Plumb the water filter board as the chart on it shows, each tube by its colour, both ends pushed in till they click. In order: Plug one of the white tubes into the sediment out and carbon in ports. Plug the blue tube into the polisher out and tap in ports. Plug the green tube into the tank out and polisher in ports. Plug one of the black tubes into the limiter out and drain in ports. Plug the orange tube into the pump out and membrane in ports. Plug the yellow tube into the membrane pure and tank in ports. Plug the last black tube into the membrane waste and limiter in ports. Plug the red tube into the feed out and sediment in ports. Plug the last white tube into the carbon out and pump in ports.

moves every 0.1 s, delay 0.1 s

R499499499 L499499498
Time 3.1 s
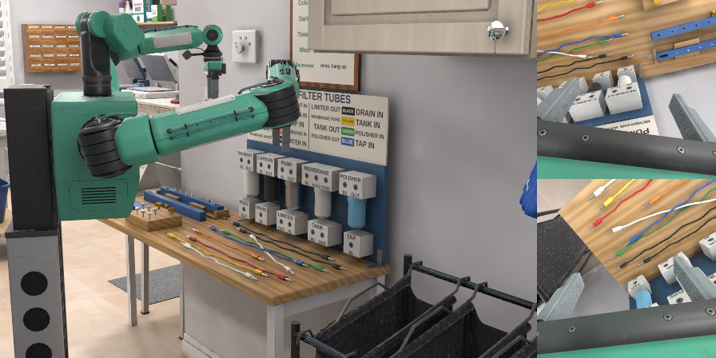C511 R505577751500600499479501598110e499535659 L448549866500600500479500598110e356509852

hold
L500500499501500499500
R499499498 L503502501501501497500
L505505502502501495500
L508507503503502494500
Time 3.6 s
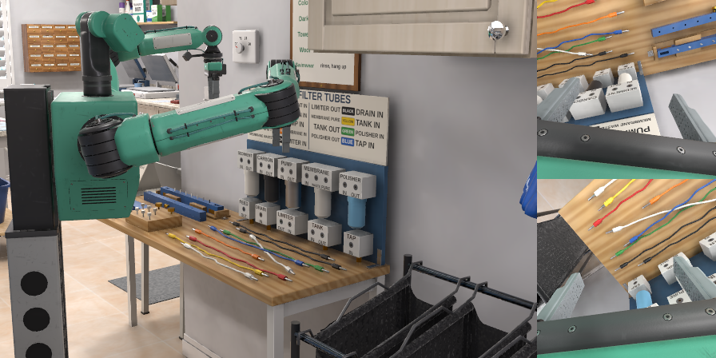C511 R505577751500600499479501598110e499535660 L449550866503600501480500598110e356509853

L511509504503502492500
L515510504503503490500
L518511503504504488500e499523511
L521510503505504486500e499527512
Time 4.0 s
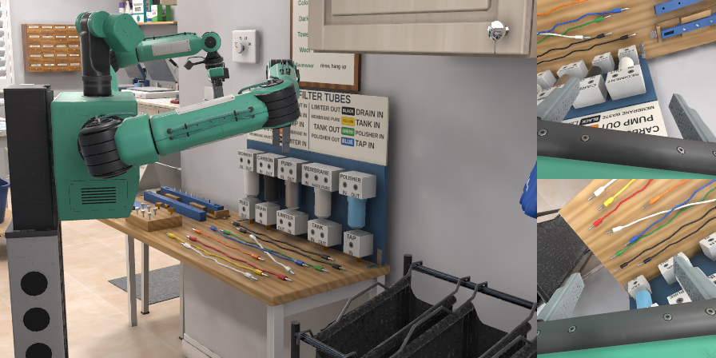C511 R505577751500600499479501598110e499535659 L454554868514599505483498598110e355515855

L525509501506505484500e499529512
L529508499506506482500
L533505495506507480500
L537501491507509477500
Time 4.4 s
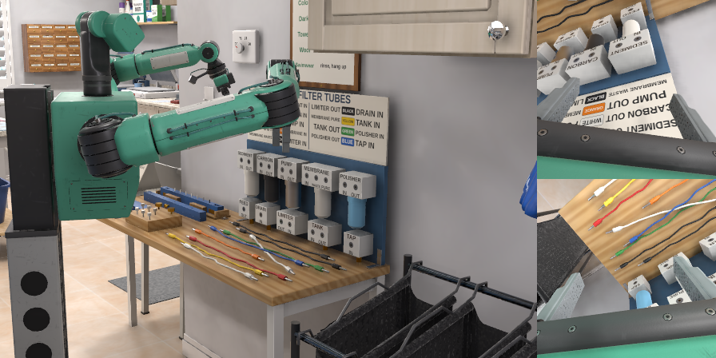C511 R505577751500600499479501598110e499535659 L467559869541591511490492599110e354527860

L540495486508510475500
L542488480509511472500
L541483475511513471500
L538482471515514471500
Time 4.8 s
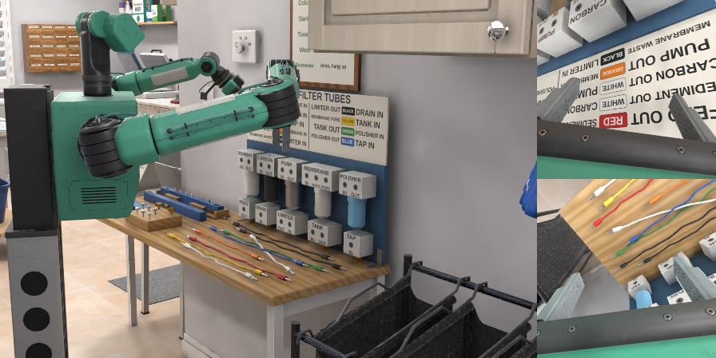C511 R505577751500600499479501598110e499535659 L485557863573567512501481598110e355543865

L532485468520515473500
L525488462523517476500e505515503
L518490453524520477500e504512502
L511492442525523477500e503509502
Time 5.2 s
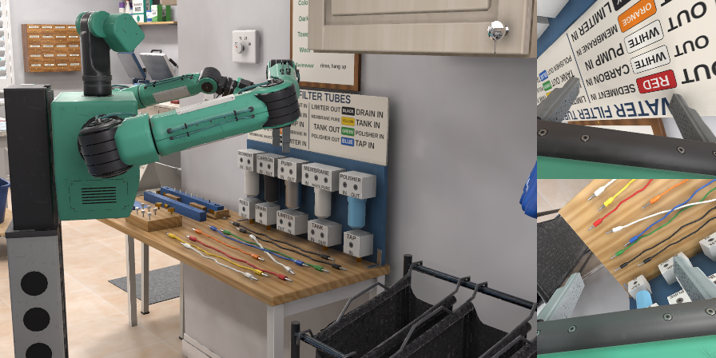C511 R505577751500600499479501598110e499535659 L498551848595532506511451586110e358554866

L502495430525526477500e504508502
L491498419525529477500
L479501410524533477500
L469501407524535476500e509514502
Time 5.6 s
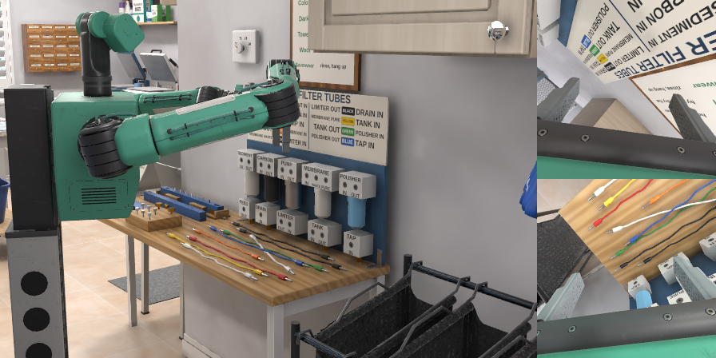C511 R505577751500600499479501598110e499535659 L498549817596502473517418555110e359557867

Re499500502 L463498412524535474500e513511502
L459498418525534472500e518511503
L450498414529538467500e526512502
L444505416531539465500e531509502
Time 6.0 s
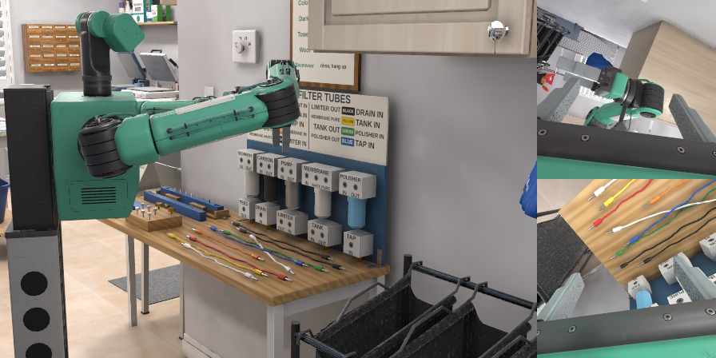C511 R505577751500600499479501598110e499535660 L488549789578489438506403525110e363562867

L449516435528534471500e529506502
L451525449527531475500e528502501
L451534459528531476500e529499500
L454541470529531477500e531495499
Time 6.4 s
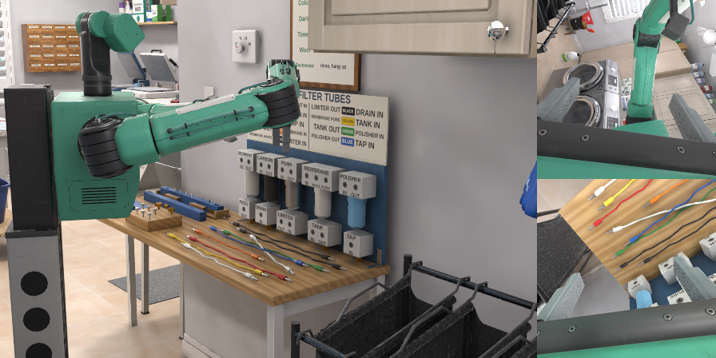C511 R505577751500600499479501598110e499534660 L463557757526503403459410487110e375565868

L458546481530530478500e530493498
L464549492530529480500e529489498
L470549504531527482500e526486498
L477547514531525483500e524487496
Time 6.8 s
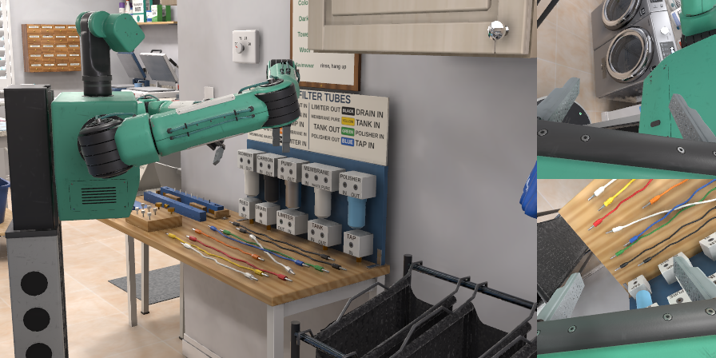C511 R505577751500600499479501598110e499534660 L446578751490543410425437478110e387561867

L485543522531524485500e523484497
L491538529531522486500e522480495
L497531534531520487500e519480496
L502524537530517488500e517480495
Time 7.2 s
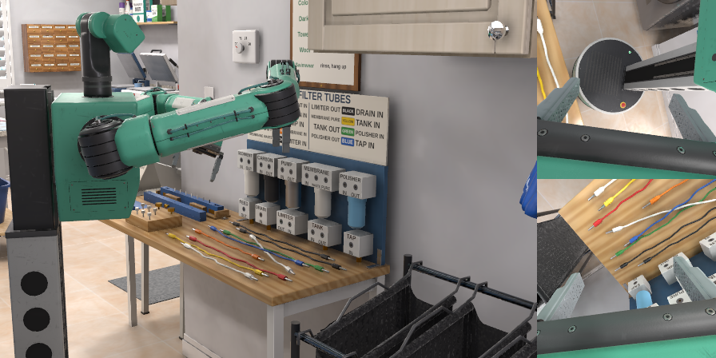C511 R505577751500600499479501598110e499535660 L441595760479578440409463483110e396554866

L506517538528515489500e516479493
L509511538527514491500e515480494
L510505537526512492500e514483494
L511500535524509492500e510484495
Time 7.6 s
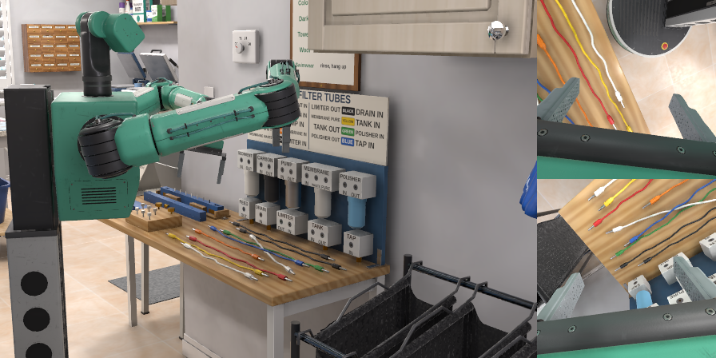C511 R505577751500600499479501598110e499535660 L444604779486598488401485496110e402546864

L510496532521508493500e507482494
L509494528519507494500e507484494
L509492523517505495500e507487496
L508491519514504496500e505490497
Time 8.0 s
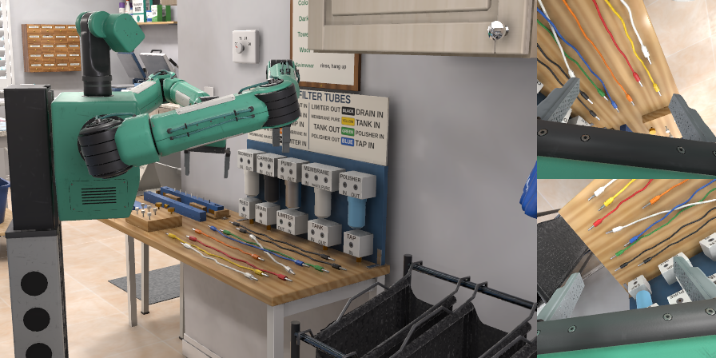C511 R505577751500600499479501598110e499535660 L449602793496598520400495504110e404539862

L506492516512503496500e503491497
L504493512509502497500e502492497
L502494507506501498500
L501496503504501499500
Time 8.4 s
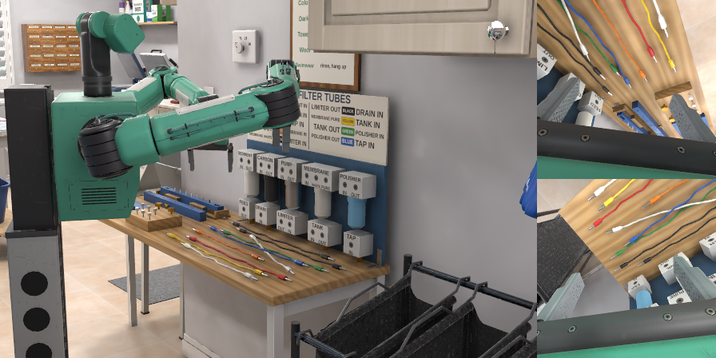C511 R505577751500600499479501598110e499535660 L451599800502594535400499507110e406534860

hold
hold
hold
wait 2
L498498498
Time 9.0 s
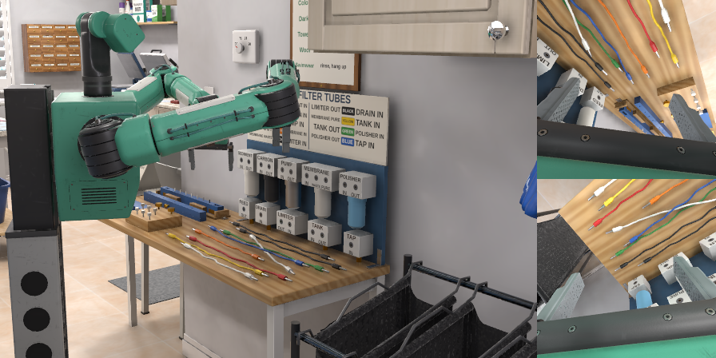C511 R505577751500600499479501598110e499535660 L452599801503593537400500508110e406534860

hold
L499498498
hold
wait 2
R500499499501500499500
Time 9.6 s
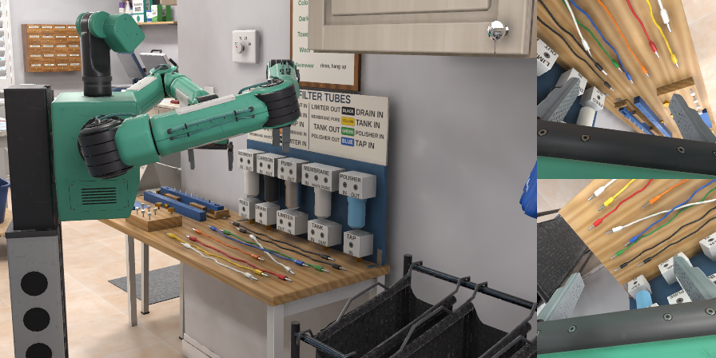C511 R505577751500600499479501598110e499535660 L452599800503593537400500508110e406534860

R503500500502500498500
R506501502503499497500
R511502504505498494500
R516503506507498492500
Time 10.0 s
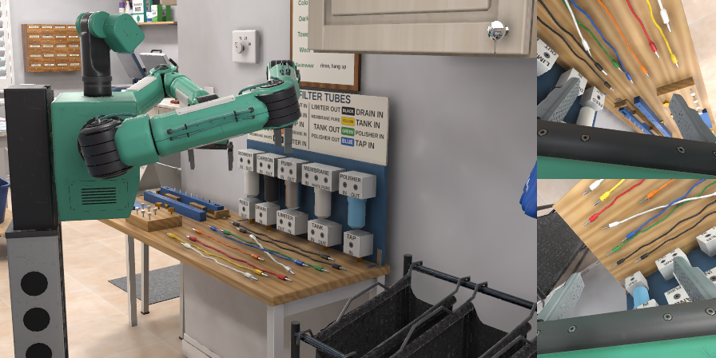C511 R507577752503600503478498597110e499535659 L451599800503593537400500508110e406534860

R520503508508497490500
R523501509509496487500
R526499510511495485500e502502490
R529497511512493483500e502503488
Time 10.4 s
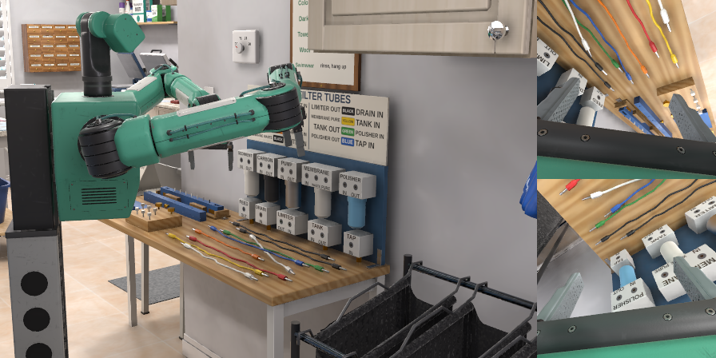C511 R517579756520597516472490595110e500536656 L452599800503593537400500508110e406534860

R531494513513491480500e502504487
R531490514513488478500e502506485
R529485514513486476500e502506485
R526481514513484473500e502507483
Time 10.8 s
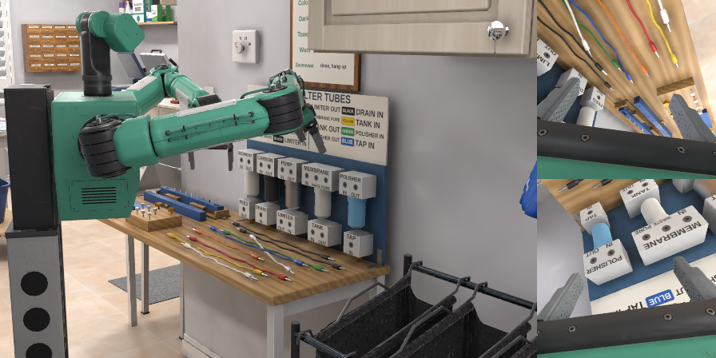C511 R531576763543582537453485587110e500537650 L452599800503593537400500508110e406533860

R521476514513481471500e501505481
R513473514512479470500e501506480
R503471513510477468500e501508480
R492471512508474466500e500507479
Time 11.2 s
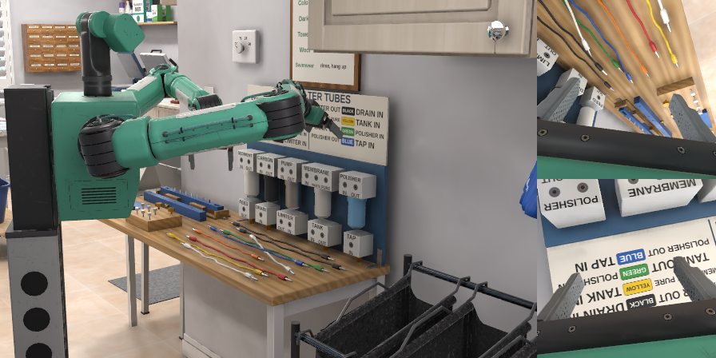C511 R538566769557551565426497567110e501539642 L452598800503593537400500508110e406533860

R481474509507472465500e500510479
R470479505505471464500e499509477
R458486501503469463500e498508476
R447495496501467463500e498511477
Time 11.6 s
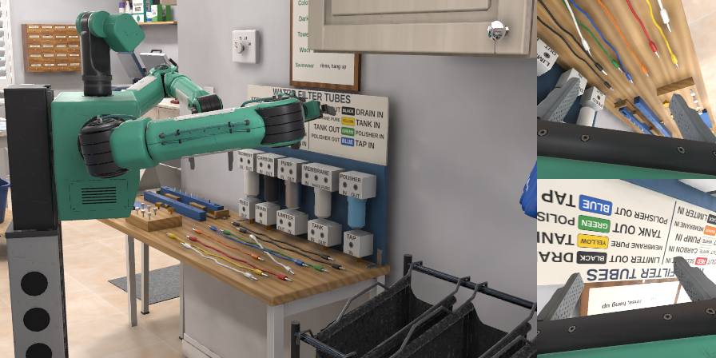C511 R529556773541518589413537533110e501542633 L452599800503593537400500508110e406533860

R439506490499466464500e497509476
R435518482496465464500
R432530473494464464500
R433539465493464465500
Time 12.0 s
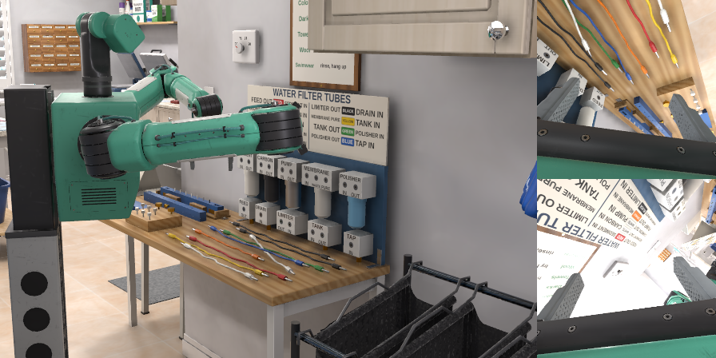C511 R503561768498511599441580490110e499545623 L451599800503593537400500508110e406534860

R437549456491463466500e495510478
R444556448489463467500e494510478
R452562441488464469500e494511480
R462563436486466471500e493507479
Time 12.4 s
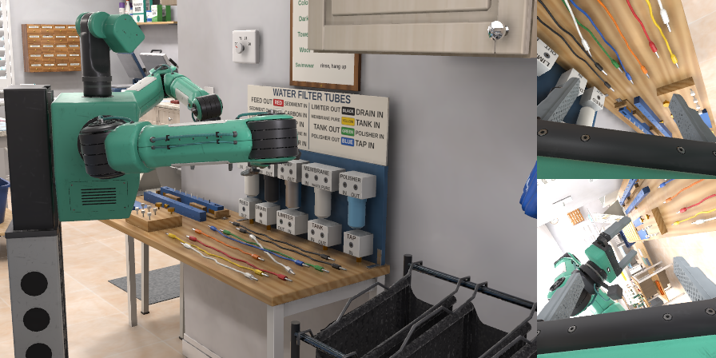C511 R479580752461531587493593463110e496548612 L451599800503593537400500508110e406534860

R472561431485467472500e493507482
R482559428483468474500e493507482
R491554427482470476500e493505483 L499499499
R499547428482472478500e493505486
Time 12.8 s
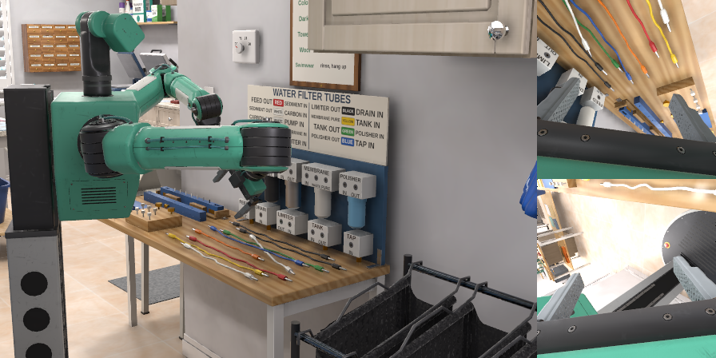C511 R466610719447571547556570456110e493551603 L451599800503593537400500508110e406533860

R505539431482474479500e493505486
R510532435482477481500e493505487
R514525439482479483500e494504490
R515518444482482484500e495502492
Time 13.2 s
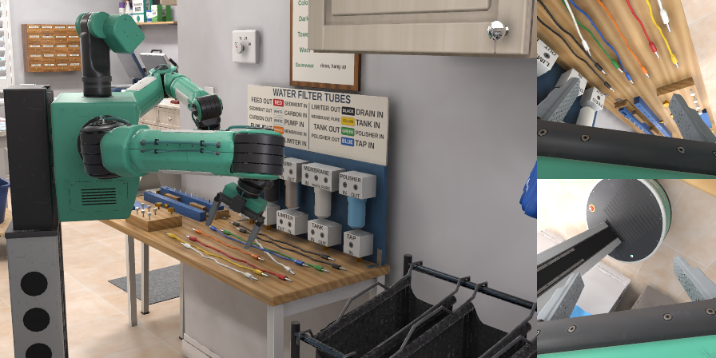C511 R469626689462592508587539469110e489554595 L451599800503593537400500508110e406534860

R515512450483484486500e495504490
R515508456485487488500e495504493
R514504462487489489500e495502493
R513500468488491491500e496501494
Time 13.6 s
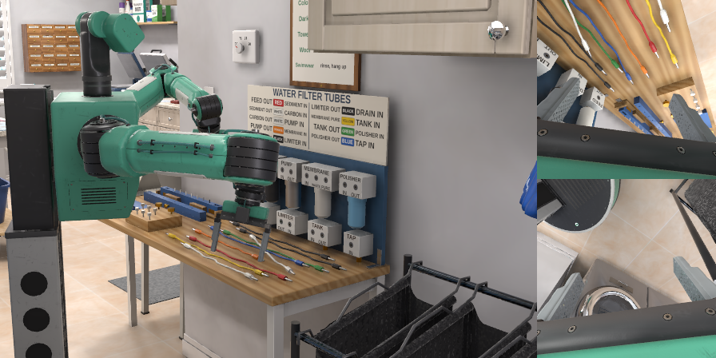C511 R476631668482596479598514484110e486555590 L451599800503593537400499508110e406534860

R510499474490493493500e497502496
R508498480492494494500e498501497
R505498486494496495500e499500498
R503499491496498497500e500502501
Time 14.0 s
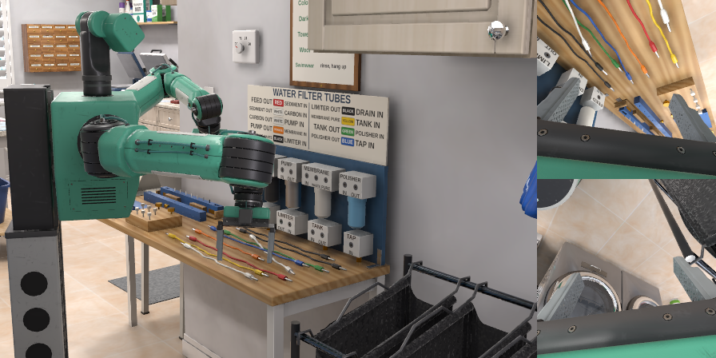C511 R481631658495594465600503493110e484556587 L452598800503593537400500508110e406533860

R501498495498499499500
R500499498499499499500
hold
hold
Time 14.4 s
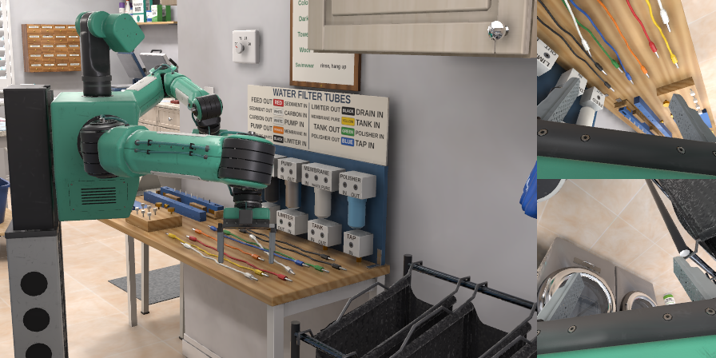C511 R481631656498593462600500495110e484556587 L451599800503593537400499508110e406534860

hold
hold
R498499500
hold
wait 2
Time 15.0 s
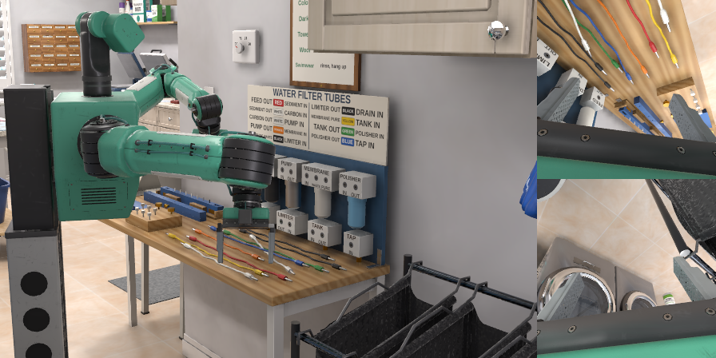C511 R481631656498593462600500495110e484556587 L452599800503593537400500508110e406534860

R499501500 L499501499
R499507500e500509500 L499508499e501509500
R499515499e500517500 L499516500e500517500
R499519499e500521500 L499519500e500522500
R499518500e500519500 L499517500e500519500
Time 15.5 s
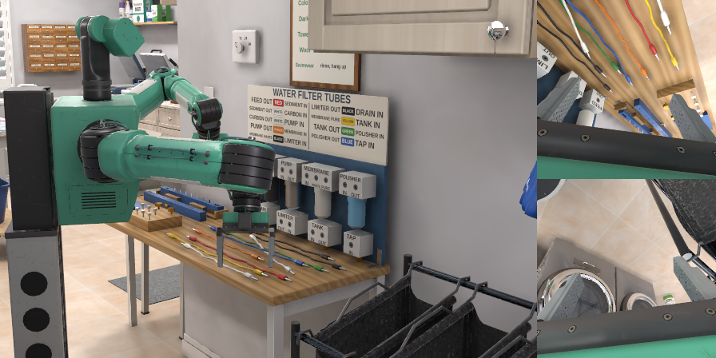C511 R481635656498593462600500495110e484560587 L451603800503593537400499508110e406537860

R499513500e500514500 L499513500e501514500
hold
L499500499
hold
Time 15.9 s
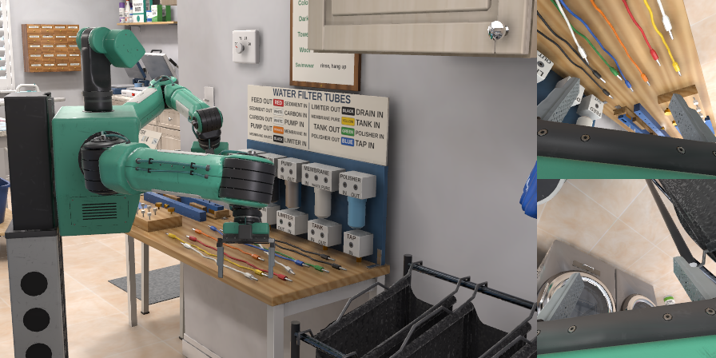C511 R481640656498593462600500495110e484566587 L452608800503593537400499508110e406543860

hold
hold
B500501505
B501503518
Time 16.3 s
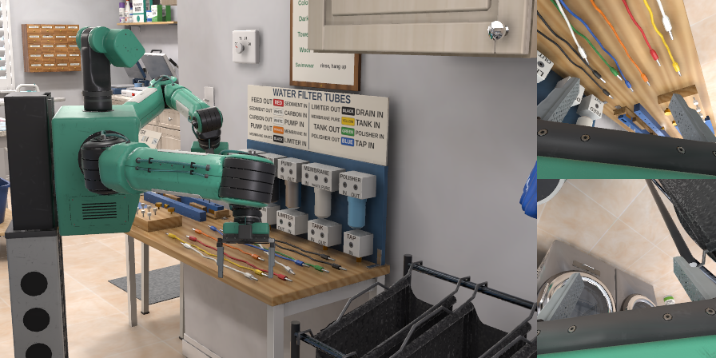C511 R481640656498593462600500495110e484565587 L451608800503593537400499508110e406543860

B502505533
B503507547
B503509558
B503511566
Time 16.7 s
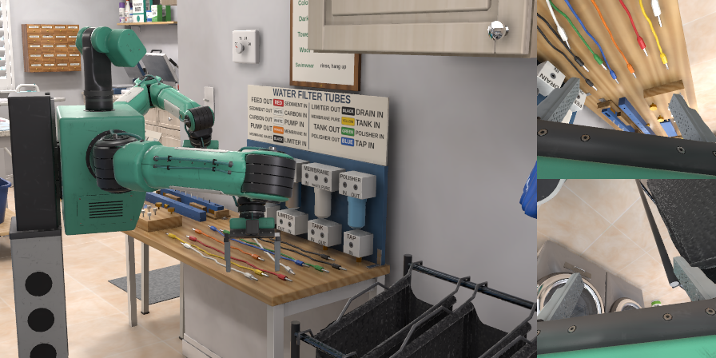C511 R485640668502593462600500504110e494565600 L443608809499593538400499499110e392543865

B504511569
B504511568
B503510564
B503509555
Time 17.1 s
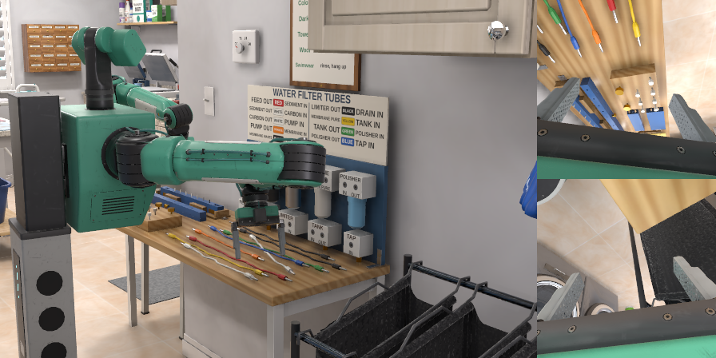C511 R490640701510593464596500527110e513565632 L417608828491593536403499476110e359543870

B502507543
B501504529
B501502514
hold
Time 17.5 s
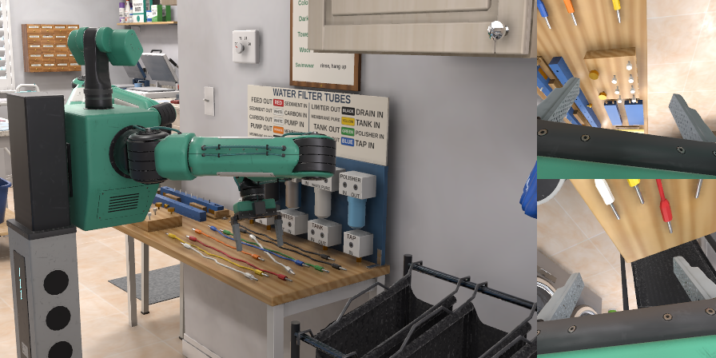C511 R490640717514592465593500538110e521565655 L402608835487593535406500465110e337543870

hold
hold
hold
R501500502500500500460 L506504499500500500460
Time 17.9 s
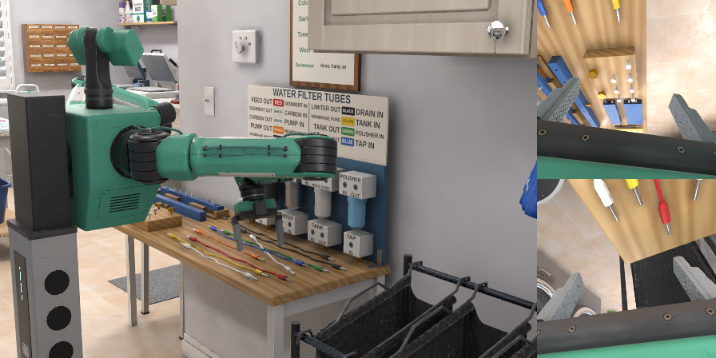C511 R490640717514593465593500538110e522565656 L403608835487593535406499465110e336543870

R504502504500500500460 L516509497500500500460
R508504508500500500460 L530515496500500500460
R510506511500500500460 L540521495500500500460
R512506513500500500468 L545525494500500500461
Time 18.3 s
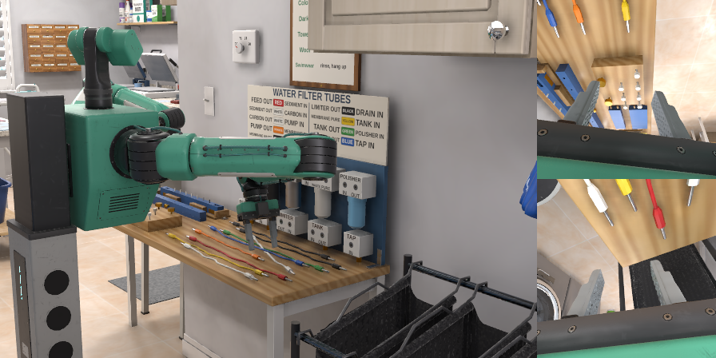C511 R492641719514593465593500538058e522566657 L410612834486593535406499465064e346543871

R512506513 L547526494e556505495
R512506514 L548526494
R512506513501501500500 L548526494
R512506513 L548526494500501498500
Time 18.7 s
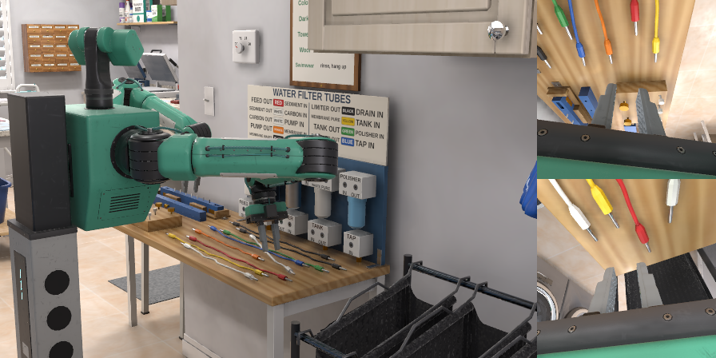C511 R498645726514592465593501538026e523567662 L433625831485593535406498465025e370545869

R512507514 L548526494
R512507514 L548526494
R512506514 L549526494
R512506514 L549525494e543517479
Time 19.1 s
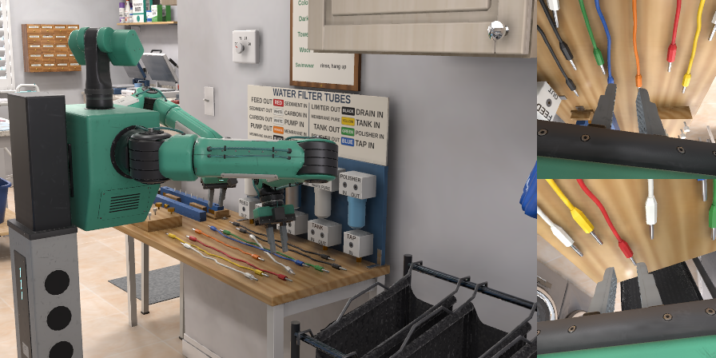C511 R504648732513593465593501537026e523569666 L455637829486593535406499466025e390553863

R511506514e501500513 L548525494
R511506513 L546525495
R510505513 L543523495
R507504510 L533517496501501499500
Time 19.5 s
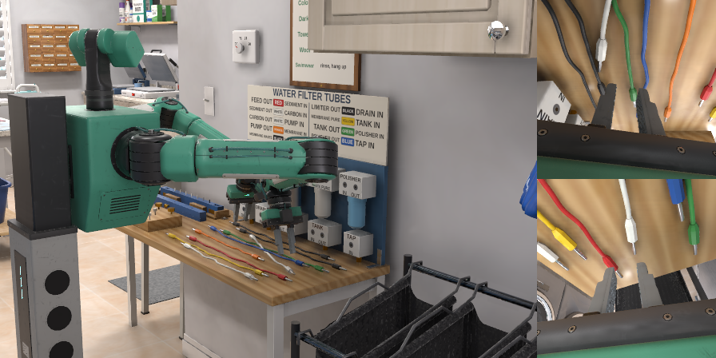C511 R510651738513593465593501537026e524570671 L476648827486593535406499466025e408561854

R504502506 L521510498
R502500502 L509504499
L502500500
hold
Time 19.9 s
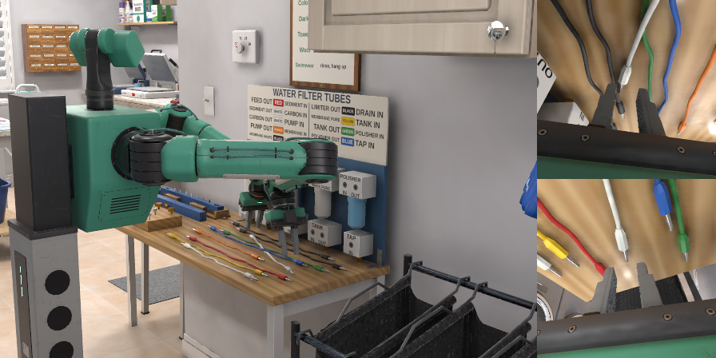C511 R512653740513593465593500537026e524570674 L484653826487592536406500466025e416566848

hold
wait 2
R498499501 L498499502
hold
hold
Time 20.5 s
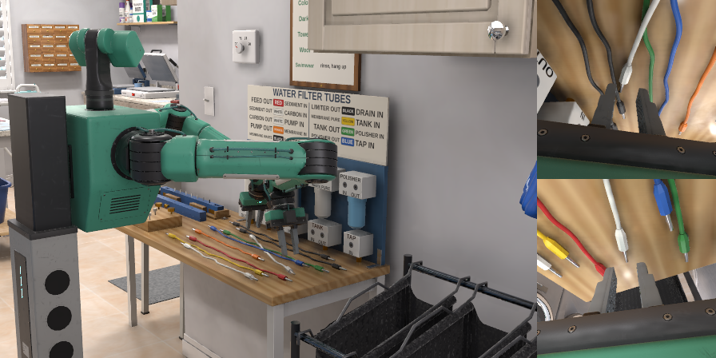C511 R512653740514593465593500537026e524570674 L484653826487593536406500466025e415566848

hold
R498504501499501499503 L500502497500500500492
R497510503 L501507494501501500500
R496517505498501499500 L503513491503502501500
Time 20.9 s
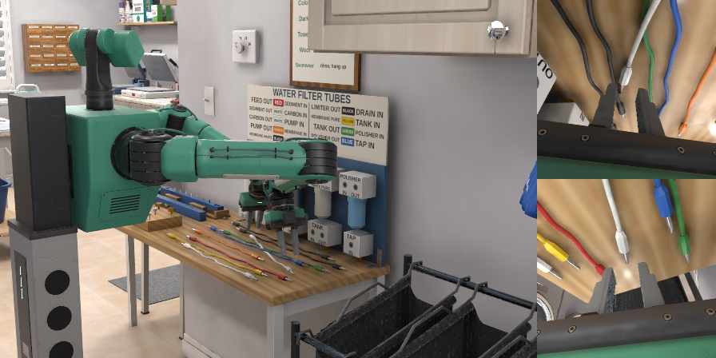C511 R511654741514592464593500536029e524571675 L484654825487593536406500467017e416566848

R497521505497502498500 L504517489503503501500
R497520504 L503518490502502501500
R498516503499501499500 L501515494501501500500
R498511501 L499509497501501500500
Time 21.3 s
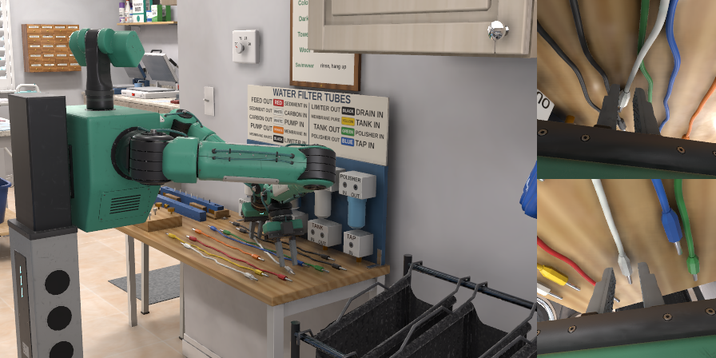C511 R510663743515591461594499534029e523576681 L486661821487591539405500469017e420570843

R498506500 L499505499500501500517
R499502500500500500500 L500502500
L501500501
L502499501
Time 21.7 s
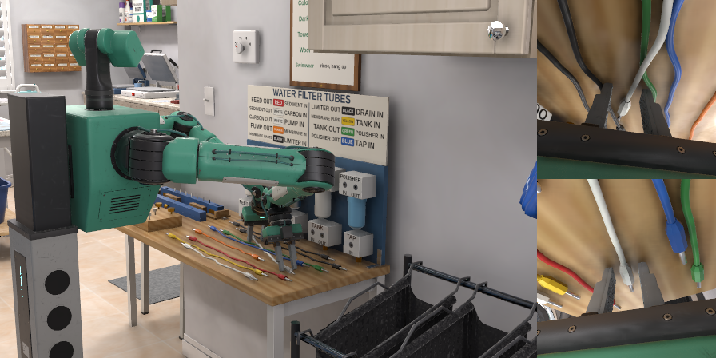C511 R510665743515591460594500534029e523578682 L486663821487591540404500470034e421572842

L502499502500500500488
L498500507
L493500513
L490499516
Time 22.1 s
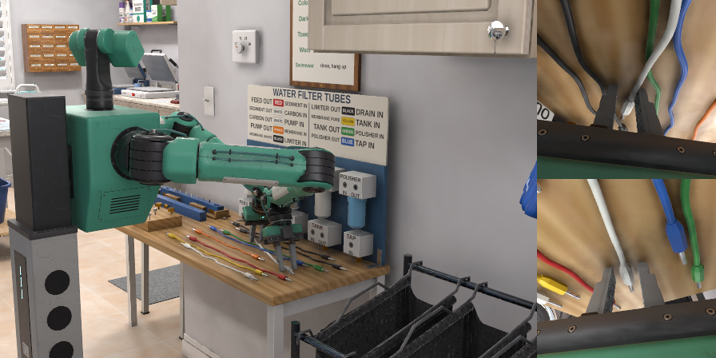C511 R510665743515591460594500534029e523578682 L486663823487591540404499471022e421573842

L491500515
L494500509
R499500500500500500472 L497500504501500500478
hold
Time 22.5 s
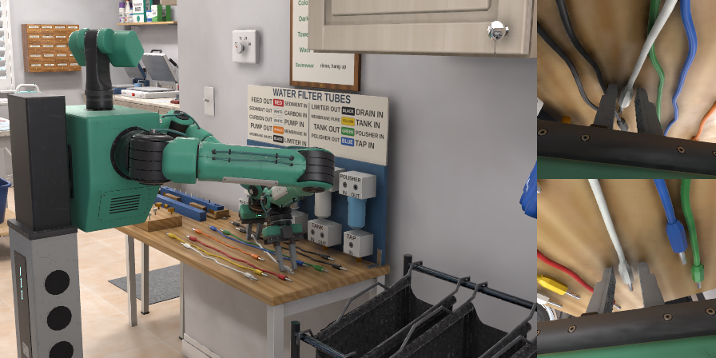C511 R510665743515591460594500534029e523578682 L484663828488591540404500471022e417572846

hold
hold
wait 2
R500495501501499499500 L499495500
R499490502502498499500 L499489501499501499500
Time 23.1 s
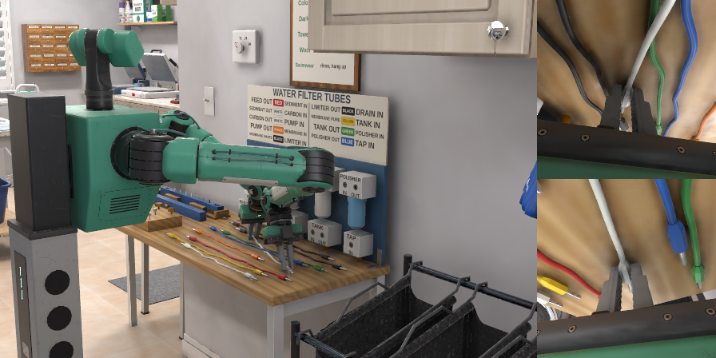C511 R510665743515591460594500534013e523578683 L483663828487591540404500471013e417572846

R497482506503495499500 L497480505499503498500
R496477510505492498500 L495475509498506498500
R494475515507488498500 L494472513498509497500
R494475519509485498500 L493472515497511496500
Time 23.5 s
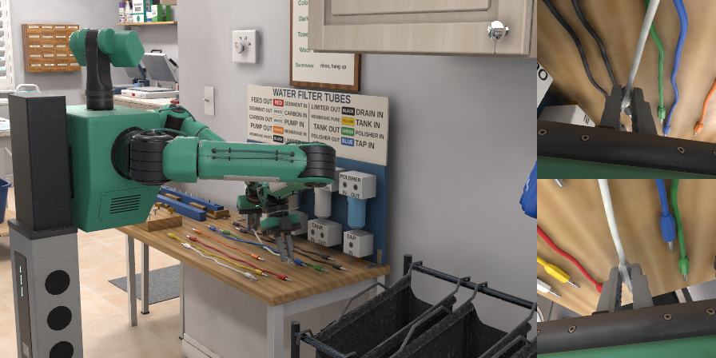C511 R509658746520592468590495543013e523574681 L482655831493592539403502477013e413567850

R493475522510484497500 L494472516497511496500e474480518
R493475523510484497500 L494473515497511496500e476481515
R492476524510484497500 L494475513497512496500
R492477525510485497500 L494477512498512496500
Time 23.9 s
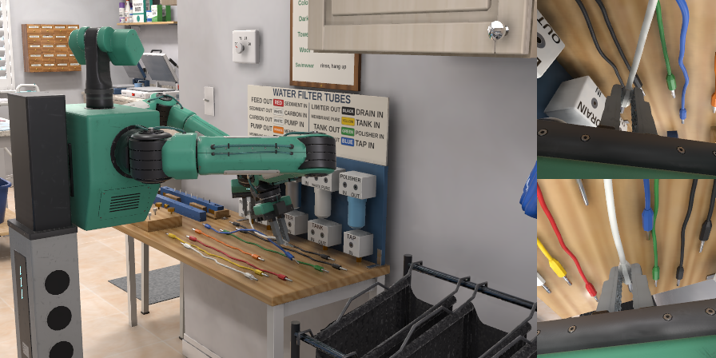C511 R507647756529595487577484562013e523568681 L480643838505593535400508494013e402558857

R491477527510484497500 L495479511498511496500
R490478530510484497500 L495483510497511496500
R489479533510484497500e499491509 L495484508497511496500
R488480535510484497500e499492511 L495485507498512496500
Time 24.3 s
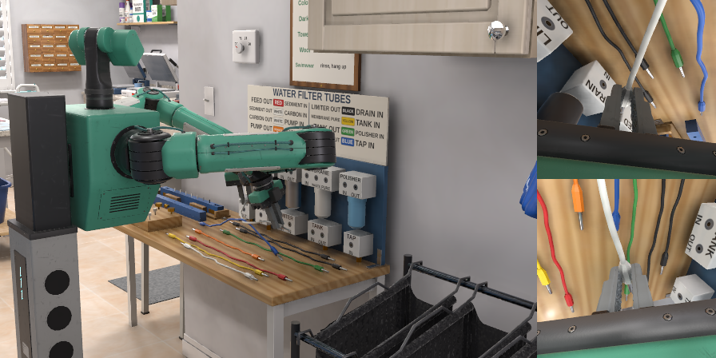C511 R503638769534594509560471575013e523564682 L478635842517594530402514511013e391553863

R488481536511484497500e498495512 L495486507498511496500
R487482537511484497500 L495486507498511495500
R487482537510484497500 L495486507499511495500
R487481538510484497500 L495484508499511495500
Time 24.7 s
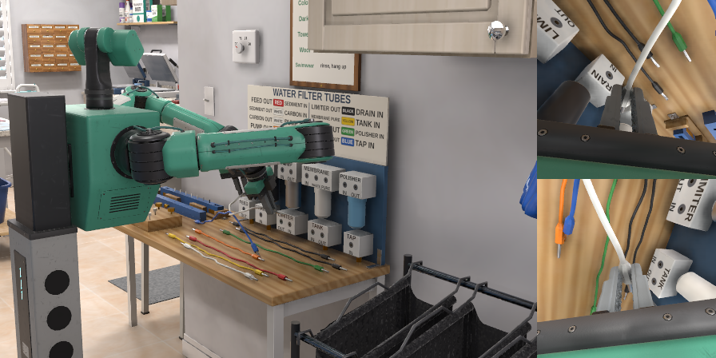C511 R498630785533589532539457581013e523561687 L476629846528593524406521528013e380552867

R486482538510484497500 L494485508498511496500
R486483538511484497500 L494485508498511496500
R486482538511484497500 L494484507499511496500
R486483538510484498500e497501514 L494484507499511495500
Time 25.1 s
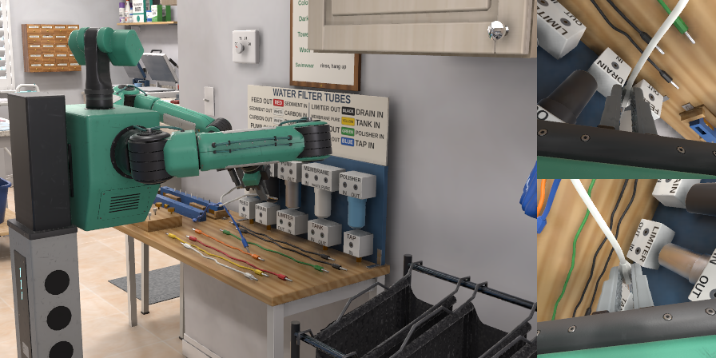C511 R492622802527581552517443581013e522561693 L474623850537591517414527542013e369552870

R486482538510484497500e497499514 L494483507499511495500
R486482537511484497500e497501513 L493483507499510495500
R486483536511484497500 L493483506499510495500
R487484536510484497500 L494482506499511495500
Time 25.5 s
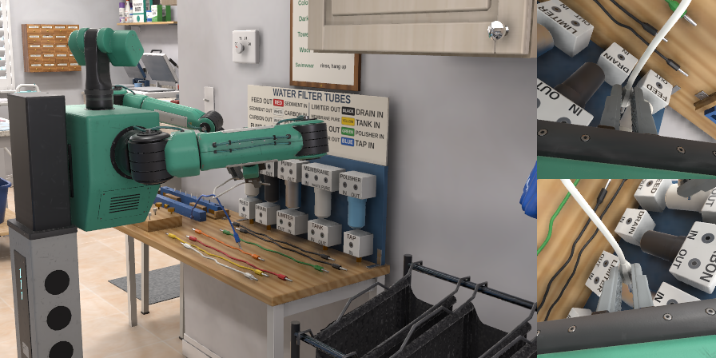C511 R486615819516571568495431573013e520561699 L471615853546588509424534555013e358552872

R487484537510484497500 L494481507499511495500
R487484537511484497500 L494482508499511495500
R487484535510485497500e494500518 L496483507499511495500e487499500
R487485531509486497500e493497519 L497485506500509496500e490500500
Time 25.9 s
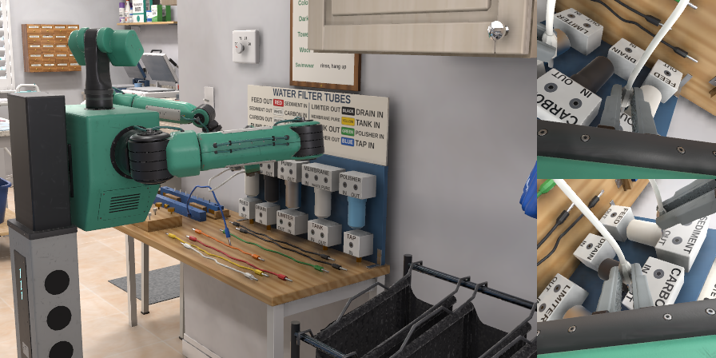C511 R481609836501560580475422558013e518563707 L469608857553584500437540567013e349553873

R490488523507489498500e494497515 L498488504500507497500
R494492514505493499500e496500510 L499493502500505498500
R497495506e497499507 L500495501
Re499500502
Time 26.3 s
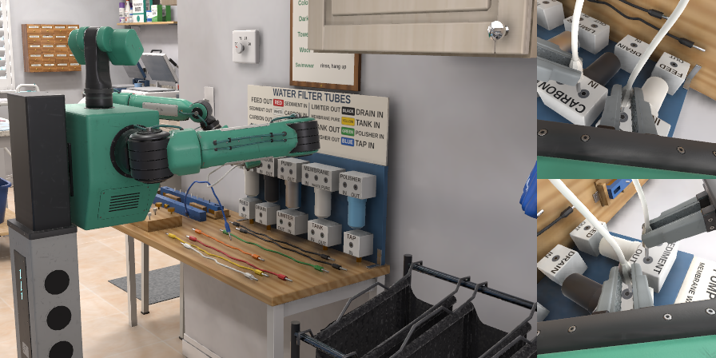C511 R477604846490552585466419547013e516561713 L468604859557582494446543572013e345553873

hold
hold
hold
hold
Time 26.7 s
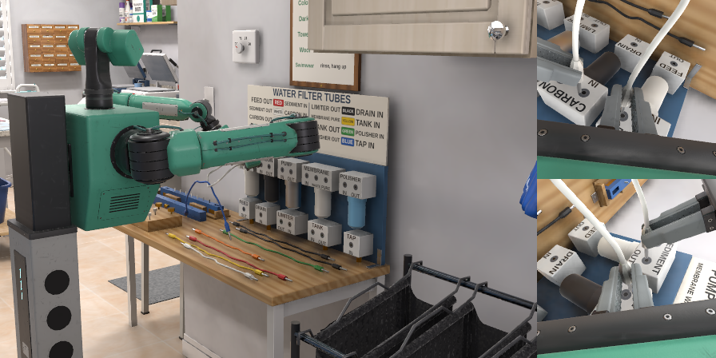C511 R477604846490552585466418546013e515561713 L468604859557582494446542572013e344554873

R500500498 L500499497
hold
L500499497
hold
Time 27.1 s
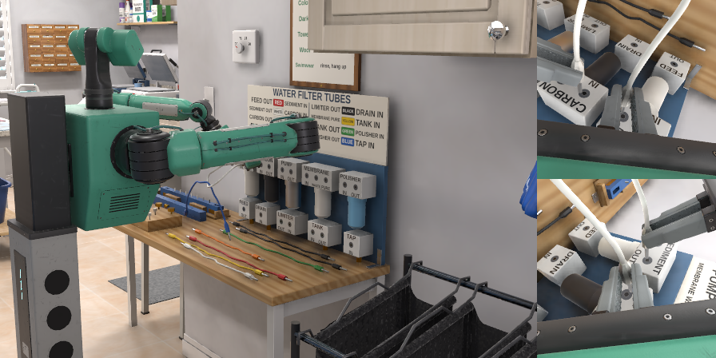C511 R477605846491552585466418547013e515561713 L468604859557582495445542572013e344554873

hold
hold
hold
R505503500501499500500 L503501503503499496500
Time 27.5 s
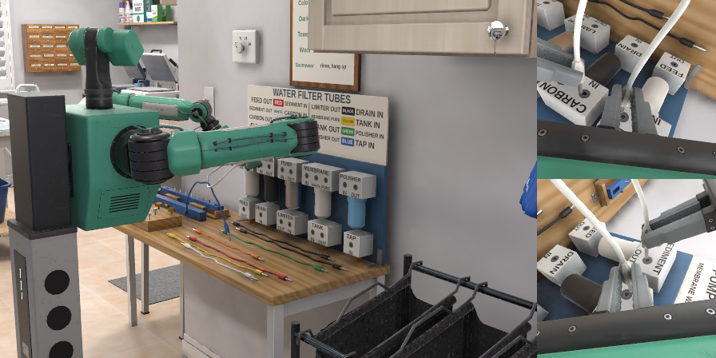C511 R477605846491552585466418547013e515561713 L468604859557582494446542572013e344554873

R509507502501498500500 L506503507505498492500
R510505503 L508502507504498494500
R509500504 L508500506
R510499505 L509499505
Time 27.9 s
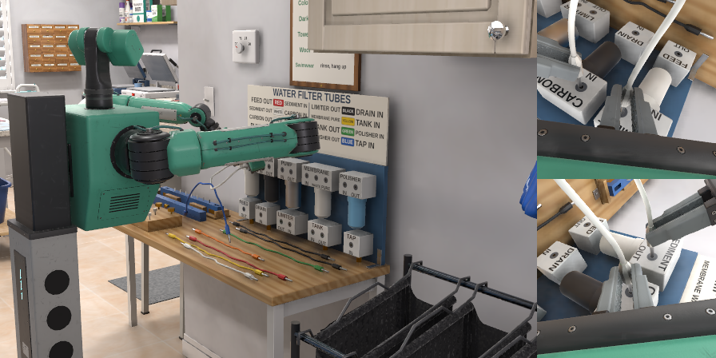C511 R481607847489552585465418545013e515562713 L471605862563578500447543573013e344555873

R510499505e497492505 L510499506
R512499505500502499500 L510498507501499499500
R512499506 L512498509
R514499506 L512499508
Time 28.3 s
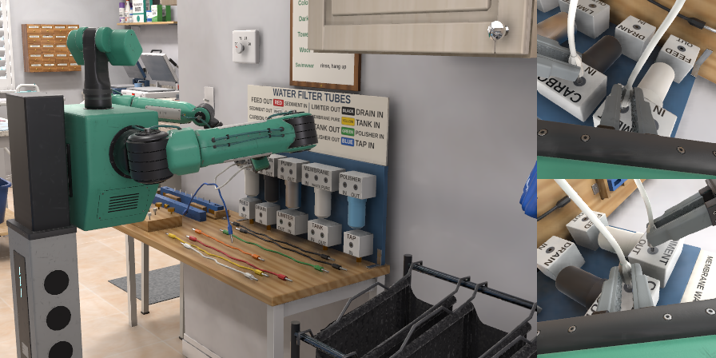C511 R484607850489552584465418546013e514559715 L473605864562578500447542573013e347555873

R513500505 L514499510
R514500506 L514500510
R515501506 L512500508
R514501504 L510500507502499497500
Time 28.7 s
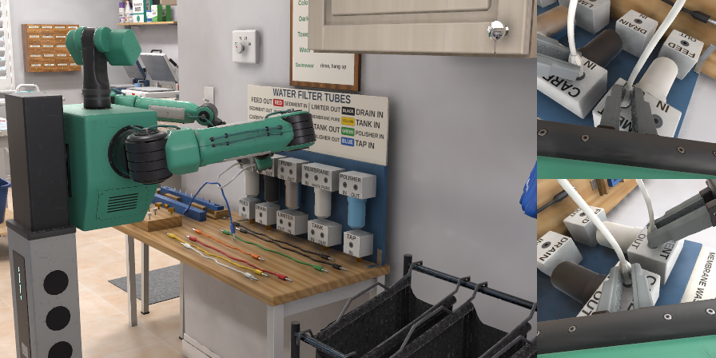C511 R487607851488552584465418546013e514558717 L476605866562579499447543573013e350555873

R512501503500503499500 L511500508
R512501502
R512501502500502499500
hold
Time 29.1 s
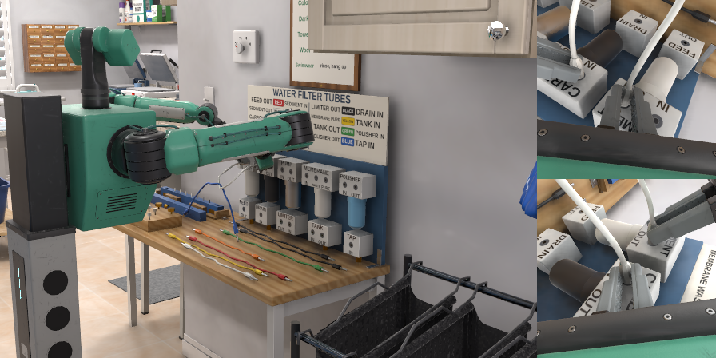C511 R487607852489552584464419546013e513559717 L476605866562578499447543573013e351556873

hold
hold
hold
hold
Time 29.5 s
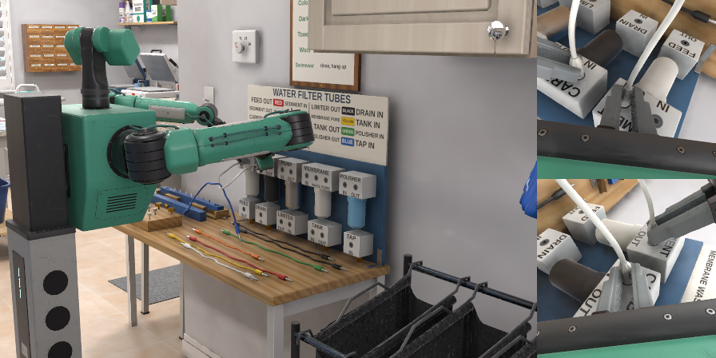C511 R487607852488553584464419546013e513558717 L476605866562578499447543573013e351556873

hold
hold
hold
hold
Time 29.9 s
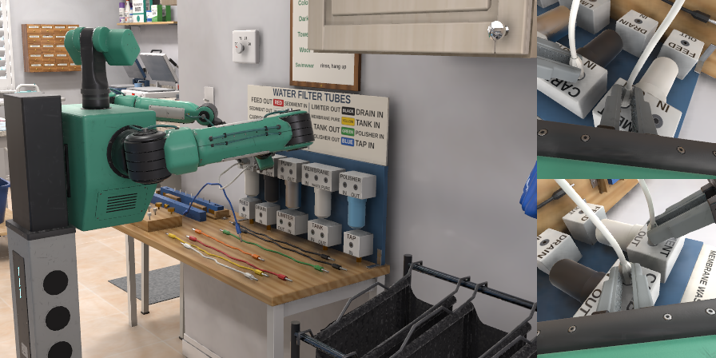C511 R487607852488553584464419546013e513558717 L476605866562578499447543573013e351556873

hold
hold
hold
R511501502 L511500508
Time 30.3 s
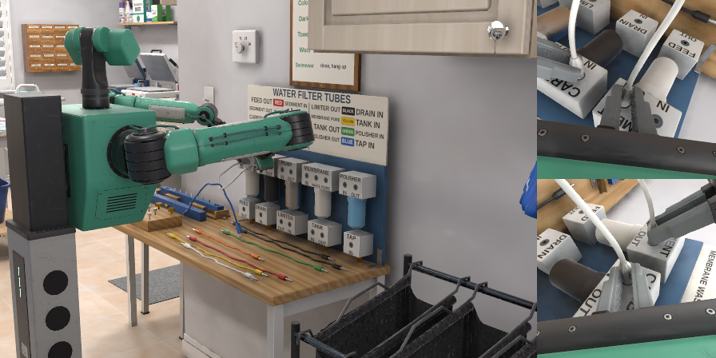C511 R487607852488553584464419546013e513558717 L476605866562578499447543573013e351556873

R506500500501501500500 L506499503501499498500
R501499499501500500512 L501499499500500499512e495498500
R500499498 L500498498e496498500
Le499499500
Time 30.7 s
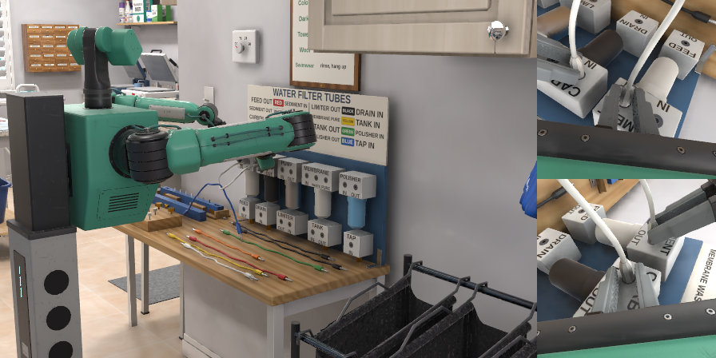C511 R488607852488552585465418545025e514558717 L477605866562578498448543573024e350555873

hold
R498498497500500500506 L497497498500500500505
R498497494 L496495498
R499496490499501501500 L493493497500499501500
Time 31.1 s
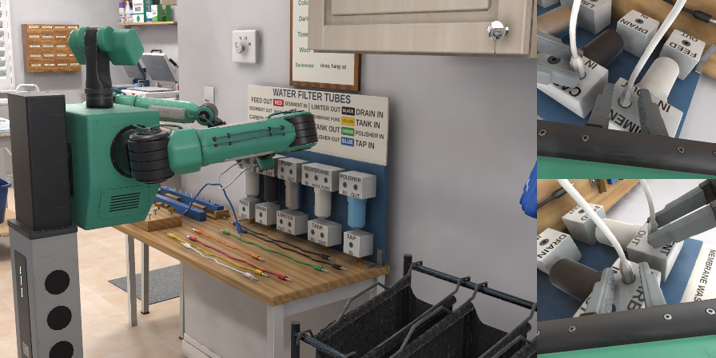C511 R487607852488552585465418545031e514558716 L476605866562578498448543573030e349555873

R498498484497503504500 L486491492500495502500
R495502479495505507500 L478490487500491503500
R492508477493506510500 L473492482500487505500
R491513477492508513500 L471495479499483507500
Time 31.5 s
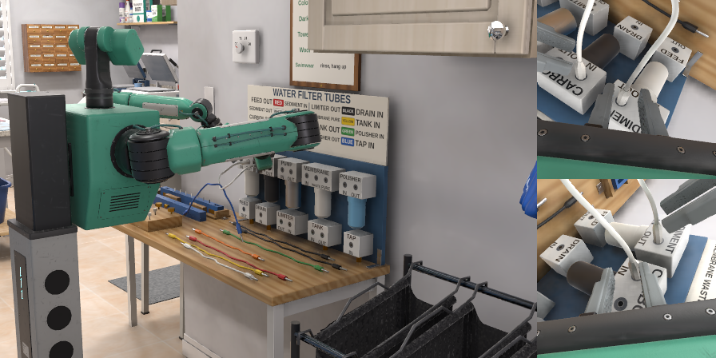C511 R486607845489556582473419551031e516557712 L469601862559580504439542568030e344553873

R491516478491509514500 L471498477499482507500e497487497
R493516479491509514500 L471500476499482507500
R492515480491509514500e502503495 L471501476499482508500
R493516481491509514500 L471503476499482508500
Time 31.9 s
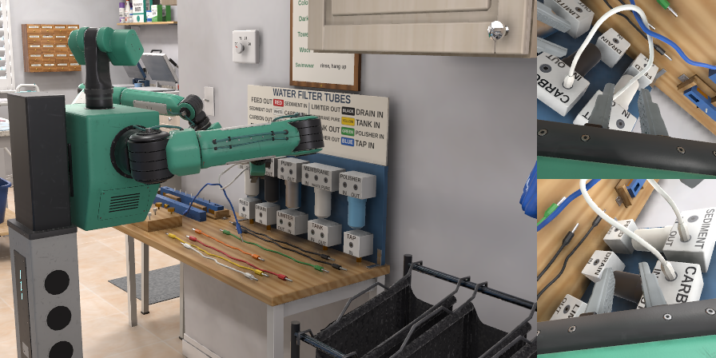C511 R483614836486564576498423564031e517560708 L456601853548586517420536548030e341548872

R494516482491509513500 L472505476499482507500
R495516483491509513500 L473508476499482507500
R495515484491509514500 L475511476499482507500e517491498
R495515486492509514500 L478515476500482507500
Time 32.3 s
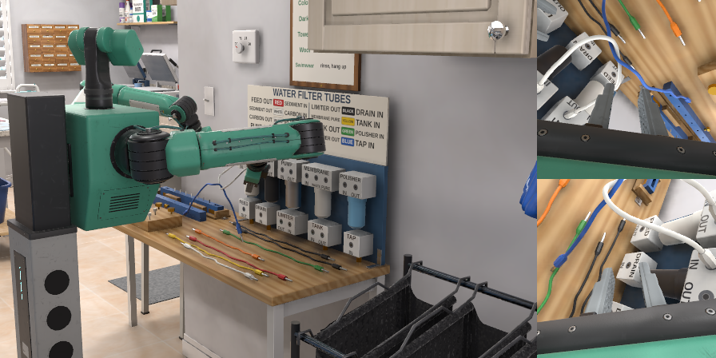C511 R480622829483570569522435572031e519562705 L444604843533590526407528523030e343545871

R496515487492510513500 L481519476500481507500
R496516488491510513500 L483523477499481507500
R496516490491510513500 L485527478499482507500
R496517490491510513500 L487529479500482506500
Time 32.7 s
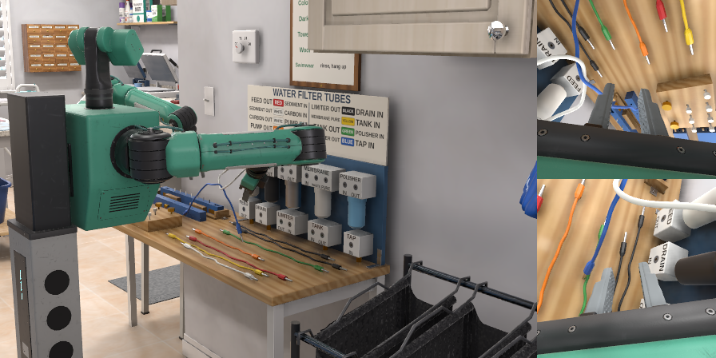C511 R478629824478575562545451575031e519566704 L436614833516593532402518495030e354543871

R496519490491510513500 L488530480500482506500e537507496
R497520491491510513500 L490531481500482506500
R496522491491510513500 L491532482500482506500
R496522491492510513500e499515501 L492532483500482506500
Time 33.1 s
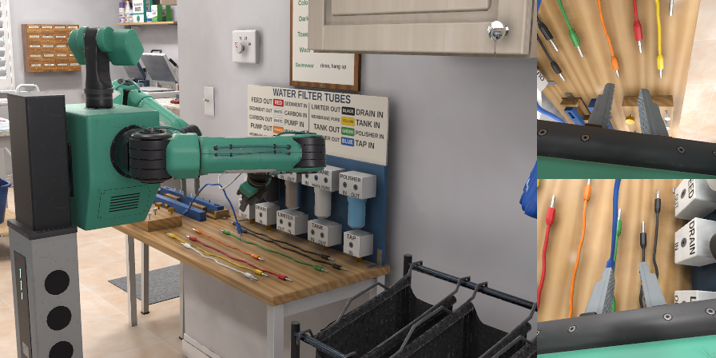C511 R477638820471578556564473571031e519571703 L431628825498594534405509469030e369546869

R497523491492510513500e499513501 L492530485500482506500
R497522492492510511500e499516499 L493527487500484505500
R497518494494507508500e499514499 L495520490500488504500
R498511496497504505500e499510500 L497513494500492503500
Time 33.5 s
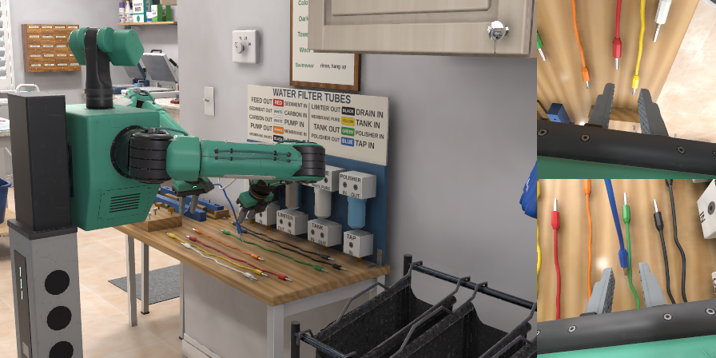C511 R476648817465579551578494563031e519577703 L429641820481593531416501446030e381555867

R499505498498502503500 L498506497500496501500
R499501499499501501500
hold
hold
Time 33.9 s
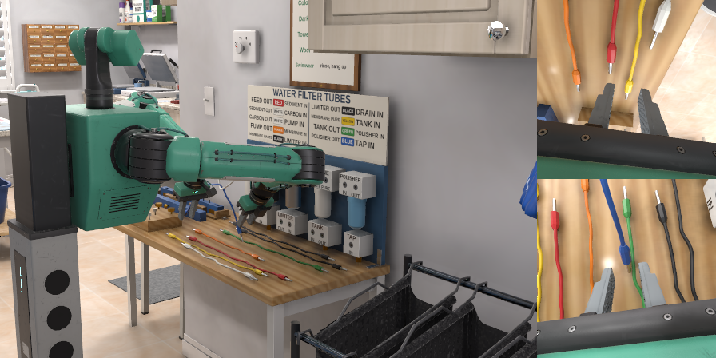C511 R476650816464579550580498561031e519579703 L428643819478593530419500441030e384557867

hold
hold
hold
R500498500
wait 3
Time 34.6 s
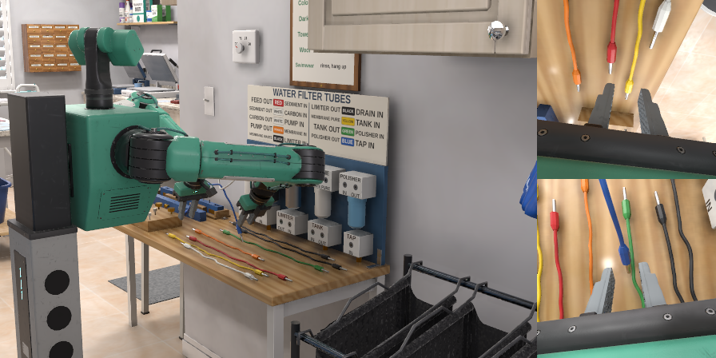C511 R476650817464579550579498561031e519579703 L428643819478593530419500441030e384557867

R497501502500500500496
R494504506
R491507509
R489509511500501500500
R490511510
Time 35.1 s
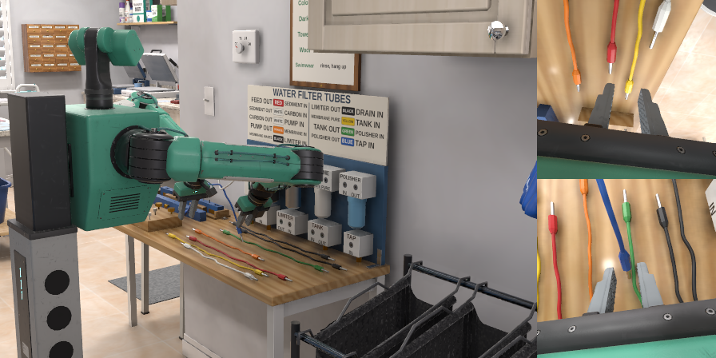C511 R474652819464579550579498561027e518580706 L428643819478593530419500441030e384557867

R493511507
R495508504
R497504502
R498501501
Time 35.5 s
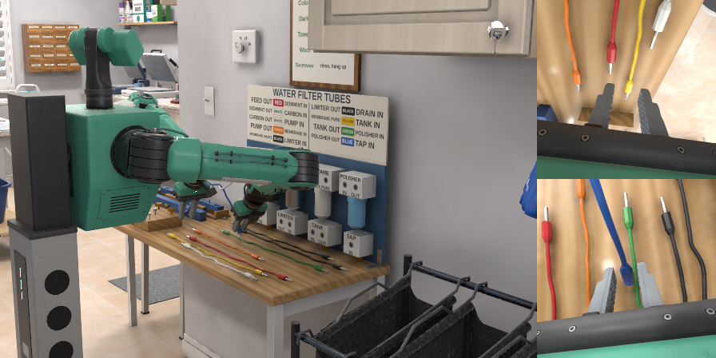C511 R471656823464579550580499560027e516583711 L428643819478593530419500441030e384557867

hold
hold
R500499499500500500474
hold
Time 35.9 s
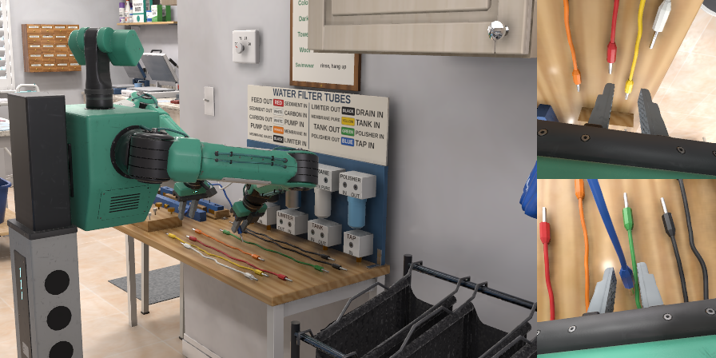C511 R470657823464579550580498560027e515583712 L428643819478593530419500441030e384557867

hold
hold
R499498498
R501496495499500499500
R504493491496500498500
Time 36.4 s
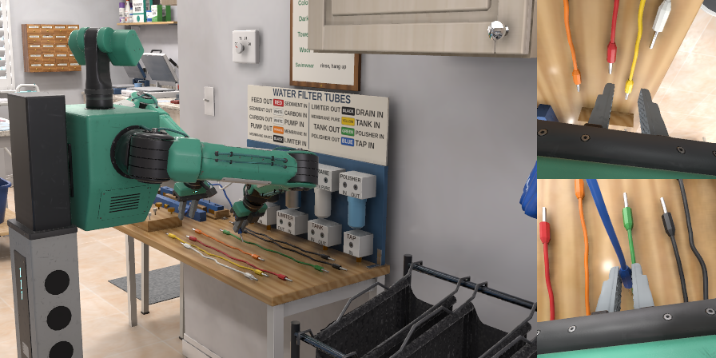C511 R470657823464579550580499560014e515583711 L428643819478593530419500441030e384557867

R509490485493501496500
R512491478490501493500
R514495473487500491500
R516500470485500490500
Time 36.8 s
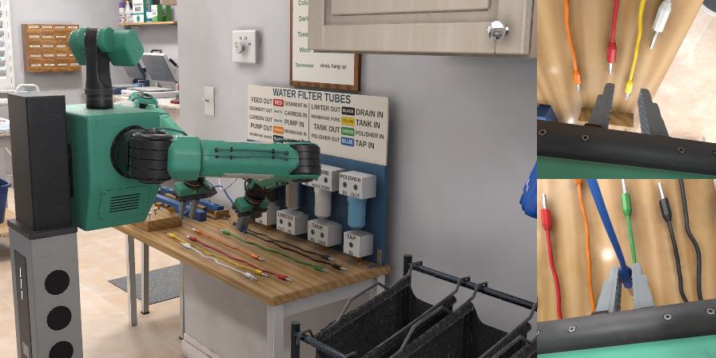C511 R474654817470585542580499559014e517576710 L428643819478593530419500441030e384557867

R516502469484500489500e498474506 Le500501500
R517503469484500488500
R516503469484500488500
R516503468484500488500
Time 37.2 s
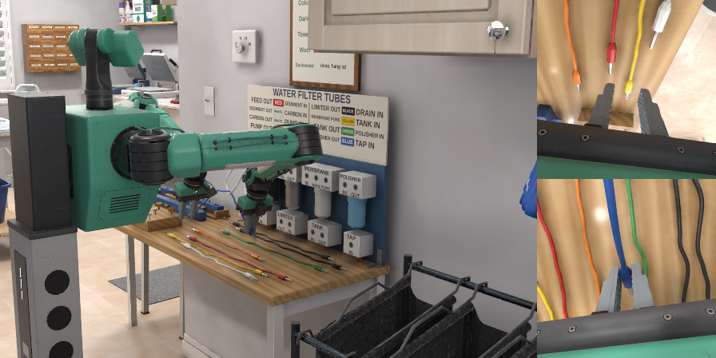C511 R481655804484596522580500560014e517565711 L428643819478593530419500441030e384557867

R518503467484500488500
R521504465485500489500
R523504463485500489500
R525505460484500488500
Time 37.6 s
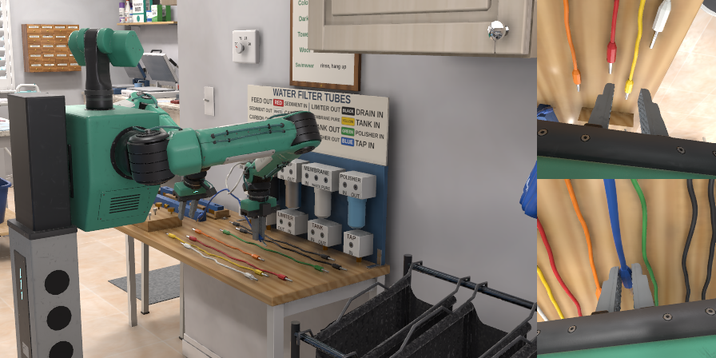C511 R489656790501600499580500560014e515558713 L428643819478593530419500441030e384557867

R525505460484500488500e497491505
R525505460485500489500e497492505
R524504463488500491500e501498497
R522503466490500492500e506508488
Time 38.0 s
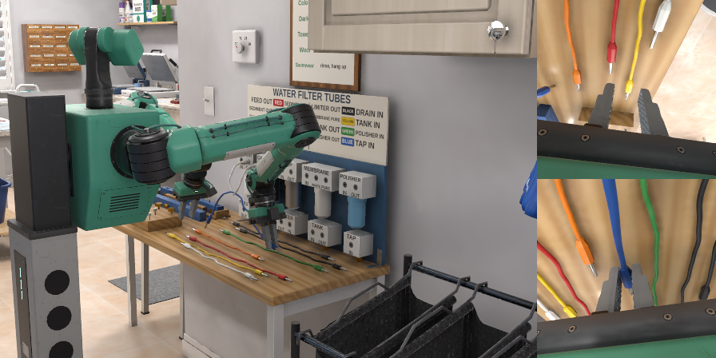C511 R500659773518595476580500560014e514553713 L428643819478593530419500441030e384557867

R519502470493500495500e508511484
R517500475e509510479
R515499478e510512474
R514500479e508508476
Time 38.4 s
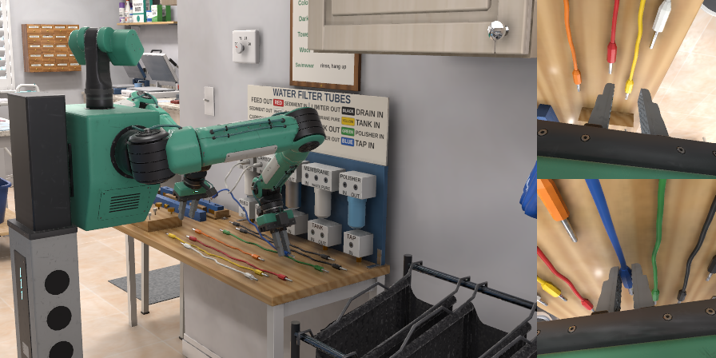C511 R509660761525591467580500560014e518556706 L428643819478593530419500441030e384557867

R514500479e506501478
R515499479e505499479 L499499499
R514499479e504500481
R514499479e505507476
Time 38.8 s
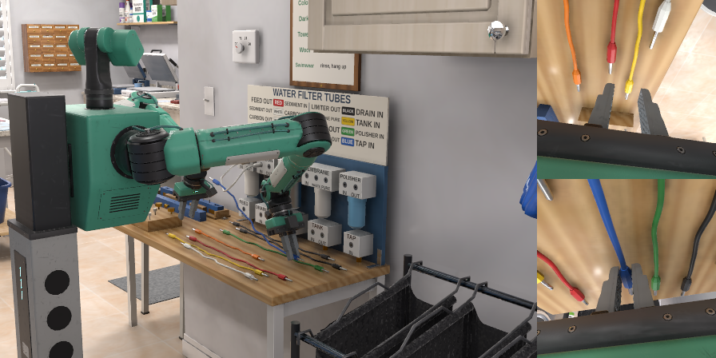C511 R516660752525591467580500560014e521557695 L428643819478593530419500441030e384557867

R514499479e505511474
R514499479e504508475
R514499480
R513499482
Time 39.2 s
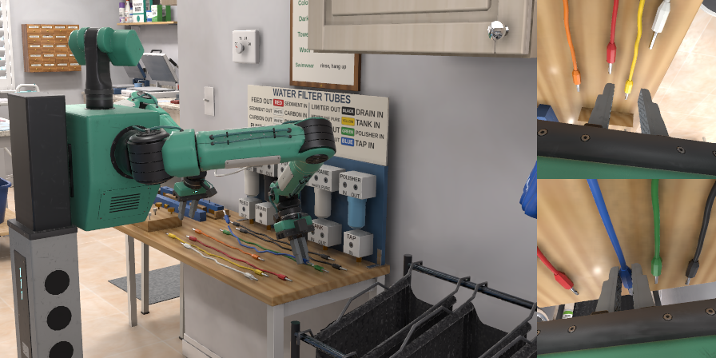C511 R522660743525591467580500560014e523560684 L428643818478593530419500441030e384557867

R509499486
R506499491
R503499495
hold
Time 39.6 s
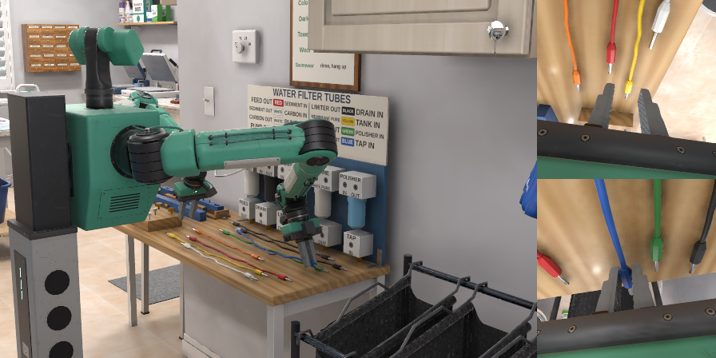C511 R527660737525591467580500560014e523560677 L428643818478593530419500441030e384557867

hold
hold
hold
R501499498 L506501502500501500500
R503499495 L515502505500502500500
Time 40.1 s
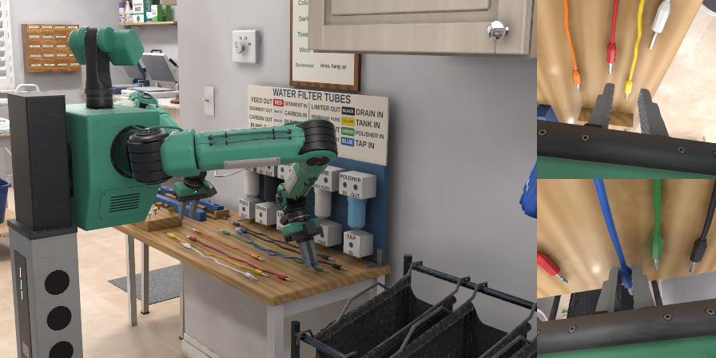C511 R527660736525591467580500560014e523560677 L428643818478593530419500441030e384557867

R505499491e500507491 L527504509500504500500
R507499488e501512485 L537506513500506500500e518502492
R509499486e500508485 L544506515500507500500
R509499487e500503487 L548506516500507500500
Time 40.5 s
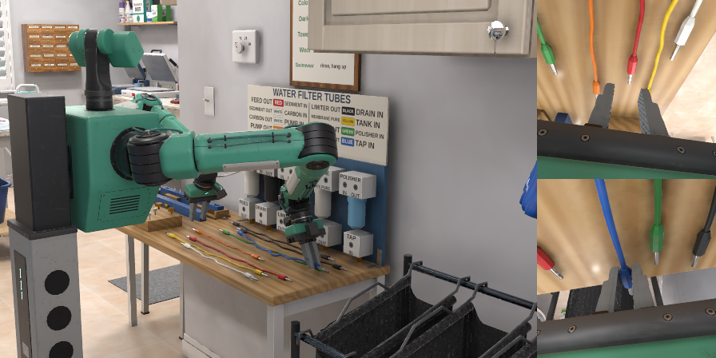C511 R529660733525591466580500560014e523562672 L439645823480593531416499446030e389558865

R506500490 L548508517500507500500
R503499494 L548508517501508499500
R501499497 L545509515500508499500
L541506514500507499500
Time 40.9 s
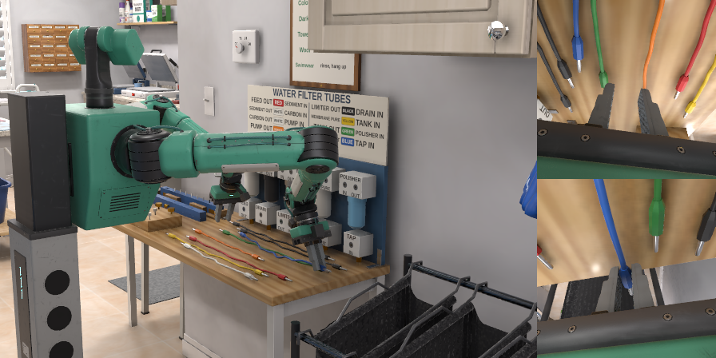C511 R532660729525591467580500560014e523562667 L461649830482593534410499456030e400560859

L530504511500505499500
L519503507500503499500
L509501503
L502500501
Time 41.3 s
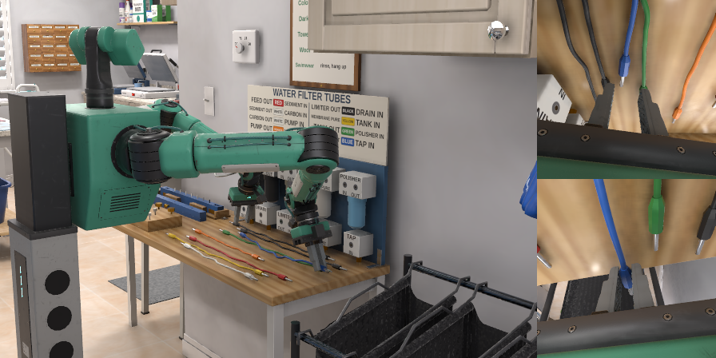C511 R533660728525591467580500560014e523562667 L475651835485593534407499462030e407563855

hold
hold
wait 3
R498499501 L498499501
hold
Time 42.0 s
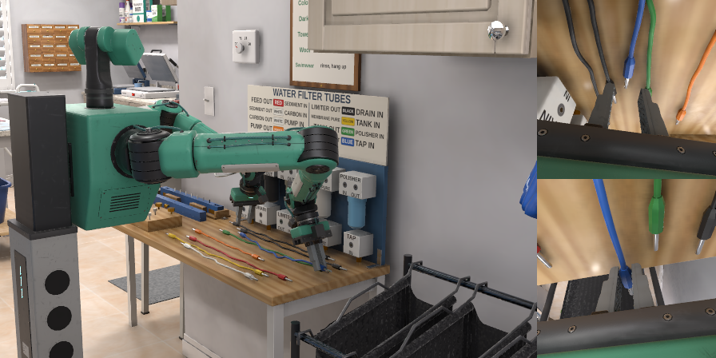C511 R533660728525591467580500560014e523562667 L476651835486593535407500463030e407563855

hold
hold
L499503500503500501495
L499508500506499502500
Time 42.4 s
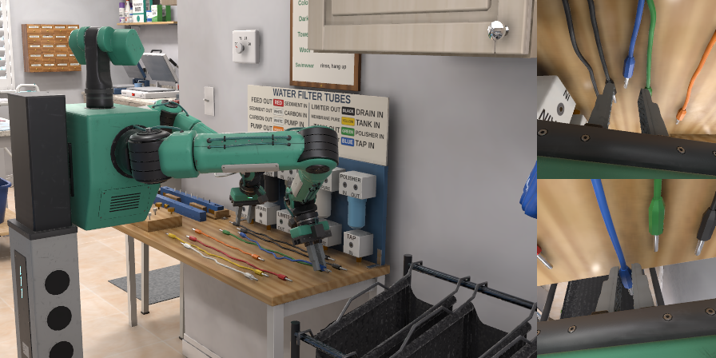C511 R532660729525591467580500560014e523562667 L475651835486593535407500463030e407563855

L500515499508498503500
L500519499510497503500
L499519500509497503500
L499517500505498502500
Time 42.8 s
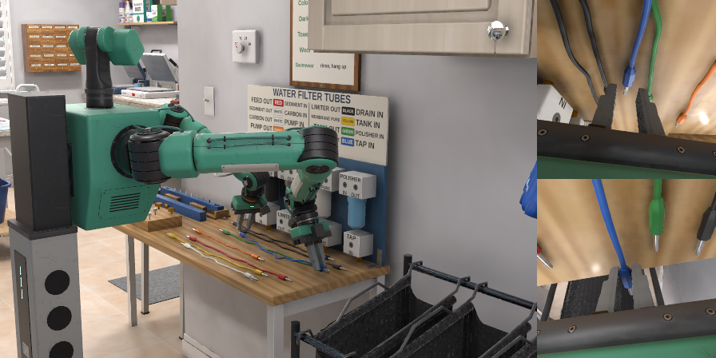C511 R532660729525591467580500560014e523562667 L476657835481587545408500460025e413567850

L499512501
R499498500 L499507500501500500500
hold
hold
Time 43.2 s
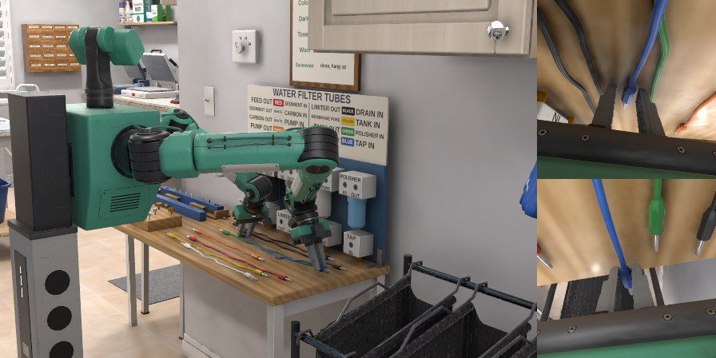C511 R533660729525591467580500560014e523562667 L476663836478585548409500458024e416571847

L499500500499500500475
hold
L498500500500500500500
hold
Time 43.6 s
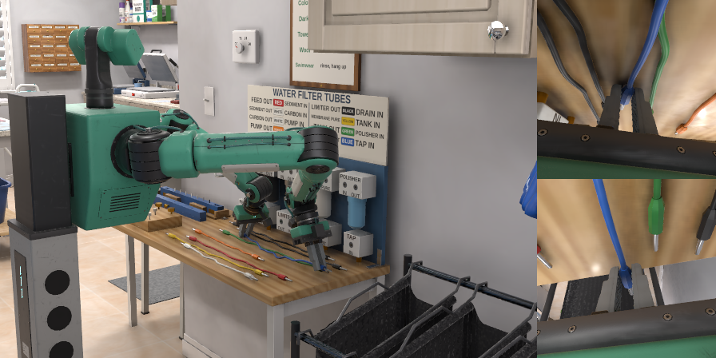C511 R533660729525591467580500560014e523562667 L476663835478585548409500458014e416571847

hold
hold
hold
R499493500 L498495500499501500500
R501487501500498499500 L499489500499502499500
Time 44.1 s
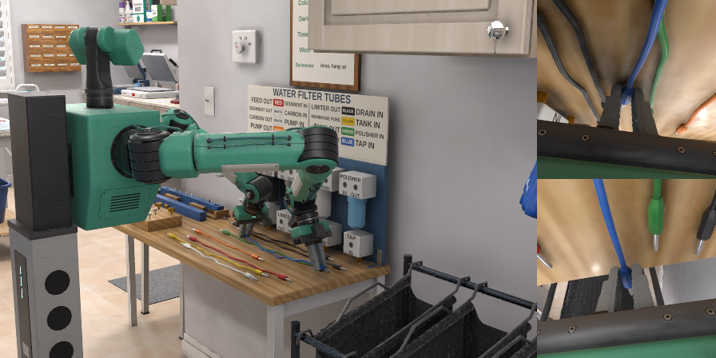C511 R533660728525591467580500560014e523562667 L476663835478585549409500458013e417571847

R504476503502494499500 L502480499499504497500
R507468504503490500500 L506474496499508496500
R511465506504486500500 L512473489499512495500
R512467508505483500500 L518476482499514493500
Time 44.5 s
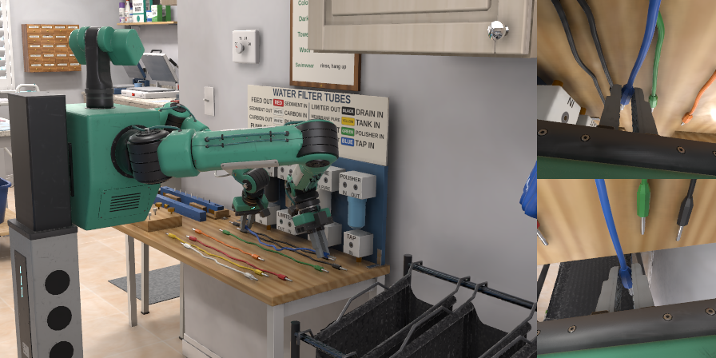C511 R535649730529592473573498568014e522558663 L478654834487586549406504467013e414565849

R511471510506482500500 L524482474498515493500
R508476510506482500500 L529487468498516492500
R506480509506482500500e495493484 L531491463498516492500e515496486
R505482508506482499500e495494484 L531494461497516492500e516498484
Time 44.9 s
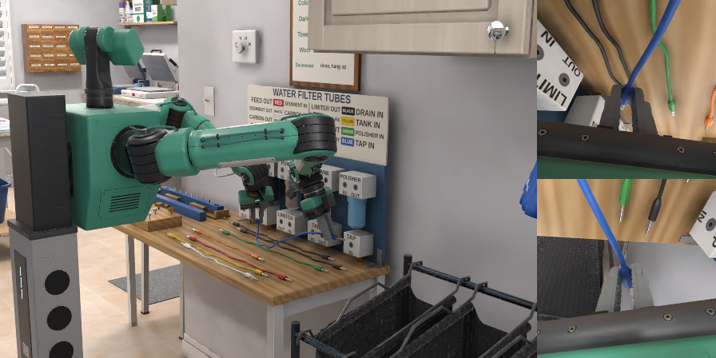C511 R540639734533593487555492583014e520553654 L488648824505587548402513487013e417560847

R504483508506482499500 L531497460497516492500
R503485508506482499500 L531498460498516492500
R502486508506481499500 L531499460498516492500
R502485508506481499500 L531499460498516492500
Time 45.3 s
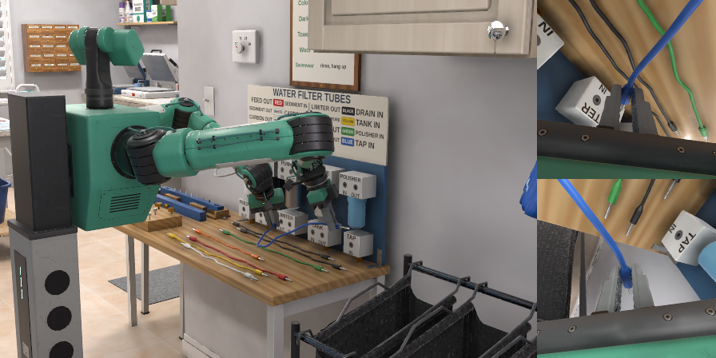C511 R542631738535593508526482595014e518552646 L504646804528587541404525513013e424560839

R501484508506482499500 L530499460497516492500
R501484508506482499500 L530499460497516492500
R501484509506482499500 L531499460497516491500
R501483509506482499500e496500491 L531499460498516491500
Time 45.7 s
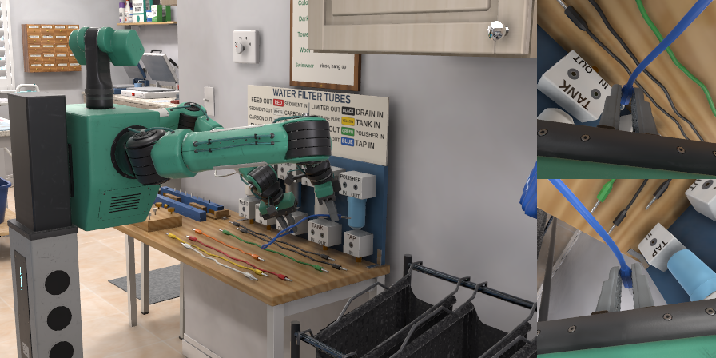C511 R544625741532591526499473596014e516553638 L518646786546584529413536534013e430564831

R502481510506482498500e496498491 L530499461498516492500
R502479511506482498500 L529500462497516492500
R502477512506482499500 L530501463497516492500
R502476513506482499500 L531501464498516492500
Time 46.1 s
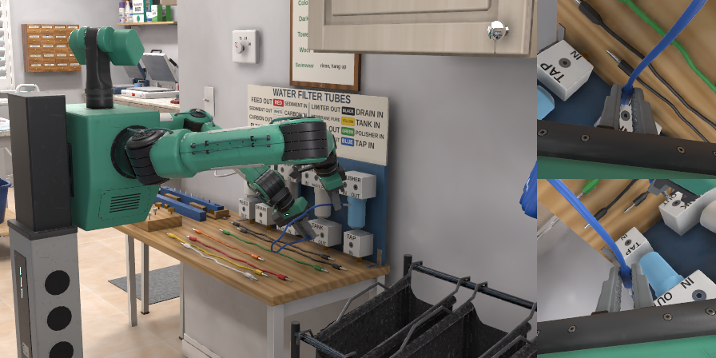C511 R545617746524588541472465590014e514552634 L531647769561578513428547552013e435568823

R502477512506482498500 L531501466498515492500
R502479511506483498500 L529501468497514492500e510512477
R501483509505488499500 L522501476498511494500e507511482
R500489506503492499500 L514501485499508496500e505509487
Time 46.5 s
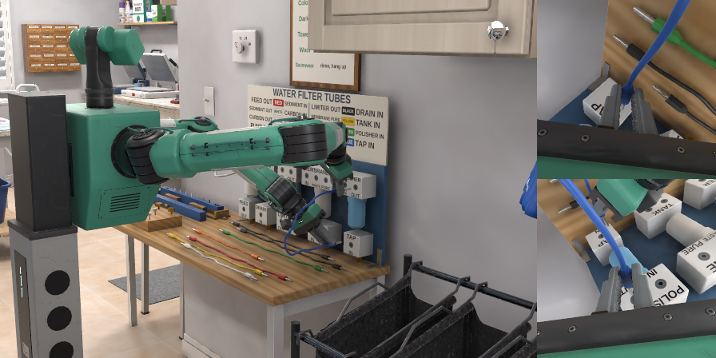C511 R547608751514583554450459576014e513553632 L545648754570571497447555564013e440573814

R498494503 L506500494
hold
L498499501500500499500
hold
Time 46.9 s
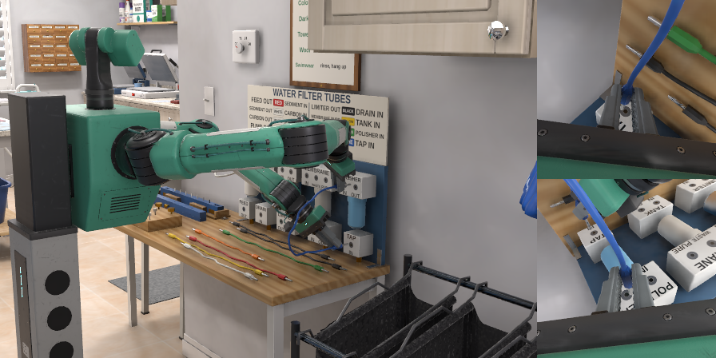C511 R547606752512582556446458573014e513553632 L548648752571570493451557566013e441575811

hold
L499499500
hold
hold
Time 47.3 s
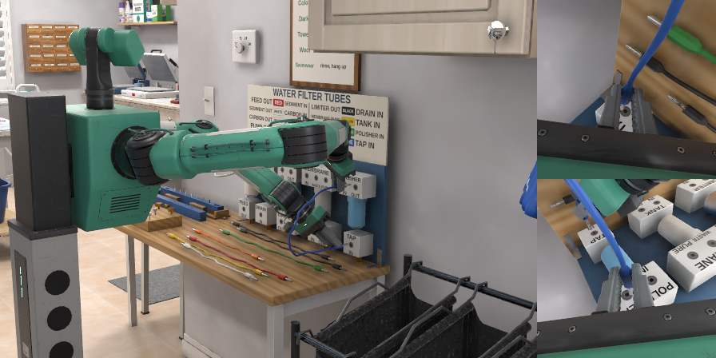C511 R547606752512582556446458573014e513554632 L548648752572569493452557566013e441576811

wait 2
R504504501500499499500 L501501505499500501500
R508507502500498499500 L503503509
R509505504 L505503509499501501500
R508500506e504498509 L506501507
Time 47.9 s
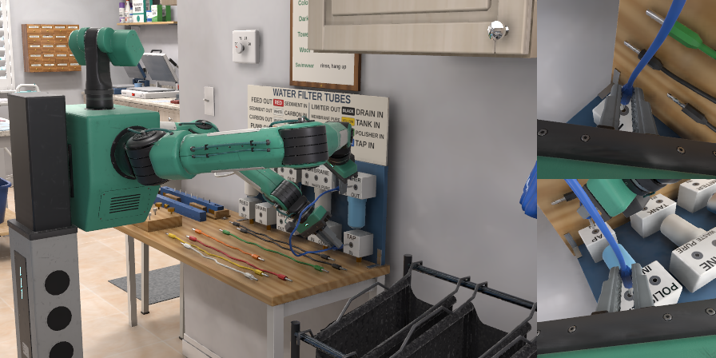C511 R548607752512582556445458573014e514554633 L548649753571570492451557566013e441576811

R507499507e504497510 L507499507500500500500
R508498507501500499500e504499510 L507498508
R508498508 L508499509501499500500
R509498509 L509499510
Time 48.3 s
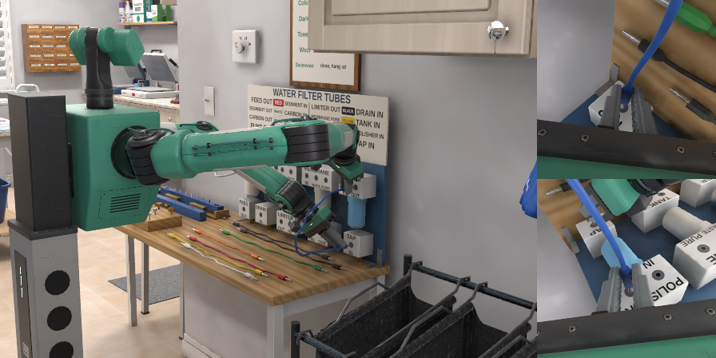C511 R553608754512582556445458572014e515554636 L552650757571570491451557566013e441577810

R510498509 L510499512501499499500
R509498508 L508499511
R511499509502501498500 L509500512
R511499509 L510500513
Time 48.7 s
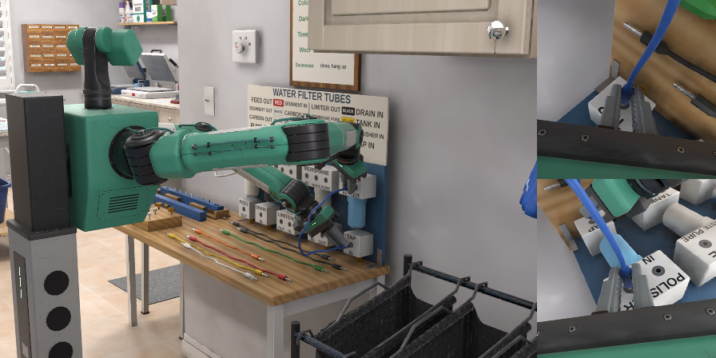C511 R555608756511582556445458572014e516554640 L554649758570571491451557566013e441578808

R508498507 L509500513502498499500
R508498507501501498500 L507500512
hold
hold
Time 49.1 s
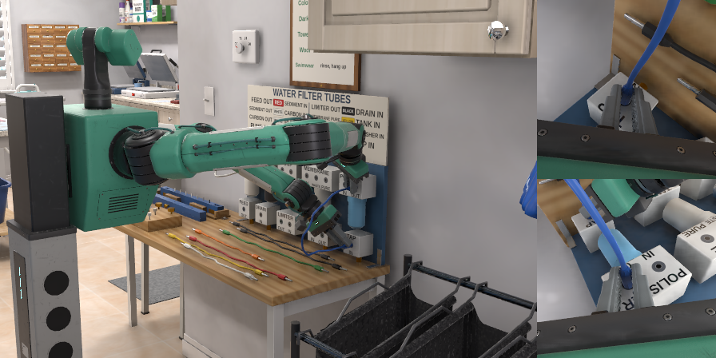C511 R557608757511582556445458572014e517554641 L556650760570571492451556567013e442578807

hold
R504499503501500499500 L502500505501499499500
R500499500500500500511 L499499501500499500511
R499499500 L499499500
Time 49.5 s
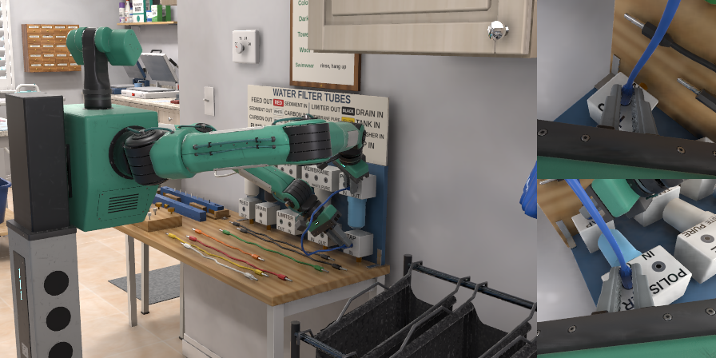C511 R557608757510582556445458572014e517554641 L556650760570571492451556567013e442578808

L499499500500500500500
hold
R496497497 L496496498
R496495497 L494495501500499500500
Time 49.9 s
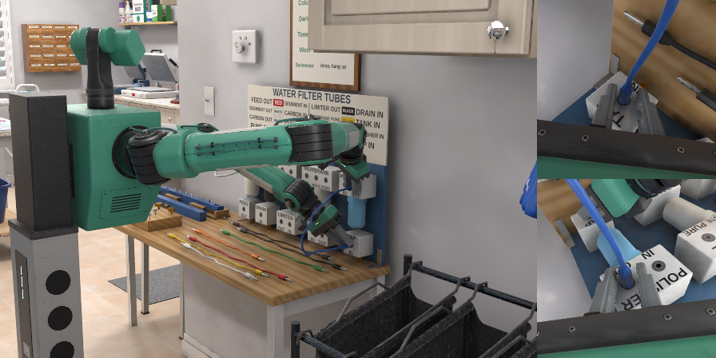C511 R557609758511582556445458572025e517554641 L556650760570571491451556566024e442578808

R495493496499501500500 L491494504500498501500
R489490495498504500500 L484493511500496502500
R482488495497507501500 L477494518500493503500
R474490496495511502500e497486499 L471498527500488505500
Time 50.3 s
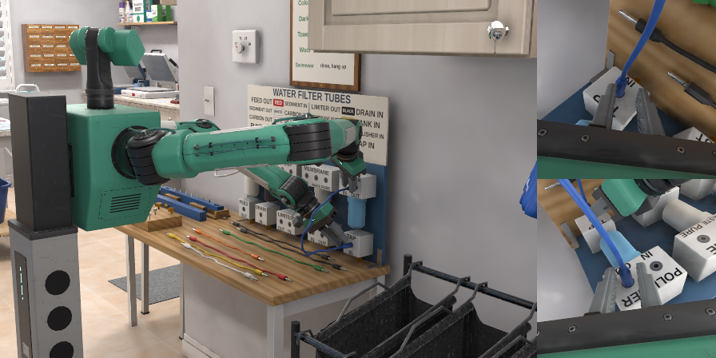C511 R554606755513583554448459575025e516553639 L552648763569572495447555564024e441575812

R469494497494515502500e498483504 L467501533500485507500
R465498499494516502500 L465504536500484509500
R463502500493516502500 L464503536500484509500
R464508499493516503500 L464504536500483508500
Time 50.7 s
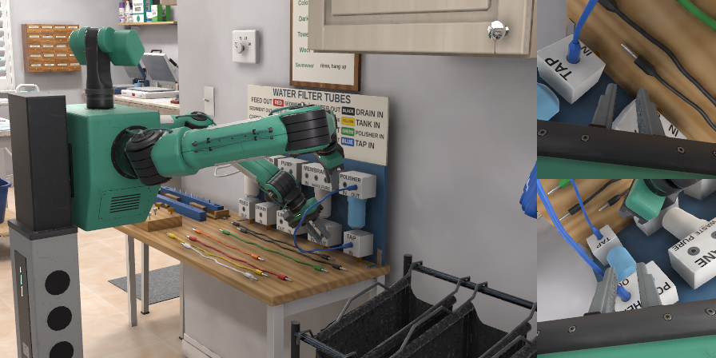C511 R541604754521588543467465588025e514546639 L538649777560579509429549550024e436570822

R465513499494517502500 L464505535500483508500e489493518
R465516500494517502500 L464504534499483509500e488490517
R465518501494517502500e505491529 L463502534499483509500e488492519
R465520501494517502500 L462503534500483509500
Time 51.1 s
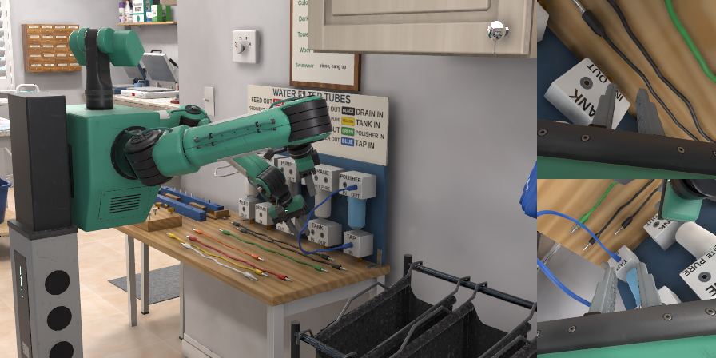C511 R526611754527592528491473596025e516542646 L523651792547586521413540530024e430566831

R465519502494517502500 L462502534500483508500
R465522501494517502500 L461504533500483508500
R466522501494518501500 L462502533500484508500
R465522501494518501500 L462502532499484508500
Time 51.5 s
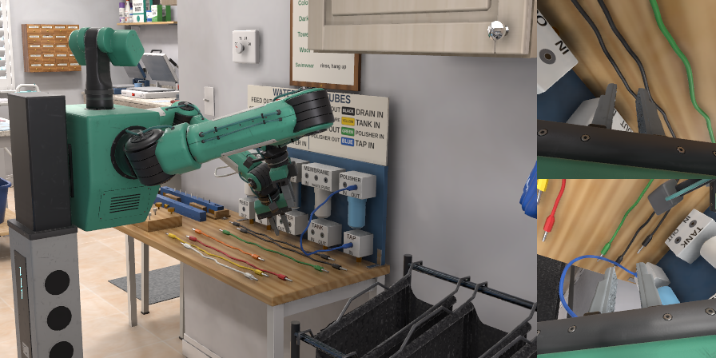C511 R511620754530594512517482597025e518539660 L507652806530590530405529506024e423564840

R464522501495517501500 L461502532499483508500
R465522501495517501500e501504544 L461502532500483508500
R465523501495517500500e499505547 L462501531500483508500
R464523501495518500500 L461501531499483508500
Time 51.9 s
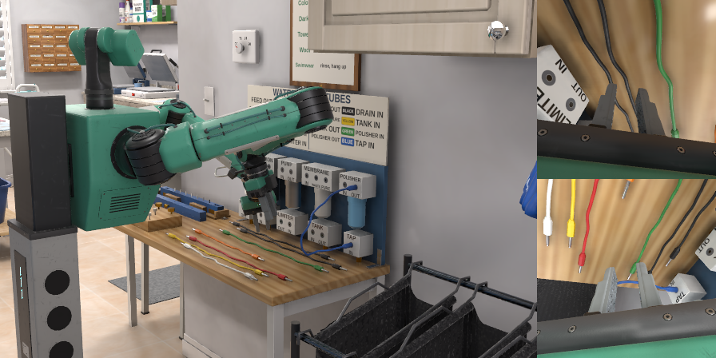C511 R497630755531595496542490590025e519540679 L490653821511593535403518482024e415562848

R464523501495518501500 L461501531499483508500
R464524502495518500500 L462499530500483507500e481496514
R464524502495517500500 L463498528500484507500
R464523501495516500500 L464495525500485507500
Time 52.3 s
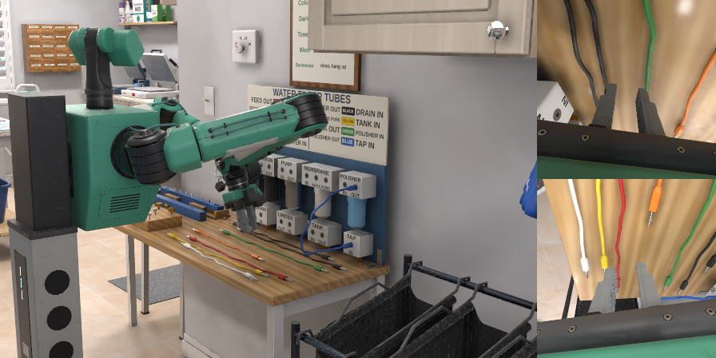C511 R481641756528594481565496576025e518545699 L474654834493594534410508458024e406561855

R467521501496515500500 L466493521500486507500
R475516500498512500500 L475493515500489505500
R484510500499508500500 L484494509500493503500
R492505499 L492496504
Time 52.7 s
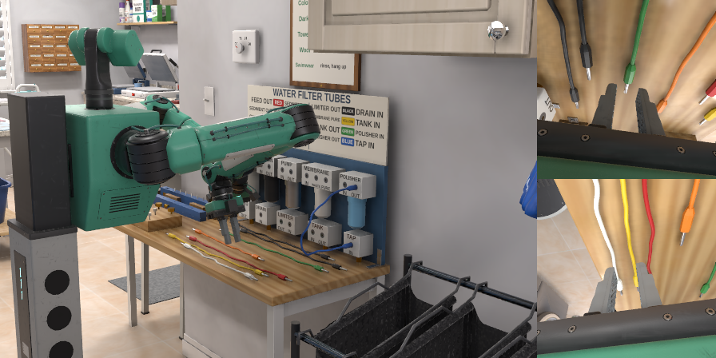C511 R469649756523593471579500561025e514554713 L461652843479593530419501442024e398560860

R497501499 L498498501500499501500
R499499499500500500500
hold
hold
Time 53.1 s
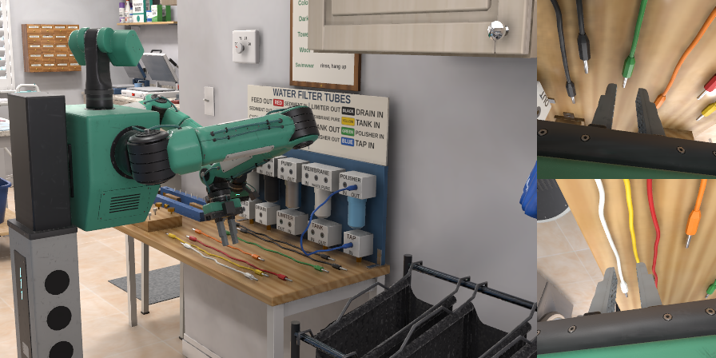C511 R468650756522593470580500560025e514555716 L460651843477593530420499440024e397559861

hold
R500500499 L499499498
R500500498 L500499498
hold
R500499499
hold
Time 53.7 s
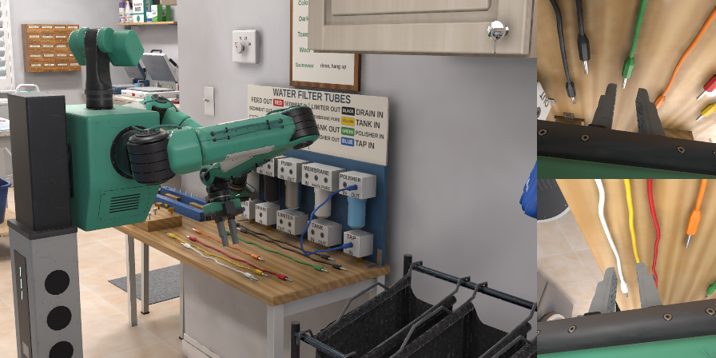C511 R468650756522593470580500560025e514555715 L461651843477593530420499440024e397559861

hold
Re502506498
Re506520492
Re508533488
Re508537487
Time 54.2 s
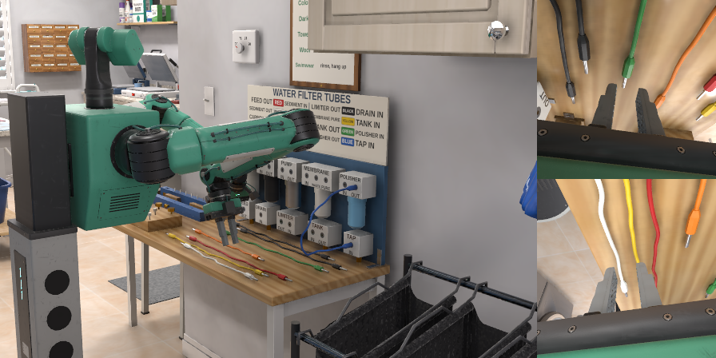C511 R468649756522593470580500560025e515559714 L461651843477593530420499440024e397559861

Re505536488
Re503535489
hold
hold
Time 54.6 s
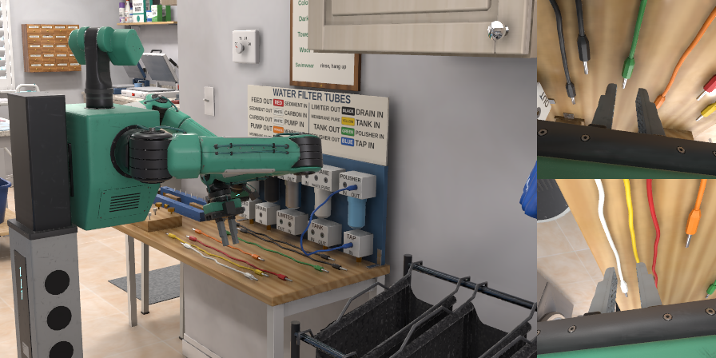C511 R468650756522593470580500560025e517574708 L461651843477593530420499440024e397559861

hold
L499503500502500501504
L499508500505500503500
L499515499507501505500
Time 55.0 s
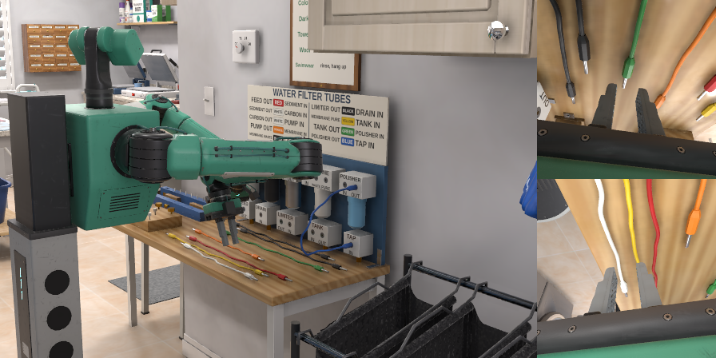C511 R468650756523593470580500560025e517575708 L461652843477592531420500440028e398559860

L499520500509502505500
L499520500508501504500
L499516500505500503500
L499511499
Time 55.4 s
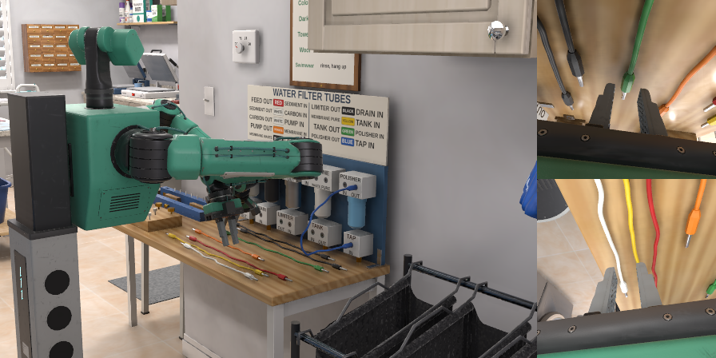C511 R468650756522593470580500560025e517575708 L460660843471586541419501441028e405564856

L499507499
hold
hold
L499500499500501500472
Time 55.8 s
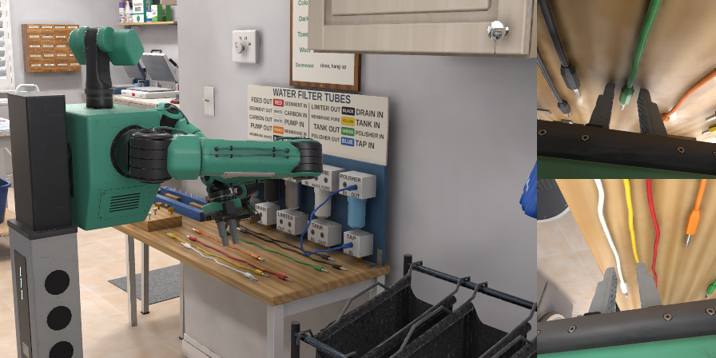C511 R468650756523593470580500560025e517575708 L460663843469585543419500441028e407566855

hold
hold
hold
L499499500
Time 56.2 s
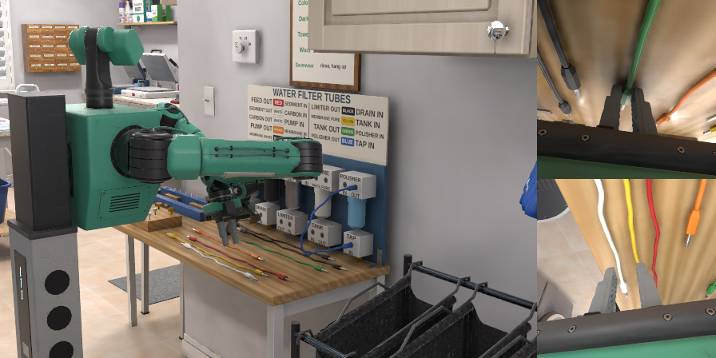C511 R468650756522593470580500560025e517575708 L460663843470585543419501442013e407566855

L499494500
L498488501
L495481505
R500499500 L491477510
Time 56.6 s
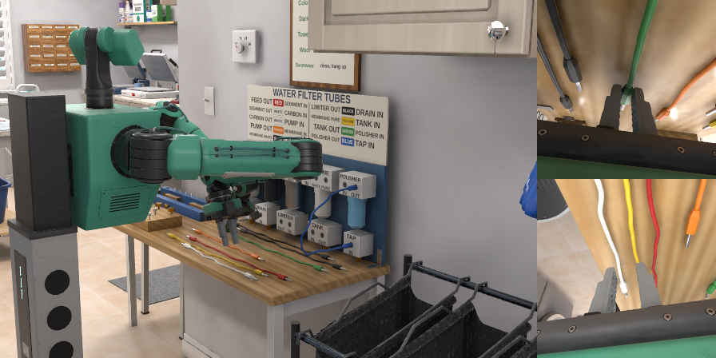C511 R468650756522593470580500560025e517575708 L460660844470585543419500442013e406565855

R503499505 L484478520
R508500512 L478481528
R514501522 L474484533
R520502531 L473486535e469487514
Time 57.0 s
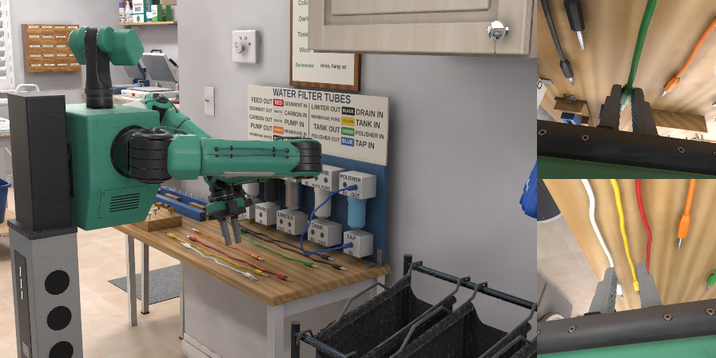C511 R471650760522593470580500560025e517575709 L453651854470585543418501442013e397558861

R525503536 L472486536e468490513
R527503539 L472485535e460502516
R528502540 L472485535e461504514
R527502540 L472486536e465499510
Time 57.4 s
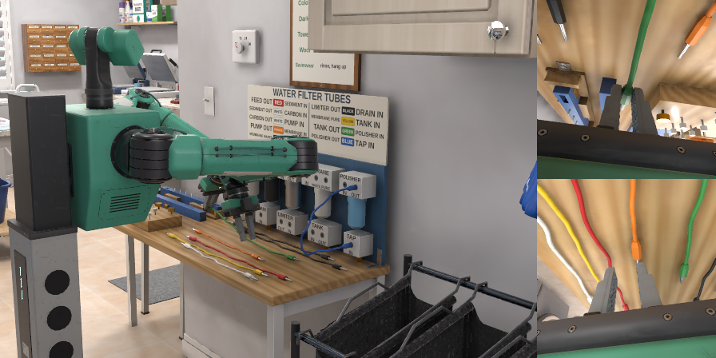C511 R482652776522593469580500560025e515575715 L441646869470585543418500442013e380555868

R526503537 L474486533
R524503533 L477487529
R518502524 L483490522
R511501515 L489492514
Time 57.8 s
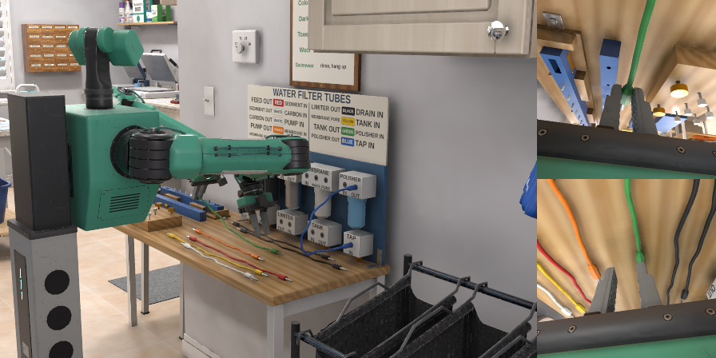C511 R493653792522593469580501560025e510576724 L430640884470585543419501442013e364553872

R506500507 L494495505
L498498500
hold
hold
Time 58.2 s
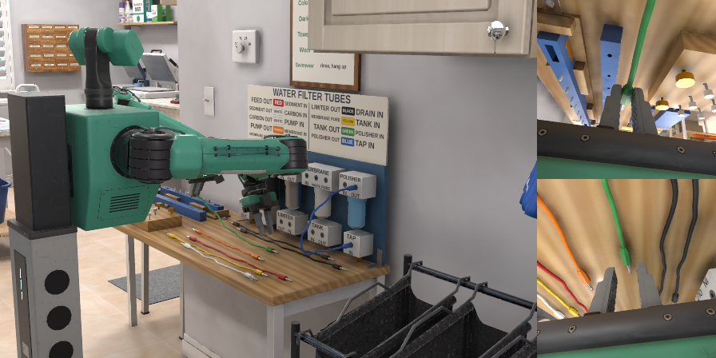C511 R495653795523593470580500560025e509576726 L428639887470585543419501442013e360553872

hold
R501504497499500500504
R503509494499500499500
R504516492498500498500
R505520491498500498500
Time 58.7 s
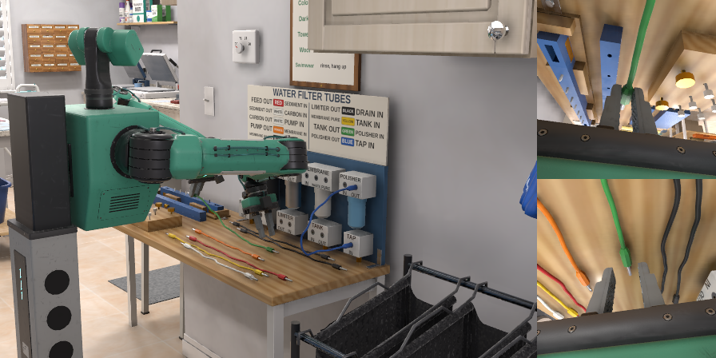C511 R496655794523592469580500560029e509577726 L428639887470585543419500442013e360553872

R503520493498500499500
R503517494499500499500
R501511497
R500506498
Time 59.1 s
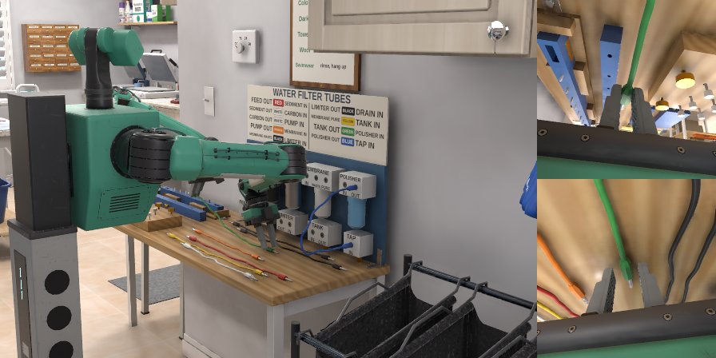C511 R497664792525591466580500560029e508582726 L428639887470585543419500442013e360553872

hold
R500501499500500500471
hold
R501501499
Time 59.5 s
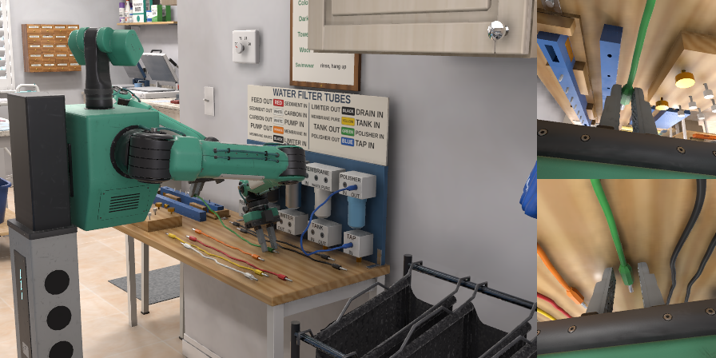C511 R497665791525591466580500560021e508582726 L428639887470585543419501442013e361553872

hold
hold
hold
R502496498 L500499498
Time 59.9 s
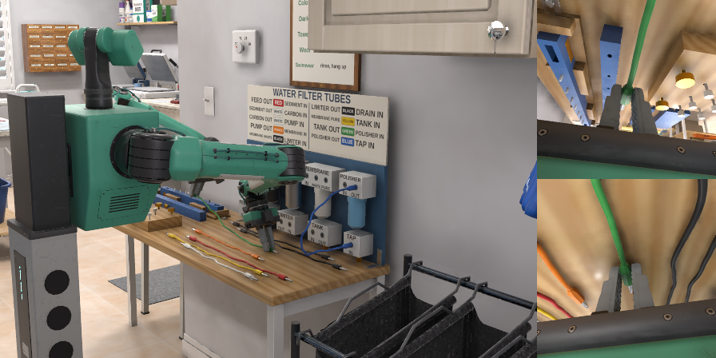C511 R497665791525591466580500560014e508582727 L428639887470585543419500442013e361553872

R504490497501499500500 L500500495500501499500
R510480493501495500500 L500502487501504498500e498505501
R516472488502490500500 L501505478501508496500e492513503
R523467483502486500500 L504508466501512494500
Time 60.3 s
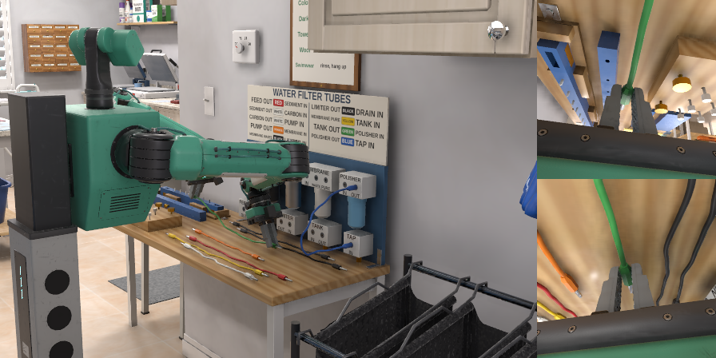C511 R500662790526591467578500563014e510580724 L428640885472585544417502444013e360554872

R527467481502484500500 L507510458501515492500
R527470480503483500500 L512511453501516492500
R525473481503483500500 L517512451501516493500
R522476483502484500500 L523510451500516493500
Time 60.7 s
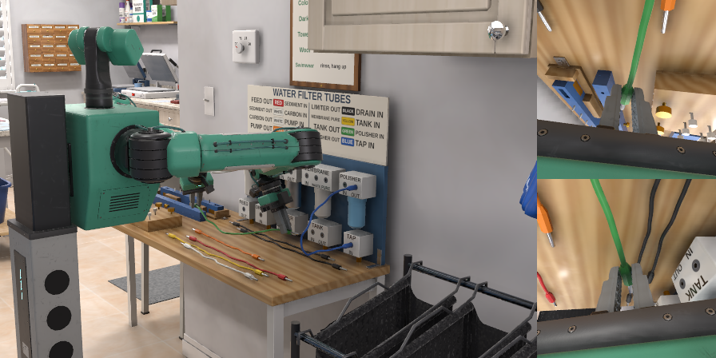C511 R510648783533592478561497579014e517569710 L431645868491586550408512463013e359558873

R519479485503484500500 L527508453500515493500e531505495
R516481487503484500500 L532506456500515494500
R513483488503485500500 L536504458500516494500
R512484490503485499500 L539503459500516494500
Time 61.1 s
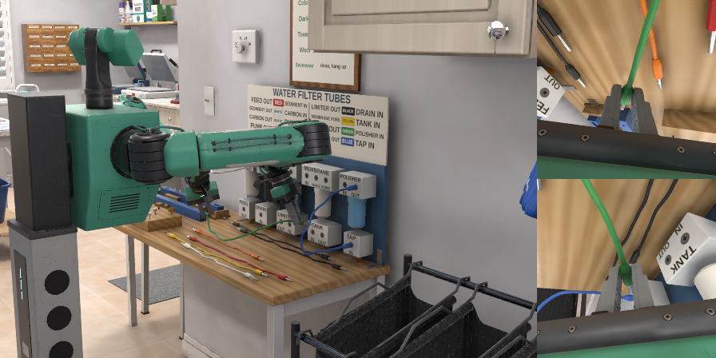C511 R520638776537593493537493593014e521562695 L445649845513586550403522488013e372561871

R510486490503485500500 L541502461500516494500
R509487491503485500500 L542502463500515495500e539504485
R509487492503485499500 L543501463500515495500e536503485
R508488492503485499500 L543500463499516495500e534504483
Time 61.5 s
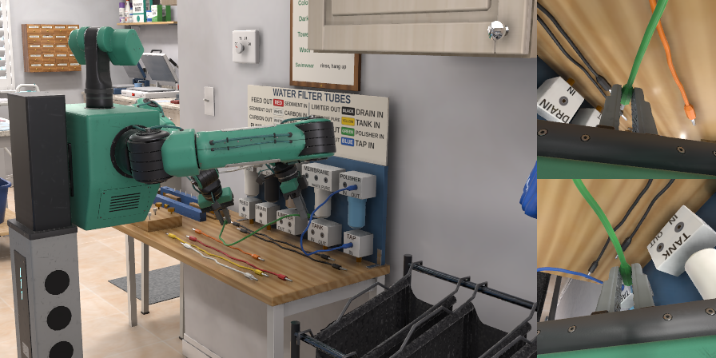C511 R524632772538592506515488598014e523559683 L463650829531584545405529511013e388563866

R508488492503485500500 L543500464499516496500
R508485492503485500500 L544499465500515496500
R508486492503484500500 L544500465500516496500
R508485492503485499500 L543499466499516496500
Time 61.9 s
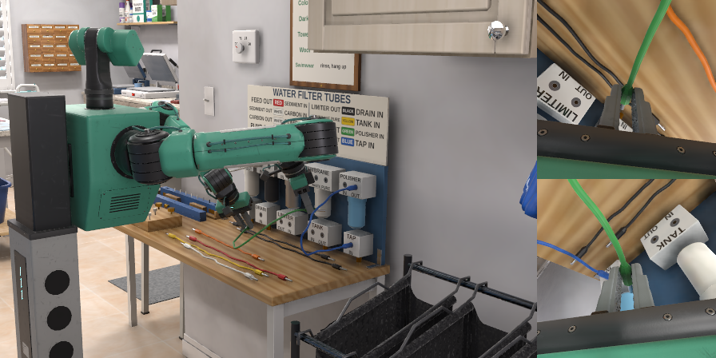C511 R528627769535592518492484598014e523557671 L483651813545582536412534532013e403565858

R508484492503485499500 L543498466499516496500e526504480
R509482492503485500500 L544497467499516496500e526502479
R511480491503485500500 L544495467499516497500
R511479491503485499500 L544495467499516497500
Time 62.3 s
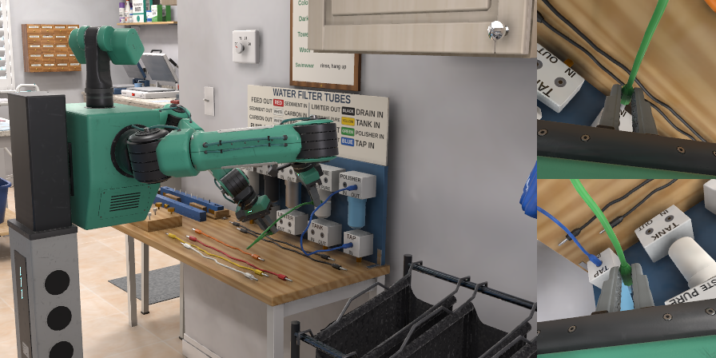C511 R533619765530590530469479593014e522556659 L503650798556580523424539552013e414566849

R510479491504485499500 L543496467500516497500
R511476492504486500500 L541494469500515497500
R510477493503487500500 L537494471499514497500
R507482495502490499500 L527496479499510498500
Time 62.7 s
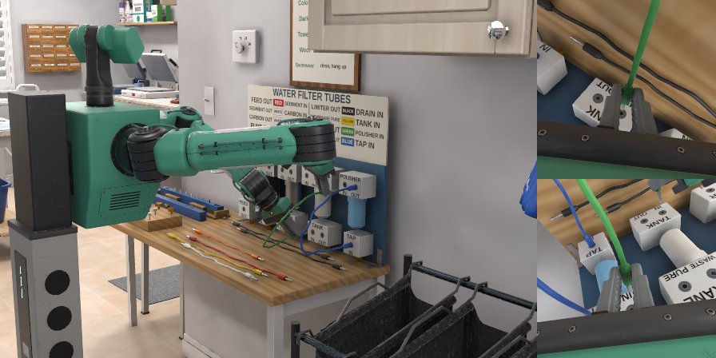C511 R538610762523588541450475583014e519555648 L522648783563577509439541568013e425568838

R503489497501494499500 L517497487500506499500
R500494499500497500500 L507497494500503499500
R499497500500499500500 L501498499
hold
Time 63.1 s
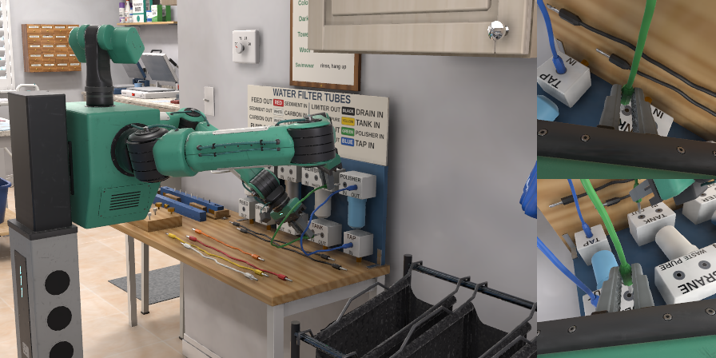C511 R540607760520588544443474578014e518555644 L528648778564576503446542573013e429568833

hold
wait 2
R498499501
L498499501
hold
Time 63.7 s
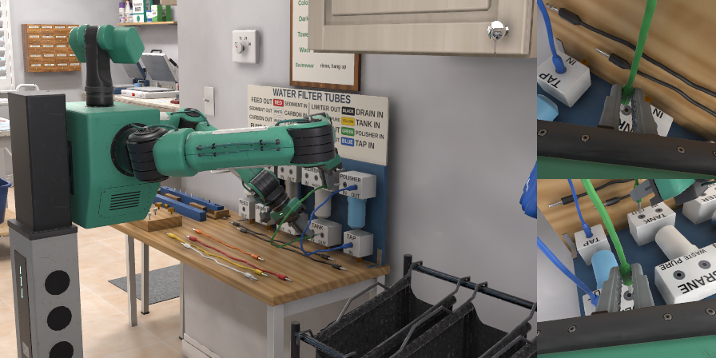C511 R540607760520587544443474578014e518555644 L528648778564576503446542573013e429568833

hold
hold
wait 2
R503500500500499500500 L500502504500501500500
R507501501 L502504508499502501500
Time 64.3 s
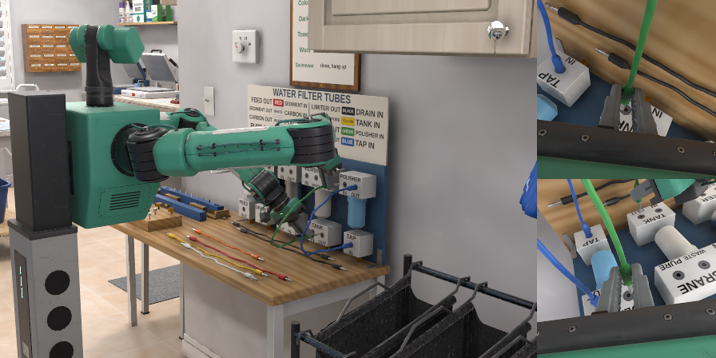C511 R540607761520587544442474578014e518555644 L528648779564576503446542573013e429568833

R509501503500499500500 L505503509
R508499506 L507500507
R508498507500500499500 L507499507
R507498507 L508499508501500499500
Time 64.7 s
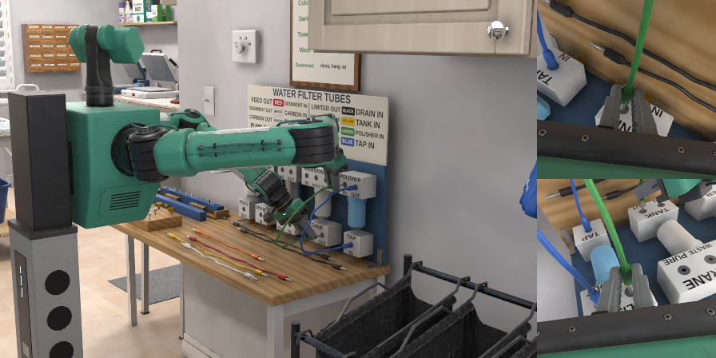C511 R545607762519588544442474577014e519555646 L531649782563577501447542573013e429569833

R508498508501500499500 L509499509
R509498508 L508499509
R510498509 L510499510
R509498508502500498500 L509499510501499499500
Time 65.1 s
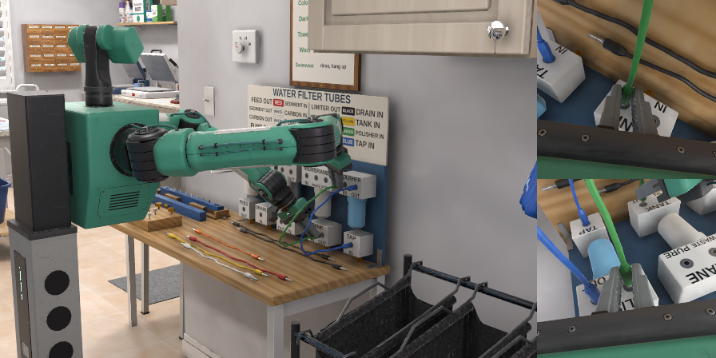C511 R548607764519588544442474577014e520556649 L534649784564577502447542574013e429570832

R510498509 L510499511
R511498509 L512499512
R509498508 L512499513
R507498506 L507499510501499499500
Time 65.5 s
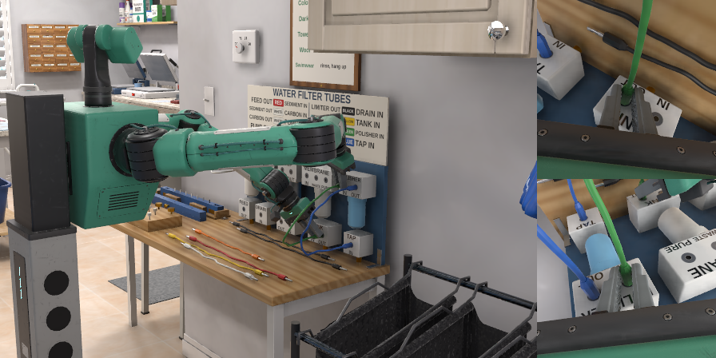C511 R550608766519588544441474577014e520556651 L536650786564577502447542574013e430570832

R507498506502501497500 L506499510
hold
hold
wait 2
R503498503501500499500 L502499505501499499500
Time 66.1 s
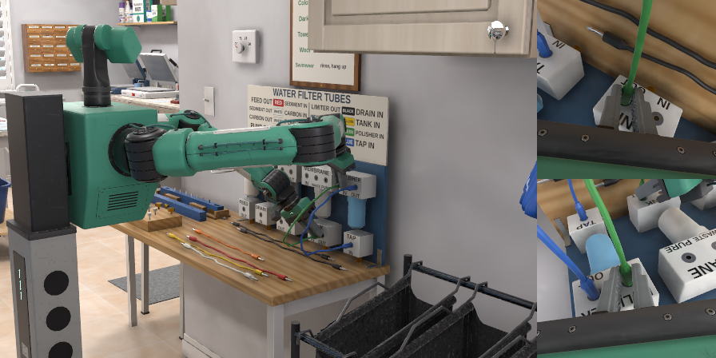C511 R550608766519588544442474577014e520556652 L536650786563577502447542574013e430571831

R499499501500500500511 L499499500500500500511
R498499500
L499499500
L497497498
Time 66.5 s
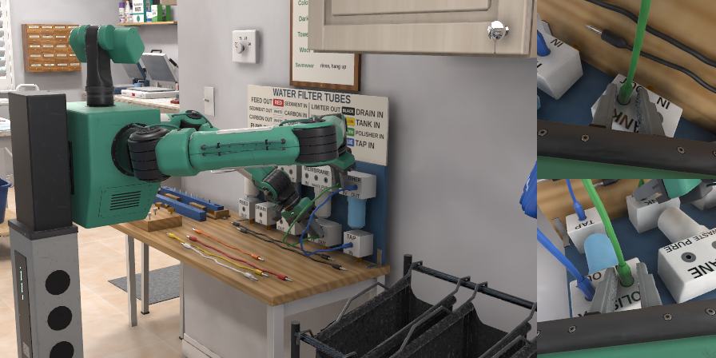C511 R551608767518588544442474577025e521556652 L537650787563578501447542573024e430570832

hold
R496495497 L495495500
R495493497500501500500 L492494503500499501500
R490491495499504500500 L487492508499496501500
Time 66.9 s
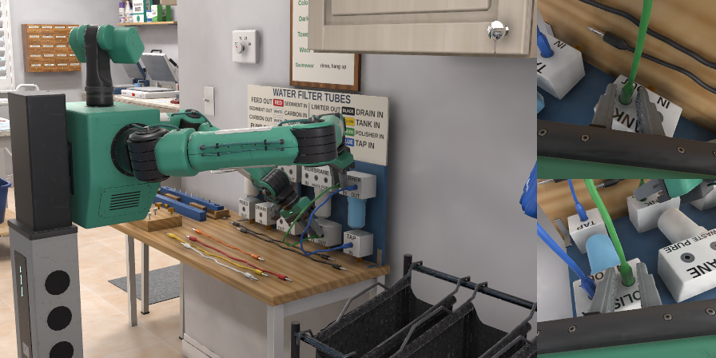C511 R550607765519588544442474577025e520556650 L536649786563578502447542574024e430569832

R484491492498508500500e498490497 L481492513499492502500
R477494491497512501500 L477495519499488504500
R472498491497515501500 L475498524499485505500
R470503491496517501500 L474500526499483505500
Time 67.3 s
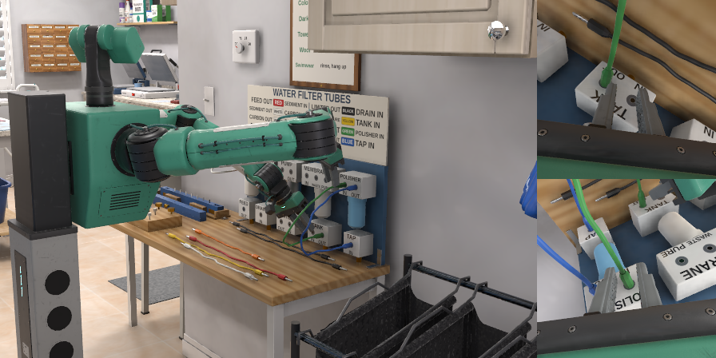C511 R542604762524589538454476585025e519552648 L528646793559580509435540565024e426566837

R469506492496517502500 L475500525499483505500e492495509
R468509493496517502500 L476501524499483506500e492494508
R468511493496517501500 L476501524499483506500e493495507
R468514493496518501500 L476501523499482505500
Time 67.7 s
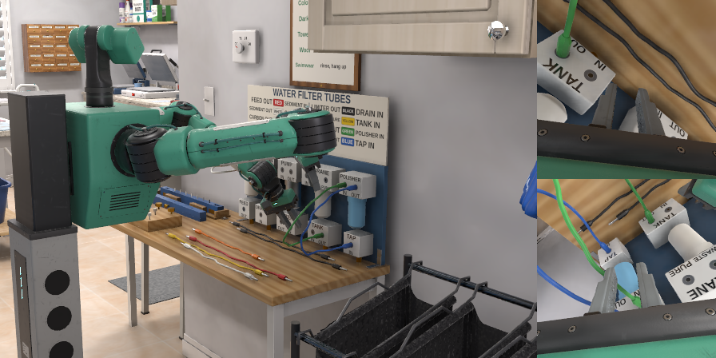C511 R531607759530591528474480594025e519550651 L519647802550584520420536547024e422564842

R467517494496518501500 L476500523499482505500
R468519494496518501500 L476501523499483505500
R468519495497517501500 L477501524499483505500
R468520495497517501500e504502527 L476501523499483505500
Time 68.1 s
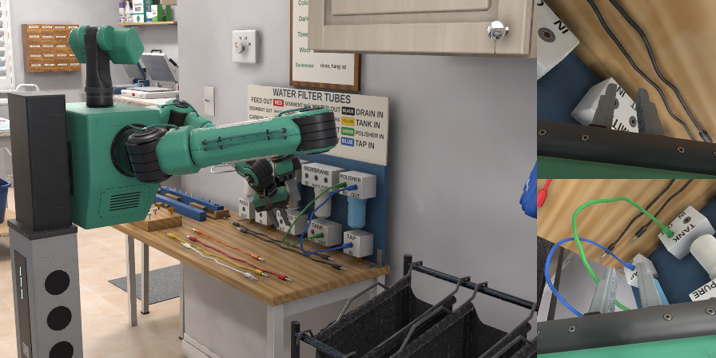C511 R517614756535593514501485599025e521550660 L509648813537588530408531524024e418562845

R469522495497518501500e503503531 L476501523499483505500
R469522496497518501500 L476501524499483505500
R469522497496518502500 L476501524499483505500
R469523497496518501500 L476500524499482505500
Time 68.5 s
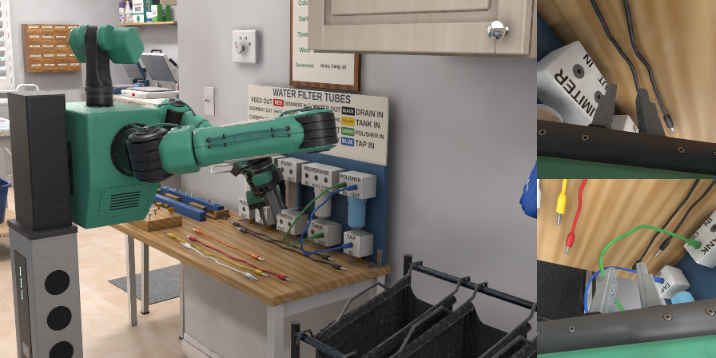C511 R502625754535594498531490595025e522552672 L497649824520591536403523495024e414562849

R470523497497518501500 L476501523500482505500
R469523496497517501500 L476501523500483505500
R469523496497517501500 L477501522499483505500
R469524497497518501500 L477501523499483505500
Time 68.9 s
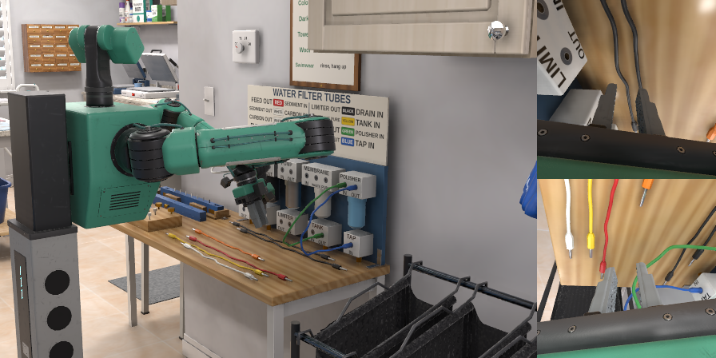C511 R489635752531594485555495584025e523558686 L487649835503593538406516469024e410562853

R470523498498518501500 L477502523499483505500
R471522497498517500500 L479502522500484504500
R473520497497515500500 L481501520500485504500
R479515498498511500500 L486500515500489503500
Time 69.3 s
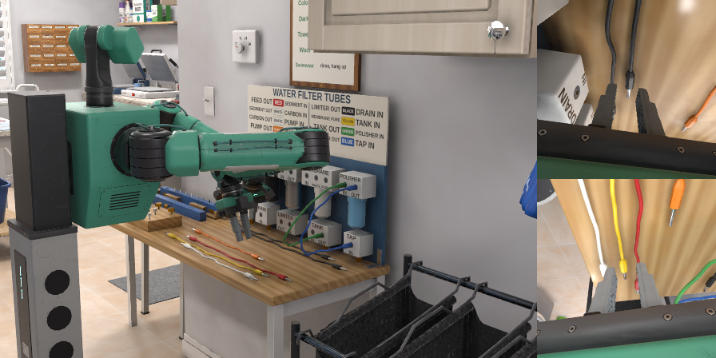C511 R477646751525593473575499567025e521567697 L478651844488593535416509447024e405564856

R486510499499507500500 L491500510500493502500
R493505499500504500500 L495499504
hold
L500499499500500500500
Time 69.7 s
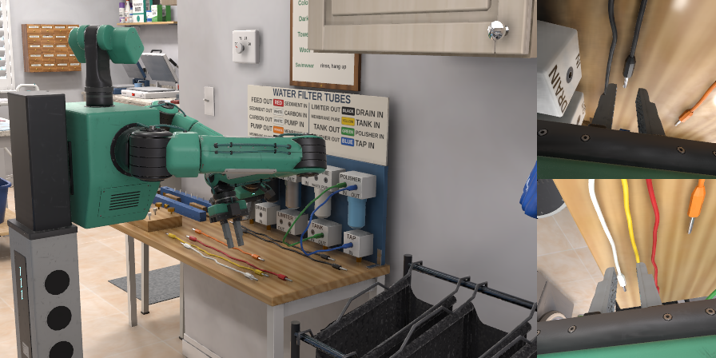C511 R472650751523593470581500559025e519572703 L475651848482593533421507439024e403564858

hold
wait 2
R500499499
L500499498
R500499499
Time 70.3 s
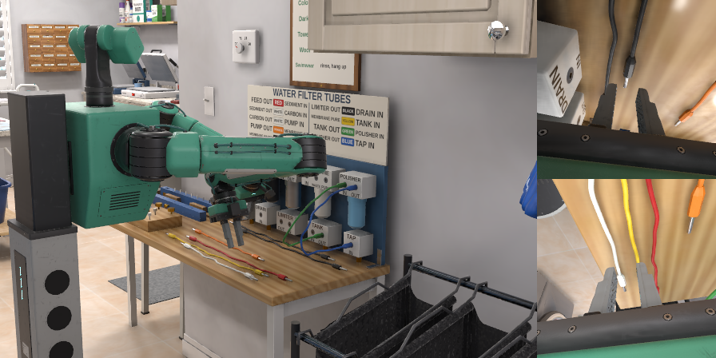C511 R472650751522593470581500559025e519572702 L475651848482593533421507439024e403565857

hold
hold
L499503500502499502500
L499508500504499504500
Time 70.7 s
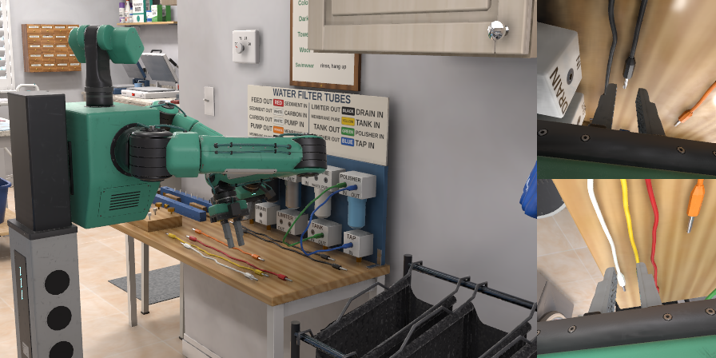C511 R472650751522593470581500559025e520572702 L475651848482593533421507439024e403565857

L500514499506499507500
L499518500507499508500
L499519500506499507500
R499499499 L499517500504499505500
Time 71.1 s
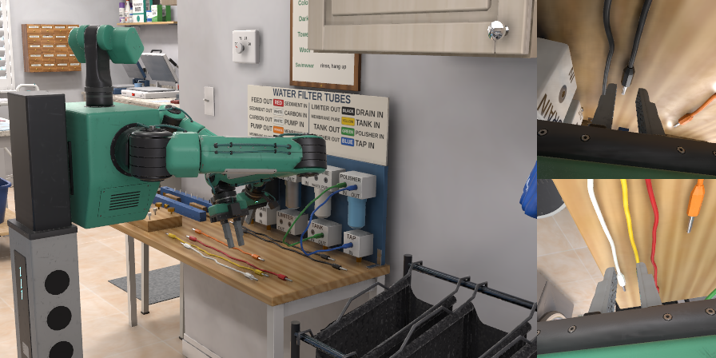C511 R472650751522593470581500559025e520572702 L475657848473588540421504438024e410568852

L499511499
L499506500501500500500
L499503500
hold
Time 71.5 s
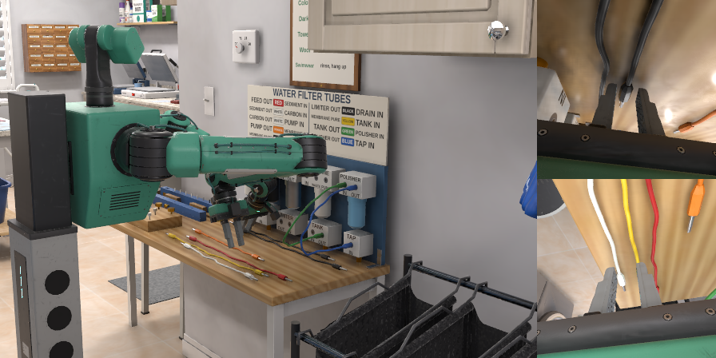C511 R472649751522593470581500559025e520572702 L475663849469585543422503437024e414573849

hold
L499499499500500500476
hold
hold
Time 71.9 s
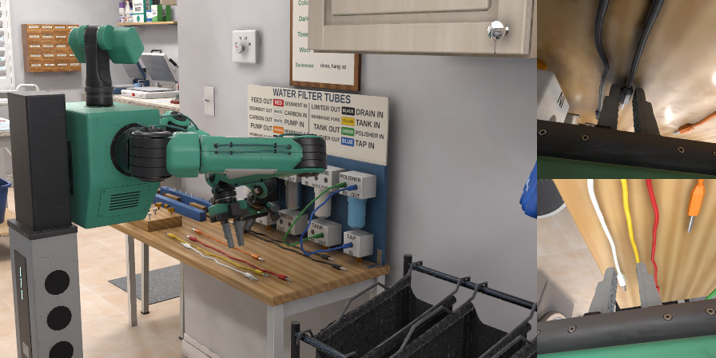C511 R472650751522593470581500559025e520572702 L475663848469585543422503438016e414573849

hold
L500496500
L500491500
R502499502 L497485503
R506500508e500500501 L493479507e493485506
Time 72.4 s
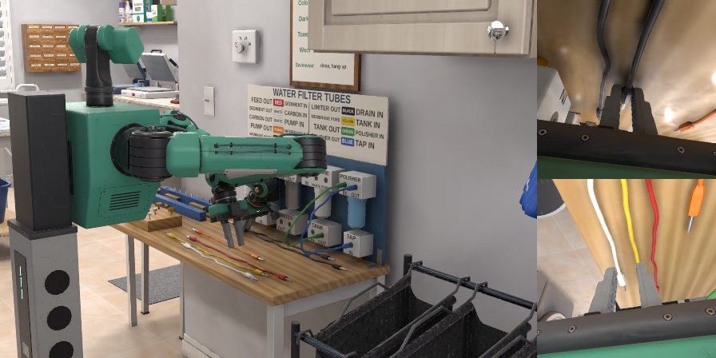C511 R472650751522593470581500559025e520572702 L476662849469585543422503438013e414572849

R511501517e498498507 L487477516
R518502527e497497511 L480479525
R524502535e496500513 L475483532
R528501539500500501500e495499515 L474484535
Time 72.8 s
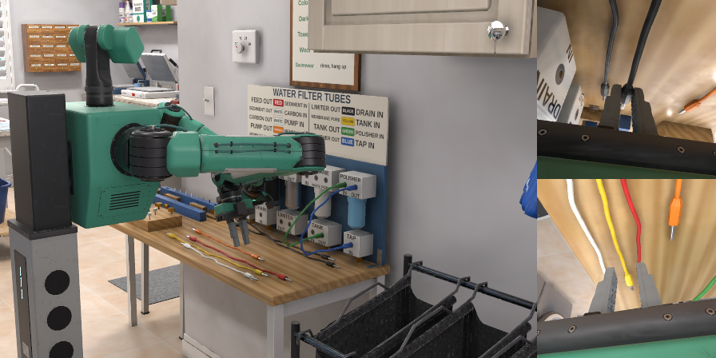C511 R477650758522593470581500559025e519571705 L470653855469585543422503438013e407565855

R528502539 L473485536
R529502540 L471485538
R527502542 L469482547
R525502546 L467483552
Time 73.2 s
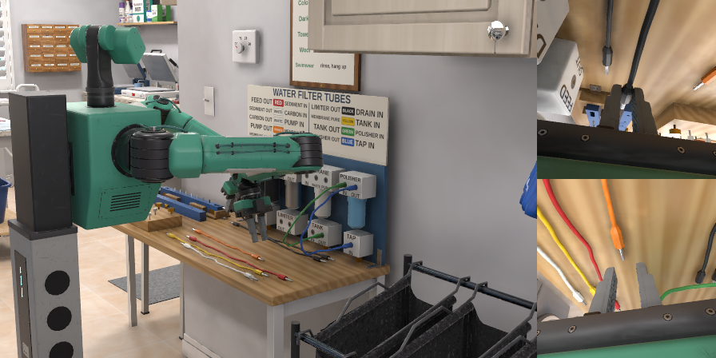C511 R492652773521593469581501558025e516571712 L461647866469584544420502440013e395560862

R524502545 L469485551
R527504540 L474492538
R525504531 L477491534e478494507
R515503525 L485497522e485495504
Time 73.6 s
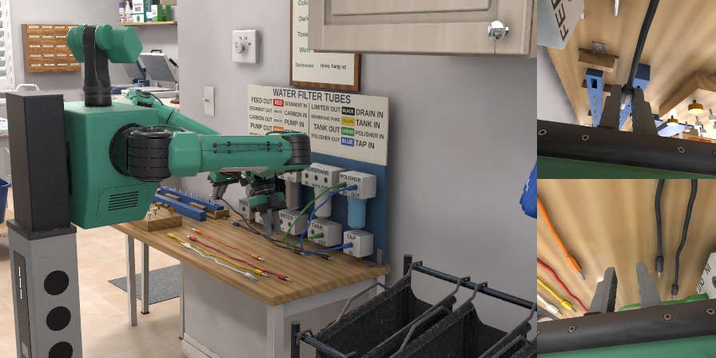C511 R502652791521593469581501559025e510573724 L447640885469584544422504438013e380556868

R509502512 L493497507e495497501
L498495497
R500497496
hold
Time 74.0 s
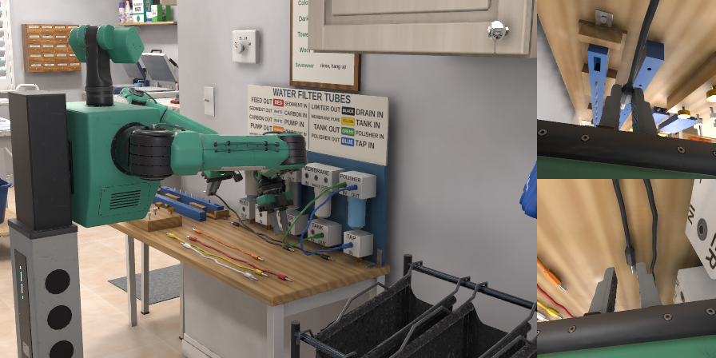C511 R507654799522593469581501559025e508574728 L443639893469585544422504438013e375554870

hold
hold
hold
R502503497499500498504
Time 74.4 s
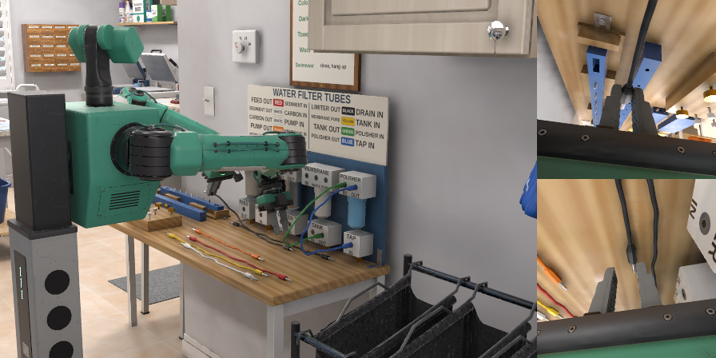C511 R507654799522593469581501559025e508574727 L443639892469585543422504438013e375554870

R504508496497501496500
R506515496494503493500
R507519496493503492500
R506519496494502493500
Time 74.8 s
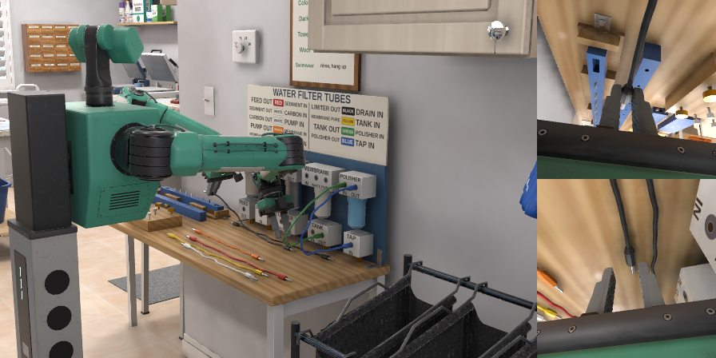C511 R509657798526590464582499557029e506576730 L443639892469585543422504438013e375554870

R504516497496501495500
R502511498
R501507498
hold
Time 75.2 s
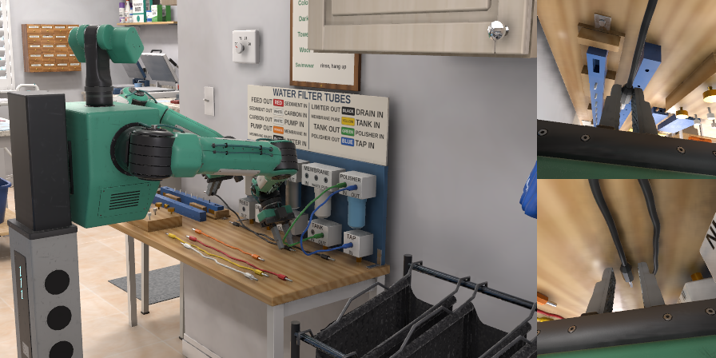C511 R511664797532585458583496556029e502580735 L443639892469585543422504438013e375554869

hold
R500502498500501500472
hold
hold
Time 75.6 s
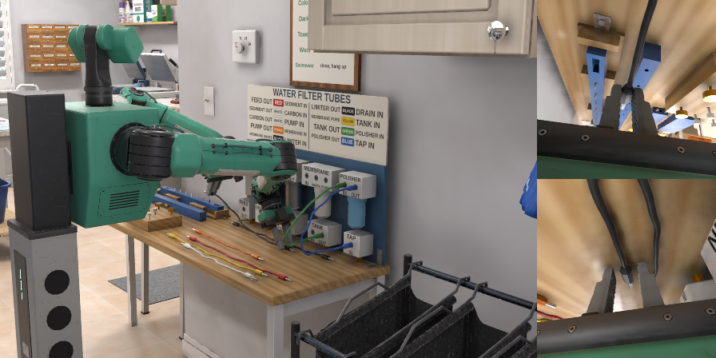C511 R511665797532585457583497555017e502581735 L443639892469585543422504438013e375554869

hold
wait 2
R500498498501499500500 L499498498500500500500
R499492498501498500500 L498499496500501500500
R496483497501495500500 L498500495499505499500
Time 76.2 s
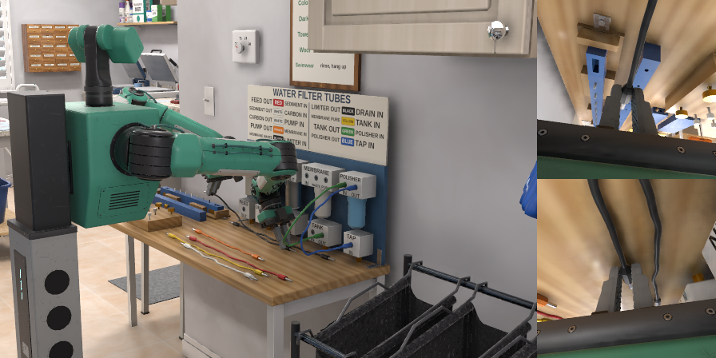C511 R511665797532585458583496556014e502581735 L443639892470585543422504438013e375554870

R494476497501492501500 L499500495499509499500
R494473497502489501500 L502501496499513498500
R494473498502486501500 L505503497498516497500
R494473499502484501500 L507504497498518497500
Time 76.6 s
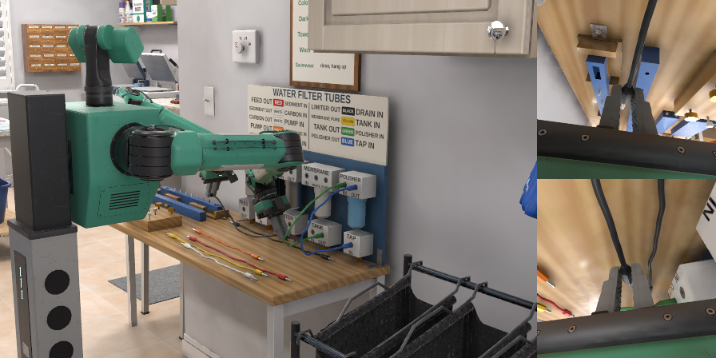C511 R509655796537586465574495567014e506574731 L443640891479586546413505451013e371554870

R494474500503484501500 L507503497498518496500
R494475500503485501500 L506503496498517496500
R494476501502484501500 L506503494498517495500
R494477502502484500500 L506503493498518495500
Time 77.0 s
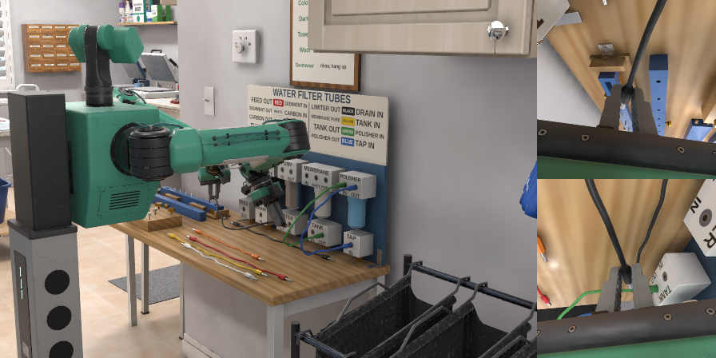C511 R506644797543588478556493583014e509565726 L446642890496588547403509476013e365554872

R493479503503485500500 L506502493498518495500
R494481503503485500500 L507502490498517494500
R495483503502485500500 L507502488498516493500e488502501
R495485504502484500500 L508502486498516493500
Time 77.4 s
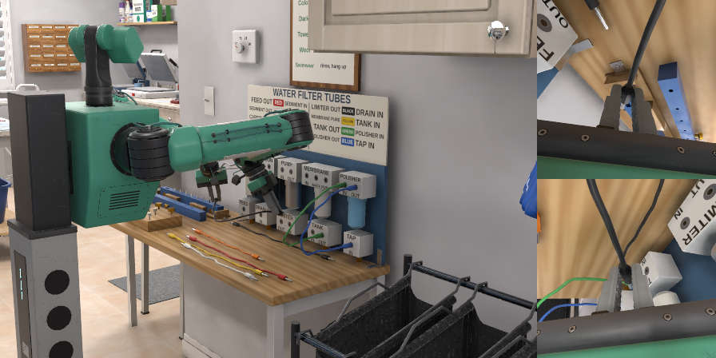C511 R503635799546588492535490593014e511558722 L449644886516589543401517502013e357556873

R496487505503484500500 L509502483497517493500
R496490505503484500500 L511502480497517492500
R496492505503483500500 L511502478497516492500
R496494506504483500500 L512502475497515491500
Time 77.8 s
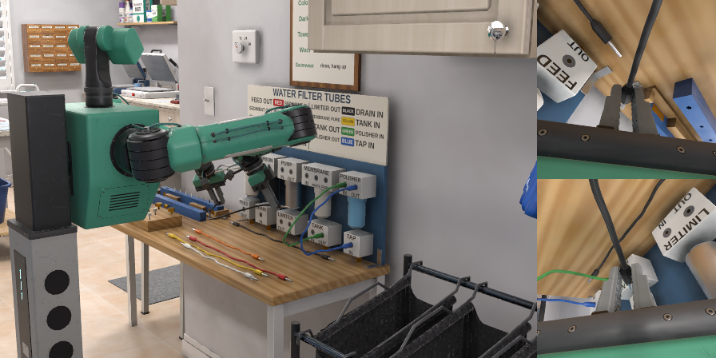C511 R502631801547588507511487598014e513554717 L454645879536587533408529525013e351557874

R497496507504483500500 L514502473496515491500
R497498508503483499500 L515500472496515490500
R496501510503483499500 L516499471496514490500e499506501
R495507513504484499500 L518499469495514489500e505506500
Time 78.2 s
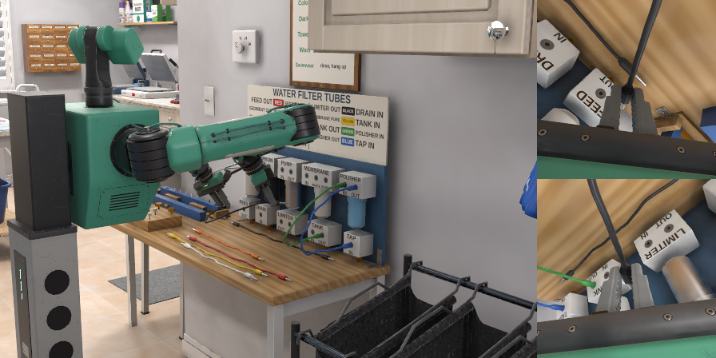C511 R500629805544587523485482597014e515553713 L460646868554582518421543543013e347561874

R494513516504484499500e500510502 L520498468495513489500e507507501
R493522519504483499500 L523499469495513489500e511511500
R492526523504483499500 L525499470495513488500e516510500
R491535523504484499500e499515507 L524504471495511489500e517512500
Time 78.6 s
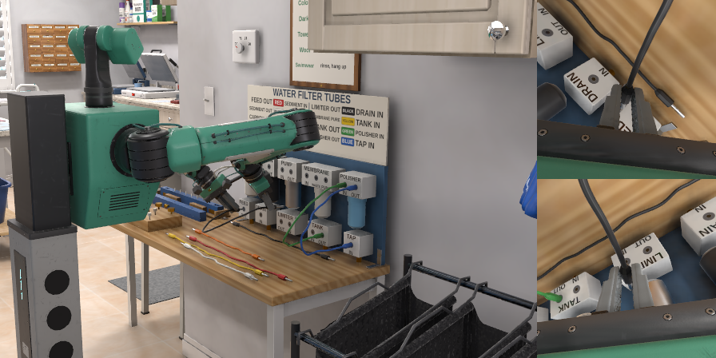C511 R497637813537585538461477589014e515557713 L469646855569572499440559554013e349564874

R491532523504485498500e496524512 L523502474495510490500
R493526516503488498500e497525509 L517502481496507492500
R495518510502492499500 L511501487497504495500
R497507505 L504499493499502497500
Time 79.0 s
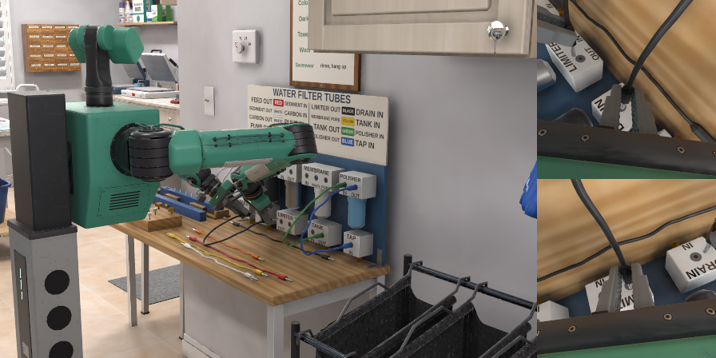C511 R495650822530582548444475579014e514566718 L478648846578561485456570556013e355570874

L501499497
hold
hold
hold
hold
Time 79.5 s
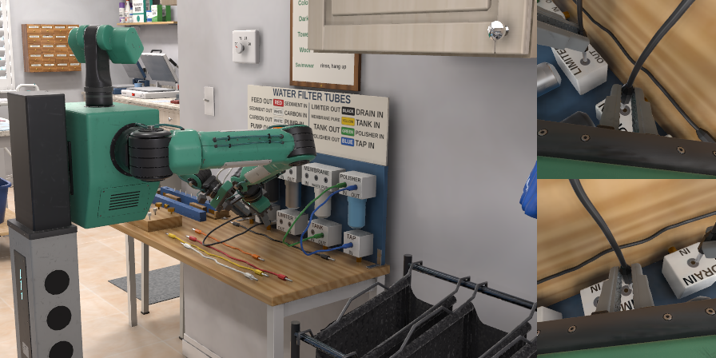C511 R494651823530582549442474577014e513568719 L479648845579560484458571556013e356571874

R500499498
R500499497 L500499498
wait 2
R500499499
hold
R502500499 L501500500
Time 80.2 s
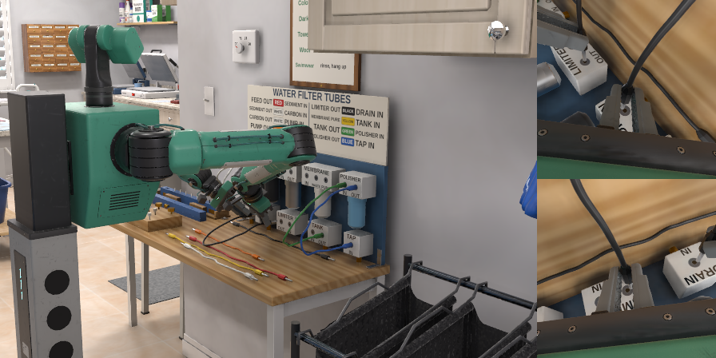C511 R494651823530582549442474578014e513568719 L479648845579560484458571556013e356572874

R507502498500499500500 L503502503501501500500
R510502499 L505503505
R510500502 L507501504
R508499505 L508499505
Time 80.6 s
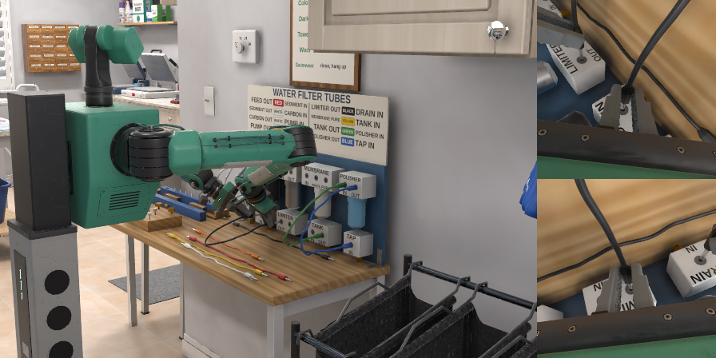C511 R497652823529582549442474577014e514568718 L481649847579560483458571557013e358570874

R509499506 L508499506
R510499506 L509499506
R511498506 L510499506
R513498507501500499500 L510499506
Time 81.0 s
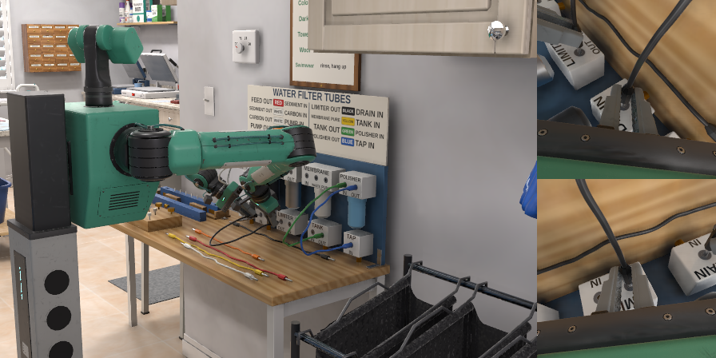C511 R501652826529582549442475577014e513568719 L484649850579560483458571557013e363566873

R513498507 L510499507
R514499508 L510499507
R514499508 L511499508
R511499506502501497500 L511499509
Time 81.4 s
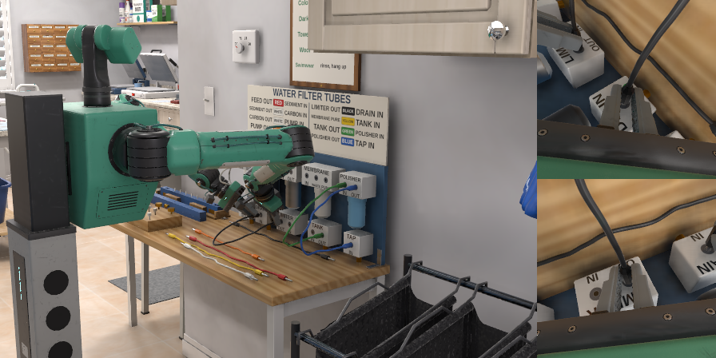C511 R503652827528583549441475577013e513569720 L486649851578560482459571557013e369561871

R511499505 L510499508
R512499505 L507499506
R513499505
hold
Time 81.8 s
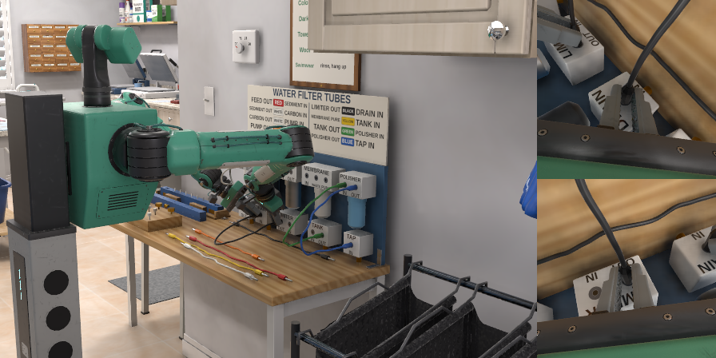C511 R503652828528583549441475577013e513569720 L488649852578560482459571557013e373559871

hold
R506499502501500499500 L502498501501499500500
R501499500500500500512 L500498499500500500512
R500499499
L500499498
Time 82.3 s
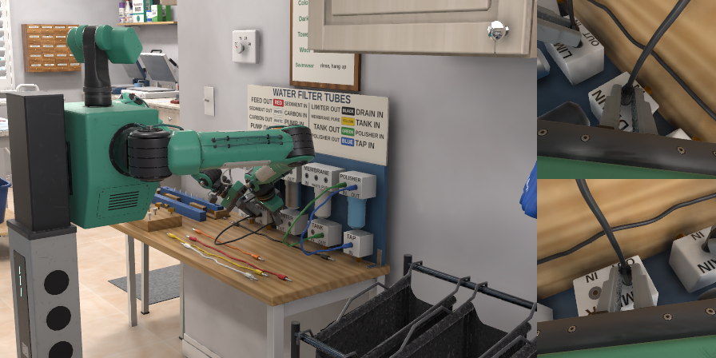C511 R504652828527583548441475577017e513568720 L488649852578560482459571557017e372559871

hold
L497496497
R497495496 L495496499501500501500
R497493492500501500500 L493496501501499502500
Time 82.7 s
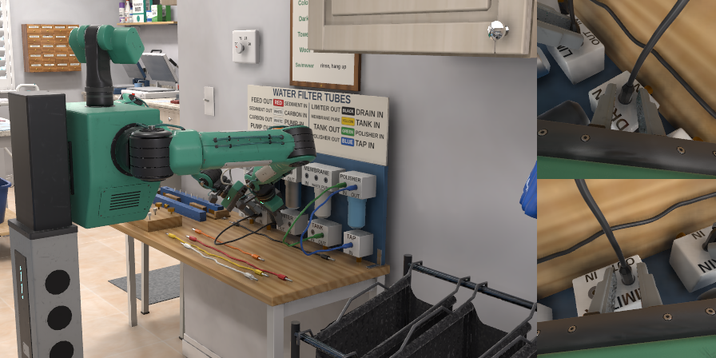C511 R504652828528583549441475577025e513568720 L488649852578559482459571557025e371560871

R495490484500504501500 L489497507501496503500
R493488476499508501500 L485500512500492504500
R490489469498512501500 L481505515501488507500
R489493464497515502500 L478508517501486509500
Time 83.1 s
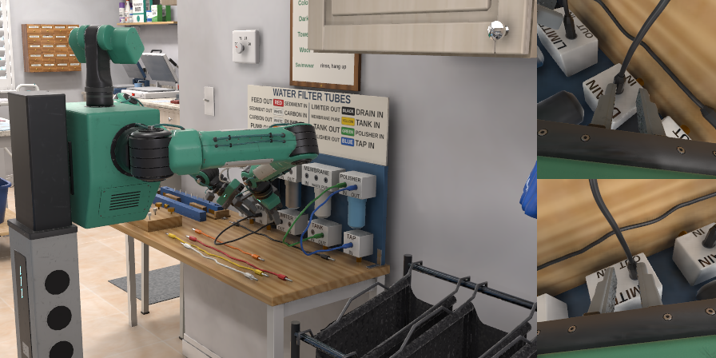C511 R501648822530583546446475581025e515566716 L483649856577562487453569555025e365561872

R490495463497517503500 L474508514501485510500
R491496463497518503500e502495494 L470505508501484510500
R490497464497518503500 L464501499501484509500e476507501
R490498466497518503500 L459498493501485509500e478503500
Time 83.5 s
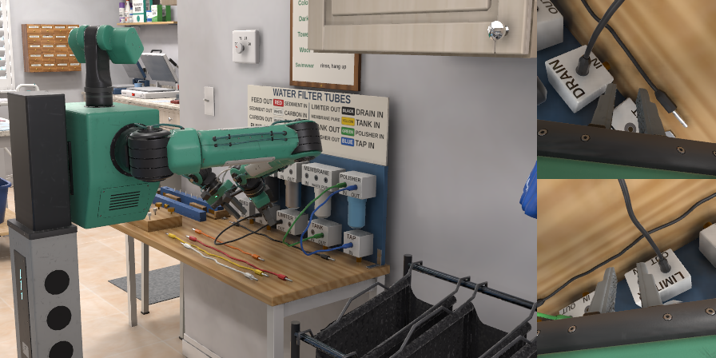C511 R497646806537586535469477592025e517563711 L472652862569573504433561542025e353569874

R490499468496519503500 L458496488501485509500e479500500
R491501471496519502500 L459497485501485509500e486500499
R493501475497518502500 L464496485501484509500
R494502477497518503500 L468497485501484510500
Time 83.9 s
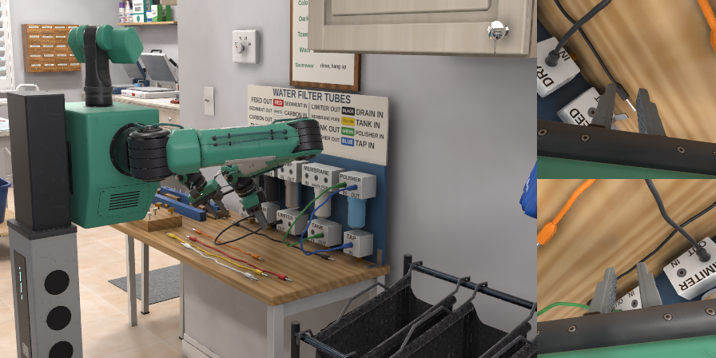C511 R493646793541589519496480598025e517562710 L454651858556580520418551526025e343569874

R495503478497518503500 L474498486500484510500
R496502481497518502500 L480498488500484510500
R496502483497518502500 L484499490500484510500
R496503485497517503500 L488500491500485510500e525495501
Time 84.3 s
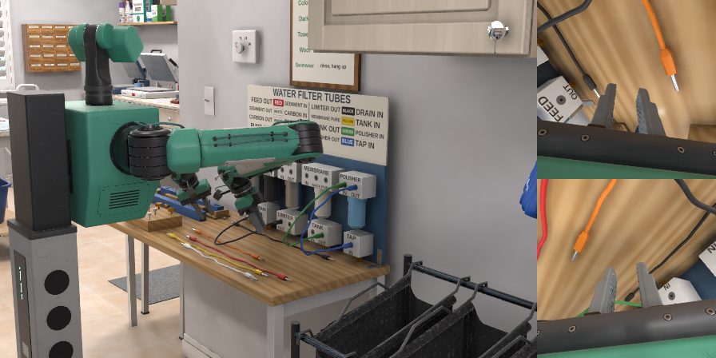C511 R491647784541591504523485596025e517564710 L442650853538587531408539504025e344569874

R497504485497517503500 L490500491500485510500
R498504486497518503500 L491499491499484510500
R497503487497518502500 L492499492499484510500
R496504487497518502500 L493500493499484510500
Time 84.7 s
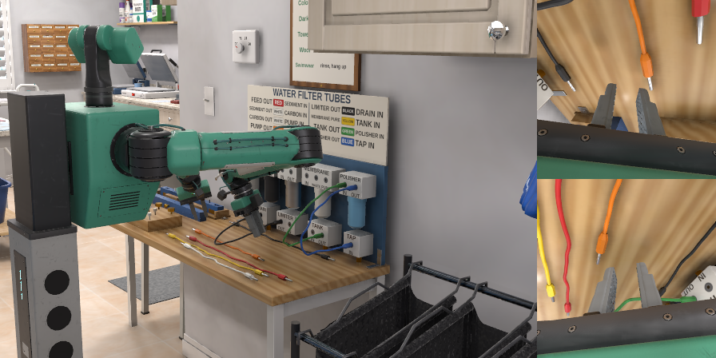C511 R489649778536593490549491587025e517568710 L438651850517591537405525481025e354568874

R497505488497518503500 L494500494499484510500
R497505490497517503500 L495499495499484510500
R496505494497516502500 L497499496498485510500
R495506497498514502500 L499499498498486509500
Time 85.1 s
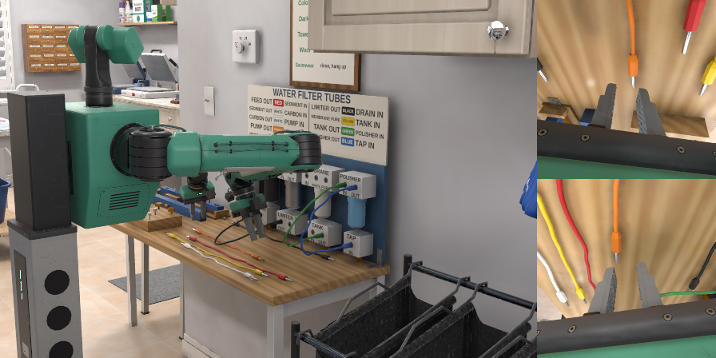C511 R488651774529593478568496573025e517572710 L435651848497593537409512461025e364568873

R496506499499511501500 L500499499498490506500
R497504499499507501500 L501499499499493504500
R498501500
R498500500500501500500
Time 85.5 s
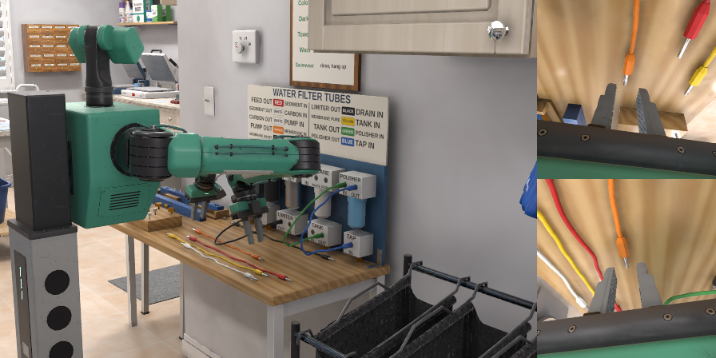C511 R487653773522593470581500559025e516575711 L435651848480593532417501445025e370569872

R499499499 L499498499500500500500
hold
R500500499500500500503 L500500499500500500503
R499504499 L501505498
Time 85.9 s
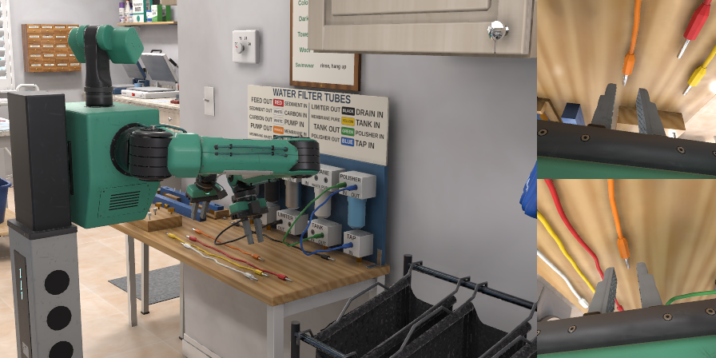C511 R486654773521593469582500557025e516575712 L435651847478593531418500443025e370569872

R499510498499500499500 L500510498501500501500
R500516498498500498500 L500516498503499501500
R500520498497500498500 L501521498503499501500
R500520498498500498500 L501521498502500501500
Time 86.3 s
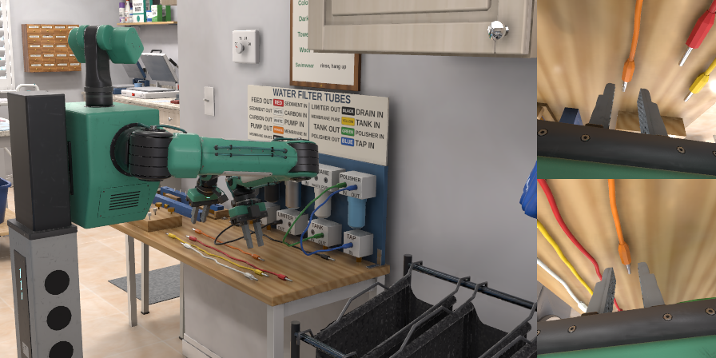C511 R486658773523592468582500557028e515577713 L435655847477592533418500442028e372571871

R499516498 L500517498501500501500e509508497
R499510498 L500511498e509503497
R500506499 L500505499e505503498
R500502499500500500500 L500501499
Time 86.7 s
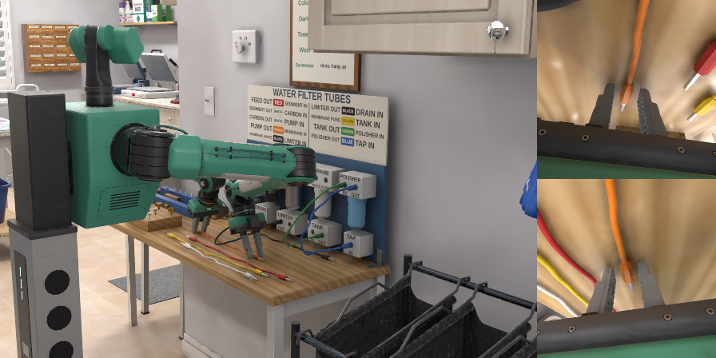C511 R486665772524591466582500557028e514581715 L436663847475591534418499442028e376575870

hold
L499501499500500500500
R500502499500500500472 L499501499500500500472
hold
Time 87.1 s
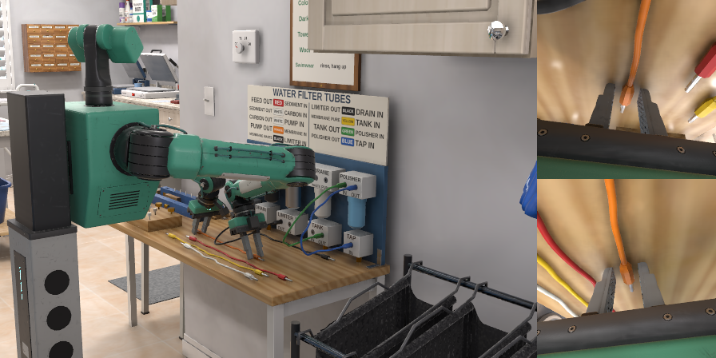C511 R486665772524591465582500557028e514581715 L436664847476591534418500442028e376575870

hold
hold
hold
hold
R502497499501499500500 L499496498
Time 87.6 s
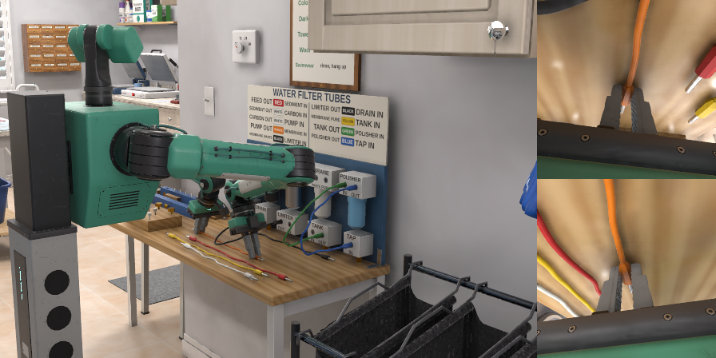C511 R486665772524591465582500557013e514582716 L436664847476591535418500442013e376575870

R503492499502498500500 L500491497500501500500
R506485498503496500500 L504484495502505499500
R510480497505492500500 L506480492503509499500
R515478498508489501500 L510480487503512498500
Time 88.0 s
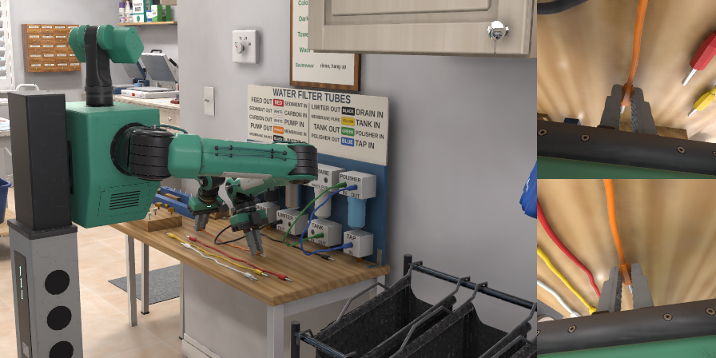C511 R488661772526592470579498561013e515579713 L437659846478590537416502446013e376573870

R518479500510487501500 L514481484503514497500
R517482502511486501500 L517481483503516496500
R515483505511485501500 L519481482503516496500
R514482507511485500500 L521481481502516496500
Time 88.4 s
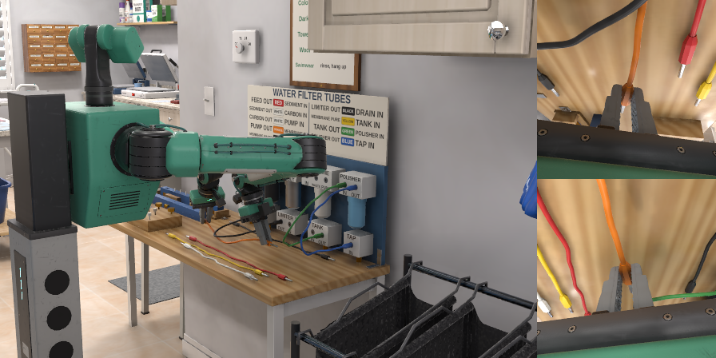C511 R495654773528595486567491573013e520572702 L442652840490589544407507463013e380569869

R514482508511485500500 L522481480501516496500
R513482509511485500500 L522481481501517496500
R512481510512485499500 L523481481500517496500e513487494
R511480511512485499500 L523481482500516496500
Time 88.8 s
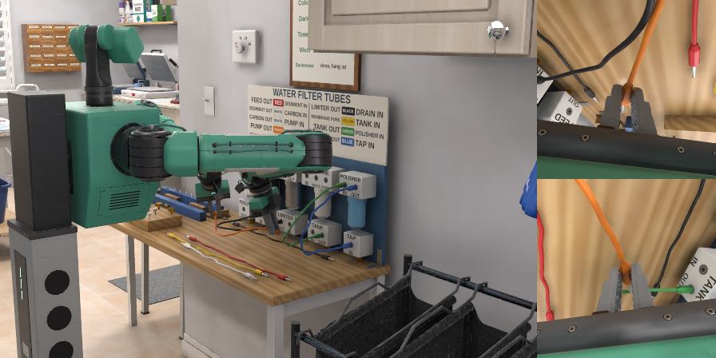C511 R502645777528595512546476585013e522568691 L453643831508588546401514491013e386564867

R511479511511485499500 L524481484499516495500
R511478511511486499500 L525481487499516495500
R510476512512486499500 L525480489499515496500
R509474512512486498500 L526479490498515496500
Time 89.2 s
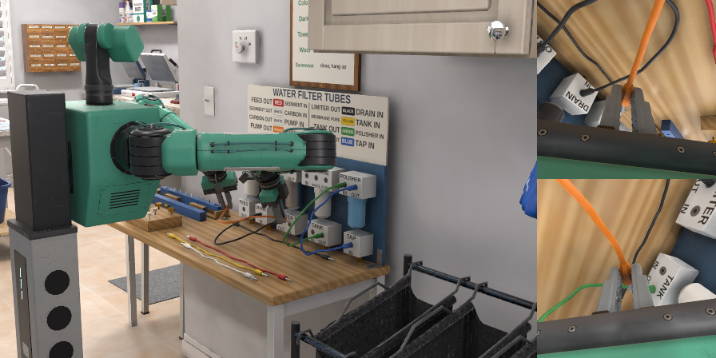C511 R507636782525591534527460588013e523565680 L464635824525587542403520515013e389559865

R509473511512485498500 L526479491498515496500
R508472511511485498500 L526479491498515496500
R508472511512486498500 L526479491497515496500
R506473511512486498500 L527479491497515496500
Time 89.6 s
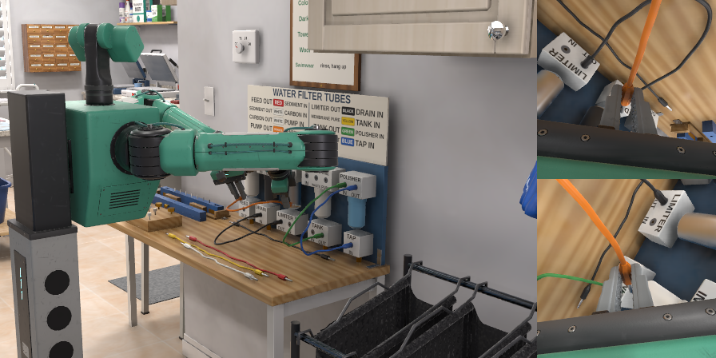C511 R511625788518583554506445583013e524564670 L476626820538587532410526536013e390555864

R505474510512486498500e498496487 L527478491497516496500
R504476509512486497500 L527477491497516496500e501493498
R503478508512486497500 L527476490496515496500
R502480507512486497500 L528475489496515496500
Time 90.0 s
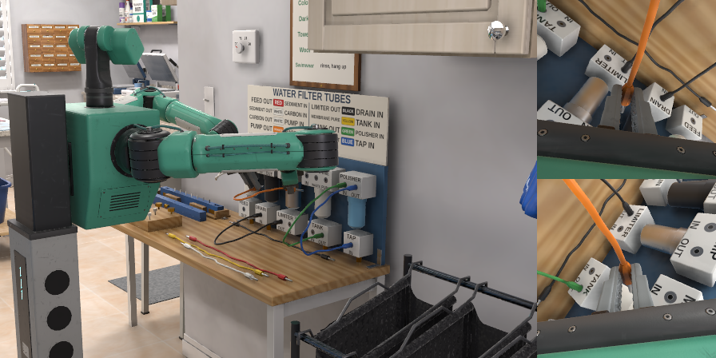C511 R513614792507571570487431571013e523562663 L488616817548586518423532554013e390553864

R500484506512487497500 L527478489496516496500
R500485506512487497500 L526478490496515496500
R499487505511488497500 L523479491496514496500
R499490503508491498500 L517484493497511497500
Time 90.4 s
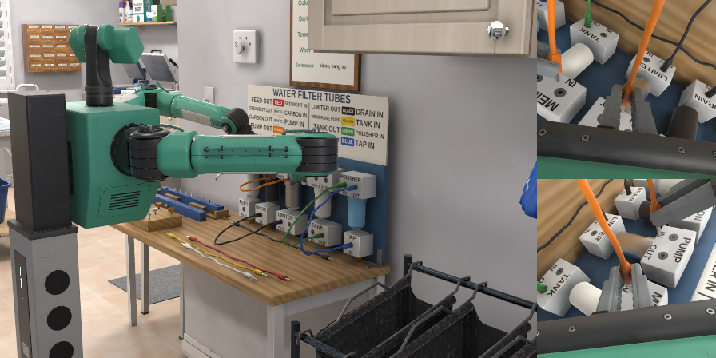C511 R514607795495557582471421554013e522564658 L500607812555583501439539568013e392551862

R499494502505494499500 L511489495498507498500
R498497501 L505494497
R498498501501499500500
hold
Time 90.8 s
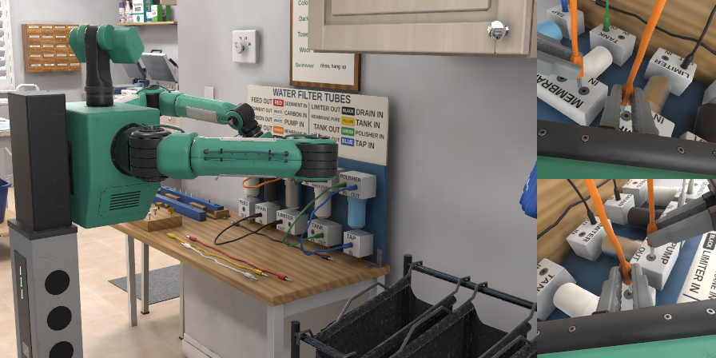C511 R514605795489552585466418546013e522566657 L505603810557582494446542573013e394551862

R498499500
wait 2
R497499500 L498500501
R497499501 L497500501
R497499501
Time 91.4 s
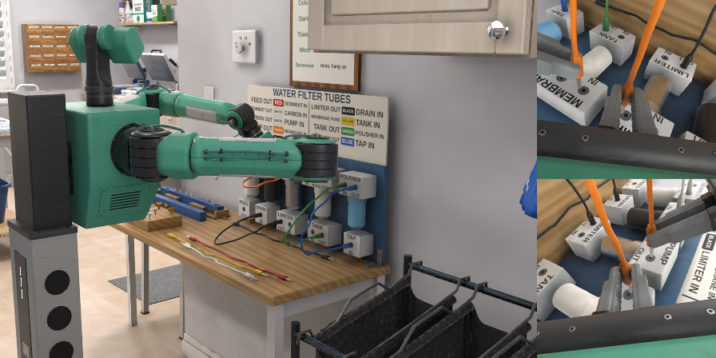C511 R514605796489552585466418546013e522567657 L505603810557582494446542573013e394551862

hold
hold
R503502501500499500500 L501501504500501500500
R508504503 L503503508
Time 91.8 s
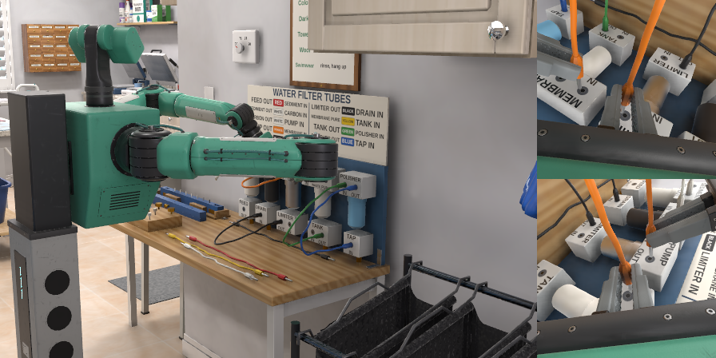C511 R514605796489552585466418546013e522566657 L504603811557582494446542573013e394551862

R509504505500499500500 L505502509
R508501506 L506500507
R508499506 L507499506
R508499506 L509499507
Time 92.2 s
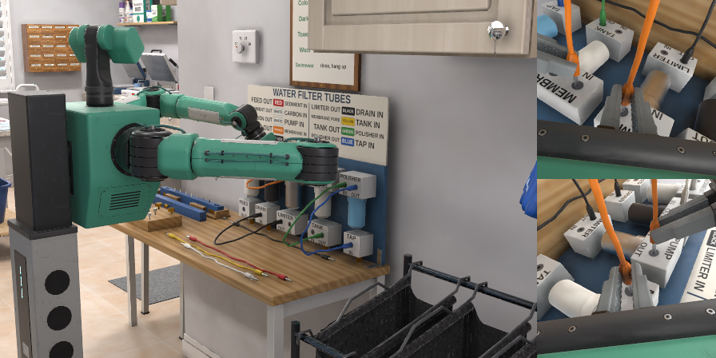C511 R518607798487552584465418545013e522569659 L507604814556582494446542573013e394553862

R509498507 L509499508
R510498507 L510499509501500499500
R511498508501501499500 L512500510e505499497
R510498507 L511499509
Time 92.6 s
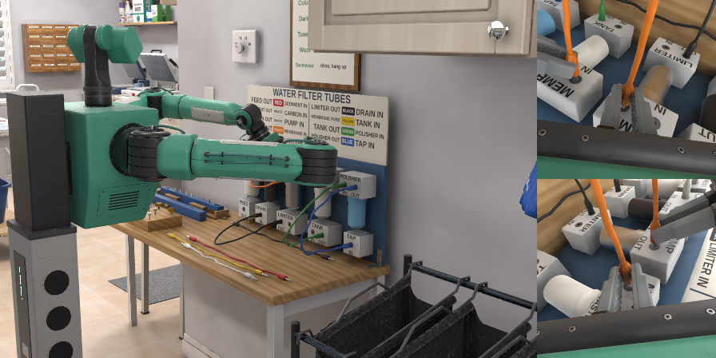C511 R521607800487553584465418546013e523571662 L510604817555583493446542573013e396554861

R511499507 L511499510
R512499508502502499500 L513499511501499497500
R513499508 L514499512
R509499505 L509499510502499497500
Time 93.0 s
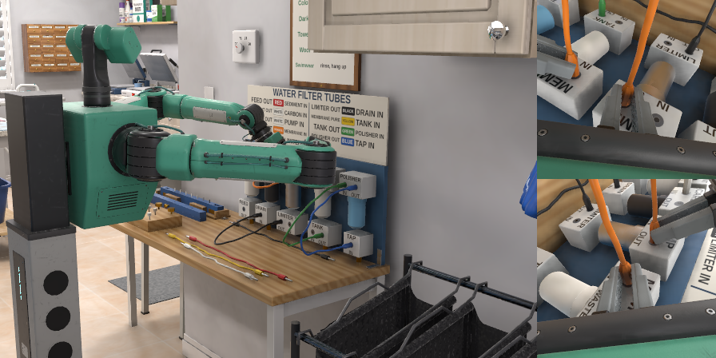C511 R523607802487552584465418546013e523572664 L512605818555583493447542574013e397554860

R508499504 L508499509
hold
hold
R504499502501501499500e500495498 L504499504501499498500
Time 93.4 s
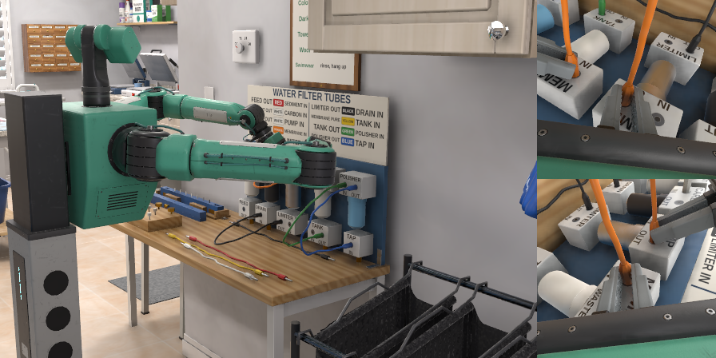C511 R524607802487552584465418545013e523572664 L512605818556583493447542574013e398554860

R500499500500501499512 L500499500500500499512
R499499500 L499499500500500500500
L498499499
hold
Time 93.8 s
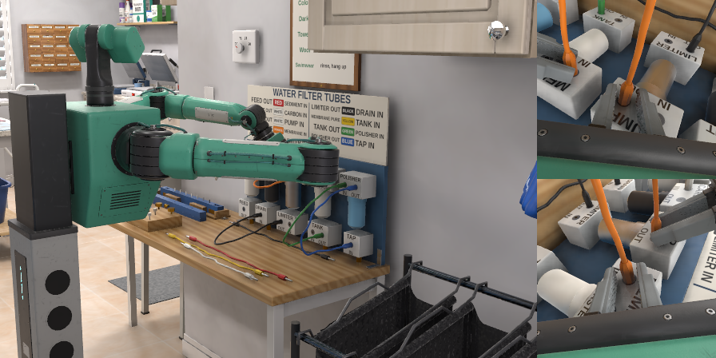C511 R524608803487553584465418546025e523570664 L513605819555583493447542574025e397553860

R496497497 L496496498
R498497496 L495496500
R500497493499500500500 L493495501500499500500
R499499487497503501500 L485495502500496501500
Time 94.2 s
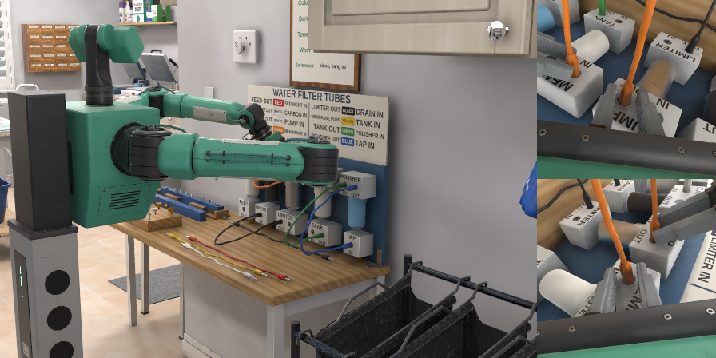C511 R524607801488553584465418546025e523570663 L511604818556583493447542574025e396553861

R497502483494506502500 L476498503500492502500
R495507480491509502500 L469504504501488504500
R493512479489511502500 L465510506501485505500
R493516479488512502500 L463514506500484505500
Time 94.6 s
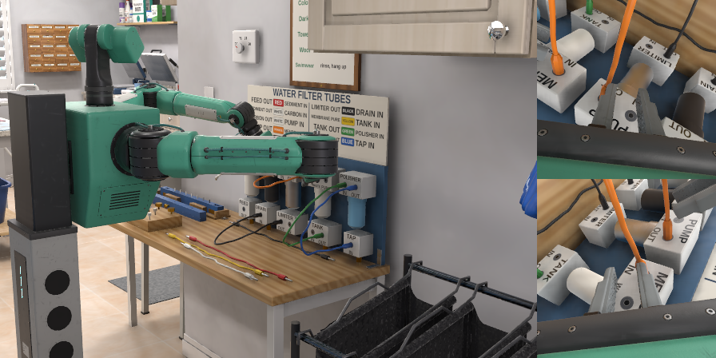C511 R523609793495561579473423557025e522565658 L501605820553585501435539566025e391550863

R493517480487513503500 L463515506500483505500
R491516480487514503500 L463515506501483506500
R490516479487514502500e500490504 L464514505501484506500
R490517478488513502500e500492504 L464514504500484505500
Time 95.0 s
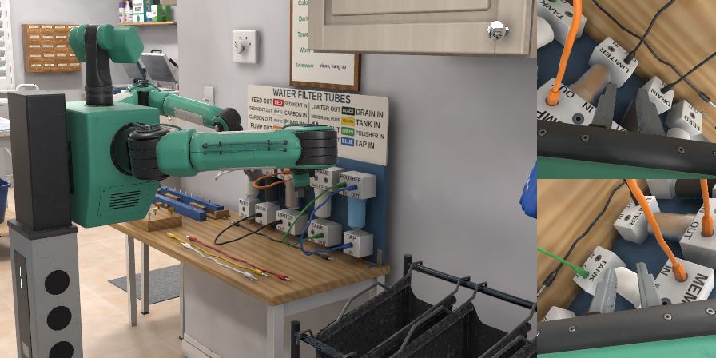C511 R520617784506574566489434575025e522560656 L485611823544589514418533547025e385549865

R489517478488513502500 L463514504500484505500
R488516478488514501500 L463515503501484505500e494501502
R487517478488514501500 L464516503501484506500e495500502
R486518478488514502500 L464516503500484506500e493501503
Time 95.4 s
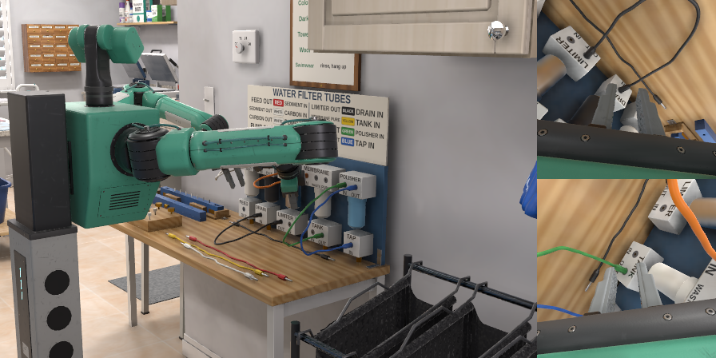C511 R515624775517585550507449586025e522557658 L470618824533591524407527526025e380549867

R485518477488514502500 L463516503500484505500e491505504
R484518476489515501500 L462516503501484505500e492507504
R483518476489515501500 L462517503501484505500e492507504
R483518476489514501500 L464517503500484505500
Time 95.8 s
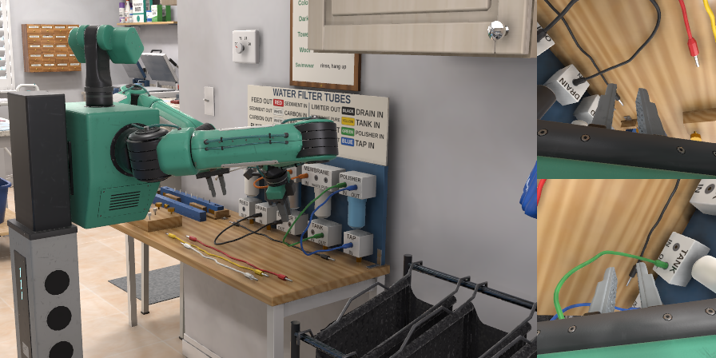C511 R509632765523592530528464589025e522556662 L454626826519593530402520502025e376551869

R483518476489514500500 L464517504500483506500
R483518477489515500500 L464517504501484506500
R482517478489515500500 L465518504501484505500
R483516478489515500500 L467519505500484505500
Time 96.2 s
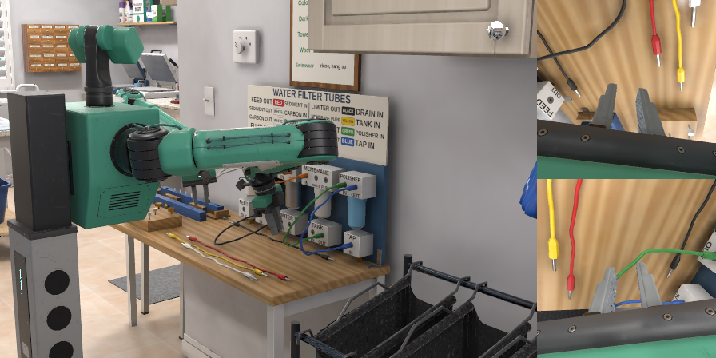C511 R502641755527596509547479585025e523558668 L439634828504594533403512478025e372555870

R483516478489515500500e501505520 L468520505500484505500
R482516478489515500500e500507522 L469520506500484505500
R482515479490515500500e500509519 L470520506501485505500
R483515480491514499500e500510517 L471520505501486505500
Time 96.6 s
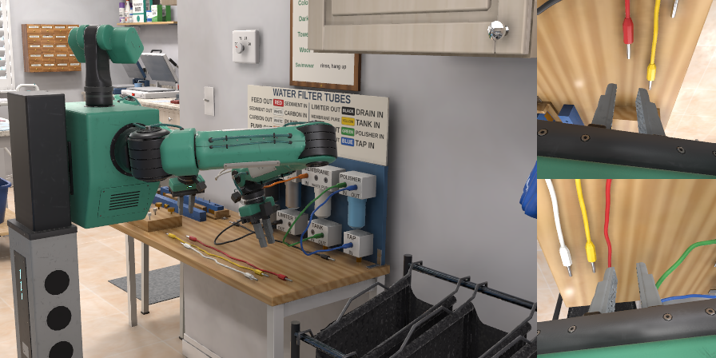C511 R495647746527596490563490577025e523561677 L427642830491594533410506458025e367560872

R485514481491513499500 L474519504500486504500
R488510486493510500500 L481514503500489503500
R492506491496506500500 L487509502500493503500
R496502495498503500500 L494503501
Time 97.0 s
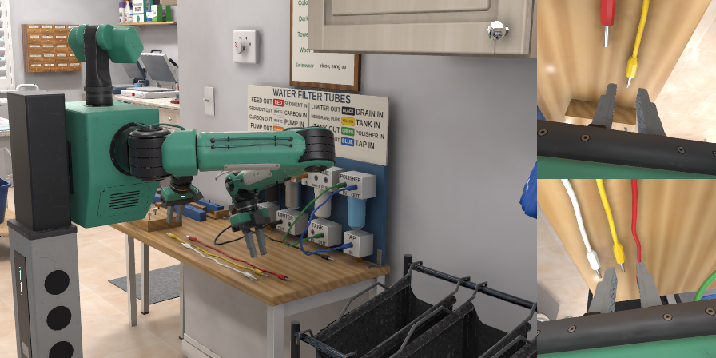C511 R488653739524593472577499563025e523565683 L415651833478593530420500440025e363565873

hold
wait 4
R501500499 L500499498
L501499498
hold
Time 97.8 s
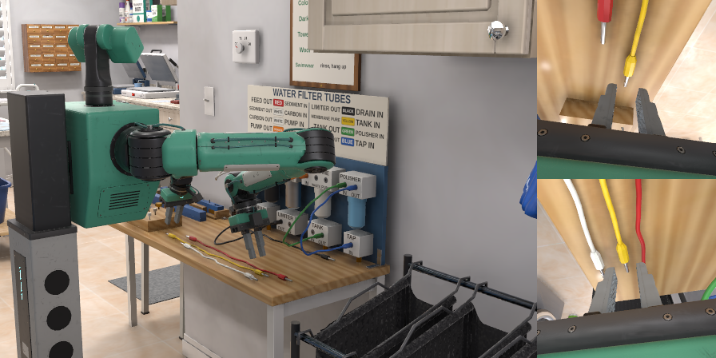C511 R488654738524593471579500562025e523566684 L415651833477593529421500439025e362566873

hold
L499499499
L499500499501500500503
R500504498499500499500 L499503499503500501500
R500509496 L499508499504500503500
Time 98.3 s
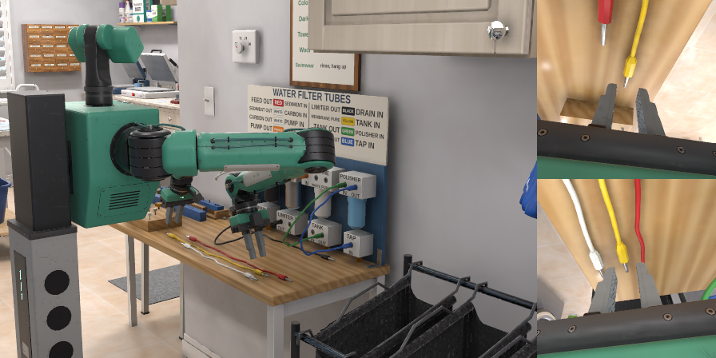C511 R488654738523593471579500562025e523566684 L415651833477593530421500439026e363566873

R500516494498499498500 L499515498507500505500
R500520494497499498500 L499519498509500507500
R500519495 L500519499507500505500e528512492
R500516497499500499500 L499517499504500503500e519509494
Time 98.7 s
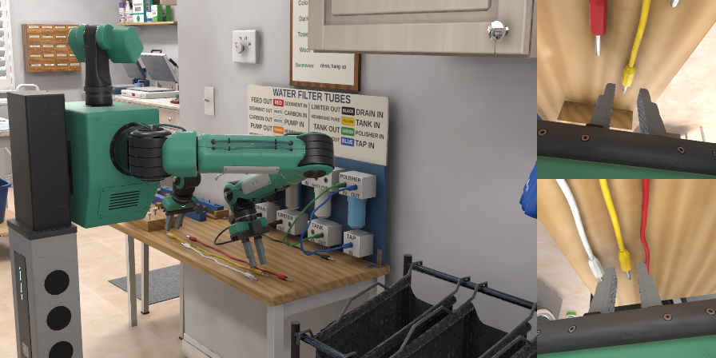C511 R488660736526591468578500563025e523570686 L415658832470587538421500439028e373570871

R499510498 L498512498
R498505499 L499506499501500500500
L500502499
R499502500500500500503
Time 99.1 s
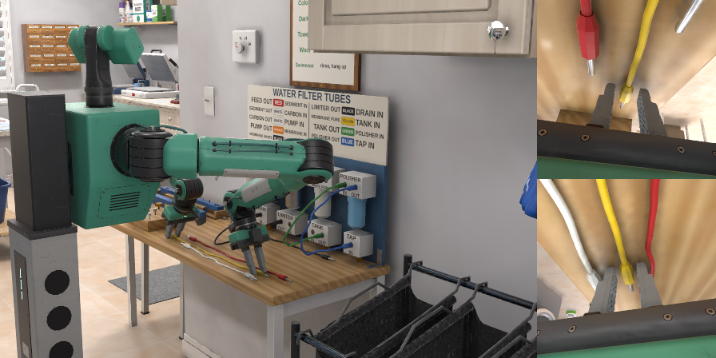C511 R489665735527590467578500563025e523573687 L414663832468585542421500438028e378573869

R499502500500500500503
R499502499501500500474 L499499500500500500472
L499499500
hold
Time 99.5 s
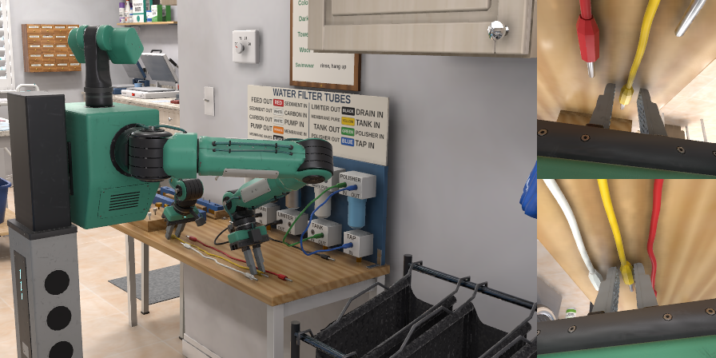C511 R488665735527590467578500563014e523573687 L415664832468585542421501438028e378573869

hold
hold
hold
R501497501 L500495500
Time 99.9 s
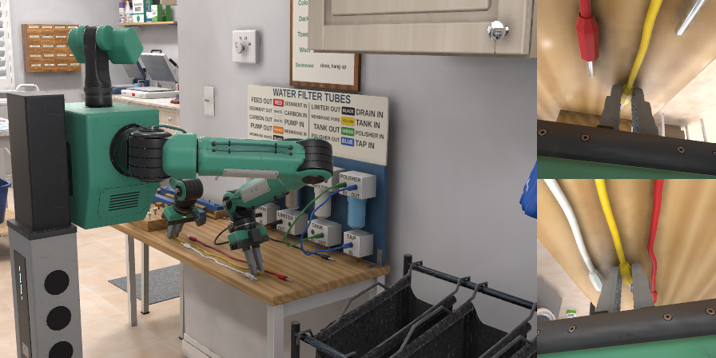C511 R488665735527590467578500563014e523573687 L414664832468585542421501438013e378573869

R501491501501499500500 L502490500499501500500
R501480501501495500500 L505483501498505498500
R501470502502491500500e502478493 L509478502497509497500
R502465505504488500500e501472491 L515477501496512496500
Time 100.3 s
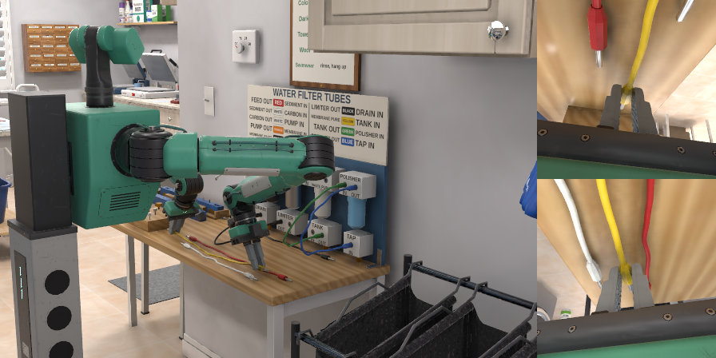C511 R489660736528591470574499567014e523570686 L416659833471586542418501443013e376570870

R502463507504486500500 L521479500495514495500
R503464508504484500500 L528481496494516495500
R503464509505484500500 L532483491494517494500
R504467510505485500500 L535486485494517493500
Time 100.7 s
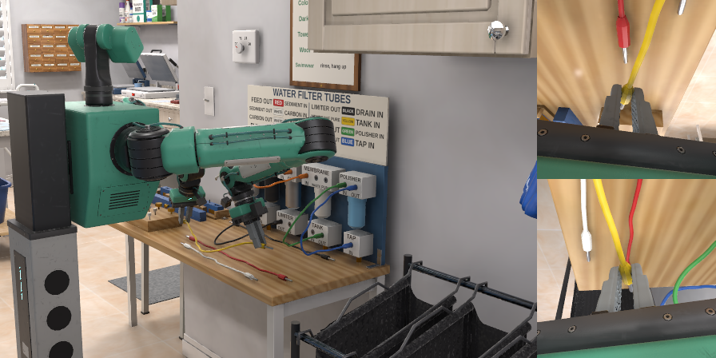C511 R490644739534593483558494581014e523559681 L427650832487591539407503462013e374563871

R504470511504485500500 L537488482495516493500
R506474511504484500500 L538491480495516493500
R507477511505485500500 L538494479495517493500
R508480512505485500500 L538495478495516493500
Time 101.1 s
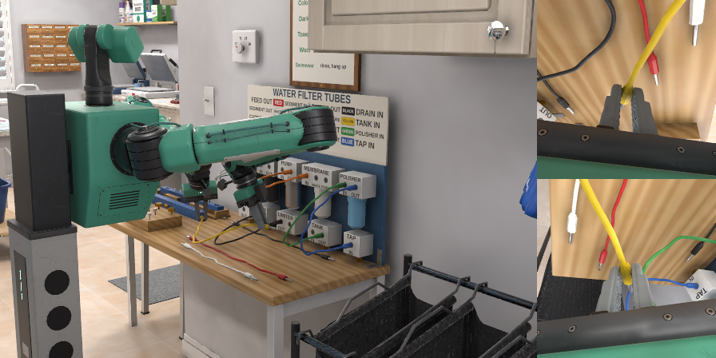C511 R493632744536593497537488592014e522551674 L443645824505594533402510486013e379561869

R509482512505485500500 L538496476495516492500e518500493
R510484512505485500500 L537497476496516491500e517502493
R511485513505485500500e497494483 L538498475496516491500e517504493
R512486514505485499500 L538500475496516491500e518507492
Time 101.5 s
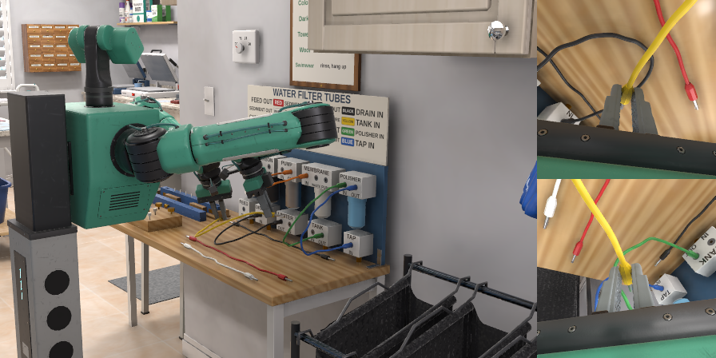C511 R497624750534593512516481597014e521548666 L460644814523594524403522509013e387561866

R513486514505485499500 L538502477496516490500e515510493
R514487515505485500500 L538505478497515489500e515512493
R516486516505486500500 L538507479497515489500
R517486517505485499500 L538508480497514488500
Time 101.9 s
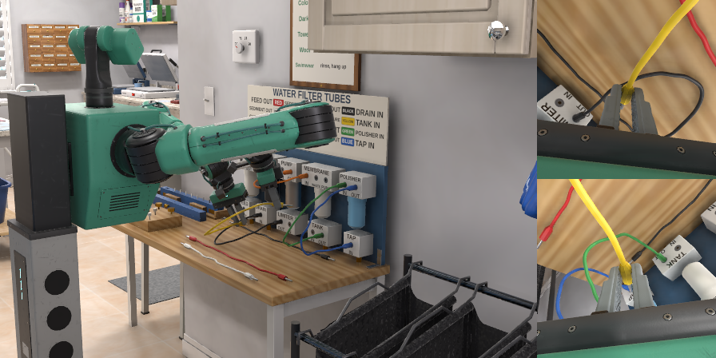C511 R504618757531591526493474596014e520547659 L477645804541590512412536530013e395565862

R518488518506485499500 L537511481497514487500
R520487519506485499500 L538510483498513487500
R521487520506485499500 L540510484498512486500
R522487521506485499500 L541507485499512485500
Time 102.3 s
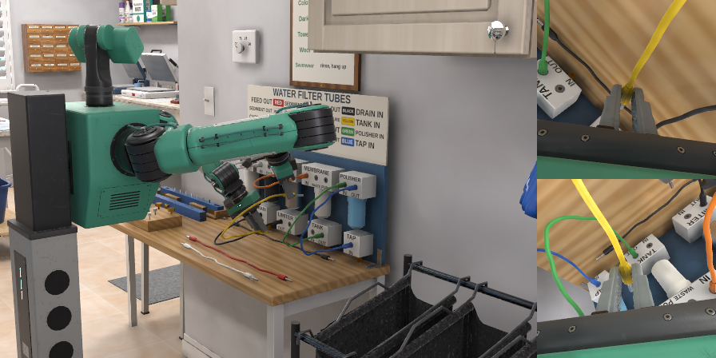C511 R513613765524588540472467590014e520548654 L495650796558582499428552546013e400573859

R523487522506485499500e500501501 L542502486499511484500e512519489
R522486522506486499500 L542496487499509485500
R520486520506487499500 L540491489499508486500
R515490515504490499500 L530491493500506488500
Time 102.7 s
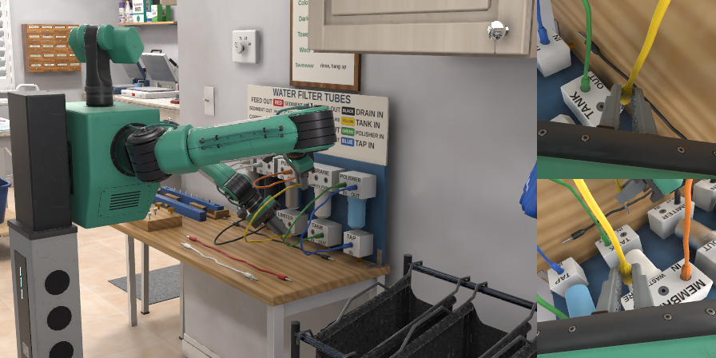C511 R523608774515584552453460579014e520548654 L514650790573567488448566555013e406581854

R510493510503493499500 L519492496500503492500
R504496506 L509495498500501496500
hold
hold
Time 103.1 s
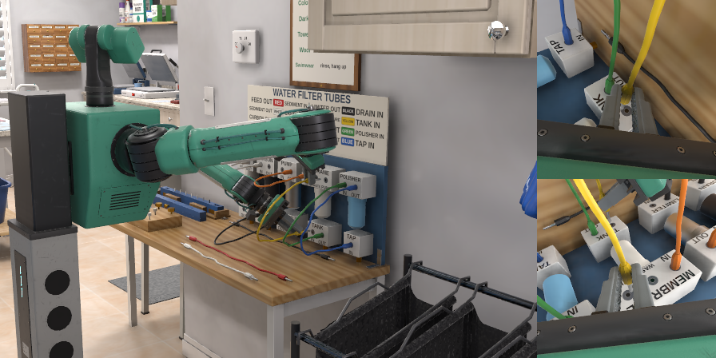C511 R528606778511582556446458573014e520550655 L521647788578560484458570557013e409585851

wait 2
R498499500
R497499500 L498499502
hold
L498499501
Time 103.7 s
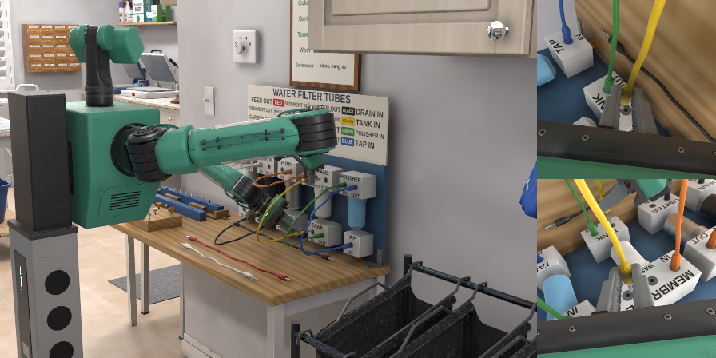C511 R527606778511582556446458573014e520550655 L521647788578560484458570557013e409585851

R498499501
hold
R498499500
hold
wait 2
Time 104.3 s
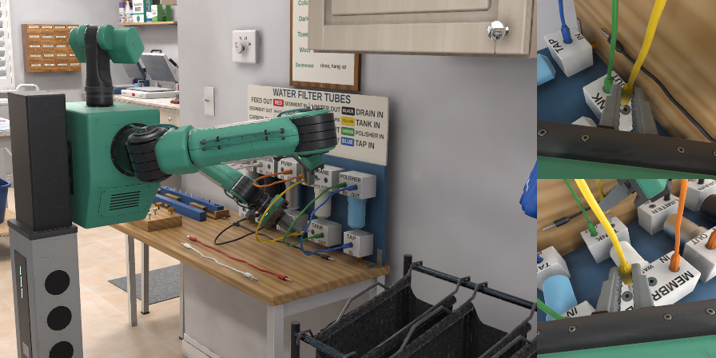C511 R527606778511582556446458573014e520550655 L521647788578560484458570557013e409585852

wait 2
R500499500 L499500501
R504500500500500499500 L501503503
R509501500 L503506506
R510501502501500499500 L505504507
R508499505 L506501507
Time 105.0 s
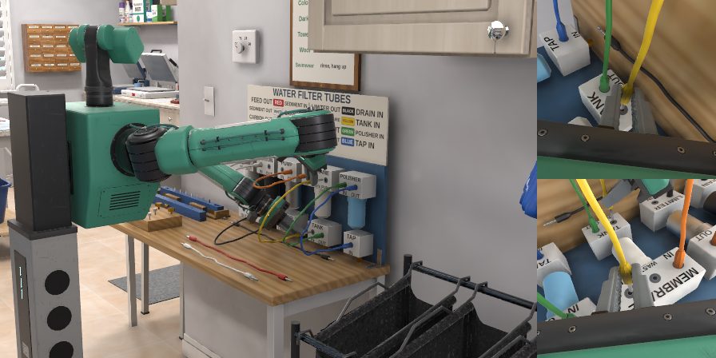C511 R529607778511582556445458573014e520550655 L522649790578560484458570557013e409586851

R507499506 L507499507
R508499507 L508499508
R511498509 L509499510
R511498509 L509500510
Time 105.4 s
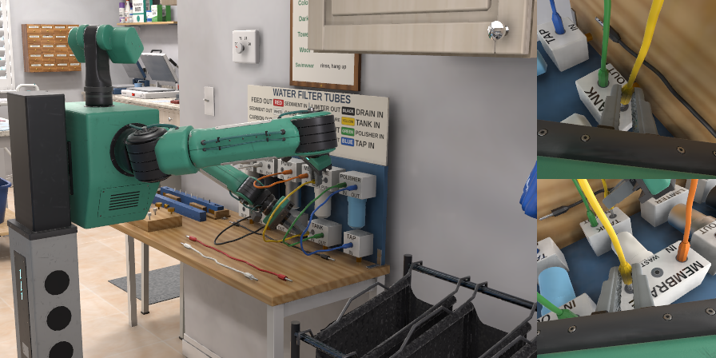C511 R534607780511582556445458572014e521551657 L526649793578560484458570557013e410585850

R510498508501500498500 L509500511
R511498508e501498509 L508500510
R512498509 L510501512501498499500
R514498510502501498500 L511501513
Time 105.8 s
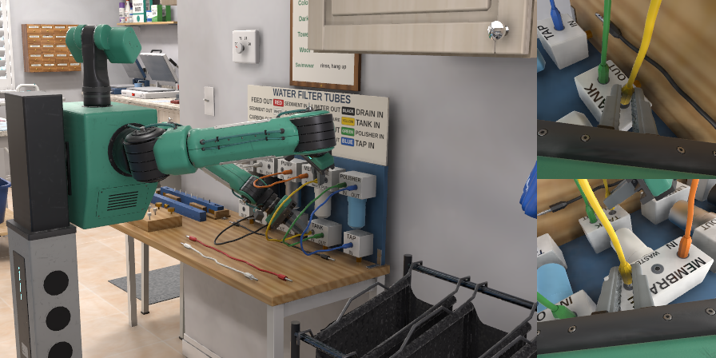C511 R535607781511582556445458572014e521551660 L528649794578560483458570557013e412582849

R516498511 L511501514502497499500
R515498511503502497500 L508502512
L505501511
hold
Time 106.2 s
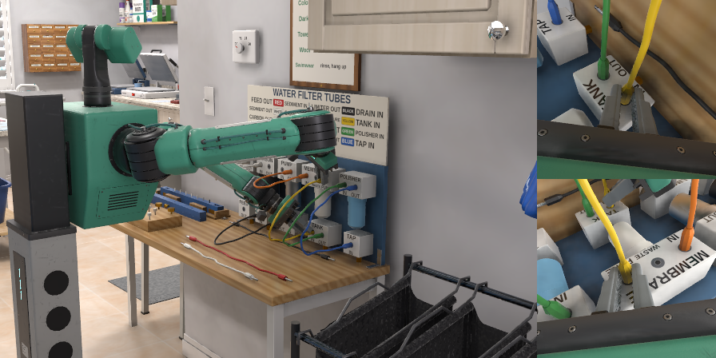C511 R538607784511582556445458572014e522552662 L530649796578560484458570558013e413582849

R505497503
hold
hold
R502498502501500499500 L502500506500499500500
R499499501500500499511 L499500501500500500511e500499500
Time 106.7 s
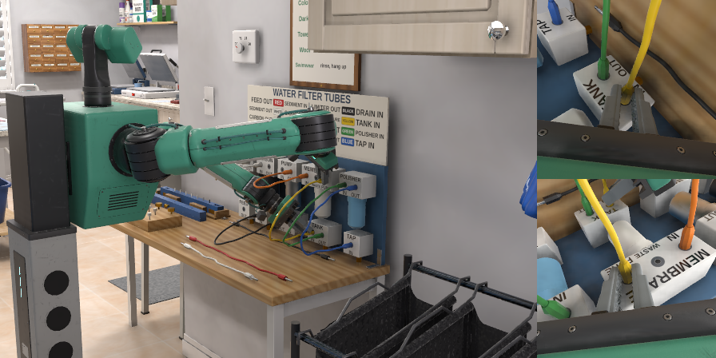C511 R538607784511582556445458572014e522552662 L530649796578560483458570558013e413582849

L499500500e500499500
R497500500500500500500 Le501500499
hold
R497498499 L497497499
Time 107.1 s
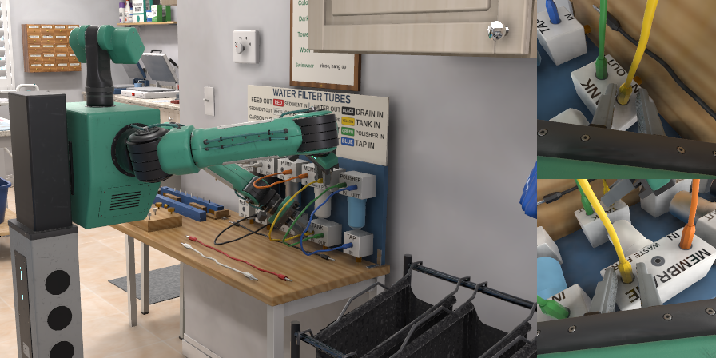C511 R538607784511582556445458572025e522551661 L530650796578560483458570557024e412582849

R496495497 L493496501499500500500
R493492494499501500500 L488494504498499500500
R484490490497505500500 L479495511496496501500
R474490486496509500500 L470497517493494503500
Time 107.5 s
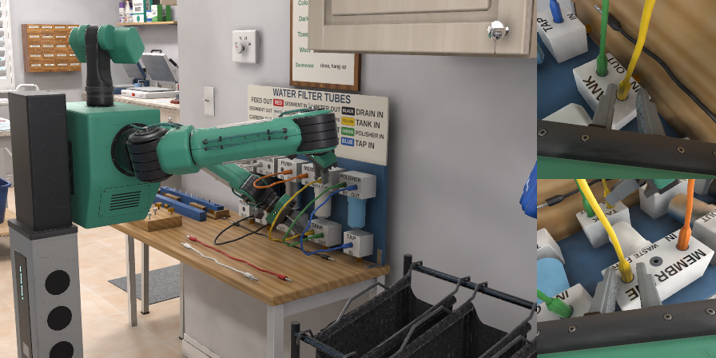C511 R536605782512582555446459573025e521550660 L526648797578560483457571555024e410582851

R465495485494512501500 L460498522490491504500e466500523
R461501486493514502500 L453497524488489505500
R461506489492515502500e499484515 L450496525486488506500
R463511490492516501500 L449495524486488507500
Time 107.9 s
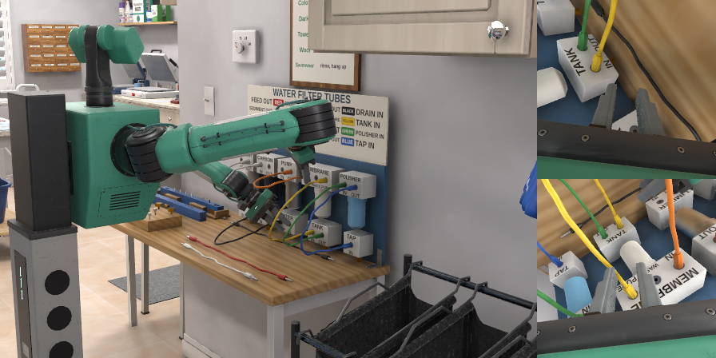C511 R522604776520587545462465586025e520545659 L509647807576563485446575537024e395583861

R464515492492516501500 L450495525486489507500
R463519493492516501500 L451497528487489507500
R462523495493517501500 L453500532487489508500e454486514
R461526497493517501500 L455503534486489509500e457482511
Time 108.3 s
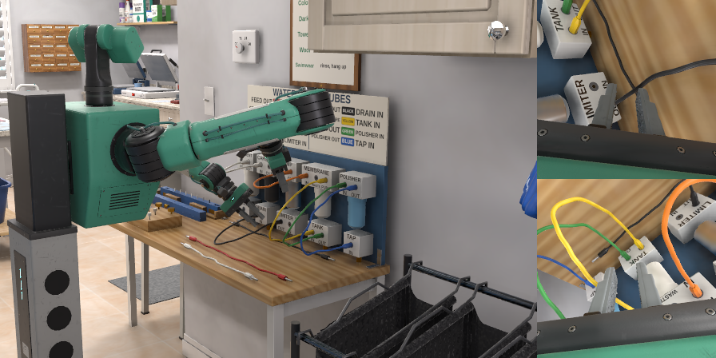C511 R506612773528592528485475596025e520540669 L487646819572567484434574511024e373581870

R461528498493517501500 L458505537487489508500e460481508
R460530499493517501500 L460508539487489508500e463483505
R459530499494517501500 L462508540487490509500
R459530499494517500500 L464508541487490509500
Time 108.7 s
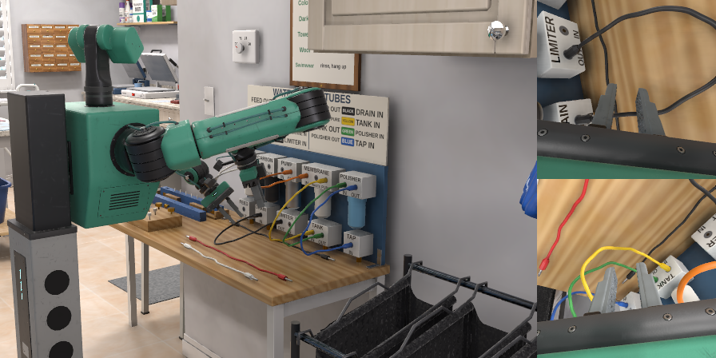C511 R489624772532594511510485598025e519541690 L469649835567572481425565485024e354574874

R460531499494517500500e487515554 L466507543487490509500
R461530500494517500500 L469505544487491510500
R463528501495517500500 L477503545487491510500
R465527501495517499500 L488501545488491509500
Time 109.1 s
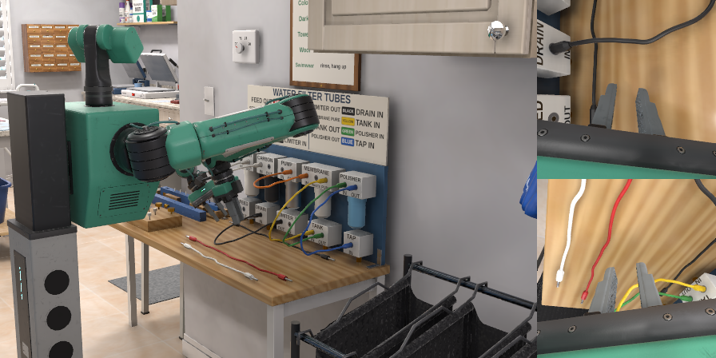C511 R474636772533594496532493594025e514547713 L456652853560576477422551465024e339571874

R468525500495516499500 L503500541488492509500
R472521501496514499500 L515500534489492509500
R481515501498510500500 L519501521492494507500
R488509500499506500500 L516500511495496505500
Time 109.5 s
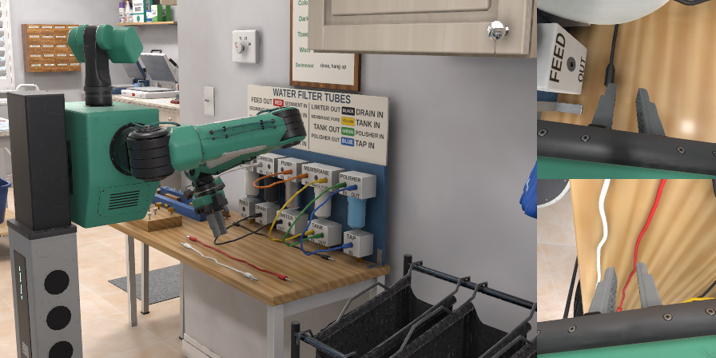C511 R458648774532593480556499583025e507557729 L458653872552579469422530446024e342574874

R493503498 L508500503
L502499500
R500499499500500500500 L500499499500499500500
hold
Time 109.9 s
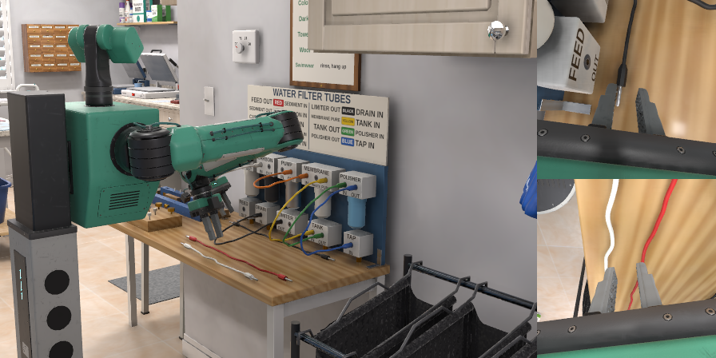C511 R456650774531593478558500581025e505560733 L461653875551580467422526443024e348575874

R500499499
hold
hold
R501499498 L499498497
L500498497
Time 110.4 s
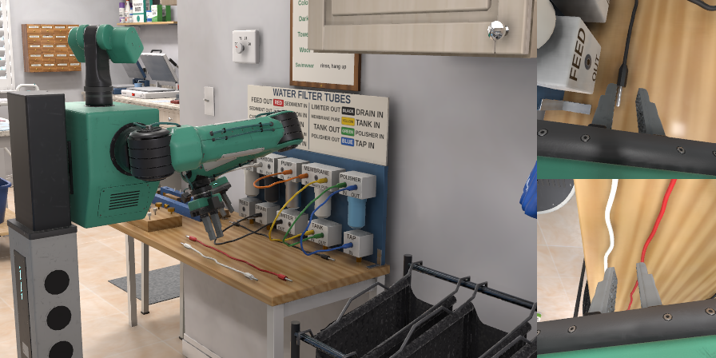C511 R456650774531593478559500581025e505560733 L461653875551580467423526442024e348575874

R501499498
hold
hold
L502502498497501500495
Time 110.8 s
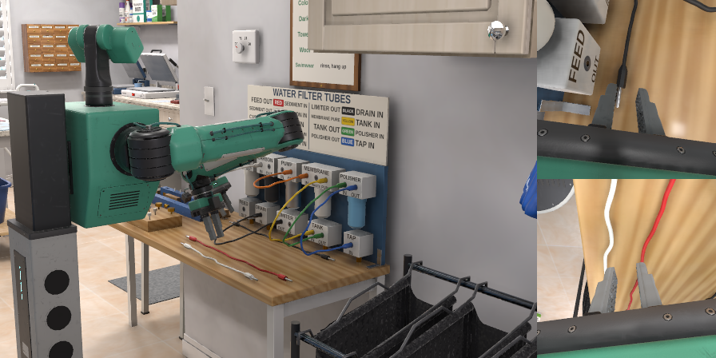C511 R457650773531593478559500581025e505560732 L461653874551580467423526442024e348575874

L505506498494502500500
L509510498491502499500
L511513497489502499500e524519497
L511514496491501500500
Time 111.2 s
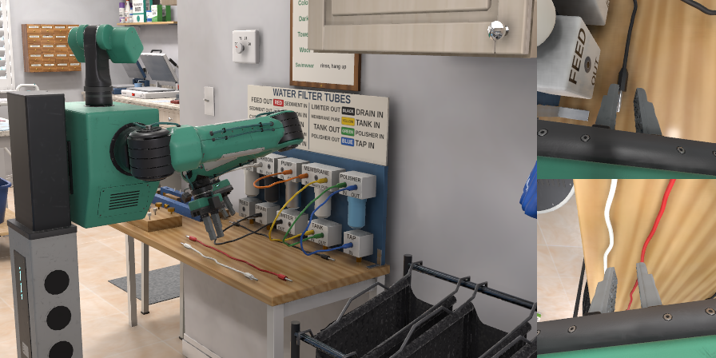C511 R457650773531593478559500581025e505560732 L463656874550577460421521442019e352580873

L510512494495501500500
L506508493
L503504495
hold
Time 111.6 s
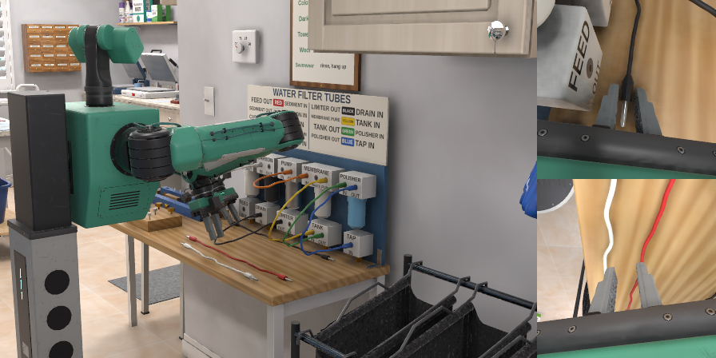C511 R457650773531593478559500581025e505560732 L467662872549572452420516442019e358585872

L501500498
L501500498500500500481
hold
hold
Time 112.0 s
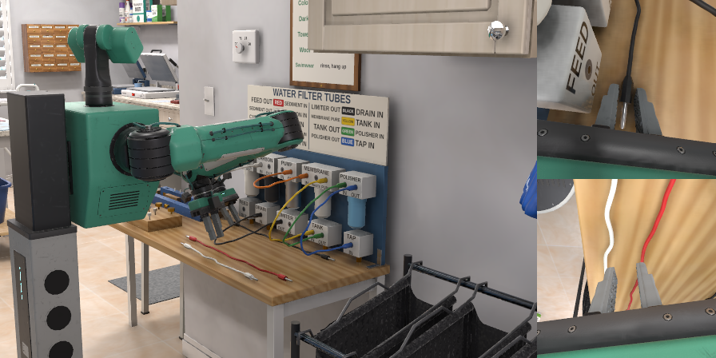C511 R457650773531593478559500581025e505560732 L467662872549572452420516442014e359585872

hold
L499500498
L496500497
L491499495500499500500
L482498492500497500500
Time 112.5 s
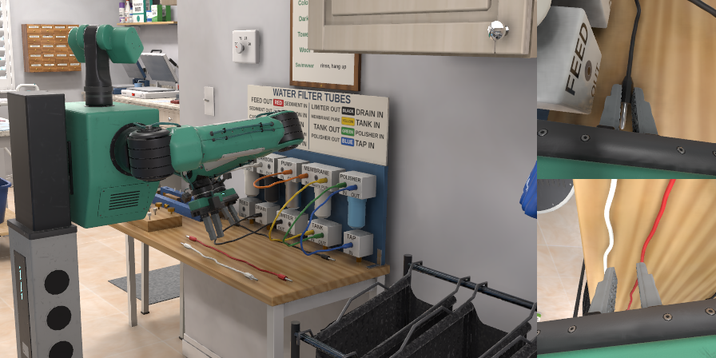C511 R457650773531593478559500581025e505560732 L467662872550572452420516442013e358585872

L474497489500496500500
L469496484500494500500
L467496481500492501500
L465497479500491502500
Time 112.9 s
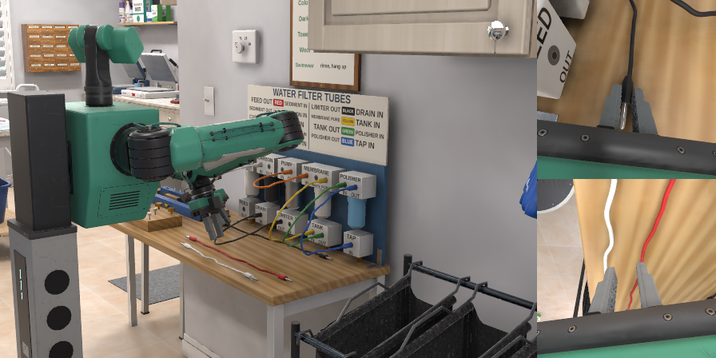C511 R457650773531593478559500581025e505560732 L457662867553572455424516437013e346582873

L466498478501490502500e466485498
L466500477501490503500e469485497
L467501477501491504500e473487496
L468502477501491504500e477487496
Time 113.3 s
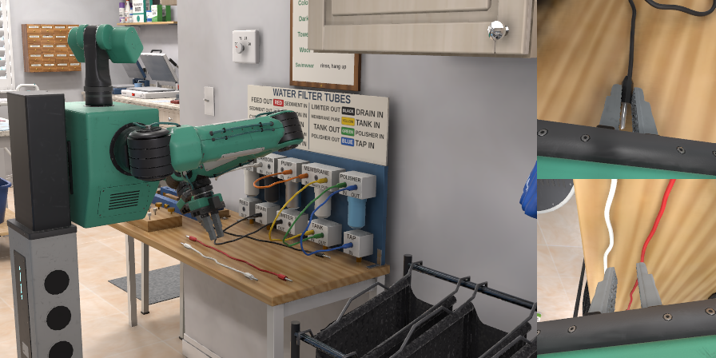C511 R457650773531593478559500581025e505560732 L442661858557574464434515426013e329576872

L472501479501492504500
L479501484501494503500
L486500489501496503512
L493500494
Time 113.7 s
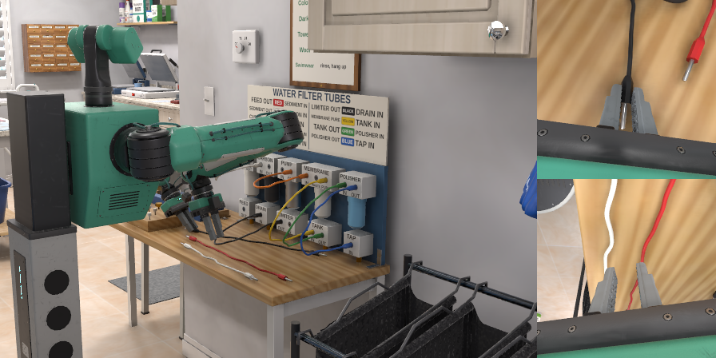C511 R457650773531593478559500581025e505560732 L431662850557577472443513419013e320571870

hold
hold
hold
L500498498502500502500
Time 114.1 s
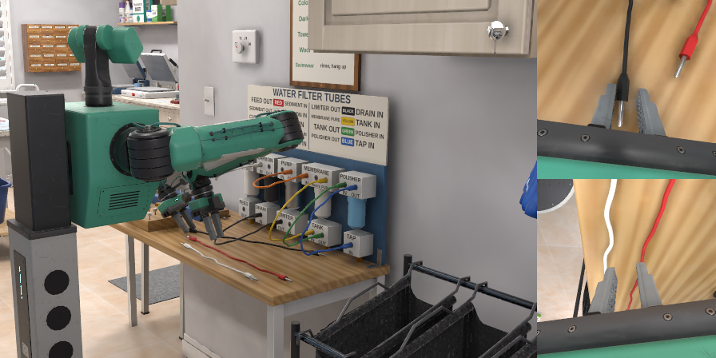C511 R457650773531593478559500581025e505560732 L429663849556578473444512418025e319571870

L501496498504499505500
Re500502500 L502492498506499508500e509497503
L502489498508498512500e513495504
L501488498510498514500
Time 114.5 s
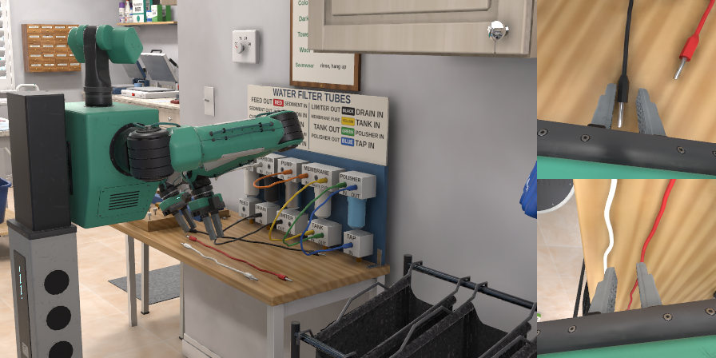C511 R457650773531593478559500581025e505560732 L429661849551583478444512418025e321569870

L502488499511498515500
L501491499511497515500
L500493500511497515500
L500494500511498515500
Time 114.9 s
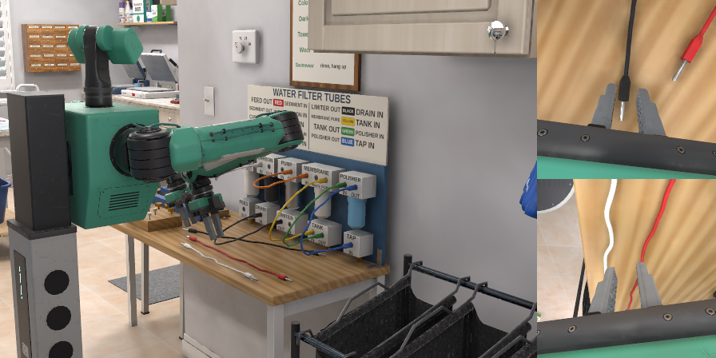C511 R457650773531593478559500581025e505560732 L430657848532594493445513418025e331565873

L500494499511498515500
L499495499511498515500
L499495499511498516500
L499494499511498516500
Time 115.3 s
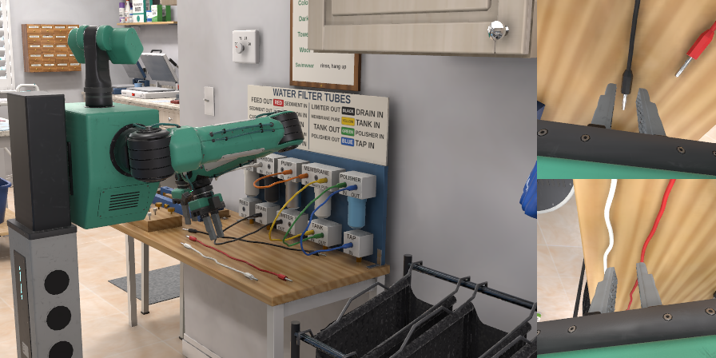C511 R457650773531593478559500581025e505560732 L430655849510599509445514418025e346561874

L500493499511498515500e544489496
L500493499510498514500e542489494
L499493499510498513500
L499495498507498510500
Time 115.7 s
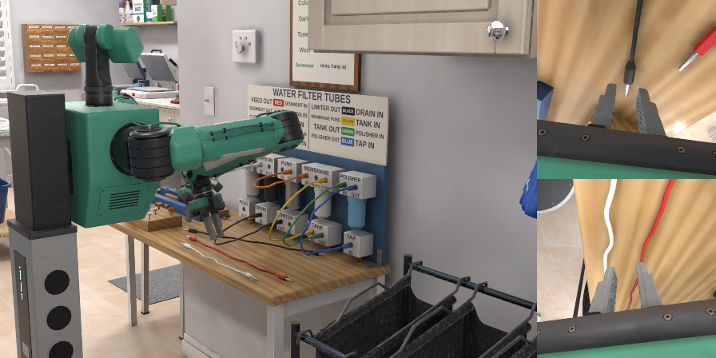C511 R457650773531593478559500581025e505560732 L430653849490597523444514418025e364556872

L500496499505499506500
L499498499502499503500
L499498499501500501500
hold
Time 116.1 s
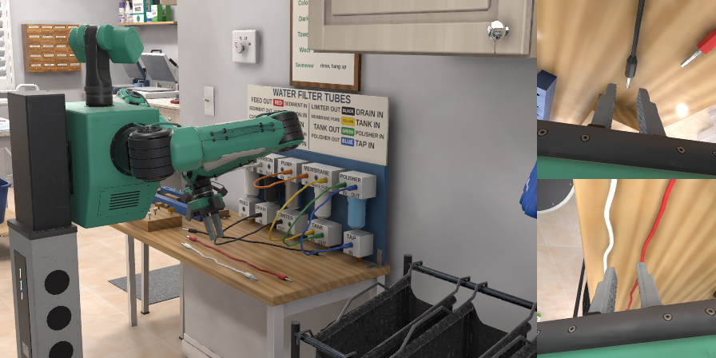C511 R457650773531593478559500581025e505560732 L430651849477592532445514418025e372555871

hold
L501502499500499502503
L501505499499498505500
L501510499499498508500
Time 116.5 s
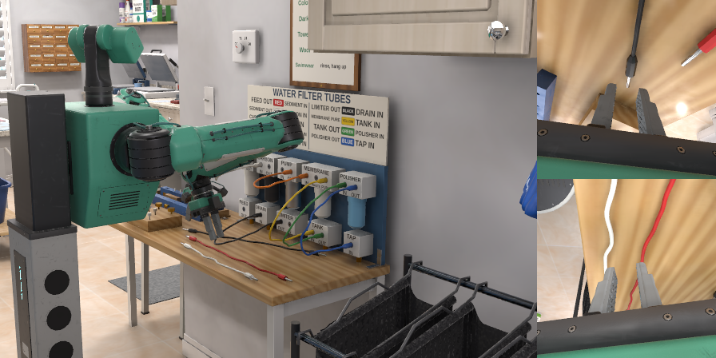C511 R457650773531593478559500581025e505560732 L430652849475592532445514418026e373556870

L501513499499497511500
L501516499499497511500
L502516499499497510500
L500514499499498507500
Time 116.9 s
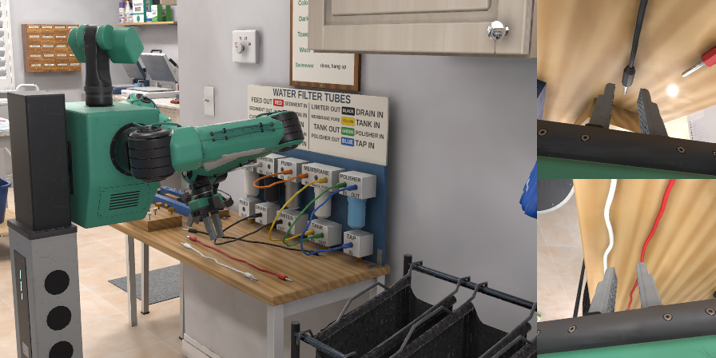C511 R457650773531593478559500581025e505560732 L430658849461588529447504415028e381560868

L500512499500499503500
L499508500500500501500
L499504499
L500501499
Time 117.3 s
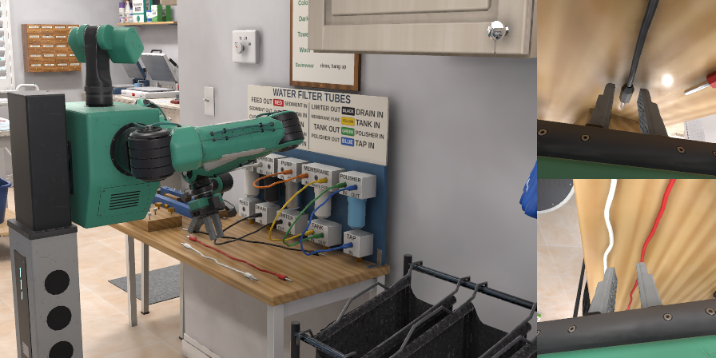C511 R457650773531593478559500581025e505560732 L430663849454585527448500414028e386564867

L500501499500500500472
hold
hold
L499501497
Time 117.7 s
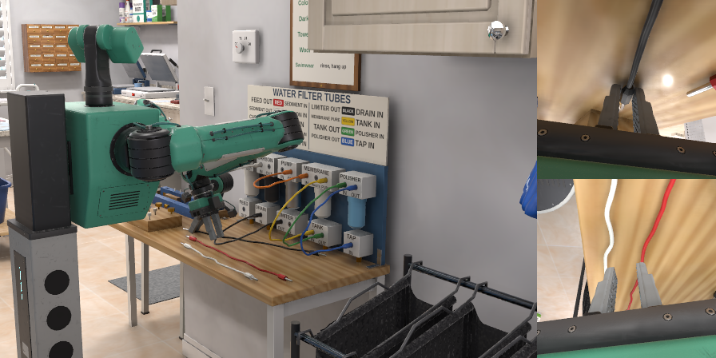C511 R457650773531593478559500581025e505560732 L431663850454585527449500414014e386564867

L499500497
L498496498
R501499499 L498490499
R506500503 L497480500
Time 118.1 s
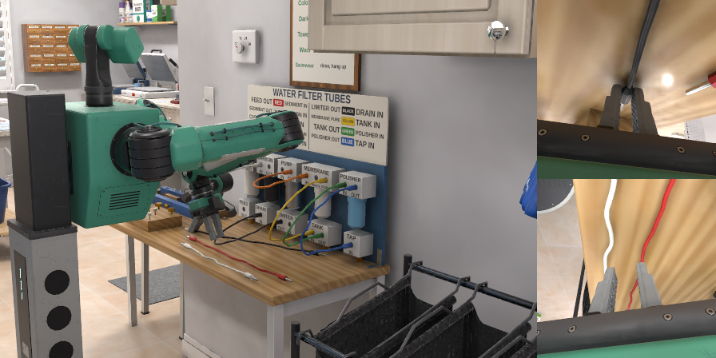C511 R457650773531593478559500581025e505560732 L430663849454585527448500414013e386564867

R513501509500499500500 L496473501
R523501517 L493470504e488481503
R532502524500499500500 L488471507e483480504
R538503529501498500500 L480476511
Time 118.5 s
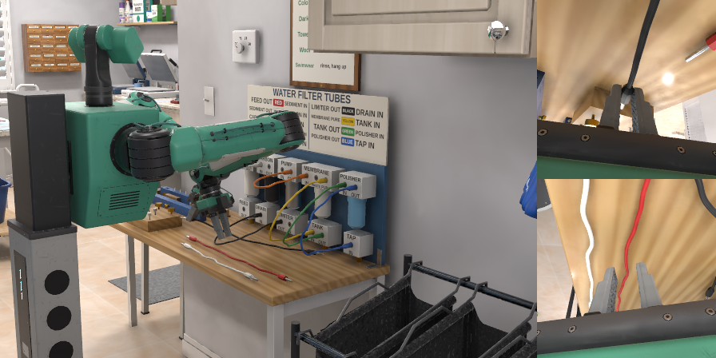C511 R464650779531592478558500582025e506560731 L428651851455585527448500415013e381558868

R540503531501498500500 L473482515
R540502531501498500500 L467487519
R540502531501498500500 L465490521
R539502530500498500500 L466492521e456505507
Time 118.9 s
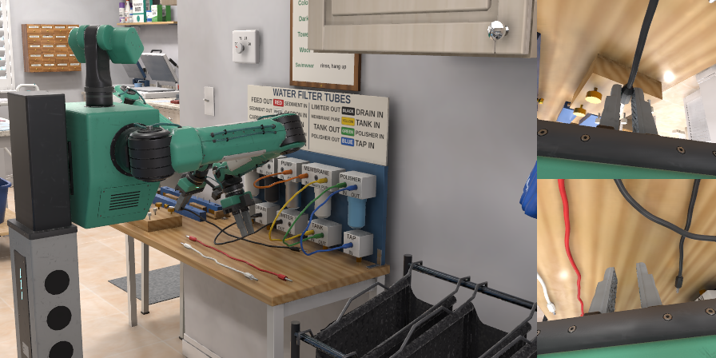C511 R482652793531593479556500583025e506562731 L415645858455585527448500414013e367552871

R535502527500498500500 L469492518e459509505
R526502520 L476494513
R517501512501499500500 L485495508
R508500505 L493496503
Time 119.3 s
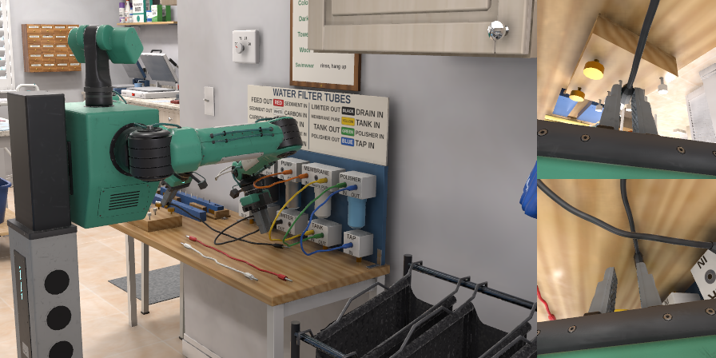C511 R496653804531593479554501584025e504564733 L404642866455585527448500414013e349554873

L498498500
hold
hold
R500499499
R501500499500500499504
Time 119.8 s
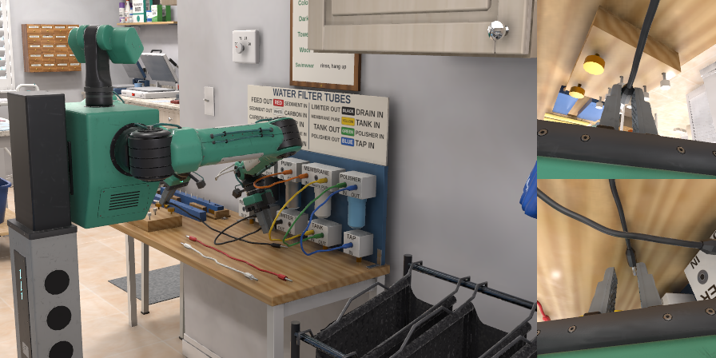C511 R497654805531593480554500584025e504565734 L403642867454585527448500414013e347554873

R503504498
R506509497500500499500
R510515496499500498500
R511520495499500497500
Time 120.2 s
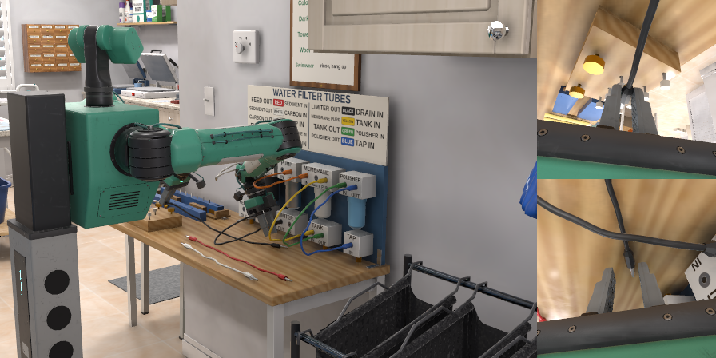C511 R499657804533592479554500584029e504566734 L403642867454585527448500414013e347554873

R508520496499500497500
R506516498
R503511498
R501505498
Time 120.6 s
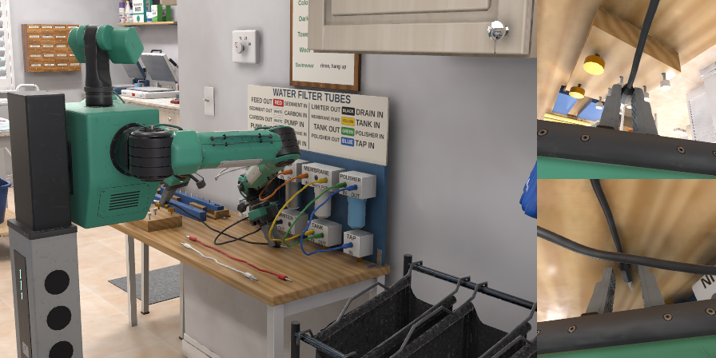C511 R502665803536591478554500584029e503571735 L403642867454585527448500414013e347554873

R499502499
R499501499500500500471
hold
hold
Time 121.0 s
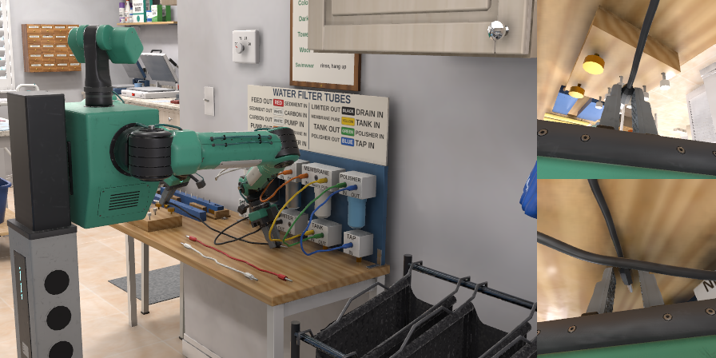C511 R502665803536591477554500584017e503572735 L403642867455585527448500414013e347554873

hold
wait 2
R500496499 L500498499
R498490499 L501496499500502500500
R493479498500499499500e500486501 L502489499500505498500
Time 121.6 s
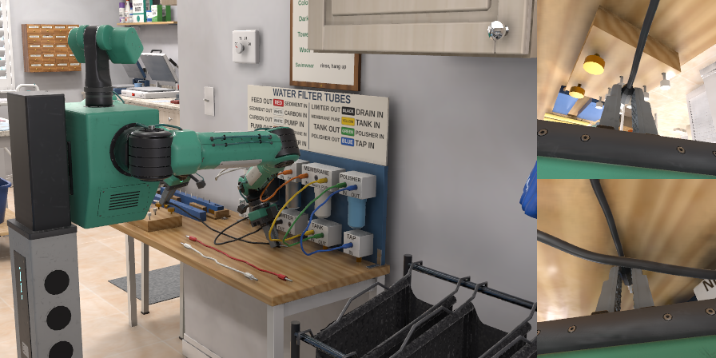C511 R502665803536591478554500584014e503572735 L403642867454585527448500415013e347554873

R487471496500498499500e500479501 L504482498500509497500e494498499
R480469492500496499500 L506478497500514496500e493491498
R476472486500494499500 L509478496500517496500
R474477478500490499500 L512480494499518495500
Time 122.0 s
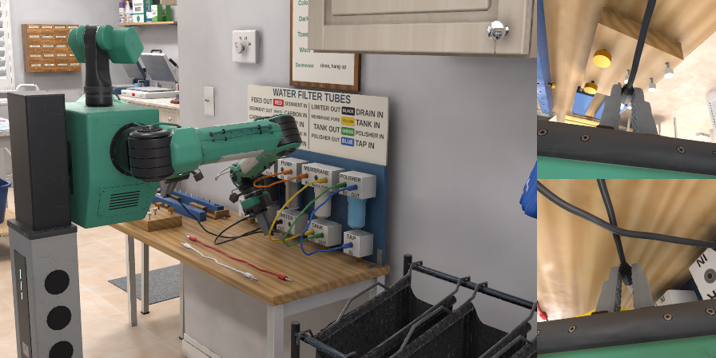C511 R496653801538590480549499587014e504563734 L405635866464587534434502425013e344552873

R473481472500487499500 L514483492499518495500
R474484468500486498500 L516489490500518495500
R477485467501485498500 L519493487500518495500
R484485469501484499500 L524496484500518495500
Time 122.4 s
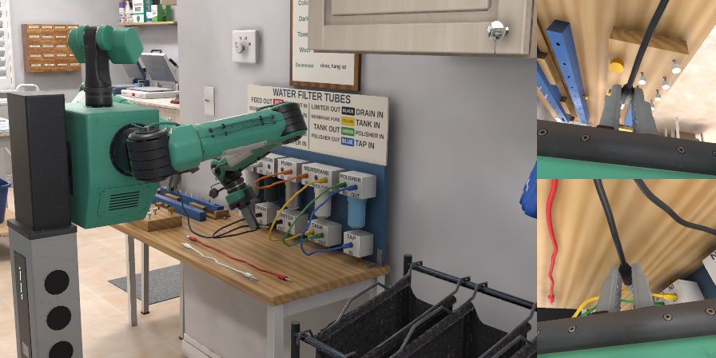C511 R484645789544589489531497595014e507554729 L411629863481589542417507445013e341549872

R491485472501485499500 L528499481500518495500e518495500
R498483476501486499500 L532502478499518495500
R503481480501487499500 L535504476499518494500
R507479484501488500500 L538505475500518494500
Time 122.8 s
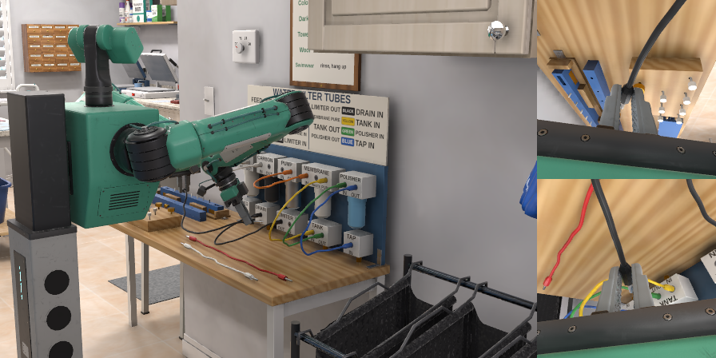C511 R481638778547589501509494599014e511546719 L424629855499590544406514470013e347547872

R511478486502488500500 L540506474500518495500
R514478488502488500500 L541507472500518495500e537501496
R516478489502489500500 L542508471500518494500e536502495
R517477491502490500500 L543508471500518494500e533504496
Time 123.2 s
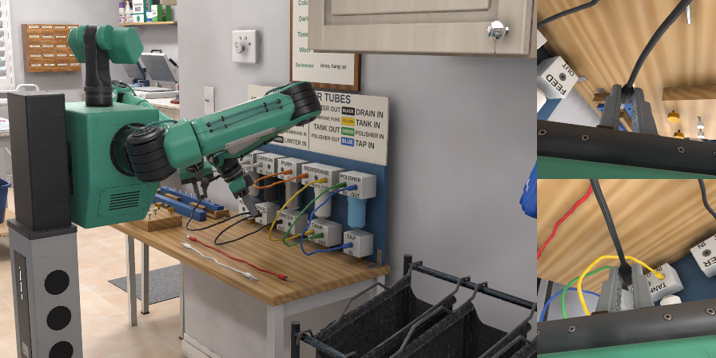C511 R486629773545588512490492599014e514539706 L442632844517589542402521496013e362548871

R518477493502490501500 L542508472500518494500e533507494
R519478495502490501500 L542508472500518494500e532507493
R520479497502490501500 L542508473500519495500
R521480500503490501500e502494467 L541508474500519495500
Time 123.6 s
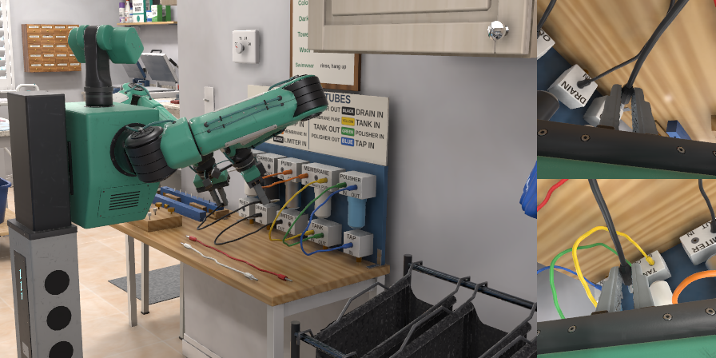C511 R495619771542588521475488596014e517534689 L461636831535587535407528523013e376550868

R521482503503490501500e501496471 L540509475500518494500
R523484508503490502500e501500476 L539509478500518494500
R524485513503490502500 L539510480499518494500
R526486519503489502500 L540510482499518494500
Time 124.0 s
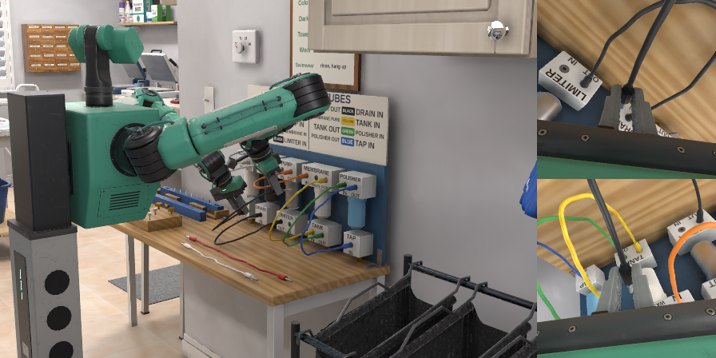C511 R505612773536588531461484591014e517532676 L479640821550583524419535547013e388554865

R526488522503488503500 L540512483500518494500
R525490523504489503500 L540512485500517494500e522511489
R522491522504489503500 L538512486500516495500
R516493517503491503500e503507502 L530509490500512496500
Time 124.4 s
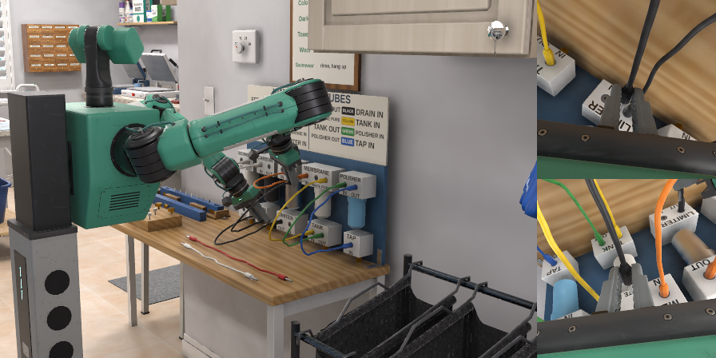C511 R515608782527588539449478583014e518535672 L494645814560580511435540565013e397559861

R510494511503494502500e502503503 L519506494500508497500
R504497505 L508502498
hold
hold
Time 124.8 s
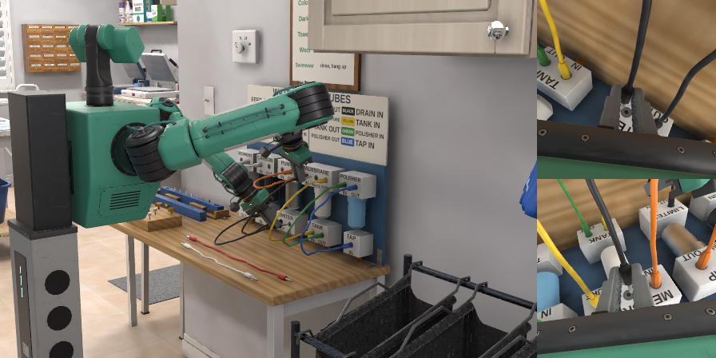C511 R521606787520587545442474577014e519537672 L504648811564577503446542573013e403562858

hold
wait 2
R498499501 L499499501
R497499501 L499500502
hold
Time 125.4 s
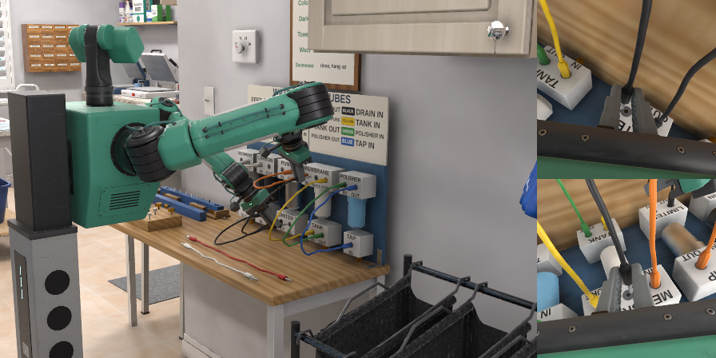C511 R521606787520587545442474577014e519537672 L504648811564577503446542572013e403562858

hold
R499499500
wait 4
R503500498 L499500503
R508501498500499500500 L501501507501501500500
R510501501 L504501508
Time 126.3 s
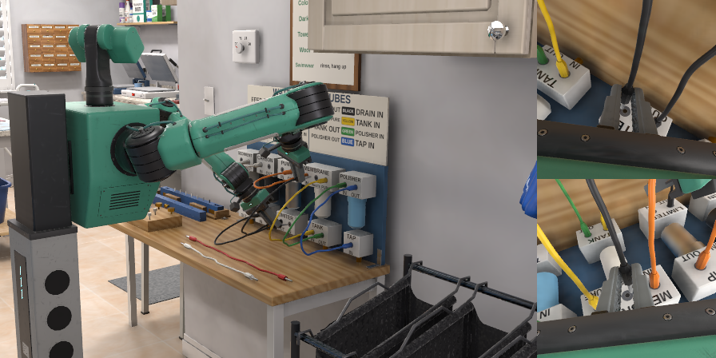C511 R521607787520587545442474577014e519537673 L504649812564577503446542572013e402562858

R508500505 L506500507
R508499507 L508499507
R508499507 L508499508500500499500
R510498507 L509499508
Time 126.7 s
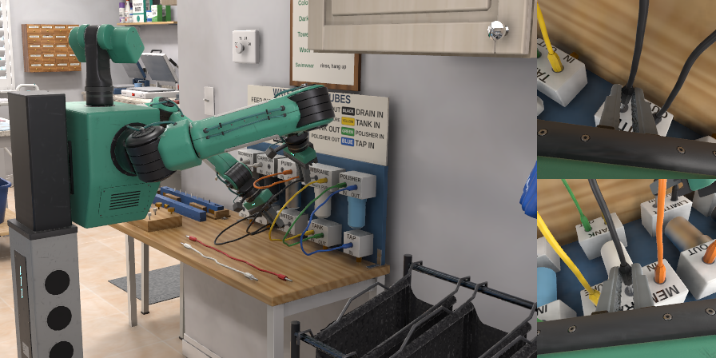C511 R525608789519587544442474577014e519538674 L507649816563577503446542573013e403561857

R509498507501500499500 L509499508
R510498508 L510499509501499499500
R510498507 L510499509
R510498507 L510499510501499499500
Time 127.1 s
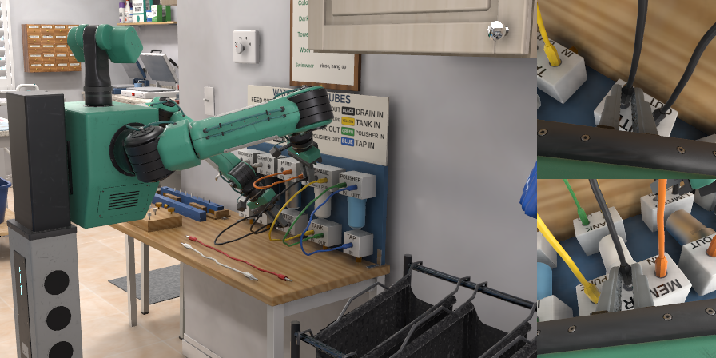C511 R528607791519588544442474577014e520539676 L509649818564577502446542573013e404562856

R511498508 L512499512
R513499509502501497500 L513499513502499498500
R513499509 L513499514
R509499506
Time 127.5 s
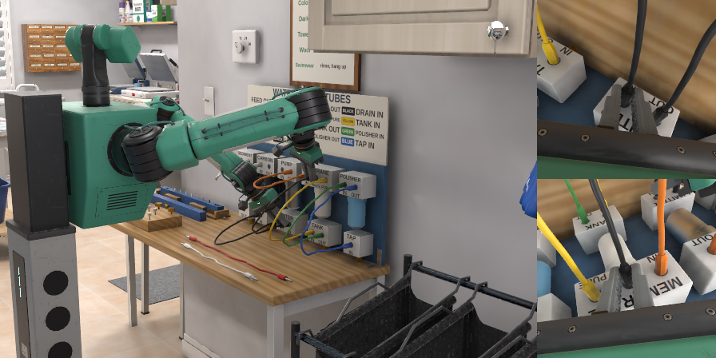C511 R530607792519588544442474577014e520540678 L511649819563577502446542574014e406561855

hold
hold
hold
R503499502501500499500 L502498504501499499500
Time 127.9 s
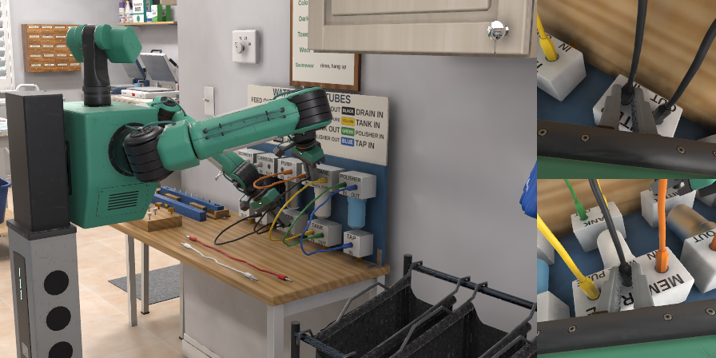C511 R531608792519588544442474577014e520540678 L512649820563577502447542574013e406561855

R500499500500500500512 L499499500501500500511
R499500500 L499498499
hold
R496498498
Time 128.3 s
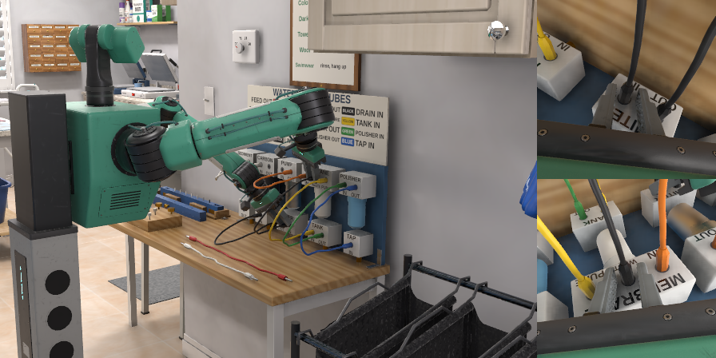C511 R531608793519588544442474577026e520540678 L512650820563578503447541574024e406561856

L497497498
R497495496 L495496499
R497493494500501500500 L491494499500499500500
R493491488499505501500e497492494 L483490499499496501500e493492505
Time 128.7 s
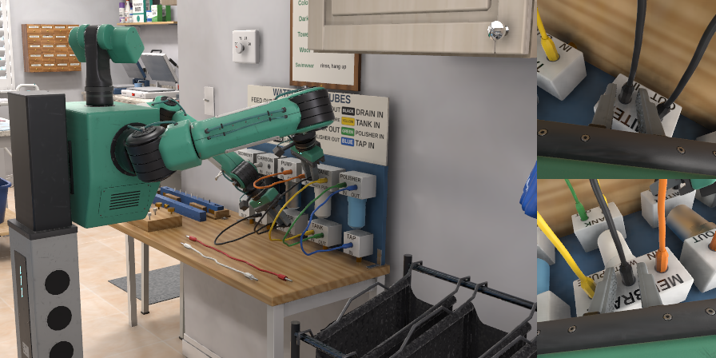C511 R530607792519588544442474577026e520540677 L511649819563577503447541574024e405561856

R488490481499509501500e496488491 L474488498499492502500
R484493474499512501500 L466488497499488504500
R482498469499515502500 L461490496499484505500
R480502467499517503500 L460494496499483506500
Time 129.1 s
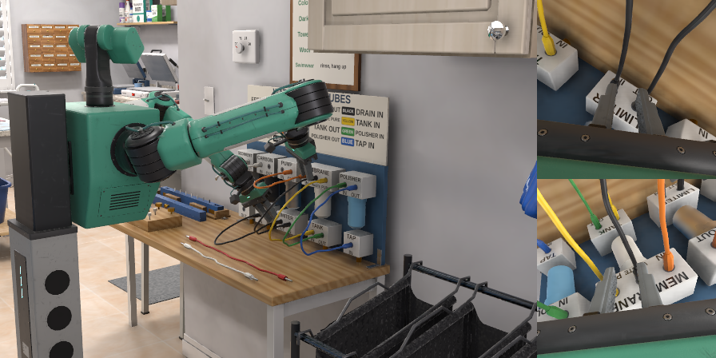C511 R525604783524589540454474585026e518535671 L499644818559580510435540565024e400557859

R479505465498517503500 L459497496499483506500
R478508465498517502500e497495487 L459498496499482506500e494496503
R476510465498518502500e497495490 L460499497499482506500e496496502
R476512468498518503500e499498494 L462500498499483506500e496498500
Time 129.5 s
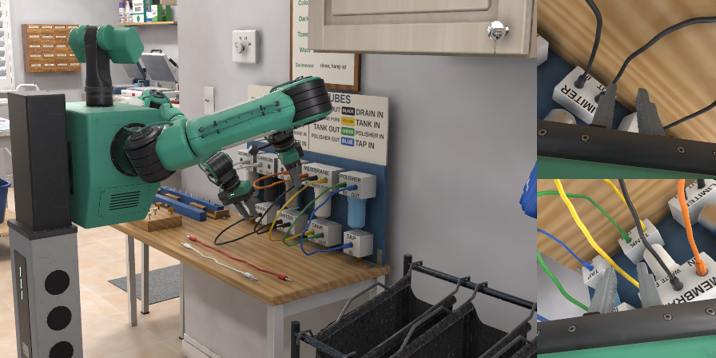C511 R517606769529590532476474594026e517533663 L484643817550584521419535547024e395555861

R477515471497518503500 L465502499499483506500e498500501
R478518474497518502500 L468503500499483506500e499501501
R479519477497518502500 L470503501499483506500e500501501
R479520480497518502500 L472502502499484506500
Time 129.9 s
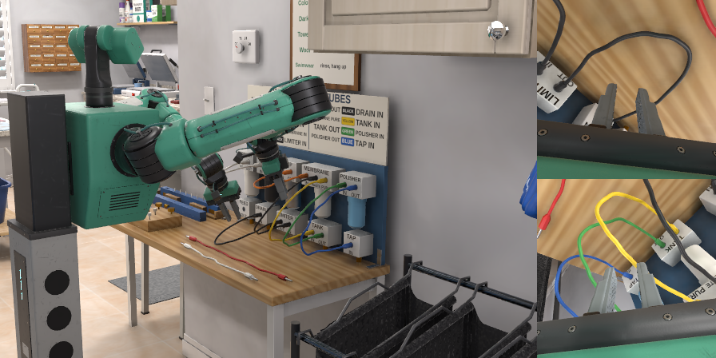C511 R508613757533592521503477597026e517533661 L469644816536588530408529525024e394555862

R479521482497518502500 L473503502499484506500
R480522484497518502500 L474504503499483506500
R480522485496517502500 L475503504499483506500
R480522486496517502500 L476503504499483506500
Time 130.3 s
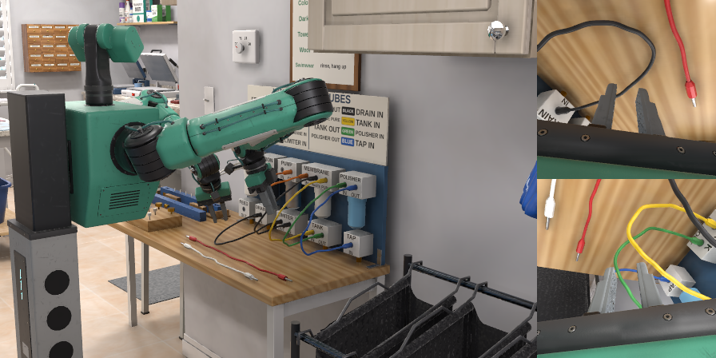C511 R498623748534594506533482593026e518534668 L456645818518592536402520497024e393556863

R480523487496517502500 L476503504499483506500
R480524487496517502500 L476503504499483506500
R481524488496516501500e501513526 L477504504499483506500
R482525491495516501500e501513527 L477505505499483505500e496504503
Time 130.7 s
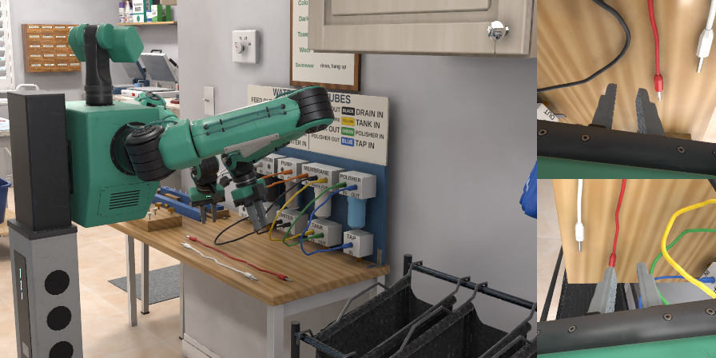C511 R491633743532595493553488584026e520540678 L447647820502593537404512474024e391558864

R483525493494516501500 L478505506499483505500
R485524495494516501500 L479505507499484505500
R487523497494515501500 L481506507499485505500
R490518498495511501500 L485505506499489504500
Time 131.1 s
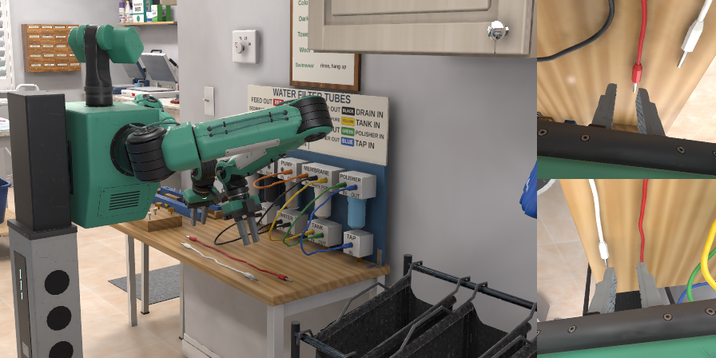C511 R483645739526594476574497567026e520547690 L437650823484593533414504448024e388560865

R493512499497506501500 L490503504500493503500
R496505499499503501500 L495501501
R499501499 L498499499500499501500
L499499499
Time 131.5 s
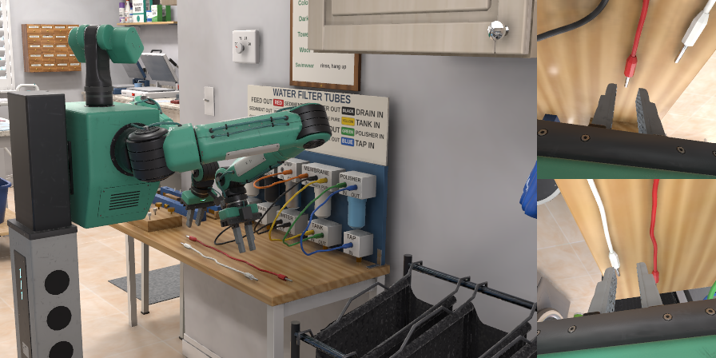C511 R481650739522593470580500560026e520552695 L433651824478593531419500441024e386561867

hold
hold
hold
L500499499
R500499499
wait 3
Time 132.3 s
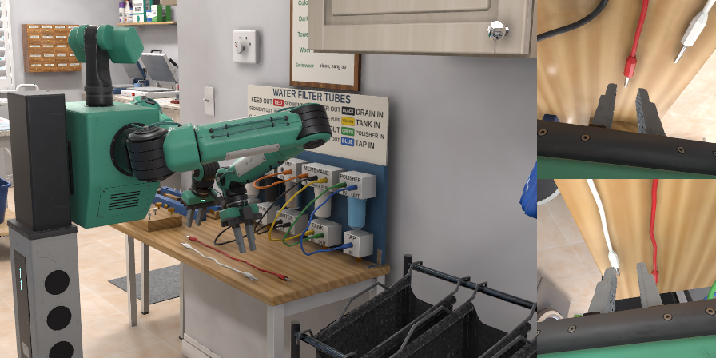C511 R481650739522593470580500560026e520552695 L433651824477593530420500441024e386561866

L499504499501500500504
L499510498
L499517498502500501500
L499521498503500502500
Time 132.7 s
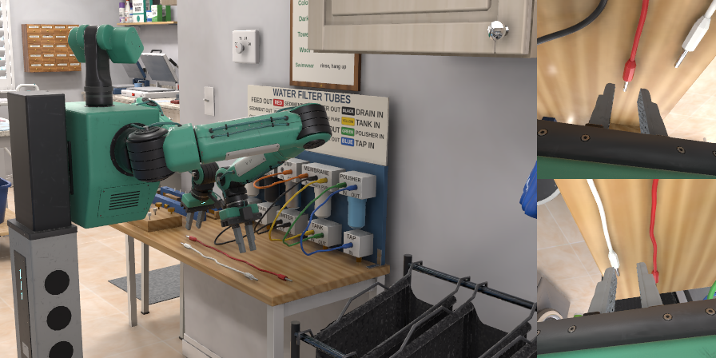C511 R481650739522593470580500560026e520552695 L433654824477592531420500440028e387563866

L499521498
L500517499501499501500
L499511499
L499506499
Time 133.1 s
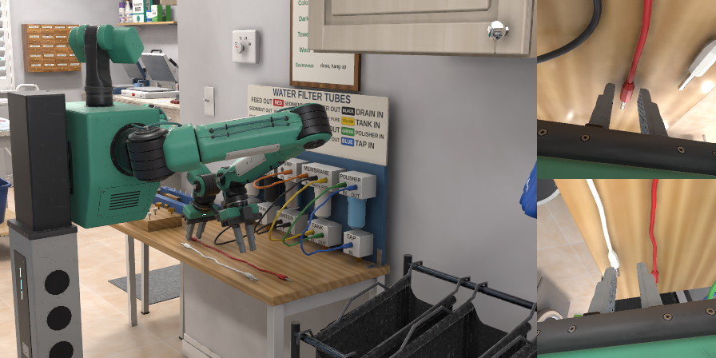C511 R481650739522593470580500560026e520552695 L433663824474591534420500440028e391568864

hold
hold
L499501499500501500471
hold
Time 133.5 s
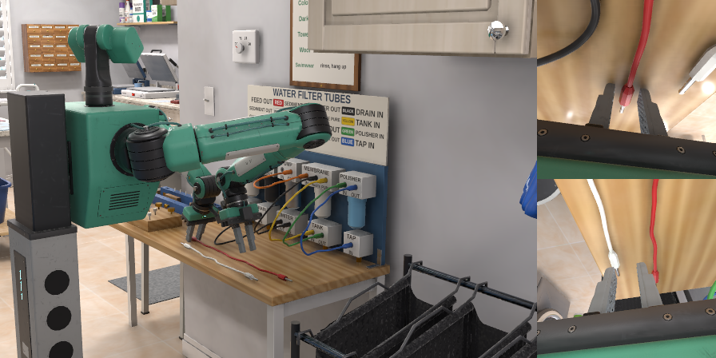C511 R481650739522593470580500560026e520552695 L433664824475591534420500440028e392569864

R500499500
hold
L498500499
L497495501
L495489504
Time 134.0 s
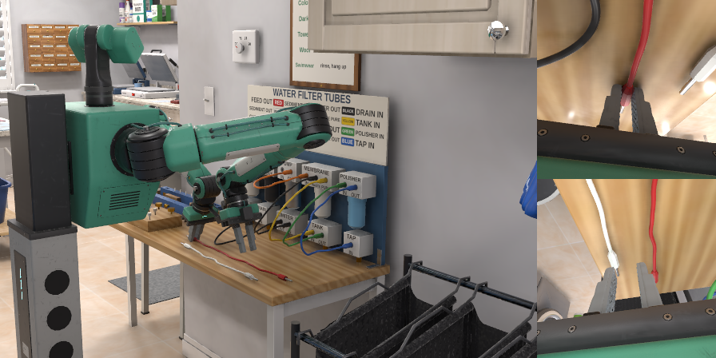C511 R481650739522593470580500560026e520552695 L434664824475591534420501440013e392569864

L491481511e484484507
R499499500 L485477518e476481510
R497500505 L479477525e465482513
R495501513 L475480532e458485513
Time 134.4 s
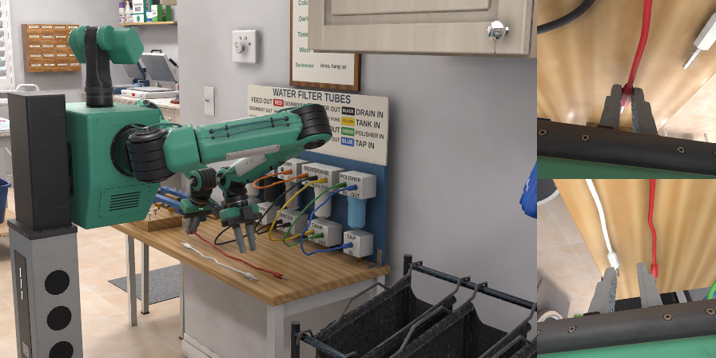C511 R481650739522593470580500560026e520552694 L430657829475591534420500440013e385564867

R491503524 L472482536500499500500e454486511
R488503533 L471483537
R486504539 L471483537
R486504542e486507540 L472484536
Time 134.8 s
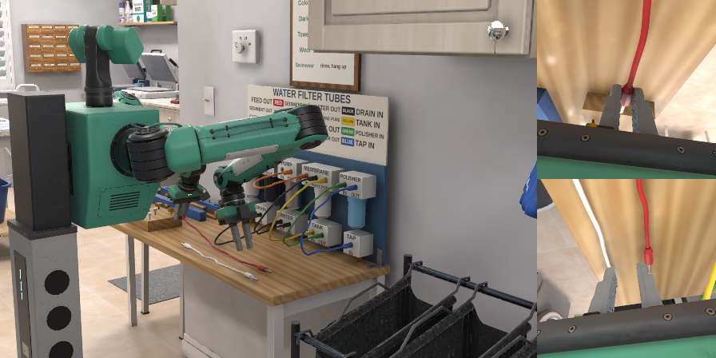C511 R478651749522593470580500560026e518554705 L418649844475591534420500440013e364557872

R486504541 L473484534e449505502
R487503536 L475485531e452508500
R491503526 L480489524
R495502516 L488491515
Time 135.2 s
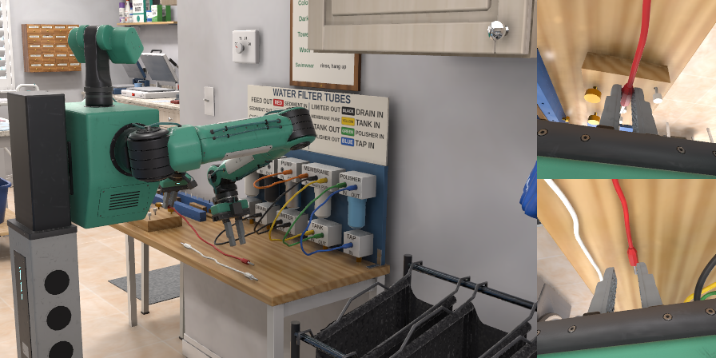C511 R472653767522593469580500560026e512557721 L406643859475591533420500440013e341557873

R498501507 L495495506
hold
hold
hold
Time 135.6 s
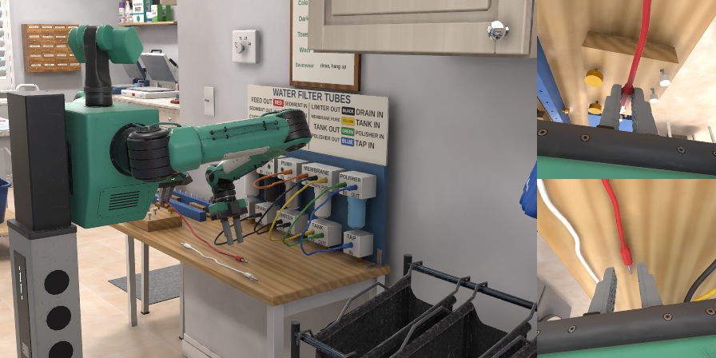C511 R471654772522593470580500560026e510558725 L403641864475591534420500440013e335557873

hold
hold
R500499498 L500499498
hold
R500499498 L500498498
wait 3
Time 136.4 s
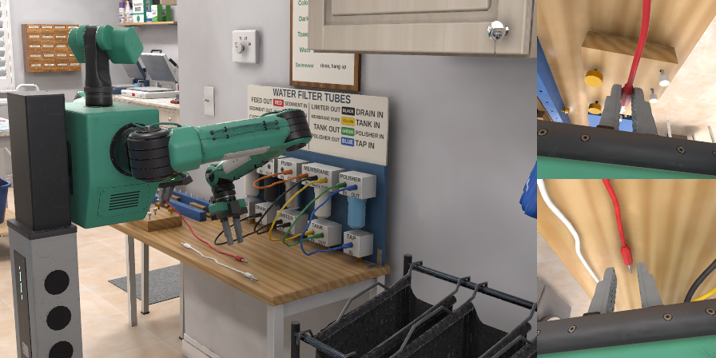C511 R471653772522593470580500560026e510558724 L403641863475591534420500440013e335557873

R501503497498500498503
R503508495496500496500
R504515493493500495500
R505520492492500494500
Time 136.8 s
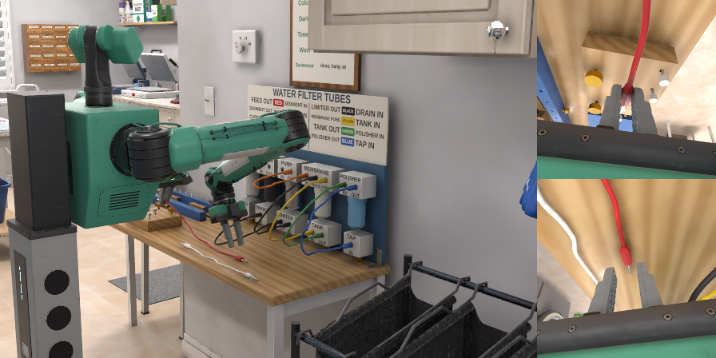C511 R472656770526590466580500560026e509559726 L403641863475591534420500440013e335557873

R504520493493500494500
R503517495496500496500
R501511497
R501506498
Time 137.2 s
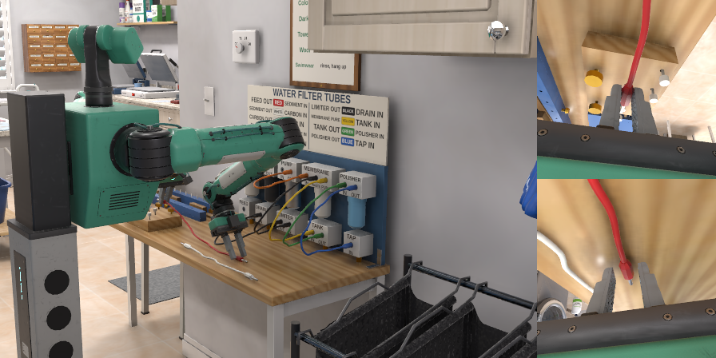C511 R473664768532585458580500560029e505565732 L403641864475591534420500440013e335557873

R500503499500500500500
hold
hold
R500502499501500500472
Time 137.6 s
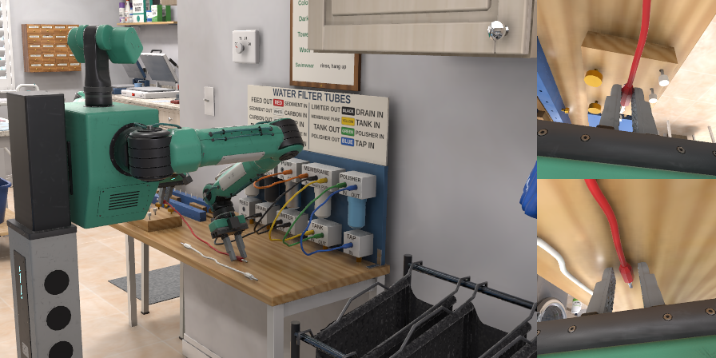C511 R473665768532585457580500560029e505566732 L403641863475591534420500440013e335557873

hold
hold
hold
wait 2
R502497500501499499500 L501498499500501500500
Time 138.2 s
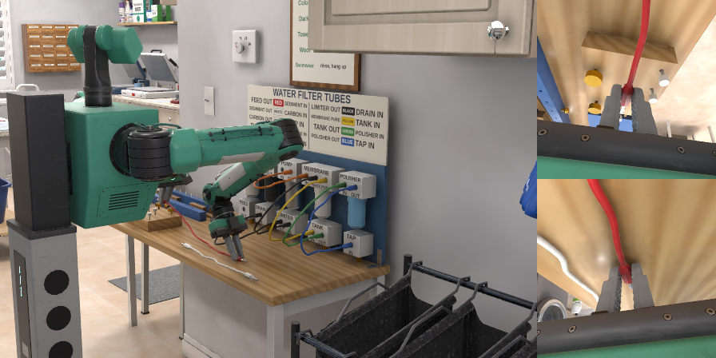C511 R473665768532585457580500560014e505566732 L403641863475591534420500440013e335557873

R502492502501498500500 L502495500500502500500
R499486505503495500500 L505488502500505499500
R498482509505491500500 L509480504500509498500
R497483516507487501500 L514474506499514497500
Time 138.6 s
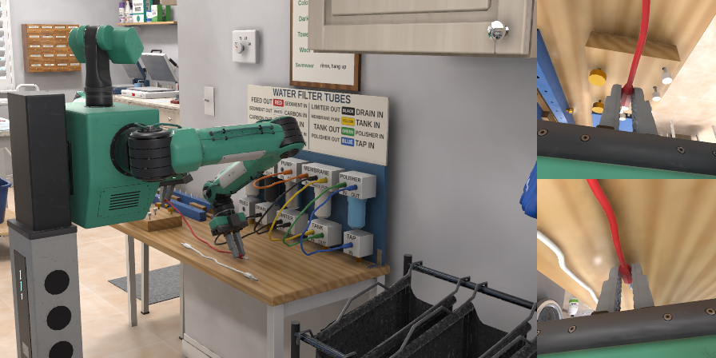C511 R474662770533586461577499563014e505564732 L405639864477591535418501443013e334557873

R496486522508485501500 L518472507499517497500
R495488527508484500500 L520474506499517497500
R494489531509483500500 L521478505499517497500
R494490535509483500500 L521481503500517496500
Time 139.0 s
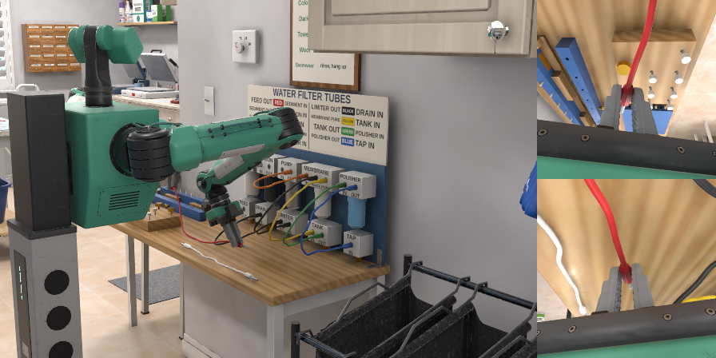C511 R472656779540589478562492578014e504558733 L412628867489592537407504464013e331554872

R495490537509483500500e492492509 L521484501500517496500e501492499
R495490540510484500500e492493509 L521486500499518497500
R495489541510484500500 L521487500499518497500
R496490542510483500500 L520489499499517496500
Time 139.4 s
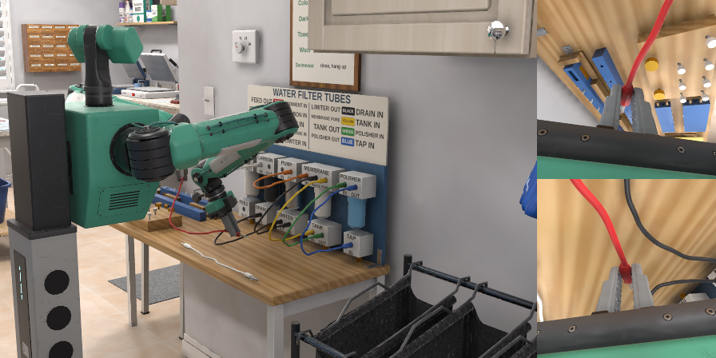C511 R470652796542591501541480589014e501554737 L421620869504593538401508490013e331550871

R496490542510483499500 L520489499499517496500
R495491542511484499500 L521488499500517496500
R495492542511484499500 L521488499500517496500
R495493541511484499500 L521489498500517497500
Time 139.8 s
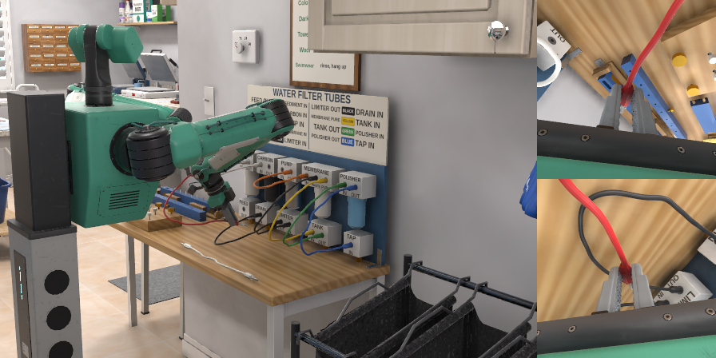C511 R468648815540588524518467593014e498553740 L430616869518592534402513515013e331550871

R494494540511484499500 L521489498499517497500
R494497539511484499500 L522490497499517496500
R494499538511484499500 L523489497500517496500
R494502538511485499500e495514507 L523489498500517496500
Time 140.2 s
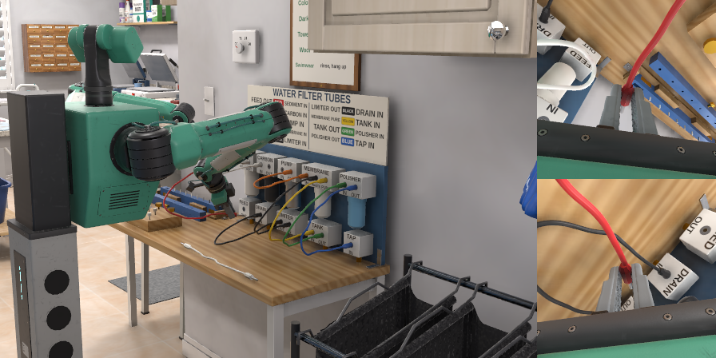C511 R465646833533582546495452588014e496556742 L440612869531591527410518540013e332550871

R495504537511485499500e495515508 L524490498499517496500e510496500
R495504537512484498500 L524490497499517496500e511497501
R495505537512484498500 L525489497500516497500e515497501
R495505536511486499500 L525490497500515497500
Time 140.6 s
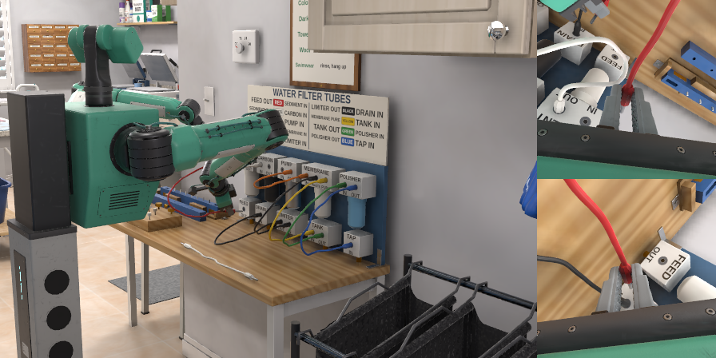C511 R463647848523574563477441577014e494562745 L449608868540590518423522559013e336548872

R496504533510487499500 L524491497500514497500
R498502525508490499500 L519493497500511497500
R499502516506493499500 L512495498500507498500
R499500507 L505496498500504499500
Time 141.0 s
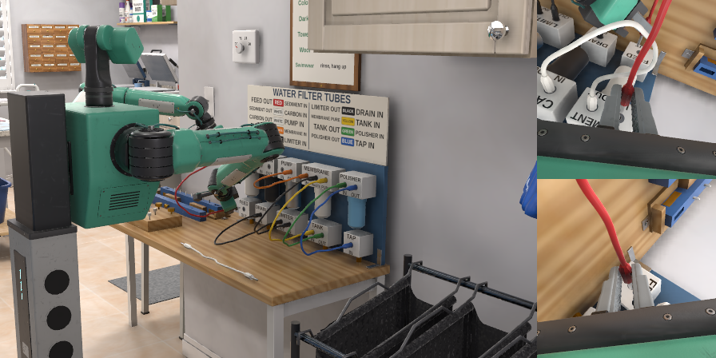C511 R462650864510563577460431561014e491571748 L459604868547588509438525575013e342548872

L501498498
R500499498
hold
hold
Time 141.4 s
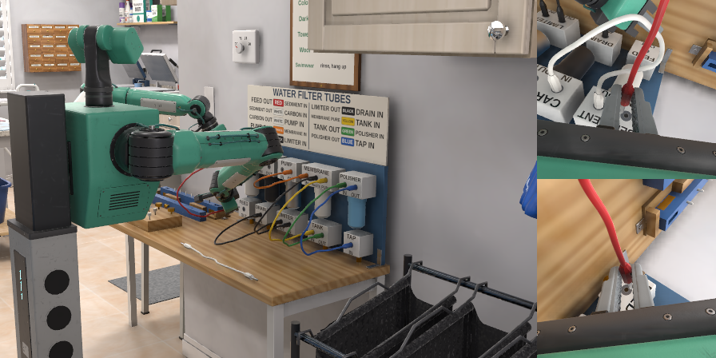C511 R461650867507560580457430557014e491573748 L462603867548587506443526578013e343548872

hold
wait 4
R503502500500499501500 L501501504
R507504501500498501500 L503503509
R509503502 L505503509
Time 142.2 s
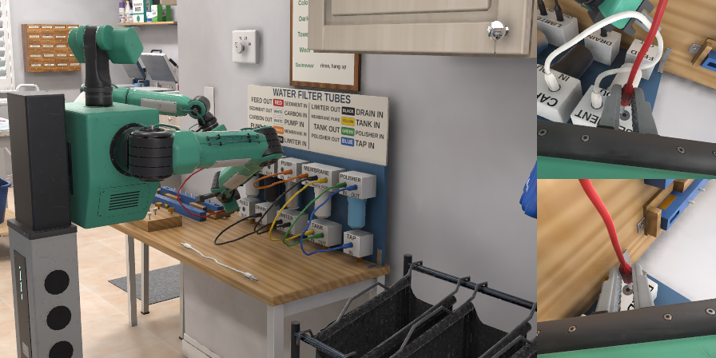C511 R462651867506560580458429556014e491573748 L462604869548587506443526578013e343548872

R509500504500499500500 L507500507
R509499505e497503502 L509498505
R511499505e497506503 L510498506
R514499507500501499500e496504503 L511500507
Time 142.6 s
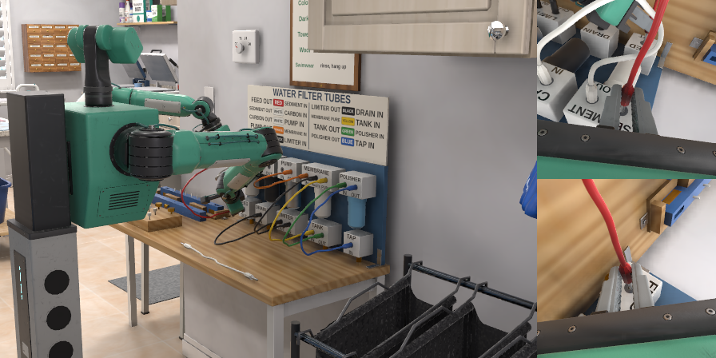C511 R466652869504561579457430557014e491574748 L465605872548588506443526578013e346549872

R513499506501502499500e495503505 L510500507501500499500
R514499507e495501504 L510500507
R513499505e496502504 L511499508
R515499506e497504503 L512499509501499498500
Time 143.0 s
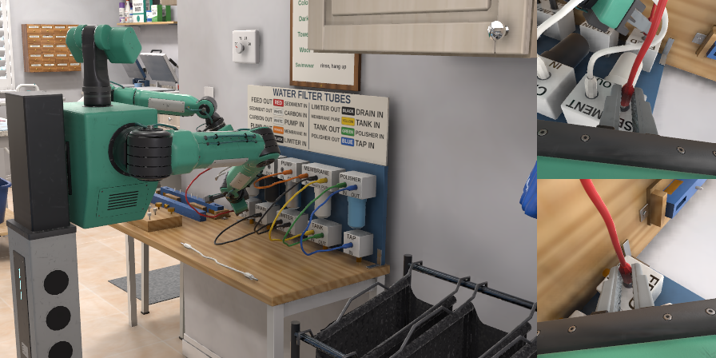C511 R469652871504561579457429556014e490574749 L467605874547588505443526578013e349549872

R517500507501502498500e498506501 L513499510502499497500
R519500508501503497500e498508501 L512499510
R518500506e499508500 L509499507
R513500502 L508499507
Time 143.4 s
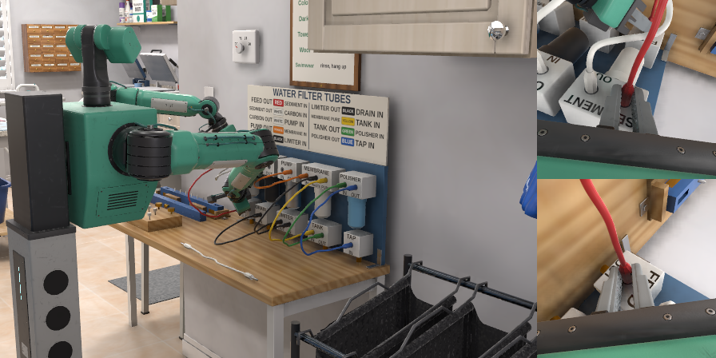C511 R471652873505561579457430556014e489575750 L469605876548588506443526578013e351549872

hold
hold
R506499501500501499500 L504499503501499499500
R501499499500500500511 L500499500501499500511
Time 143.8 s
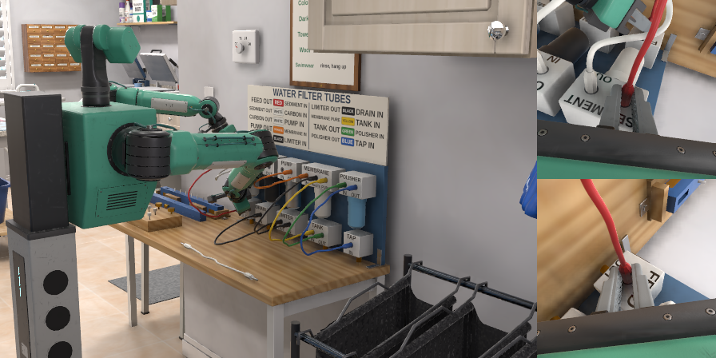C511 R471652873505561579457430556014e489576749 L469605876548588505443526578013e352549872

R500499499 L499499499
L500499498500500500500
hold
R497498498 L496496497
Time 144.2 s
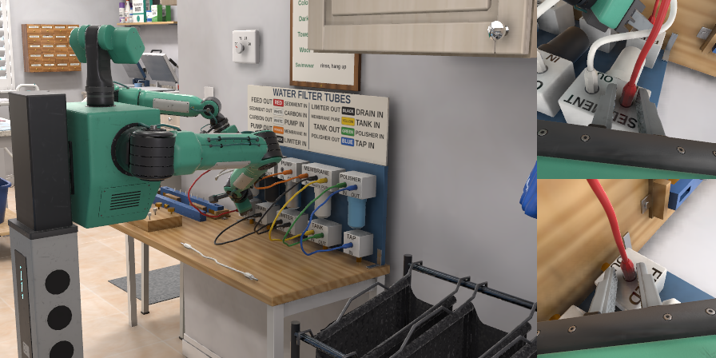C511 R472652873505561579457430557025e490576749 L471605876547588505443526578024e352549873

R497496494 L496495497
R498494488500501501500 L494493496500498500500
R496493477497504501500 L489491492500495501500
R493493465495507501500 L483491486499491502500
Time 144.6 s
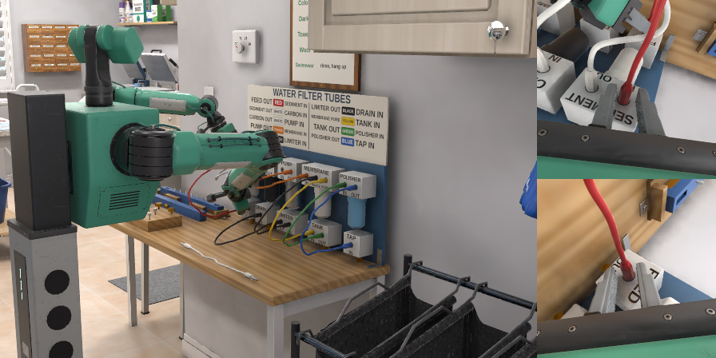C511 R471651870506561579458430558025e492576747 L468603875547588506441526576024e349549872

R489495455493511502500 L478493480499486503500e492490498
R487497448490514503500 L476497476499483505500e493489498
R488499445489515503500 L475500474498483505500e496492498
R490501443489516504500 L476502473498483504500e497494498
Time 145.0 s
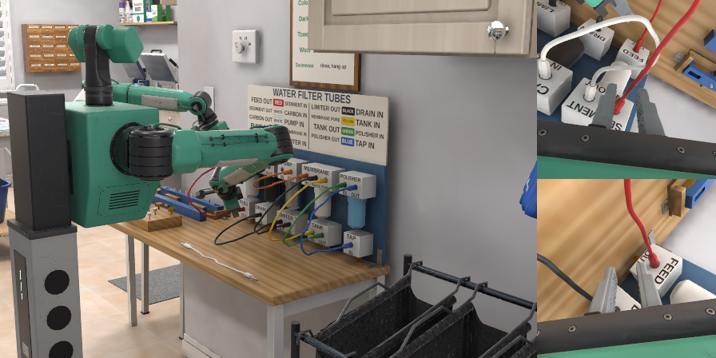C511 R466649850516571569471437572025e499571740 L458601867540590514425524562024e344545872

R492502442489516504500e510489489 L477503473499483504500
R495502441489516503500 L478504472499483505500
R499503440489516503500 L480508471499484505500
R502504440489517503500 L483512470499484504500
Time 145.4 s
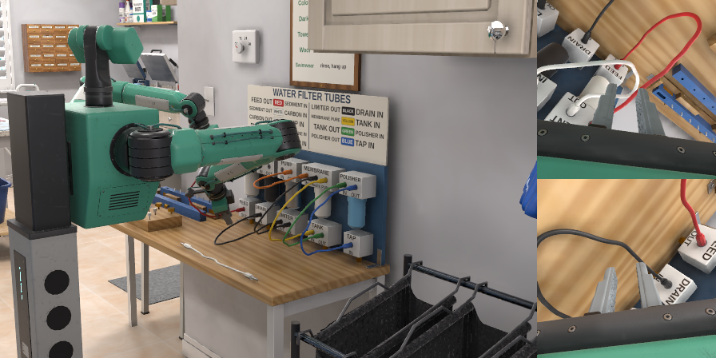C511 R463650829526580554490446584025e504566734 L449603857532593520412521542024e343542871

R504505440489517503500 L484515470500484504500
R506505440489517503500e511496482 L485517470500484504500e521495499
R509505439490517503500e512497480 L486519470500484504500e526496498
R510505439490517503500e513499477 L487521470500484504500e529499498
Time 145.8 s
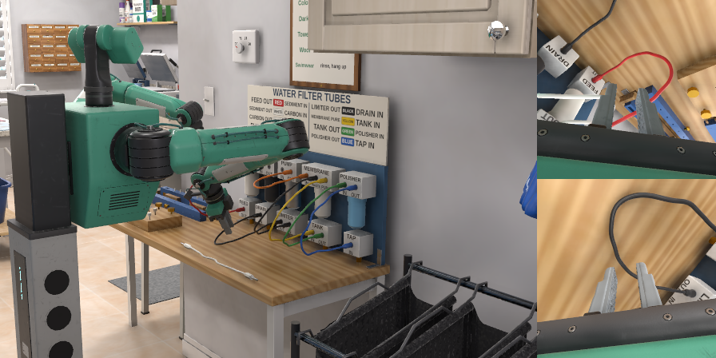C511 R465652800533589532517461591025e509565727 L442611843519594526403515517024e349540870

R510505439490517503500e513501475 L487522470500484504500e530501498
R511505440490517503500e513502473 L488522470500484503500
R511505440490517503500e513501471 L489524470501483503500
R511505440490518503500 L489525470501483504500
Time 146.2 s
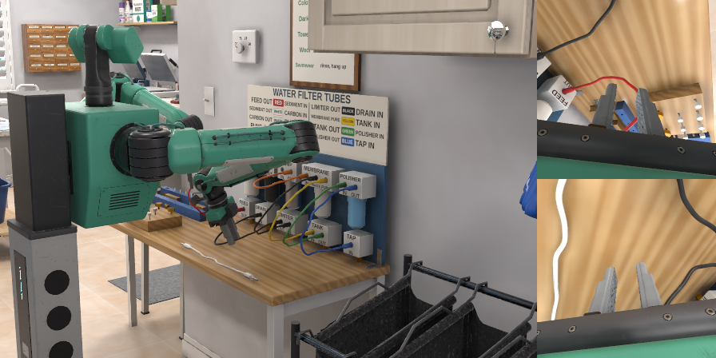C511 R470654775534593511541475588025e515565715 L436621830507595530401510492024e362540870

R512503441490518503500 L490526470501484504500
R512502443491517503500 L490527471501484504500
R512501445491517503500 L492529471502483504500
R513500448491518502500 L494532471502483504500
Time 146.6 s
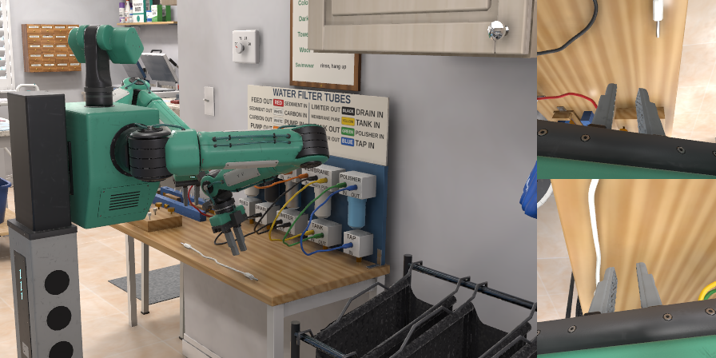C511 R475655750530595490563488577025e520566700 L432634818494595531405505468024e379545867

R514498453491517502500e505496464 L497534470502483504500e543523486
R512496459492514502500 L499534471502484503500
R509496470495511501500 L501526477502488502500
R506497481497507501500 L501517485501492502500
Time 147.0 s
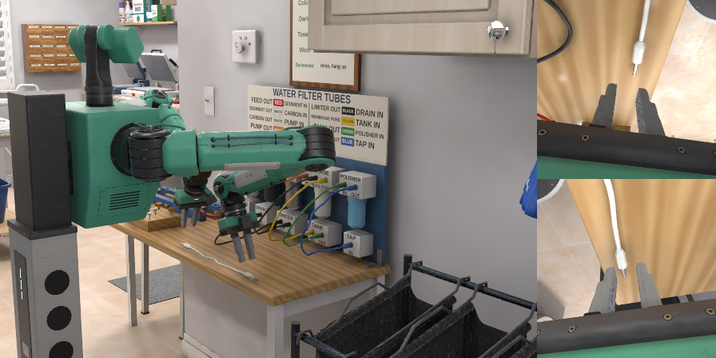C511 R481654731523593473579498561025e523564684 L431648805481593531416501446024e398555860

R502498491498503500500 L500508492
hold
hold
hold
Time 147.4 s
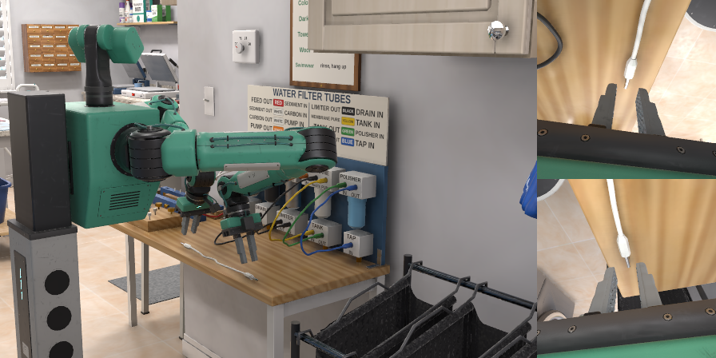C511 R482654728521593470582500557025e523564679 L432652802478592531419500442024e403560857

L499499500
hold
R499499501 L499499501
hold
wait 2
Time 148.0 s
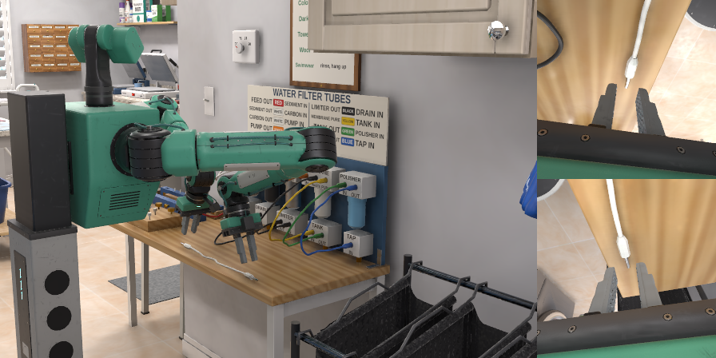C511 R482654728521593470582500557025e523564679 L432652803478593531419500442024e403560858

R499504500499500500504 L498505500501500500504
R498510500498500499500 L498511499
R498516501497500498500 L498517498502500501500
R498519501497499498500 L498520499503501502500
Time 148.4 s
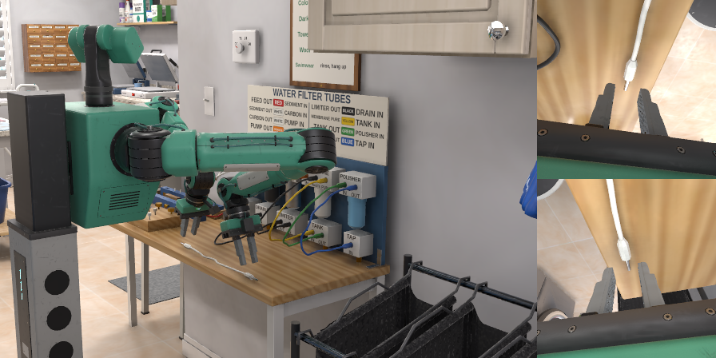C511 R482656728522592468582500557029e523566681 L431654802478592531419500442028e403562857

R498519500 L498520499
R499515500499500499500 L499516498501500501500
R499510500 L498511499
R499505500 L498506500
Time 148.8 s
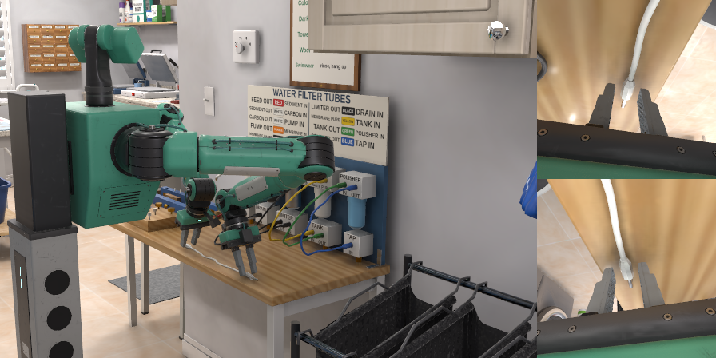C511 R481664728524591465582501558029e523571686 L431663802476591534418500442028e407568855

R499502500 L499502500
hold
hold
R499501500501500500472 L500501499500500500471
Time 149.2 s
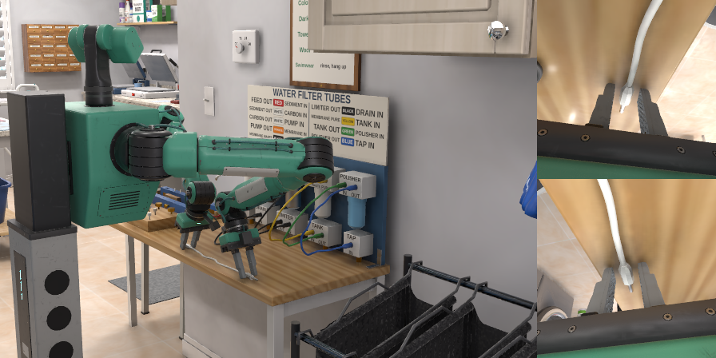C511 R481665728524591465582501558029e523572687 L431664802476591535418500442028e408569854

hold
L499501499
hold
hold
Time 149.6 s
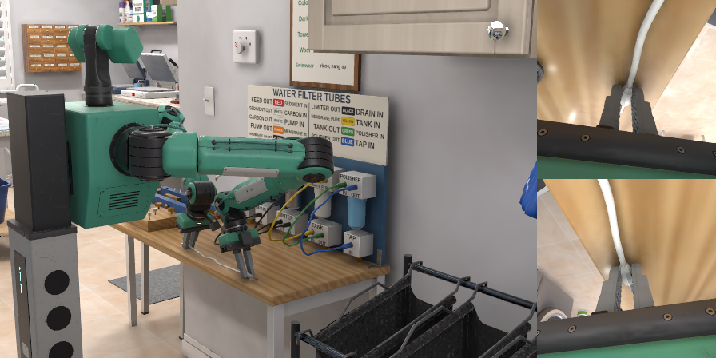C511 R481665728524591466582500558014e523572686 L431664802476590535419500442014e408569854

R500501500
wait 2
R500497500 L499496501499501500500
R500492501500499499500 L501490503499502499500
R497483503501496500500e500487502 L507482507499505497500
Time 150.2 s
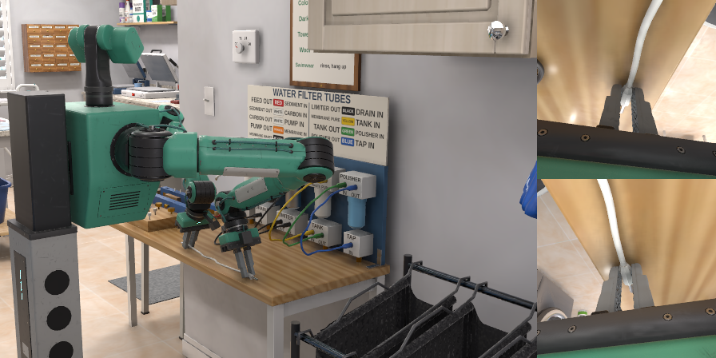C511 R481664728524591466582500558014e523572686 L431663802476591534418500443013e407568855

R495476505502493500500e501482502 L512476512498508496500
R494472509503489499500e500481503 L518472517497512494500
R493470514504486499500e499480507 L524471520496515493500e478474511
R492467519504484500500 L527471520496516492500e478474510
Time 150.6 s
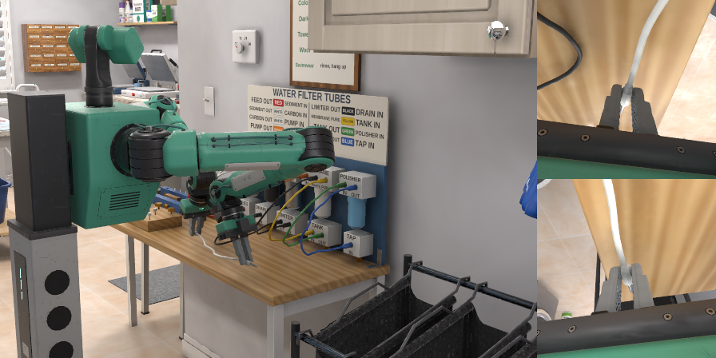C511 R480654732529592473573497568014e523565687 L438653808488593534411505456013e402560858

R492466522504483500500 L527472518497516492500
R492465526505483500500 L526475515497516492500
R492463529505482499500 L525476513498515492500
R492461531505482499500 L523478513498515492500
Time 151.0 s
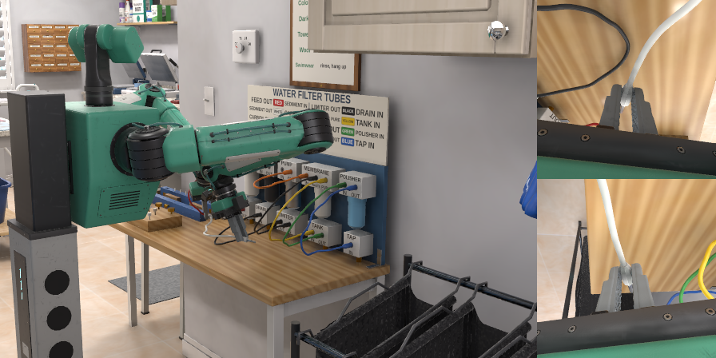C511 R477641741533593485556493582014e522555691 L449642815504595531404512475013e392550862

R492461533506482500500 L521479512498516492500
R493462535506483500500 L520479511498516492500
R495462536506483499500e493475505 L520479511499516492500
R497464538506482499500 L520480511499516492500
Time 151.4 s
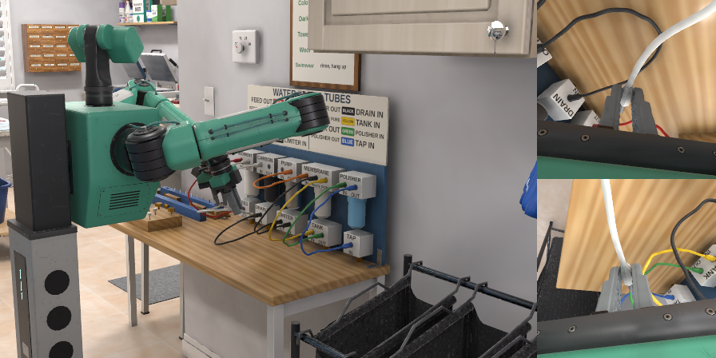C511 R474623757536593505529484594014e519544695 L460632821524594524403525501013e383546866

R499467539506482499500 L519480510499516492500e483495504
R504470541506482500500 L519480510499516492500
R508472543506482500500 L519480510499516491500
R512476544506482499500 L519480509499516491500
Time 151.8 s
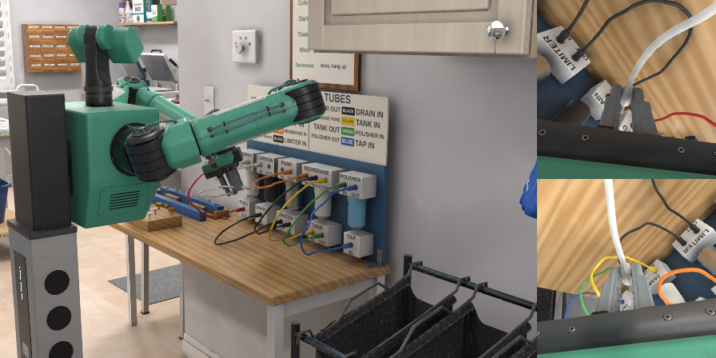C511 R475609775533592522503476597014e516537696 L468623826540590515410536524013e375544868

R514480546506482499500 L518480509500516491500
R517485546507483499500 L517480509500516491500
R519490546507483499500e501509506 L517480508500516492500
R520496546507482499500e502512507 L517480508500516492500
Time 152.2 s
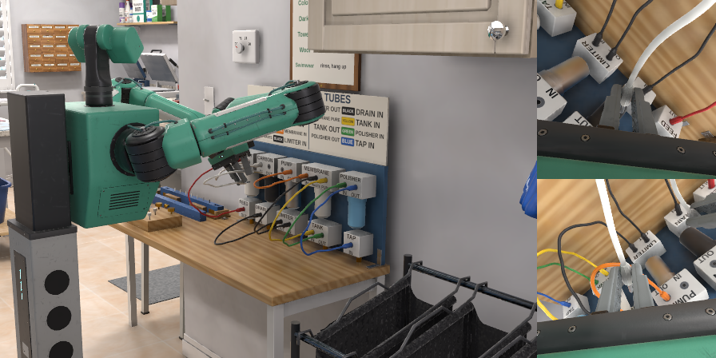C511 R482601796526589538477468592014e516538697 L476615831554584503424547544013e367545870

R521502545507482499500 L517479507500516491500
R521508542507483499500 L515480506500516491500
R520512537506485499500 L514483505500514493500
R515511527505489499500 L511486503500510494500
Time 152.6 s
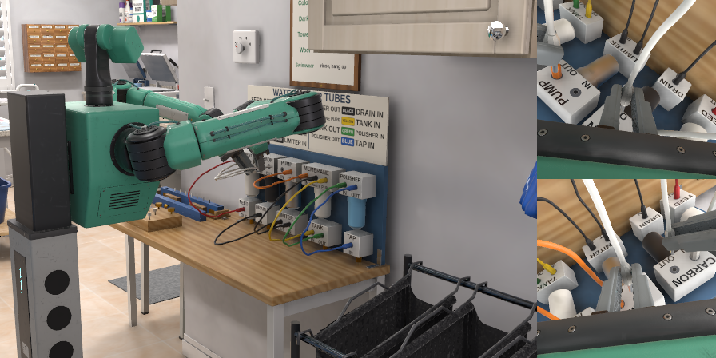C511 R491603815516585551454460579014e517544701 L483606834563577489443555561013e363547871

R509508517504492499500 L506490501500507496500
R504504507 L502494500
L500497499500501499500
hold
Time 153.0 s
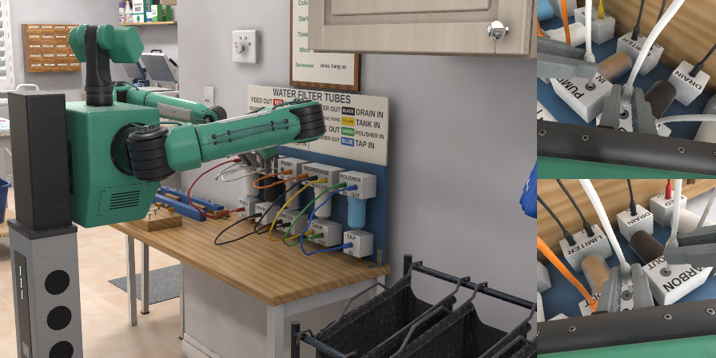C511 R495606822511582556446458573014e518550704 L486603835565574484451558565013e362548871

hold
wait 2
L500500498
R499500498 L500500497
hold
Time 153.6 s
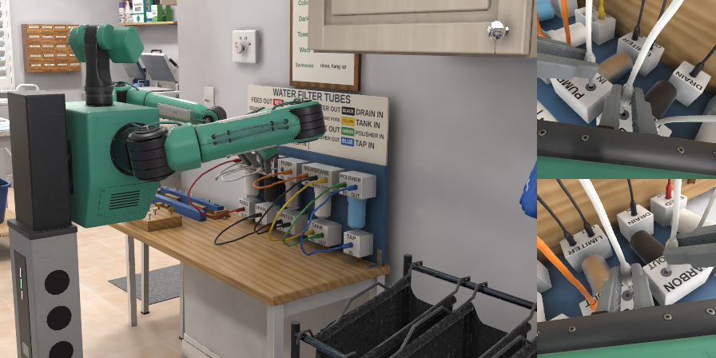C511 R495606822511582556446458573014e518550704 L486603835566574484451558565013e362549871

R500499498
hold
hold
R504500499500499500500 L502501502
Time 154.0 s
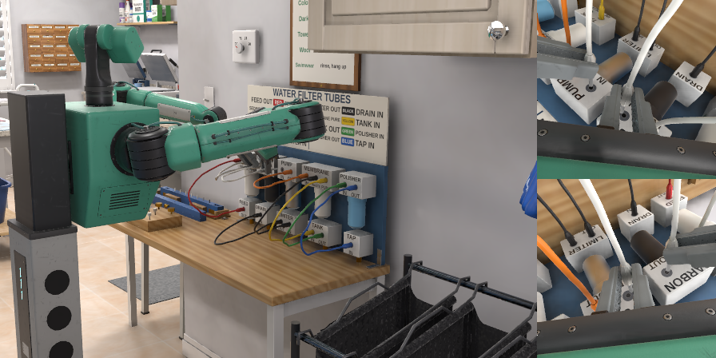C511 R495606822511582556446458573014e518550704 L486603835566574484451558565013e362549871

R509502499500499501500 L505503506500501500500e506501499
R511501501 L507502506
R509500504 L508499505
R508499506 L508498505
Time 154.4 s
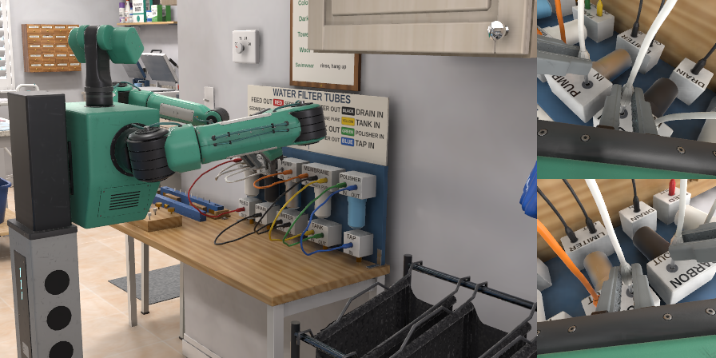C511 R499607823510582556446457573014e518551703 L488604837565574483452558566013e363549871

R509499506500500499500 L509499507501500499500
R510498506 L511499507
R511498506 L511499507
R513499507 L512499508
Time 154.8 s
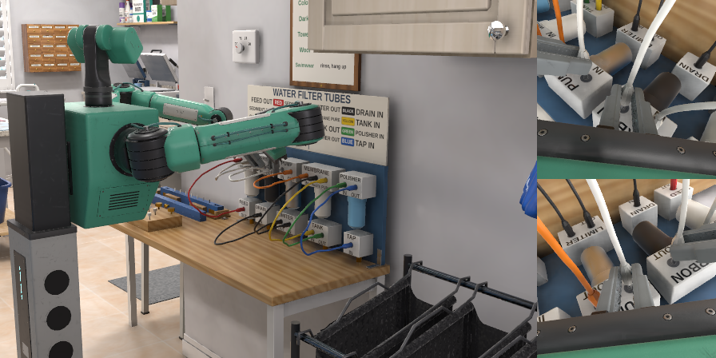C511 R502607825510583555445458573014e518552705 L491604840565574483452557566013e366550871

R512499507502501499500 L511499507501499498500
R514499508502501498500 L512499509
R515499509502501498500 L514499510
R517500509e499497502 L514499511
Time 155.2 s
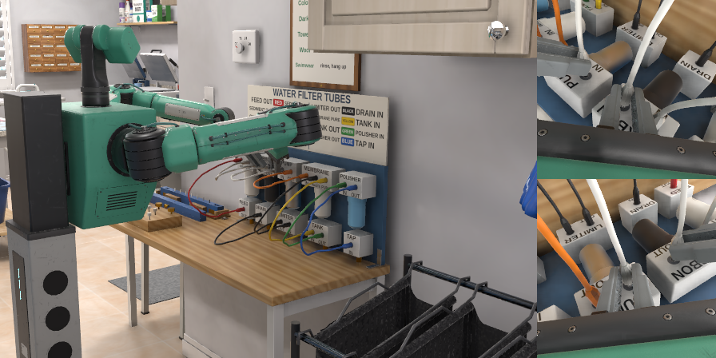C511 R503607826509583554445459573014e517553706 L492604841564575482452557566013e368551871

R518500510e499497502 L514499511
R514499507 L509499507
hold
hold
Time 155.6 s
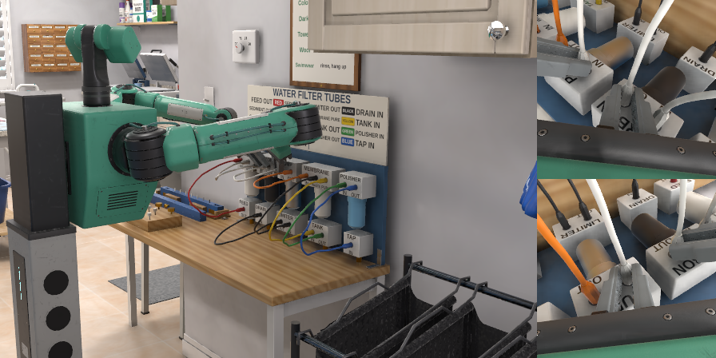C511 R505607827509583555445458572014e517553707 L494604842564574482452557566013e370552871

R505499501501501499500 L504499502501499499500
R500499499500500500511 L501499499500500500511
R499499499 L500499498
hold
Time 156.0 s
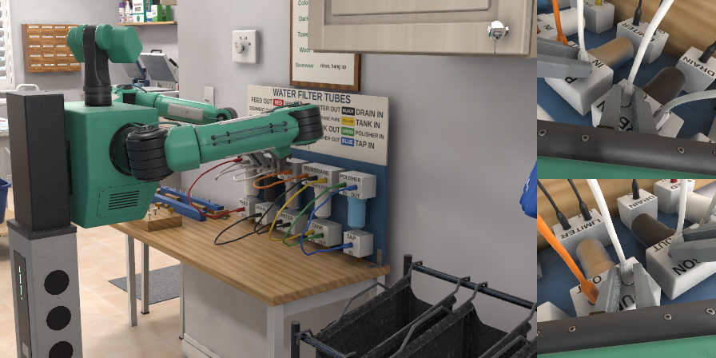C511 R505607828509583555445458573025e517552707 L495604843564575482452558566023e369551871

hold
R497496496 L496496498
R497495495 L495495499
R497494493 L493495499
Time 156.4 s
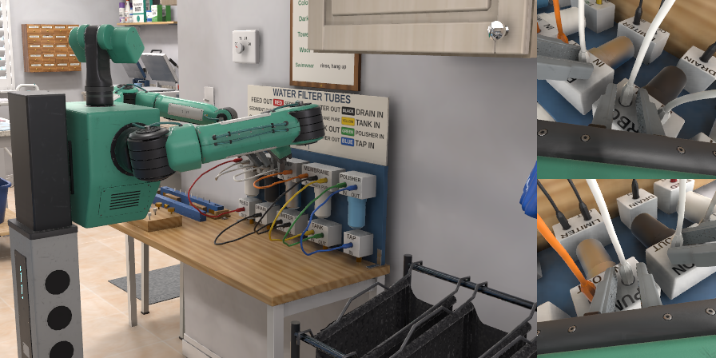C511 R505607827509583555445458573025e517552706 L494604842564574482452558566024e369551871

R491491488 L485494495
R482488483 L475493492
R472488477 L465494487e473495503
R465490473 L459498482e470495502
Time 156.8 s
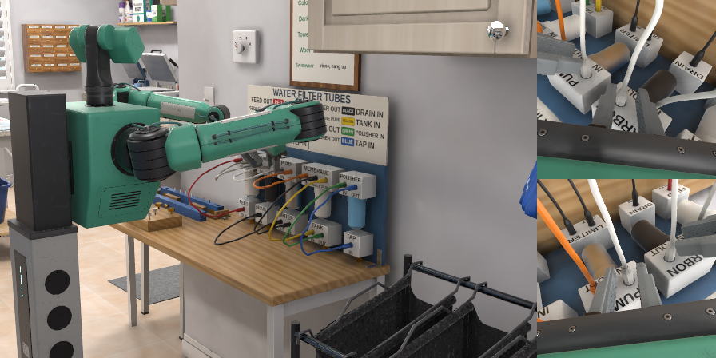C511 R499603822509583555445458572025e518549703 L486602840565574482452558566024e362550872

R462491471 L456500479
R461492471 L455501479
R461493472 L455501479
R460493472e498488495 L455502478e466503499
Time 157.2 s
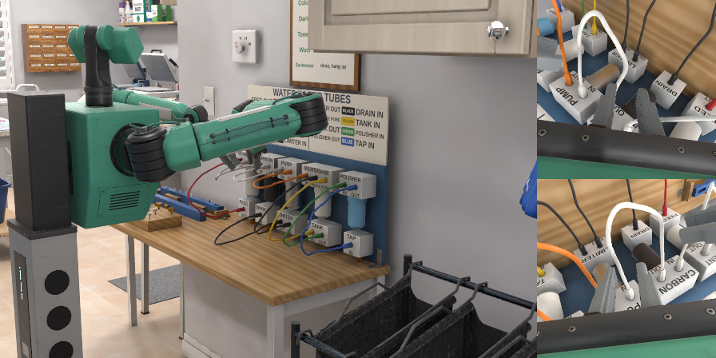C511 R483599810510583555445458572025e518545697 L467602832565574482452558566024e347549872

R460492471 L455502478
R461492471499500500520 L456501479500500501520
R464493473 L458501480
R467494476 L463501482
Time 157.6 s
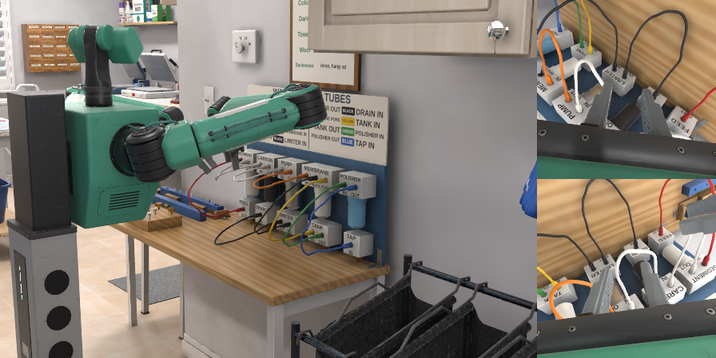C511 R466596798510583555445458573044e518540695 L448603823565574482452557566044e330552871

R475495481 L473501486
R484497488 L483500490
R493498494e499496501 L492500495
R498499497e500497499 L498500498
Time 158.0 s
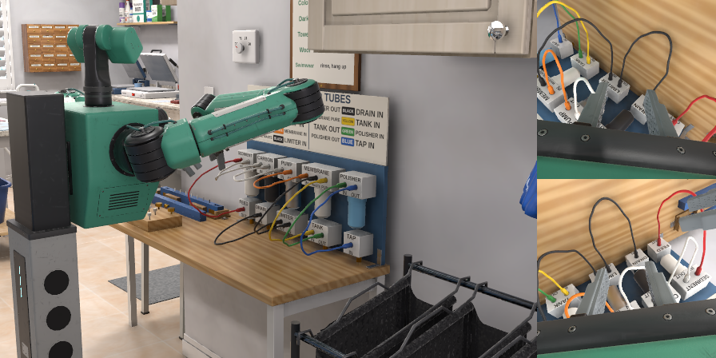C511 R456595791510583555445458573045e516537696 L437604818564575482452557566044e319555869

hold
hold
hold
hold
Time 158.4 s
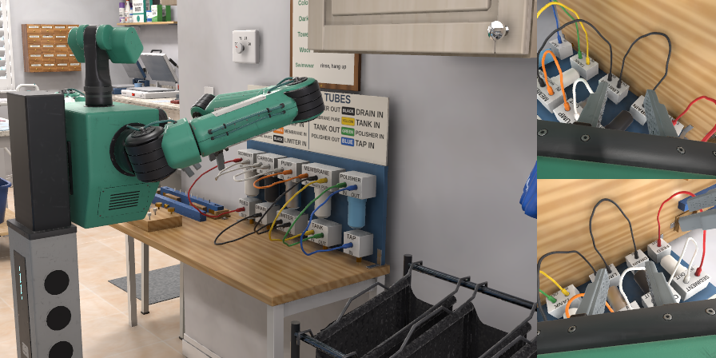C511 R456595791509583555445458573045e516536696 L437604818564575482452557566044e319556869

hold
hold
hold
hold
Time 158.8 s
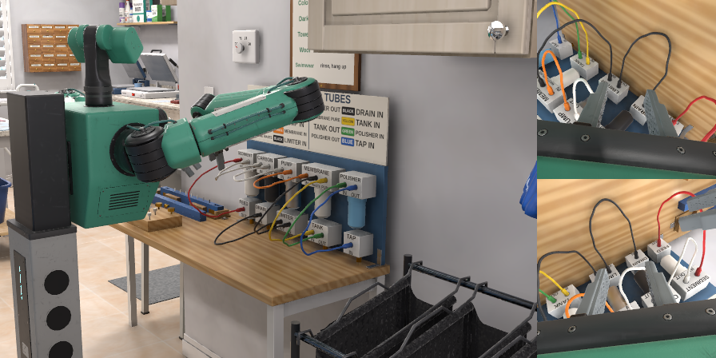C511 R456595791509583555445458573045e516536696 L437604818564575482452557566044e319556869

done
